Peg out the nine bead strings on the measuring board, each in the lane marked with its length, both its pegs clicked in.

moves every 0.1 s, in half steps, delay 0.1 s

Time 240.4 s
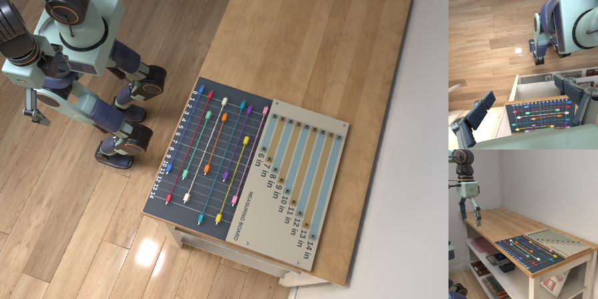C570 R401723365500600501520500598138e360652442

hold
B501498499
B504492498
B508484496
B511476494
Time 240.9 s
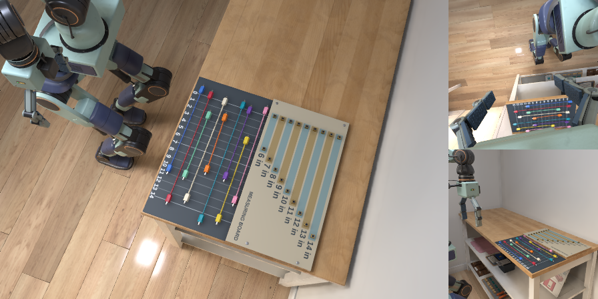C570 R401723362500600500521500598138e360652440

B513471492
B514469491
B514470492
B512474493
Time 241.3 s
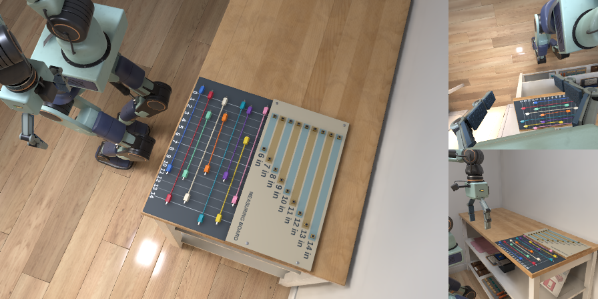C570 R402723348500600501523500597138e363652428

B510479494
B507485496
B503493498
hold
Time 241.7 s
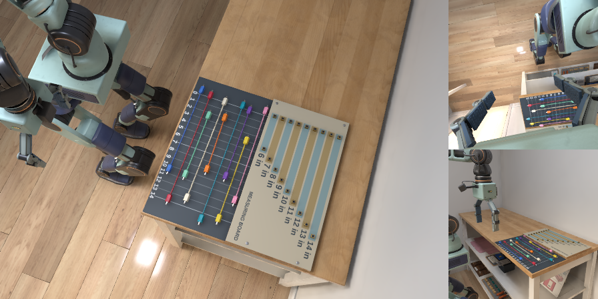C570 R403723339500600501525499597138e365652418

hold
hold
hold
hold
R500494500e500494500
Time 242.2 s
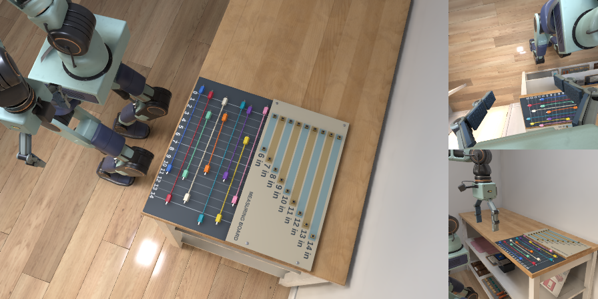C570 R402723339500600501525500597138e365652418

R500482500e500482500
R500466500e500468500
R500456500e500460500
R500450500e500458500
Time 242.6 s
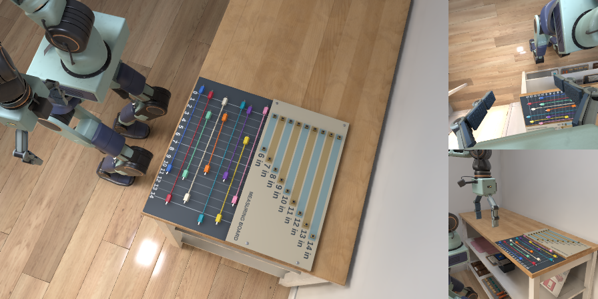C570 R402717339500600501525500597138e365648418

R500452500e502458499
R500456500e502458499
R500460500e502458499
R500462500e500458500
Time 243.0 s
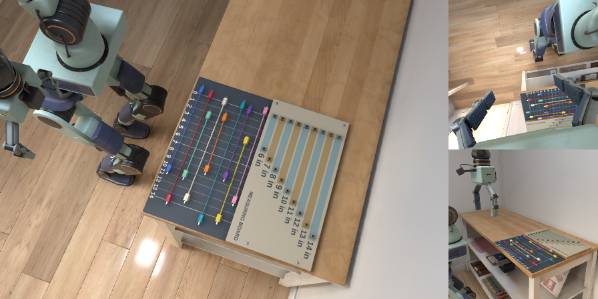C570 R402707339500600501525500597138e365639418

R500460500e500458500
R500458500e500458500
R500462500e500458500
R500472500e499460498
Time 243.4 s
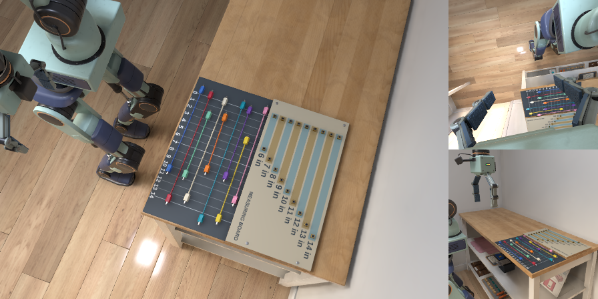C570 R402698339500600501525500597138e365630418

Re499476498
hold
hold
hold
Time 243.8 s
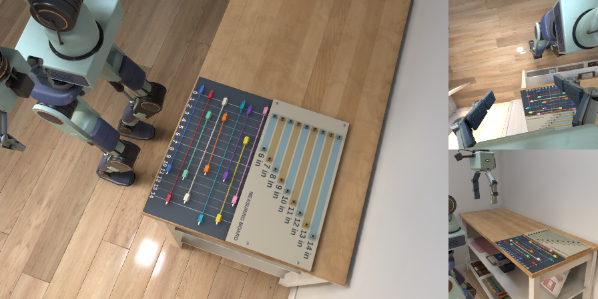C570 R402696339500600501525499597138e365624418

hold
R510506497500496503500
R521516494499490506500
R540530490501482512500
R558540486502474516500
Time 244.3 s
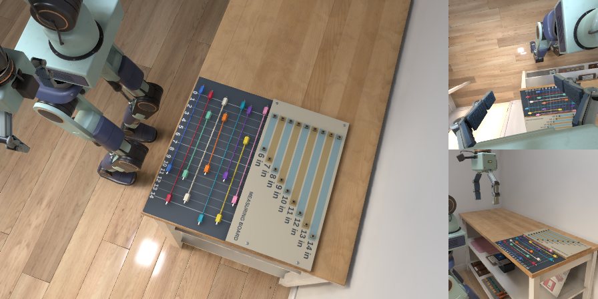C570 R405697339498600500521500598138e367624417

R569548485501470517500
R569552485501470517500
R566552485501470517500
R562544486496472515500
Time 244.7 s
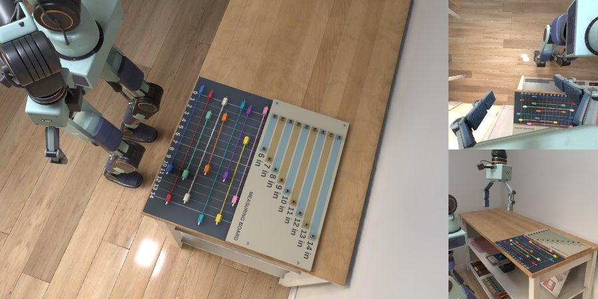C570 R418707336485599501500499600138e388618410

R553538487495476514500e637508522
R545538486496478511500e603516507
R551544484497476512500e586520500
R574558484493468518500
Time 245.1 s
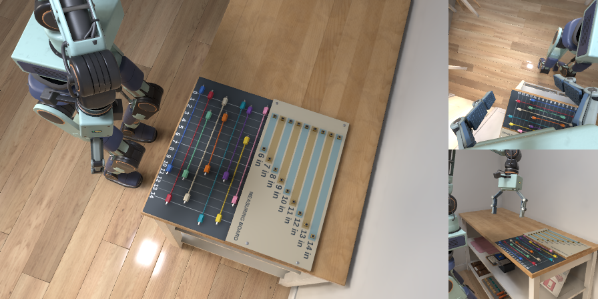C570 R430716333474596495481500598138e420619414

R592574483491460522460
R598582483490456523460
R595582483487454522460
R594582484485454519460
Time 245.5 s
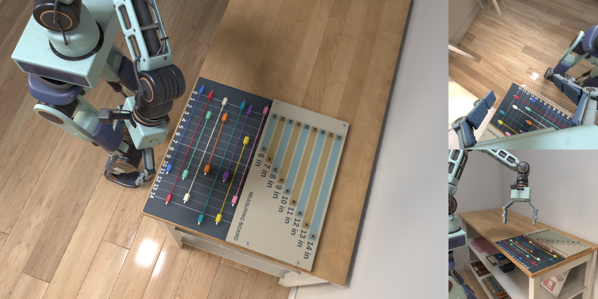C570 R448731329462590481455499589132e445628414

R592582485483456518460e591568531
R591584484481456517460
R592584485479456516460
R589582485480458513460
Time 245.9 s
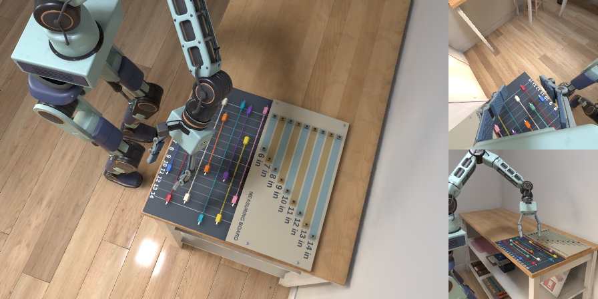C570 R468750325458580457428499569077e466644419

R584578484480458510461
R572568488480464507500
R558554491484470505500
R541534491488478501500
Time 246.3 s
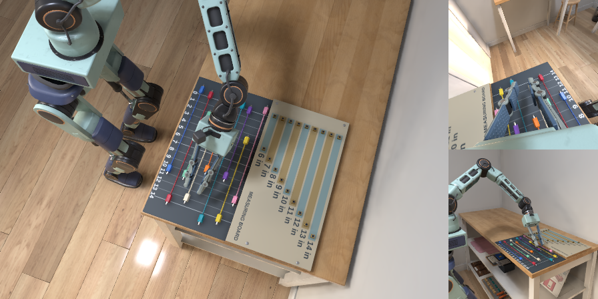C570 R486767322467569435411499545024e480664428

R524520495494488499500
R510508500497494500500
hold
R500498500
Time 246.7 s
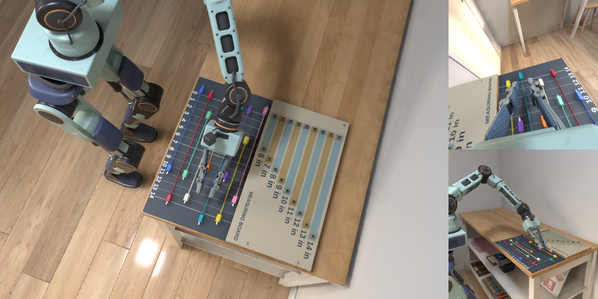C570 R492773321473564428406500535024e484672432

hold
hold
hold
R497504492
R495508484
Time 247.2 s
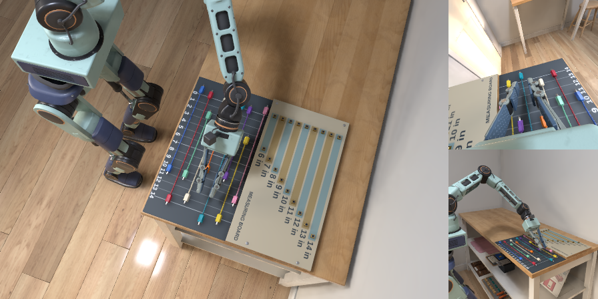C570 R492772321473564428406500535024e483672433

R495514471
R493520460
R489522453
R488524451
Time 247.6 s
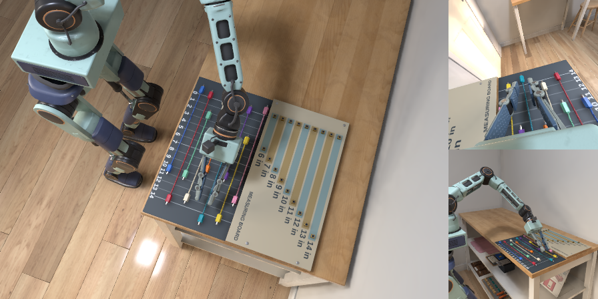C570 R491775315473564428406500535024e485675428

R491524459e511528469
R493524468e509528476
R497524480500500500500e507524482
R497520490
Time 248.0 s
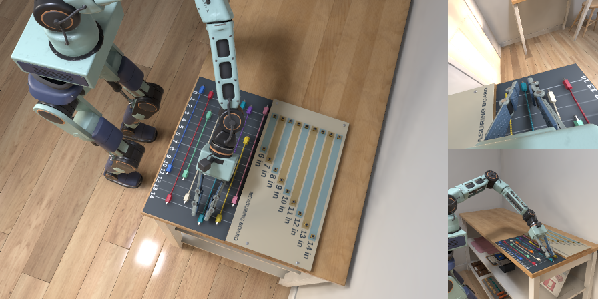C570 R489781305473564428406500535024e488681420

R498514497
R500510500
hold
hold
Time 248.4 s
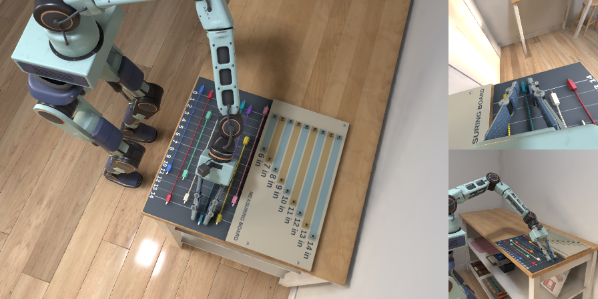C570 R489784304473564428406500535024e488684419

R500500500500500500476
hold
hold
hold
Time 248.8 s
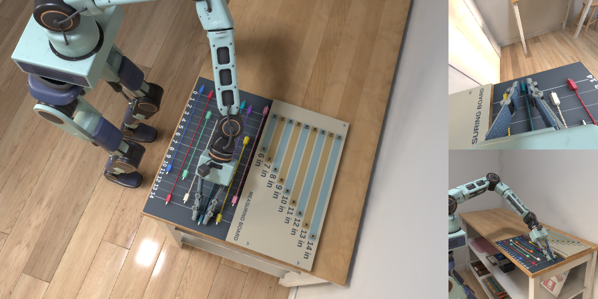C570 R489784304473564428406500535015e488684419

hold
hold
hold
hold
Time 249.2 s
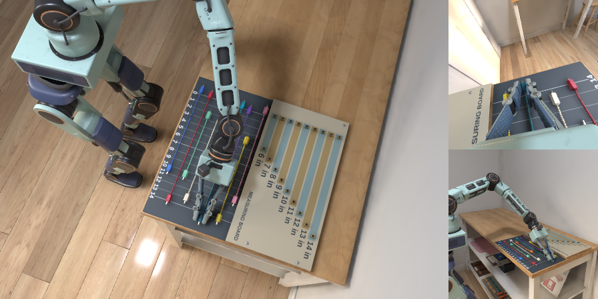C570 R489784304473564428406500535013e488684419

R501494502502502499500
R502486506502504499500
R506472515503506498500
R512460526506510498500
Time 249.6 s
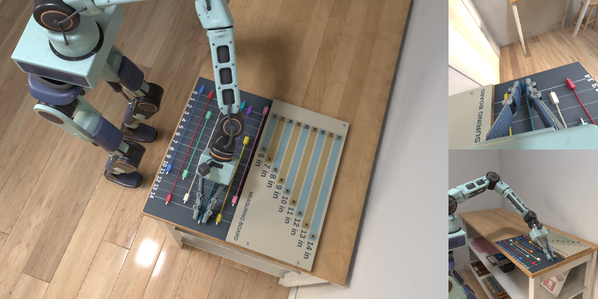C570 R489782305472565429407500537013e488682418

R517446542508516497500
R522436559509522496500
R526428578511526494500
R531424590512528496500e473444523
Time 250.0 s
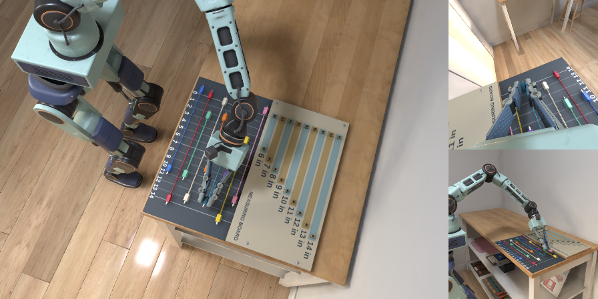C570 R493770316466570437413501549013e483670420

R533422596514530495500e474452525
R534422597512530493500
R534424597511530492500
R532422599511530492500
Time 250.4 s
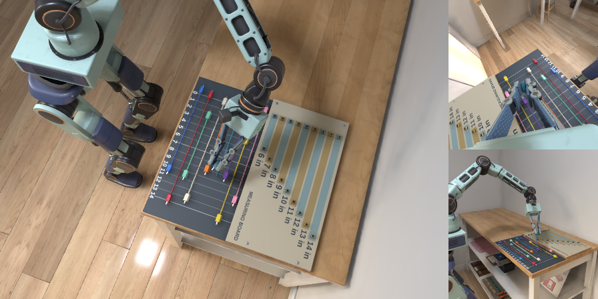C570 R500753337458577452425501566013e477658425

R533420600511530492500
R532422599510530490500
R531424597510530490500e479478516
R529424598510530490500e482482516
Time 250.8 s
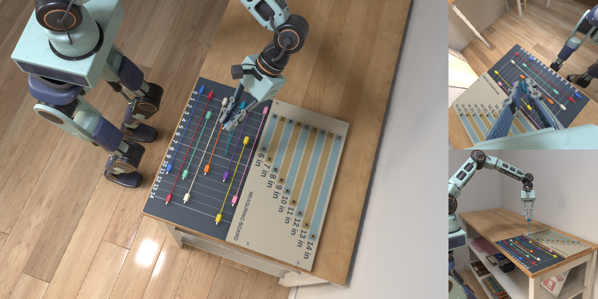C570 R507736358456584467441501581013e471650429

R531424600509530488500e481482512
R532422599508530487500e481482512
R529422591506530488500
R526422583507528490500
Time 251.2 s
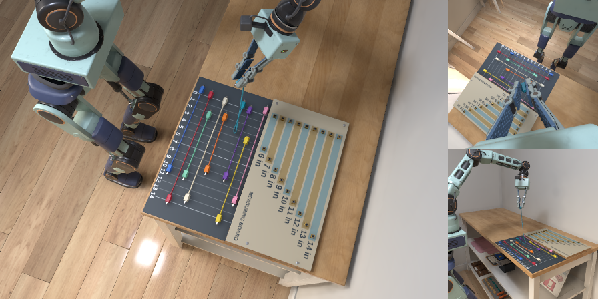C570 R514719380459589481460501592013e466645432

R520422565506524491500
R514420545504520492500
R507422525502516493500
R503424508502514493500
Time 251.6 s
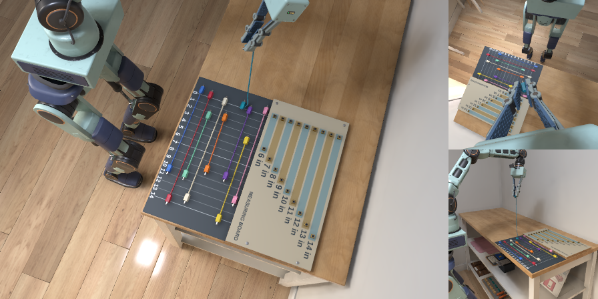C570 R517701392464593490476501597013e462642432

R499434496503514490500
R497446490503516488500
R498464487502518483500
R500478480501520479500e468474497
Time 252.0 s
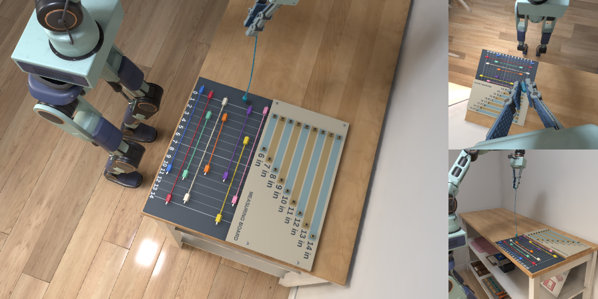C570 R517687392471596496487500599013e459639428

R499490468502522476500e459470499
R497496460501522472500e452466496
R497498447500522470500
R499498436498524471500
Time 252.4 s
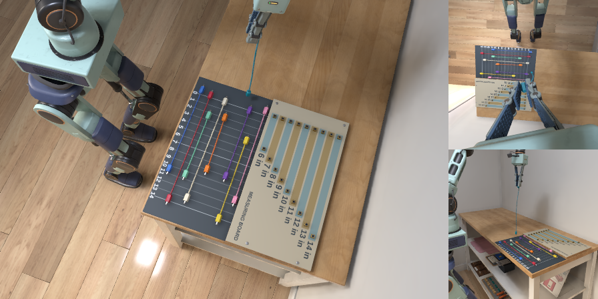C570 R517686384490599501504500600013e451632427

R499500420495524471500
R500500407494522472500
R499498396494522472500
R500500384491524472500
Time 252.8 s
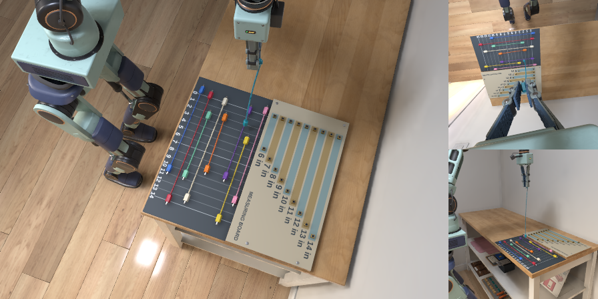C570 R516686366511599498521500598013e442627423

R501500379491524472500e495496476
R501500376489522473500e506502475
R503502375488522474500
R502504378487524472500
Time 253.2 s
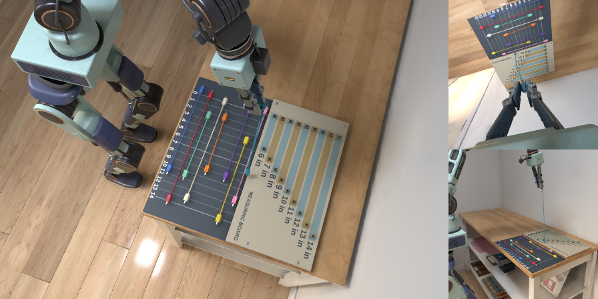C570 R516686339530595488538499593013e441626417

R501504386485524474500
R501504396483524475500
R504504409485522476500
R504506422484520479500e507504492
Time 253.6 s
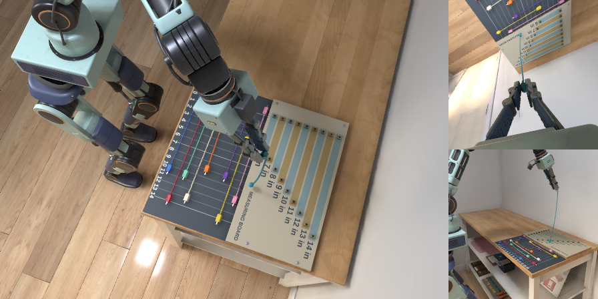C570 R517687315544585473554500584013e442627411

R503508435487518482500e509506496
R503510448489514486500e508506494
R503512460491508492500
R505514474495504496500
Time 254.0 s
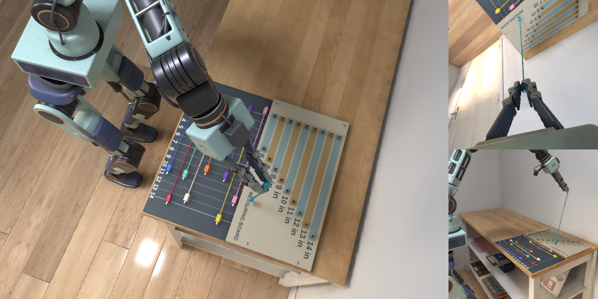C570 R517689302550577460563500577013e444628409

R508518494
R510522513
R514526535
R520528553
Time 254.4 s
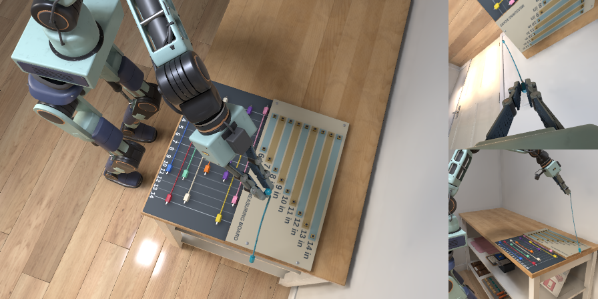C570 R519693301550576458564500577013e445629408

R526530568
R528532577
R530536583
R533540586e501500547
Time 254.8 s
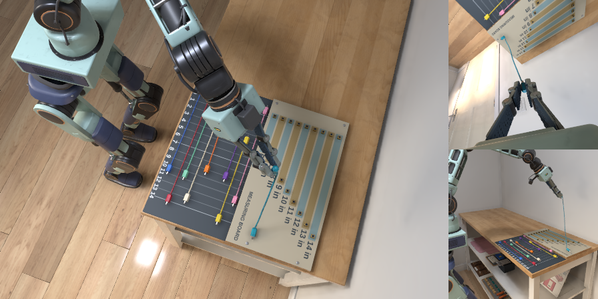C570 R524700317550576458564500577013e443627416

R538544589e507504552
R541548594e510508550
R543552593e516512551
R545558592e523520550
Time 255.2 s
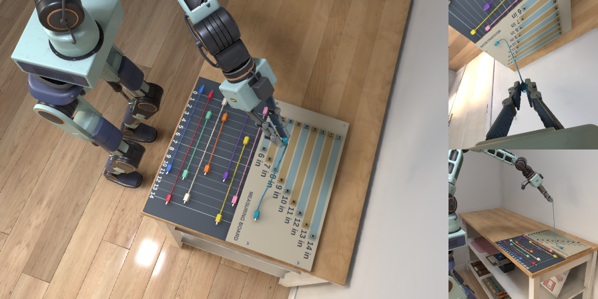C570 R533710336550576458564500577013e444628427

R548564589
R549566584
R548568579
R548566576
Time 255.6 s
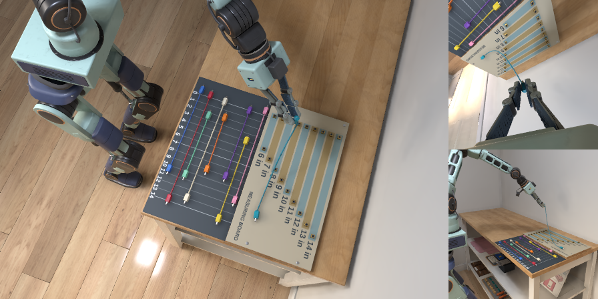C570 R544724355550576458564500577013e450633438

R548564569
R548560559
R553562543
R563566530
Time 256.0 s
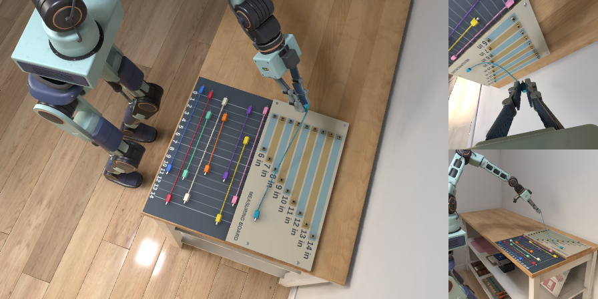C570 R554738369550576458564501577013e458643447

R573574510e566572500
R581578494e570584487
R585582483502498499500e569590472
R587584479e566598465
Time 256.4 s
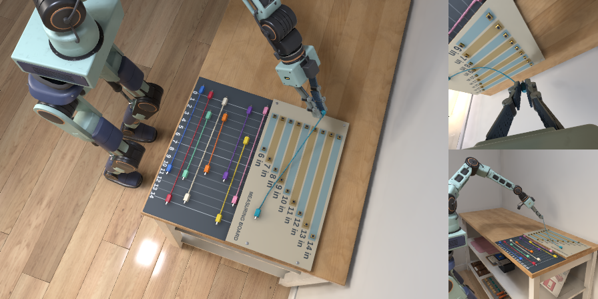C570 R571754371549576458564501577013e472659448

R577578479e555592463
R564570482
R545554486
R528538491
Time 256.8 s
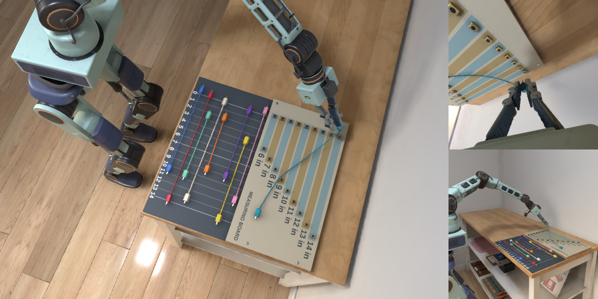C570 R587771367549576458564501577013e485681442

R514522495
R506512498502500499500
R503504498
hold
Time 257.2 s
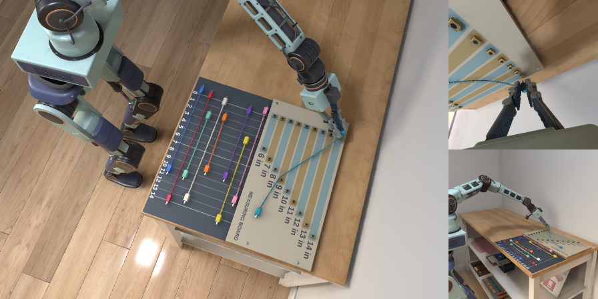C570 R590776366550576459564500577013e487687439

hold
hold
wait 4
R501506502
R501512504499500498500
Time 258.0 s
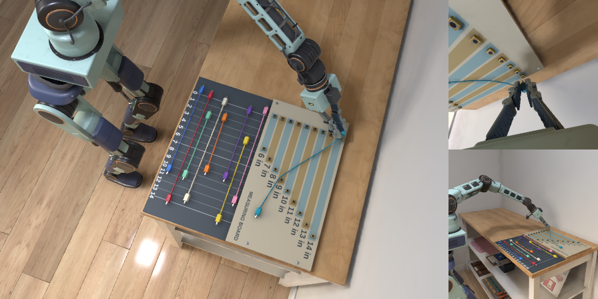C570 R590776366550576459564500577013e487688438

R501510504
hold
R499504498
R500510497
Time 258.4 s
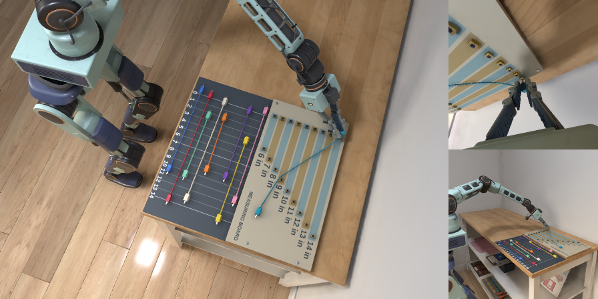C570 R590777367551575458564500577013e488689439

R502512499
R500514500
R497524500
R497532500
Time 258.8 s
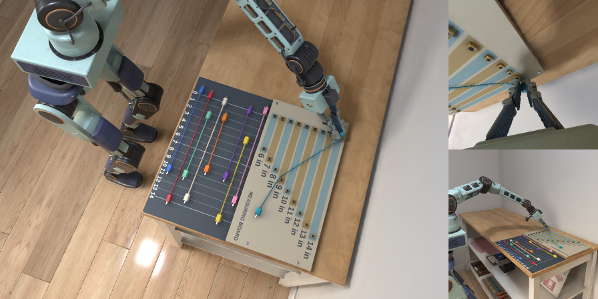C570 R590780367551575458564500577013e488690439

R496538501
R494540502
R496542501
hold
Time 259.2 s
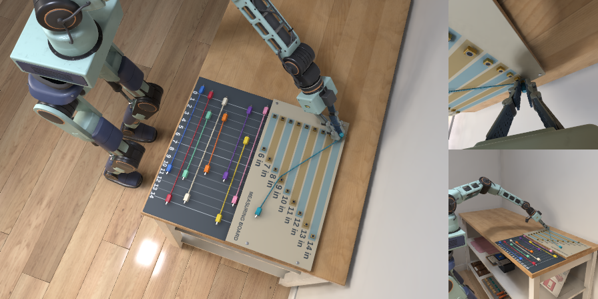C570 R590781367553573457564499577013e488691439

hold
R497518500
R500498500
R500494500
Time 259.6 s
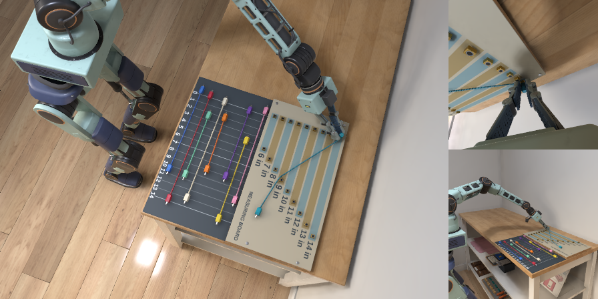C570 R590781366552574458564499577013e488690439

hold
hold
R500496500500500500510
hold
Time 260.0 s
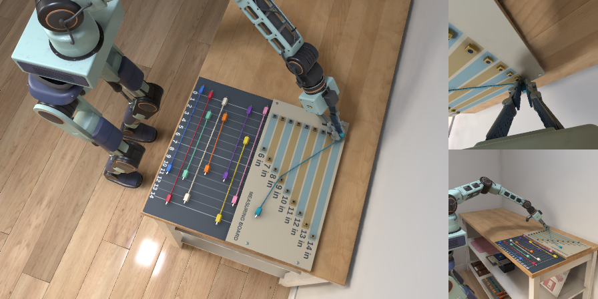C570 R590781366551576458564500577014e488690438

hold
hold
R498496501
R497490502
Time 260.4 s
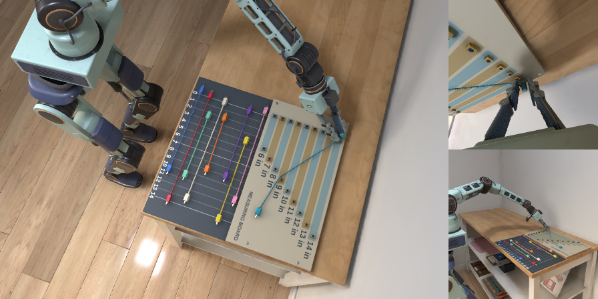C570 R590780366551576458564500577024e488690438

R494482505
R489474506500500503500
R484464499502494506500
R478458491508486511500
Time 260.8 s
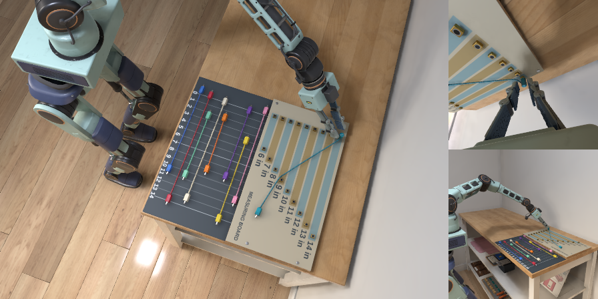C570 R588775368550576459563500578024e487686439

R469458479515478519500e490434434
R464462469519468528500e492448413
R463468461521460537500
R461470455520454543500
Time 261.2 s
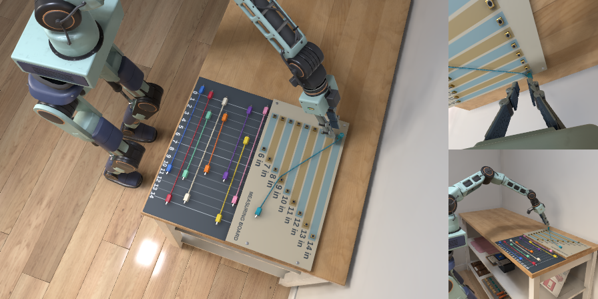C570 R581767362542588477547501588023e485673427

R453476455515452544500
R446482458513452543500
R429490466509452546500
R405496474502452546500
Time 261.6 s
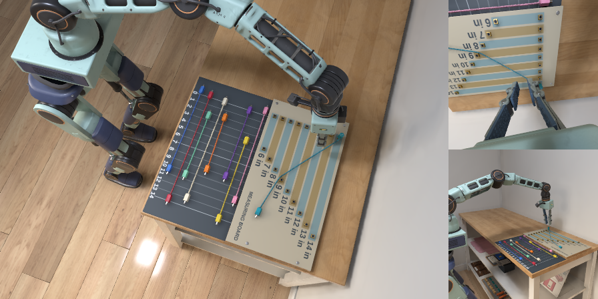C570 R570761353515599497513501599024e485679403

R395502484498450544500
R396502486495448546500
R410508478489450546500
R425510471485450544500
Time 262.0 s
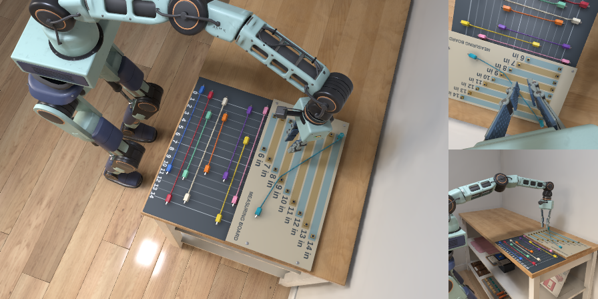C570 R549761349483598495475501597024e485684397

R442508466481450542500
R459508459479448541500
R474512452473448538500e516546538
R493514448470450533500e517546542
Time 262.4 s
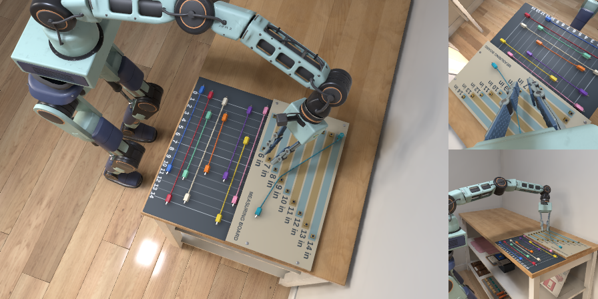C570 R537763341460587471441500580024e488690401

R509514446471454527500e514548535
R522518440474456522500
R516522445479462516500
R499520458483470508500
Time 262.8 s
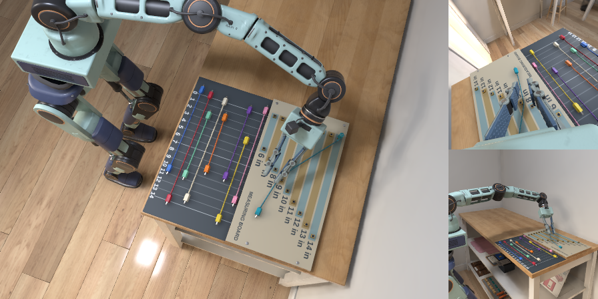C570 R539766328460570441417499556024e490700408

R482516473488480504500
R484510485494486502500
R490508493497492500500
hold
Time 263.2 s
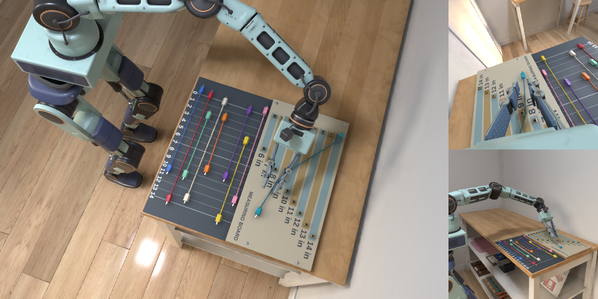C570 R537769323466564431410500544024e491699417

hold
R500500500
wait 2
R498502494
R495506486
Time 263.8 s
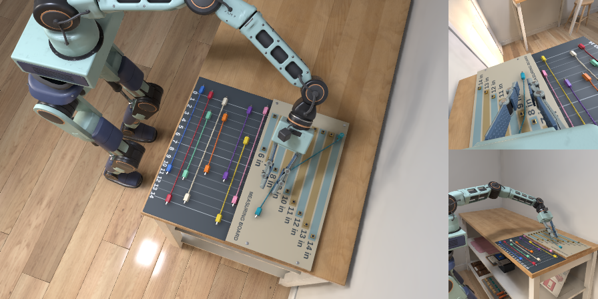C570 R536769323467564431410500543023e491698419

R488514474500502500500
R483520465500504500500
R483524458500506500500
R483524458
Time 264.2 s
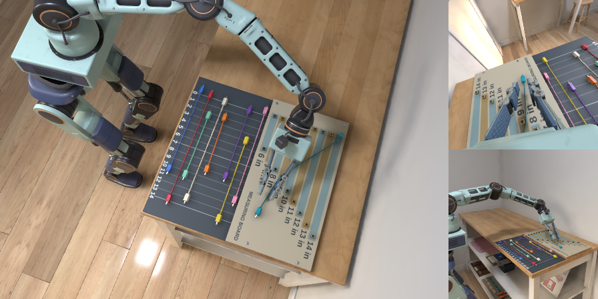C570 R534772318466564431410500545024e491700415

R483524465500504500500
R487524472
R492524483
R498518491
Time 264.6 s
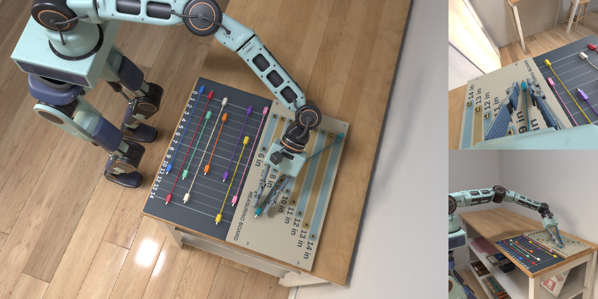C570 R531778310464564433412500547024e491704408

R499512498
R499508498
R500504500
hold
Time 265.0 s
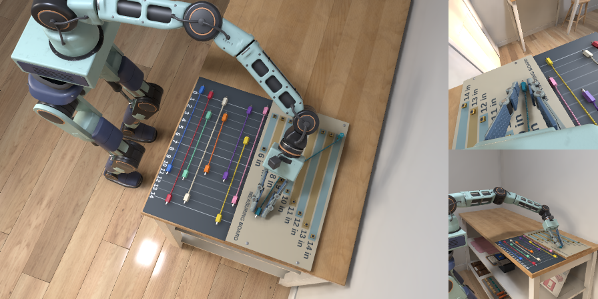C570 R530780309464564432412500547024e491706407

R500500500500500500476
hold
hold
hold
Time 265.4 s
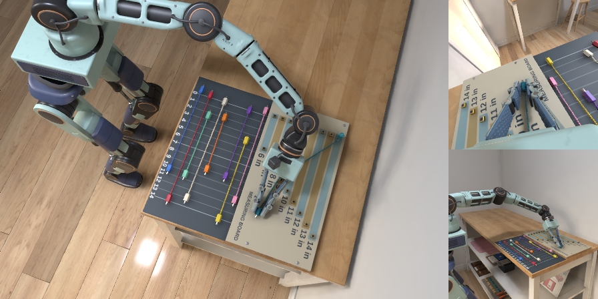C570 R530781309464564432412500547014e491706406

hold
hold
hold
hold
R500492500503502498500
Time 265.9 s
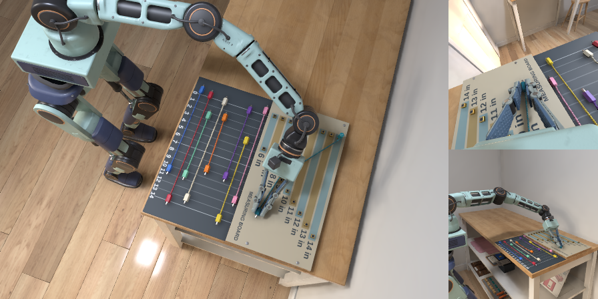C570 R530781308464564432412500547013e491706406

R502484499509504496500
R504474495516508491500
R505464494522514486500
R503450498530522480500
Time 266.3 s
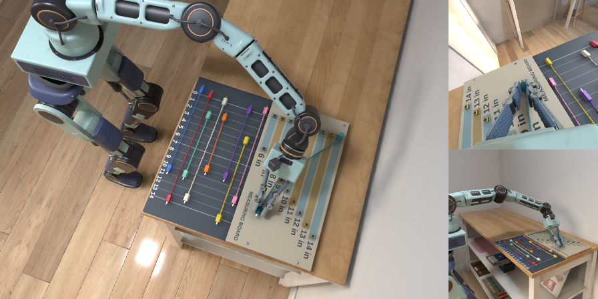C570 R531778308464569438413500550013e490702403

R498444501538528474500
R494444505541532469500
R492446509541536464500
R500448510538538461500
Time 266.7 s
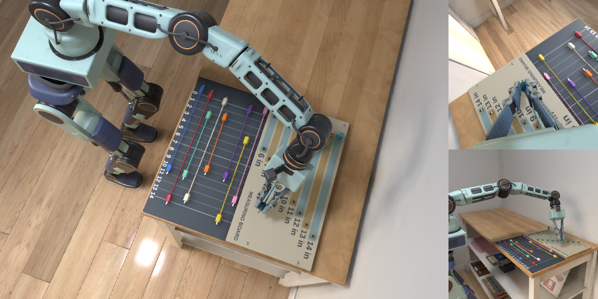C570 R530766308470589465425501566013e484691387

R513450508536540458500
R526456498533540455500
R537460489529540453500
R550470477524542452500
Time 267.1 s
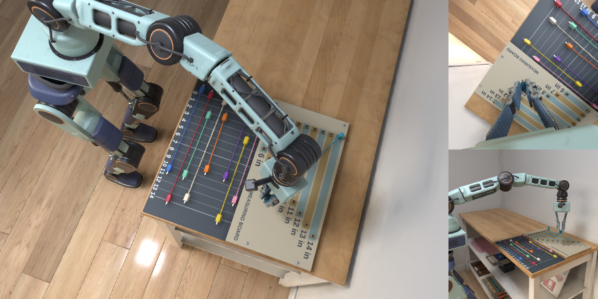C570 R532756309495600496448501585013e475681374

R560480467519544453500e472498463
R573490454515548454500
R582500445509548453500
R579516442505544456500
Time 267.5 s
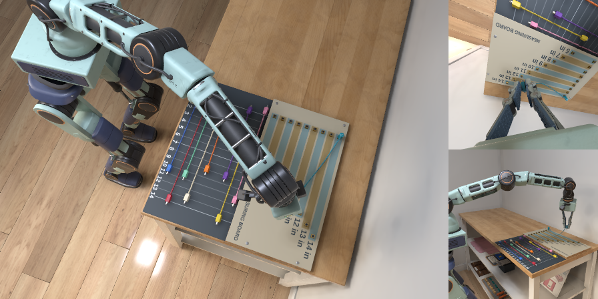C570 R545751303530595507479500598013e468680365

R574532442501540459500
R559550452499534466500
R537566467496526475500
R515574484495518484500
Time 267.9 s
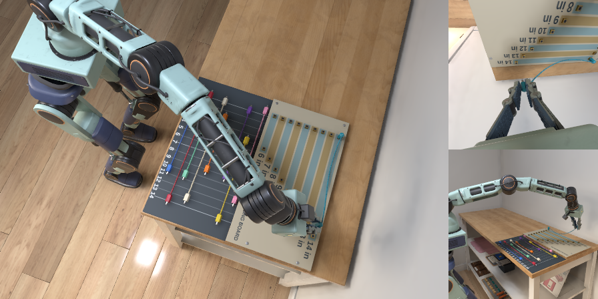C570 R561757291558582496508499600013e466685361

R500576497497510490500
R494562502
R497546502499502498500
R498528501
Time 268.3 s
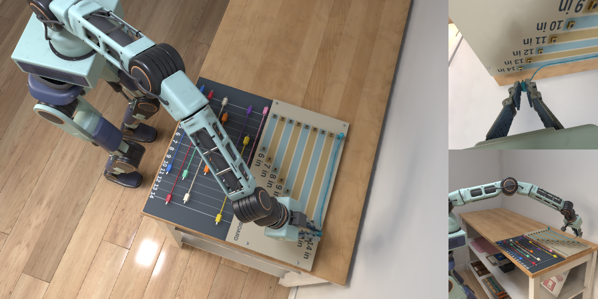C570 R563772289564576490516500599013e467688361

R498516501
R498508501
hold
hold
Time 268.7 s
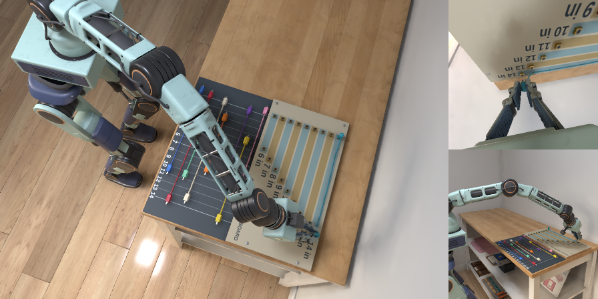C570 R562775289565575489517500599013e467689360

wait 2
R498508501501500502500
R500516503502500503500
R500516503
R500512500
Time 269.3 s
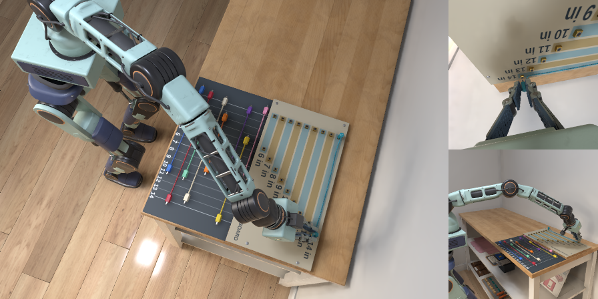C570 R562777290564576490517499599013e467691360

R498512501e506508505
R500516500e505510506
R498526501
R498536501
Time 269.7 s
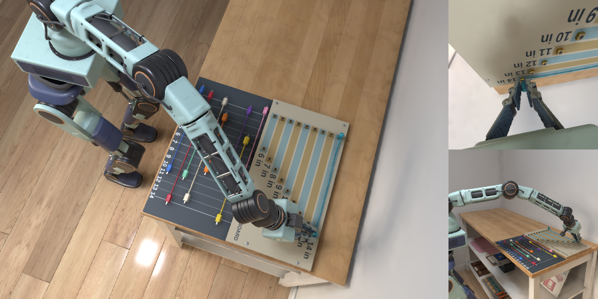C570 R562779290564576490517499599013e468692361

R497546502
R497552502
R495548504
R495548504
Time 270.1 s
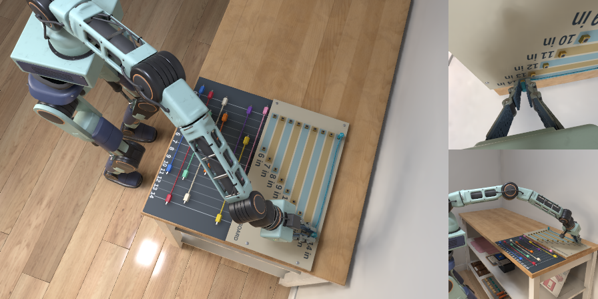C570 R562781290566574489517500599013e467694360

hold
hold
R498522501
R500500500
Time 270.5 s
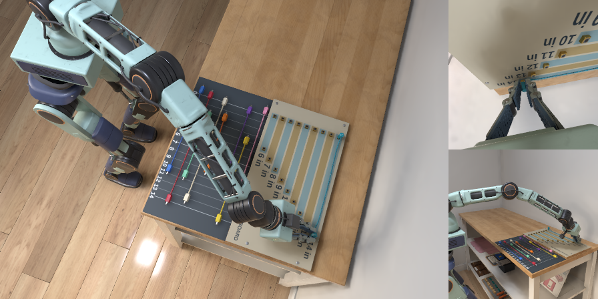C570 R562781290566574489517500599013e467694359

R500494500
hold
hold
R500494500500500500510
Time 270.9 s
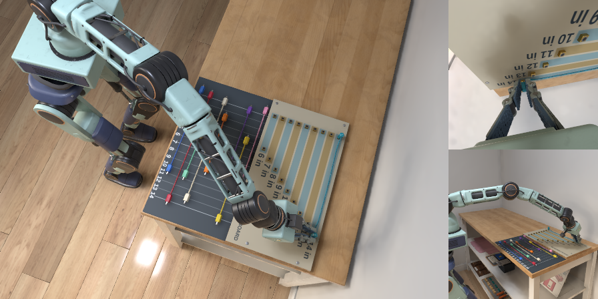C570 R562781290563577490517499599013e468693360

hold
hold
hold
R498498501
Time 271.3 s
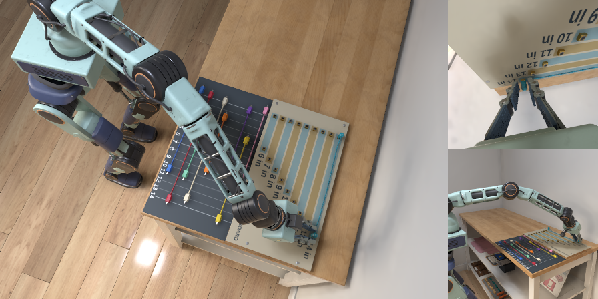C570 R562780290563577490517499599023e468693360

R496492501497500500500
R493484500
R488474501
R477464503502496506500
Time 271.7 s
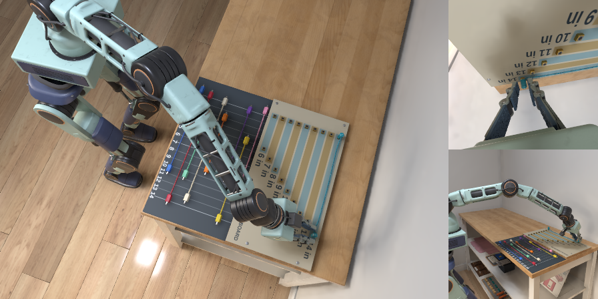C570 R561778290564576489517500599023e467690361

R463460508502490513500
R454460515503482523500
R441462522503474533500
R431468528501468542500
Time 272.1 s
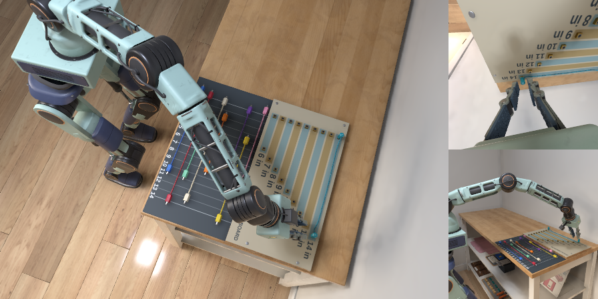C570 R552769292554584496507500600024e466682362

R421472532499464548500
R417478536496462554500
R418486537490460553500
R417494540487458552500e531488547
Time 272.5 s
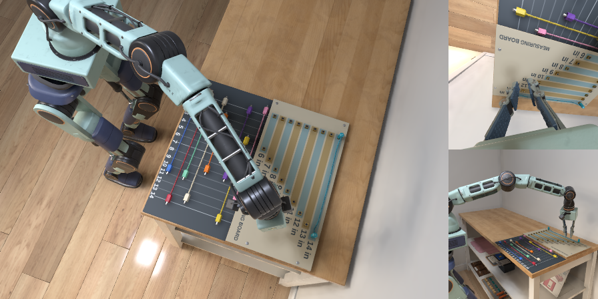C570 R535763299521598503481501598024e468681365

R414502543483456551500e539474571
R414508543479456549500
R413510544476458548500
R411512545472458546500
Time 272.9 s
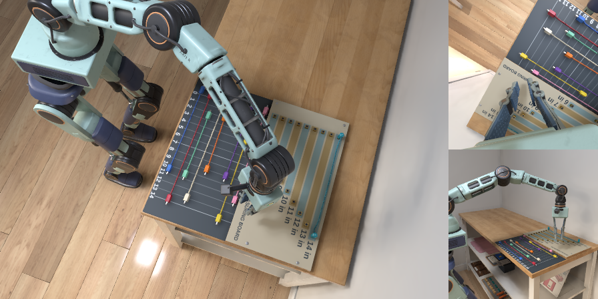C570 R517763308486599491451501587024e475674380

R411514545470456543500
R411514545466456538500
R408514545464458535500e517490648
R411516545466462531500
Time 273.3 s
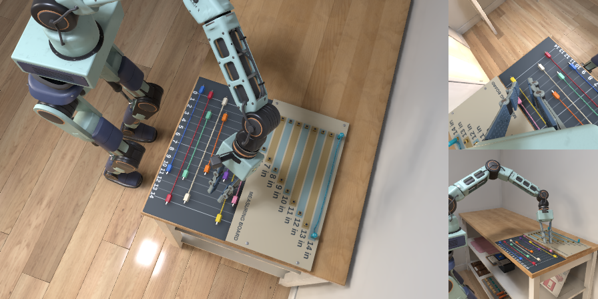C570 R497766317467586461425501567024e480665406

R417520540468466524500
R424524532473470518500
R433528531481476512500
R444528525489484508500
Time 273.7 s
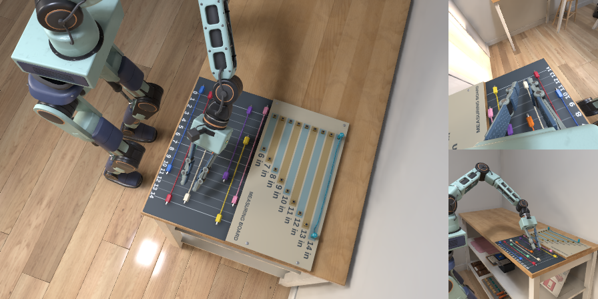C570 R480771326467569436411501546023e481668434

R455526519492488506500
R468520514495492504500
R478512511497496502500
R486508505498498501500
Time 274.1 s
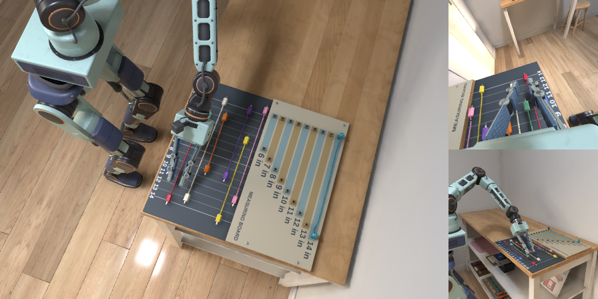C570 R471776330471565429408500538024e481674445

hold
hold
hold
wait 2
R498502494500498500500
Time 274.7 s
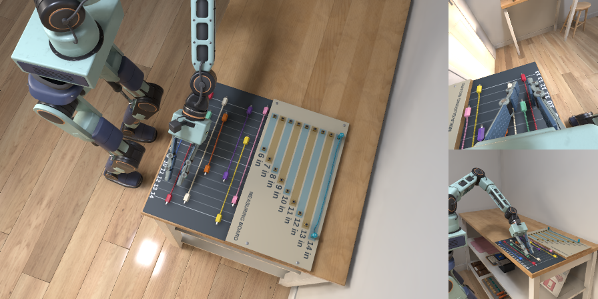C570 R470776330471564429407500538023e481676447

R494506485500496500500
R487512472500494500500
R484518462500492500500
R483520461500492500500
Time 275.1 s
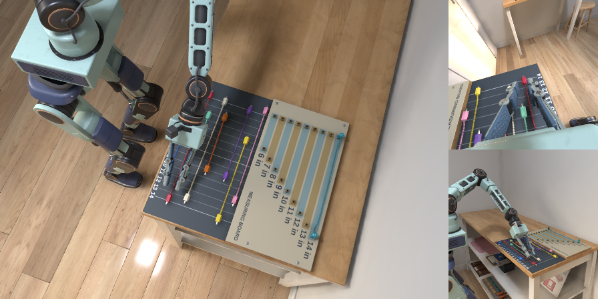C570 R468778326474564428406500534024e483677444

R485522466500492500500
R491522479
R496520491
R499516496
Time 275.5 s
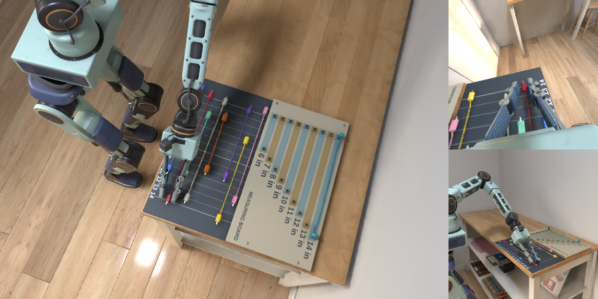C570 R465783320477564427405500530024e486681438

R499510498
R500504500
hold
R500500500500500500476
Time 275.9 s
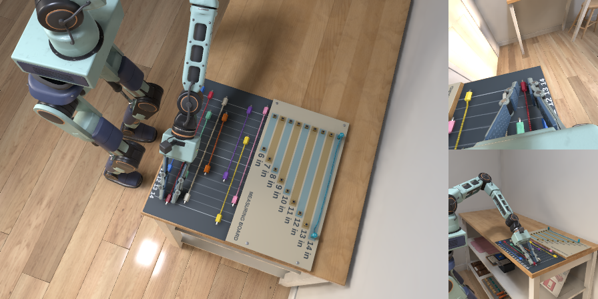C570 R465785319477564427405500530023e487684437

hold
R500500500
hold
hold
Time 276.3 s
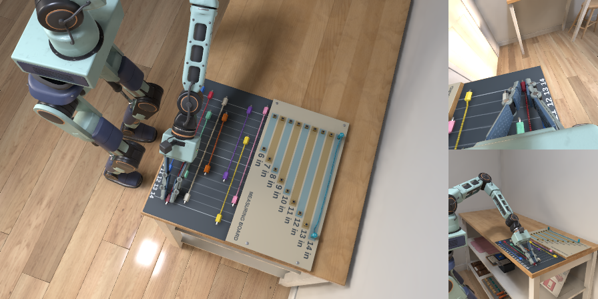C570 R465785319477564427405500530014e487684437

hold
hold
hold
R501494502
R502486506502504499500
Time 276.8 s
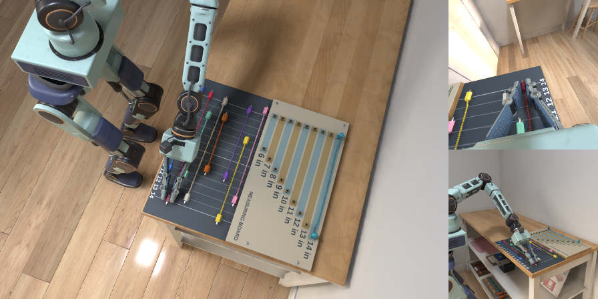C570 R465785319477564427405500530013e487684437

R505474514504508499500
R511462524506512498500
R517448542508516497500e470432513
R522436559509522496500e460424523
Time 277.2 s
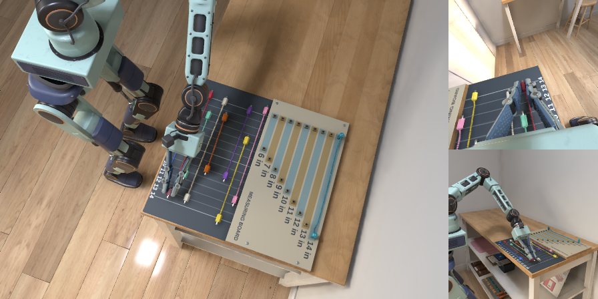C570 R467778324473567431407500537013e484676437

R528428577512528496500e452420526
R531426587514532495500e448426527
R531424594514532492500
R532424599513532490500
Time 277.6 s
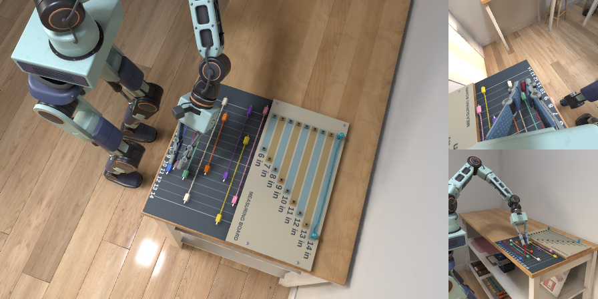C570 R473762341463574444417500555013e474659443

R534424597511534492500
R534424597511534492500e458462517
R532424599513534490500e458464517
R531426597512532489500e458468511
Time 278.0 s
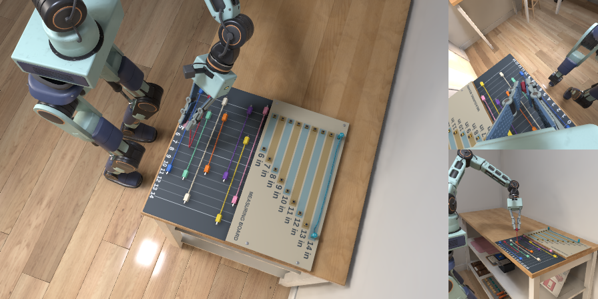C570 R480745362458582460432501573013e462646448

R532424599512534489500e459470509
R531422600510534490500e462474509
R530424595509532488500e463476508
R530424593508532487500e463478508
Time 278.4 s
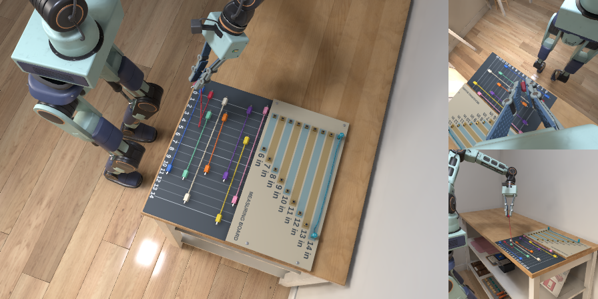C570 R487729384458588476452501588013e452639451

R523424580506530488500
R518422564506526491500
R514420542504522492500
R509422521502518493500e480486490
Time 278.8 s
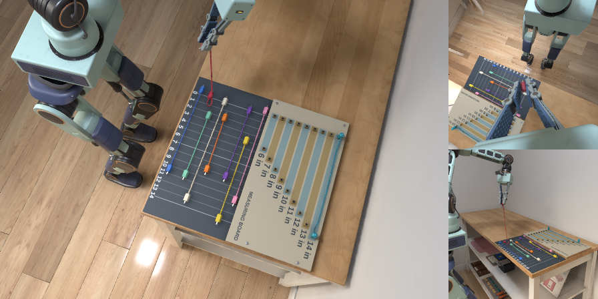C570 R491712400463592488470501596013e443634452

R503428508502514493500e483486488
R500434497503514490500e482484483
R502448489503516488500
R502462486504518485500
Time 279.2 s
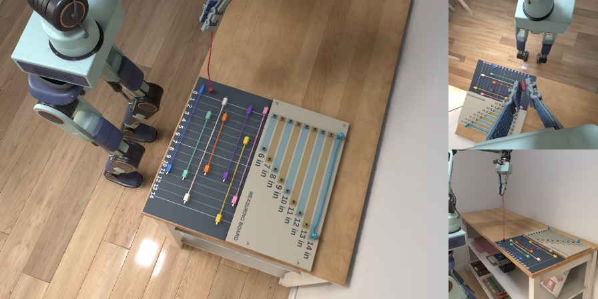C570 R492696401469595494482500598013e438630449

R506480478501520479500
R507492470501522474500
R507496457502522473500
R512498446501522472500e471484479
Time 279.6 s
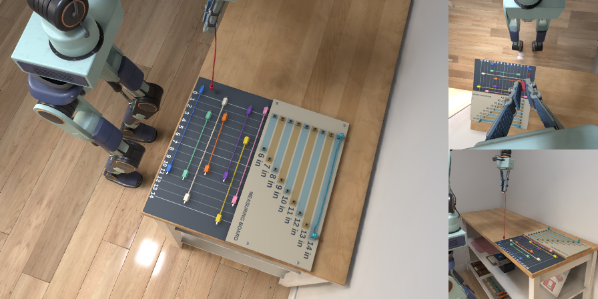C570 R493693395484599499497500600013e431626444

R518498434498522471500
R521500421497524472500
R524500406495524474500
R529500395494522472500
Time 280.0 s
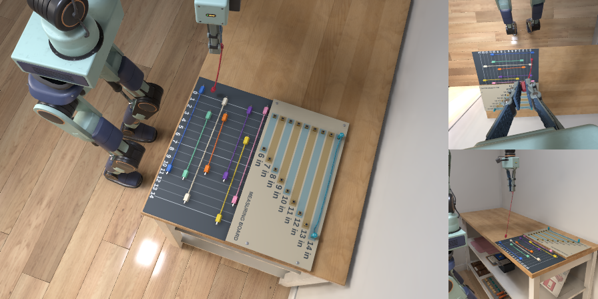C570 R497693380505600500515499599013e427623438

R532500387492522473500e521502469
R534502379491522472500e534508469
R536504375489522473500
R537502374489524473500
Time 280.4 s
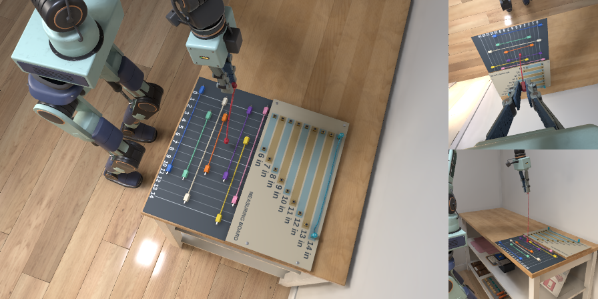C570 R504693355524597493531499595013e432623431

R536502375487524472500
R535504381485522474500e540516467
R533504392485522474500e538518471
R531508401485524476500
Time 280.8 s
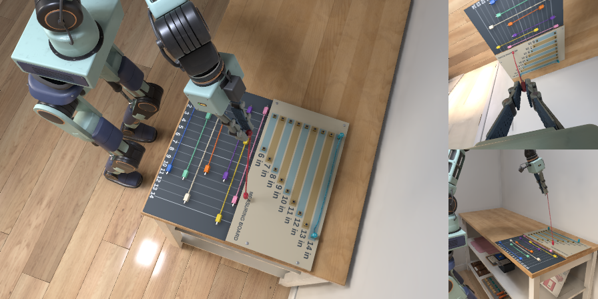C570 R511693328540589479547500588013e442627422

R527508414483522478500
R524506426484520479500
R520510440488516484500
R518512454492510489500
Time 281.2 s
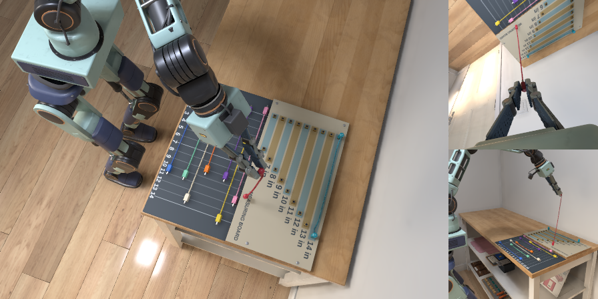C570 R516695310549579463561500579013e447630416

R515514466495506494500
R511516482
R513520500497500500500
R516524518
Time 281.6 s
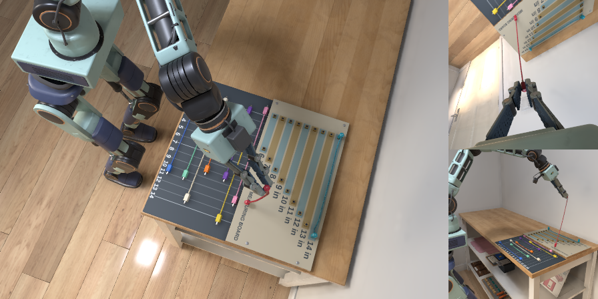C570 R519698304550576459564500577013e451632413

R519528541e505500529
R524530557e502498539
R526532571e497498545
R528534577e496498548
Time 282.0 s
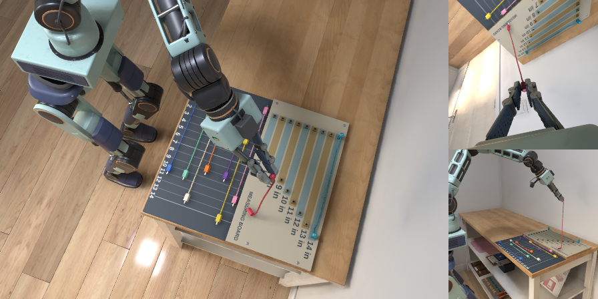C570 R524704313550575458564500577013e451632418

R531538584e496500551
R535540586e499506551
R539546591e506512554
R542550591
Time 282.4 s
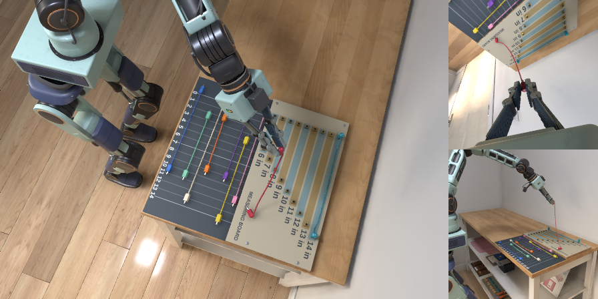C570 R531713332550575458564500577013e450632429

R543556590
R545562589
R547566585
R548566579e531542547
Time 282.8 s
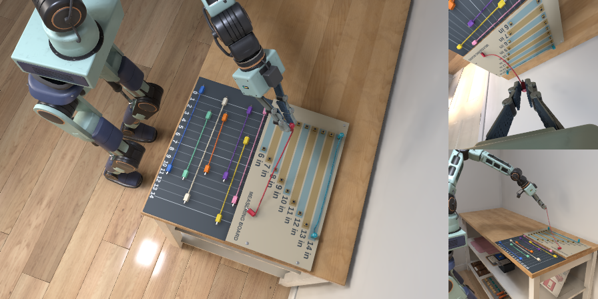C570 R541726351550576458564501577013e453637441

R548564574e534546547
R549564571e531548541
R549562558502500499500
R555560546
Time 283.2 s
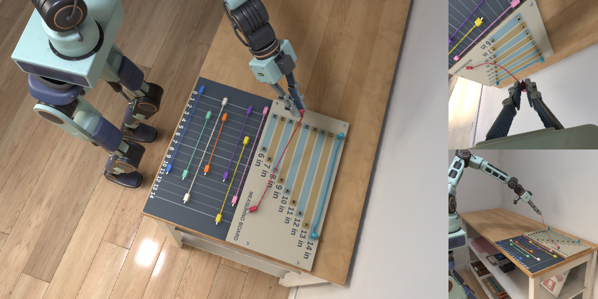C570 R552740367550576458564501577013e461647451

R562566528
R570572512
R579578498
R583580487e563596477
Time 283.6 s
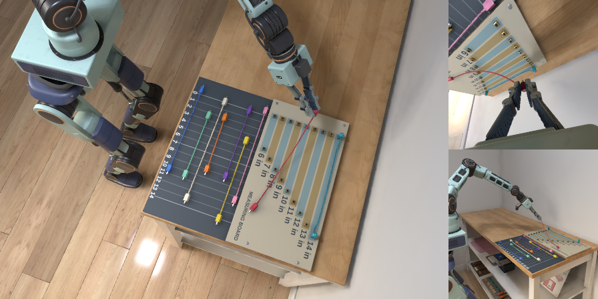C570 R566755372550576458564500577013e471661454

R575578483502498499500
R562568486
R542552489
R525538493
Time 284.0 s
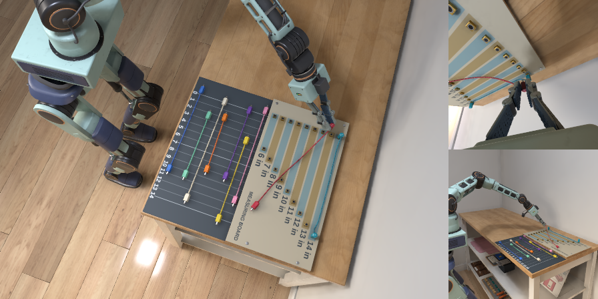C570 R581771369550576458564500577013e483682449

R515524496
R508512497
R502504499
R499500498
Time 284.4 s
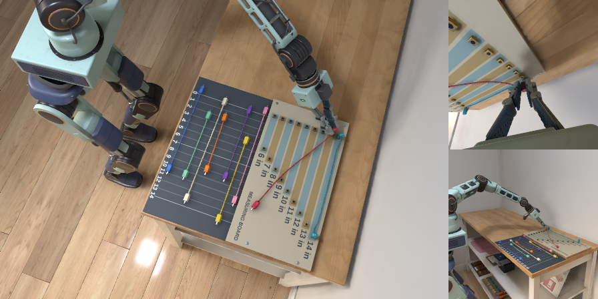C570 R584776369550576459564500577013e485687446

hold
hold
hold
R500504500498500501500
R500508500
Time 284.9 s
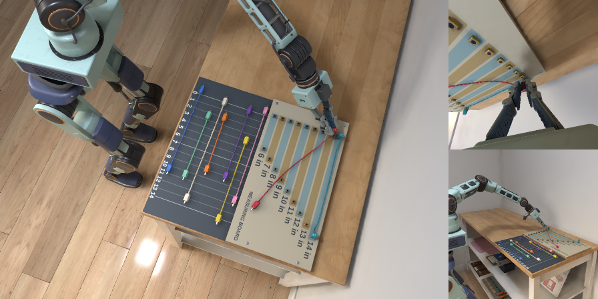C570 R584776369550576459564500577013e485687446

R500510500
R499510498
R499512498
R500514500
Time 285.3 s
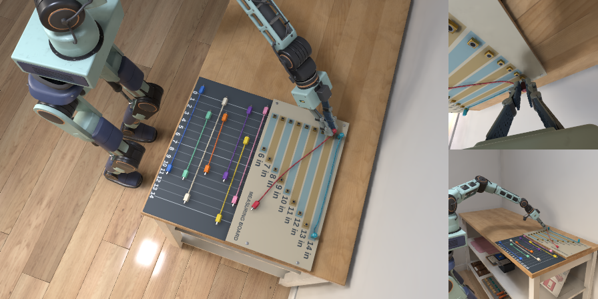C570 R584778368550576458564501577013e486689446

R497524500498502501500
R497532500
R494540499
R494542499502500503500
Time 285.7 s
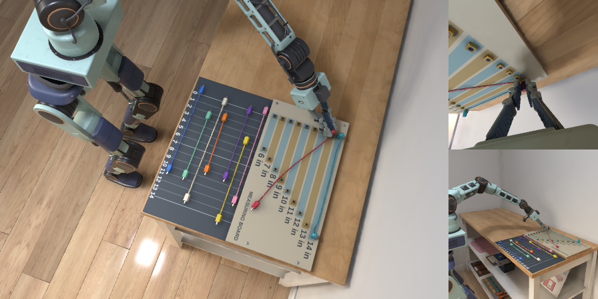C570 R584780369551574457564501577013e486691446

R494540499
hold
hold
R498518497e503512498
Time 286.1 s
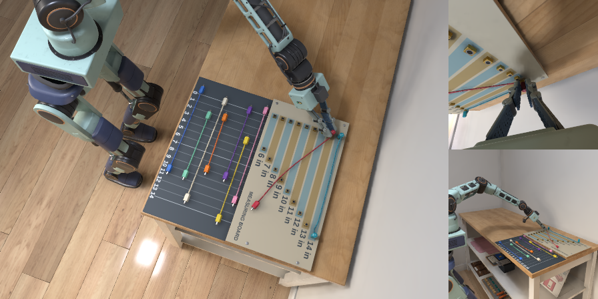C570 R584781369552573456564501577013e486690446

R500498497e501506502
R500494497
hold
hold
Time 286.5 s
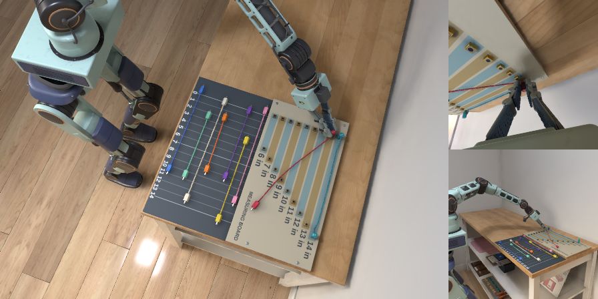C570 R584780369549576458564501577013e486691447

R499494498499500498510
hold
R499496498500500500500
hold
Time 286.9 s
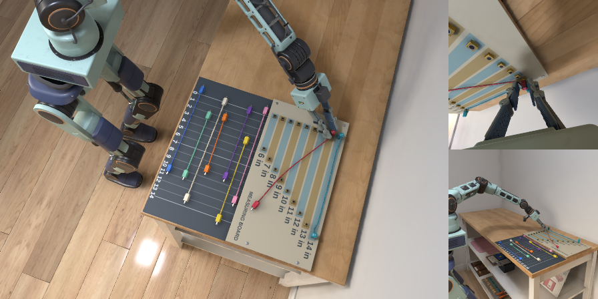C570 R584779368550575457564501577023e486690446

R498500501
R498492504502500499500
R495482504
R491472504503498500500
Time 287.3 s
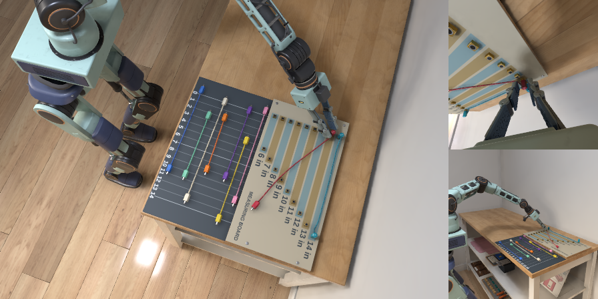C570 R584778369550576458564500577023e486689446

R484464502504494505500
R477458493508488511500
R473460481513478520500
R467464470517466529500
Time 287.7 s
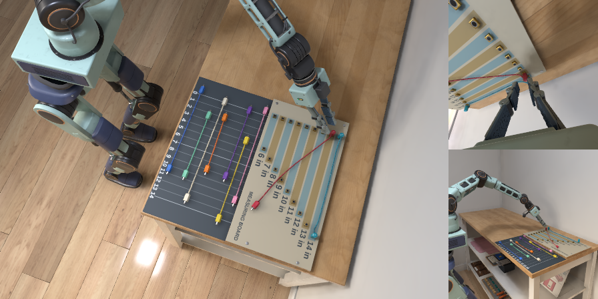C570 R580770368549580465558500581023e484679444

R464468462519460535500
R463472455520456540500
R463480455518454544500e517536387
R463486455513454543500
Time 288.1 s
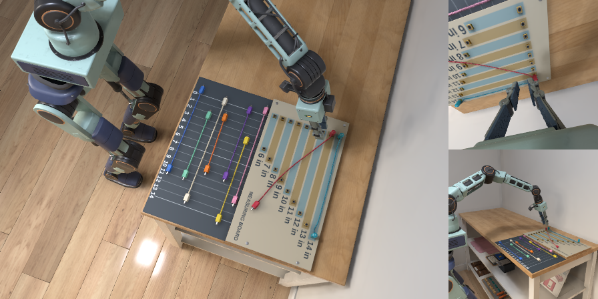C570 R572763359531594489531500595023e484672423

R454492462507454542500
R433496468503452543500
R416502476499450546500
R411508482497450545500
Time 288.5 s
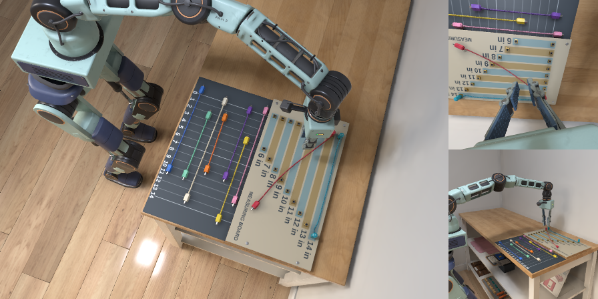C570 R559761351500600499495501600023e487684402

R415510481493450543500
R426510476487450542500
R441510469481450542500
R457514463477450540500
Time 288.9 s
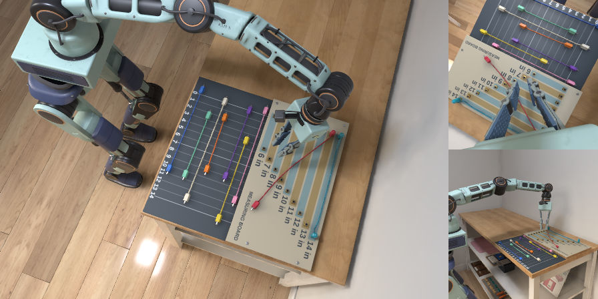C570 R542763346470594486459500591023e488690400

R473514458475450537500
R491514452473450533500
R506518448472452529500
R511522449474456522500e506542548
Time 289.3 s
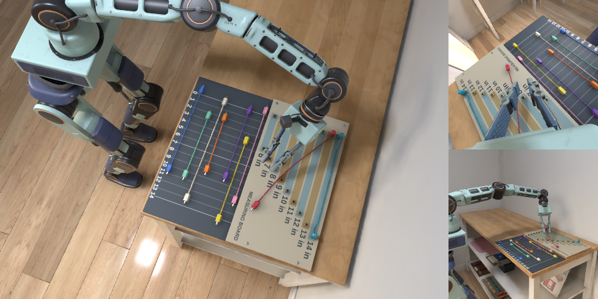C570 R537765336457579456428500569023e490698407

R506522452478462514500
R489520463482468509500
R477518473488476504500
R478512484491484502500
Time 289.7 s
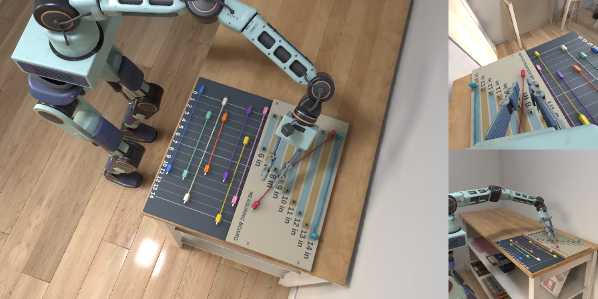C570 R536770327463566435412499548023e491703418

R487506492496492501500
R494504499
hold
hold
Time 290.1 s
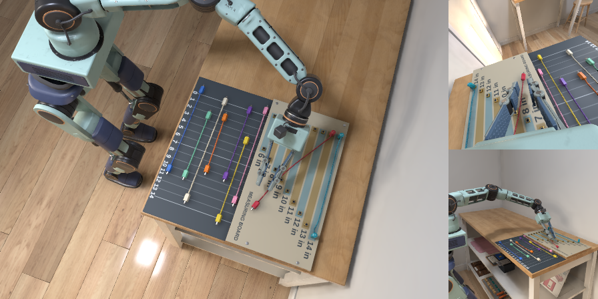C570 R534771325467564431410500543023e491702426

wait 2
R497504492500502500500
R492510483500504500500
R486516468500508500500
R481520459500512500500
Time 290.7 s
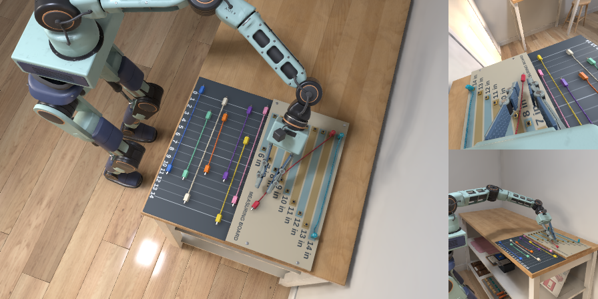C570 R533773323465564432411500545023e491703424

R482524456500514500500
R485524464500512500500
R489524476
R493522488502502499500
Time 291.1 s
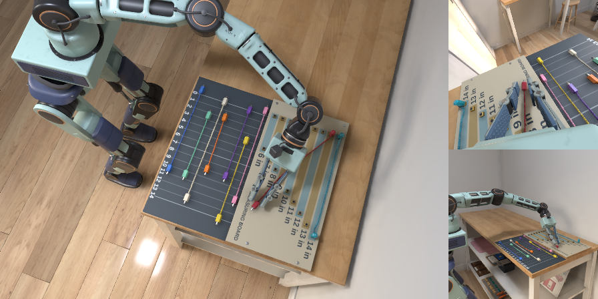C570 R529778314459564435415500553023e491709412

R498516497
R499512498
hold
hold
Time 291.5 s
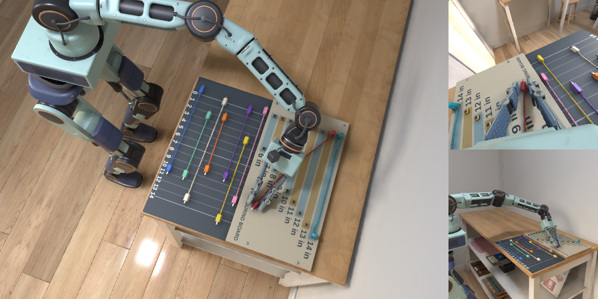C570 R529781314459565436416500554023e491711410

R500500500499500498476
hold
hold
hold
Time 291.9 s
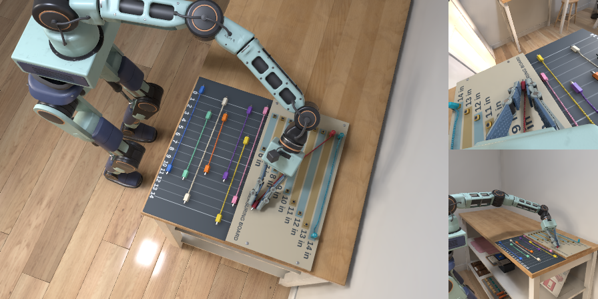C570 R529781314459564435416501554014e491711410

hold
hold
hold
hold
R500492500504502499500
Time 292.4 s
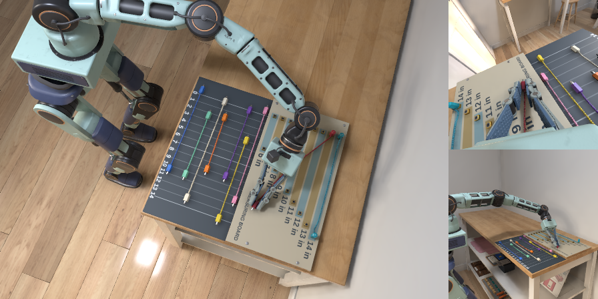C570 R529781314459564435416501554013e491711410

R502484499508504497500
R505472496514506489500
R510460497524510485500
R514450495533518477500
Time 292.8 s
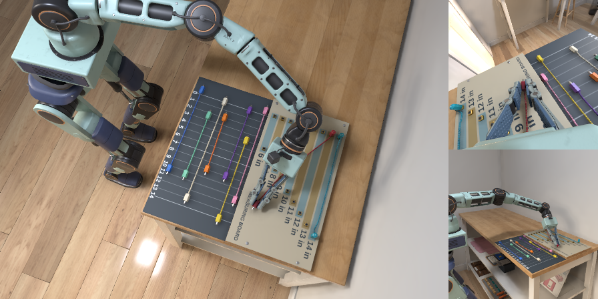C570 R529778313460570440417500556013e491706408

R518446494540522470500
R513444498542526463500
R510444503543530457500e466438428
R515448504542532456500
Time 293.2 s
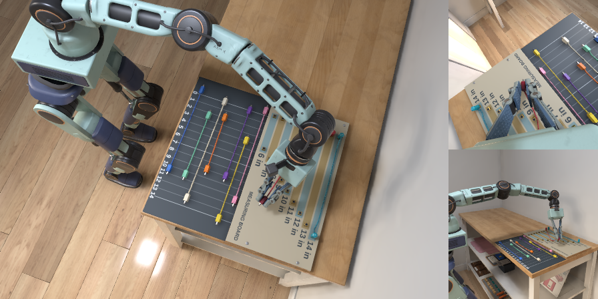C570 R532766312470590468427500568013e485693390

R523452500541532454500
R534458492535532451500
R545466483531534449500
R557480472528536448500
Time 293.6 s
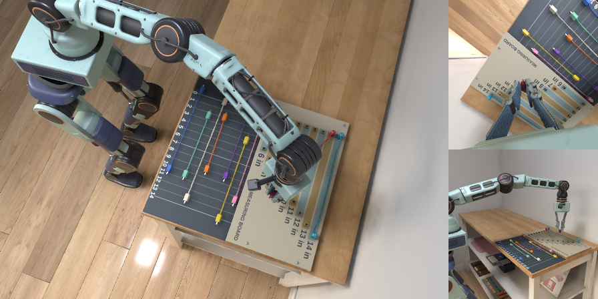C570 R537756312501600500446501584013e476683376

R568492461524538449500
R572508450520540450500
R571524448514536452500
R558546454509532458500
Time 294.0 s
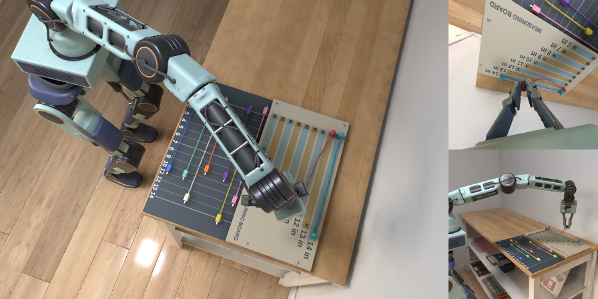C570 R551754305539591512471500596013e469684365

R541564464504526469500
R519572483501516479500e506516501
R502574496500510487500
R496564501
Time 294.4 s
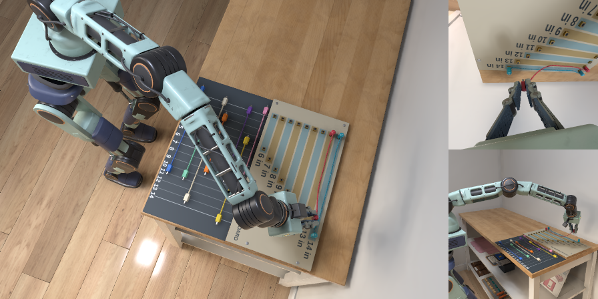C570 R560765297562578508488500599013e468689361

R498546501499502498500
R498528501
R498518501
hold
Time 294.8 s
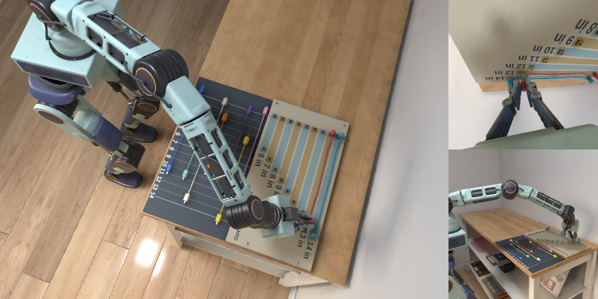C570 R560776297565576506491500600013e468692361

hold
hold
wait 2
R496502498
R492504496
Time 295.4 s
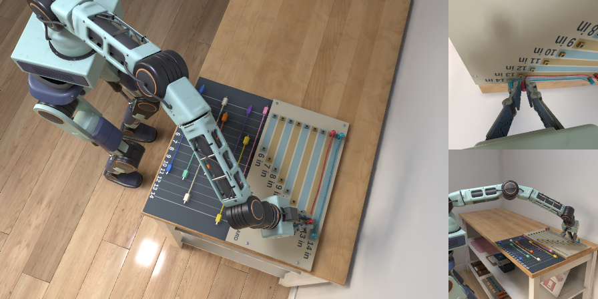C570 R559777298565576506491500600013e468692361

hold
R499502498
R501504502
R500508500
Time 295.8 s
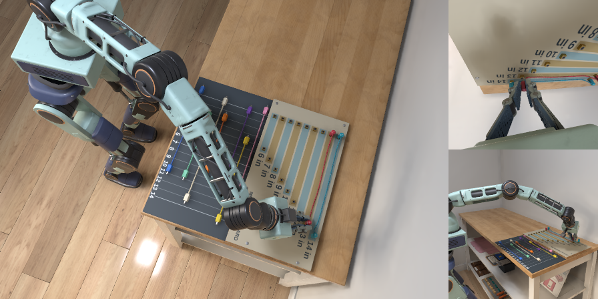C570 R558777297565576506491500600013e468692361

R500512500
R500516500
R500524503
R498534504
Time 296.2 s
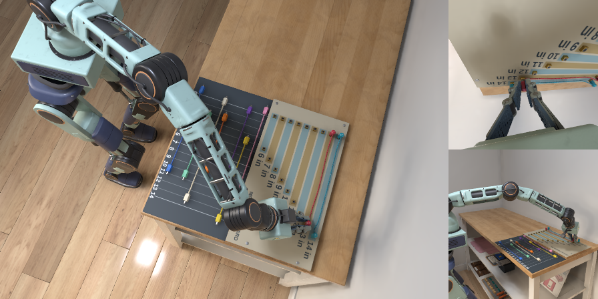C570 R559779297565576506491501600013e468694360

R498544504
R496550505
R496546505
hold
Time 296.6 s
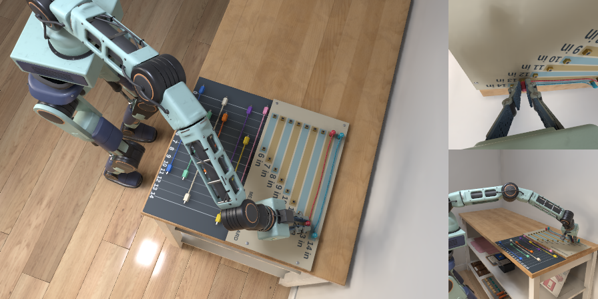C570 R558781297567574505490502600013e467695359

hold
R498520501
R500500500
R501496502
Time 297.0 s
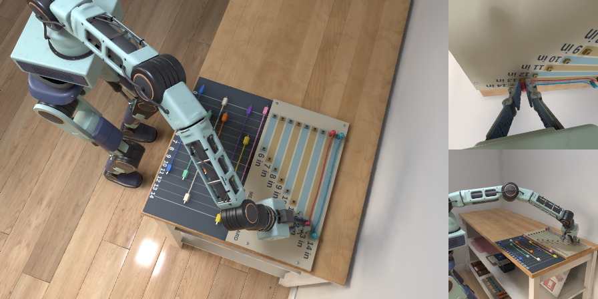C570 R559781297566575506491501600013e467695359

R501496502
hold
hold
R498496501500500500510
hold
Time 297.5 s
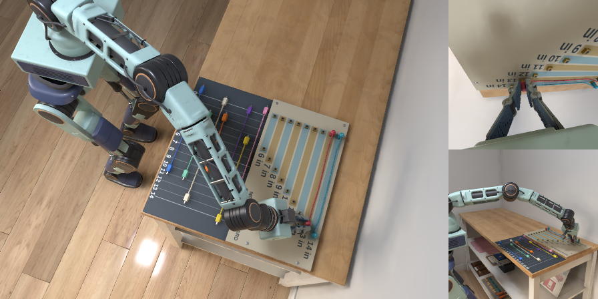C570 R559781297565576506491500600013e468694360

hold
R500502500
R499498498
R497492500
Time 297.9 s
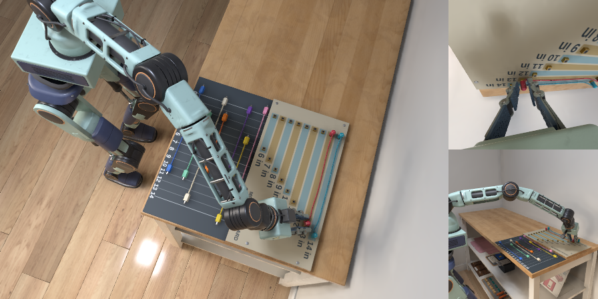C570 R559780297565576506491500600024e468694360

R492482499
R488472501501500502500
R480462503500496507500
R468458507498490517500
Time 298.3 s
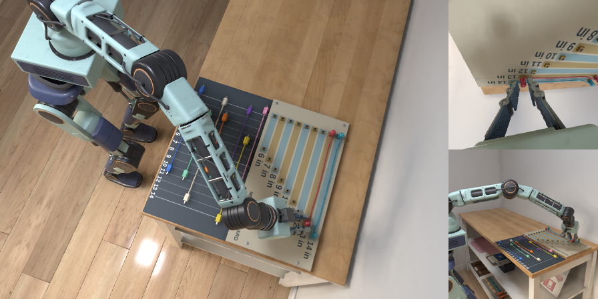C570 R557776297565576506491500600023e467690361

R457456513495482526500
R446462521493476538500e514488522
R438468527489470546500
R433472534484466552500
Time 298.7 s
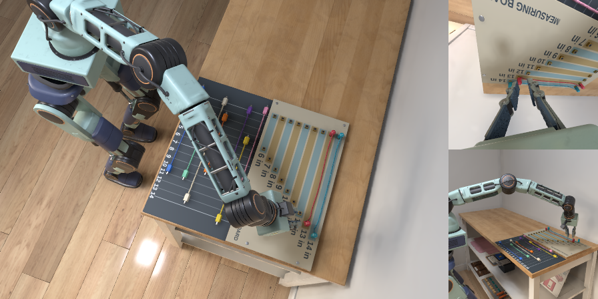C570 R547767300548587510479501598023e468684364

R428480534481466555500
R427490536477464553500
R423500538474462552500
R425504540472462549500
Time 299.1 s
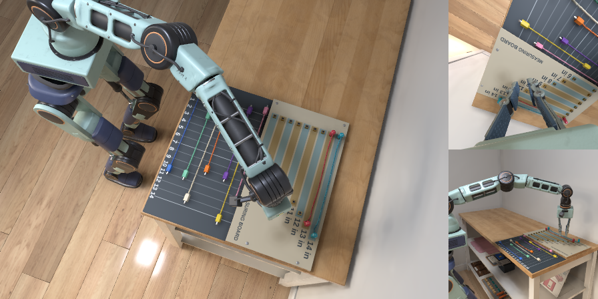C570 R532763307510599504455501589023e474680374

R423510541468462547500e543476623
R420514541464462545500e538482642
R420514541461462542500e528490649
R417514540459462539500
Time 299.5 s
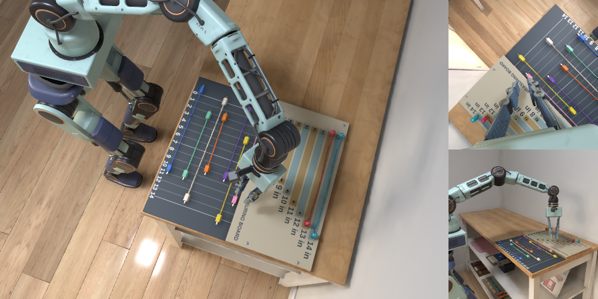C570 R515764315479595479432501573024e483674400

R417516540458462534500
R422522539462466529500
R428526534467472523500
R433530531474476515500e493548606
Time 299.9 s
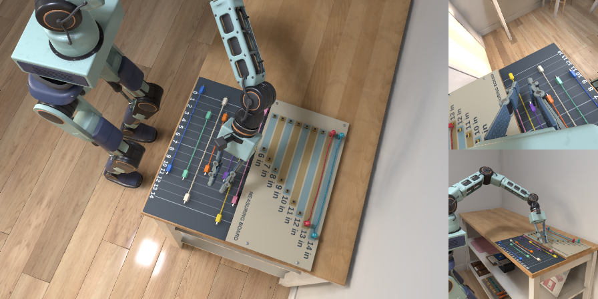C570 R498768324468578445414501551023e485675432

R442530526482480509500
R455528519488486507500
R468524514494492505500
R479518509497496502500
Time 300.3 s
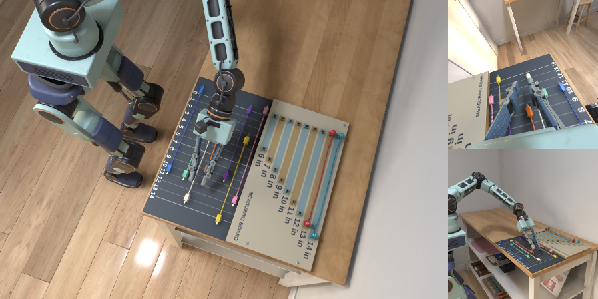C570 R486774330472566430407501538023e483683450

R489510506498498501500
hold
hold
R500500500
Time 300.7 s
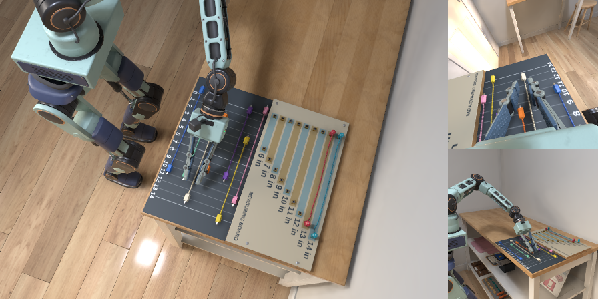C570 R483777331473564428406500535023e482685453

hold
hold
R497502492
R492506483
R488510471
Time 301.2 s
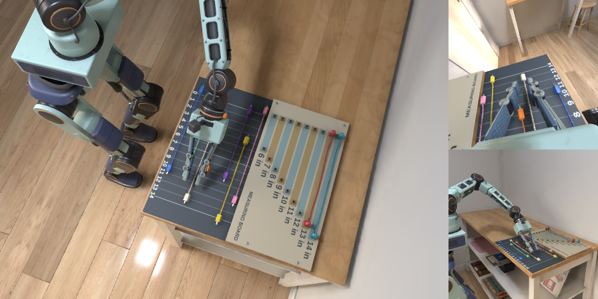C570 R482777330473564428406500535023e483685452

R485514461
R484518459
R487520467
R491520479
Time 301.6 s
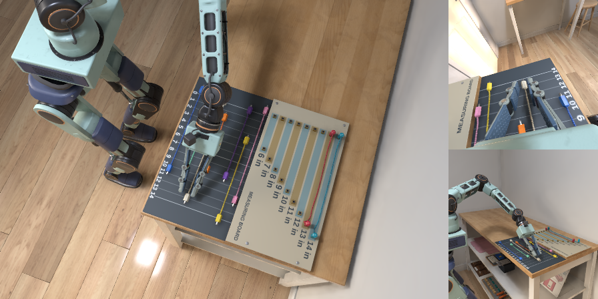C570 R479781322473564428407500536023e486686445

R494520489
R499516496
R499510498500502500500
R500504500
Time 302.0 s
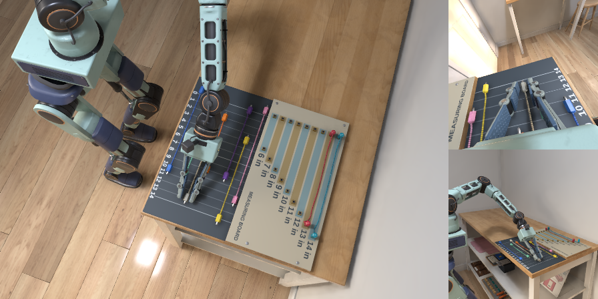C570 R479784320473564428407500535023e487689441

hold
hold
R500500500500500500476
hold
hold
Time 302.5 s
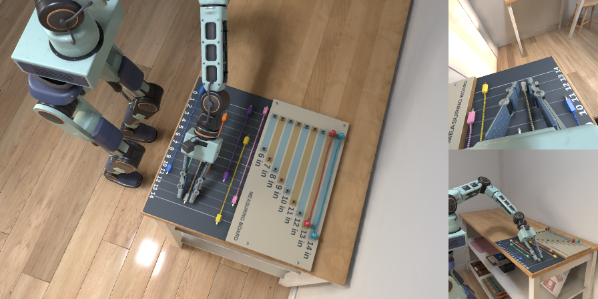C570 R478785320472564429407500536023e487690441

hold
hold
hold
hold
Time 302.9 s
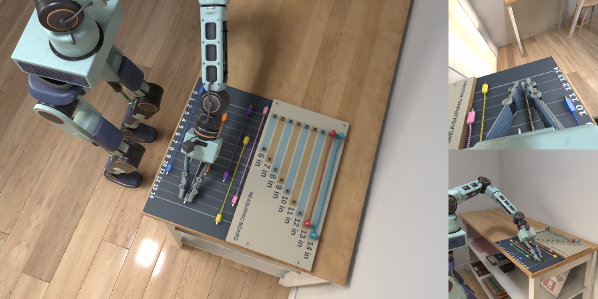C570 R478785320472564429407500536014e487690441

hold
R501494502
R502486506502502499500
R506474515503508498500
R509460526506512498500e490470513
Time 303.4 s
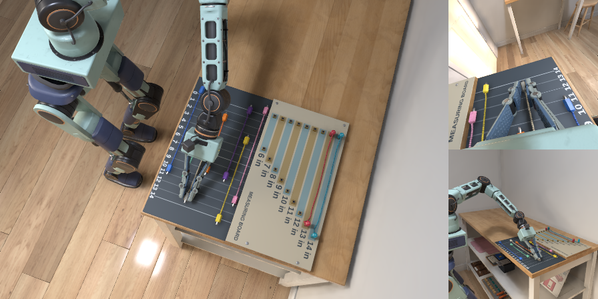C570 R479783321472565429407500537013e487688441

R518446544508518497500e483456521
R524436562511524494500e477446523
R529428578512530493500e472446526
R532426591514534492500e469446526
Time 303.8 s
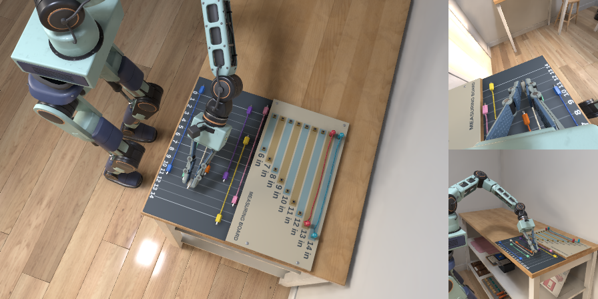C570 R482772330466570437413501549013e483679445

R535424599514534492500e469450521
R535424602516536491500e469452519
R535424602514536489500e471456515
R533424600513536488500e471458512
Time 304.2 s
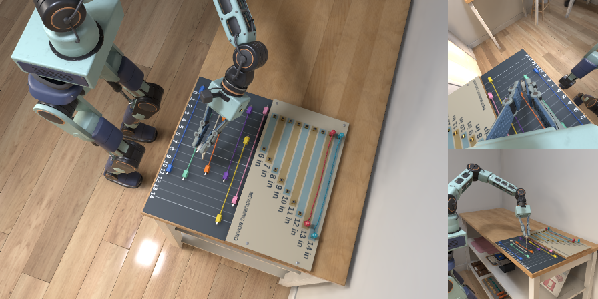C570 R489756351458578454428501569013e476667451

R532424599512536489500e470462510
R532424601510536487500e469462509
R532424601509536486500e468466511
R531424600509534486500e470468510
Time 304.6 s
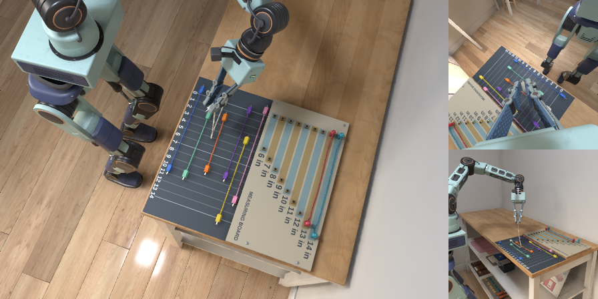C570 R496739373456586472448501585013e469658454

R528422589508532487500e470468507
R523422573506530488500e474470502
R516422551507524490500e476474495
R510422533506520491500
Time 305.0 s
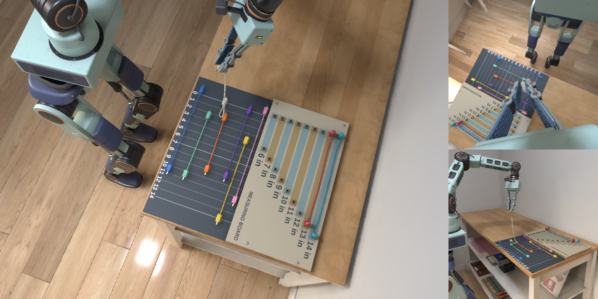C570 R502722392461591486470501595013e462651456

R504424515502516493500
R501428502502514493500
R501442492503516488500e487476482
R499456486502518483500e483478488
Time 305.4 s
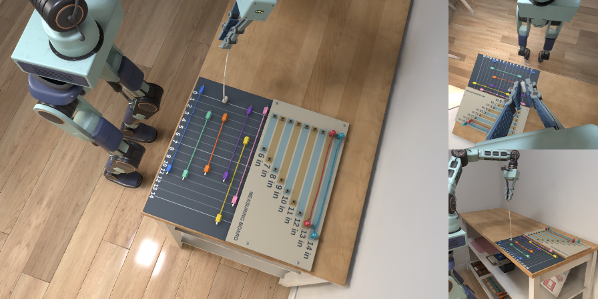C570 R503705396466594493482500598013e457645453

R501474482503520478500
R504488472502522473500
R506496458501524472500
R507498447498524471500
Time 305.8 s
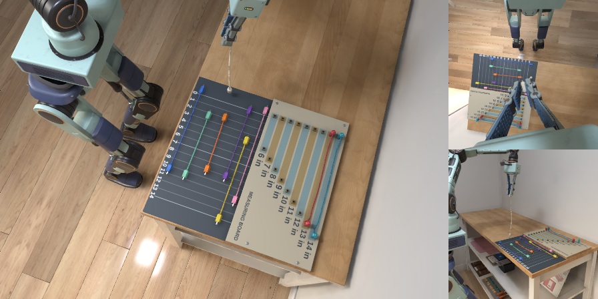C570 R504699392482598500497500600013e452639451

R511500432497524470500e488484487
R513500418494524469500e495488481
R516500402494524469500e500490470
R518500391493524470500e508494461
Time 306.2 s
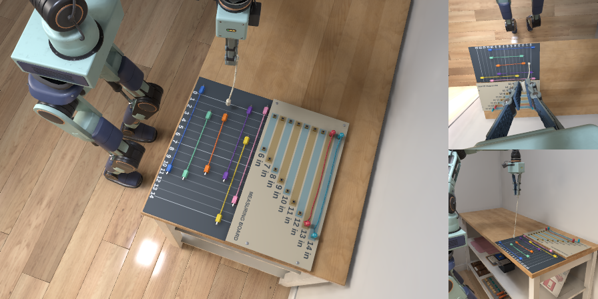C570 R506699377504600500516500599013e449636447

R522500383490524470500e515496456
R522502377490524470500e516500452
R523502375488524471500e520502450
R524502376485524471500e519506453
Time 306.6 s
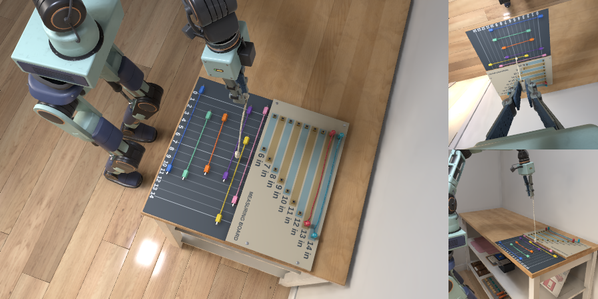C570 R510699352525596492534499594013e453635436

R524504383484524472500e520508460
R523506392484526472500e517510467
R522506403482526473500e515510476
R517508417483522475500e514510485
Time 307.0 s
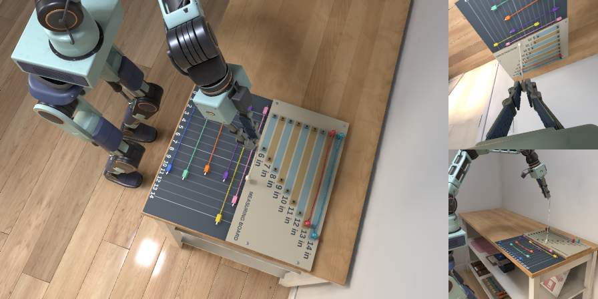C570 R515700326542588476550500586013e457636426

R515508434485518481500e513508488
R513510445488514487500e513510488
R513514460491510492500
R510516477495504494500
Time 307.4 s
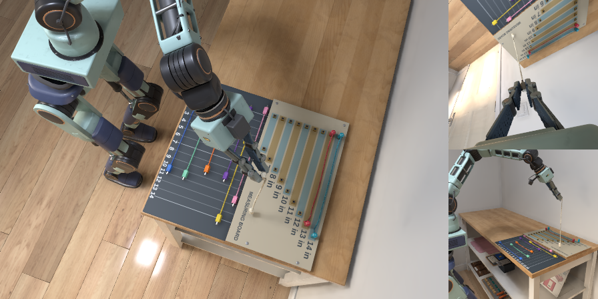C570 R518702311549578461562500578013e460639422

R509520496
R512524513
R519528538
R524532557e504506545
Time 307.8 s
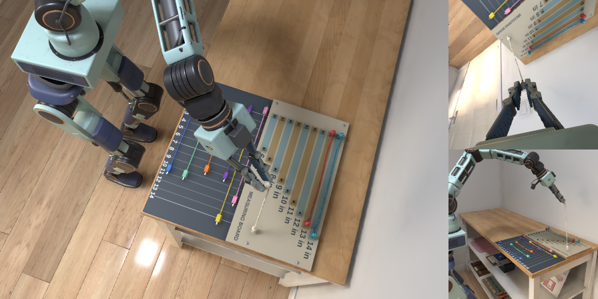C570 R521706309551575458564500577013e461640421

R526534571
R529536578
R533538583501502502500
R535542586e501518564
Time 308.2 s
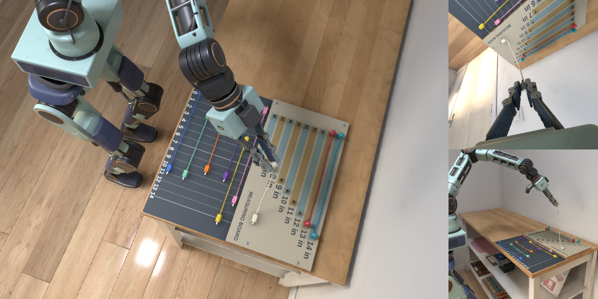C570 R527714323551575458564500577013e461640432

R540548593e502522566
R542554591e504526562
R546560591e506532558
R548564586500498500500e510536553
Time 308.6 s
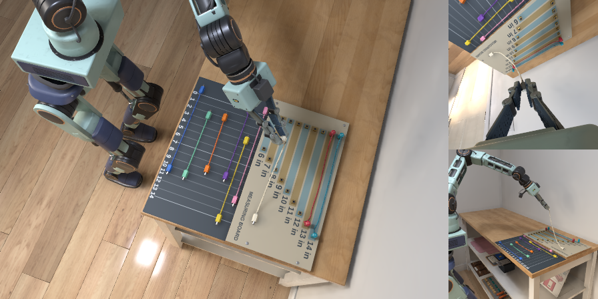C570 R535724343550576458564500576013e461645446

R550568582e514540548
R549568578e515544544
R549564571e516548538
R550562562e520552533
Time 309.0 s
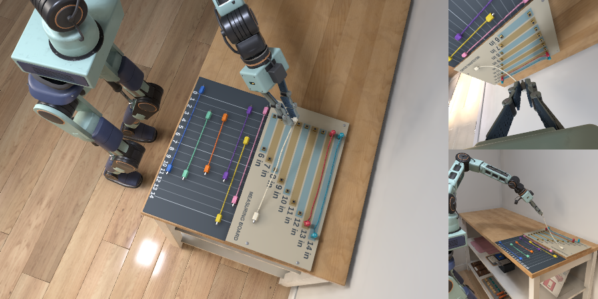C570 R546739361550576458564500577013e464654457

R556564550
R561568534
R569572515502500499500
R576576505
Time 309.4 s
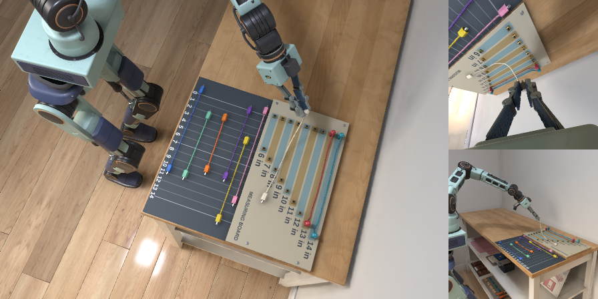C570 R559753372550576458564501577013e470667463

R571576494e548580474
R562572488
R544556489
R527540492
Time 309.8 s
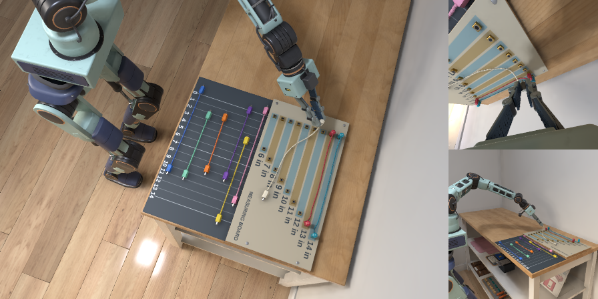C570 R574769372550576458564500577013e480685457

R513524498
R506514498
hold
hold
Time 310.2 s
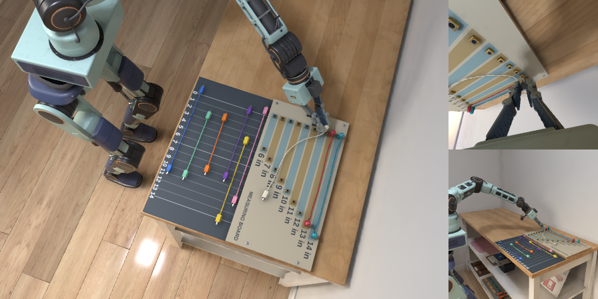C570 R578776371550576458564500577013e483690454

hold
hold
R500500500
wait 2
R499494498
R496486495
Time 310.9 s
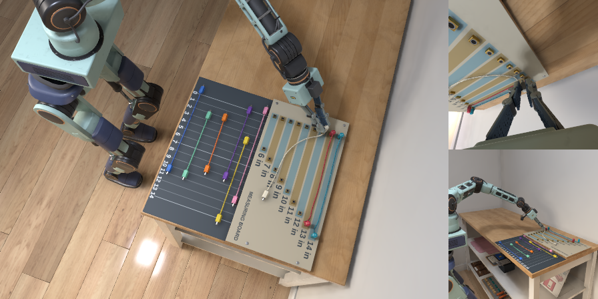C570 R578776371550576458564500577013e483690454

R489474488
R484466482e494476499
R477478477
R475496474
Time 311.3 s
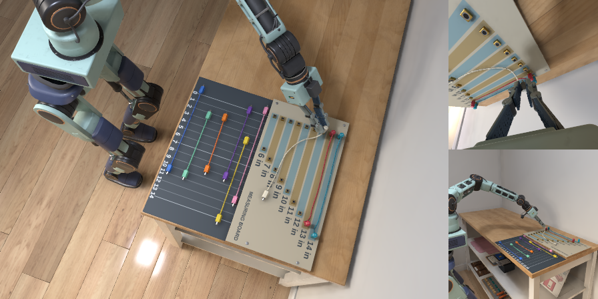C570 R575770368550576458564500577013e482686454

R481516479
R491528492
R506528508
R517518519
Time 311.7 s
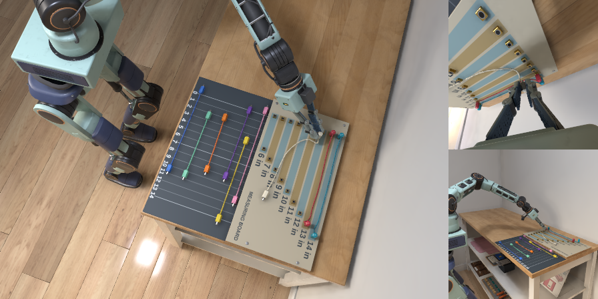C570 R572774365550576458564500577013e483684451

R524510525
R525504526
R519502521
R512502513
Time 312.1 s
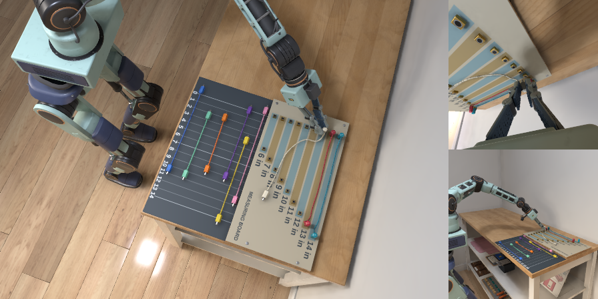C570 R577776370550576458564500577013e483688453

R508500507
hold
hold
hold
R499500498
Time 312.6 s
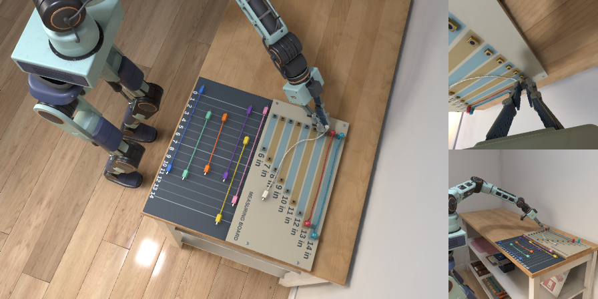C570 R578776371550576458564500577013e483690454

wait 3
R500504500
R499508498502500499500
R499510498
R500510500
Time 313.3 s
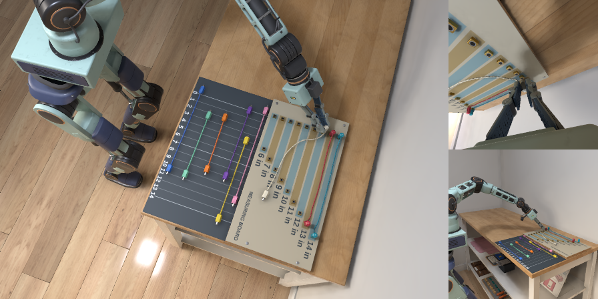C570 R578777371550576459564500577013e483690454

R501512502e503512500
R500514500e501512502
R497524500e503512498
R496536501e505516496
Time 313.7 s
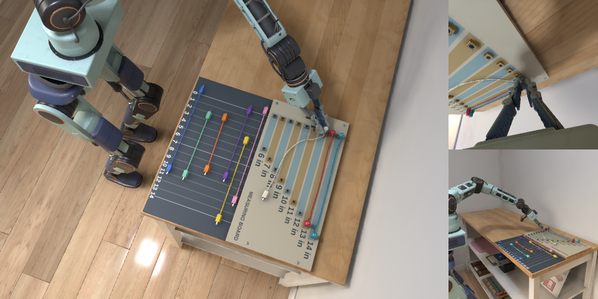C570 R578778371551575458564499577013e483691454

R494544499
R494542499
R494540499
hold
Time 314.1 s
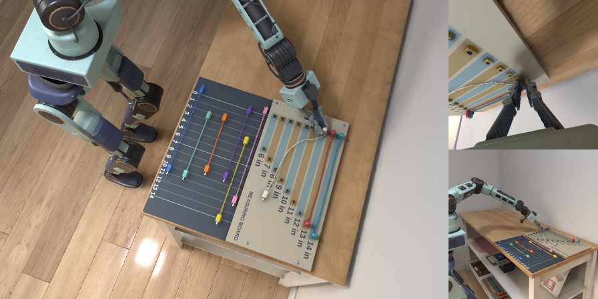C570 R578781371553573457564498577013e484692454

hold
R496518498
R499498498
R500494497
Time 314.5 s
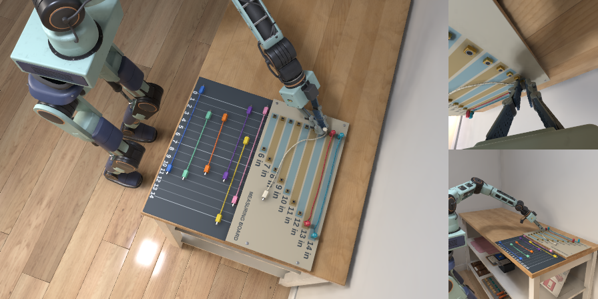C570 R578781371553574458564498577013e483691454

hold
hold
R499496498500500500510
hold
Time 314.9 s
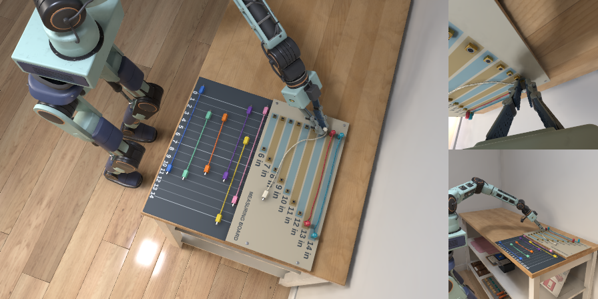C570 R578780371551576459564499577013e484691453

hold
hold
hold
R498494501
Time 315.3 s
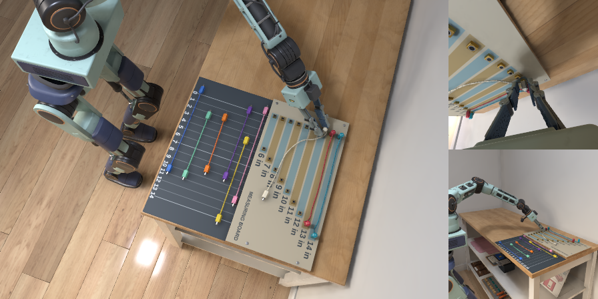C570 R578780371551576459564499577023e484691453

R497488502498500501500
R494478505
R490468507500498503500e491482512
R486460501506490508500e494462492
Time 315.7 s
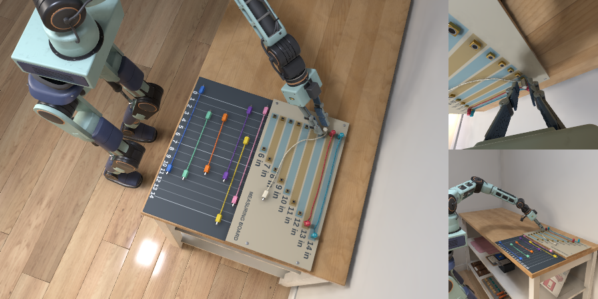C570 R577777371550576459564500577023e483689454

R478458491511482514500
R476462478514474522500
R477466473519466531500
R478472464521460537500
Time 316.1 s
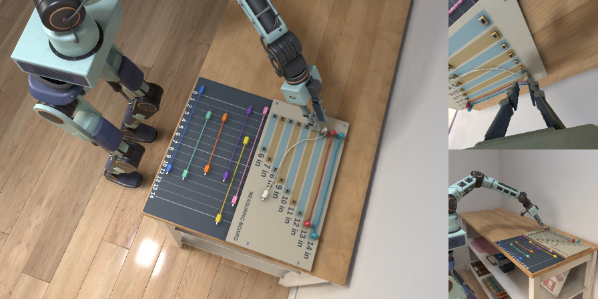C570 R573769370546583470554501584024e482679448

R476474458519454541500
R473480458515452544500
R473486461511452544500
R463494465507452545500
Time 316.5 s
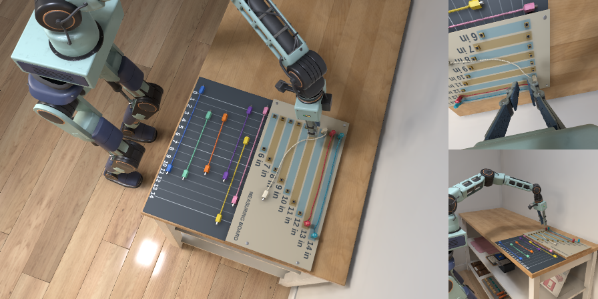C570 R567763361525597494523501597023e487678424

R449500473502452546500
R432504484498452544500
R420506488494450542500e504532492
R423508488490450540500e509526521
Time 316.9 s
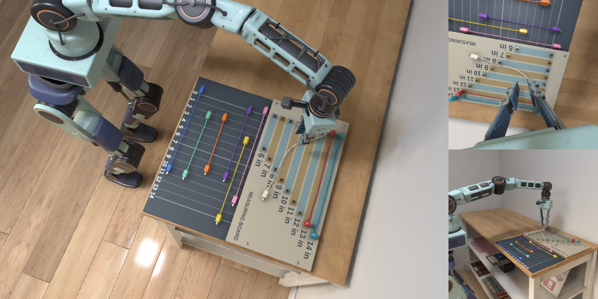C570 R556762355491600498487501599024e488690403

R434510482486450541500
R449510476482450539500
R465510471478450537500
R483512465474450535500
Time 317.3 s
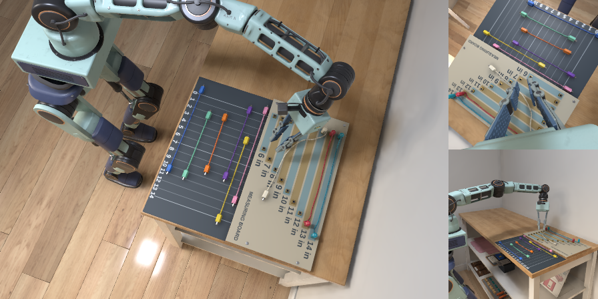C570 R541764351465592480451500587024e490695409

R497516460471452532500
R513520455472454526500
R523522455475456519500
R520522460480464513500
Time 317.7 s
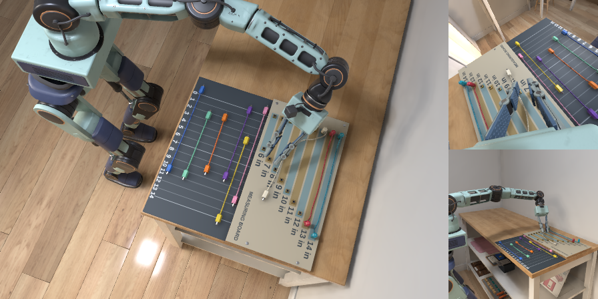C570 R540767342458575449423500564024e491705416

R509520468486472508500e499526546
R499516478491480504500
R494512489494488502500
R495506496497494500500
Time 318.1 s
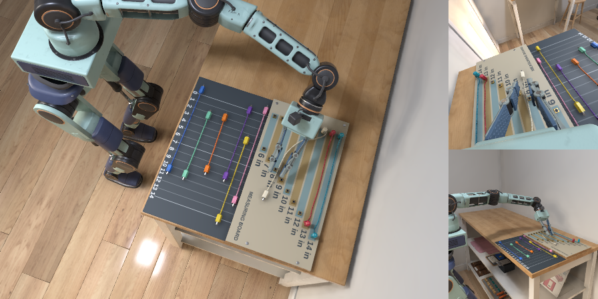C570 R543771335465565432411499545024e491711424

hold
hold
hold
hold
R497502492
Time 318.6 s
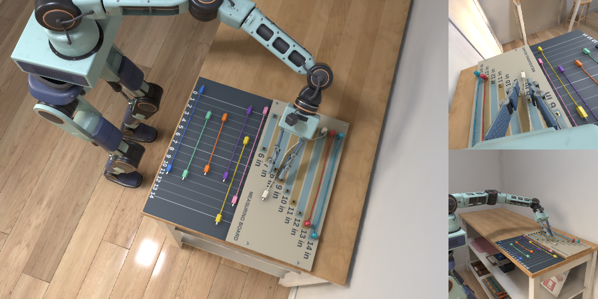C570 R542772334467564431410500543023e491711427

R491506482500502500500
R485514466500504500500
R482520456500504500500
R481522455500504500500
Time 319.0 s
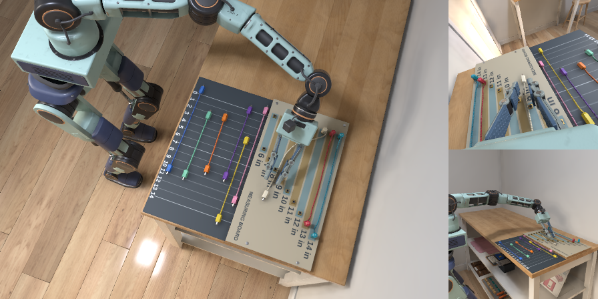C570 R540774329466564431410500545024e491711425

R480522460
R487522472500502500500
R494522485
R498518494
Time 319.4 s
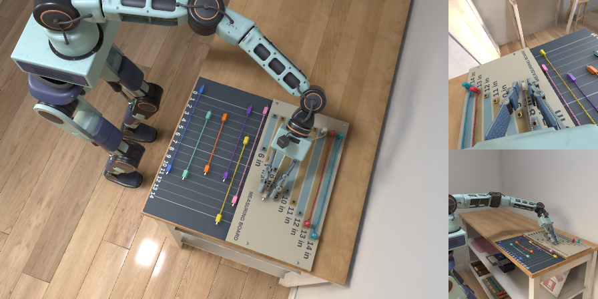C570 R536779321464564432411500546024e491714418

R499512498
hold
hold
R500500500500500500476
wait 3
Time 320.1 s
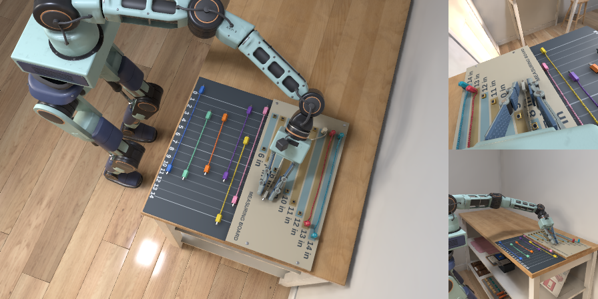C570 R536781321464564432411500546024e491716417

hold
hold
hold
hold
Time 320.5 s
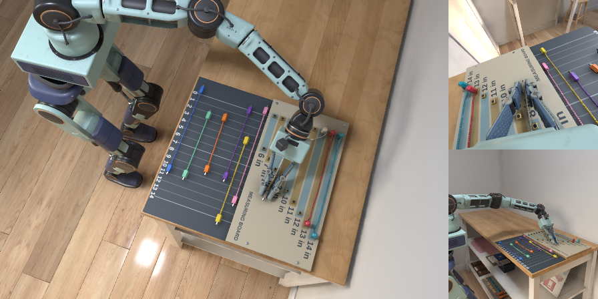C570 R536781321464564432411500546014e491716417

hold
hold
R500492500503500498500
R500484500508502494500
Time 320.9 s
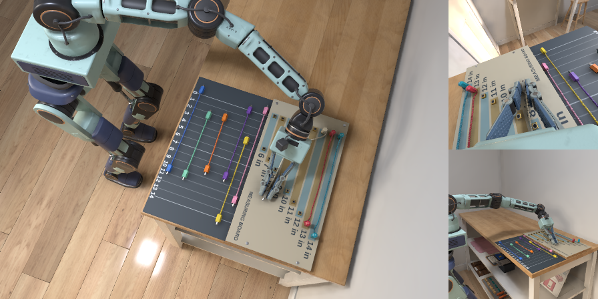C570 R536781321464564432411500546013e491716417

R503472498516506491500
R504464492523510487500
R509454488534516482500
R513446488542520473500
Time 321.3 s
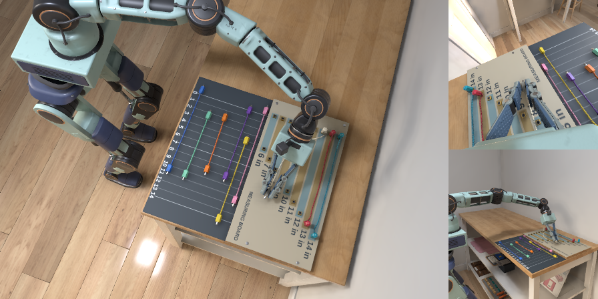C570 R537774320467576444414500551013e491707413

R509446488546524468500e475438404
R504446492548526464500
R505450494547528459500
R508452491546530458500
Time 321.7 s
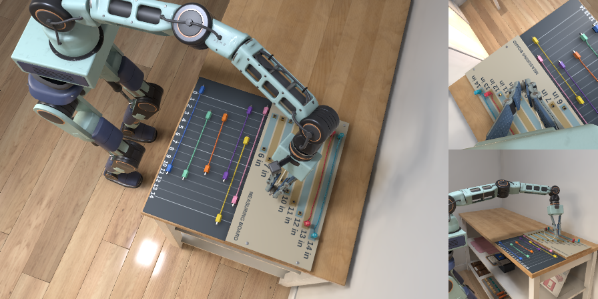C570 R538763318481596478425500566013e486694393

R516460488542530456500
R527470482539530453500
R538480474536534452500
R548490464531536451500
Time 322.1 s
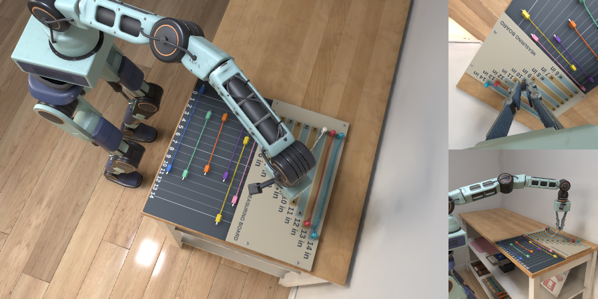C570 R542755315514599509442500582013e477684377

R553508457525534453500
R555522456521532454500
R541542464515528461500e492516483
R521558479510524470500
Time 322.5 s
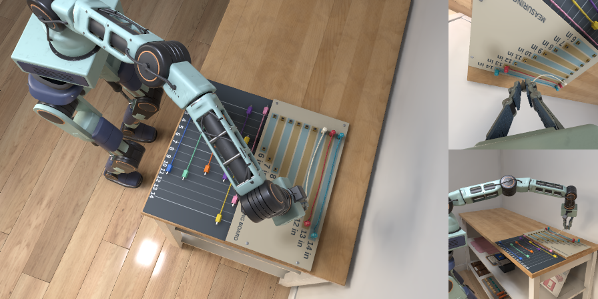C570 R553757306549585519464500593013e470686365

R507570492505516481500
R499572498503508488500
R494560499501504494500
R496542501500502497500
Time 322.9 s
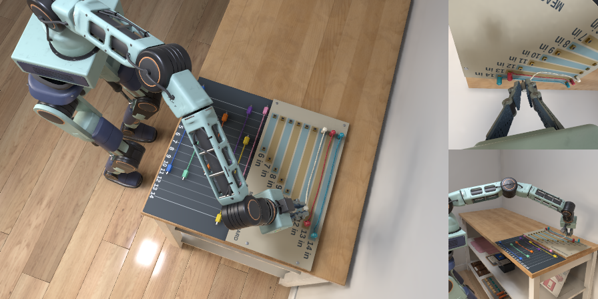C570 R555772304563576518473500596013e470689364

R498526501
R500516500
hold
hold
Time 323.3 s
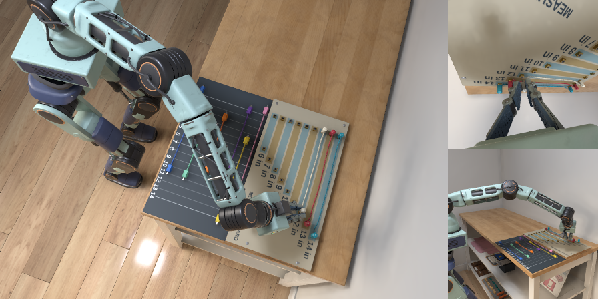C570 R554777304563576517473500596013e470692363

R500500500
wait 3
R500504500501500502500
R498508501
R499510498
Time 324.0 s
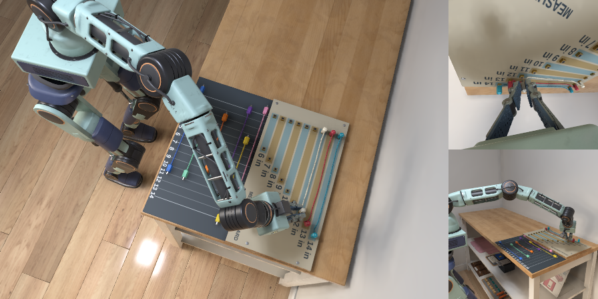C570 R554777304563576518473500596013e470693363

R500510500
R500512500
R498516501
R498524501
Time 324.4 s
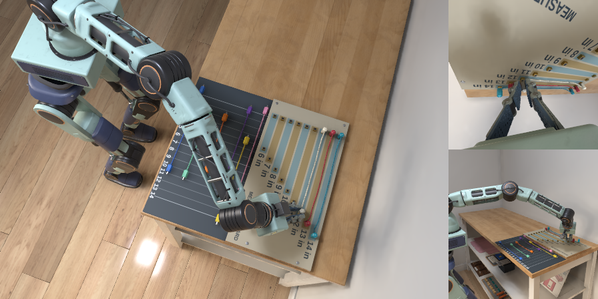C570 R554779304563576517473500596013e470694362

R497534502
R497542502501500504500
R495548504
R496546505
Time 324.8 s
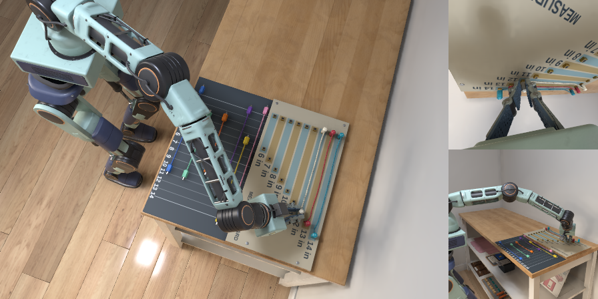C570 R554781304564575518473500596013e469696362

hold
hold
R498518501
R500498500
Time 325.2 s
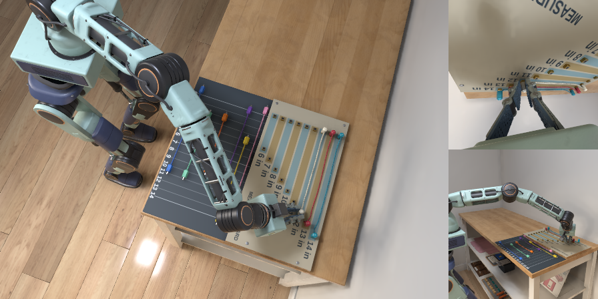C570 R554781304565574517473500596013e469696361

R500494500
hold
R498494501
hold
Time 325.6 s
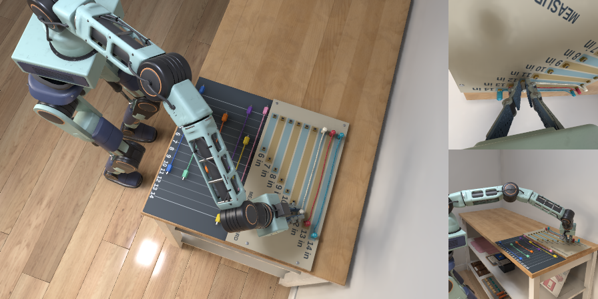C570 R554781304562577518474499596013e470695362

hold
R498494501500500500510
hold
hold
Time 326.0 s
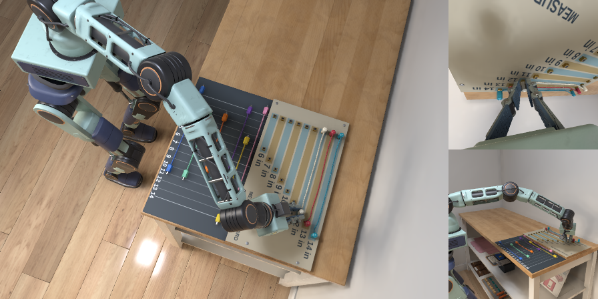C570 R554780304562577517474500596020e470695362

hold
hold
R497494500
R496488498499500498500
R492476499497502500500e508476514
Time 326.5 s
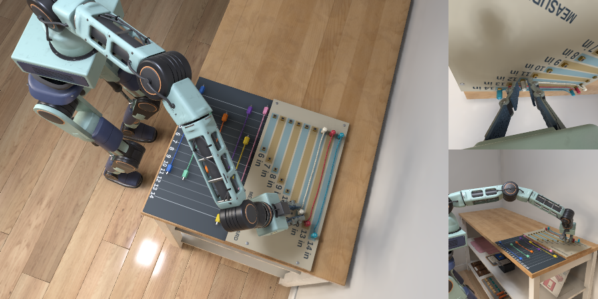C570 R554780304562577517474499596023e470694362

R490468503498504504500
R487460512498512511500
R484458525496520518500
R487462542496530528500
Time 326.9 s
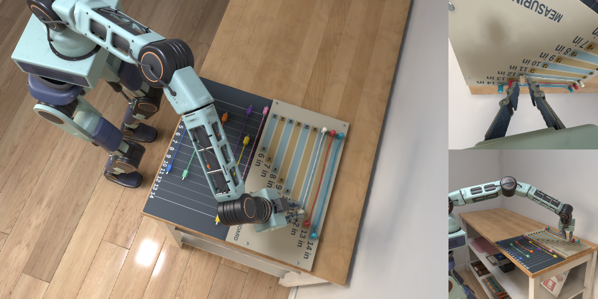C570 R552773305560579513478500598023e472686368

R488468554498540537500
R490474560501546542500
R492476562504550545500
R492482562508552544500e537528575
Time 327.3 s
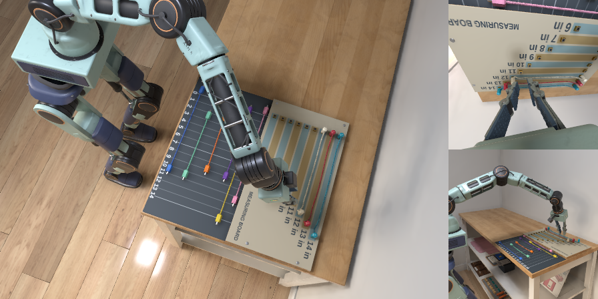C570 R549766316541591498506499600023e479673389

R493488560511554542500
R493496560517554542500
R489502558520554540500
R479508559524554535500
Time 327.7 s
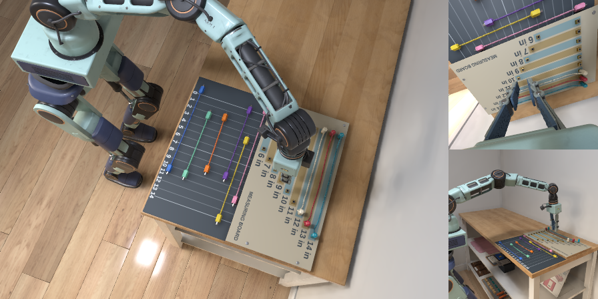C570 R547762329509600496546499589023e485681398

R468510564529554531500
R461510567532554529500
R459510569534554525500
R467510565537556522500
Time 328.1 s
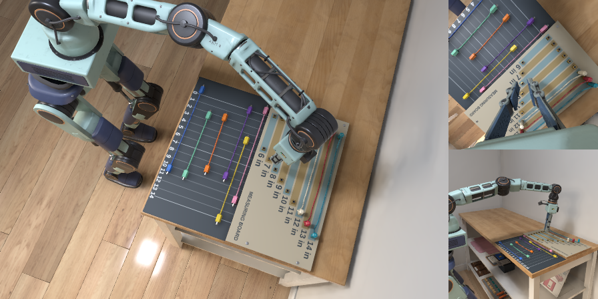C570 R541763343487598516578500562023e485690389

R477510555539556518500
R491512544540554513500
R502512539542554509500e487528460
R507516532539554505500
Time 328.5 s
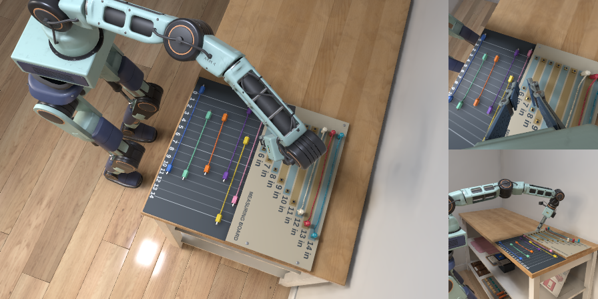C570 R536766355488587547597500525023e482693383

R504522532537552502500
R494524542530546497500
R484530548522540496500
R482530546514532499500
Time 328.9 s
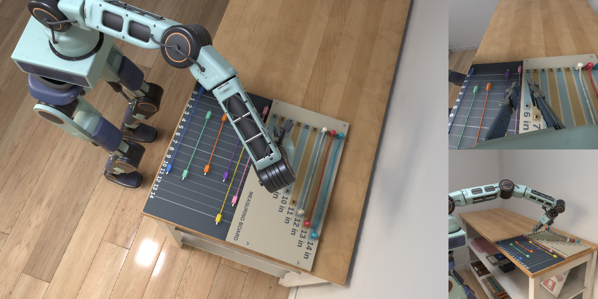C570 R537770363510571570599500486023e482692382

R485530536510524500500
R488522524504516499500
R491514517503508500500
hold
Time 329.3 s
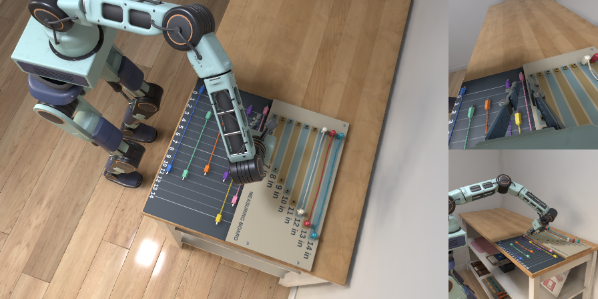C570 R533776372525565572594500467023e483685388

R498502501500500500500
hold
R500500500
hold
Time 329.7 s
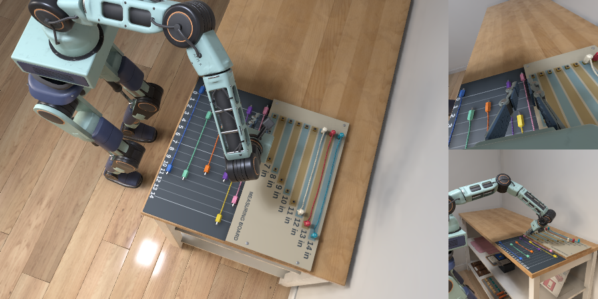C570 R533777373527564572594500466023e483685389

hold
hold
R501504512e506504511
R501506524e509500521
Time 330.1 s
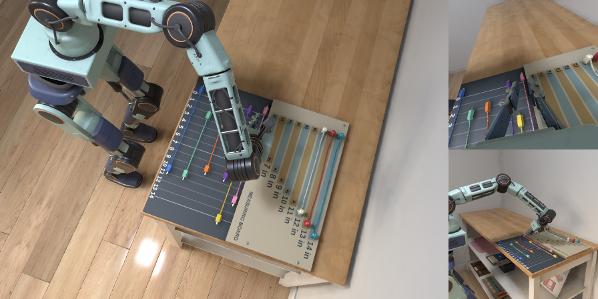C570 R533777373526564572594500466023e483685389

R503510540500498500500
R505512549
R505516546500498500500
R504516535
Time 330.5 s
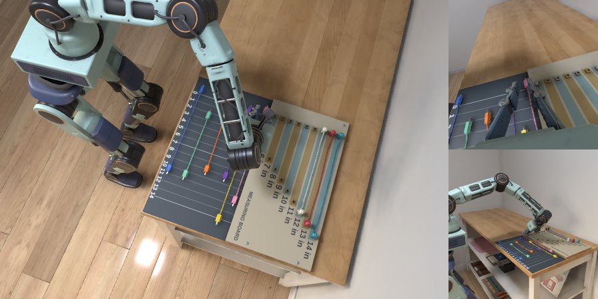C570 R534780382526564572594500467023e485684394

R502516519
R499512508
R494506505
R486502505
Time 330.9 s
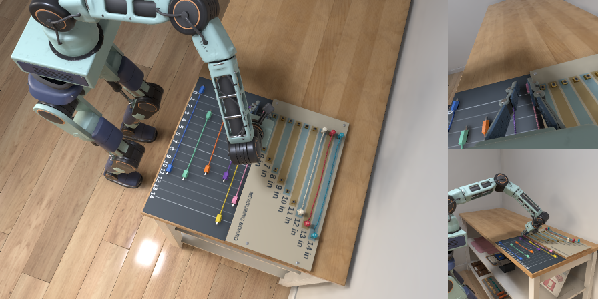C570 R534782386526564572594499467024e486684397

R482504506
R480504507e501496512
R480504507e502498513
R480502507
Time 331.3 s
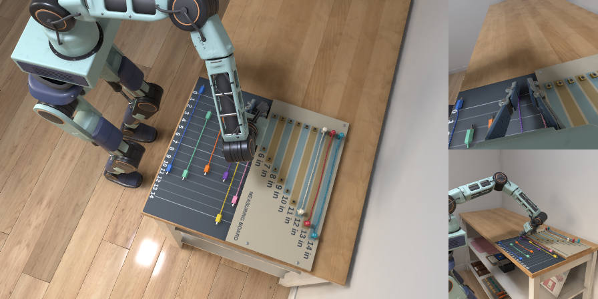C570 R530782387526564572594499467024e485683398

R480504507500498503500
R485502504
R494494499
R500486493
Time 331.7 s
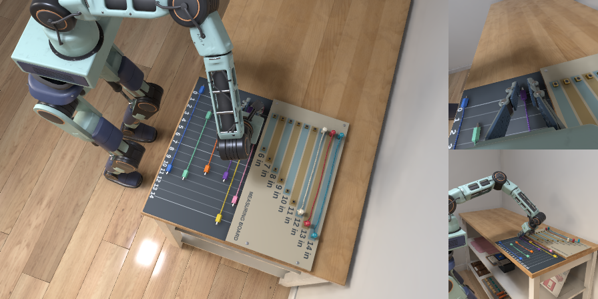C570 R527782388525564572595500467023e485681400

R504486479
R509490463
R511494454
R511496454
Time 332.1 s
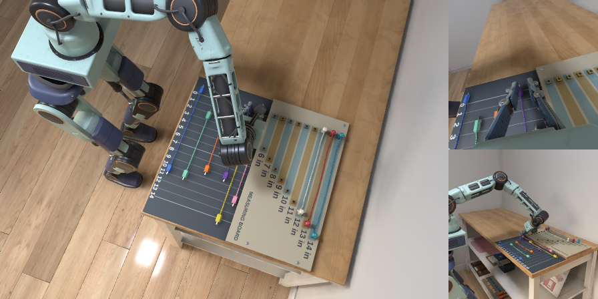C570 R528779382525564572595500468023e485681397

R508496464
R505498474
R503500488
R502500496
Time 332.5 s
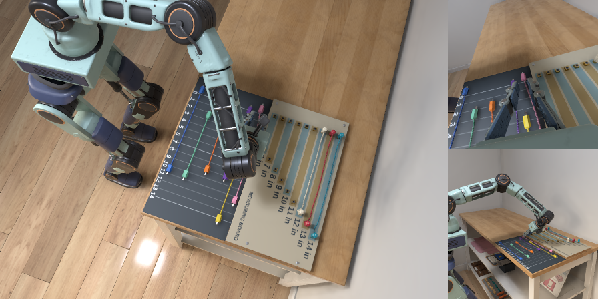C570 R530779375524564572595500468023e484684391

hold
R500500500
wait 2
R503502508500500500496
R506504515e506504511
R512506529500498500500e507502522
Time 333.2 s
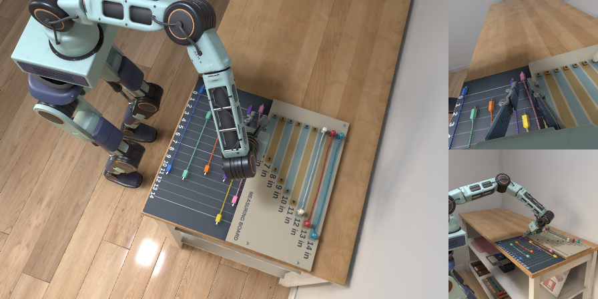C570 R530779375525564572595500468023e484685390

R513508538e509502526
R513512538500498500500
R510516530500498500500
R507518520
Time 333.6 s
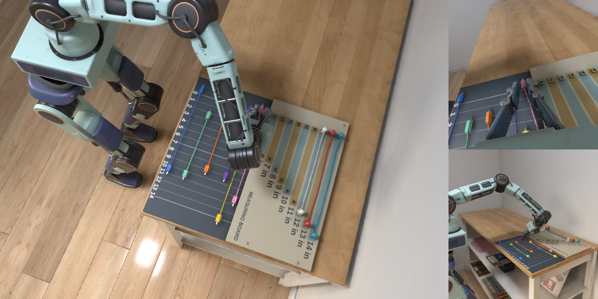C570 R533781382524564573595500469019e485685395

R503518510
R501514504
R501508502
R500504500
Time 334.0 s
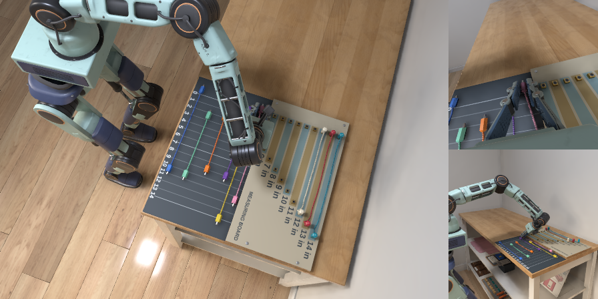C570 R534785385523564573595500470019e486687396

hold
R500500500500500500480
hold
hold
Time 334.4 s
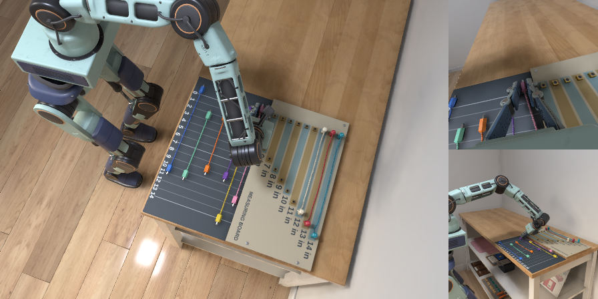C570 R534785385523564573595500470016e486687396

hold
hold
hold
hold
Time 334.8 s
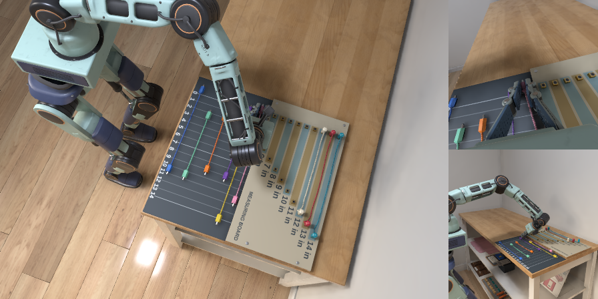C570 R534785386523564573595500470013e486687396

hold
R499494498499498498500
R498486494497496500500
R496474485494496502500
R493462475490494503500
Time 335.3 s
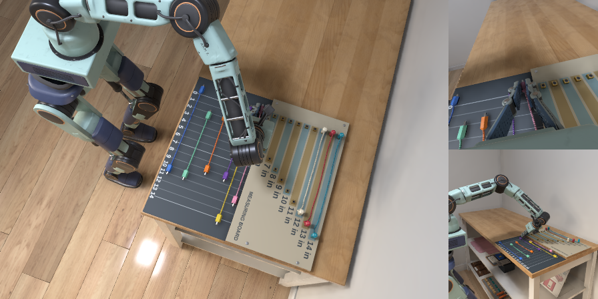C570 R533783384522566572596500471013e486686396

R487448460485488504500
R484438442479484506500e494474505
R478432424475480507500
R472430413474478505500
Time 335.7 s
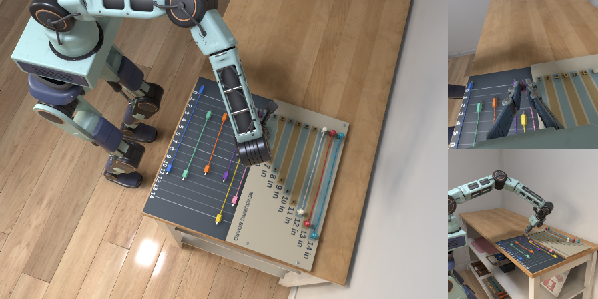C570 R530771374513575564598500480013e484680398

R469426403470476503500
R468428401470476503500e486476488
R467428404468476501500e489478488
R469430406470476500500e484476489
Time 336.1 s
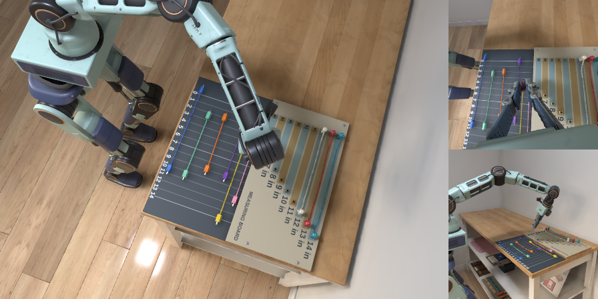C570 R523755353501588547600500498013e481674395

R467428404469476499500e483474488
R466430403468478497500e483474491
R468430409469478496500e481470492
R469428416472478496500e482472493
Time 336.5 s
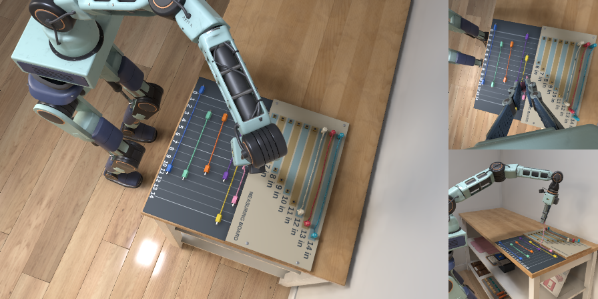C570 R516739332496597525599500515013e478668392

R475426431476482495500
R481426449479486496500
R489424468482488496500
R495424486486490495500
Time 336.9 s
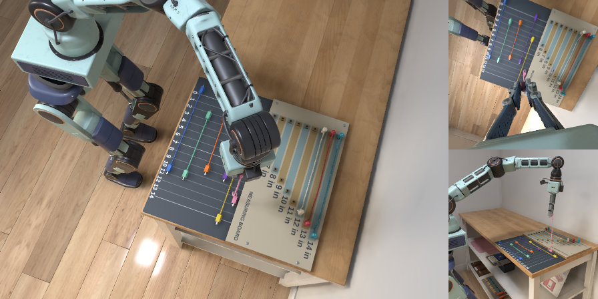C570 R510722318498600507596500528013e473661391

R499430498489490496500
R498442501488490497500
R501458502486490495500e494478535
R503472500485488494500
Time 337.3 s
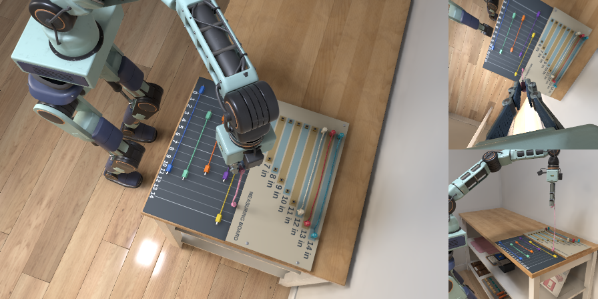C570 R510708317501600498593500536013e469654395

R503486498481486492500
R504494495478484491500
R506500495478484491500
R508500494480484490500
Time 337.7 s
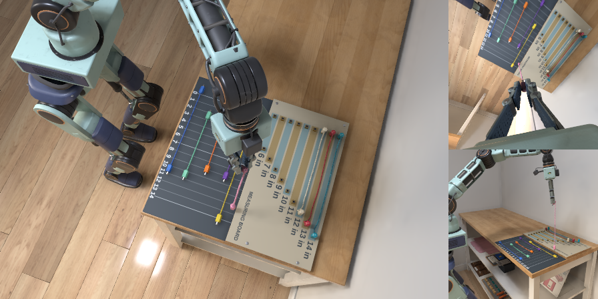C570 R511706317509598484589500546013e468648405

R511500492480484490500
R512500489482484489500
R514502489482484489500
R516502488482484486500
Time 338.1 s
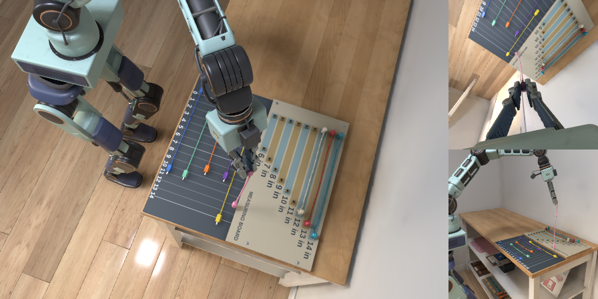C570 R513706315519594472582500557013e465644414

R516500488482484486500
R515502486482484486500
R515502486484482485500
R516502488484482485500e474478505
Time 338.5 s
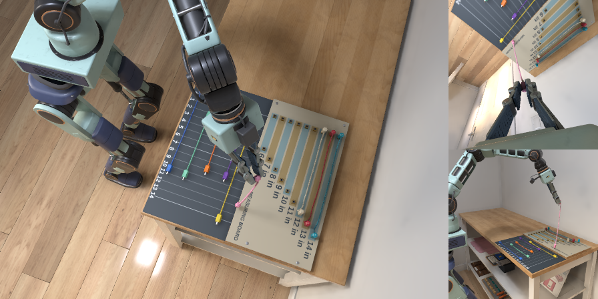C570 R517707312533587463575500567013e460639418

R512504489485486484500e473480501
R510506493486488485500e471478495
R507508492489488488500
R505510494492492493500
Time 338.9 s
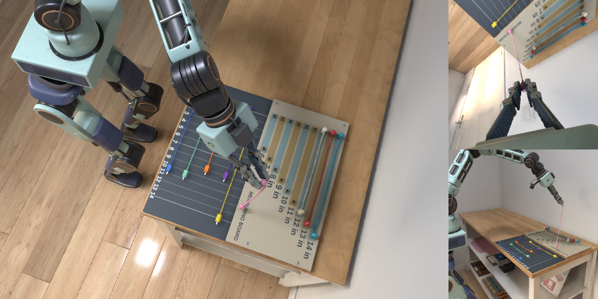C570 R519708310547578459566500575013e454634418

R506514501498496497500
R508518511499498498500
R511524524
R516526538
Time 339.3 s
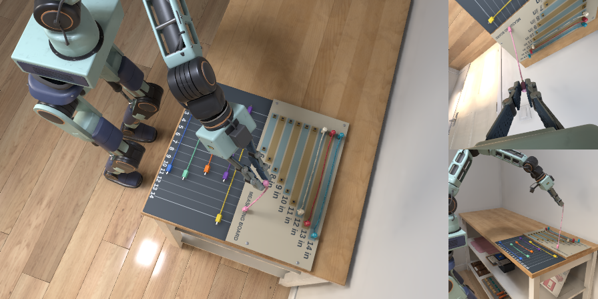C570 R521712311550576458564500577013e452633416

R520530553
R524532565
R527536575e500500543
R532538581e502506546
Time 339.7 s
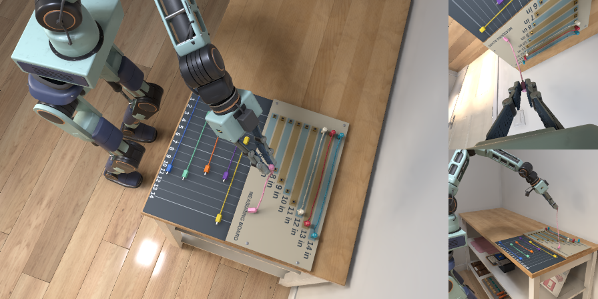C570 R526718323550576458564500577013e451632422

R537542585e505508546
R539548588e511514547
R543554590e516520548
R545558586e522526546
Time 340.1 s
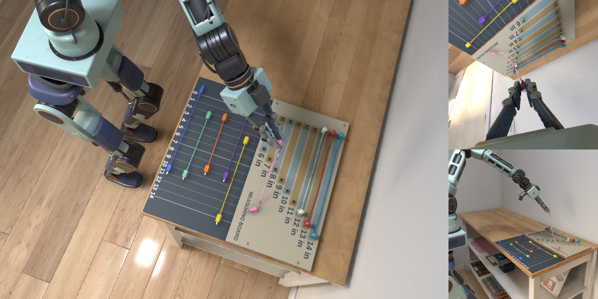C570 R534728342550576458564501577013e452634432

R547562585e528532544
R549564581e531536541
R550564575e533542540
R551562567e535548539
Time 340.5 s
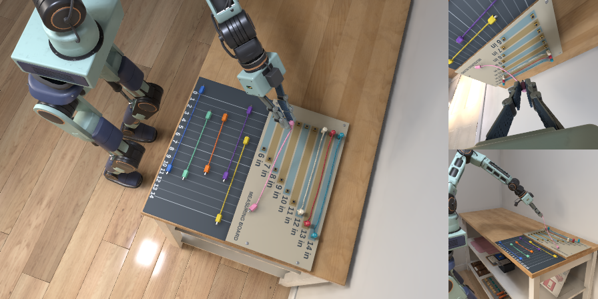C570 R545742360550576458564501577013e459641442

R554560557e537554535
R555562549e539560531
R560566532502498499500e545568519
R566570520e549576508
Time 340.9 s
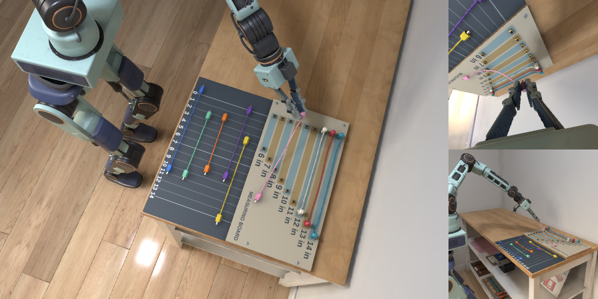C570 R557756372550576458564501577013e467654451

R563572507e548574497
R554568499e543568487
R538556497e531550484
R523540497e519532485
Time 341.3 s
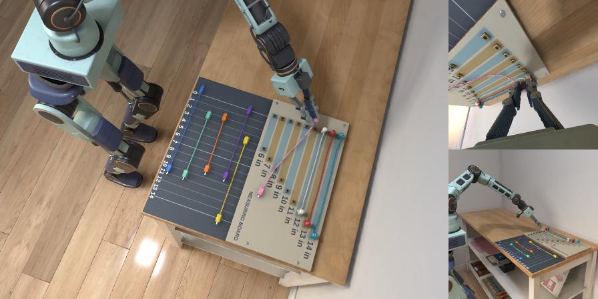C570 R570771373550576458564500577013e478672453

R513522498e510514487
R504512499e505506494
Re502500496
R499500498
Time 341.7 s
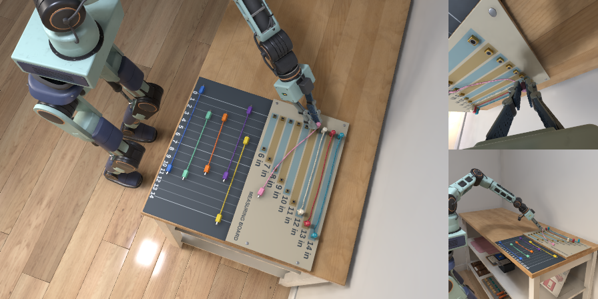C570 R572776373550576459564500577013e481677450

R500500497500502500500
hold
R501500502
hold
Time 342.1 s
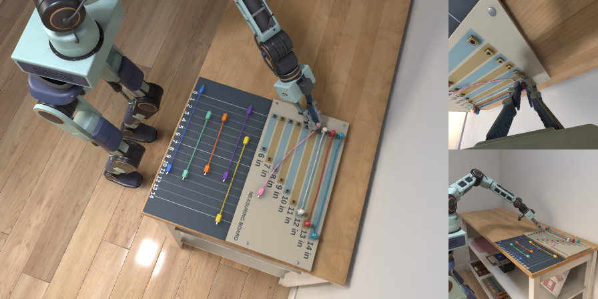C570 R572776373550576458564500577013e481677451

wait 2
R500504500
R498508501
R498510501
R500510500
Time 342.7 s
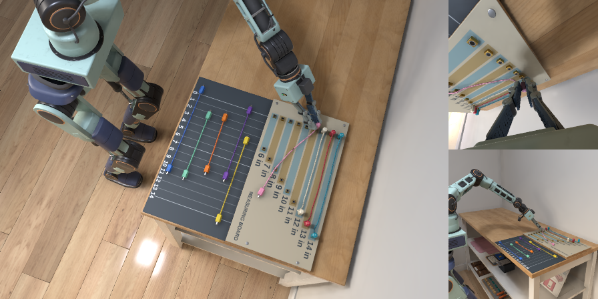C570 R572777373550576458564500577013e481678451

R500512500
R500514500
R498520501
R498530501
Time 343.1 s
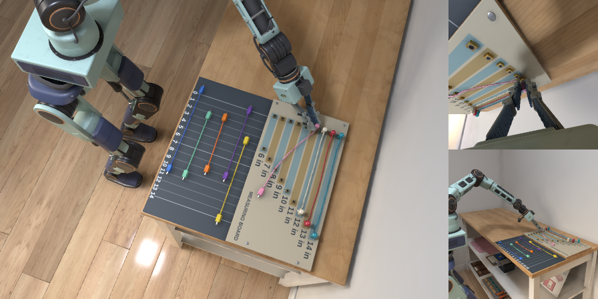C570 R572779373550576458564500577013e481678450

R497536502
R496540501
R496536501
hold
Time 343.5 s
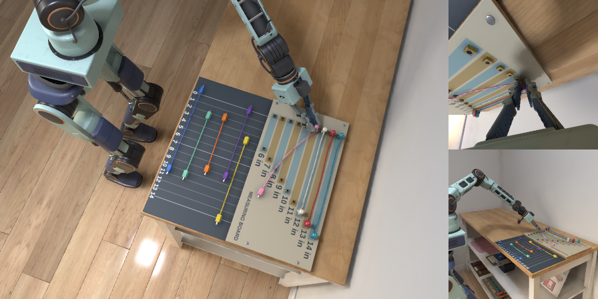C570 R572781373552574457564500577013e482678448

hold
R498516501
R500498500
R500494500
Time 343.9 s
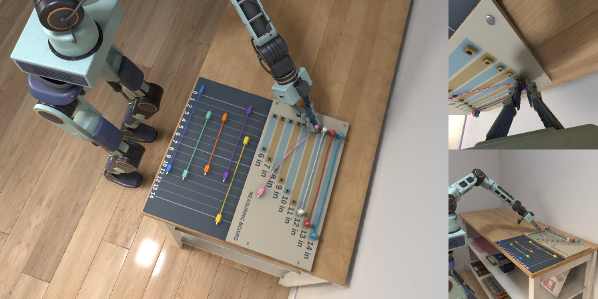C570 R572781373551574457564500577013e482678448

hold
hold
R500496500499500498510
hold
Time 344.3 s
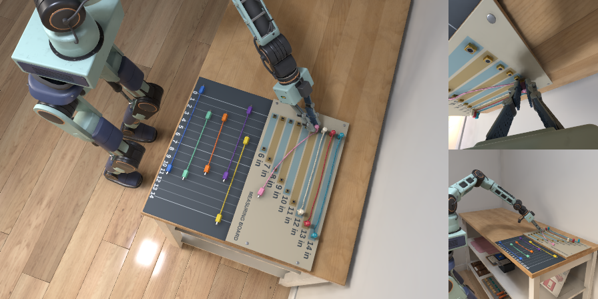C570 R572781373550576458564500577013e482679449

hold
hold
R500500503
R498494501
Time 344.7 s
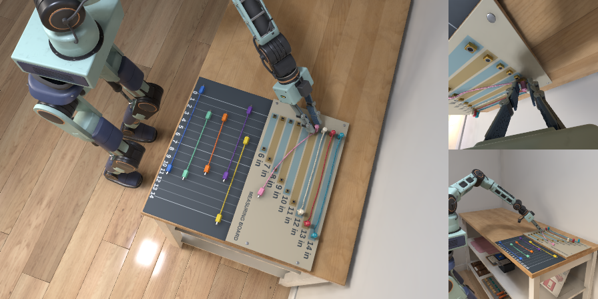C570 R572780373550575458564500577023e482678449

R497488502
R494478505501498502500
R489468506502496503500
R484460499506492508500
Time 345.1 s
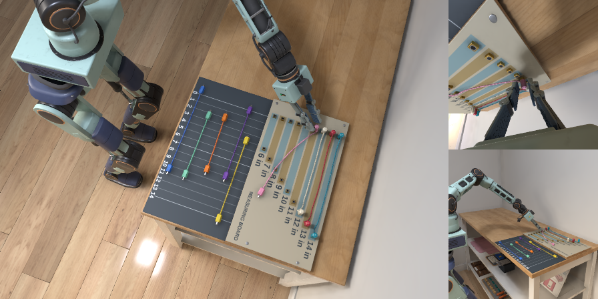C570 R571777374550576458564500577023e480676450

R483458491510484513500
R479462479514474522500
R477468470519466531500e507474430
R477470463521458537500e515494418
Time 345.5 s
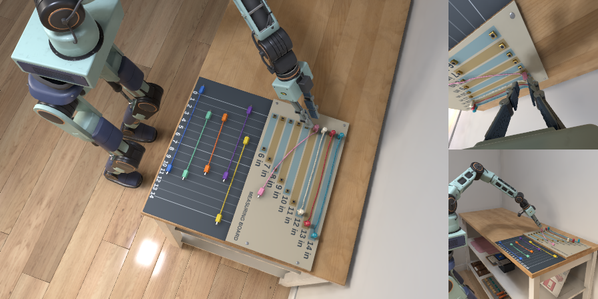C570 R567769372547583470554500584023e478666443

R477474460519454541500
R477482457515454544500
R476488458511452544500
R477494460505454544500
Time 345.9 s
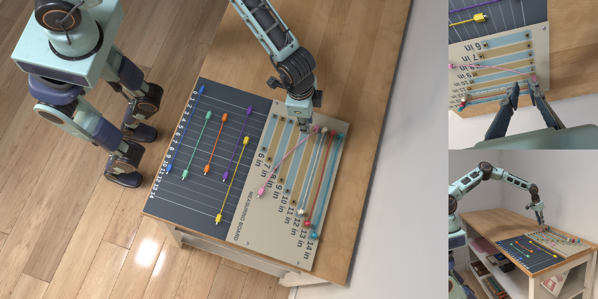C570 R562763364525597494524500597023e483668424

R476498465503456540500
R462504473499454541500
R441508479494452542500
R435508484491450542500
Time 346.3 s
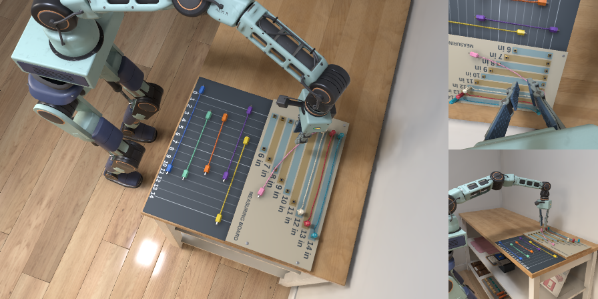C570 R555762355493600498489501599023e487683404

R435510481489450541500
R447512477483450541500
R461512472478450537500
R480512467474450535500
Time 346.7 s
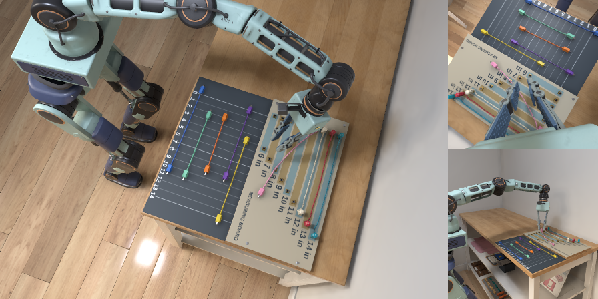C570 R542764351466592482453500588023e489691405

R494512462473452533500e509552541
R510518457472454526500
R519522455475456519500
R508524461478462514500
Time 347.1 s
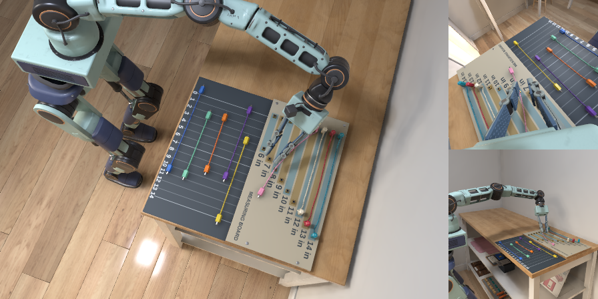C570 R540766343458576451424500565023e491701414

R490522470483470511500
R483516481489478506500
R486512488494486502500
R492506493497494500500
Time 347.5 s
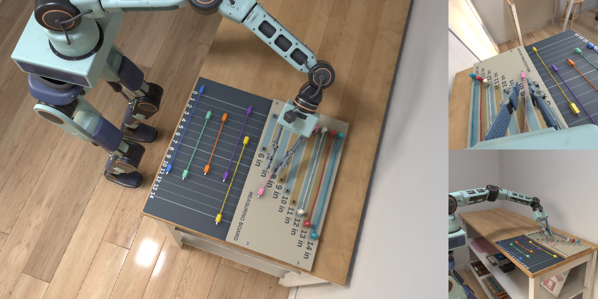C570 R539771336465565433411499546023e491703426

hold
hold
hold
hold
R495504494
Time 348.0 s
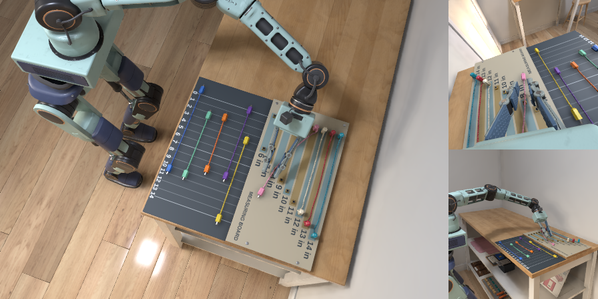C570 R538772335467564431410500543023e491702429

R492508483500502500500
R486514468500506500500
R481518459500510500500
R481522459500508500500
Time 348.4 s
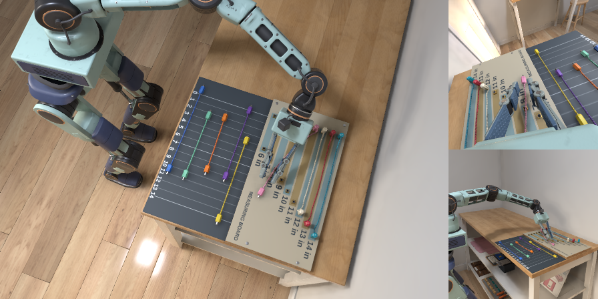C570 R536774330465564432411500546024e491703426

R483524465500506500500
R487524477
R493522488500502500500
R498518494
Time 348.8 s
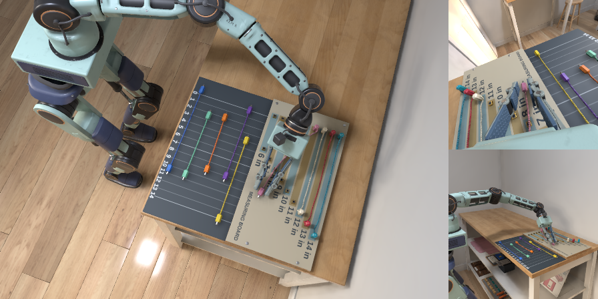C570 R533779323462564433413500550023e492707419

R500512497
hold
hold
R500500500502500499476
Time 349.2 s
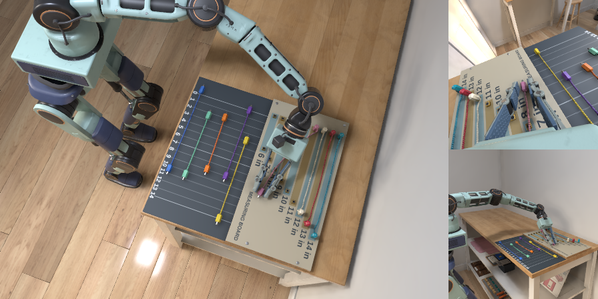C570 R533781323461564434414500550023e492709417

hold
hold
hold
hold
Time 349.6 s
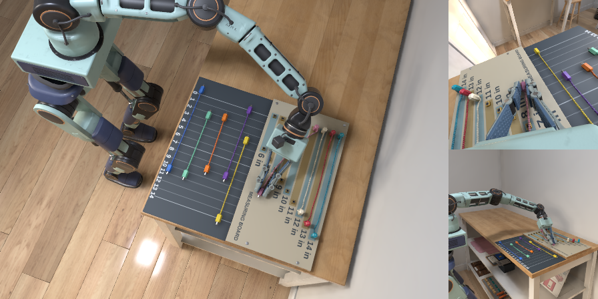C570 R533781323462565434414500550014e492709417

hold
hold
hold
R500492500502500499500
R500484500506502495500e501484502
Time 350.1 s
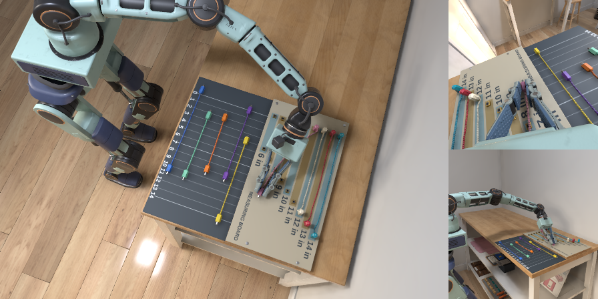C570 R533781323462565434414500550013e492709417

R502474499514504492500
R505466496522508486500
R508456494531514479500
R512448493539516475500
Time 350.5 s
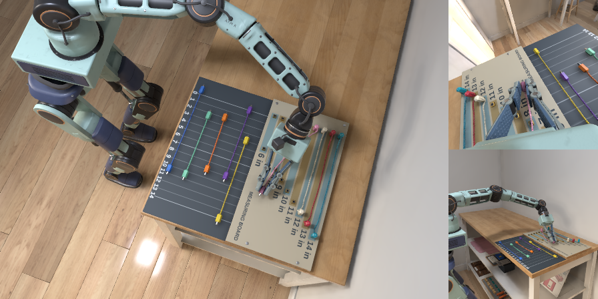C570 R533776323464573442415500553013e491702415

R520448493544518469500
R524450492547522462500
R525454493547524459500
R525454493546524458500
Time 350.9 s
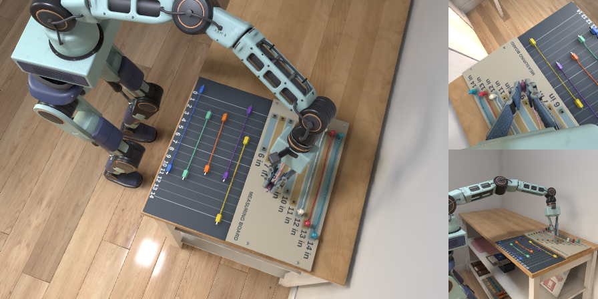C570 R537765321478593473424501564013e486687396

R527460489545526456500
R529470485541526454500
R531480479536528452500
R533490477534530452500e464482452
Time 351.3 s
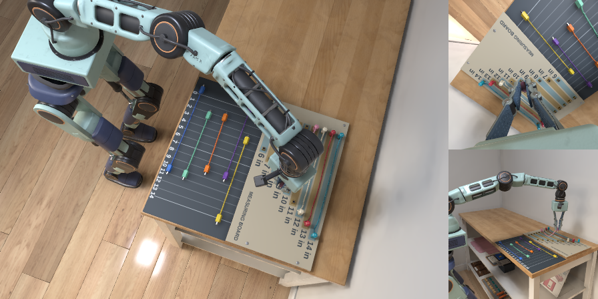C570 R543757319508600506437500578013e476680378

R533506475531530454500e469492463
R531524474525530456500
R520542480518524464500
R510554487513520470500
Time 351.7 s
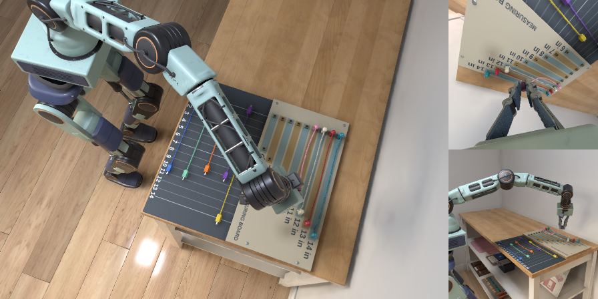C570 R550757314544587522456500590013e469678368

R502564493507514480500
R497566500505508486500
R496554501
R496538501
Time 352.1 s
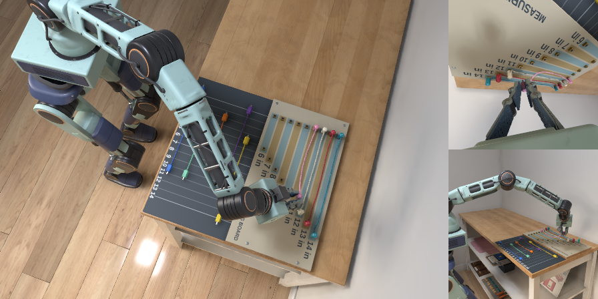C570 R551770312561576522465500594013e466680364

R498524501500500500500
R500514500
hold
hold
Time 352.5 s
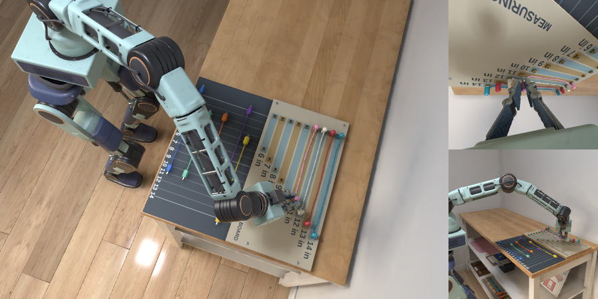C570 R551776312561576522465500594013e466683362

hold
R500502500
hold
hold
hold
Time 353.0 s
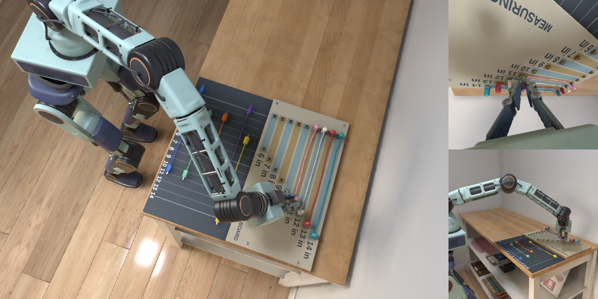C570 R551777312561576522465500594013e467683362

R498504501501500502500
R498508501
R500510500
R502510499
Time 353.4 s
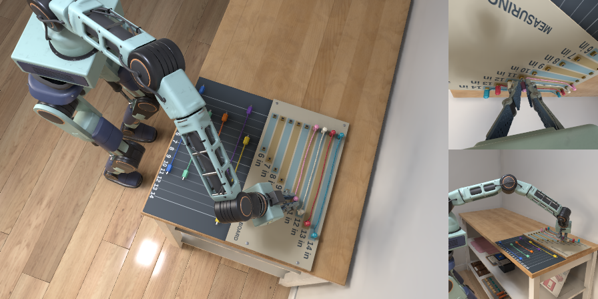C570 R550778312561576523465499594013e467684362

R500512500
R498514501
R498522501
R498532501
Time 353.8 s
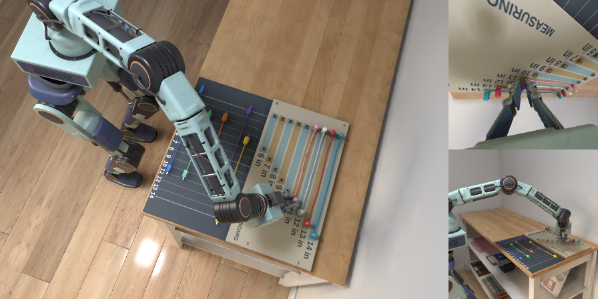C570 R550780312561576523465500594013e467685362

R497538502
R495538504
R495540504
hold
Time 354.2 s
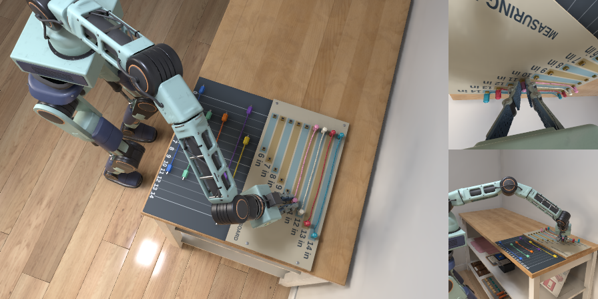C570 R550781312563574523465501594013e466687360

hold
R498518501
R500498500
R501494502
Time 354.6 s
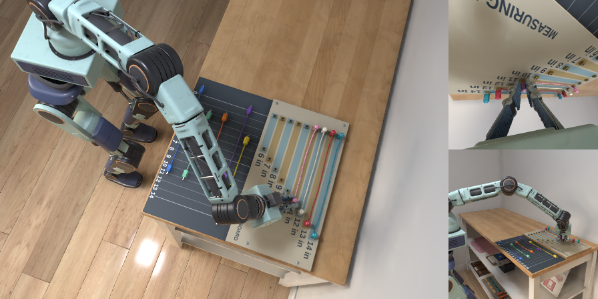C570 R550781312562575523465500594013e466687360

R498494501500500503500
R498494501
hold
R498494501500500500510
hold
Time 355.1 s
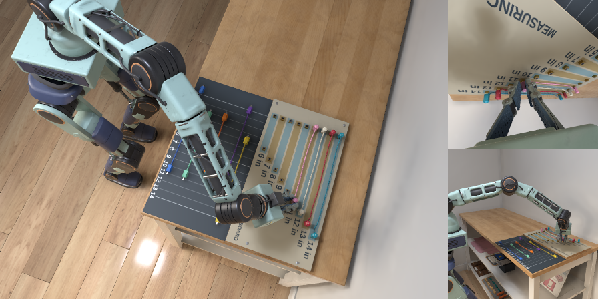C570 R551781312560576523466499594013e467686361

hold
hold
hold
R497496500e504500505
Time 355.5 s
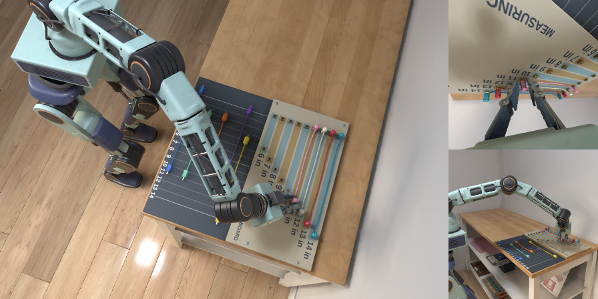C570 R550780312561576522466500594023e467685362

R496488498
R493478498
R485468496497498502500
R471460502494494509500
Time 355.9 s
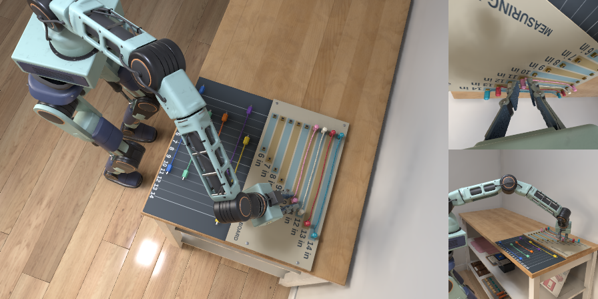C570 R550778312561576523466499594023e467684362

R461456512492490519500
R450458523487484530500
R439462532482480539500
R429468539478476547500
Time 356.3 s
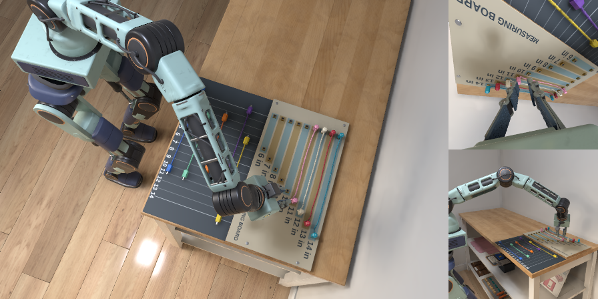C570 R541769314548585521459501591023e467673368

R423474544473472551500e532458591
R419484546468470550500e533462606
R416492549465470549500e529466614
R413500551464470548500e525474622
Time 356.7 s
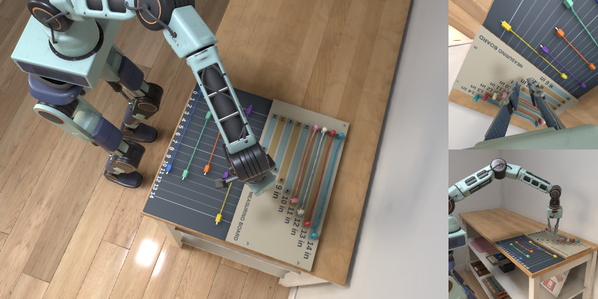C570 R524763323513599508442501582024e473663387

R413508551461470545500e520482633
R412514552457468543500
R410516553456468541500
R412516552455470537500
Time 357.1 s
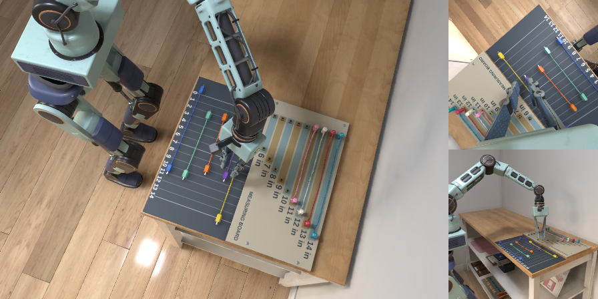C570 R505764334483596478425501566024e476657416

R410518551455472534500e498546662
R415520547458474527500e490562656
R421524542464476522500e484568638
R428528534474480515500e481564607
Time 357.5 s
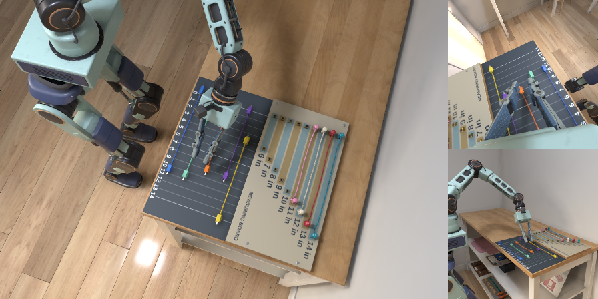C570 R487768345471578445412501548024e475664449

R437532530480486510500
R453528523488490507500
R465522517494494505500
R476516511497496502500
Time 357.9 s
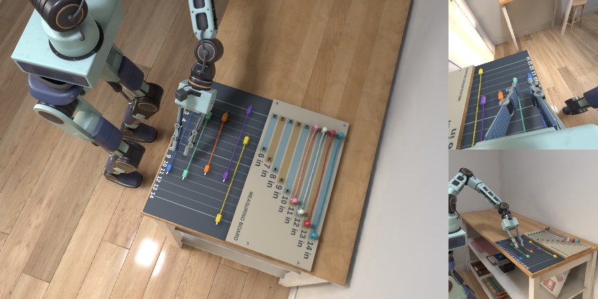C570 R473774352473566430407500537023e471676468

R483512508
hold
R500502500500500500500
hold
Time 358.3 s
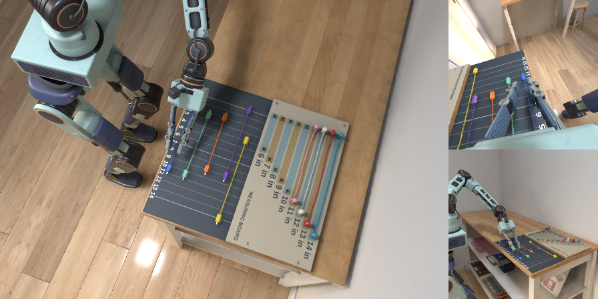C570 R469777354473564428406500535023e470679471

hold
hold
R498502494
R494506485
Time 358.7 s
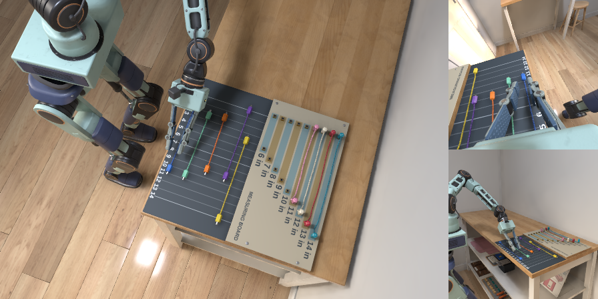C570 R469777354473564428406500535024e470679471

R487512470
R484516459500498500500
R484520459
R486522465
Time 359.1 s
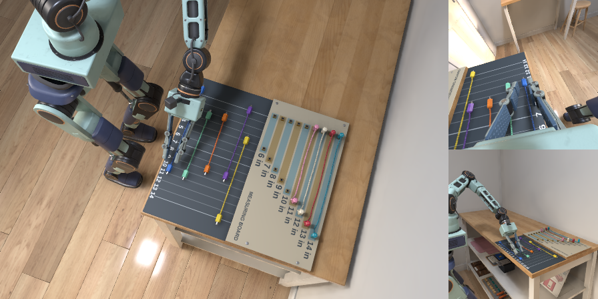C570 R467780347474564428406500534023e474680466

R493522478
R497520490
R498516497
R499510498
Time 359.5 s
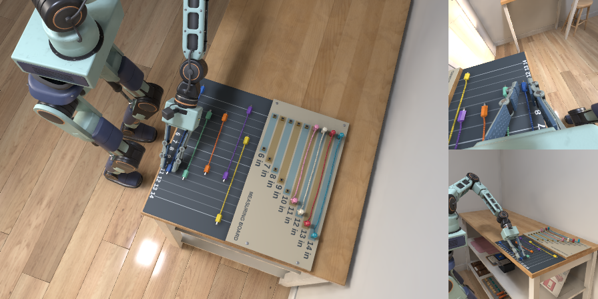C570 R465784342474564428406500534023e478684460

hold
hold
R500500500500500500476
hold
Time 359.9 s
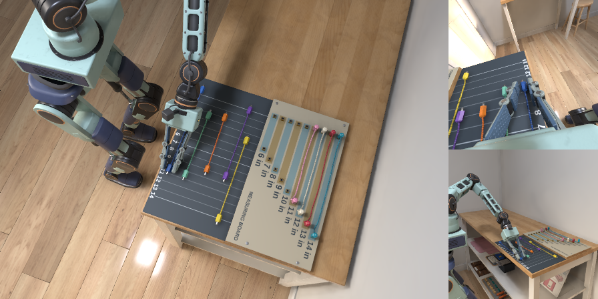C570 R465785342474564428406500534023e479685460

hold
hold
hold
hold
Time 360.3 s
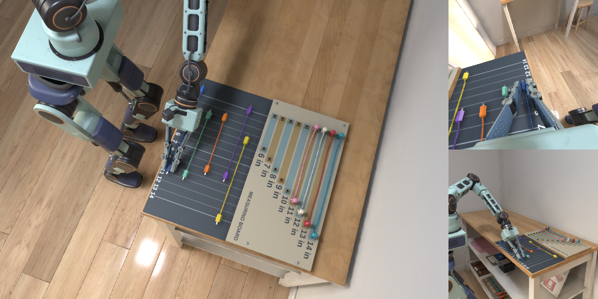C570 R465785342474564428406500534014e479685460

hold
hold
R501494502
R502486506502504499500
R505476514504508499500
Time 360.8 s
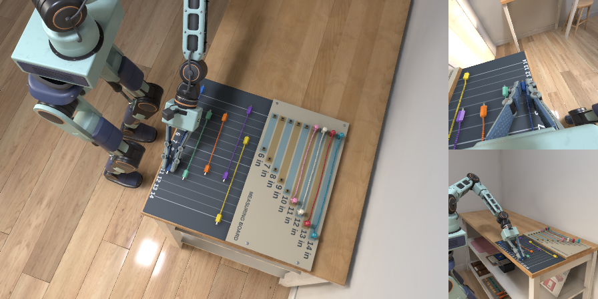C570 R465784342474564428406500534013e479684460

R510464523506512498500
R516450541509520496500e472448513
R522440559511526494500e465442517
R528436577514532492500e460438513
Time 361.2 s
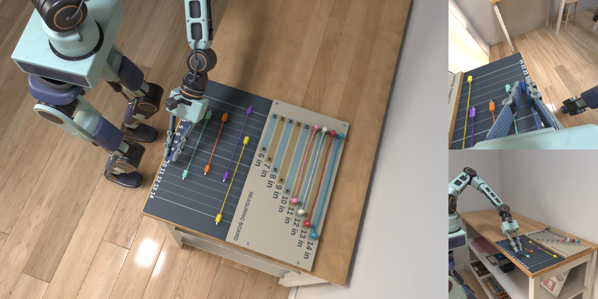C570 R468775350468569436411501545013e475675461

R531432590516538491500
R534430597517542489500
R532432599516542488500e460450503
R532432599515542486500e461458505
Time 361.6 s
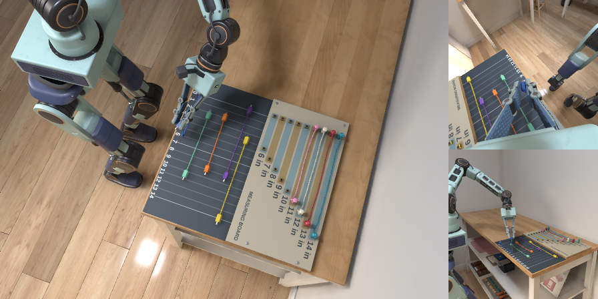C570 R474760369458579455427501568013e465661464

R532430601514544485500e461458505
R530430603514544485500e460460503
R528430599511542484500e458462504
R525430589509538486500e458466504
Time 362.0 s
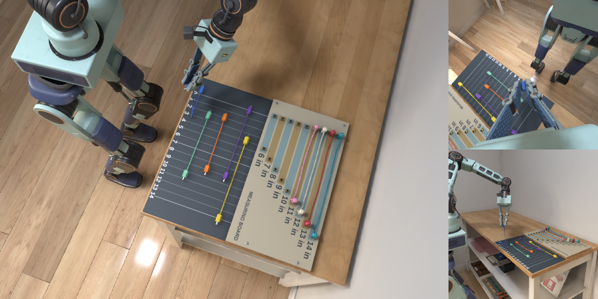C570 R481745391458587476452501588013e455651465

R521428574509534486500e458468501
R516426554506528488500e462470499
R511424534503524490500e465472494
R505426516504518492500e472474489
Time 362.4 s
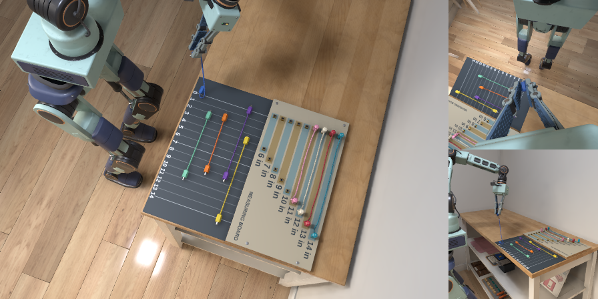C570 R485729406463592489473501596013e445644466

R501430502502514493500
R502440493503514490500
R504454489502518486500
R505472481503520480500
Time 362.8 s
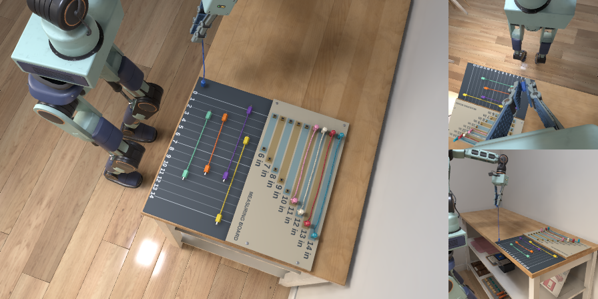C570 R486715406470595495485500599013e439638463

R507484472502522476500
R513492460501522472500e480486490
R518498451500522470500
R524500436497524470500
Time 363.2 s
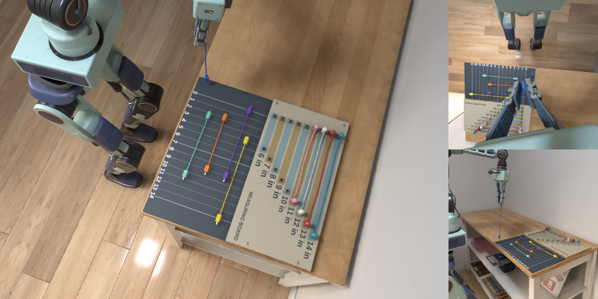C570 R488712399488599501501500600013e434633460

R529500423495524471500
R532500410495524471500
R538500398493524470500e521492459
R544502389493524470500e529494453
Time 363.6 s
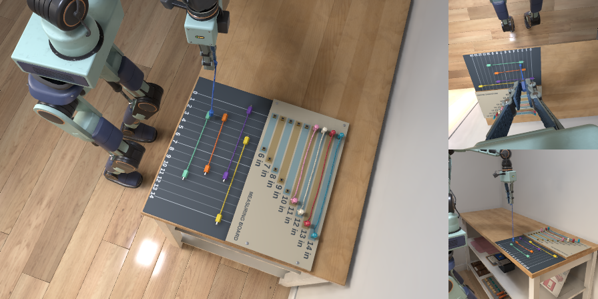C570 R494712381510600499520499598013e435630453

R548502381490524470500e532496446
R547502376488524471500e532498443
R548502375488524471500e535504443
R548502381487524472500e536508448
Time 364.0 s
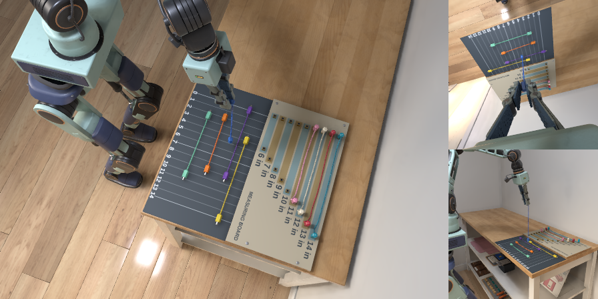C570 R504712355529595489538499593013e442630441

R547504387484524472500e533510455
R543504397482524473500e531512464
R539506405482524473500e527514469
R535508421483520478500
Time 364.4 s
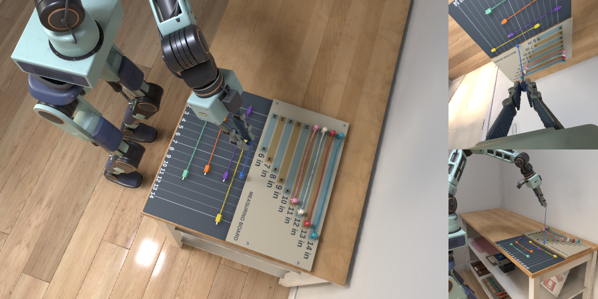C570 R513713331544586472554500584013e450632430

R529510435485516481500
R524512449489512486500
R520514460494508492500
R517516479496504495500
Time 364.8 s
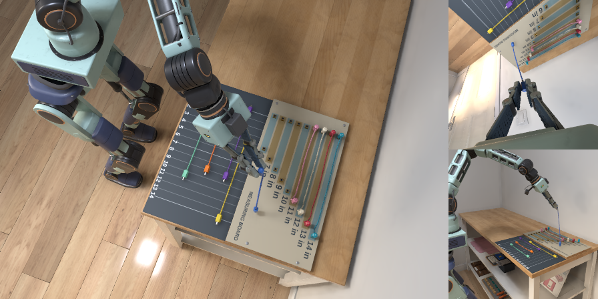C570 R519715317550577460563500578013e454635424

R516520498
R516524518
R519528535e510508523
R523532553
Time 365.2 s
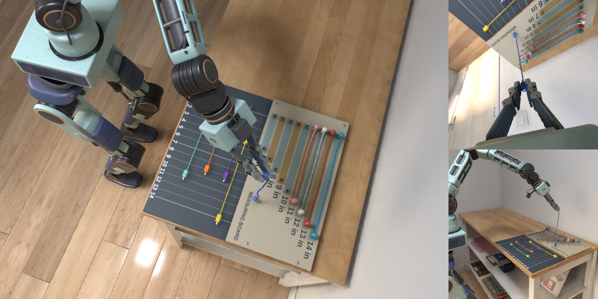C570 R523720318551575458564499577013e457636423

R526536568
R531538577
R534542585e503512553
R539546588e510520556
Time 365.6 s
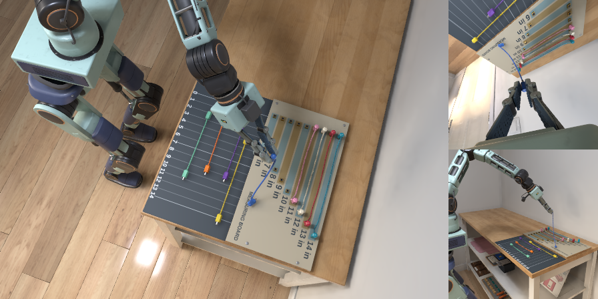C570 R529728333551575458564500577013e457637431

R542550589e510522553
R545554586501500502500e515528549
R549560584
R551562580
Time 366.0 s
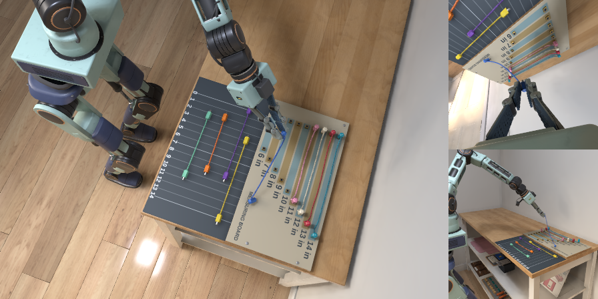C570 R539739352550576458564500577013e460642443

R550560572
R554560567
R553560560e532558539
R555564549
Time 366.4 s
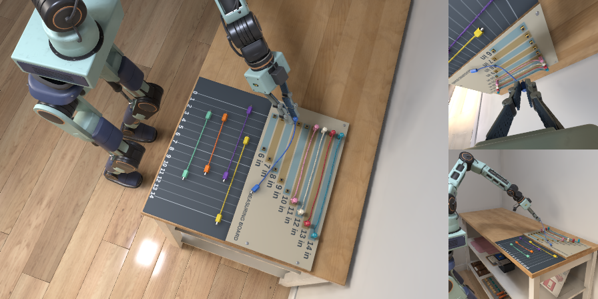C570 R550753368550576458564500577013e465652451

R556568538
R553568523
R544566515
R530554507e525548496
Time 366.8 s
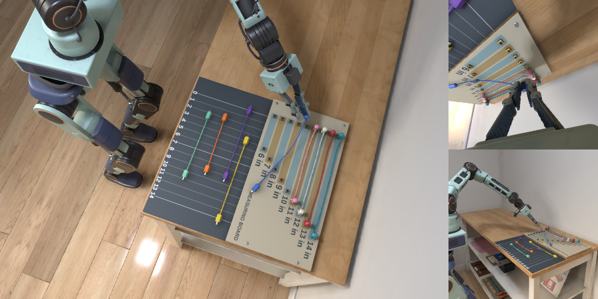C570 R562768375550576458564500577013e473667456

R520540503e518534497
R511524502
R504514499
hold
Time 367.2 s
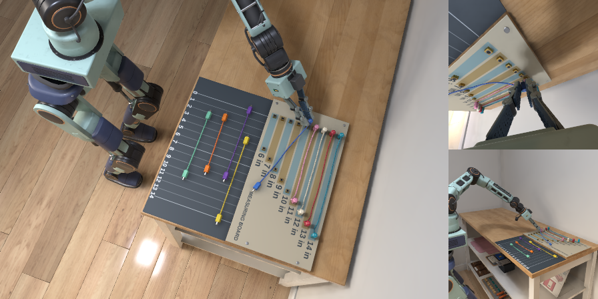C570 R566776376550576458564500577013e478675455

hold
hold
hold
hold
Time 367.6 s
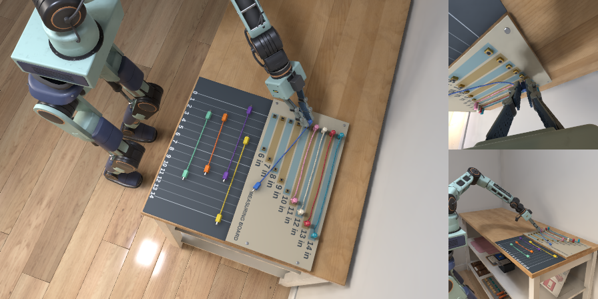C570 R566776375550576458564500577013e478675455

R498504501
R498508501498500501500
R497510500
R500510500
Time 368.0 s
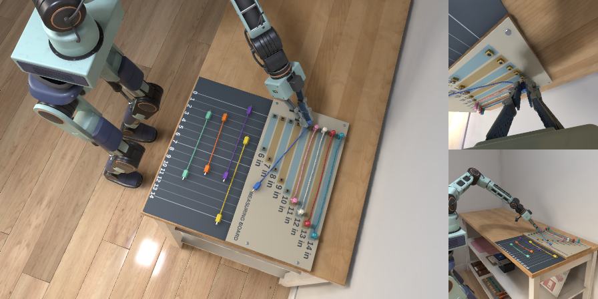C570 R566777375550576458564501577013e478676455

R500512500
R500514500
R497522500
R496530501
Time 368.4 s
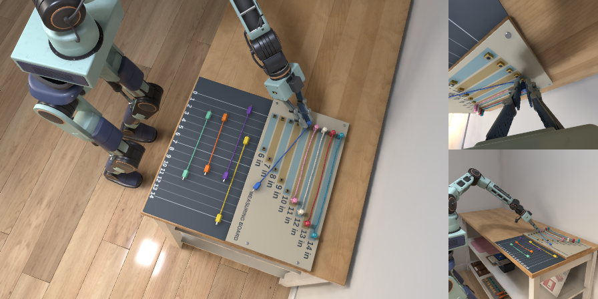C570 R566779376550575458564501577013e479676455

R494536499
R494542499
R494540499
hold
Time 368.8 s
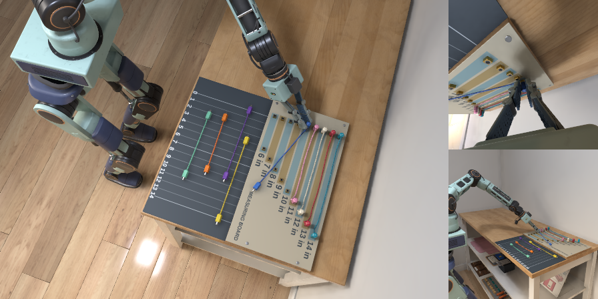C570 R566781376552574457564500577013e479679455

hold
R497514500
R499498498
R499494498504500505500
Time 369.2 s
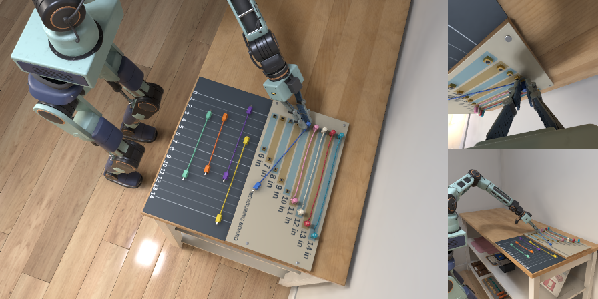C570 R566781375551575457564501577013e479678455

hold
hold
R497496500500500500510
hold
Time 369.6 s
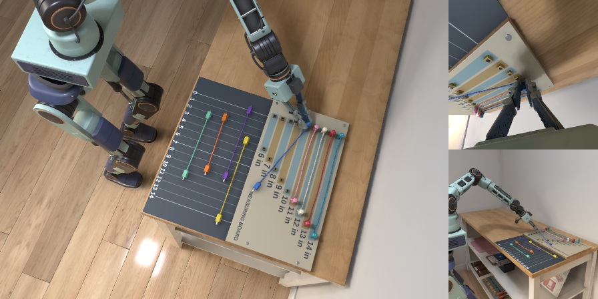C570 R566781375550576458564501577013e479676453

hold
hold
R500500500
R498494501
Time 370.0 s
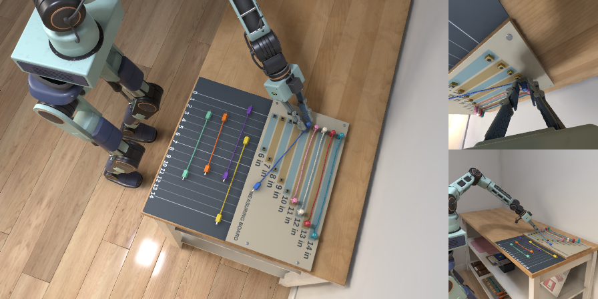C570 R566780375550576458564501577024e479676453

R498488504502500499500
R494478505
R491470504501498502500
R488460501505490506500
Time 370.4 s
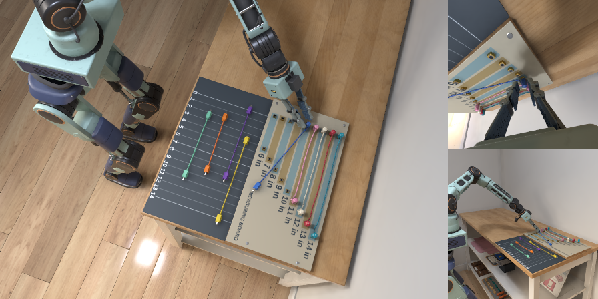C570 R565776376550576459564500577023e478673454

R482458493510484513500
R480460480516476521500
R479466473519466531500
R481472465519458538500e520496424
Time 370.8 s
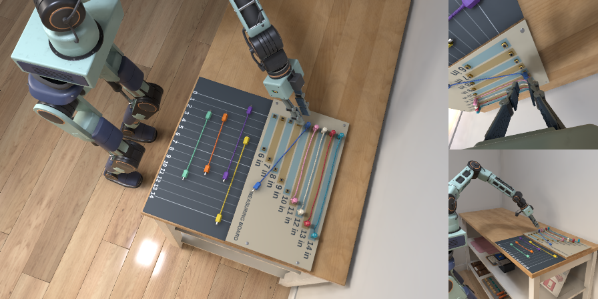C570 R561768374545585473552500586023e476665448

R480476460519454541500e529516413
R480480460515454544500
R481486462511454544500
R481494465507452545500
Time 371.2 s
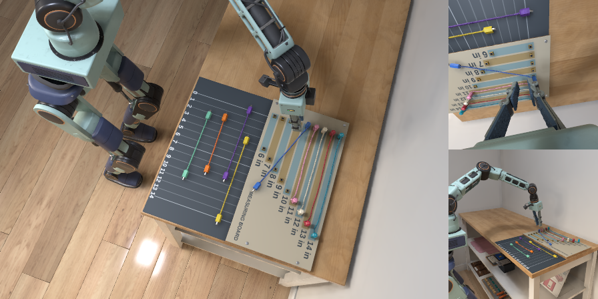C570 R556762365521598495520501598023e481667430

R479500466504450545500
R479504466500450543500
R479506469496450541500
R463510478490452540500
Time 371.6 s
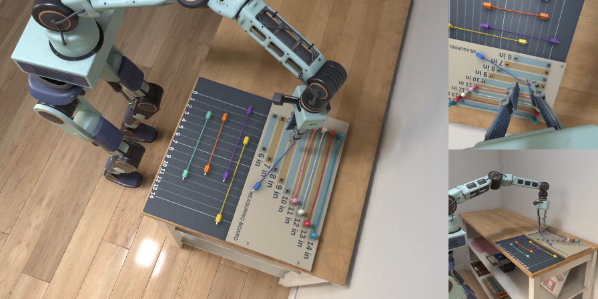C570 R551762357488599497483500599024e487681410

R449510483486450541500
R454508485482450539500
R466510478479450536500
R481514472475452534500
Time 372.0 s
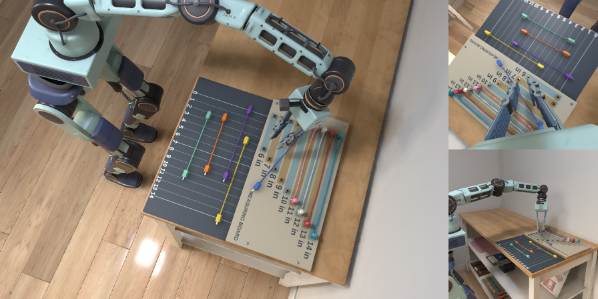C570 R542764353463590477448500585023e489692408

R493514468471452532500e510548550
R499518466472452526500e508540570
R496522465474454522500
R487522470478462514500
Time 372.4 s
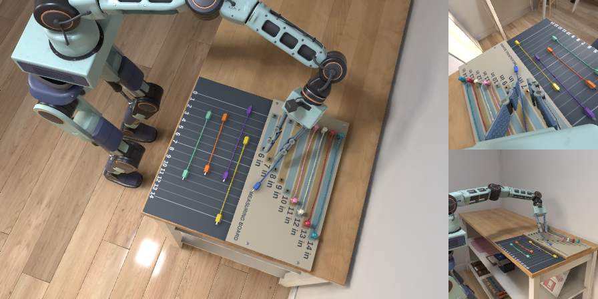C570 R540767346458574447421500561024e491701419

R482520476483470508500
R484514485490480503500
R490512490494488502500
R495506494
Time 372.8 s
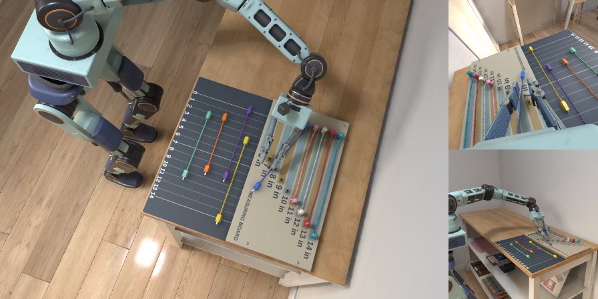C570 R537771341466565432410500544023e490703435

hold
hold
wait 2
R497504492500502500500
R491508482500506500500
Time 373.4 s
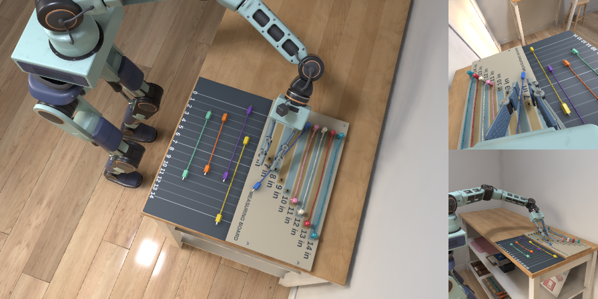C570 R536771341467564431410500543024e490703436

R485514466500510500500
R479518456500514500500
R478522454500516500500
R480524460502512499500
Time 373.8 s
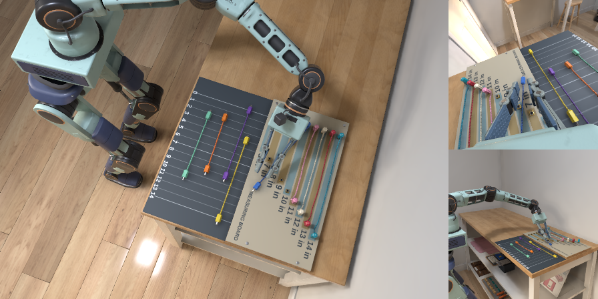C570 R533774334462564433413500550023e491705429

R488524474502508499500
R492522486500504500500
R498518494
R500512497
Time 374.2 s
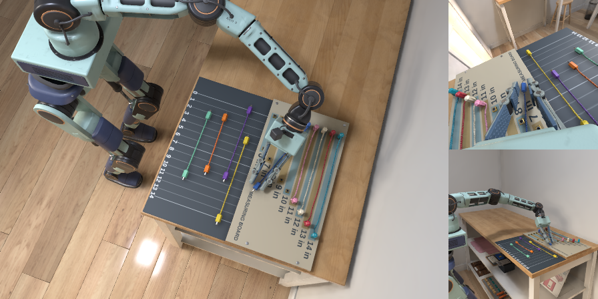C570 R530779328457564437417500556023e492709421

hold
hold
R500500500500500500476
hold
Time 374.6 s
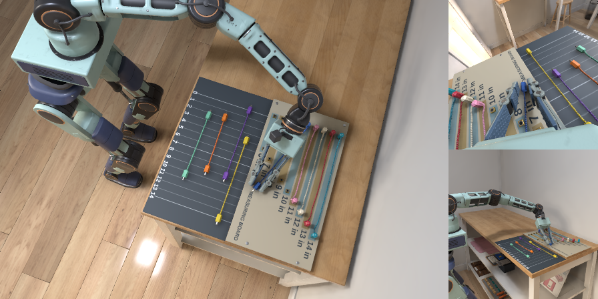C570 R530781327457564436417500556024e492710420

hold
hold
hold
hold
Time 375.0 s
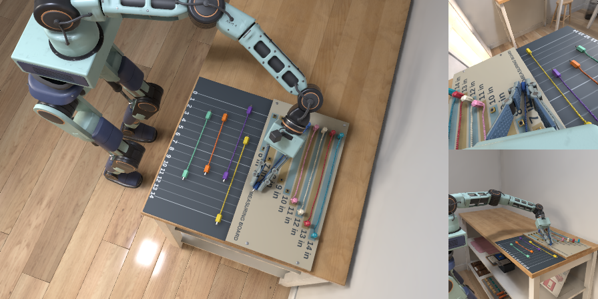C570 R530781327457564436417500556014e492711420

hold
hold
R500492500503500498500
R500486500506502495500
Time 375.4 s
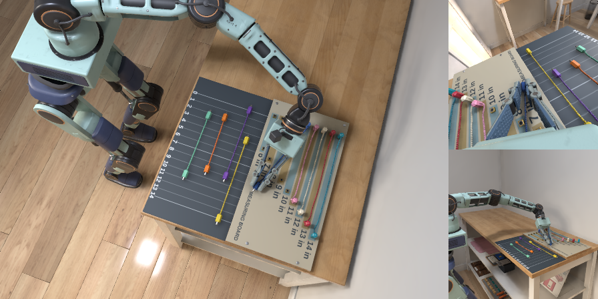C570 R530781327457564436417500556013e492711420

R503474500513504490500
R506466501520506487500e500452480
R510458500530512480500
R514452499537516472500
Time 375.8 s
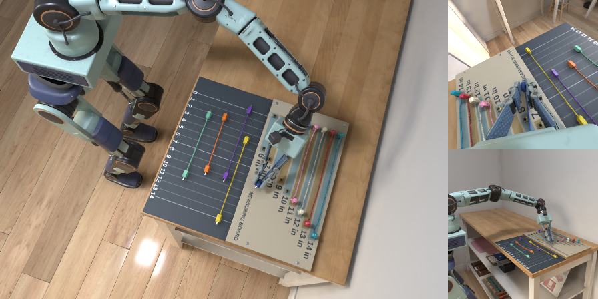C570 R531775327461575446419500559013e491703418

R520450500542518466500
R523454500544520462500
R524458499544520459500
R523458497545522456500
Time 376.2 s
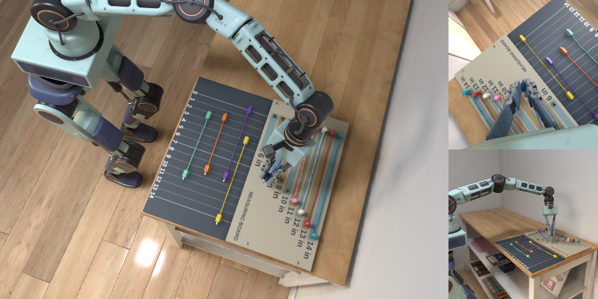C570 R535765327478595477428500570013e487686404

R525464496541524454500e463446435
R526472491538524454500e461456442
R528482487536524452500e459464443
R530490480532526450500e463472445
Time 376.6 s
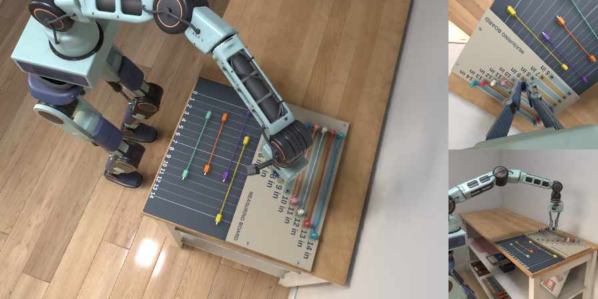C570 R540758326511599508441500581013e479674389

R527504477529528453500
R525520476525526456500
R517538479518522461500
R509552488513518470500
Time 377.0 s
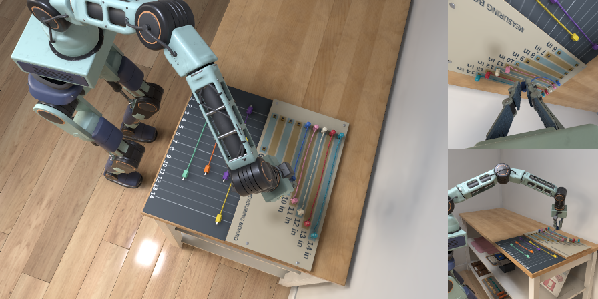C570 R546760321547585522458500591013e472670377

R500562497507512480500
R497564500505508486500
R494552499e502524486
R496538501e506522495
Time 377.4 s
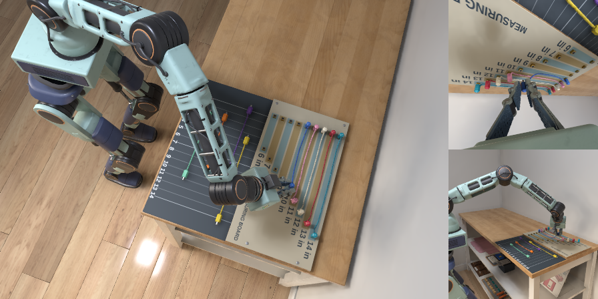C570 R547773320561576523465500594013e469673371

R498522501500500500500e506514498
R500514500
hold
hold
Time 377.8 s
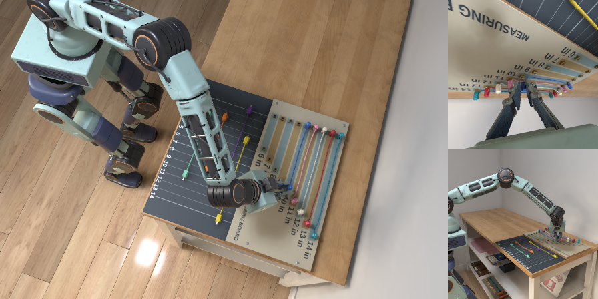C570 R546777320561576523465500594013e470676370

hold
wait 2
R500504500499500498500
R500506500497500500500
R500508500497500500500
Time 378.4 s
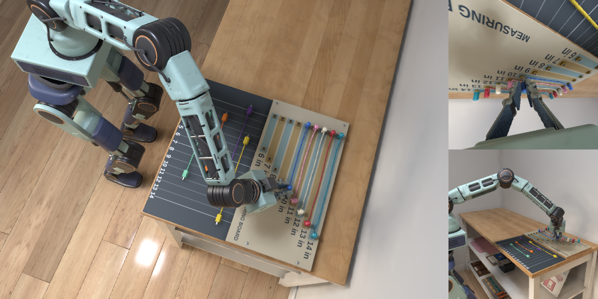C570 R546778320561576522465501594013e470677370

R498510501
R498512501
R498514501
R498522501
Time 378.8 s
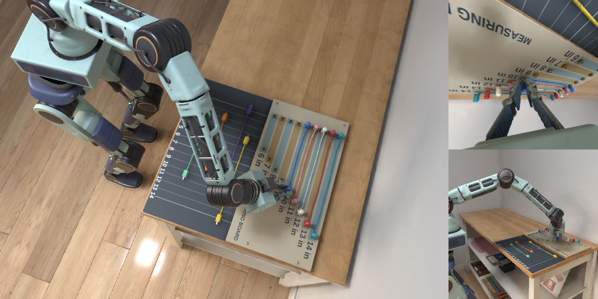C570 R546779320562576521465502594013e470677370

R497530502
R497536502
R495538504
R495538504
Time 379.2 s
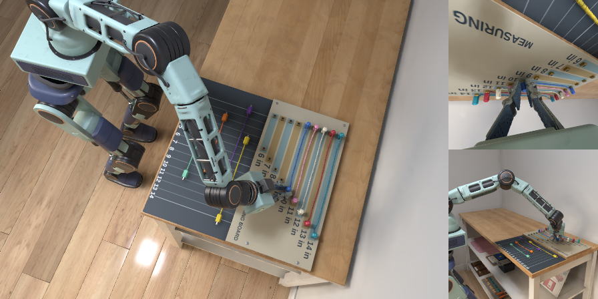C570 R546781320563574521465503594013e470679368

hold
hold
R497516502
R498500501
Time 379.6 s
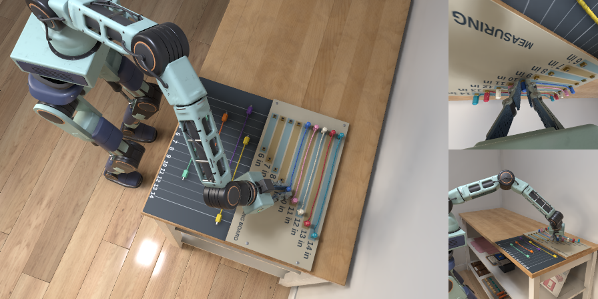C570 R546781320564574522465503594013e470679368

R500496500
hold
R498496501
hold
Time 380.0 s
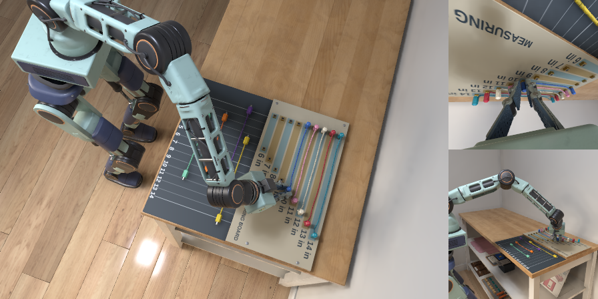C570 R547781320562576521465502594013e470678369

R498496501500500500510
hold
hold
hold
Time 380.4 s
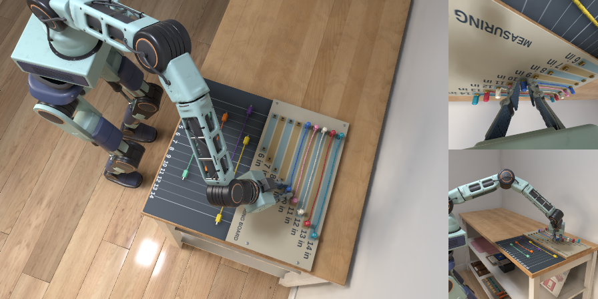C570 R546780321562576521465502594024e470678369

hold
R499494498503500500500
R496488498504500502500
R491478494
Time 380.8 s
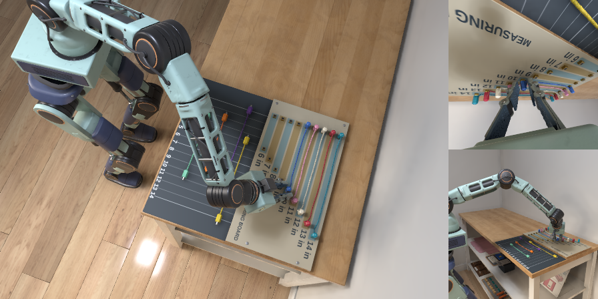C570 R546780320561576522465501594024e470678369

R486468495498498504500
R481458495496494511500
R478454494493488520500e507482525
R472456493486482531500e517490532
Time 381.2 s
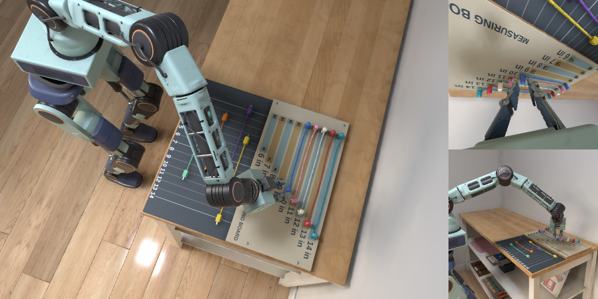C570 R542772319556580522463500593024e469673370

R469460496480476540500
R464468495474472548500
R464478495470472550500
R463488498468470550500
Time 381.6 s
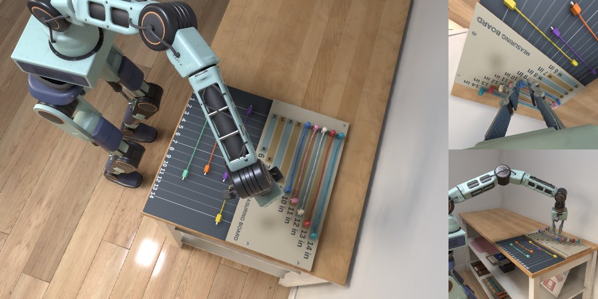C570 R535764318524596515447501584024e473672378

R462496499464468548500
R460506497461468545500
R459510499459466541500e540520593
R457516500455466539500e538520612
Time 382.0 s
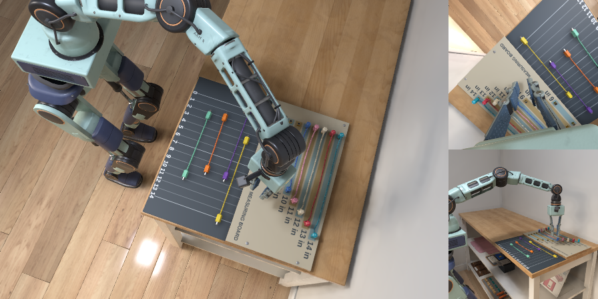C570 R526763317490599489428500570024e480675390

R457516503452466536500e532522621
R453518501453468534500
R452522499455470529500
R453530501458472524500
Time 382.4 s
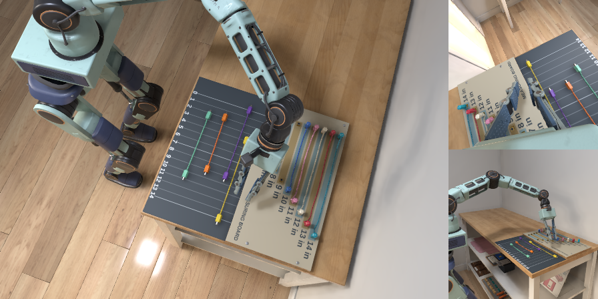C570 R517766317473584453413501550024e487680415

R454534499463474518500
R460536497474480512500
R468534497483486508500
R478526497491492504500
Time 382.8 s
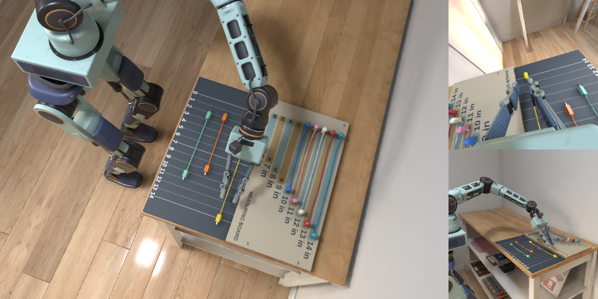C570 R508773317475567430406500534024e489690435

R486516498496494501500
R493508500
hold
hold
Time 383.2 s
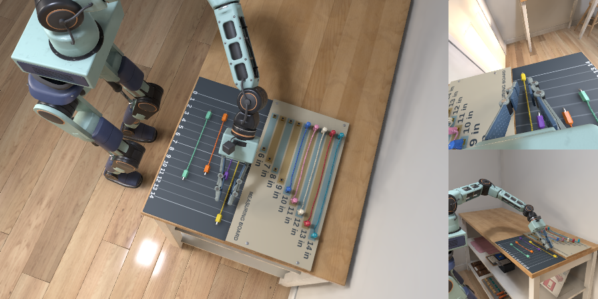C570 R505776316477564427405500531024e488693439

hold
hold
R497504492
R494506482500502500500
R490512470e507518477
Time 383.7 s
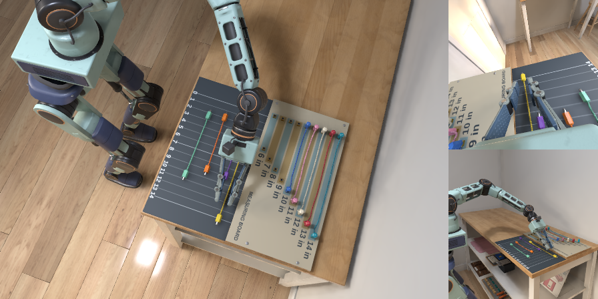C570 R505777315476564427405500531024e489693438

R488516461500502500500e508522471
R487520460e508516464
R489522466
R493522478500500500500
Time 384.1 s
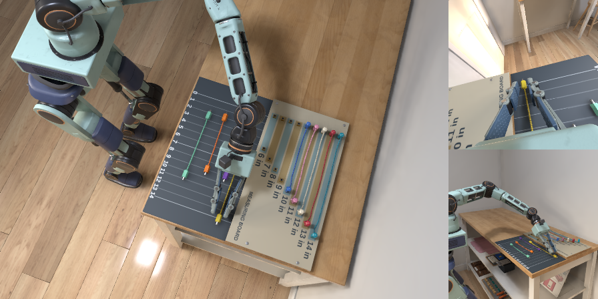C570 R502781307475564428405500533024e490697432

R497520490
R496514495
R499508498
R500504500
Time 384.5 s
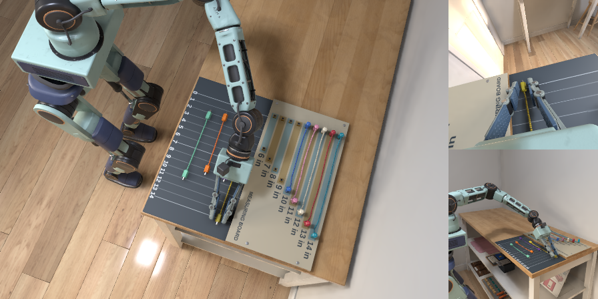C570 R501784305475564428405500533023e491700428

hold
R500500500500500500476
hold
hold
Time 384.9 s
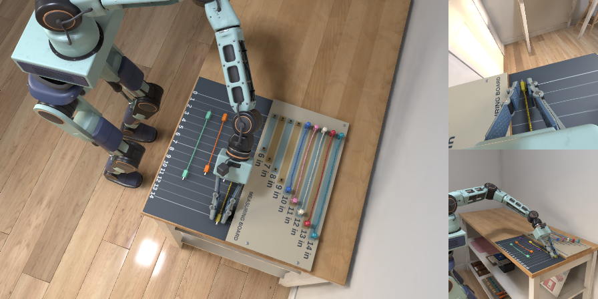C570 R501785305475564428405500533016e491700428

hold
hold
hold
hold
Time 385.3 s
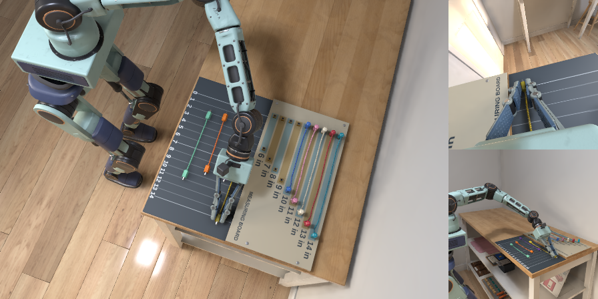C570 R501785305475564428405500533013e491700428

hold
R501494502500502500500
R504486505502504499500
R506474515506508498500
R509464526512514496500
R517450542517522492500
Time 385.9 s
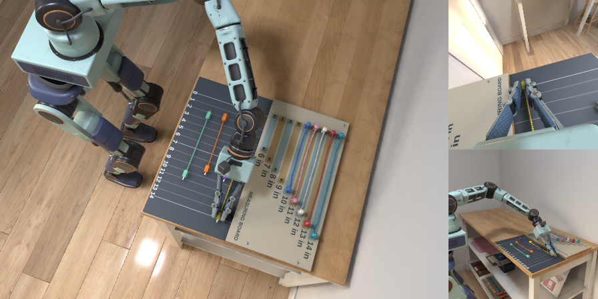C570 R502782306473566430407500536013e491697428

R522440559522530489500e490440490
R526436578528538484500e486436485
R529434591531544481500
R529432598530546477500
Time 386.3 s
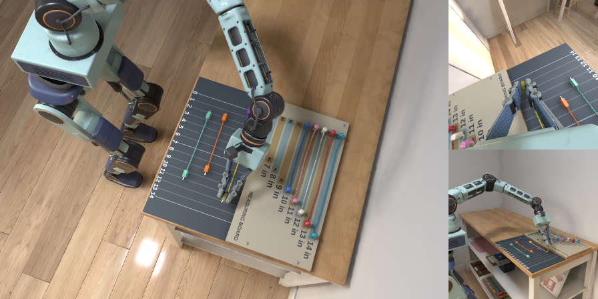C570 R506769319467578448416501555013e488684426

R530434603531546474500
R529432604528548471500e472434499
R527432602525548471500e468436511
R525434599520546470500e461432522
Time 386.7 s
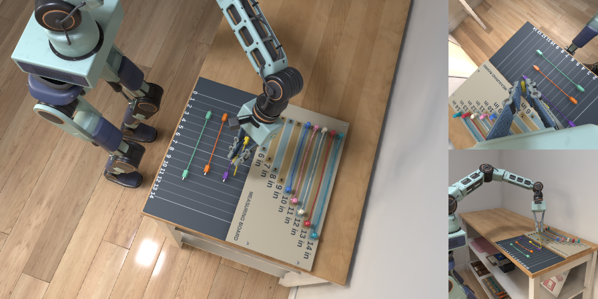C570 R513755341471593477440501580013e482668425

R522432589517542469500e455432527
R516430571513534475500e455440527
R512426552510528480500e457446520
R506424528506522485500e463454511
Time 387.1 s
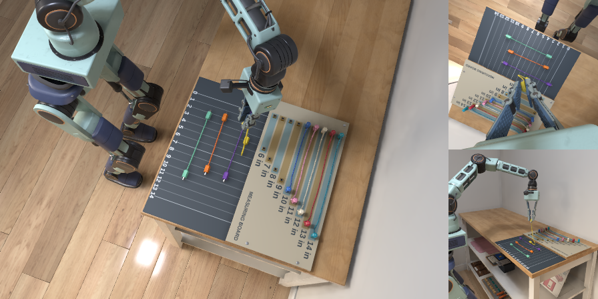C570 R517740360489599495467501594013e473654431

R501426512505516486500e467464503
R500434500503516488500
R499446496503518488500
R500462490502522483500
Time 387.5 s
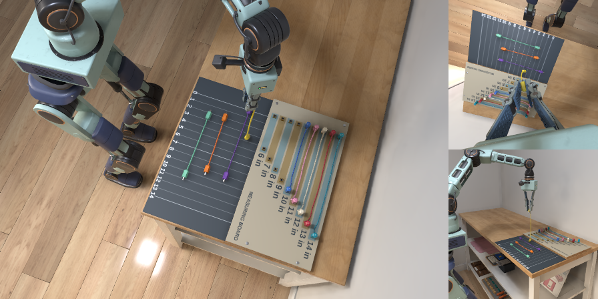C570 R518724363499600499482500598013e465645433

R499478486501526479500
R499492478502528476500
R500498467499528476500
R502500456497530477500e489488498
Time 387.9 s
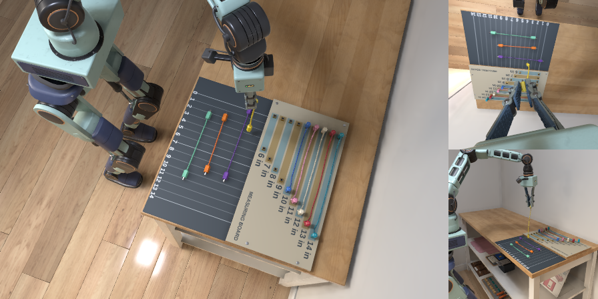C570 R518718360515599500501500600013e459639432

R503502448496530475500e495494496
R504502436495530476500
R503502428493530475500
R505502424492530476500
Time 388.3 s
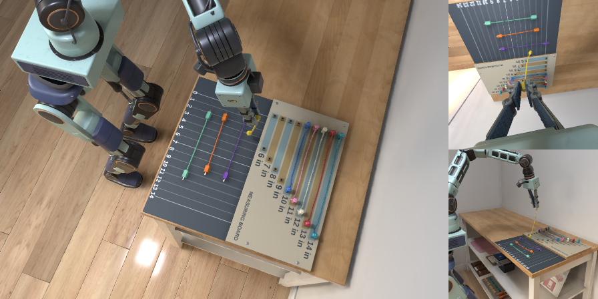C570 R518719349532595492523500597013e457637431

R505502424490530477500e508504487
R507504427489530478500
R508504431487530477500
R505506441487528480500
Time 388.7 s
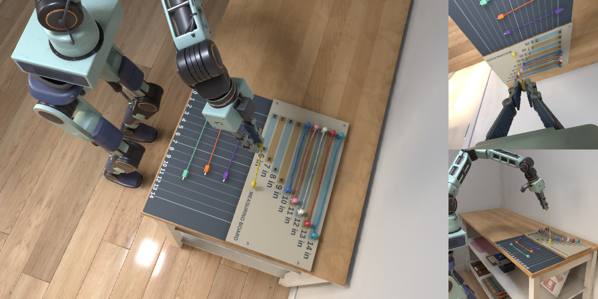C570 R520720332544587478545500590013e458638427

R504506449487526482500
R504510462490520487500e512510503
R505514474493514490500
R506518488495508494500
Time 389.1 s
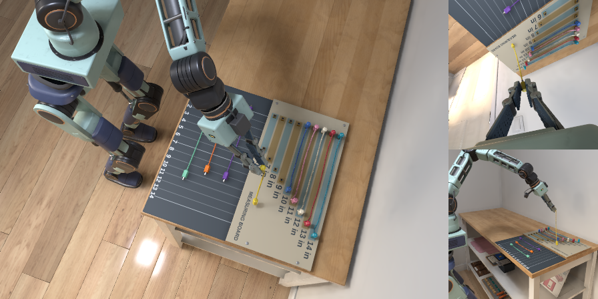C570 R521721321550578462561500579013e460639426

R507522502498504497500
R511526522
R519530541
R523534560
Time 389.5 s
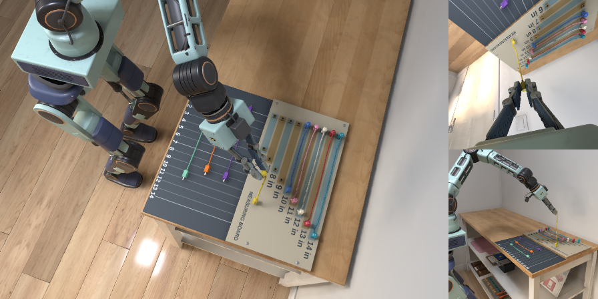C570 R522726321551575458564500577013e461640427

R526536571e502510546
R532540579
R537544585501500502500
R542550589
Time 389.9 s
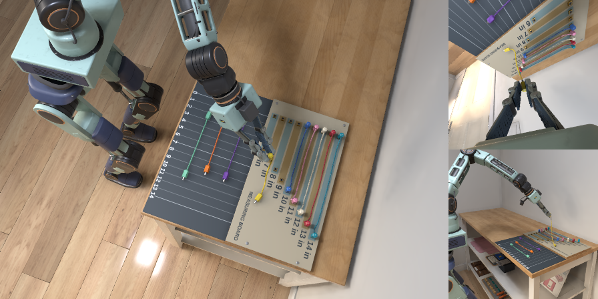C570 R529734336551575458564500577013e461642436

R547552588e512530552
R550558585e517540552
R553558580
R554558574
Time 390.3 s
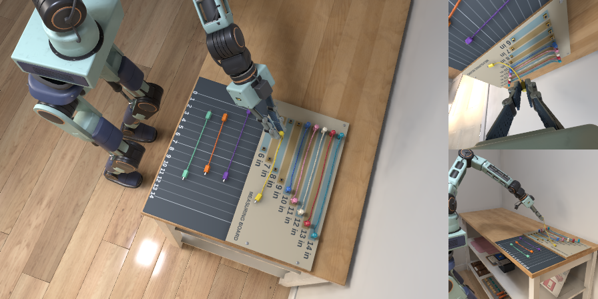C570 R539745355550576458564500577013e463648448

R553560570
R552560561
R550564552
R544566542e527556519
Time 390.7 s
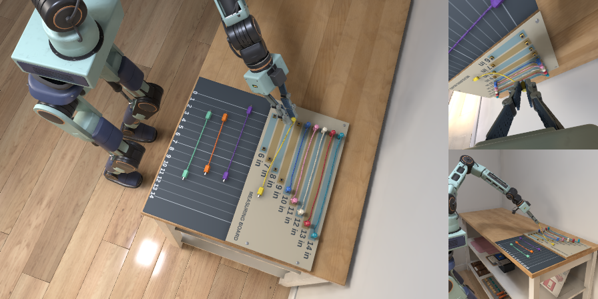C570 R551759370550576458564500577013e468658455

R536564531e526556515
R525554519
R514542509
R508526504
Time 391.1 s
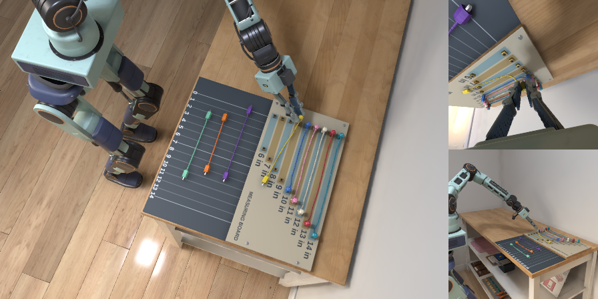C570 R559772377550576458564500577013e474670458

R502514503
R501506502500500500500
hold
R500500500
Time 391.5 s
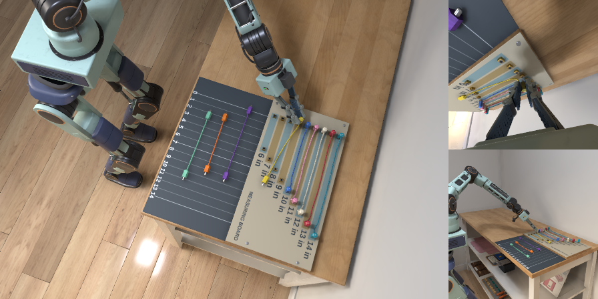C570 R560776377550576458564500577013e475673458

hold
hold
R500504500502500499500
R500508500
R500510500502500499500
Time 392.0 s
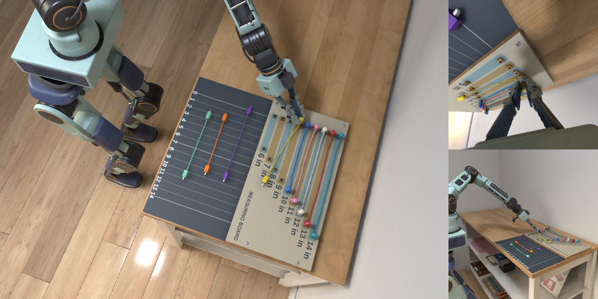C570 R560777377550576459564500577013e476673458

R501510502
R500512500
R499514498
R497522500
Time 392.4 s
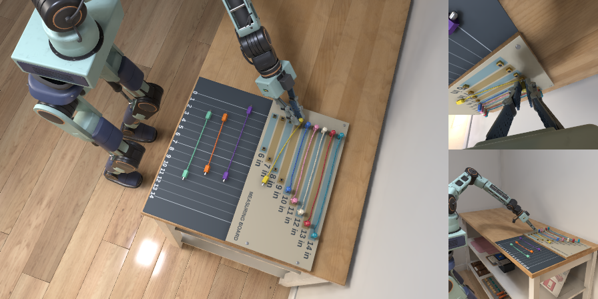C570 R560779378551576459564498577013e476675459

R497528500
R496534498
R494536499
hold
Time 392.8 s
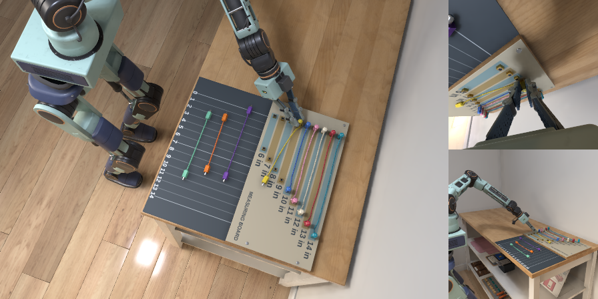C570 R560781378552574459564498577013e477680461

R496534501
hold
hold
R497514500
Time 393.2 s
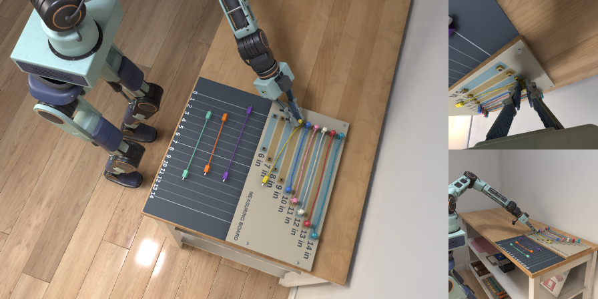C570 R560781378553574458564498577013e476682463

R499498498
R499494498
R499494498501500502500
hold
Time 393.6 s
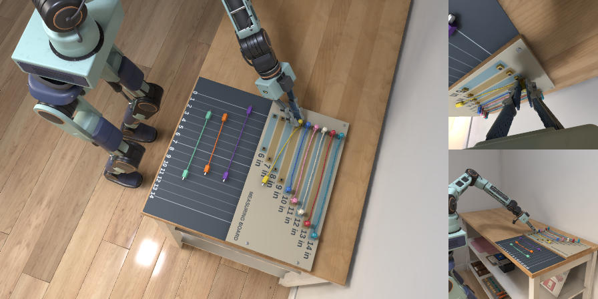C570 R560781378551576459564499577013e477677459

hold
R500496500500500500510
hold
hold
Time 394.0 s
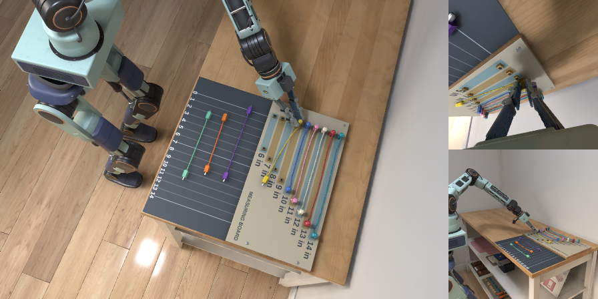C570 R560780377551576459564499577019e477677459

R498502501
R498498501
R497492502498500501500
R496484505
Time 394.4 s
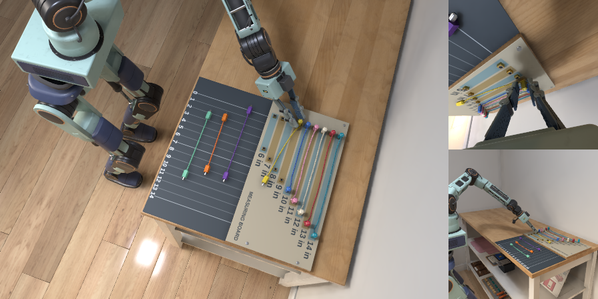C570 R560779377550576459564499577023e476676459

R492474506
R490466503502494503500
R488460497507488510500
R488460487512480519500
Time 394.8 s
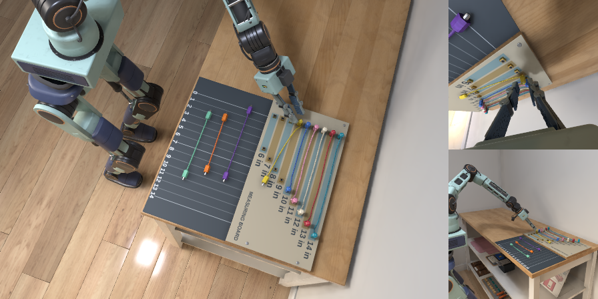C570 R558773378550577461561500579023e474670458

R487464480517470525500
R488470471520462533500
R489472463519458538500
R488478461517456542500
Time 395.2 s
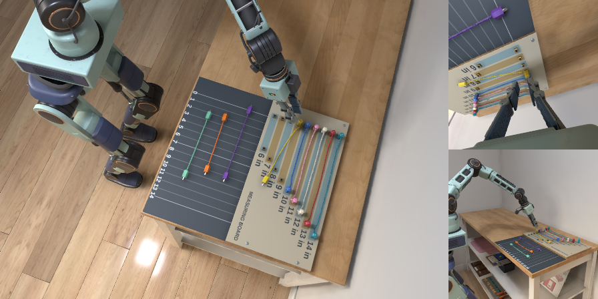C570 R555765373539590482541500591023e475661445

R489484463514454545500e540542414
R491490464508452544500e541558416
R492496466505450544500e537568414
R490502467503452543500
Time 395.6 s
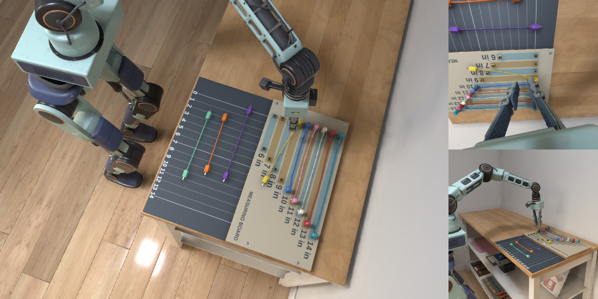C570 R552762365509600498507501600023e483669427

R490506470497452542500
R482508476493452540500
R467508483490450540500
R459510486486450538500
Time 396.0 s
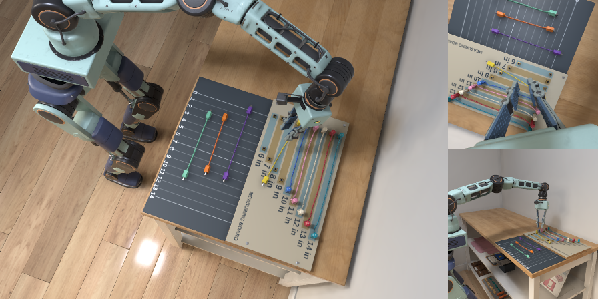C570 R548763358477597493471500596023e489687409

R461510482481450537500
R471510479477452535500
R486512475475452534500
R501516469473452531500
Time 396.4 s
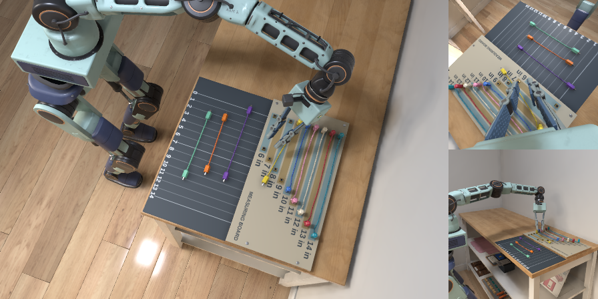C570 R541764354459585467438500578023e491695413

R516522465473452523500
R516524465476458518500e502540559
R503522470481464512500
R493520478486474505500
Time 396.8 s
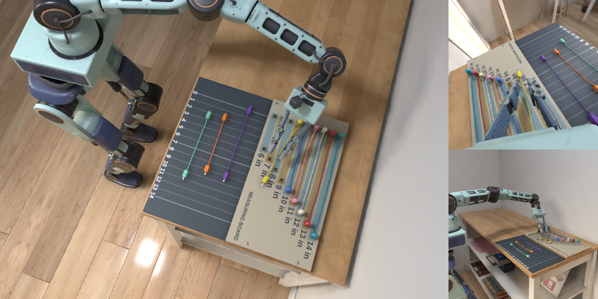C570 R543769346461569439415499553023e492705422

R490514487491482502500
R495508494496490501500
hold
hold
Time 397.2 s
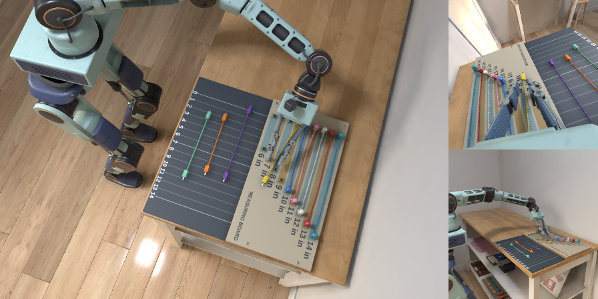C570 R542771344467564431410500543024e491706434

R500500500
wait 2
R497504492500502500500
R492508483500504500500
R486514468500506500500
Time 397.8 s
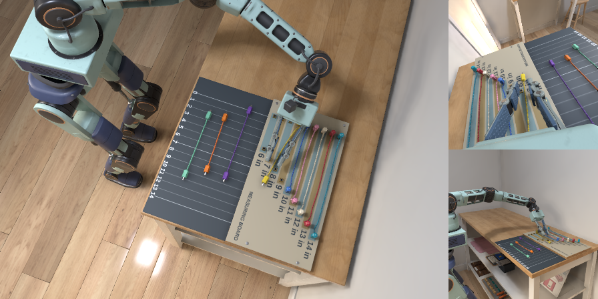C570 R541772343466564431410500544024e491706433

R481520459500510500500e505522461
R481524459500510500500e506526458
R485524464500508500500e502522463
R490522477500504500500
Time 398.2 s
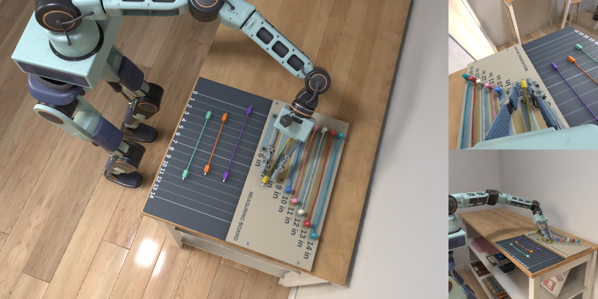C570 R538776334462564434413500550023e491710426

R493522488500502500500
R498518497
R499512498
hold
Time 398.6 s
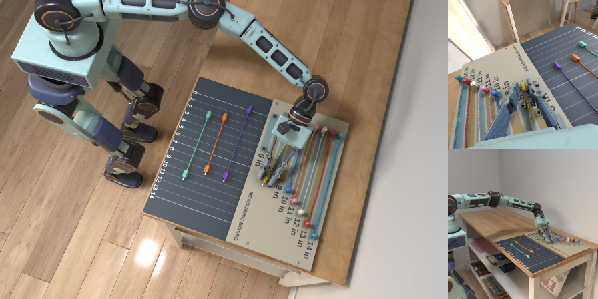C570 R536781332461564434414500551023e491713422

hold
R500498500500500500476
hold
hold
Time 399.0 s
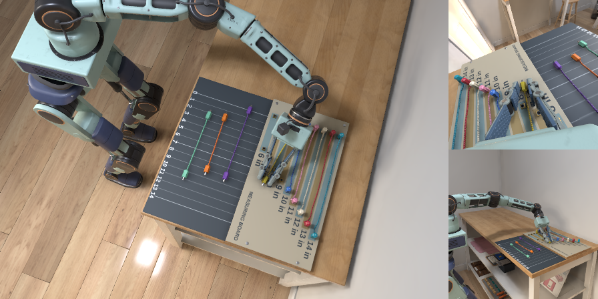C570 R536781332461564434414500551018e491714422

hold
hold
hold
hold
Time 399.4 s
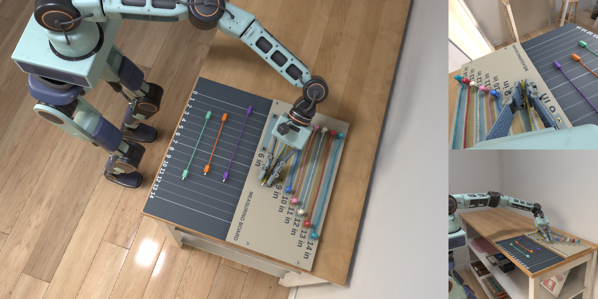C570 R536781332461564434414500551013e491714422

hold
R500494500503500498500
R500486497506502495500
R502476499514504492500
R502468499520508487500
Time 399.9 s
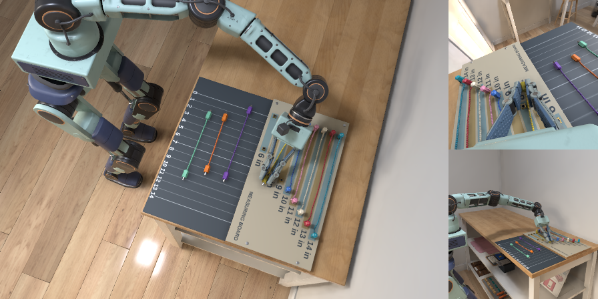C570 R536779332462566436414500552013e491711422

R504456499530512480500
R507452500538516474500
R508452501543518470500
R512454503545520466500e480426435
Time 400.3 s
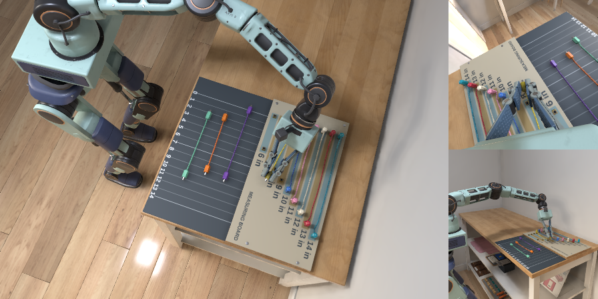C570 R537771332468583455419501559013e491696415

R514456505544522462500e476430438
R512458503544524459500e470430440
R511466502543524457500
R512470499539524455500
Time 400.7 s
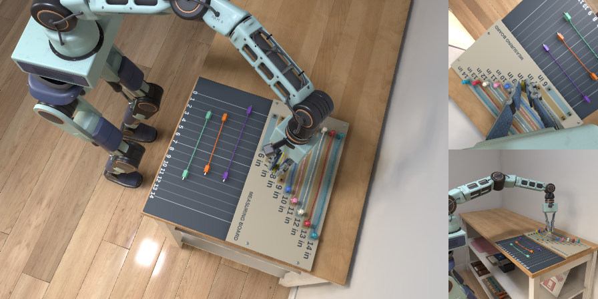C570 R539762332489599489430500571013e485680401

R511482494536526455500
R512492489533528455500
R511506484529530455500
R508518484525528456500
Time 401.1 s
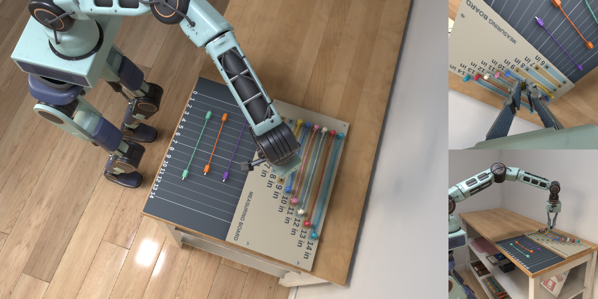C570 R542758331524596516445500584013e477668390

R503534488520524460500e478492464
R499548488516520468500
R496556495509514478500
R494556499505508486500
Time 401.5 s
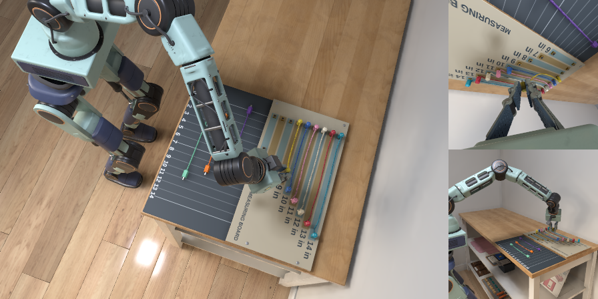C570 R543764329555581523462500592013e472666382

R496548501502504493500
R497536500
R498522501
R499514498500500500500
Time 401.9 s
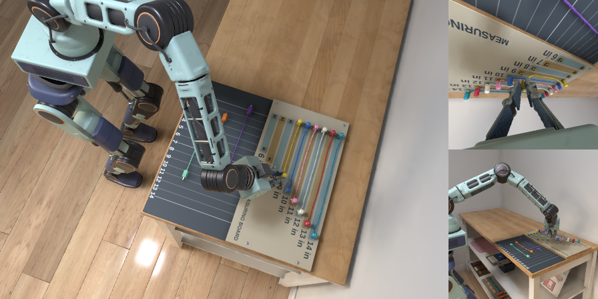C570 R543775329561576523465500594013e472670377

R499506498
hold
hold
hold
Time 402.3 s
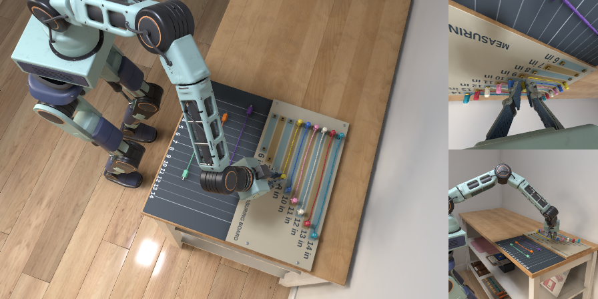C570 R542777328561576523465500594013e472671377

hold
R500502500
R501506502
R501510502
R500510500
R500512500
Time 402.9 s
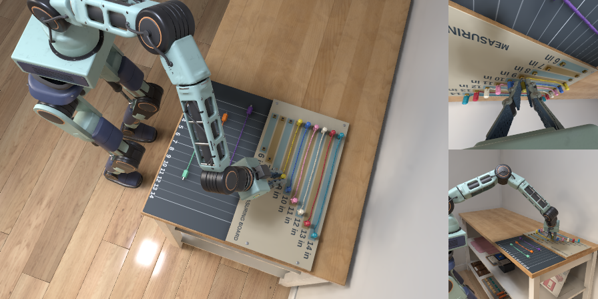C570 R543778329561576523465500594013e472672377

R500514500
R498520501
R498528501
R497534502
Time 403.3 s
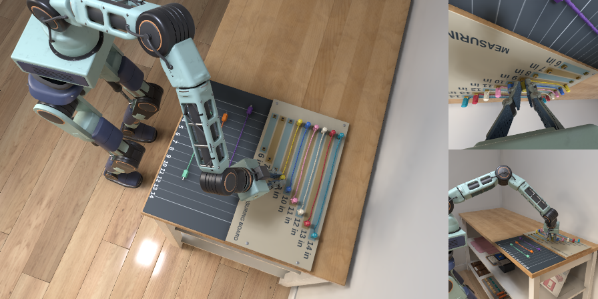C570 R542780329562575523465500594013e472673376

R497536502
hold
hold
hold
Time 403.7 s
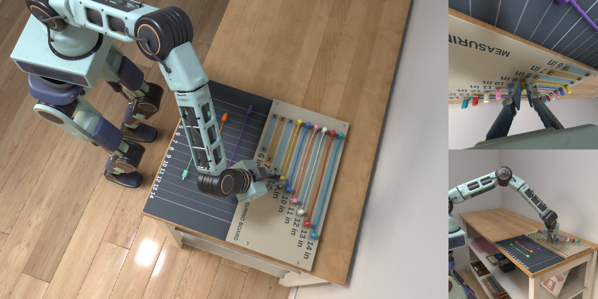C570 R542781329563574523465501594013e472674374

R500514503
R501498502e506494515
R501496502e507496512
Re504500505
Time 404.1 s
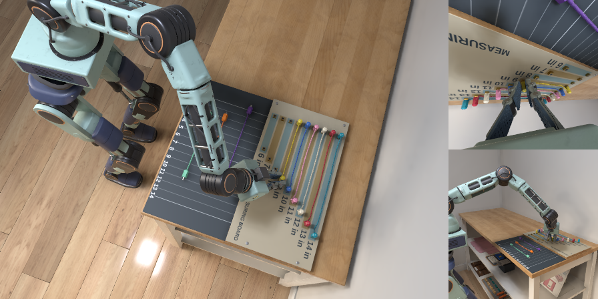C570 R543781329561576522465500594013e472674375

R498496501
hold
R498496501502500499510
hold
hold
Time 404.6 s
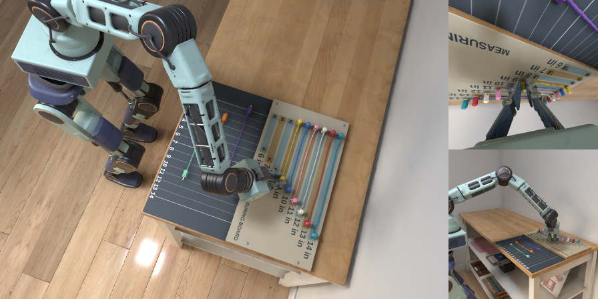C570 R543781329561576523465500594017e473674376

hold
R500500500
R499494498
R496488498498500501500
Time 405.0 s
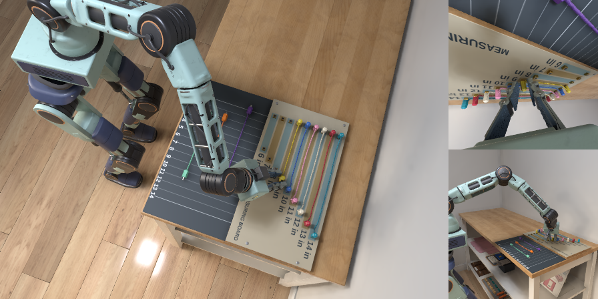C570 R542780329561576523465500594023e472673376

R490476497
R489468498500498503500
R484460499496494511500
R481456502492490519500
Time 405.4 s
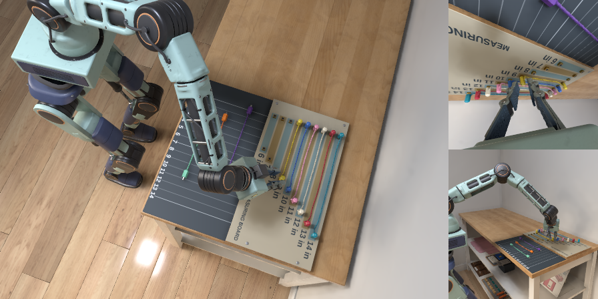C570 R540775328559577523464500593024e471670377

R477456510487484530500
R475462514481478542500
R476468518475474547500e532502566
R475476519470470550500
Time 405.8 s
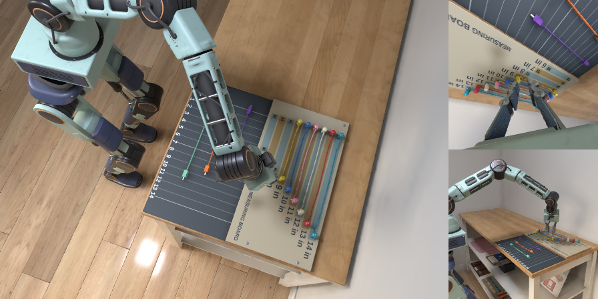C570 R535765330535592519452500588023e473665386

R474486522466470551500
R473496523464470548500
R472504526461468545500
R469510526460468543500
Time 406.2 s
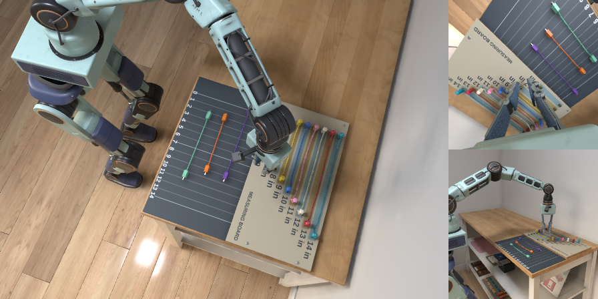C570 R529762335498600497434501575023e480667402

R468514527456468541500e526542616
R468518527455468539500e518552629
R466518528454468535500
R462522526455468529500
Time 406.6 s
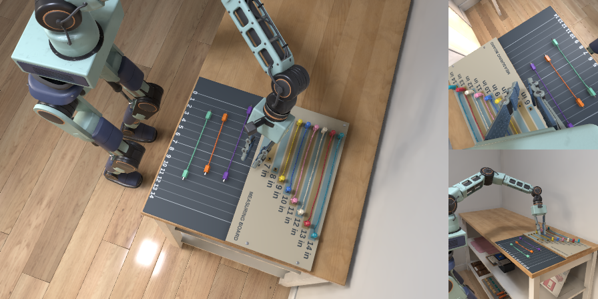C570 R522765341475589462418500557024e485675426

R464528525458472524500
R465534524465476519500
R469538519474480512500
R475534514483486508500
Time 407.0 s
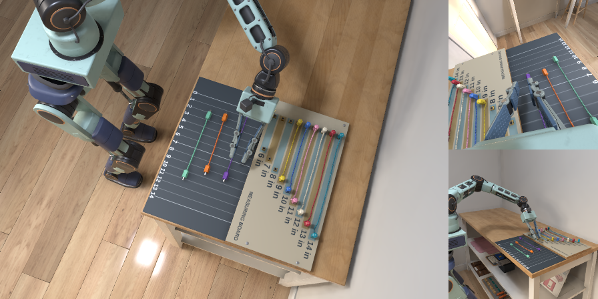C570 R515771346472570434408500539024e483687452

R482526509491492504500e487538540
R489518506494494502500e493524523
R494508502e498506507
hold
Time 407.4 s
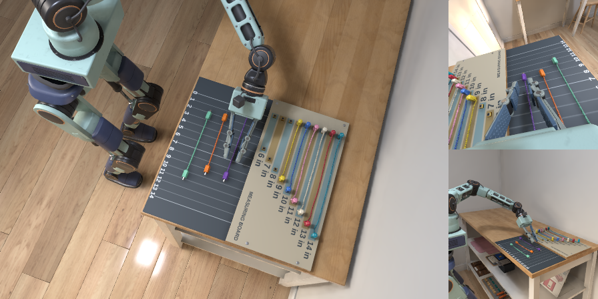C570 R511776348475564427405500532024e480695462

hold
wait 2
R498504494
R494508485
R487512470500502500500
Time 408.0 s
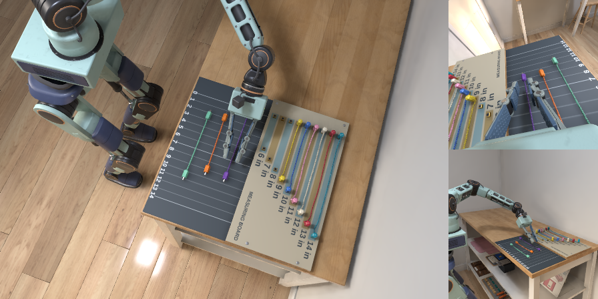C570 R511776347475564427405500532024e481695461

R484516459
R484520459e513512475
R487520467e511516479
R491520479e509514483
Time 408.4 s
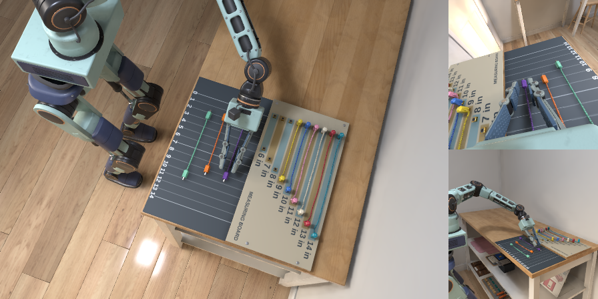C570 R508780339474564428406500533023e483697456

R496520488e506514491
R498516494
R499510498
R500504500
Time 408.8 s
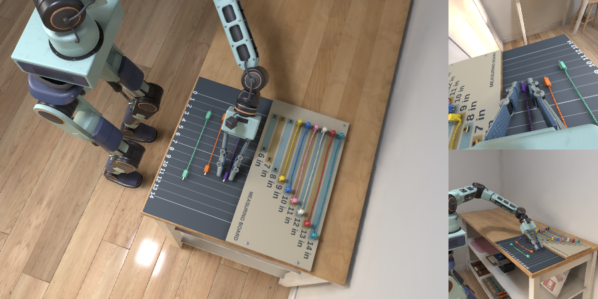C570 R507784336474564427406500533023e485700454

hold
R500502500500500500476
hold
hold
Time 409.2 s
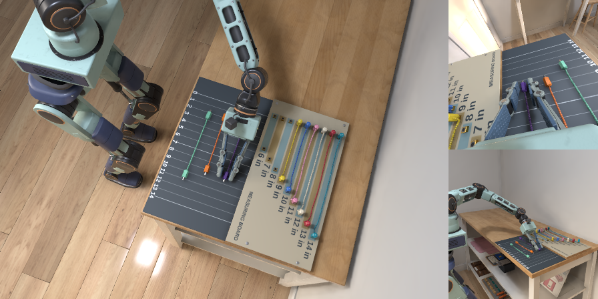C570 R507785336475564427406500533021e485700454

hold
hold
hold
hold
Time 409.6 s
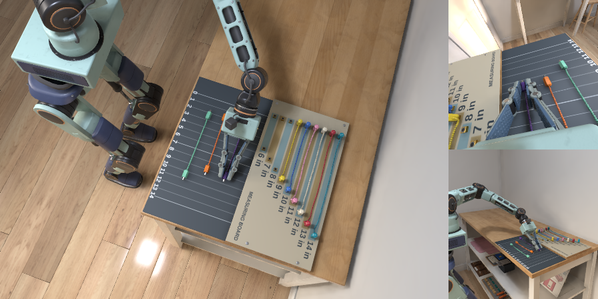C570 R507785336475564427406500533013e485701454

hold
R502492503502502499500
R502484506504504499500
R505474514508510497500
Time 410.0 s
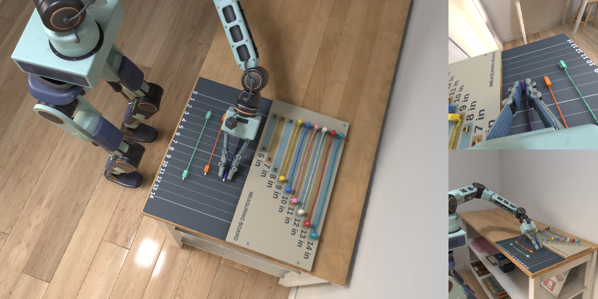C570 R507784337474565428406500534013e485700454

R511464524512516496500
R518452544518524491500
R523442563525534486500e497434472
R529436581529542483500e493432470
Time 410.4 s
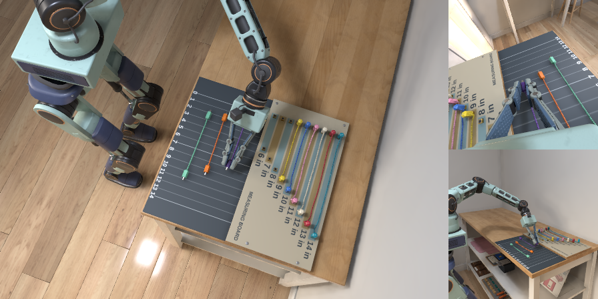C570 R510775344468573440412501547013e484690451

R533436593533548477500e489428466
R532438599534552472500e483426471
R529438601531552469500e475426481
R529438604527552467500e465426497
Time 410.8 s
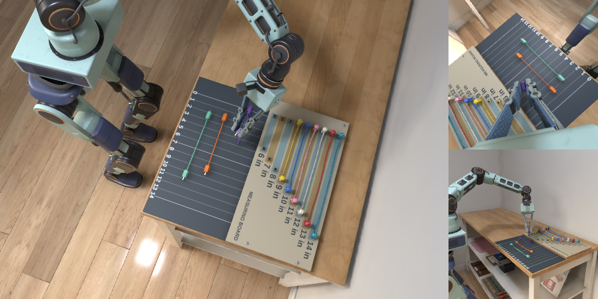C570 R516761364468590471435501576013e481674445

R526436601525552466500e457428510
R523434586519546468500e452432519
R518432569514538472500e449438522
R509428546509528478500e452446516
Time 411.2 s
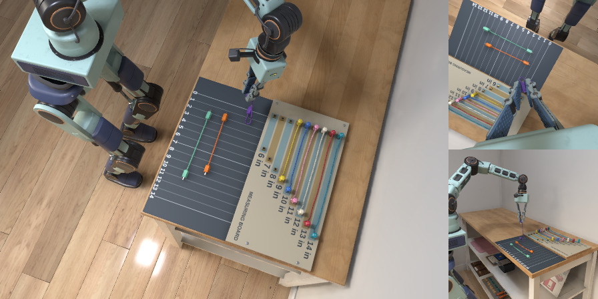C570 R521747384486599494466501594013e472659447

R507424525505522484500e458454507
R502428509505518486500e466462501
R499434498503516488500
R498450491504518485500
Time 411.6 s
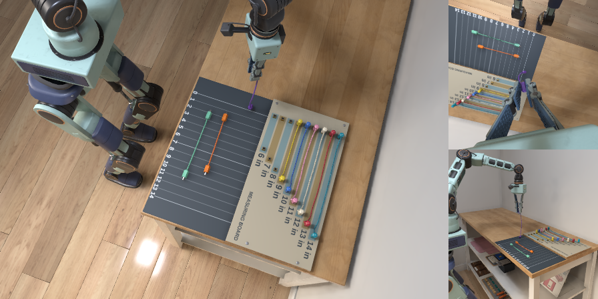C570 R522731389499600499481500598013e462648450

R498466484504522482500
R499482473501526479500
R498492461499530476500
R498500444498532474500e485488496
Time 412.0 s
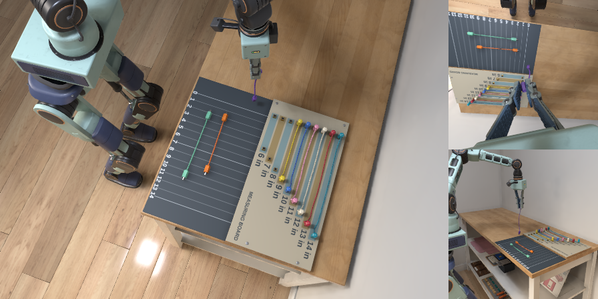C570 R522725384514599500499500600013e456641449

R497500427498532474500e494492489
R499502410495532474500e501492479
R501502399493532475500e505492471
R499502390491532474500e512498466
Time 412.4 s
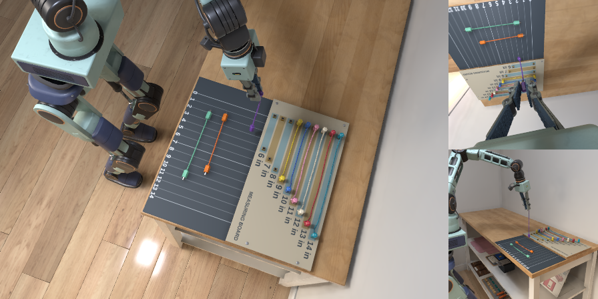C570 R522725367532594493524500597013e454639446

R500502384491532474500e517502462
R501504389489532476500
R501504396487532477500
R502506410486530478500e517508479
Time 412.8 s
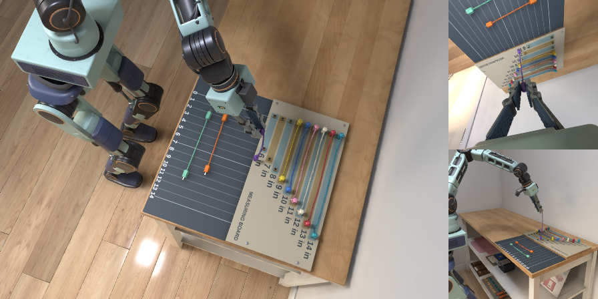C570 R522726343545586477546499589013e458639437

R503508425485528481500
R504510442488522487500
R501514459491514492500
R504520479495508494500
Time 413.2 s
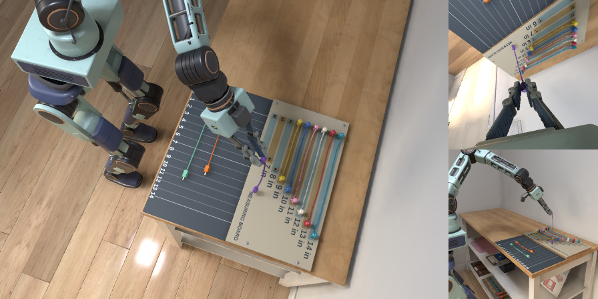C570 R522728328550577461562500578013e461641433

R508524501
R514528525
R519532545e506512531
R524536562
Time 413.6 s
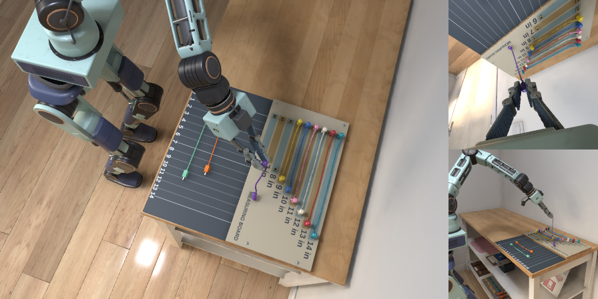C570 R525733329551576459564500577013e463643432

R531540574
R536544583
R541546587e505526556
R548552589
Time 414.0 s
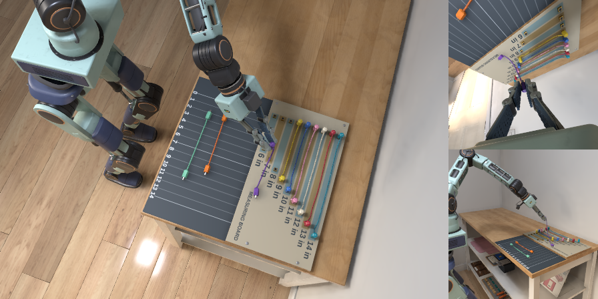C570 R532742346550576458564500577013e463646442

R552558588
R553558583
R552556576
R550558570e517546532
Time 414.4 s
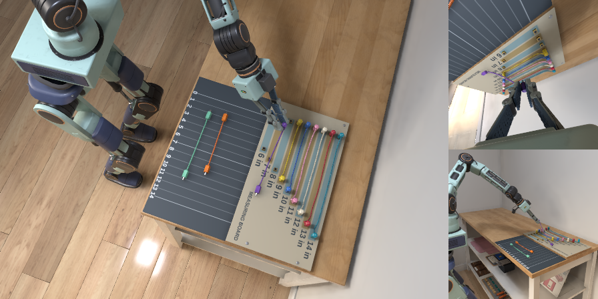C570 R543755364550576458564500577013e466653453

R546560563e519548531
R536562551e518548524
R526560538e519548521
R515552526e516546518
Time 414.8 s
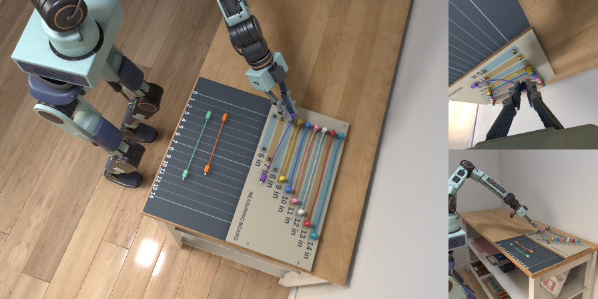C570 R552768377550576458564500577013e470664460

R506542515e512540516
R502528506e508530511
R501516502e505518506
Re503506500
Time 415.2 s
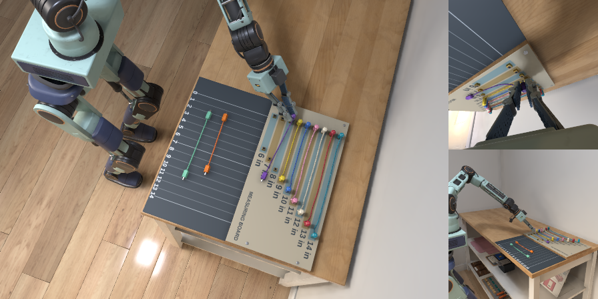C570 R554776380551576458564500577013e472672463

R500502500e500500500
Re500500500
hold
hold
R498504501500502500500
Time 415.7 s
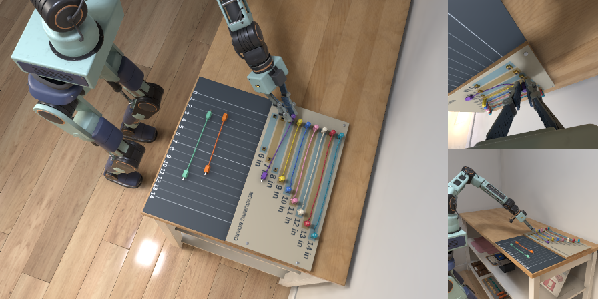C570 R554777380551576458563500577013e473673463

R498508501
R500510500503500500500
R500510500
R499510498500500500500
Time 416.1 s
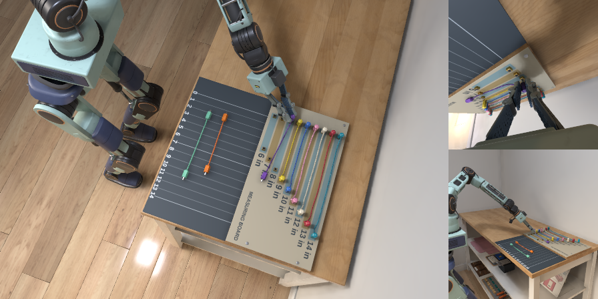C570 R554778380550576459564500577013e473674463

R500514500
R499520498
R497526500
R497532500
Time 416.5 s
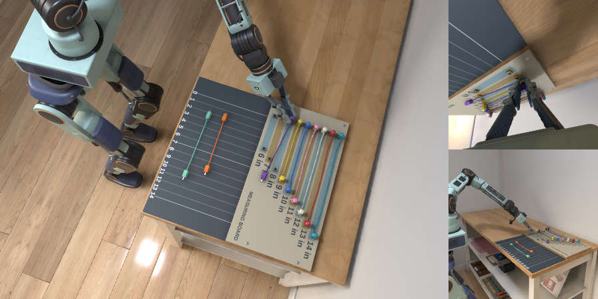C570 R554780380551575458564499577013e474677465

R496532501
R496532501
hold
hold
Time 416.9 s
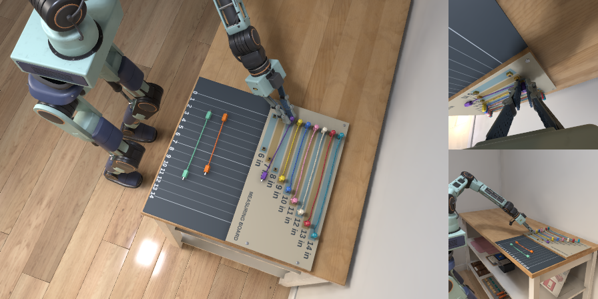C570 R554781380552574457564499577013e474682468

R497514500
R500498500
R500494500
hold
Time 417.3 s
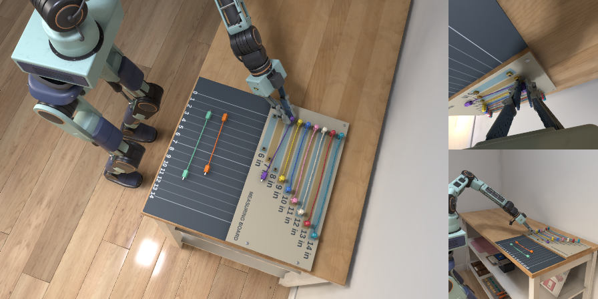C570 R554781380551575458564500577013e474678465

hold
R500494500500500500510
hold
hold
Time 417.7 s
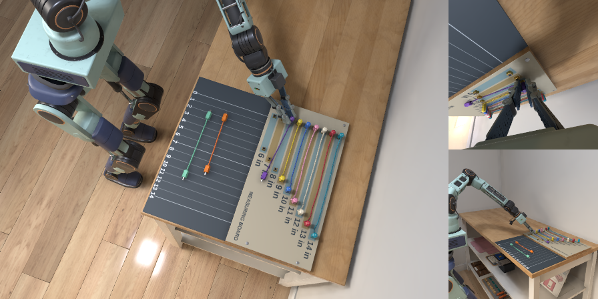C570 R554781380550576459564500577016e474676463

hold
hold
R498496501
R497490502
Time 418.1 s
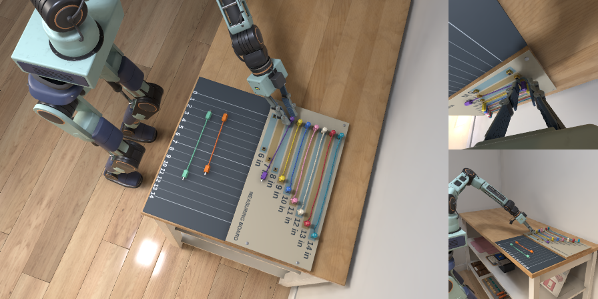C570 R554780380550576459564499577023e474676463

R494478505
R491470504500498503500
R488462501503490508500
R488458494510484513500e492438453
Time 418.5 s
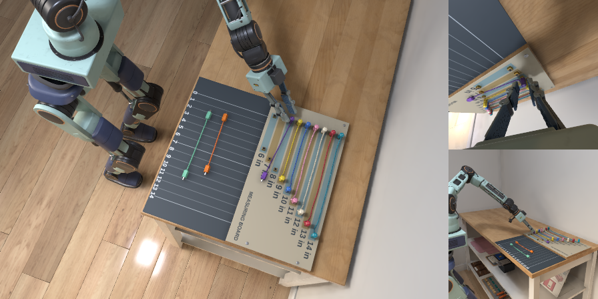C570 R553776381550576459563500577023e472671463

R491460484516476521500e500446437
R493466475519466528500e513466428
R492472466519460535500
R492474463519456541500
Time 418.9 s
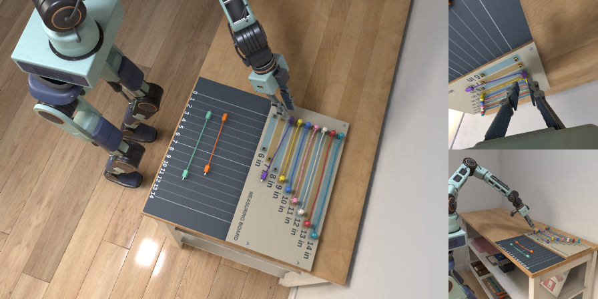C570 R550767378544587476548500588023e472660450

R492480463515454544500
R494486462511454544500
R495492466507452545500
R496498468503452543500e539568425
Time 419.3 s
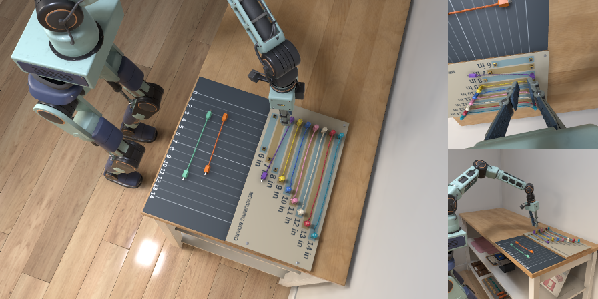C570 R548762369517598497516500599023e480665432

R495504471499452541500e536578432
R494508472496452541500
R493510475493452540500
R490510477489452538500
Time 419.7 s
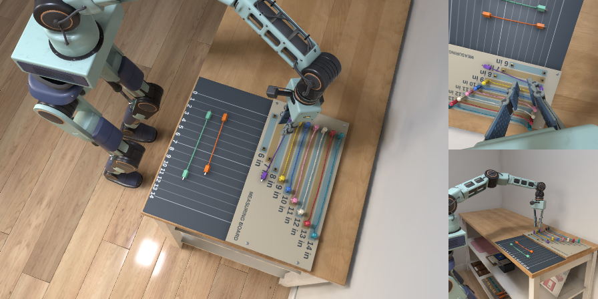C570 R547762362485599496480501598023e488681416

R478510481485450536500
R472510483479450536500
R481510482475452534500
R492512476473452531500
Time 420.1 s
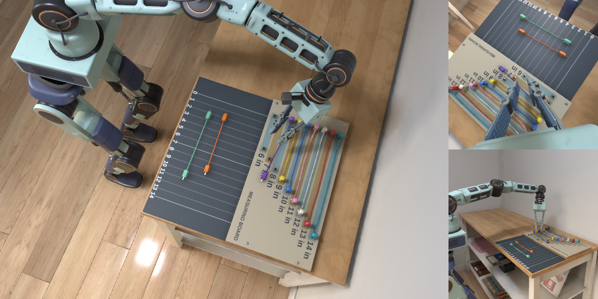C570 R542764357462589475445500584023e490695412

R503518470472452526500
R509522468474454522500
R504524472479460516500e497528572
R495522476483468511500
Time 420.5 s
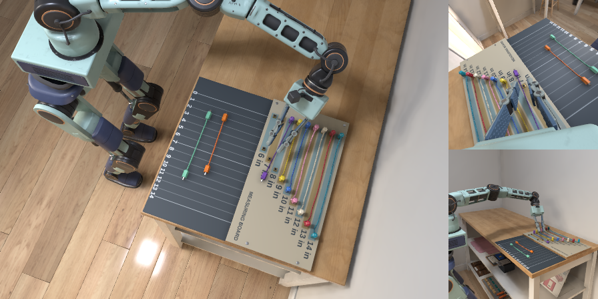C570 R542768351459572444419500559023e491703424

R492514483488478504500
R493512488493486500500
hold
hold
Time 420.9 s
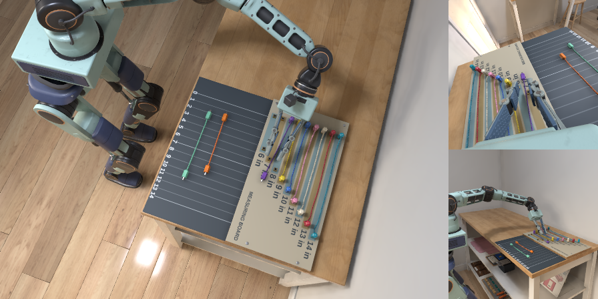C570 R541771347467564431410500544023e490705436

R500500500500500500500
hold
hold
R497504492
R492508483
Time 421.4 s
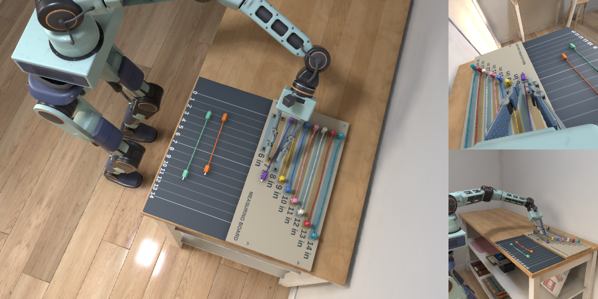C570 R541771347467564431410500543024e490705437

R485514471500502500500
R481518459
R480522457
R483524465
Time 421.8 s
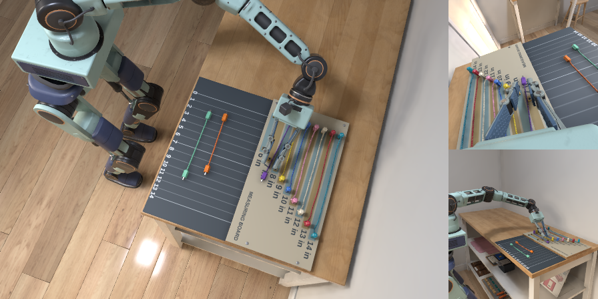C570 R538774341466564431410500544023e490706434

R490524477500502500500
R495522486
R496518495
R499510498
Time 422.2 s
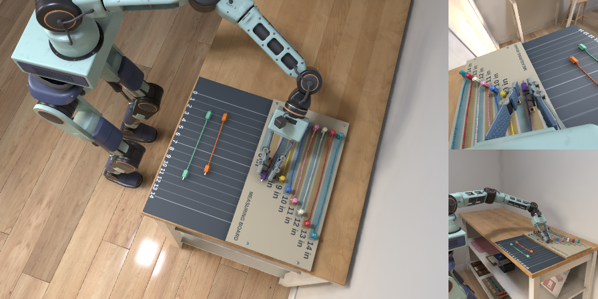C570 R536779335466564431411500545023e491708431

R500504500
R500502500
R500500500500500500476
R500500500
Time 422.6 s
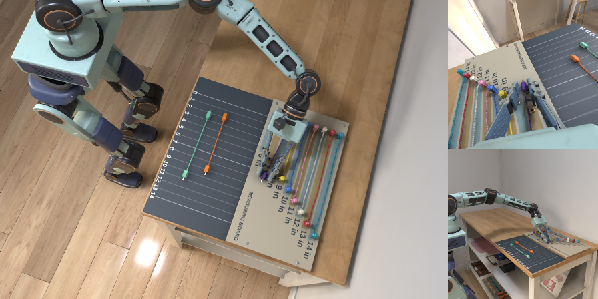C570 R535781335466564431410500545023e491709431

hold
hold
hold
hold
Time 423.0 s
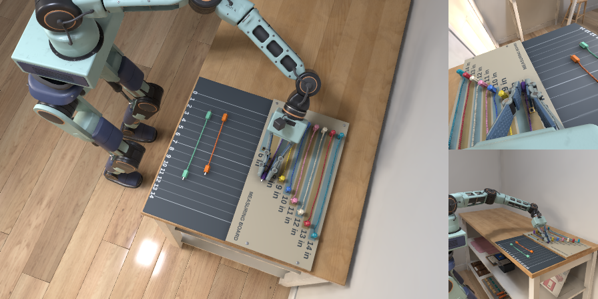C570 R535781335466564431410500545014e491709431

hold
hold
R500494500503500498500
R500486500508502497500
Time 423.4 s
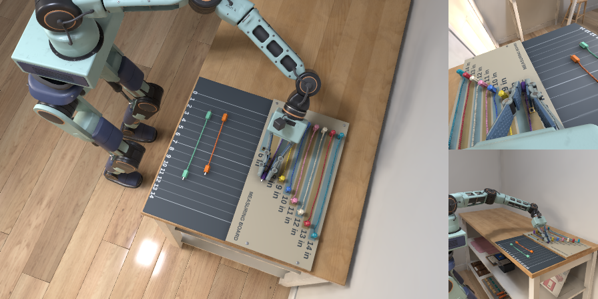C570 R535781335466564432410500545013e491709431

R501474502514504492500e501464492
R504466502522508489500
R506458505531512484500
R508454507539516478500
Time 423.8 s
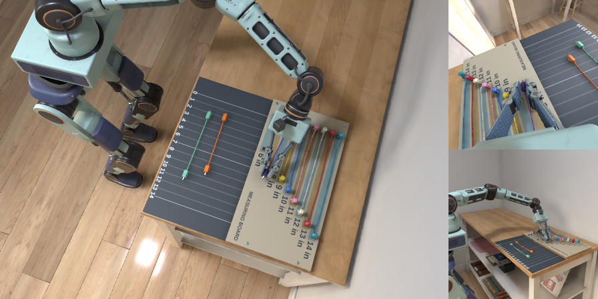C570 R536775336468575442413500548013e491701428

R510452510544520472500
R511454512546524468500
R511456514546526465500e475426431
R510458513545526463500e470432437
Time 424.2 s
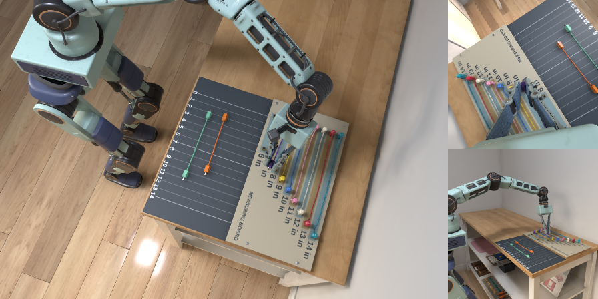C570 R538765338480595474421501562013e488683414

R508464511543526460500e466434443
R508472507541526459500e463438445
R507484500539528458500e463448448
R505494494535530456500e461452449
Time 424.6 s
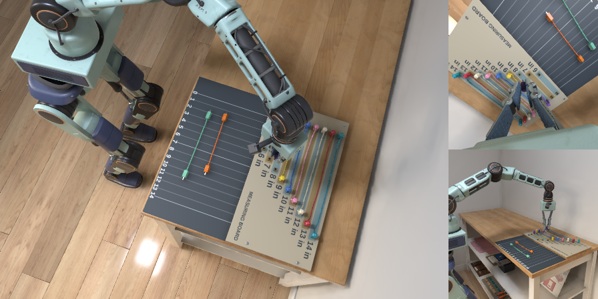C570 R540758340509599507435501576013e481669402

R502506489531532454500e461458452
R499518486527532457500e465472454
R498534487521528461500
R496546491516522468500
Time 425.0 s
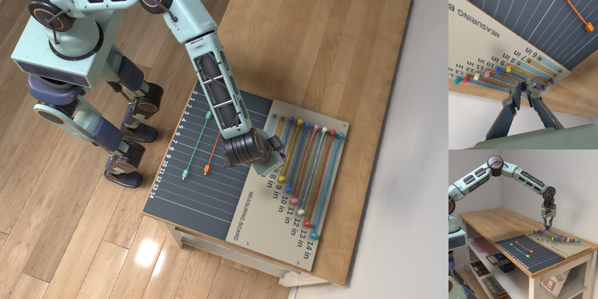C570 R540761338544587522455500589013e473660391

R492552496512516476500
R490556497506510485500
R493548500503506490500
R497536502
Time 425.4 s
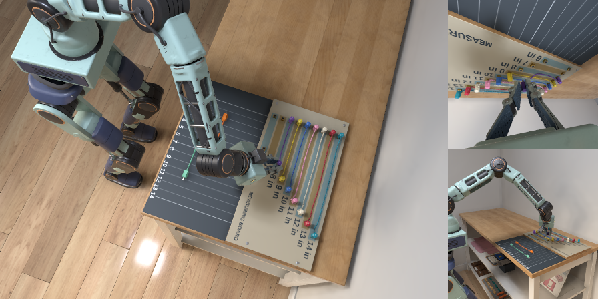C570 R539772337560577523465500594013e470662382

R498522501
R500512500
R500506500
hold
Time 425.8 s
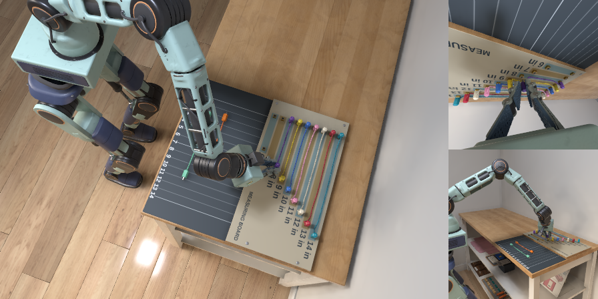C570 R539776337561576522465500594013e470664380

hold
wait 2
R500504500
R499508498
R499510498
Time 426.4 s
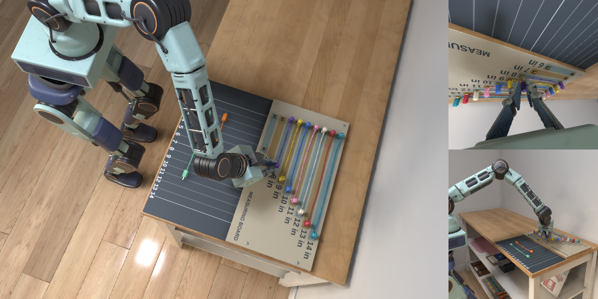C570 R538777337561576522465500594013e470665380

R500510500
R500510500
R498514501e507510502
R498520501
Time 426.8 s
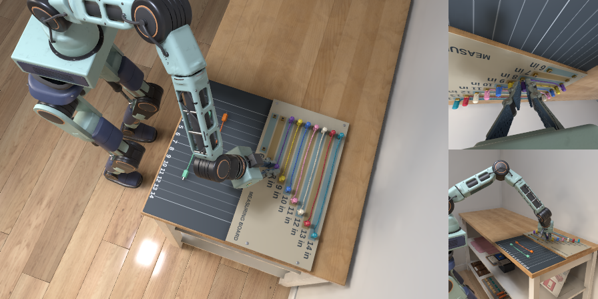C570 R538779337562576522465500594013e471666379

R497528502
R497534502
R497540502
hold
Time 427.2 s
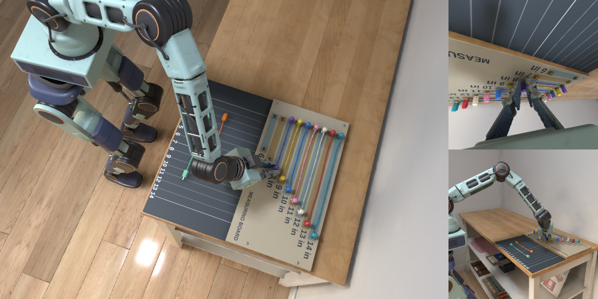C570 R538781337563574523465501594013e471668379

hold
hold
R498514501
R500498500
R500494500
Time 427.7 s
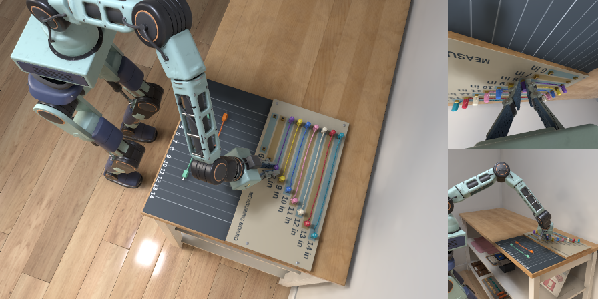C570 R538781337563574523465501594013e471668378

hold
hold
R498496501500500500510
hold
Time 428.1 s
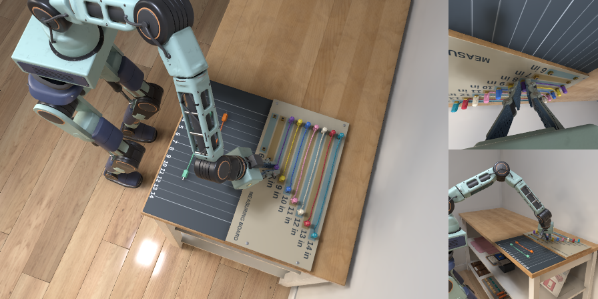C570 R539781337561576522465500594013e471667379

hold
hold
R500498500
R497492500
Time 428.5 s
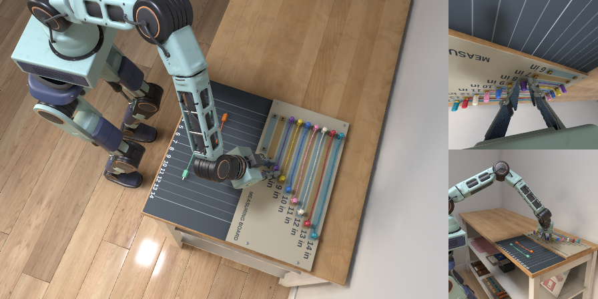C570 R538780337561576522465500594023e471667380

R493482498
R489472496
R482462496498496507500
R470456497493490518500
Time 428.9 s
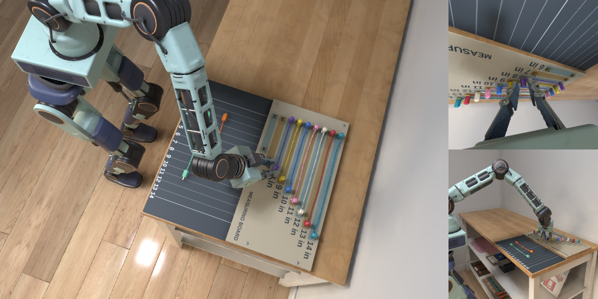C570 R537776336561576522465500594024e470664380

R464454502489486528500e504470548
R456458508483480538500e513476560
R451466512477476545500e518484569
R447474513470472550500e524492577
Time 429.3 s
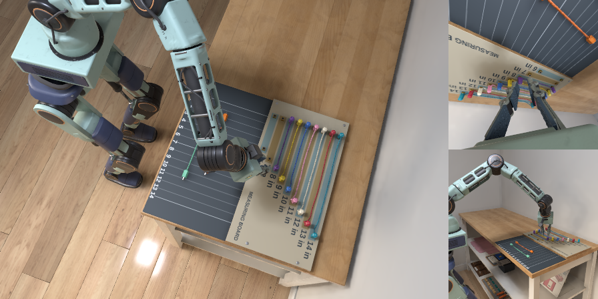C570 R529767337543588521456500590024e470657390

R442482514467470553500e527502585
R442492516464470552500e527510592
R441502518462470549500e525518599
R438508517459468546500e523524610
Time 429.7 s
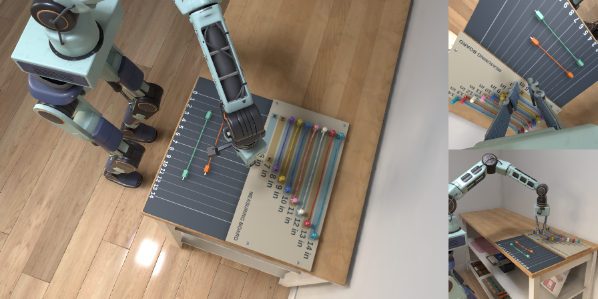C570 R517762340504600503438500578024e475657407

R436514518457468543500e519532621
R436518521453468541500e513542633
R436520521452468536500e505556639
R435522520454468532500
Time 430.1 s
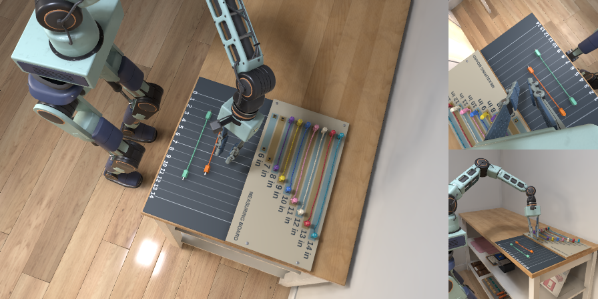C570 R503765344477592469421501562023e479662433

R435528517458472527500
R438532514463476521500
R446534511474482515500
R456534511483486508500
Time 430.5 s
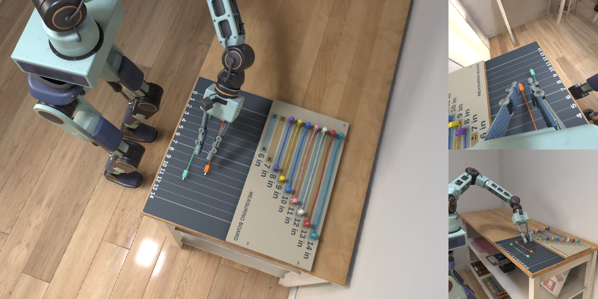C570 R489770348470572437410501543024e477677460

R468528507491490504500
R478520504495494504500
R490512503497498502500
hold
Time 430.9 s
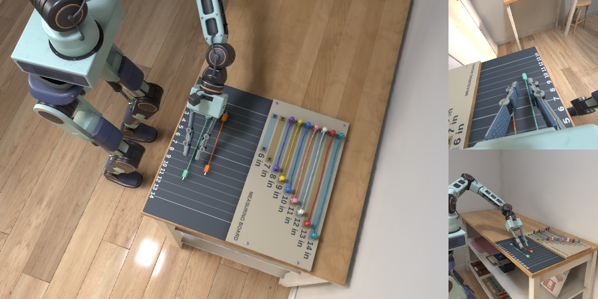C570 R482776349473565429406500535024e474685468

hold
hold
hold
hold
R497502492
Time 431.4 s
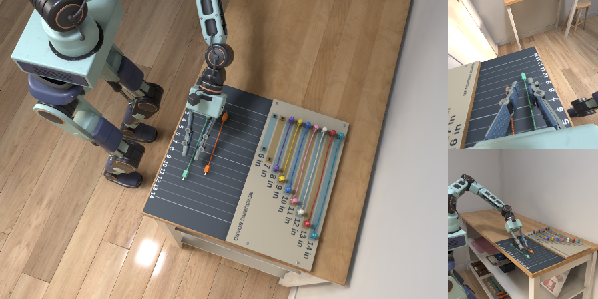C570 R482777349473564428407500535023e474686469

R492506483
R487512470e516508478
R485514461e521510469
R483518461e522510466
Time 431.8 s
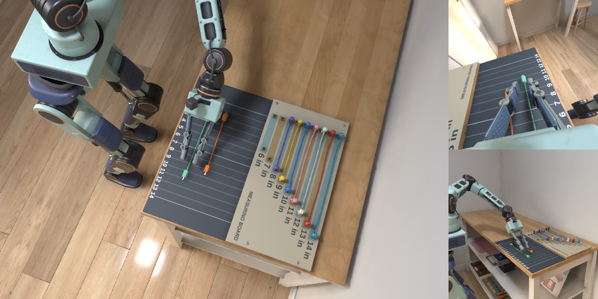C570 R480778346473564428407500536024e476687466

R487520467e520510467
R490522477e514512479
R494520489e509514488
R498514497e505510494
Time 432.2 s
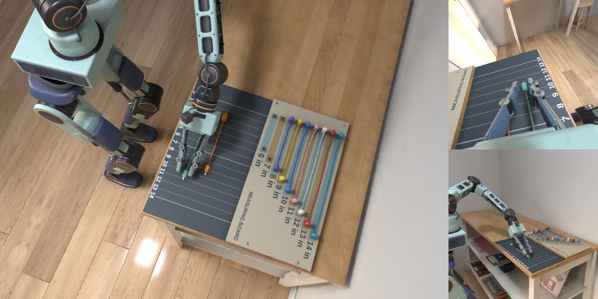C570 R477783338473564428407500536024e480689460

R500508497e503506498
R500506500
R500502500
hold
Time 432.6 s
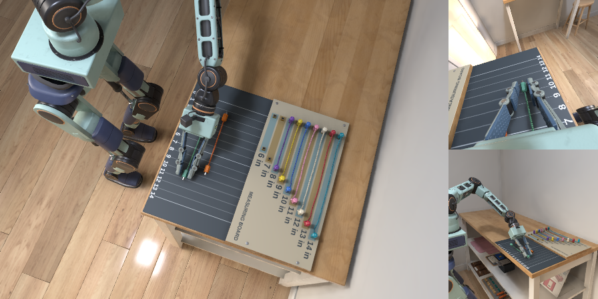C570 R477785338473564428407500536023e481691459

R500500500500500500476
hold
hold
hold
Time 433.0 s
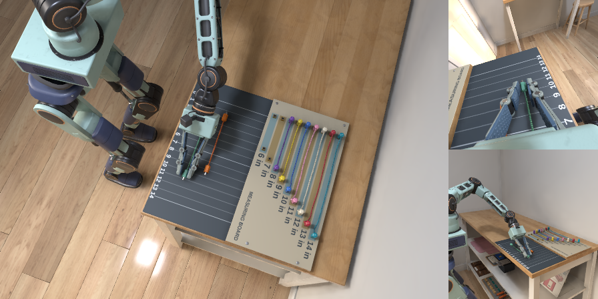C570 R477785338473564428407500536015e481691459

hold
hold
hold
hold
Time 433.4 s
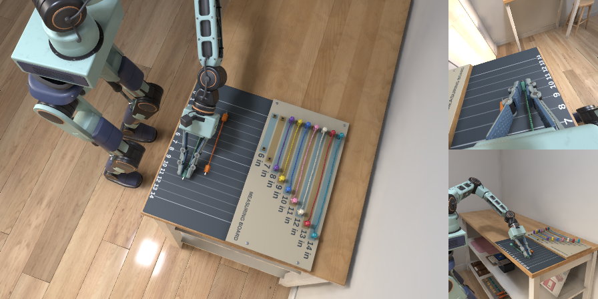C570 R477785338473564428407500535013e481691459

R501494502502502499500
R504486505502504499500
R505474514504510499500
R511464527508516497500
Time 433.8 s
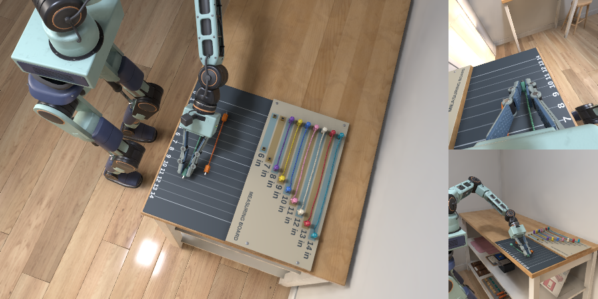C570 R477783339471565430407500538013e481690459

R517454545512526493500
R521448564516538491500e484450499
R527444582520548487500e484448495
R530444595522554483500e483446488
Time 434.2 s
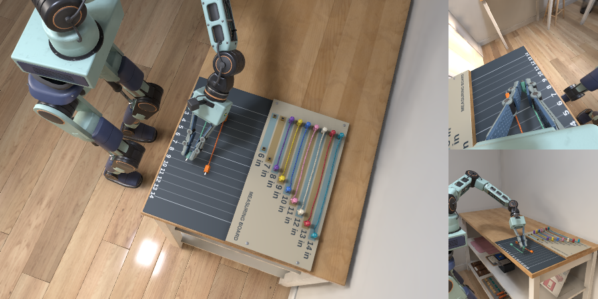C570 R481772350461573444418501558013e478679459

R529442604523560480500e482444483
R527444605520560477500e478444487
R525442596516556478500e472446493
R521438584513550480500e469450499
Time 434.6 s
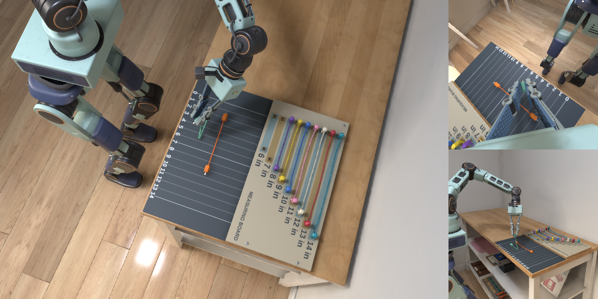C570 R487760372457587474450501587013e473667457

R516434564509542483500e468452501
R510430543506532485500e469456499
R507426522506524488500e469458496
R502426506504516492500e476464491
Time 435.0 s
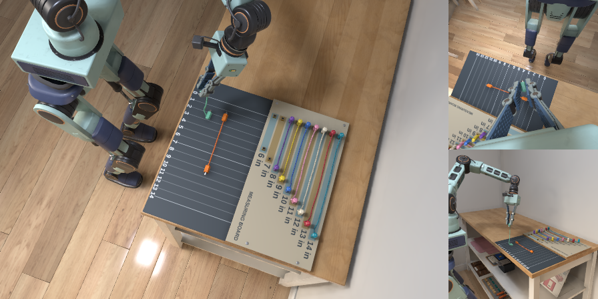C570 R490745385464593491476501597013e465656458

R501438494503516490500e478466487
R500452487502518483500e478468484
R503468478503520478500
R506482468502524473500
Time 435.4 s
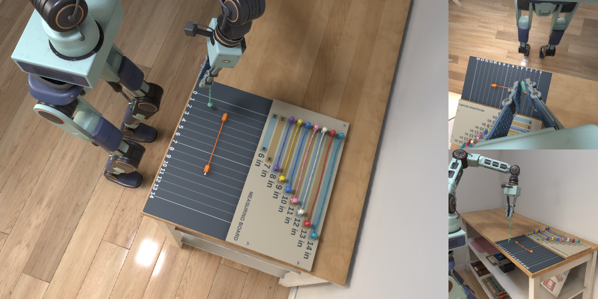C570 R490732383474596497489500599013e460648456

R511494454500526470500
R515498441497526467500
R520500424497526467500e501482459
R525500408495526466500e511488449
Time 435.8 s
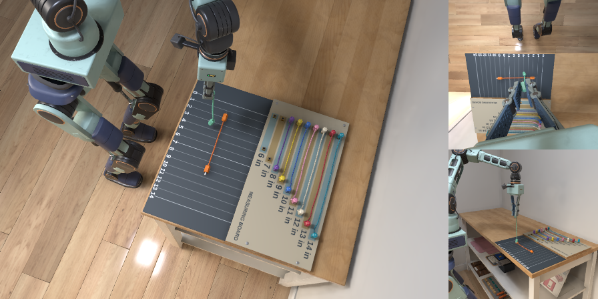C570 R493731372497600501509500600013e456642449

R529502393493526468500e514492439
R530502381492528466500e518496431
R534502373489528466500e520502427
R538502368487528467500e522506426
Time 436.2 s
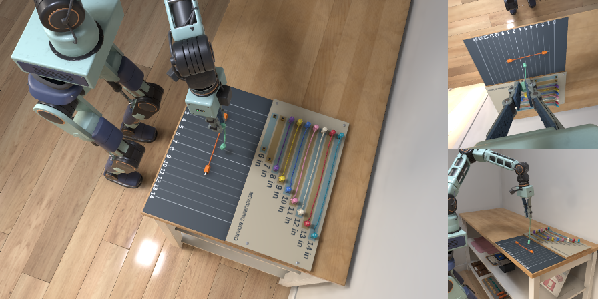C570 R499731348520598494530499595013e460641435

R538504371486526468500e521512431
R537504377483526468500e518514438
R534506383481528469500e516516448
R533506395481528472500e513518458
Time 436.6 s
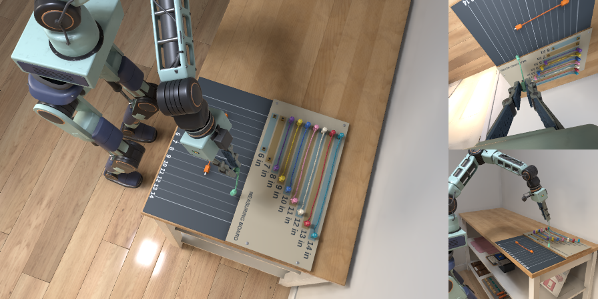C570 R507732320540589479548499587013e465643419

R527508414482524476500e514518469
R522510430484520479500e515518474
R520514447488512487500
R518518464491508492500
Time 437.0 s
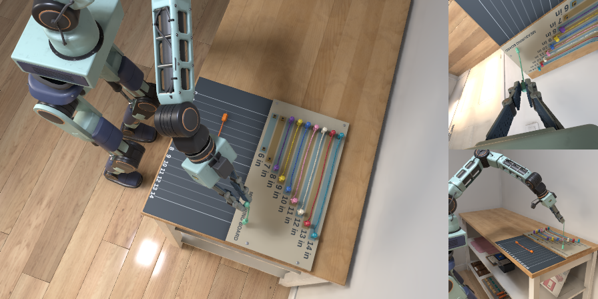C570 R513734302549578462562499578013e468647411

R518520487
R515524506
R517530529
R520536550
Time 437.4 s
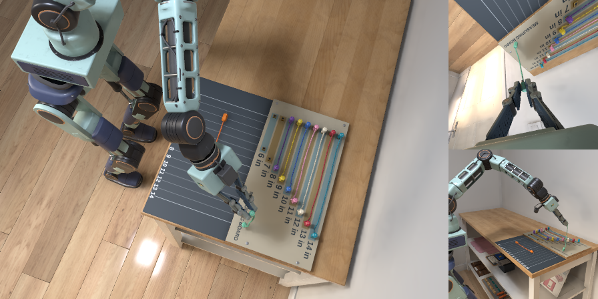C570 R516739300550576458564500577013e471651408

R525540569e508506547
R529542581e508508557
R533546590e507508562
R535550592e507512562
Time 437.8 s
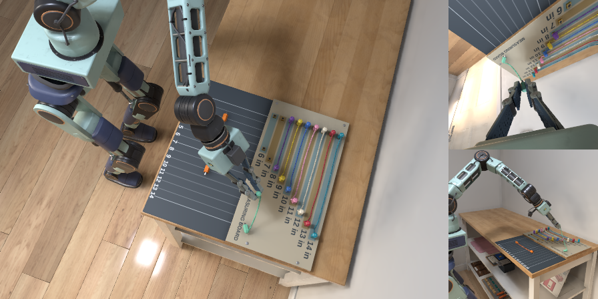C570 R522747315550575458564500577013e472652418

R535554592e510518563
R535554589e512524562
R533554583
R531556577
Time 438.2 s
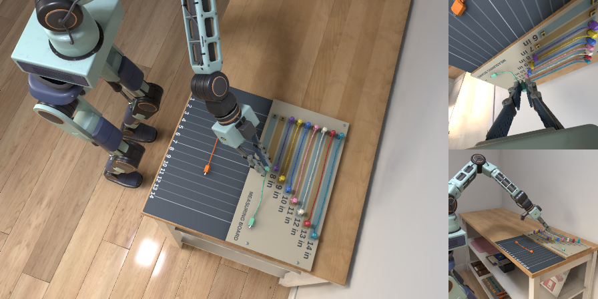C570 R530759335550576458564500577013e474655432

R523556560
R518554547
R510548530
R506540518
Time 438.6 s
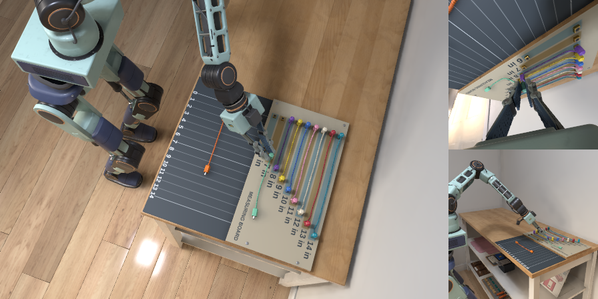C570 R535771348550576458564500577013e478664442

R503528508
R501516502
hold
hold
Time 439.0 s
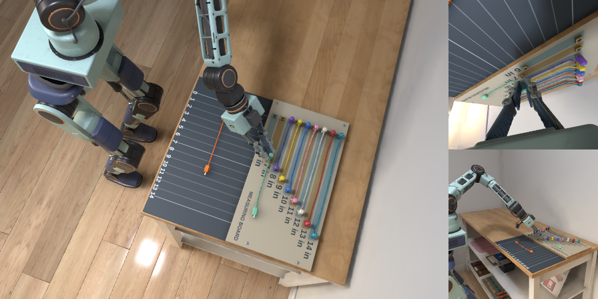C570 R536776349550576458564500577013e480671445

hold
R500500500
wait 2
R501504502502500499500
R501508502
R501510502502500499500
R500510500
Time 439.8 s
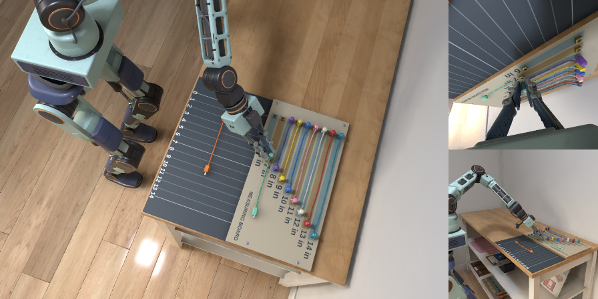C570 R536777349551576459564499577013e480672445

R500512500
R500514500
R498520501
R497526500
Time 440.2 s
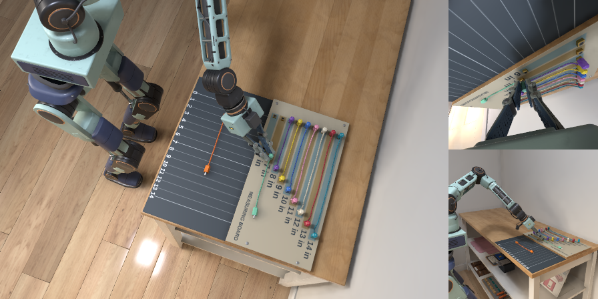C570 R536779349551575459564498577013e481674445

R497530500
R496530501
hold
R497530502
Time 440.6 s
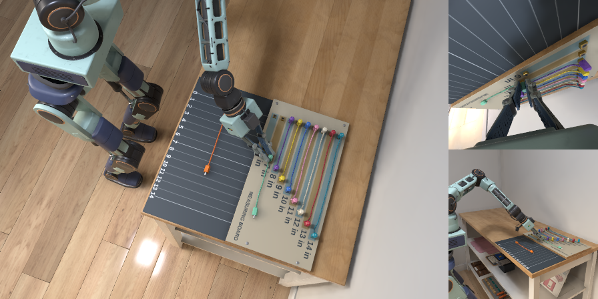C570 R536781349553574458564498577013e482678447

hold
hold
R498514501
R500500500
R500496500
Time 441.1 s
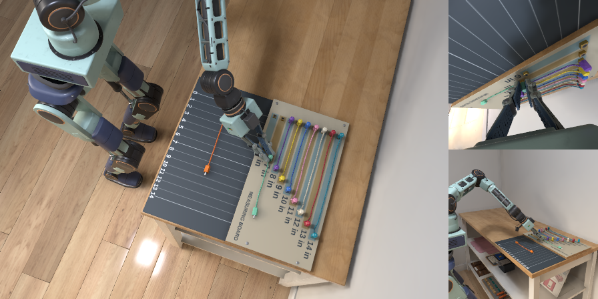C570 R536781349553574458564498577013e482678447

hold
hold
R500496500500500500510
hold
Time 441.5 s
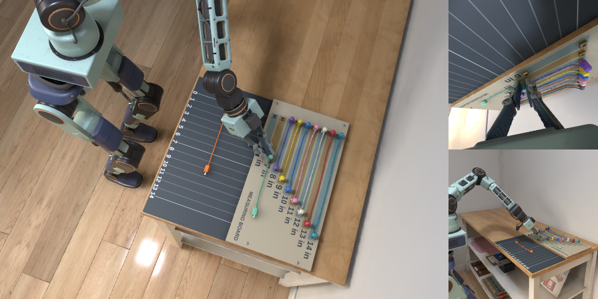C570 R536781349551576459564499577013e482675445

R498498501
hold
R500500500
R498496501498500501500
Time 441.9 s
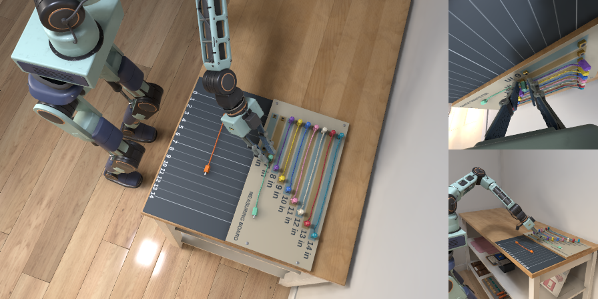C570 R536780349551576459564499577024e482675445

R497488502
R494478505500500503500
R492468506501498504500
R491462502505490506500
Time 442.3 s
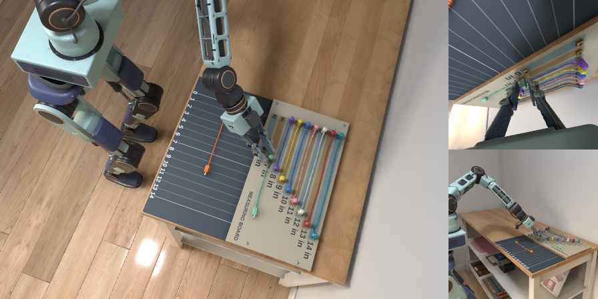C570 R535778350550576458564500577023e480672446

R492460496510484513500e473422435
R496462485515476519500e476426415
R500466480517468525500e489462423
R501472474517460532500e509498433
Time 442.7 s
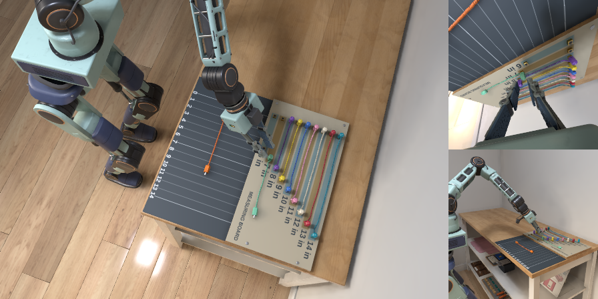C570 R533769349547583469554500584024e475658435

R499476468517454539500e524526432
R497482467515452544500e531544429
R499486466511452544500e531556429
R501492469505452544500e529562433
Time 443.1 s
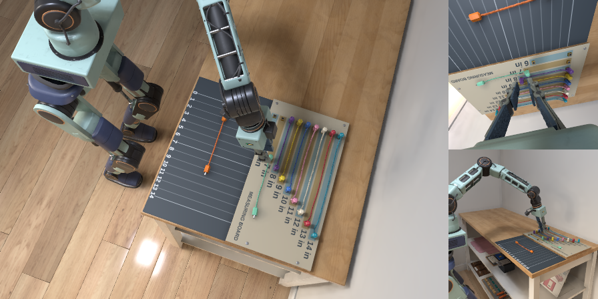C570 R533763343527596493524500597024e479662420

R501498472503450543500e524568436
R503502475499450541500e522572440
R505506476495450539500e518574448
R506508478491450537500e514572459
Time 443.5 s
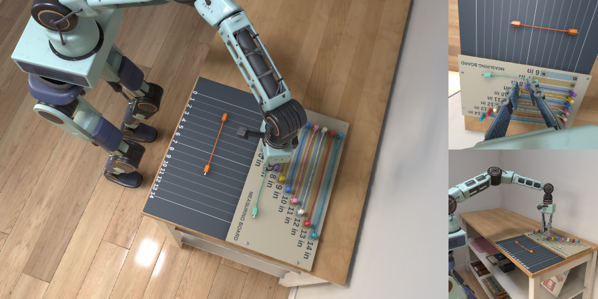C570 R533762336495600499488500599023e485676405

R504508479488450537500
R505508481482450536500
R503510480478448534500
R501512482476448531500
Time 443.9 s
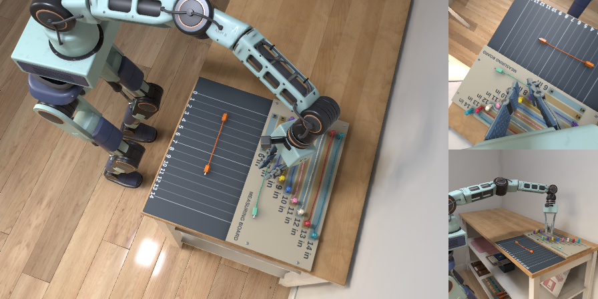C570 R533763331469593483452500587024e487692398

R501510482473450531500
R497516480469450526500
R496520478470450520500e513526613
R494520479474454515500e506524604
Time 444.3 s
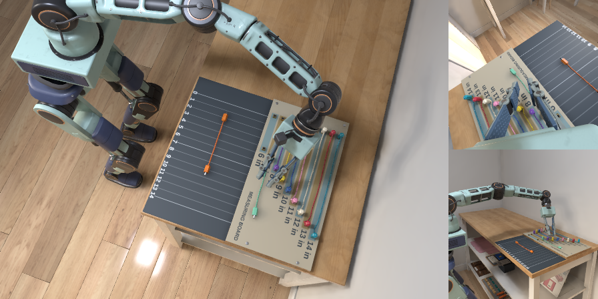C570 R533766326461578452422500563024e491699411

R494520479478462511500
R492518483485472506500
R496514488491482502500
R498508494496492501500
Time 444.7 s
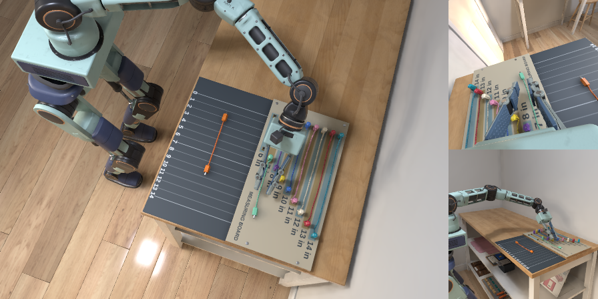C570 R532771322471566430407499538024e491703429

R498504497497498500500
hold
hold
hold
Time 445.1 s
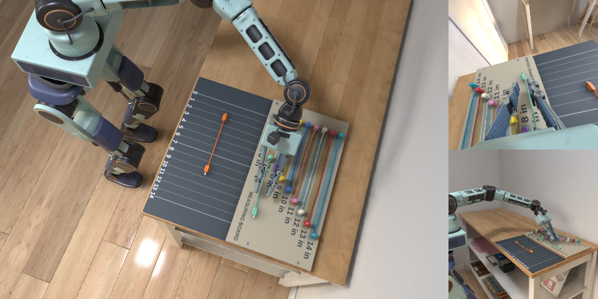C570 R532772321474564428406500534023e491704432

R497504492500498500500
R492508483500494500500
R487512470500488500500
R484518459500486500500
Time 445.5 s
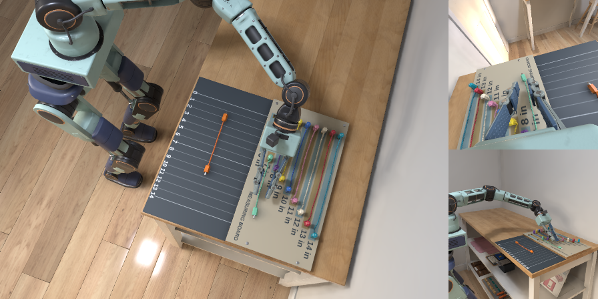C570 R531773319475564427405500532024e491703431

R483522458500486500500
R487524462500488500500
R489524476500492500500
R495522486e501514494
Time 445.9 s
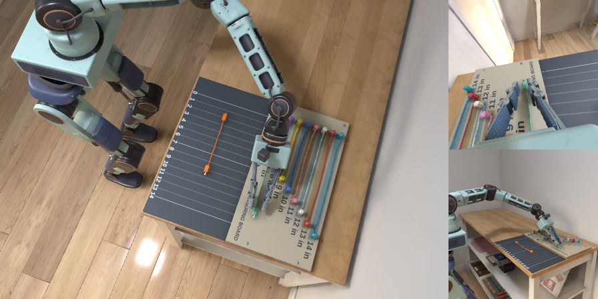C570 R528777311483564425403500522023e491703429

R498516494e500514497
R500510497e498508501
R500504500e500504500
Re500500500
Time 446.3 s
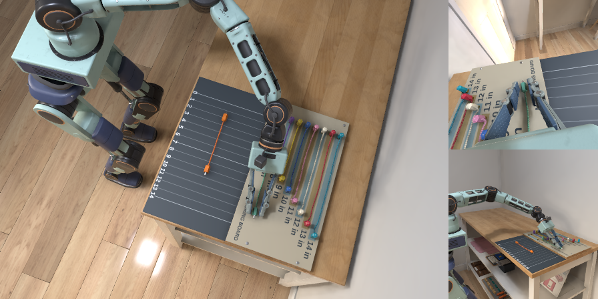C570 R527781309484564425402500521023e491705428

hold
R500500500500498500476
hold
hold
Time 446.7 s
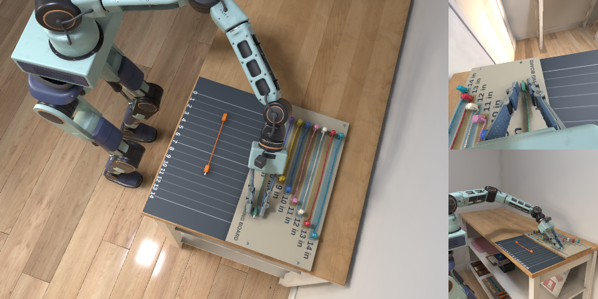C570 R527781309484564425402500520022e491705428

hold
hold
hold
hold
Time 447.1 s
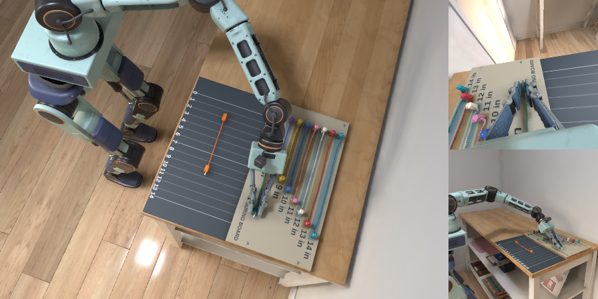C570 R527781309484564425402500520013e491705428

hold
R500494500504504499500
R502484499509506498500
R502474499516510495500
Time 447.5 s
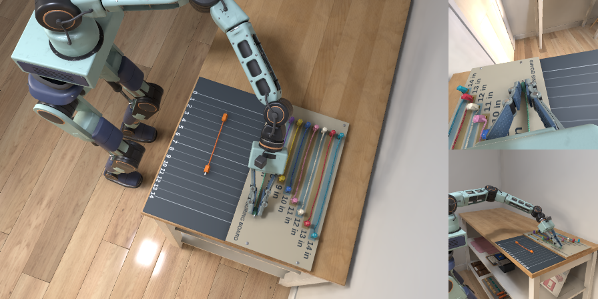C570 R527780309483566426402500522013e491704428

R502464503524518492500
R504450509533526490500
R508442514539530485500
R510438520543536480500e479444410
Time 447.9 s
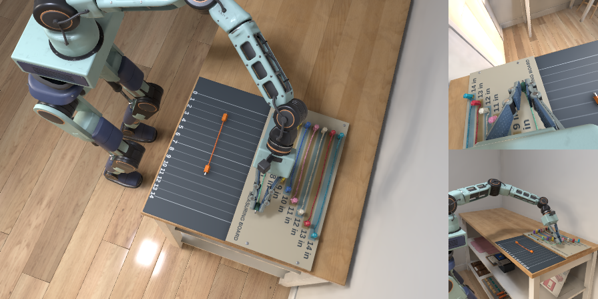C570 R528771310478580444407500536013e490693417

R511438527546540475500e474450407
R510442533545542473500e469452416
R508442537543542470500e468450431
R506452541540544467500e467448457
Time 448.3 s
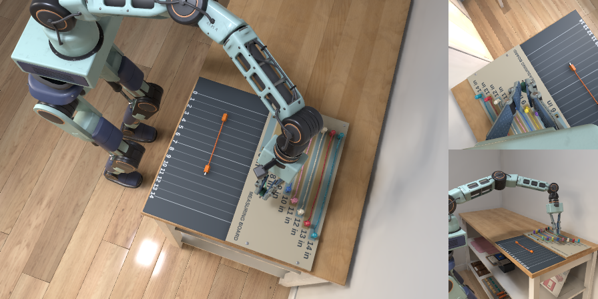C570 R530758316484596478422501563013e485681398

R508458547535546463500
R507466552529548463500
R505472559527548462500
R506476564521548461500
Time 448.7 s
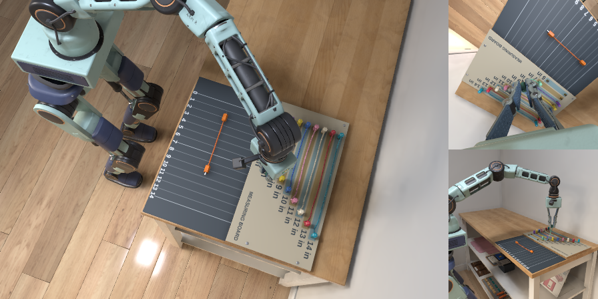C570 R531750327509600504449501586013e478667395

R508478567518550461500e458418557
R508482570512550463500e455424567
R509490571508552464500e449426572
R514500575503554468500e448438574
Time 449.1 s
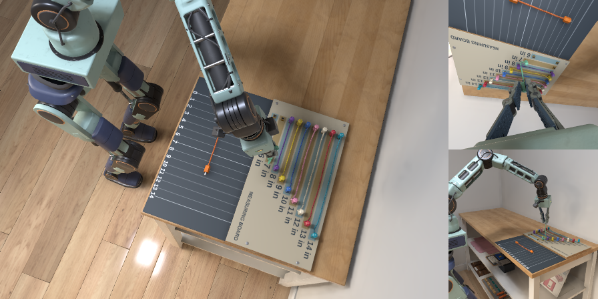C570 R533745342541591506484501599013e469649407

R518512579501558474500e455452579
R526524583498560481500e467472585
R531532587496562485500e482490589
R533542586494560489500e499512591
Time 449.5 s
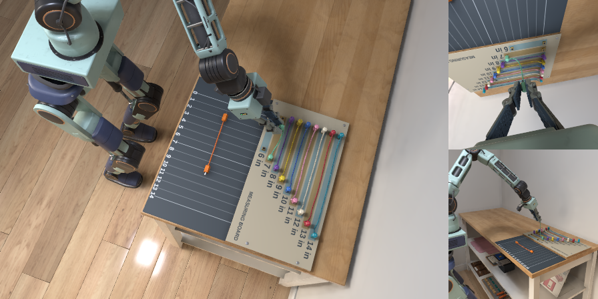C570 R539749360556581484528500596013e459638424

R532552581493552490500
R526564571494540492500
R523570560496528495500
R518570544498516497500
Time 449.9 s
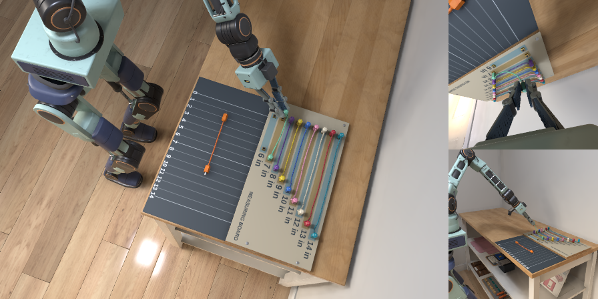C570 R545761377551577461560500580013e462645445

R511568527
R505552514
R502536506502500499500
R501522502
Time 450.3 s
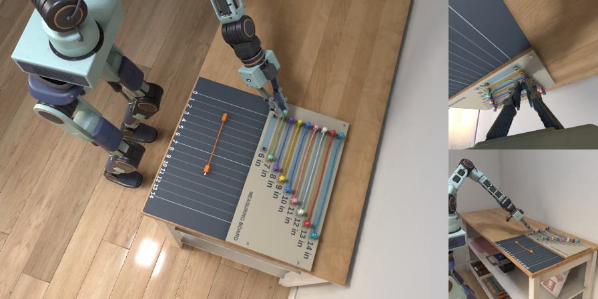C570 R547774382550576458564501577013e469662459

R501514502
R500506500
hold
hold
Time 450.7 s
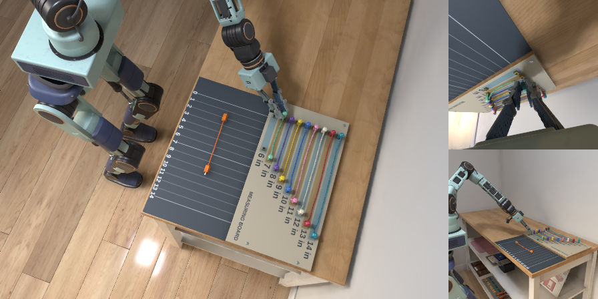C570 R548777382550576458564500577013e470666461

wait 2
R500504500
R500506500502500499500
R500508500
R500510500
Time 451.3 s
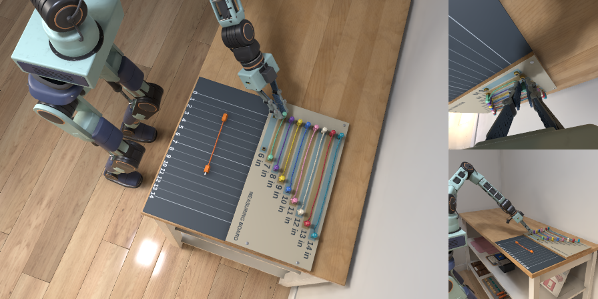C570 R547777382550576459564499577013e470667461

R500512500
R500514500
R497520500
R497526500
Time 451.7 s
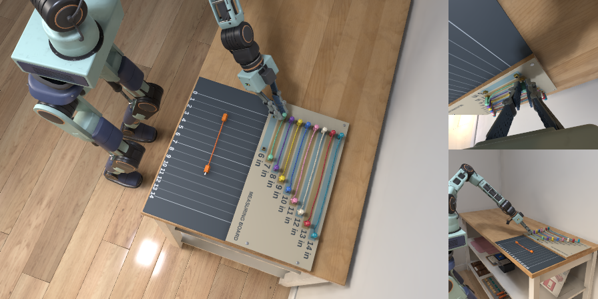C570 R548779382551576459564499577013e471670463

R496532498
R496536498e512522499
R496532498e510512493
R496530501e509504488
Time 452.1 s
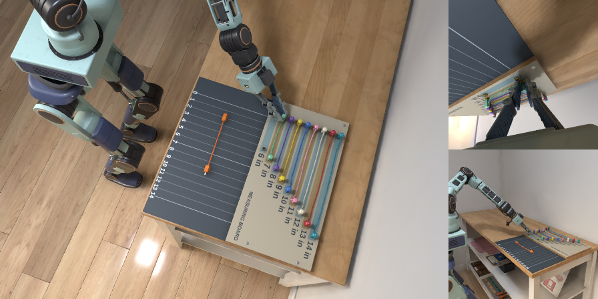C570 R548781382553574458564498577013e471675467

Re509500486
hold
hold
R497512500
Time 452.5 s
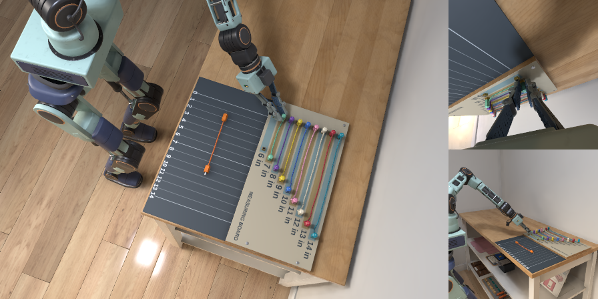C570 R548781382553574458564498577013e471675467

R499498498
R499496498
R499496498
hold
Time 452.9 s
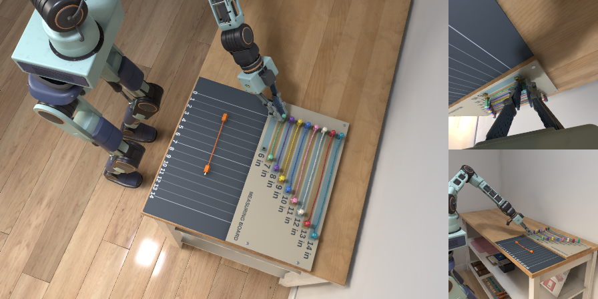C570 R548781382551576459564499577013e472671463

hold
R500496500500500500510
hold
hold
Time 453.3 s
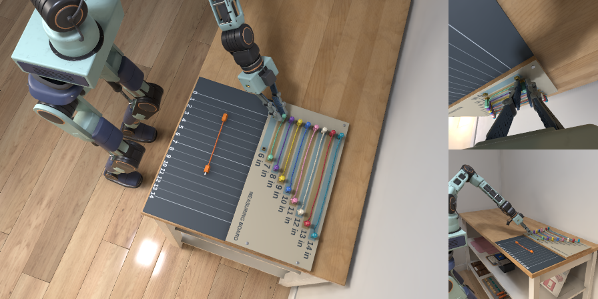C570 R548781382550576459564499577014e472670463

hold
R498500501
R497494502498500501500
R494484505
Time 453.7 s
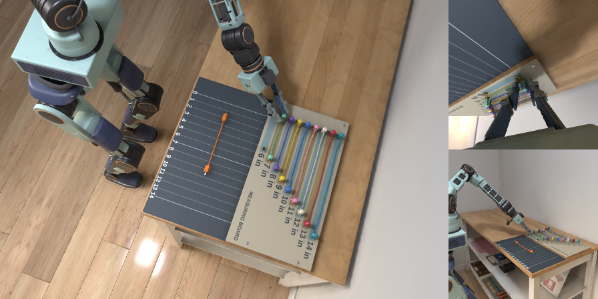C570 R548780382550576459564499577024e471670463

R492474506498498501500
R487464502502494503500
R479460499507488510500e480410425
R477468493510486513500e481400392
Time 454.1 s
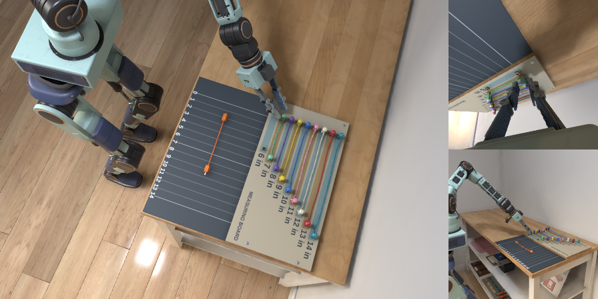C570 R546775383550577460562500578024e468663461

R484476492510484513500e480418387
R488484494510484513500e482440401
R491484492508486511500e483456418
R489486488507486510500e489476456
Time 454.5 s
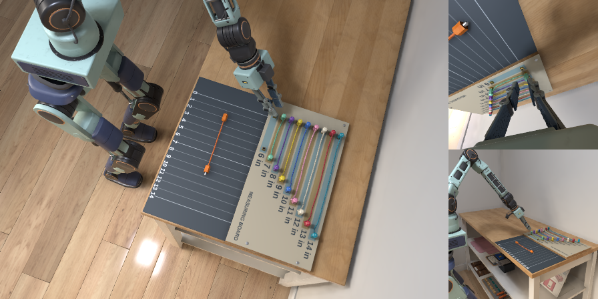C570 R541769382547583471553500585024e464645439

R485486486508480517500e498496494
R476482478512466529500e510510500
R464480469515458539500
R462482466513454543500
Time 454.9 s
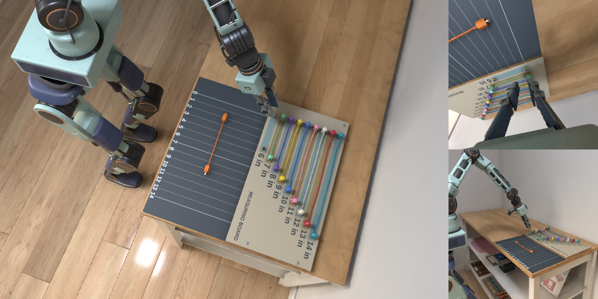C570 R538765378539591484538500592024e463643434

R463486468508452544500
R463494471505450544500
R464500472501450542500
R465506474496452541500
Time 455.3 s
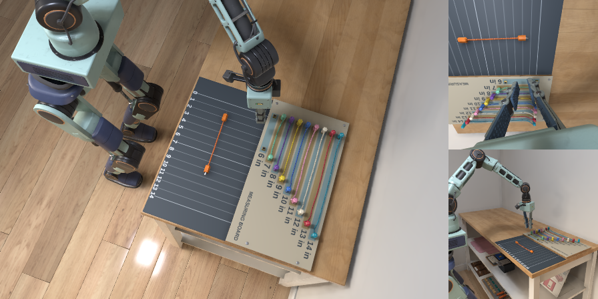C570 R529762371509600499503500600024e470649427

R466510475493450540500e537550499
R466512478489450538500
R463512478486450538500
R463510478481450537500
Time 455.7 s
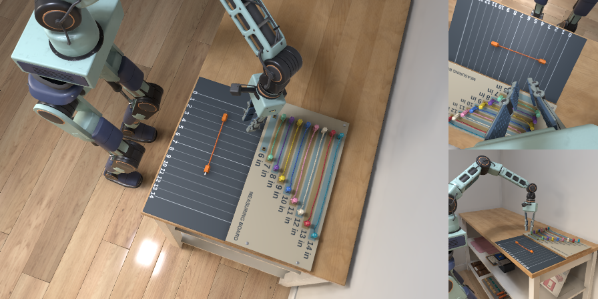C570 R521763365480598492466500594024e477659425

R464512479478452534500
R461512482474450532500
R458512481472450529500e498528580
R458516481471452525500
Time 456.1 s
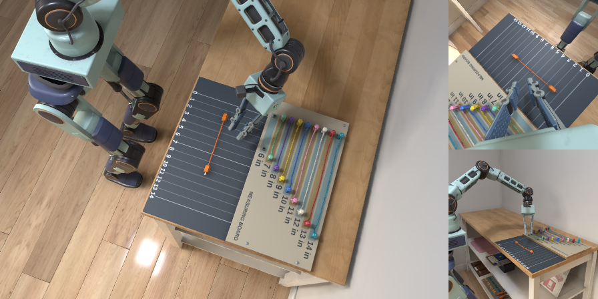C570 R513766361462586467434500575024e480666435

R458522481473456521500
R455528481476460515500
R457532480480466510500
R464532482485472506500
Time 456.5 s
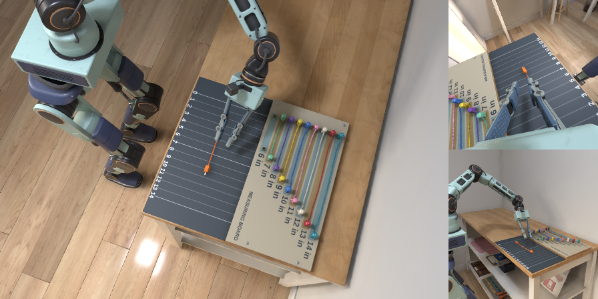C570 R504770357466571439412500548024e478671452

R472528486490480503500
R481518492494488502500
R489510496498494501500
R497504500500498500500
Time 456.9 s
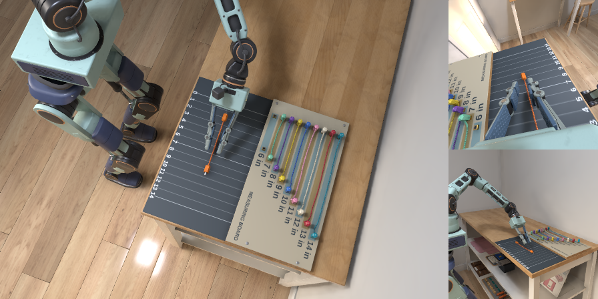C570 R497776353474564428406500534024e476677460

R497502500
hold
R500500500
hold
hold
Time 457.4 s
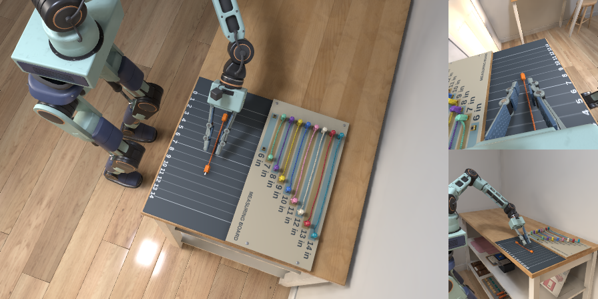C570 R497777353475564428405500533024e476677460

R497502492
R495506484
R490512470
R487516460
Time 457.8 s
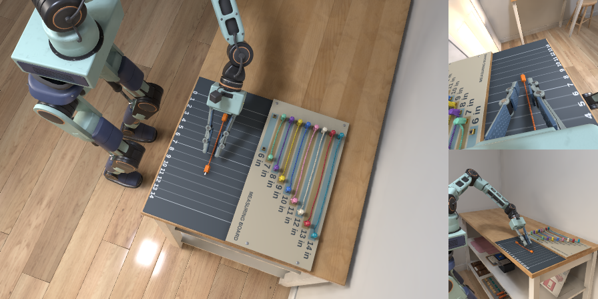C570 R496777351475564428405500533024e477677459

R485518456500498500500
R488518464
R491520479
R496522488
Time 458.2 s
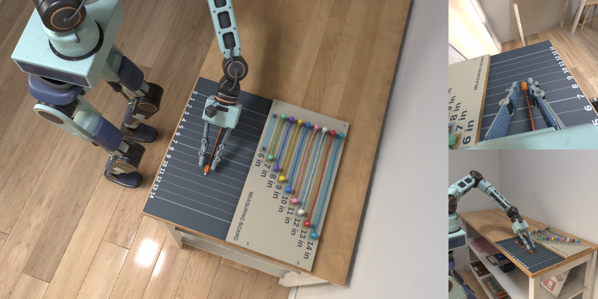C570 R493781342475564428405500532024e481680453

R499516496
R502510499e502514506
R500504500e500510507
Re500502503
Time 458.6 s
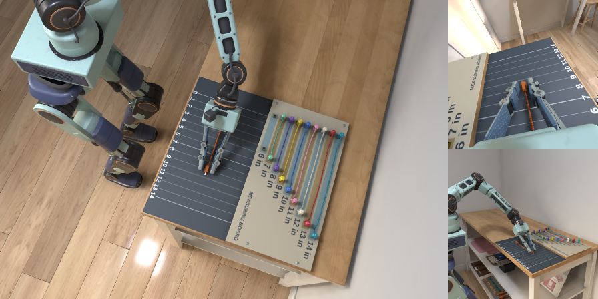C570 R493785341475564427405500532024e482683453

hold
R500500500500500500476
hold
hold
hold
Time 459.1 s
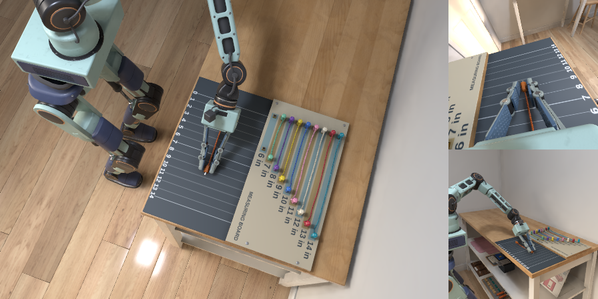C570 R493785341475564427405500532016e482684453

hold
hold
hold
hold
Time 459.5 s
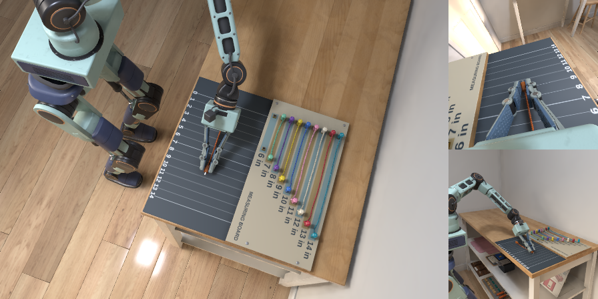C570 R493785341475564427405500532013e482684453

R501494502500502500500
R502486506502504499500
R506476515505510496500
R507468525508518497500
R513460540512528496500
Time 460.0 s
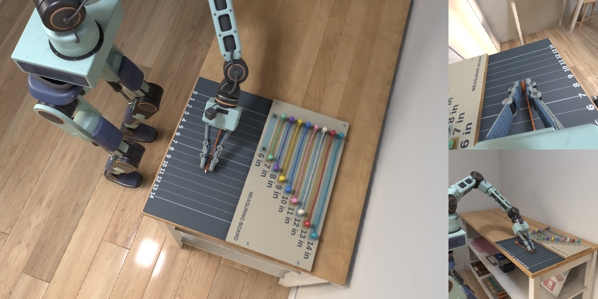C570 R494782343474566429406500535013e481680452

R517456555517540492500
R520456570519550488500
R521460580521556484500
R520462585521560481500e491464469
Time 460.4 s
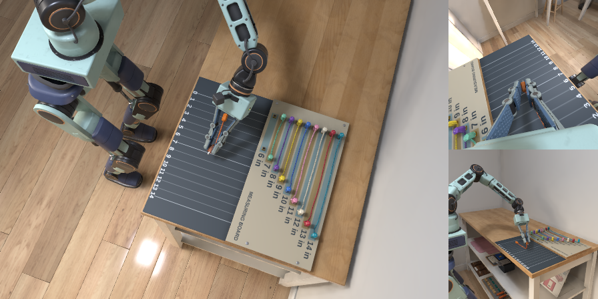C570 R497772355461575447420501560013e479669446

R521460587520564480500e488466474
R519458584516562478500e483462481
R515454576513556478500e474456489
R510446560510546480500e469454496
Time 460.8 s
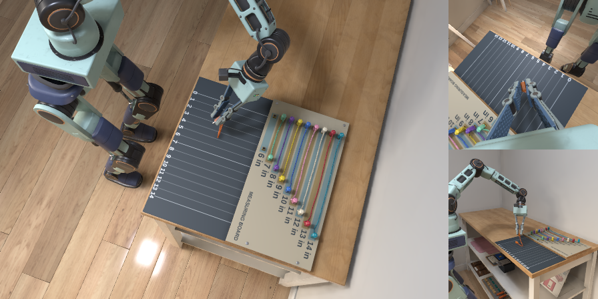C570 R501764373456587477455501589013e476661441

R508440544506538485500
R504430525504528489500
R502426509503520490500
R500434497503516488500
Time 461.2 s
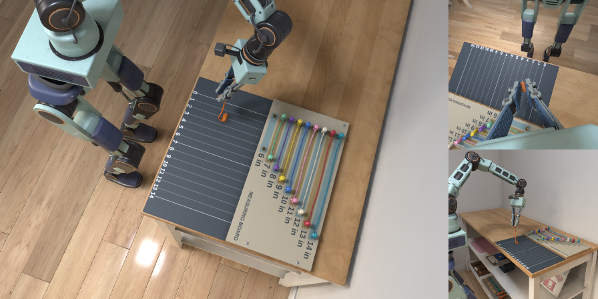C570 R503750383463593493482500598013e468650441

R500446490502518486500
R501462482501522479500e467464490
R504476472500524470500e463462488
R506490455499526466500e461464482
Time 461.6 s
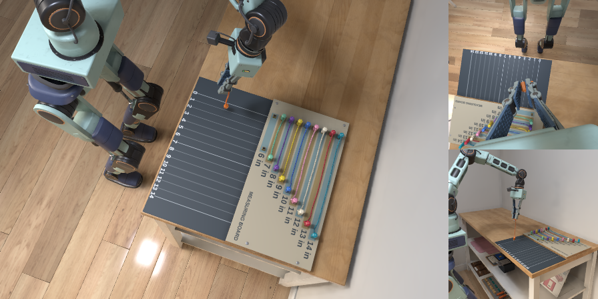C570 R503738381475597499497500600013e460641438

R508496438497530462500e464468472
R514500419495530461500e472472466
R517500404493528460500e483480461
R520502387488530461500
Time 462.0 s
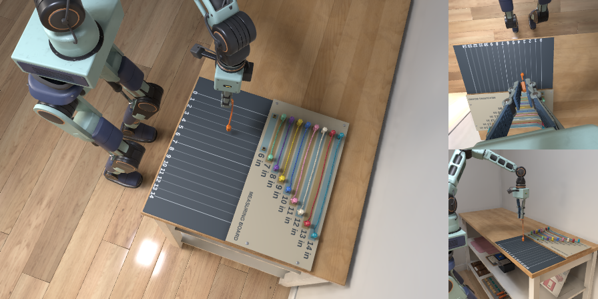C570 R505737369502600500518500598013e453634432

R522502377487530462500
R526502375485528464500
R526504375482528463500e508506448
R523506382481530465500
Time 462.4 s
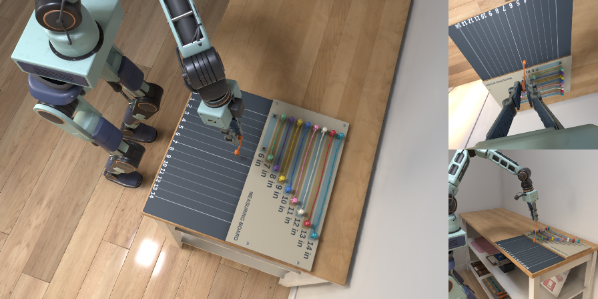C570 R510738343529595488539500592013e453633420

R523508392480530467500
R521508409480526470500
R517510427482520476500
R512514450486514485500
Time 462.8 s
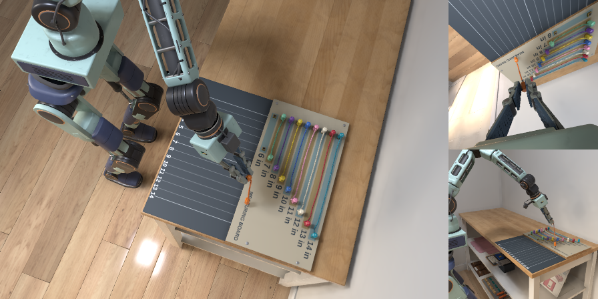C570 R515739319546582468558500582013e454635409

R511520469493510490500e515514481
R514524492
R518528517
R519534541
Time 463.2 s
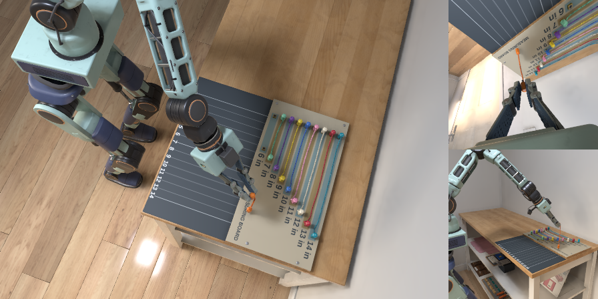C570 R517743311550576459564499577013e456637404

R522538561
R526542578498500501500
R528544589
R527546595
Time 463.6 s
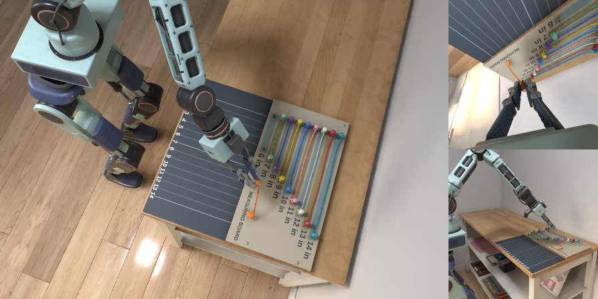C570 R522751324550576458564500577013e459639410

R527546598
R526548593
R523550586
R518552569e526544563
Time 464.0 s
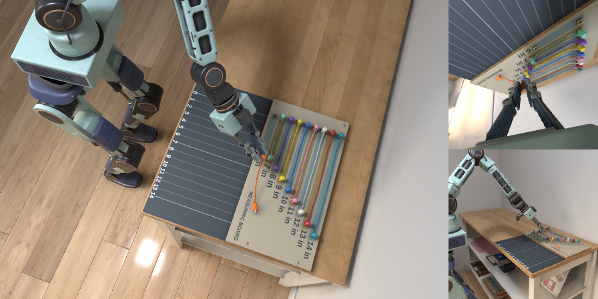C570 R528761344550576458564500577013e467646428

R513550553
R508544534
R506538518
R503528508
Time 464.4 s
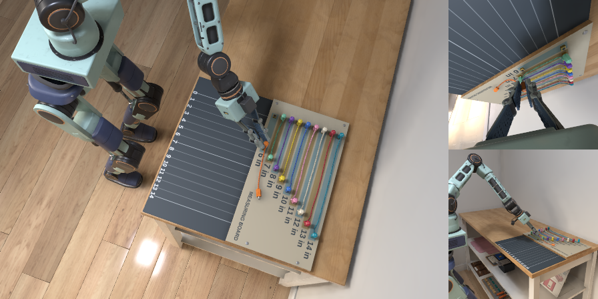C570 R532772357550576458564500577013e472656441

R502516503
R500506500
hold
hold
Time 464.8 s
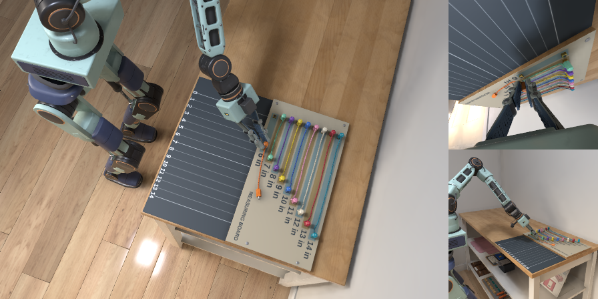C570 R532776358550576458564500577013e475660443

hold
hold
R497504500502500499500
R496508498502500496500
R499512498
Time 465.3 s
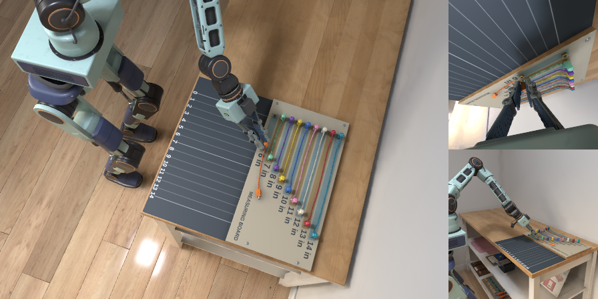C570 R532777357550576458564500577013e475660442

R500512500
R500512500
R499514498
R497520500
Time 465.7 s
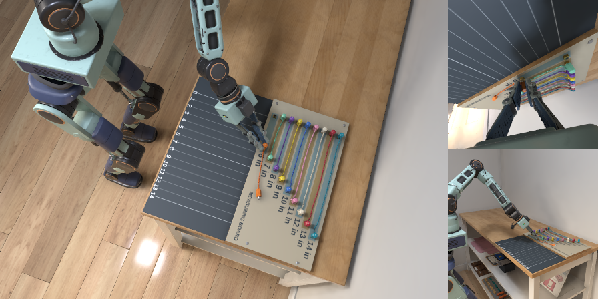C570 R532779357552575459564498577013e476663443

R497524500
R497530500e511516494
R494528499e508512491
R496528501e507508490
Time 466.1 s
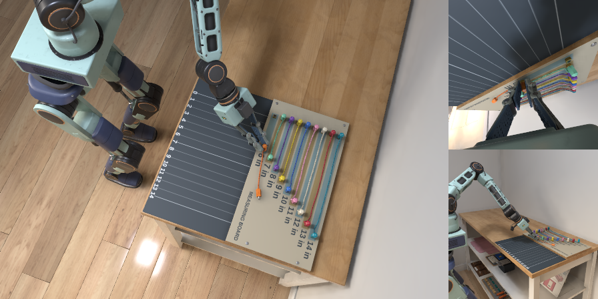C570 R532781357553574458564498577013e478667445

Re507508490
hold
hold
R497512500
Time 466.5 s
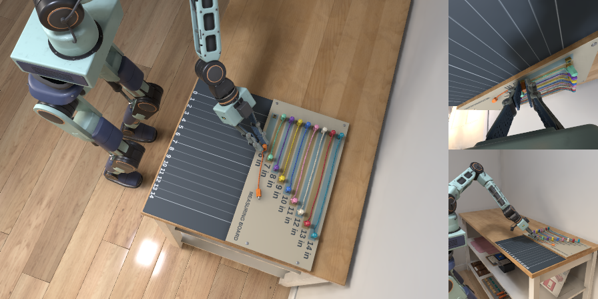C570 R532781357554573458564498577013e478667445

R499498498
R499496498
hold
hold
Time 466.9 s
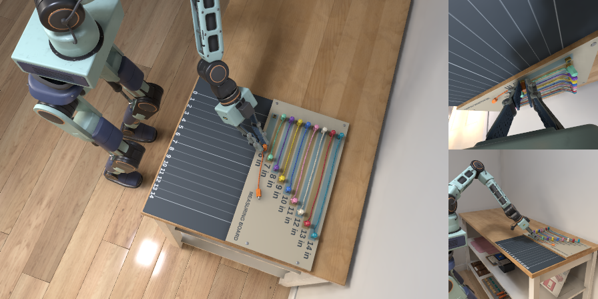C570 R532781357551575459564498577013e477664443

R499496498500500500510
hold
hold
hold
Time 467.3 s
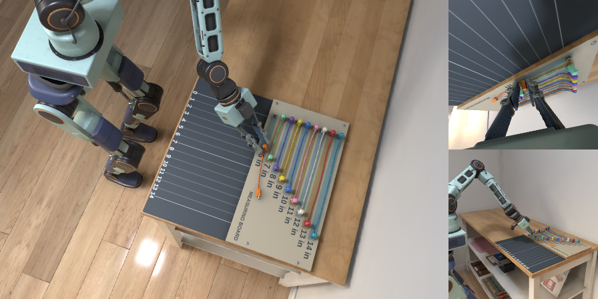C570 R532780357552575459564498577024e477664442

R500498503498500501500
R498492504497500502500
R495484504
R492474506500498503500
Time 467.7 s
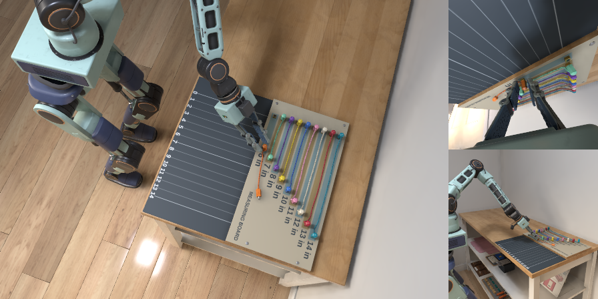C570 R531779358551575458564500577024e476663443

R491466504504494505500
R493460500508488511500
R494468495511486514500
R497476492508486511500
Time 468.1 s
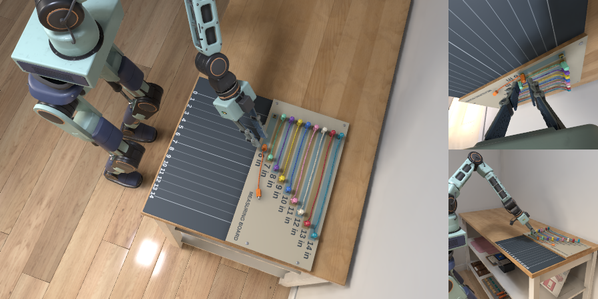C570 R529772358549580464559500581024e471652437

R499488496507486510500
R500492497508488511500
R504486492507488510500
R506482491505486506500
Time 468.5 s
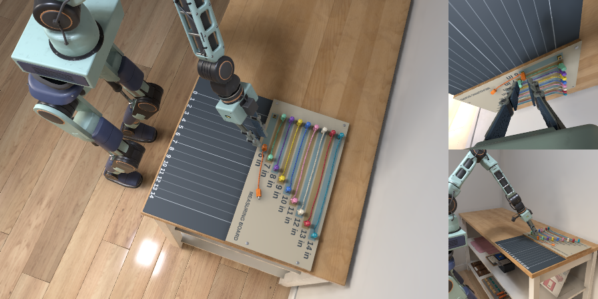C570 R529769357545585473551500586024e463641418

R506486491507484510500
R508486487510474520500
R505486481511464532500
R503486478512460539500
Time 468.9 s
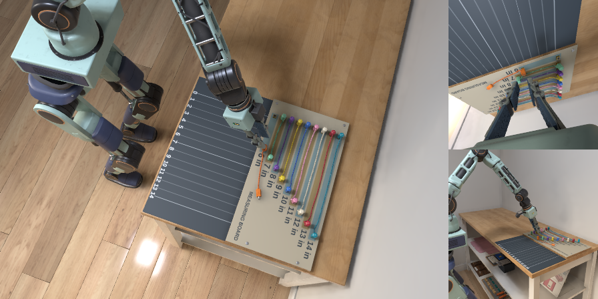C570 R531765354538591485536500593024e461640412

R505486474510456543500
R506490475507452542500
R509496478503450543500
R510502480499450541500
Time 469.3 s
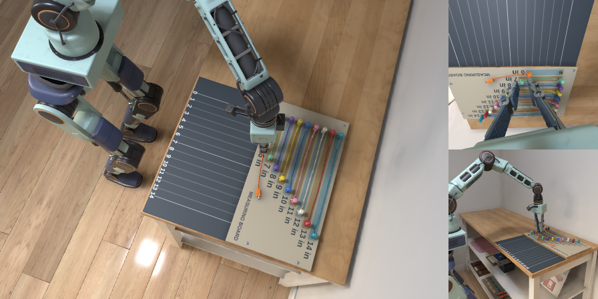C570 R531762348509600499503500600024e472652409

R509506483496450541500
R509508483492450539500
R511510484488450537500
R509510486482450536500
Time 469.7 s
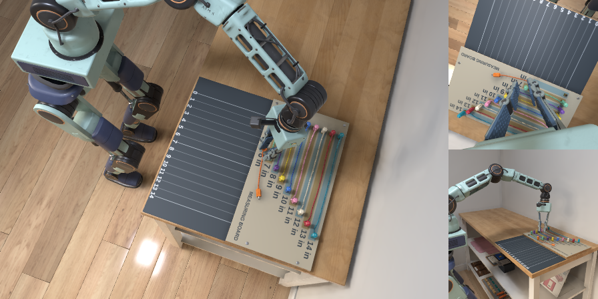C570 R533763344478597492465500594024e482670403

R509510486478450534500
R508510487477450533500
R505512486473450531500
R504516485471450527500e511526577
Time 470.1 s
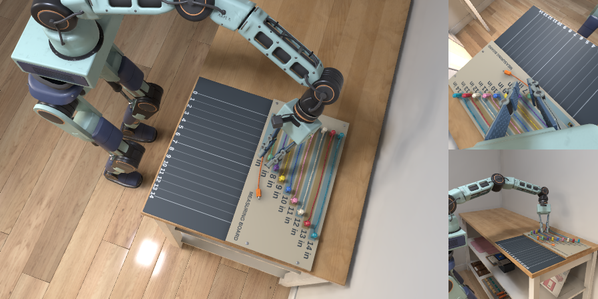C570 R535765340461586465433500574024e488685406

R502518483470448523500e509518591
R501522484472454516500
R501522484477460510500
R498520487485470506500
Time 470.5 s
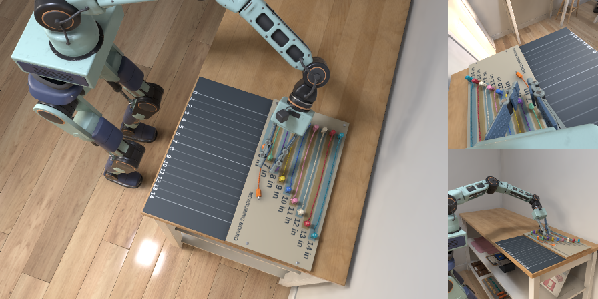C570 R536769337467569436411500546024e490689424

R498514491491482504500
R498508494496490501500
R499504498
R500500500
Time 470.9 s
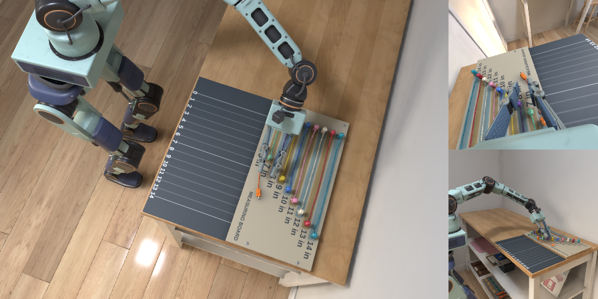C570 R535771335474564428406500534024e489690431

hold
hold
hold
R496504491500494500500
R491508482500484500500
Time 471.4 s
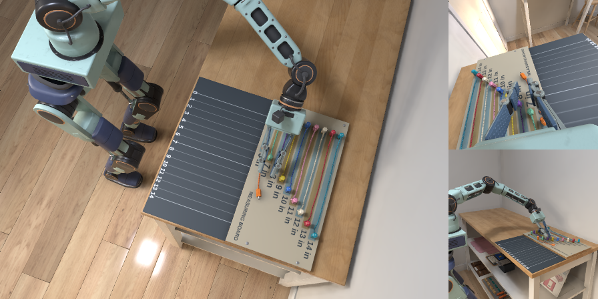C570 R535771335474564428406500534024e489690432

R486512468500472500500
R481516459499462498500
R479522456499462498500
R482522463500468500500
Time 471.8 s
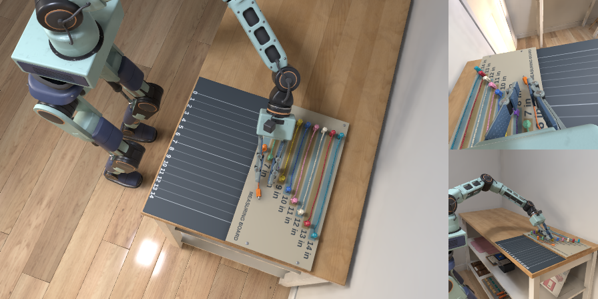C570 R532774328489564424401500515024e487685435

R489524476500478500500
R495524486500488500500
R498518494
R499510498500500500476
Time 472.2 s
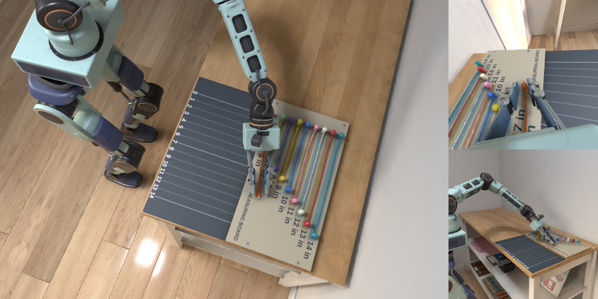C570 R530780323502564423400500497024e487684434

R502504499
hold
hold
hold
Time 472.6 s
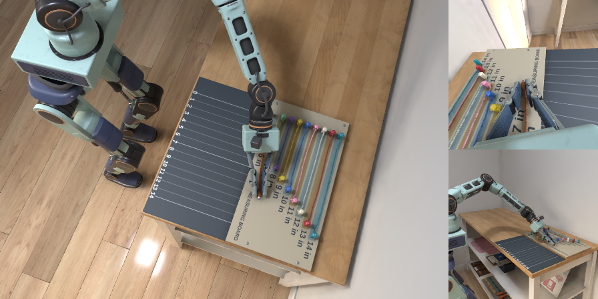C570 R530781322502564423400500497014e488685434

hold
hold
hold
R500494500503504500500
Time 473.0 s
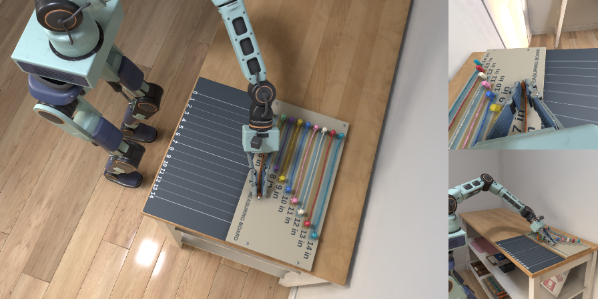C570 R530781322502564423400500497013e488685434

R500486500508506501500
R503472500517512499500
R505462504526520498500
R505452506535528496500e478432411
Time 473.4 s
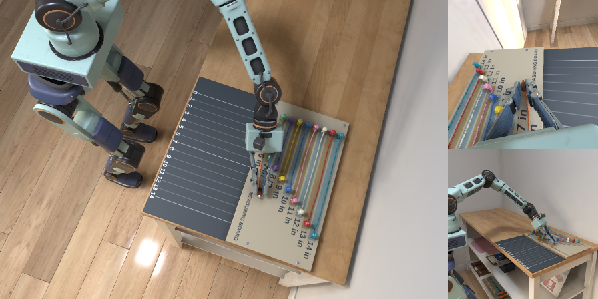C570 R530777322497571429400500504013e487679429

R506448511544536495500e475444404
R506448518548540491500
R507452522549544485500
R505454526548546481500
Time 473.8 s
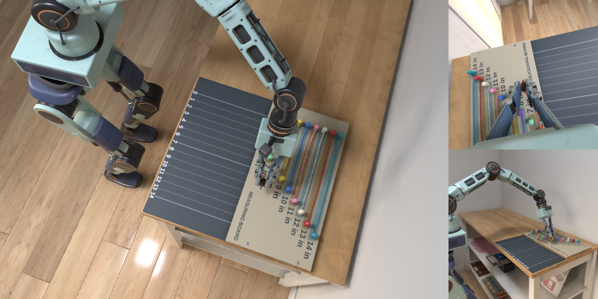C570 R531766325486589457405500531013e481667409

R502456529547546477500
R500460533543548475500
R501466537539550473500
R498474544534550469500
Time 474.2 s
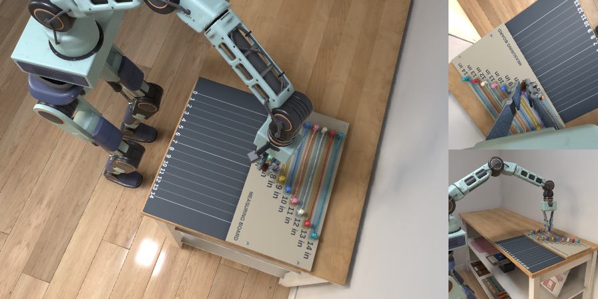C570 R531757332495600492422501563013e474661394

R495478546530552467500
R493482550526554465500
R494484552523554465500e439432516
R495486556518552464500e438434524
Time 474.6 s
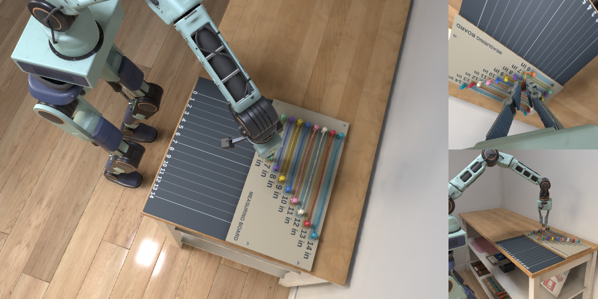C570 R530753343522597511453501588013e463647391

R496490558513554465500e435438527
R500498560509556468500
R506506561505554474500
R507508545501542484500
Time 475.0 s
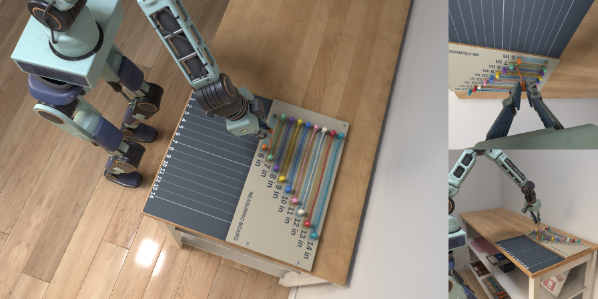C570 R531751356551586503493500600013e449634397

R505508526500528493500
R507508520499520496500
R509508518499518496500
R506508521500518497500
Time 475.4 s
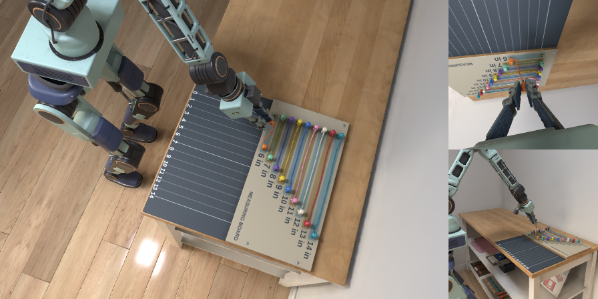C570 R532753363556582491515501599013e444630400

R506508521502520496500
R507510525500520497500
R508514527498522497500e533506570
R510516530496524495500
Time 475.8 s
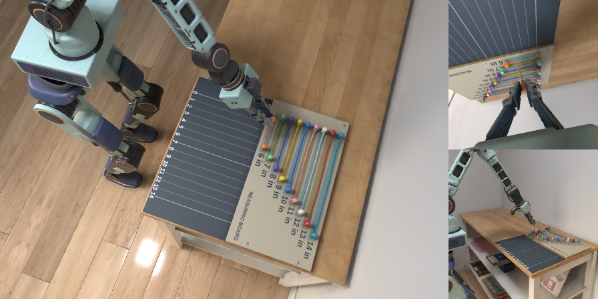C570 R534755367556581483529500596013e445630403

R512514526496528495500
R515510526496528495500
R516518531498528494500
R519536545495532494500
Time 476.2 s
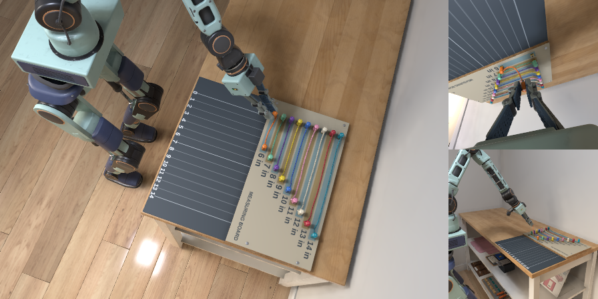C570 R536758373554579471548500588013e454634424

R523550550495530494500
R519558545496522495500e539588624
R512558529498512497500e531578587
R506548515e522556549
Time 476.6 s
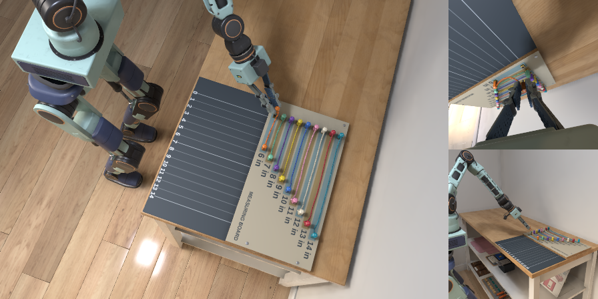C570 R541770383550576459563500577013e463649451

R502534506e515538526
R500522503
R498512501
hold
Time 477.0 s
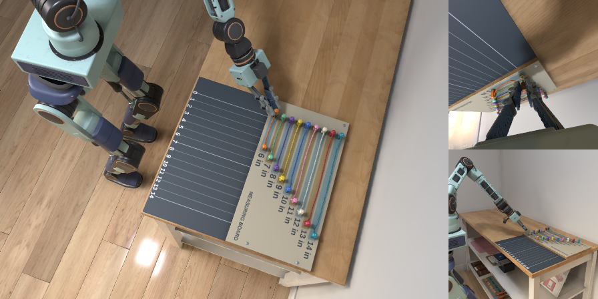C570 R541776384550576458564500577013e467659459

hold
hold
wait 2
R500504500
R502508499
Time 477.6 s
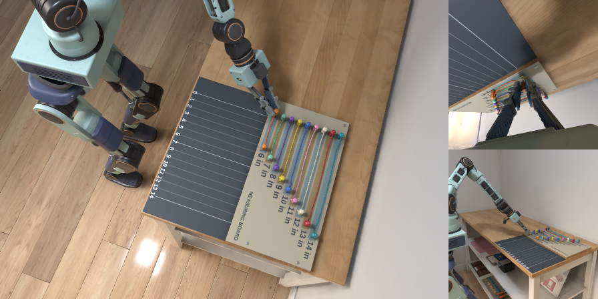C570 R541776384550576458564500577013e467659459

R502510499e505518514
R500510500
R500512500
R500514500
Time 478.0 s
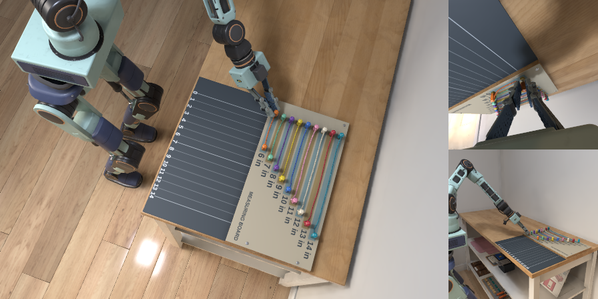C570 R541778384550576458564500577013e468662460

R500520500e506528518
R498524501
R498528501
R497528500
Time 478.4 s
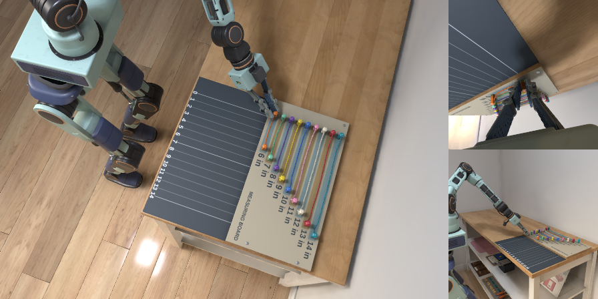C570 R541781384551575458564499577013e469667464

R497528500
R497528500
R497528500502500506500
hold
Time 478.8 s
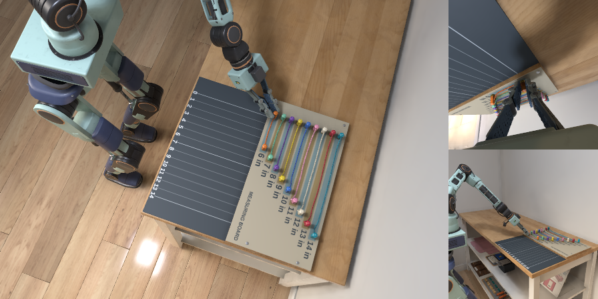C570 R541781384552574457564499577013e469670466

hold
R499512498e504494489
R502498499e500484487
R502496499
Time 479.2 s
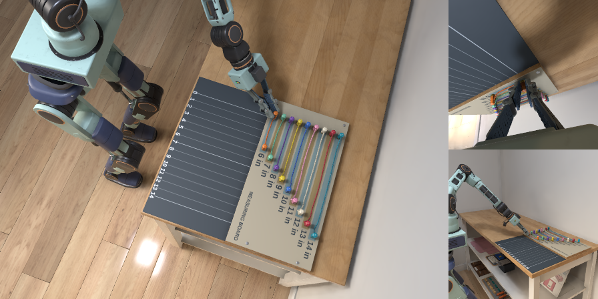C570 R541781384551575458564500577013e469670467

hold
hold
R500496500500500500510
hold
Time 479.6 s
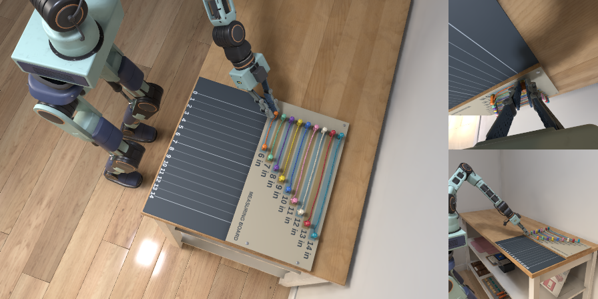C570 R542781384550576458564500577013e469668465

hold
hold
R500498500
R498492501
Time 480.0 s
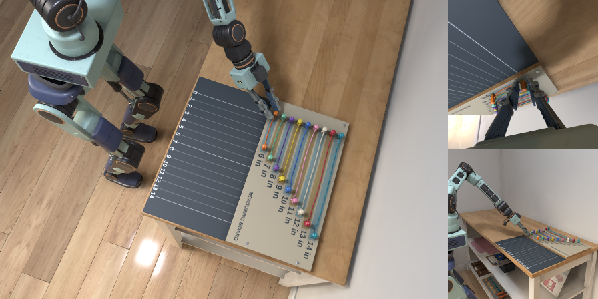C570 R542780384550576458564500577024e469667464

R495482504
R490472507
R487458510501500502500
R484442512504500505500
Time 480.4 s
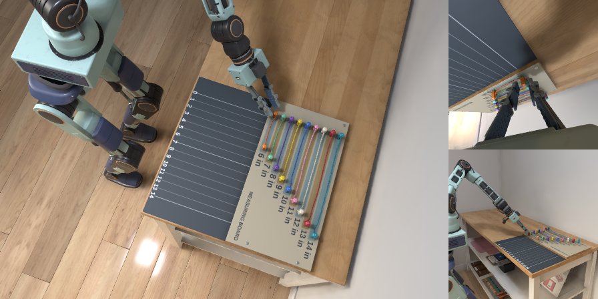C570 R540775385550576458564500577023e466663464

R480440507507498510540
R480450497508496511540
R483456491508494511540
R483458491510494510540e452424351
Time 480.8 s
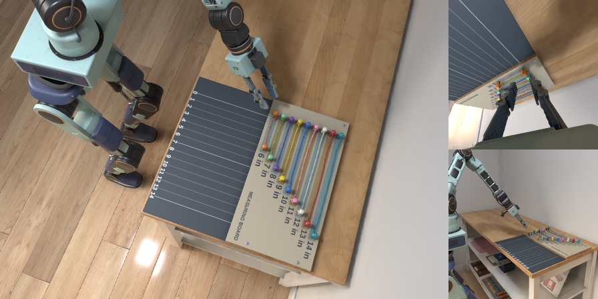C570 R536764386546581463562501578041e458643448

R481462485510492510540e452444361
R480468480510490513540e454462377
R481472479510490513540e457476397
R483474481508490511540e461484416
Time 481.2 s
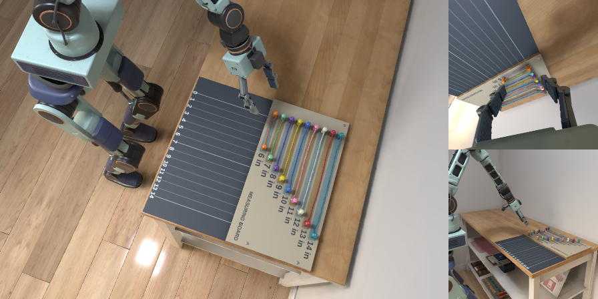C570 R532755382541586471557501582097e448630419

R479474479510490513534e463488428
R474470469512486516500
R471466459513482518500
R468466454512480519500
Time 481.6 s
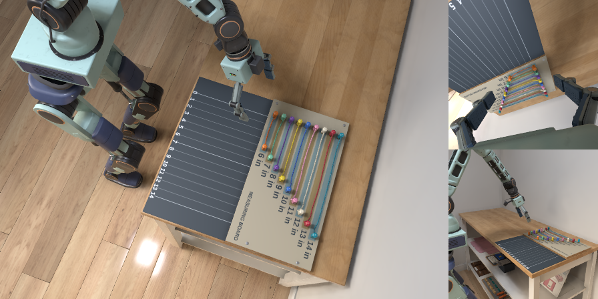C570 R526749376534592480549501587138e439627403

R469468456512480519500
R470468457512482519500e472510441
R476476465508486514500e480512450
R485484476504490509500e489508468
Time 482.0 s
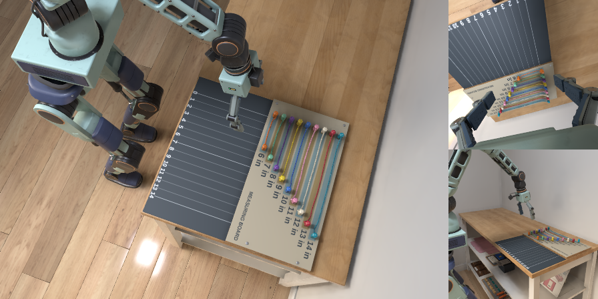C570 R520741367523597491537500593138e431628390

R492492493e496504485
R498498497
hold
hold
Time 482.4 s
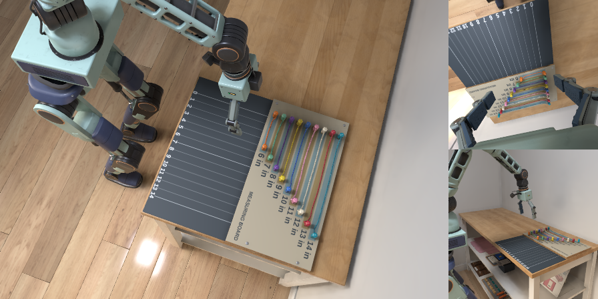C570 R518740365520598493534500594138e429629385

hold
hold
hold
hold
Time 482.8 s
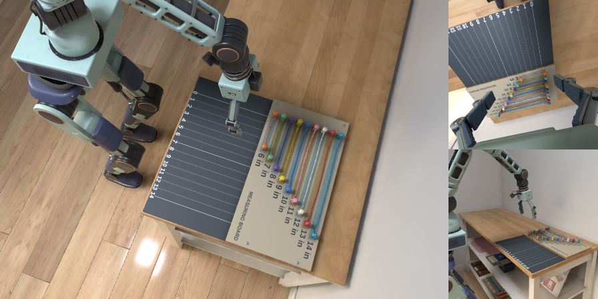C570 R518740364520598493534500594138e429629385

hold
hold
hold
hold
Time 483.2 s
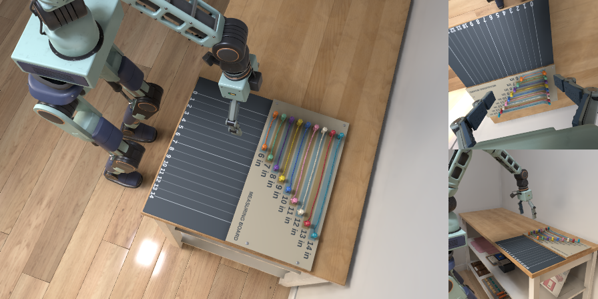C570 R518740364520598493534500594138e429629386

done
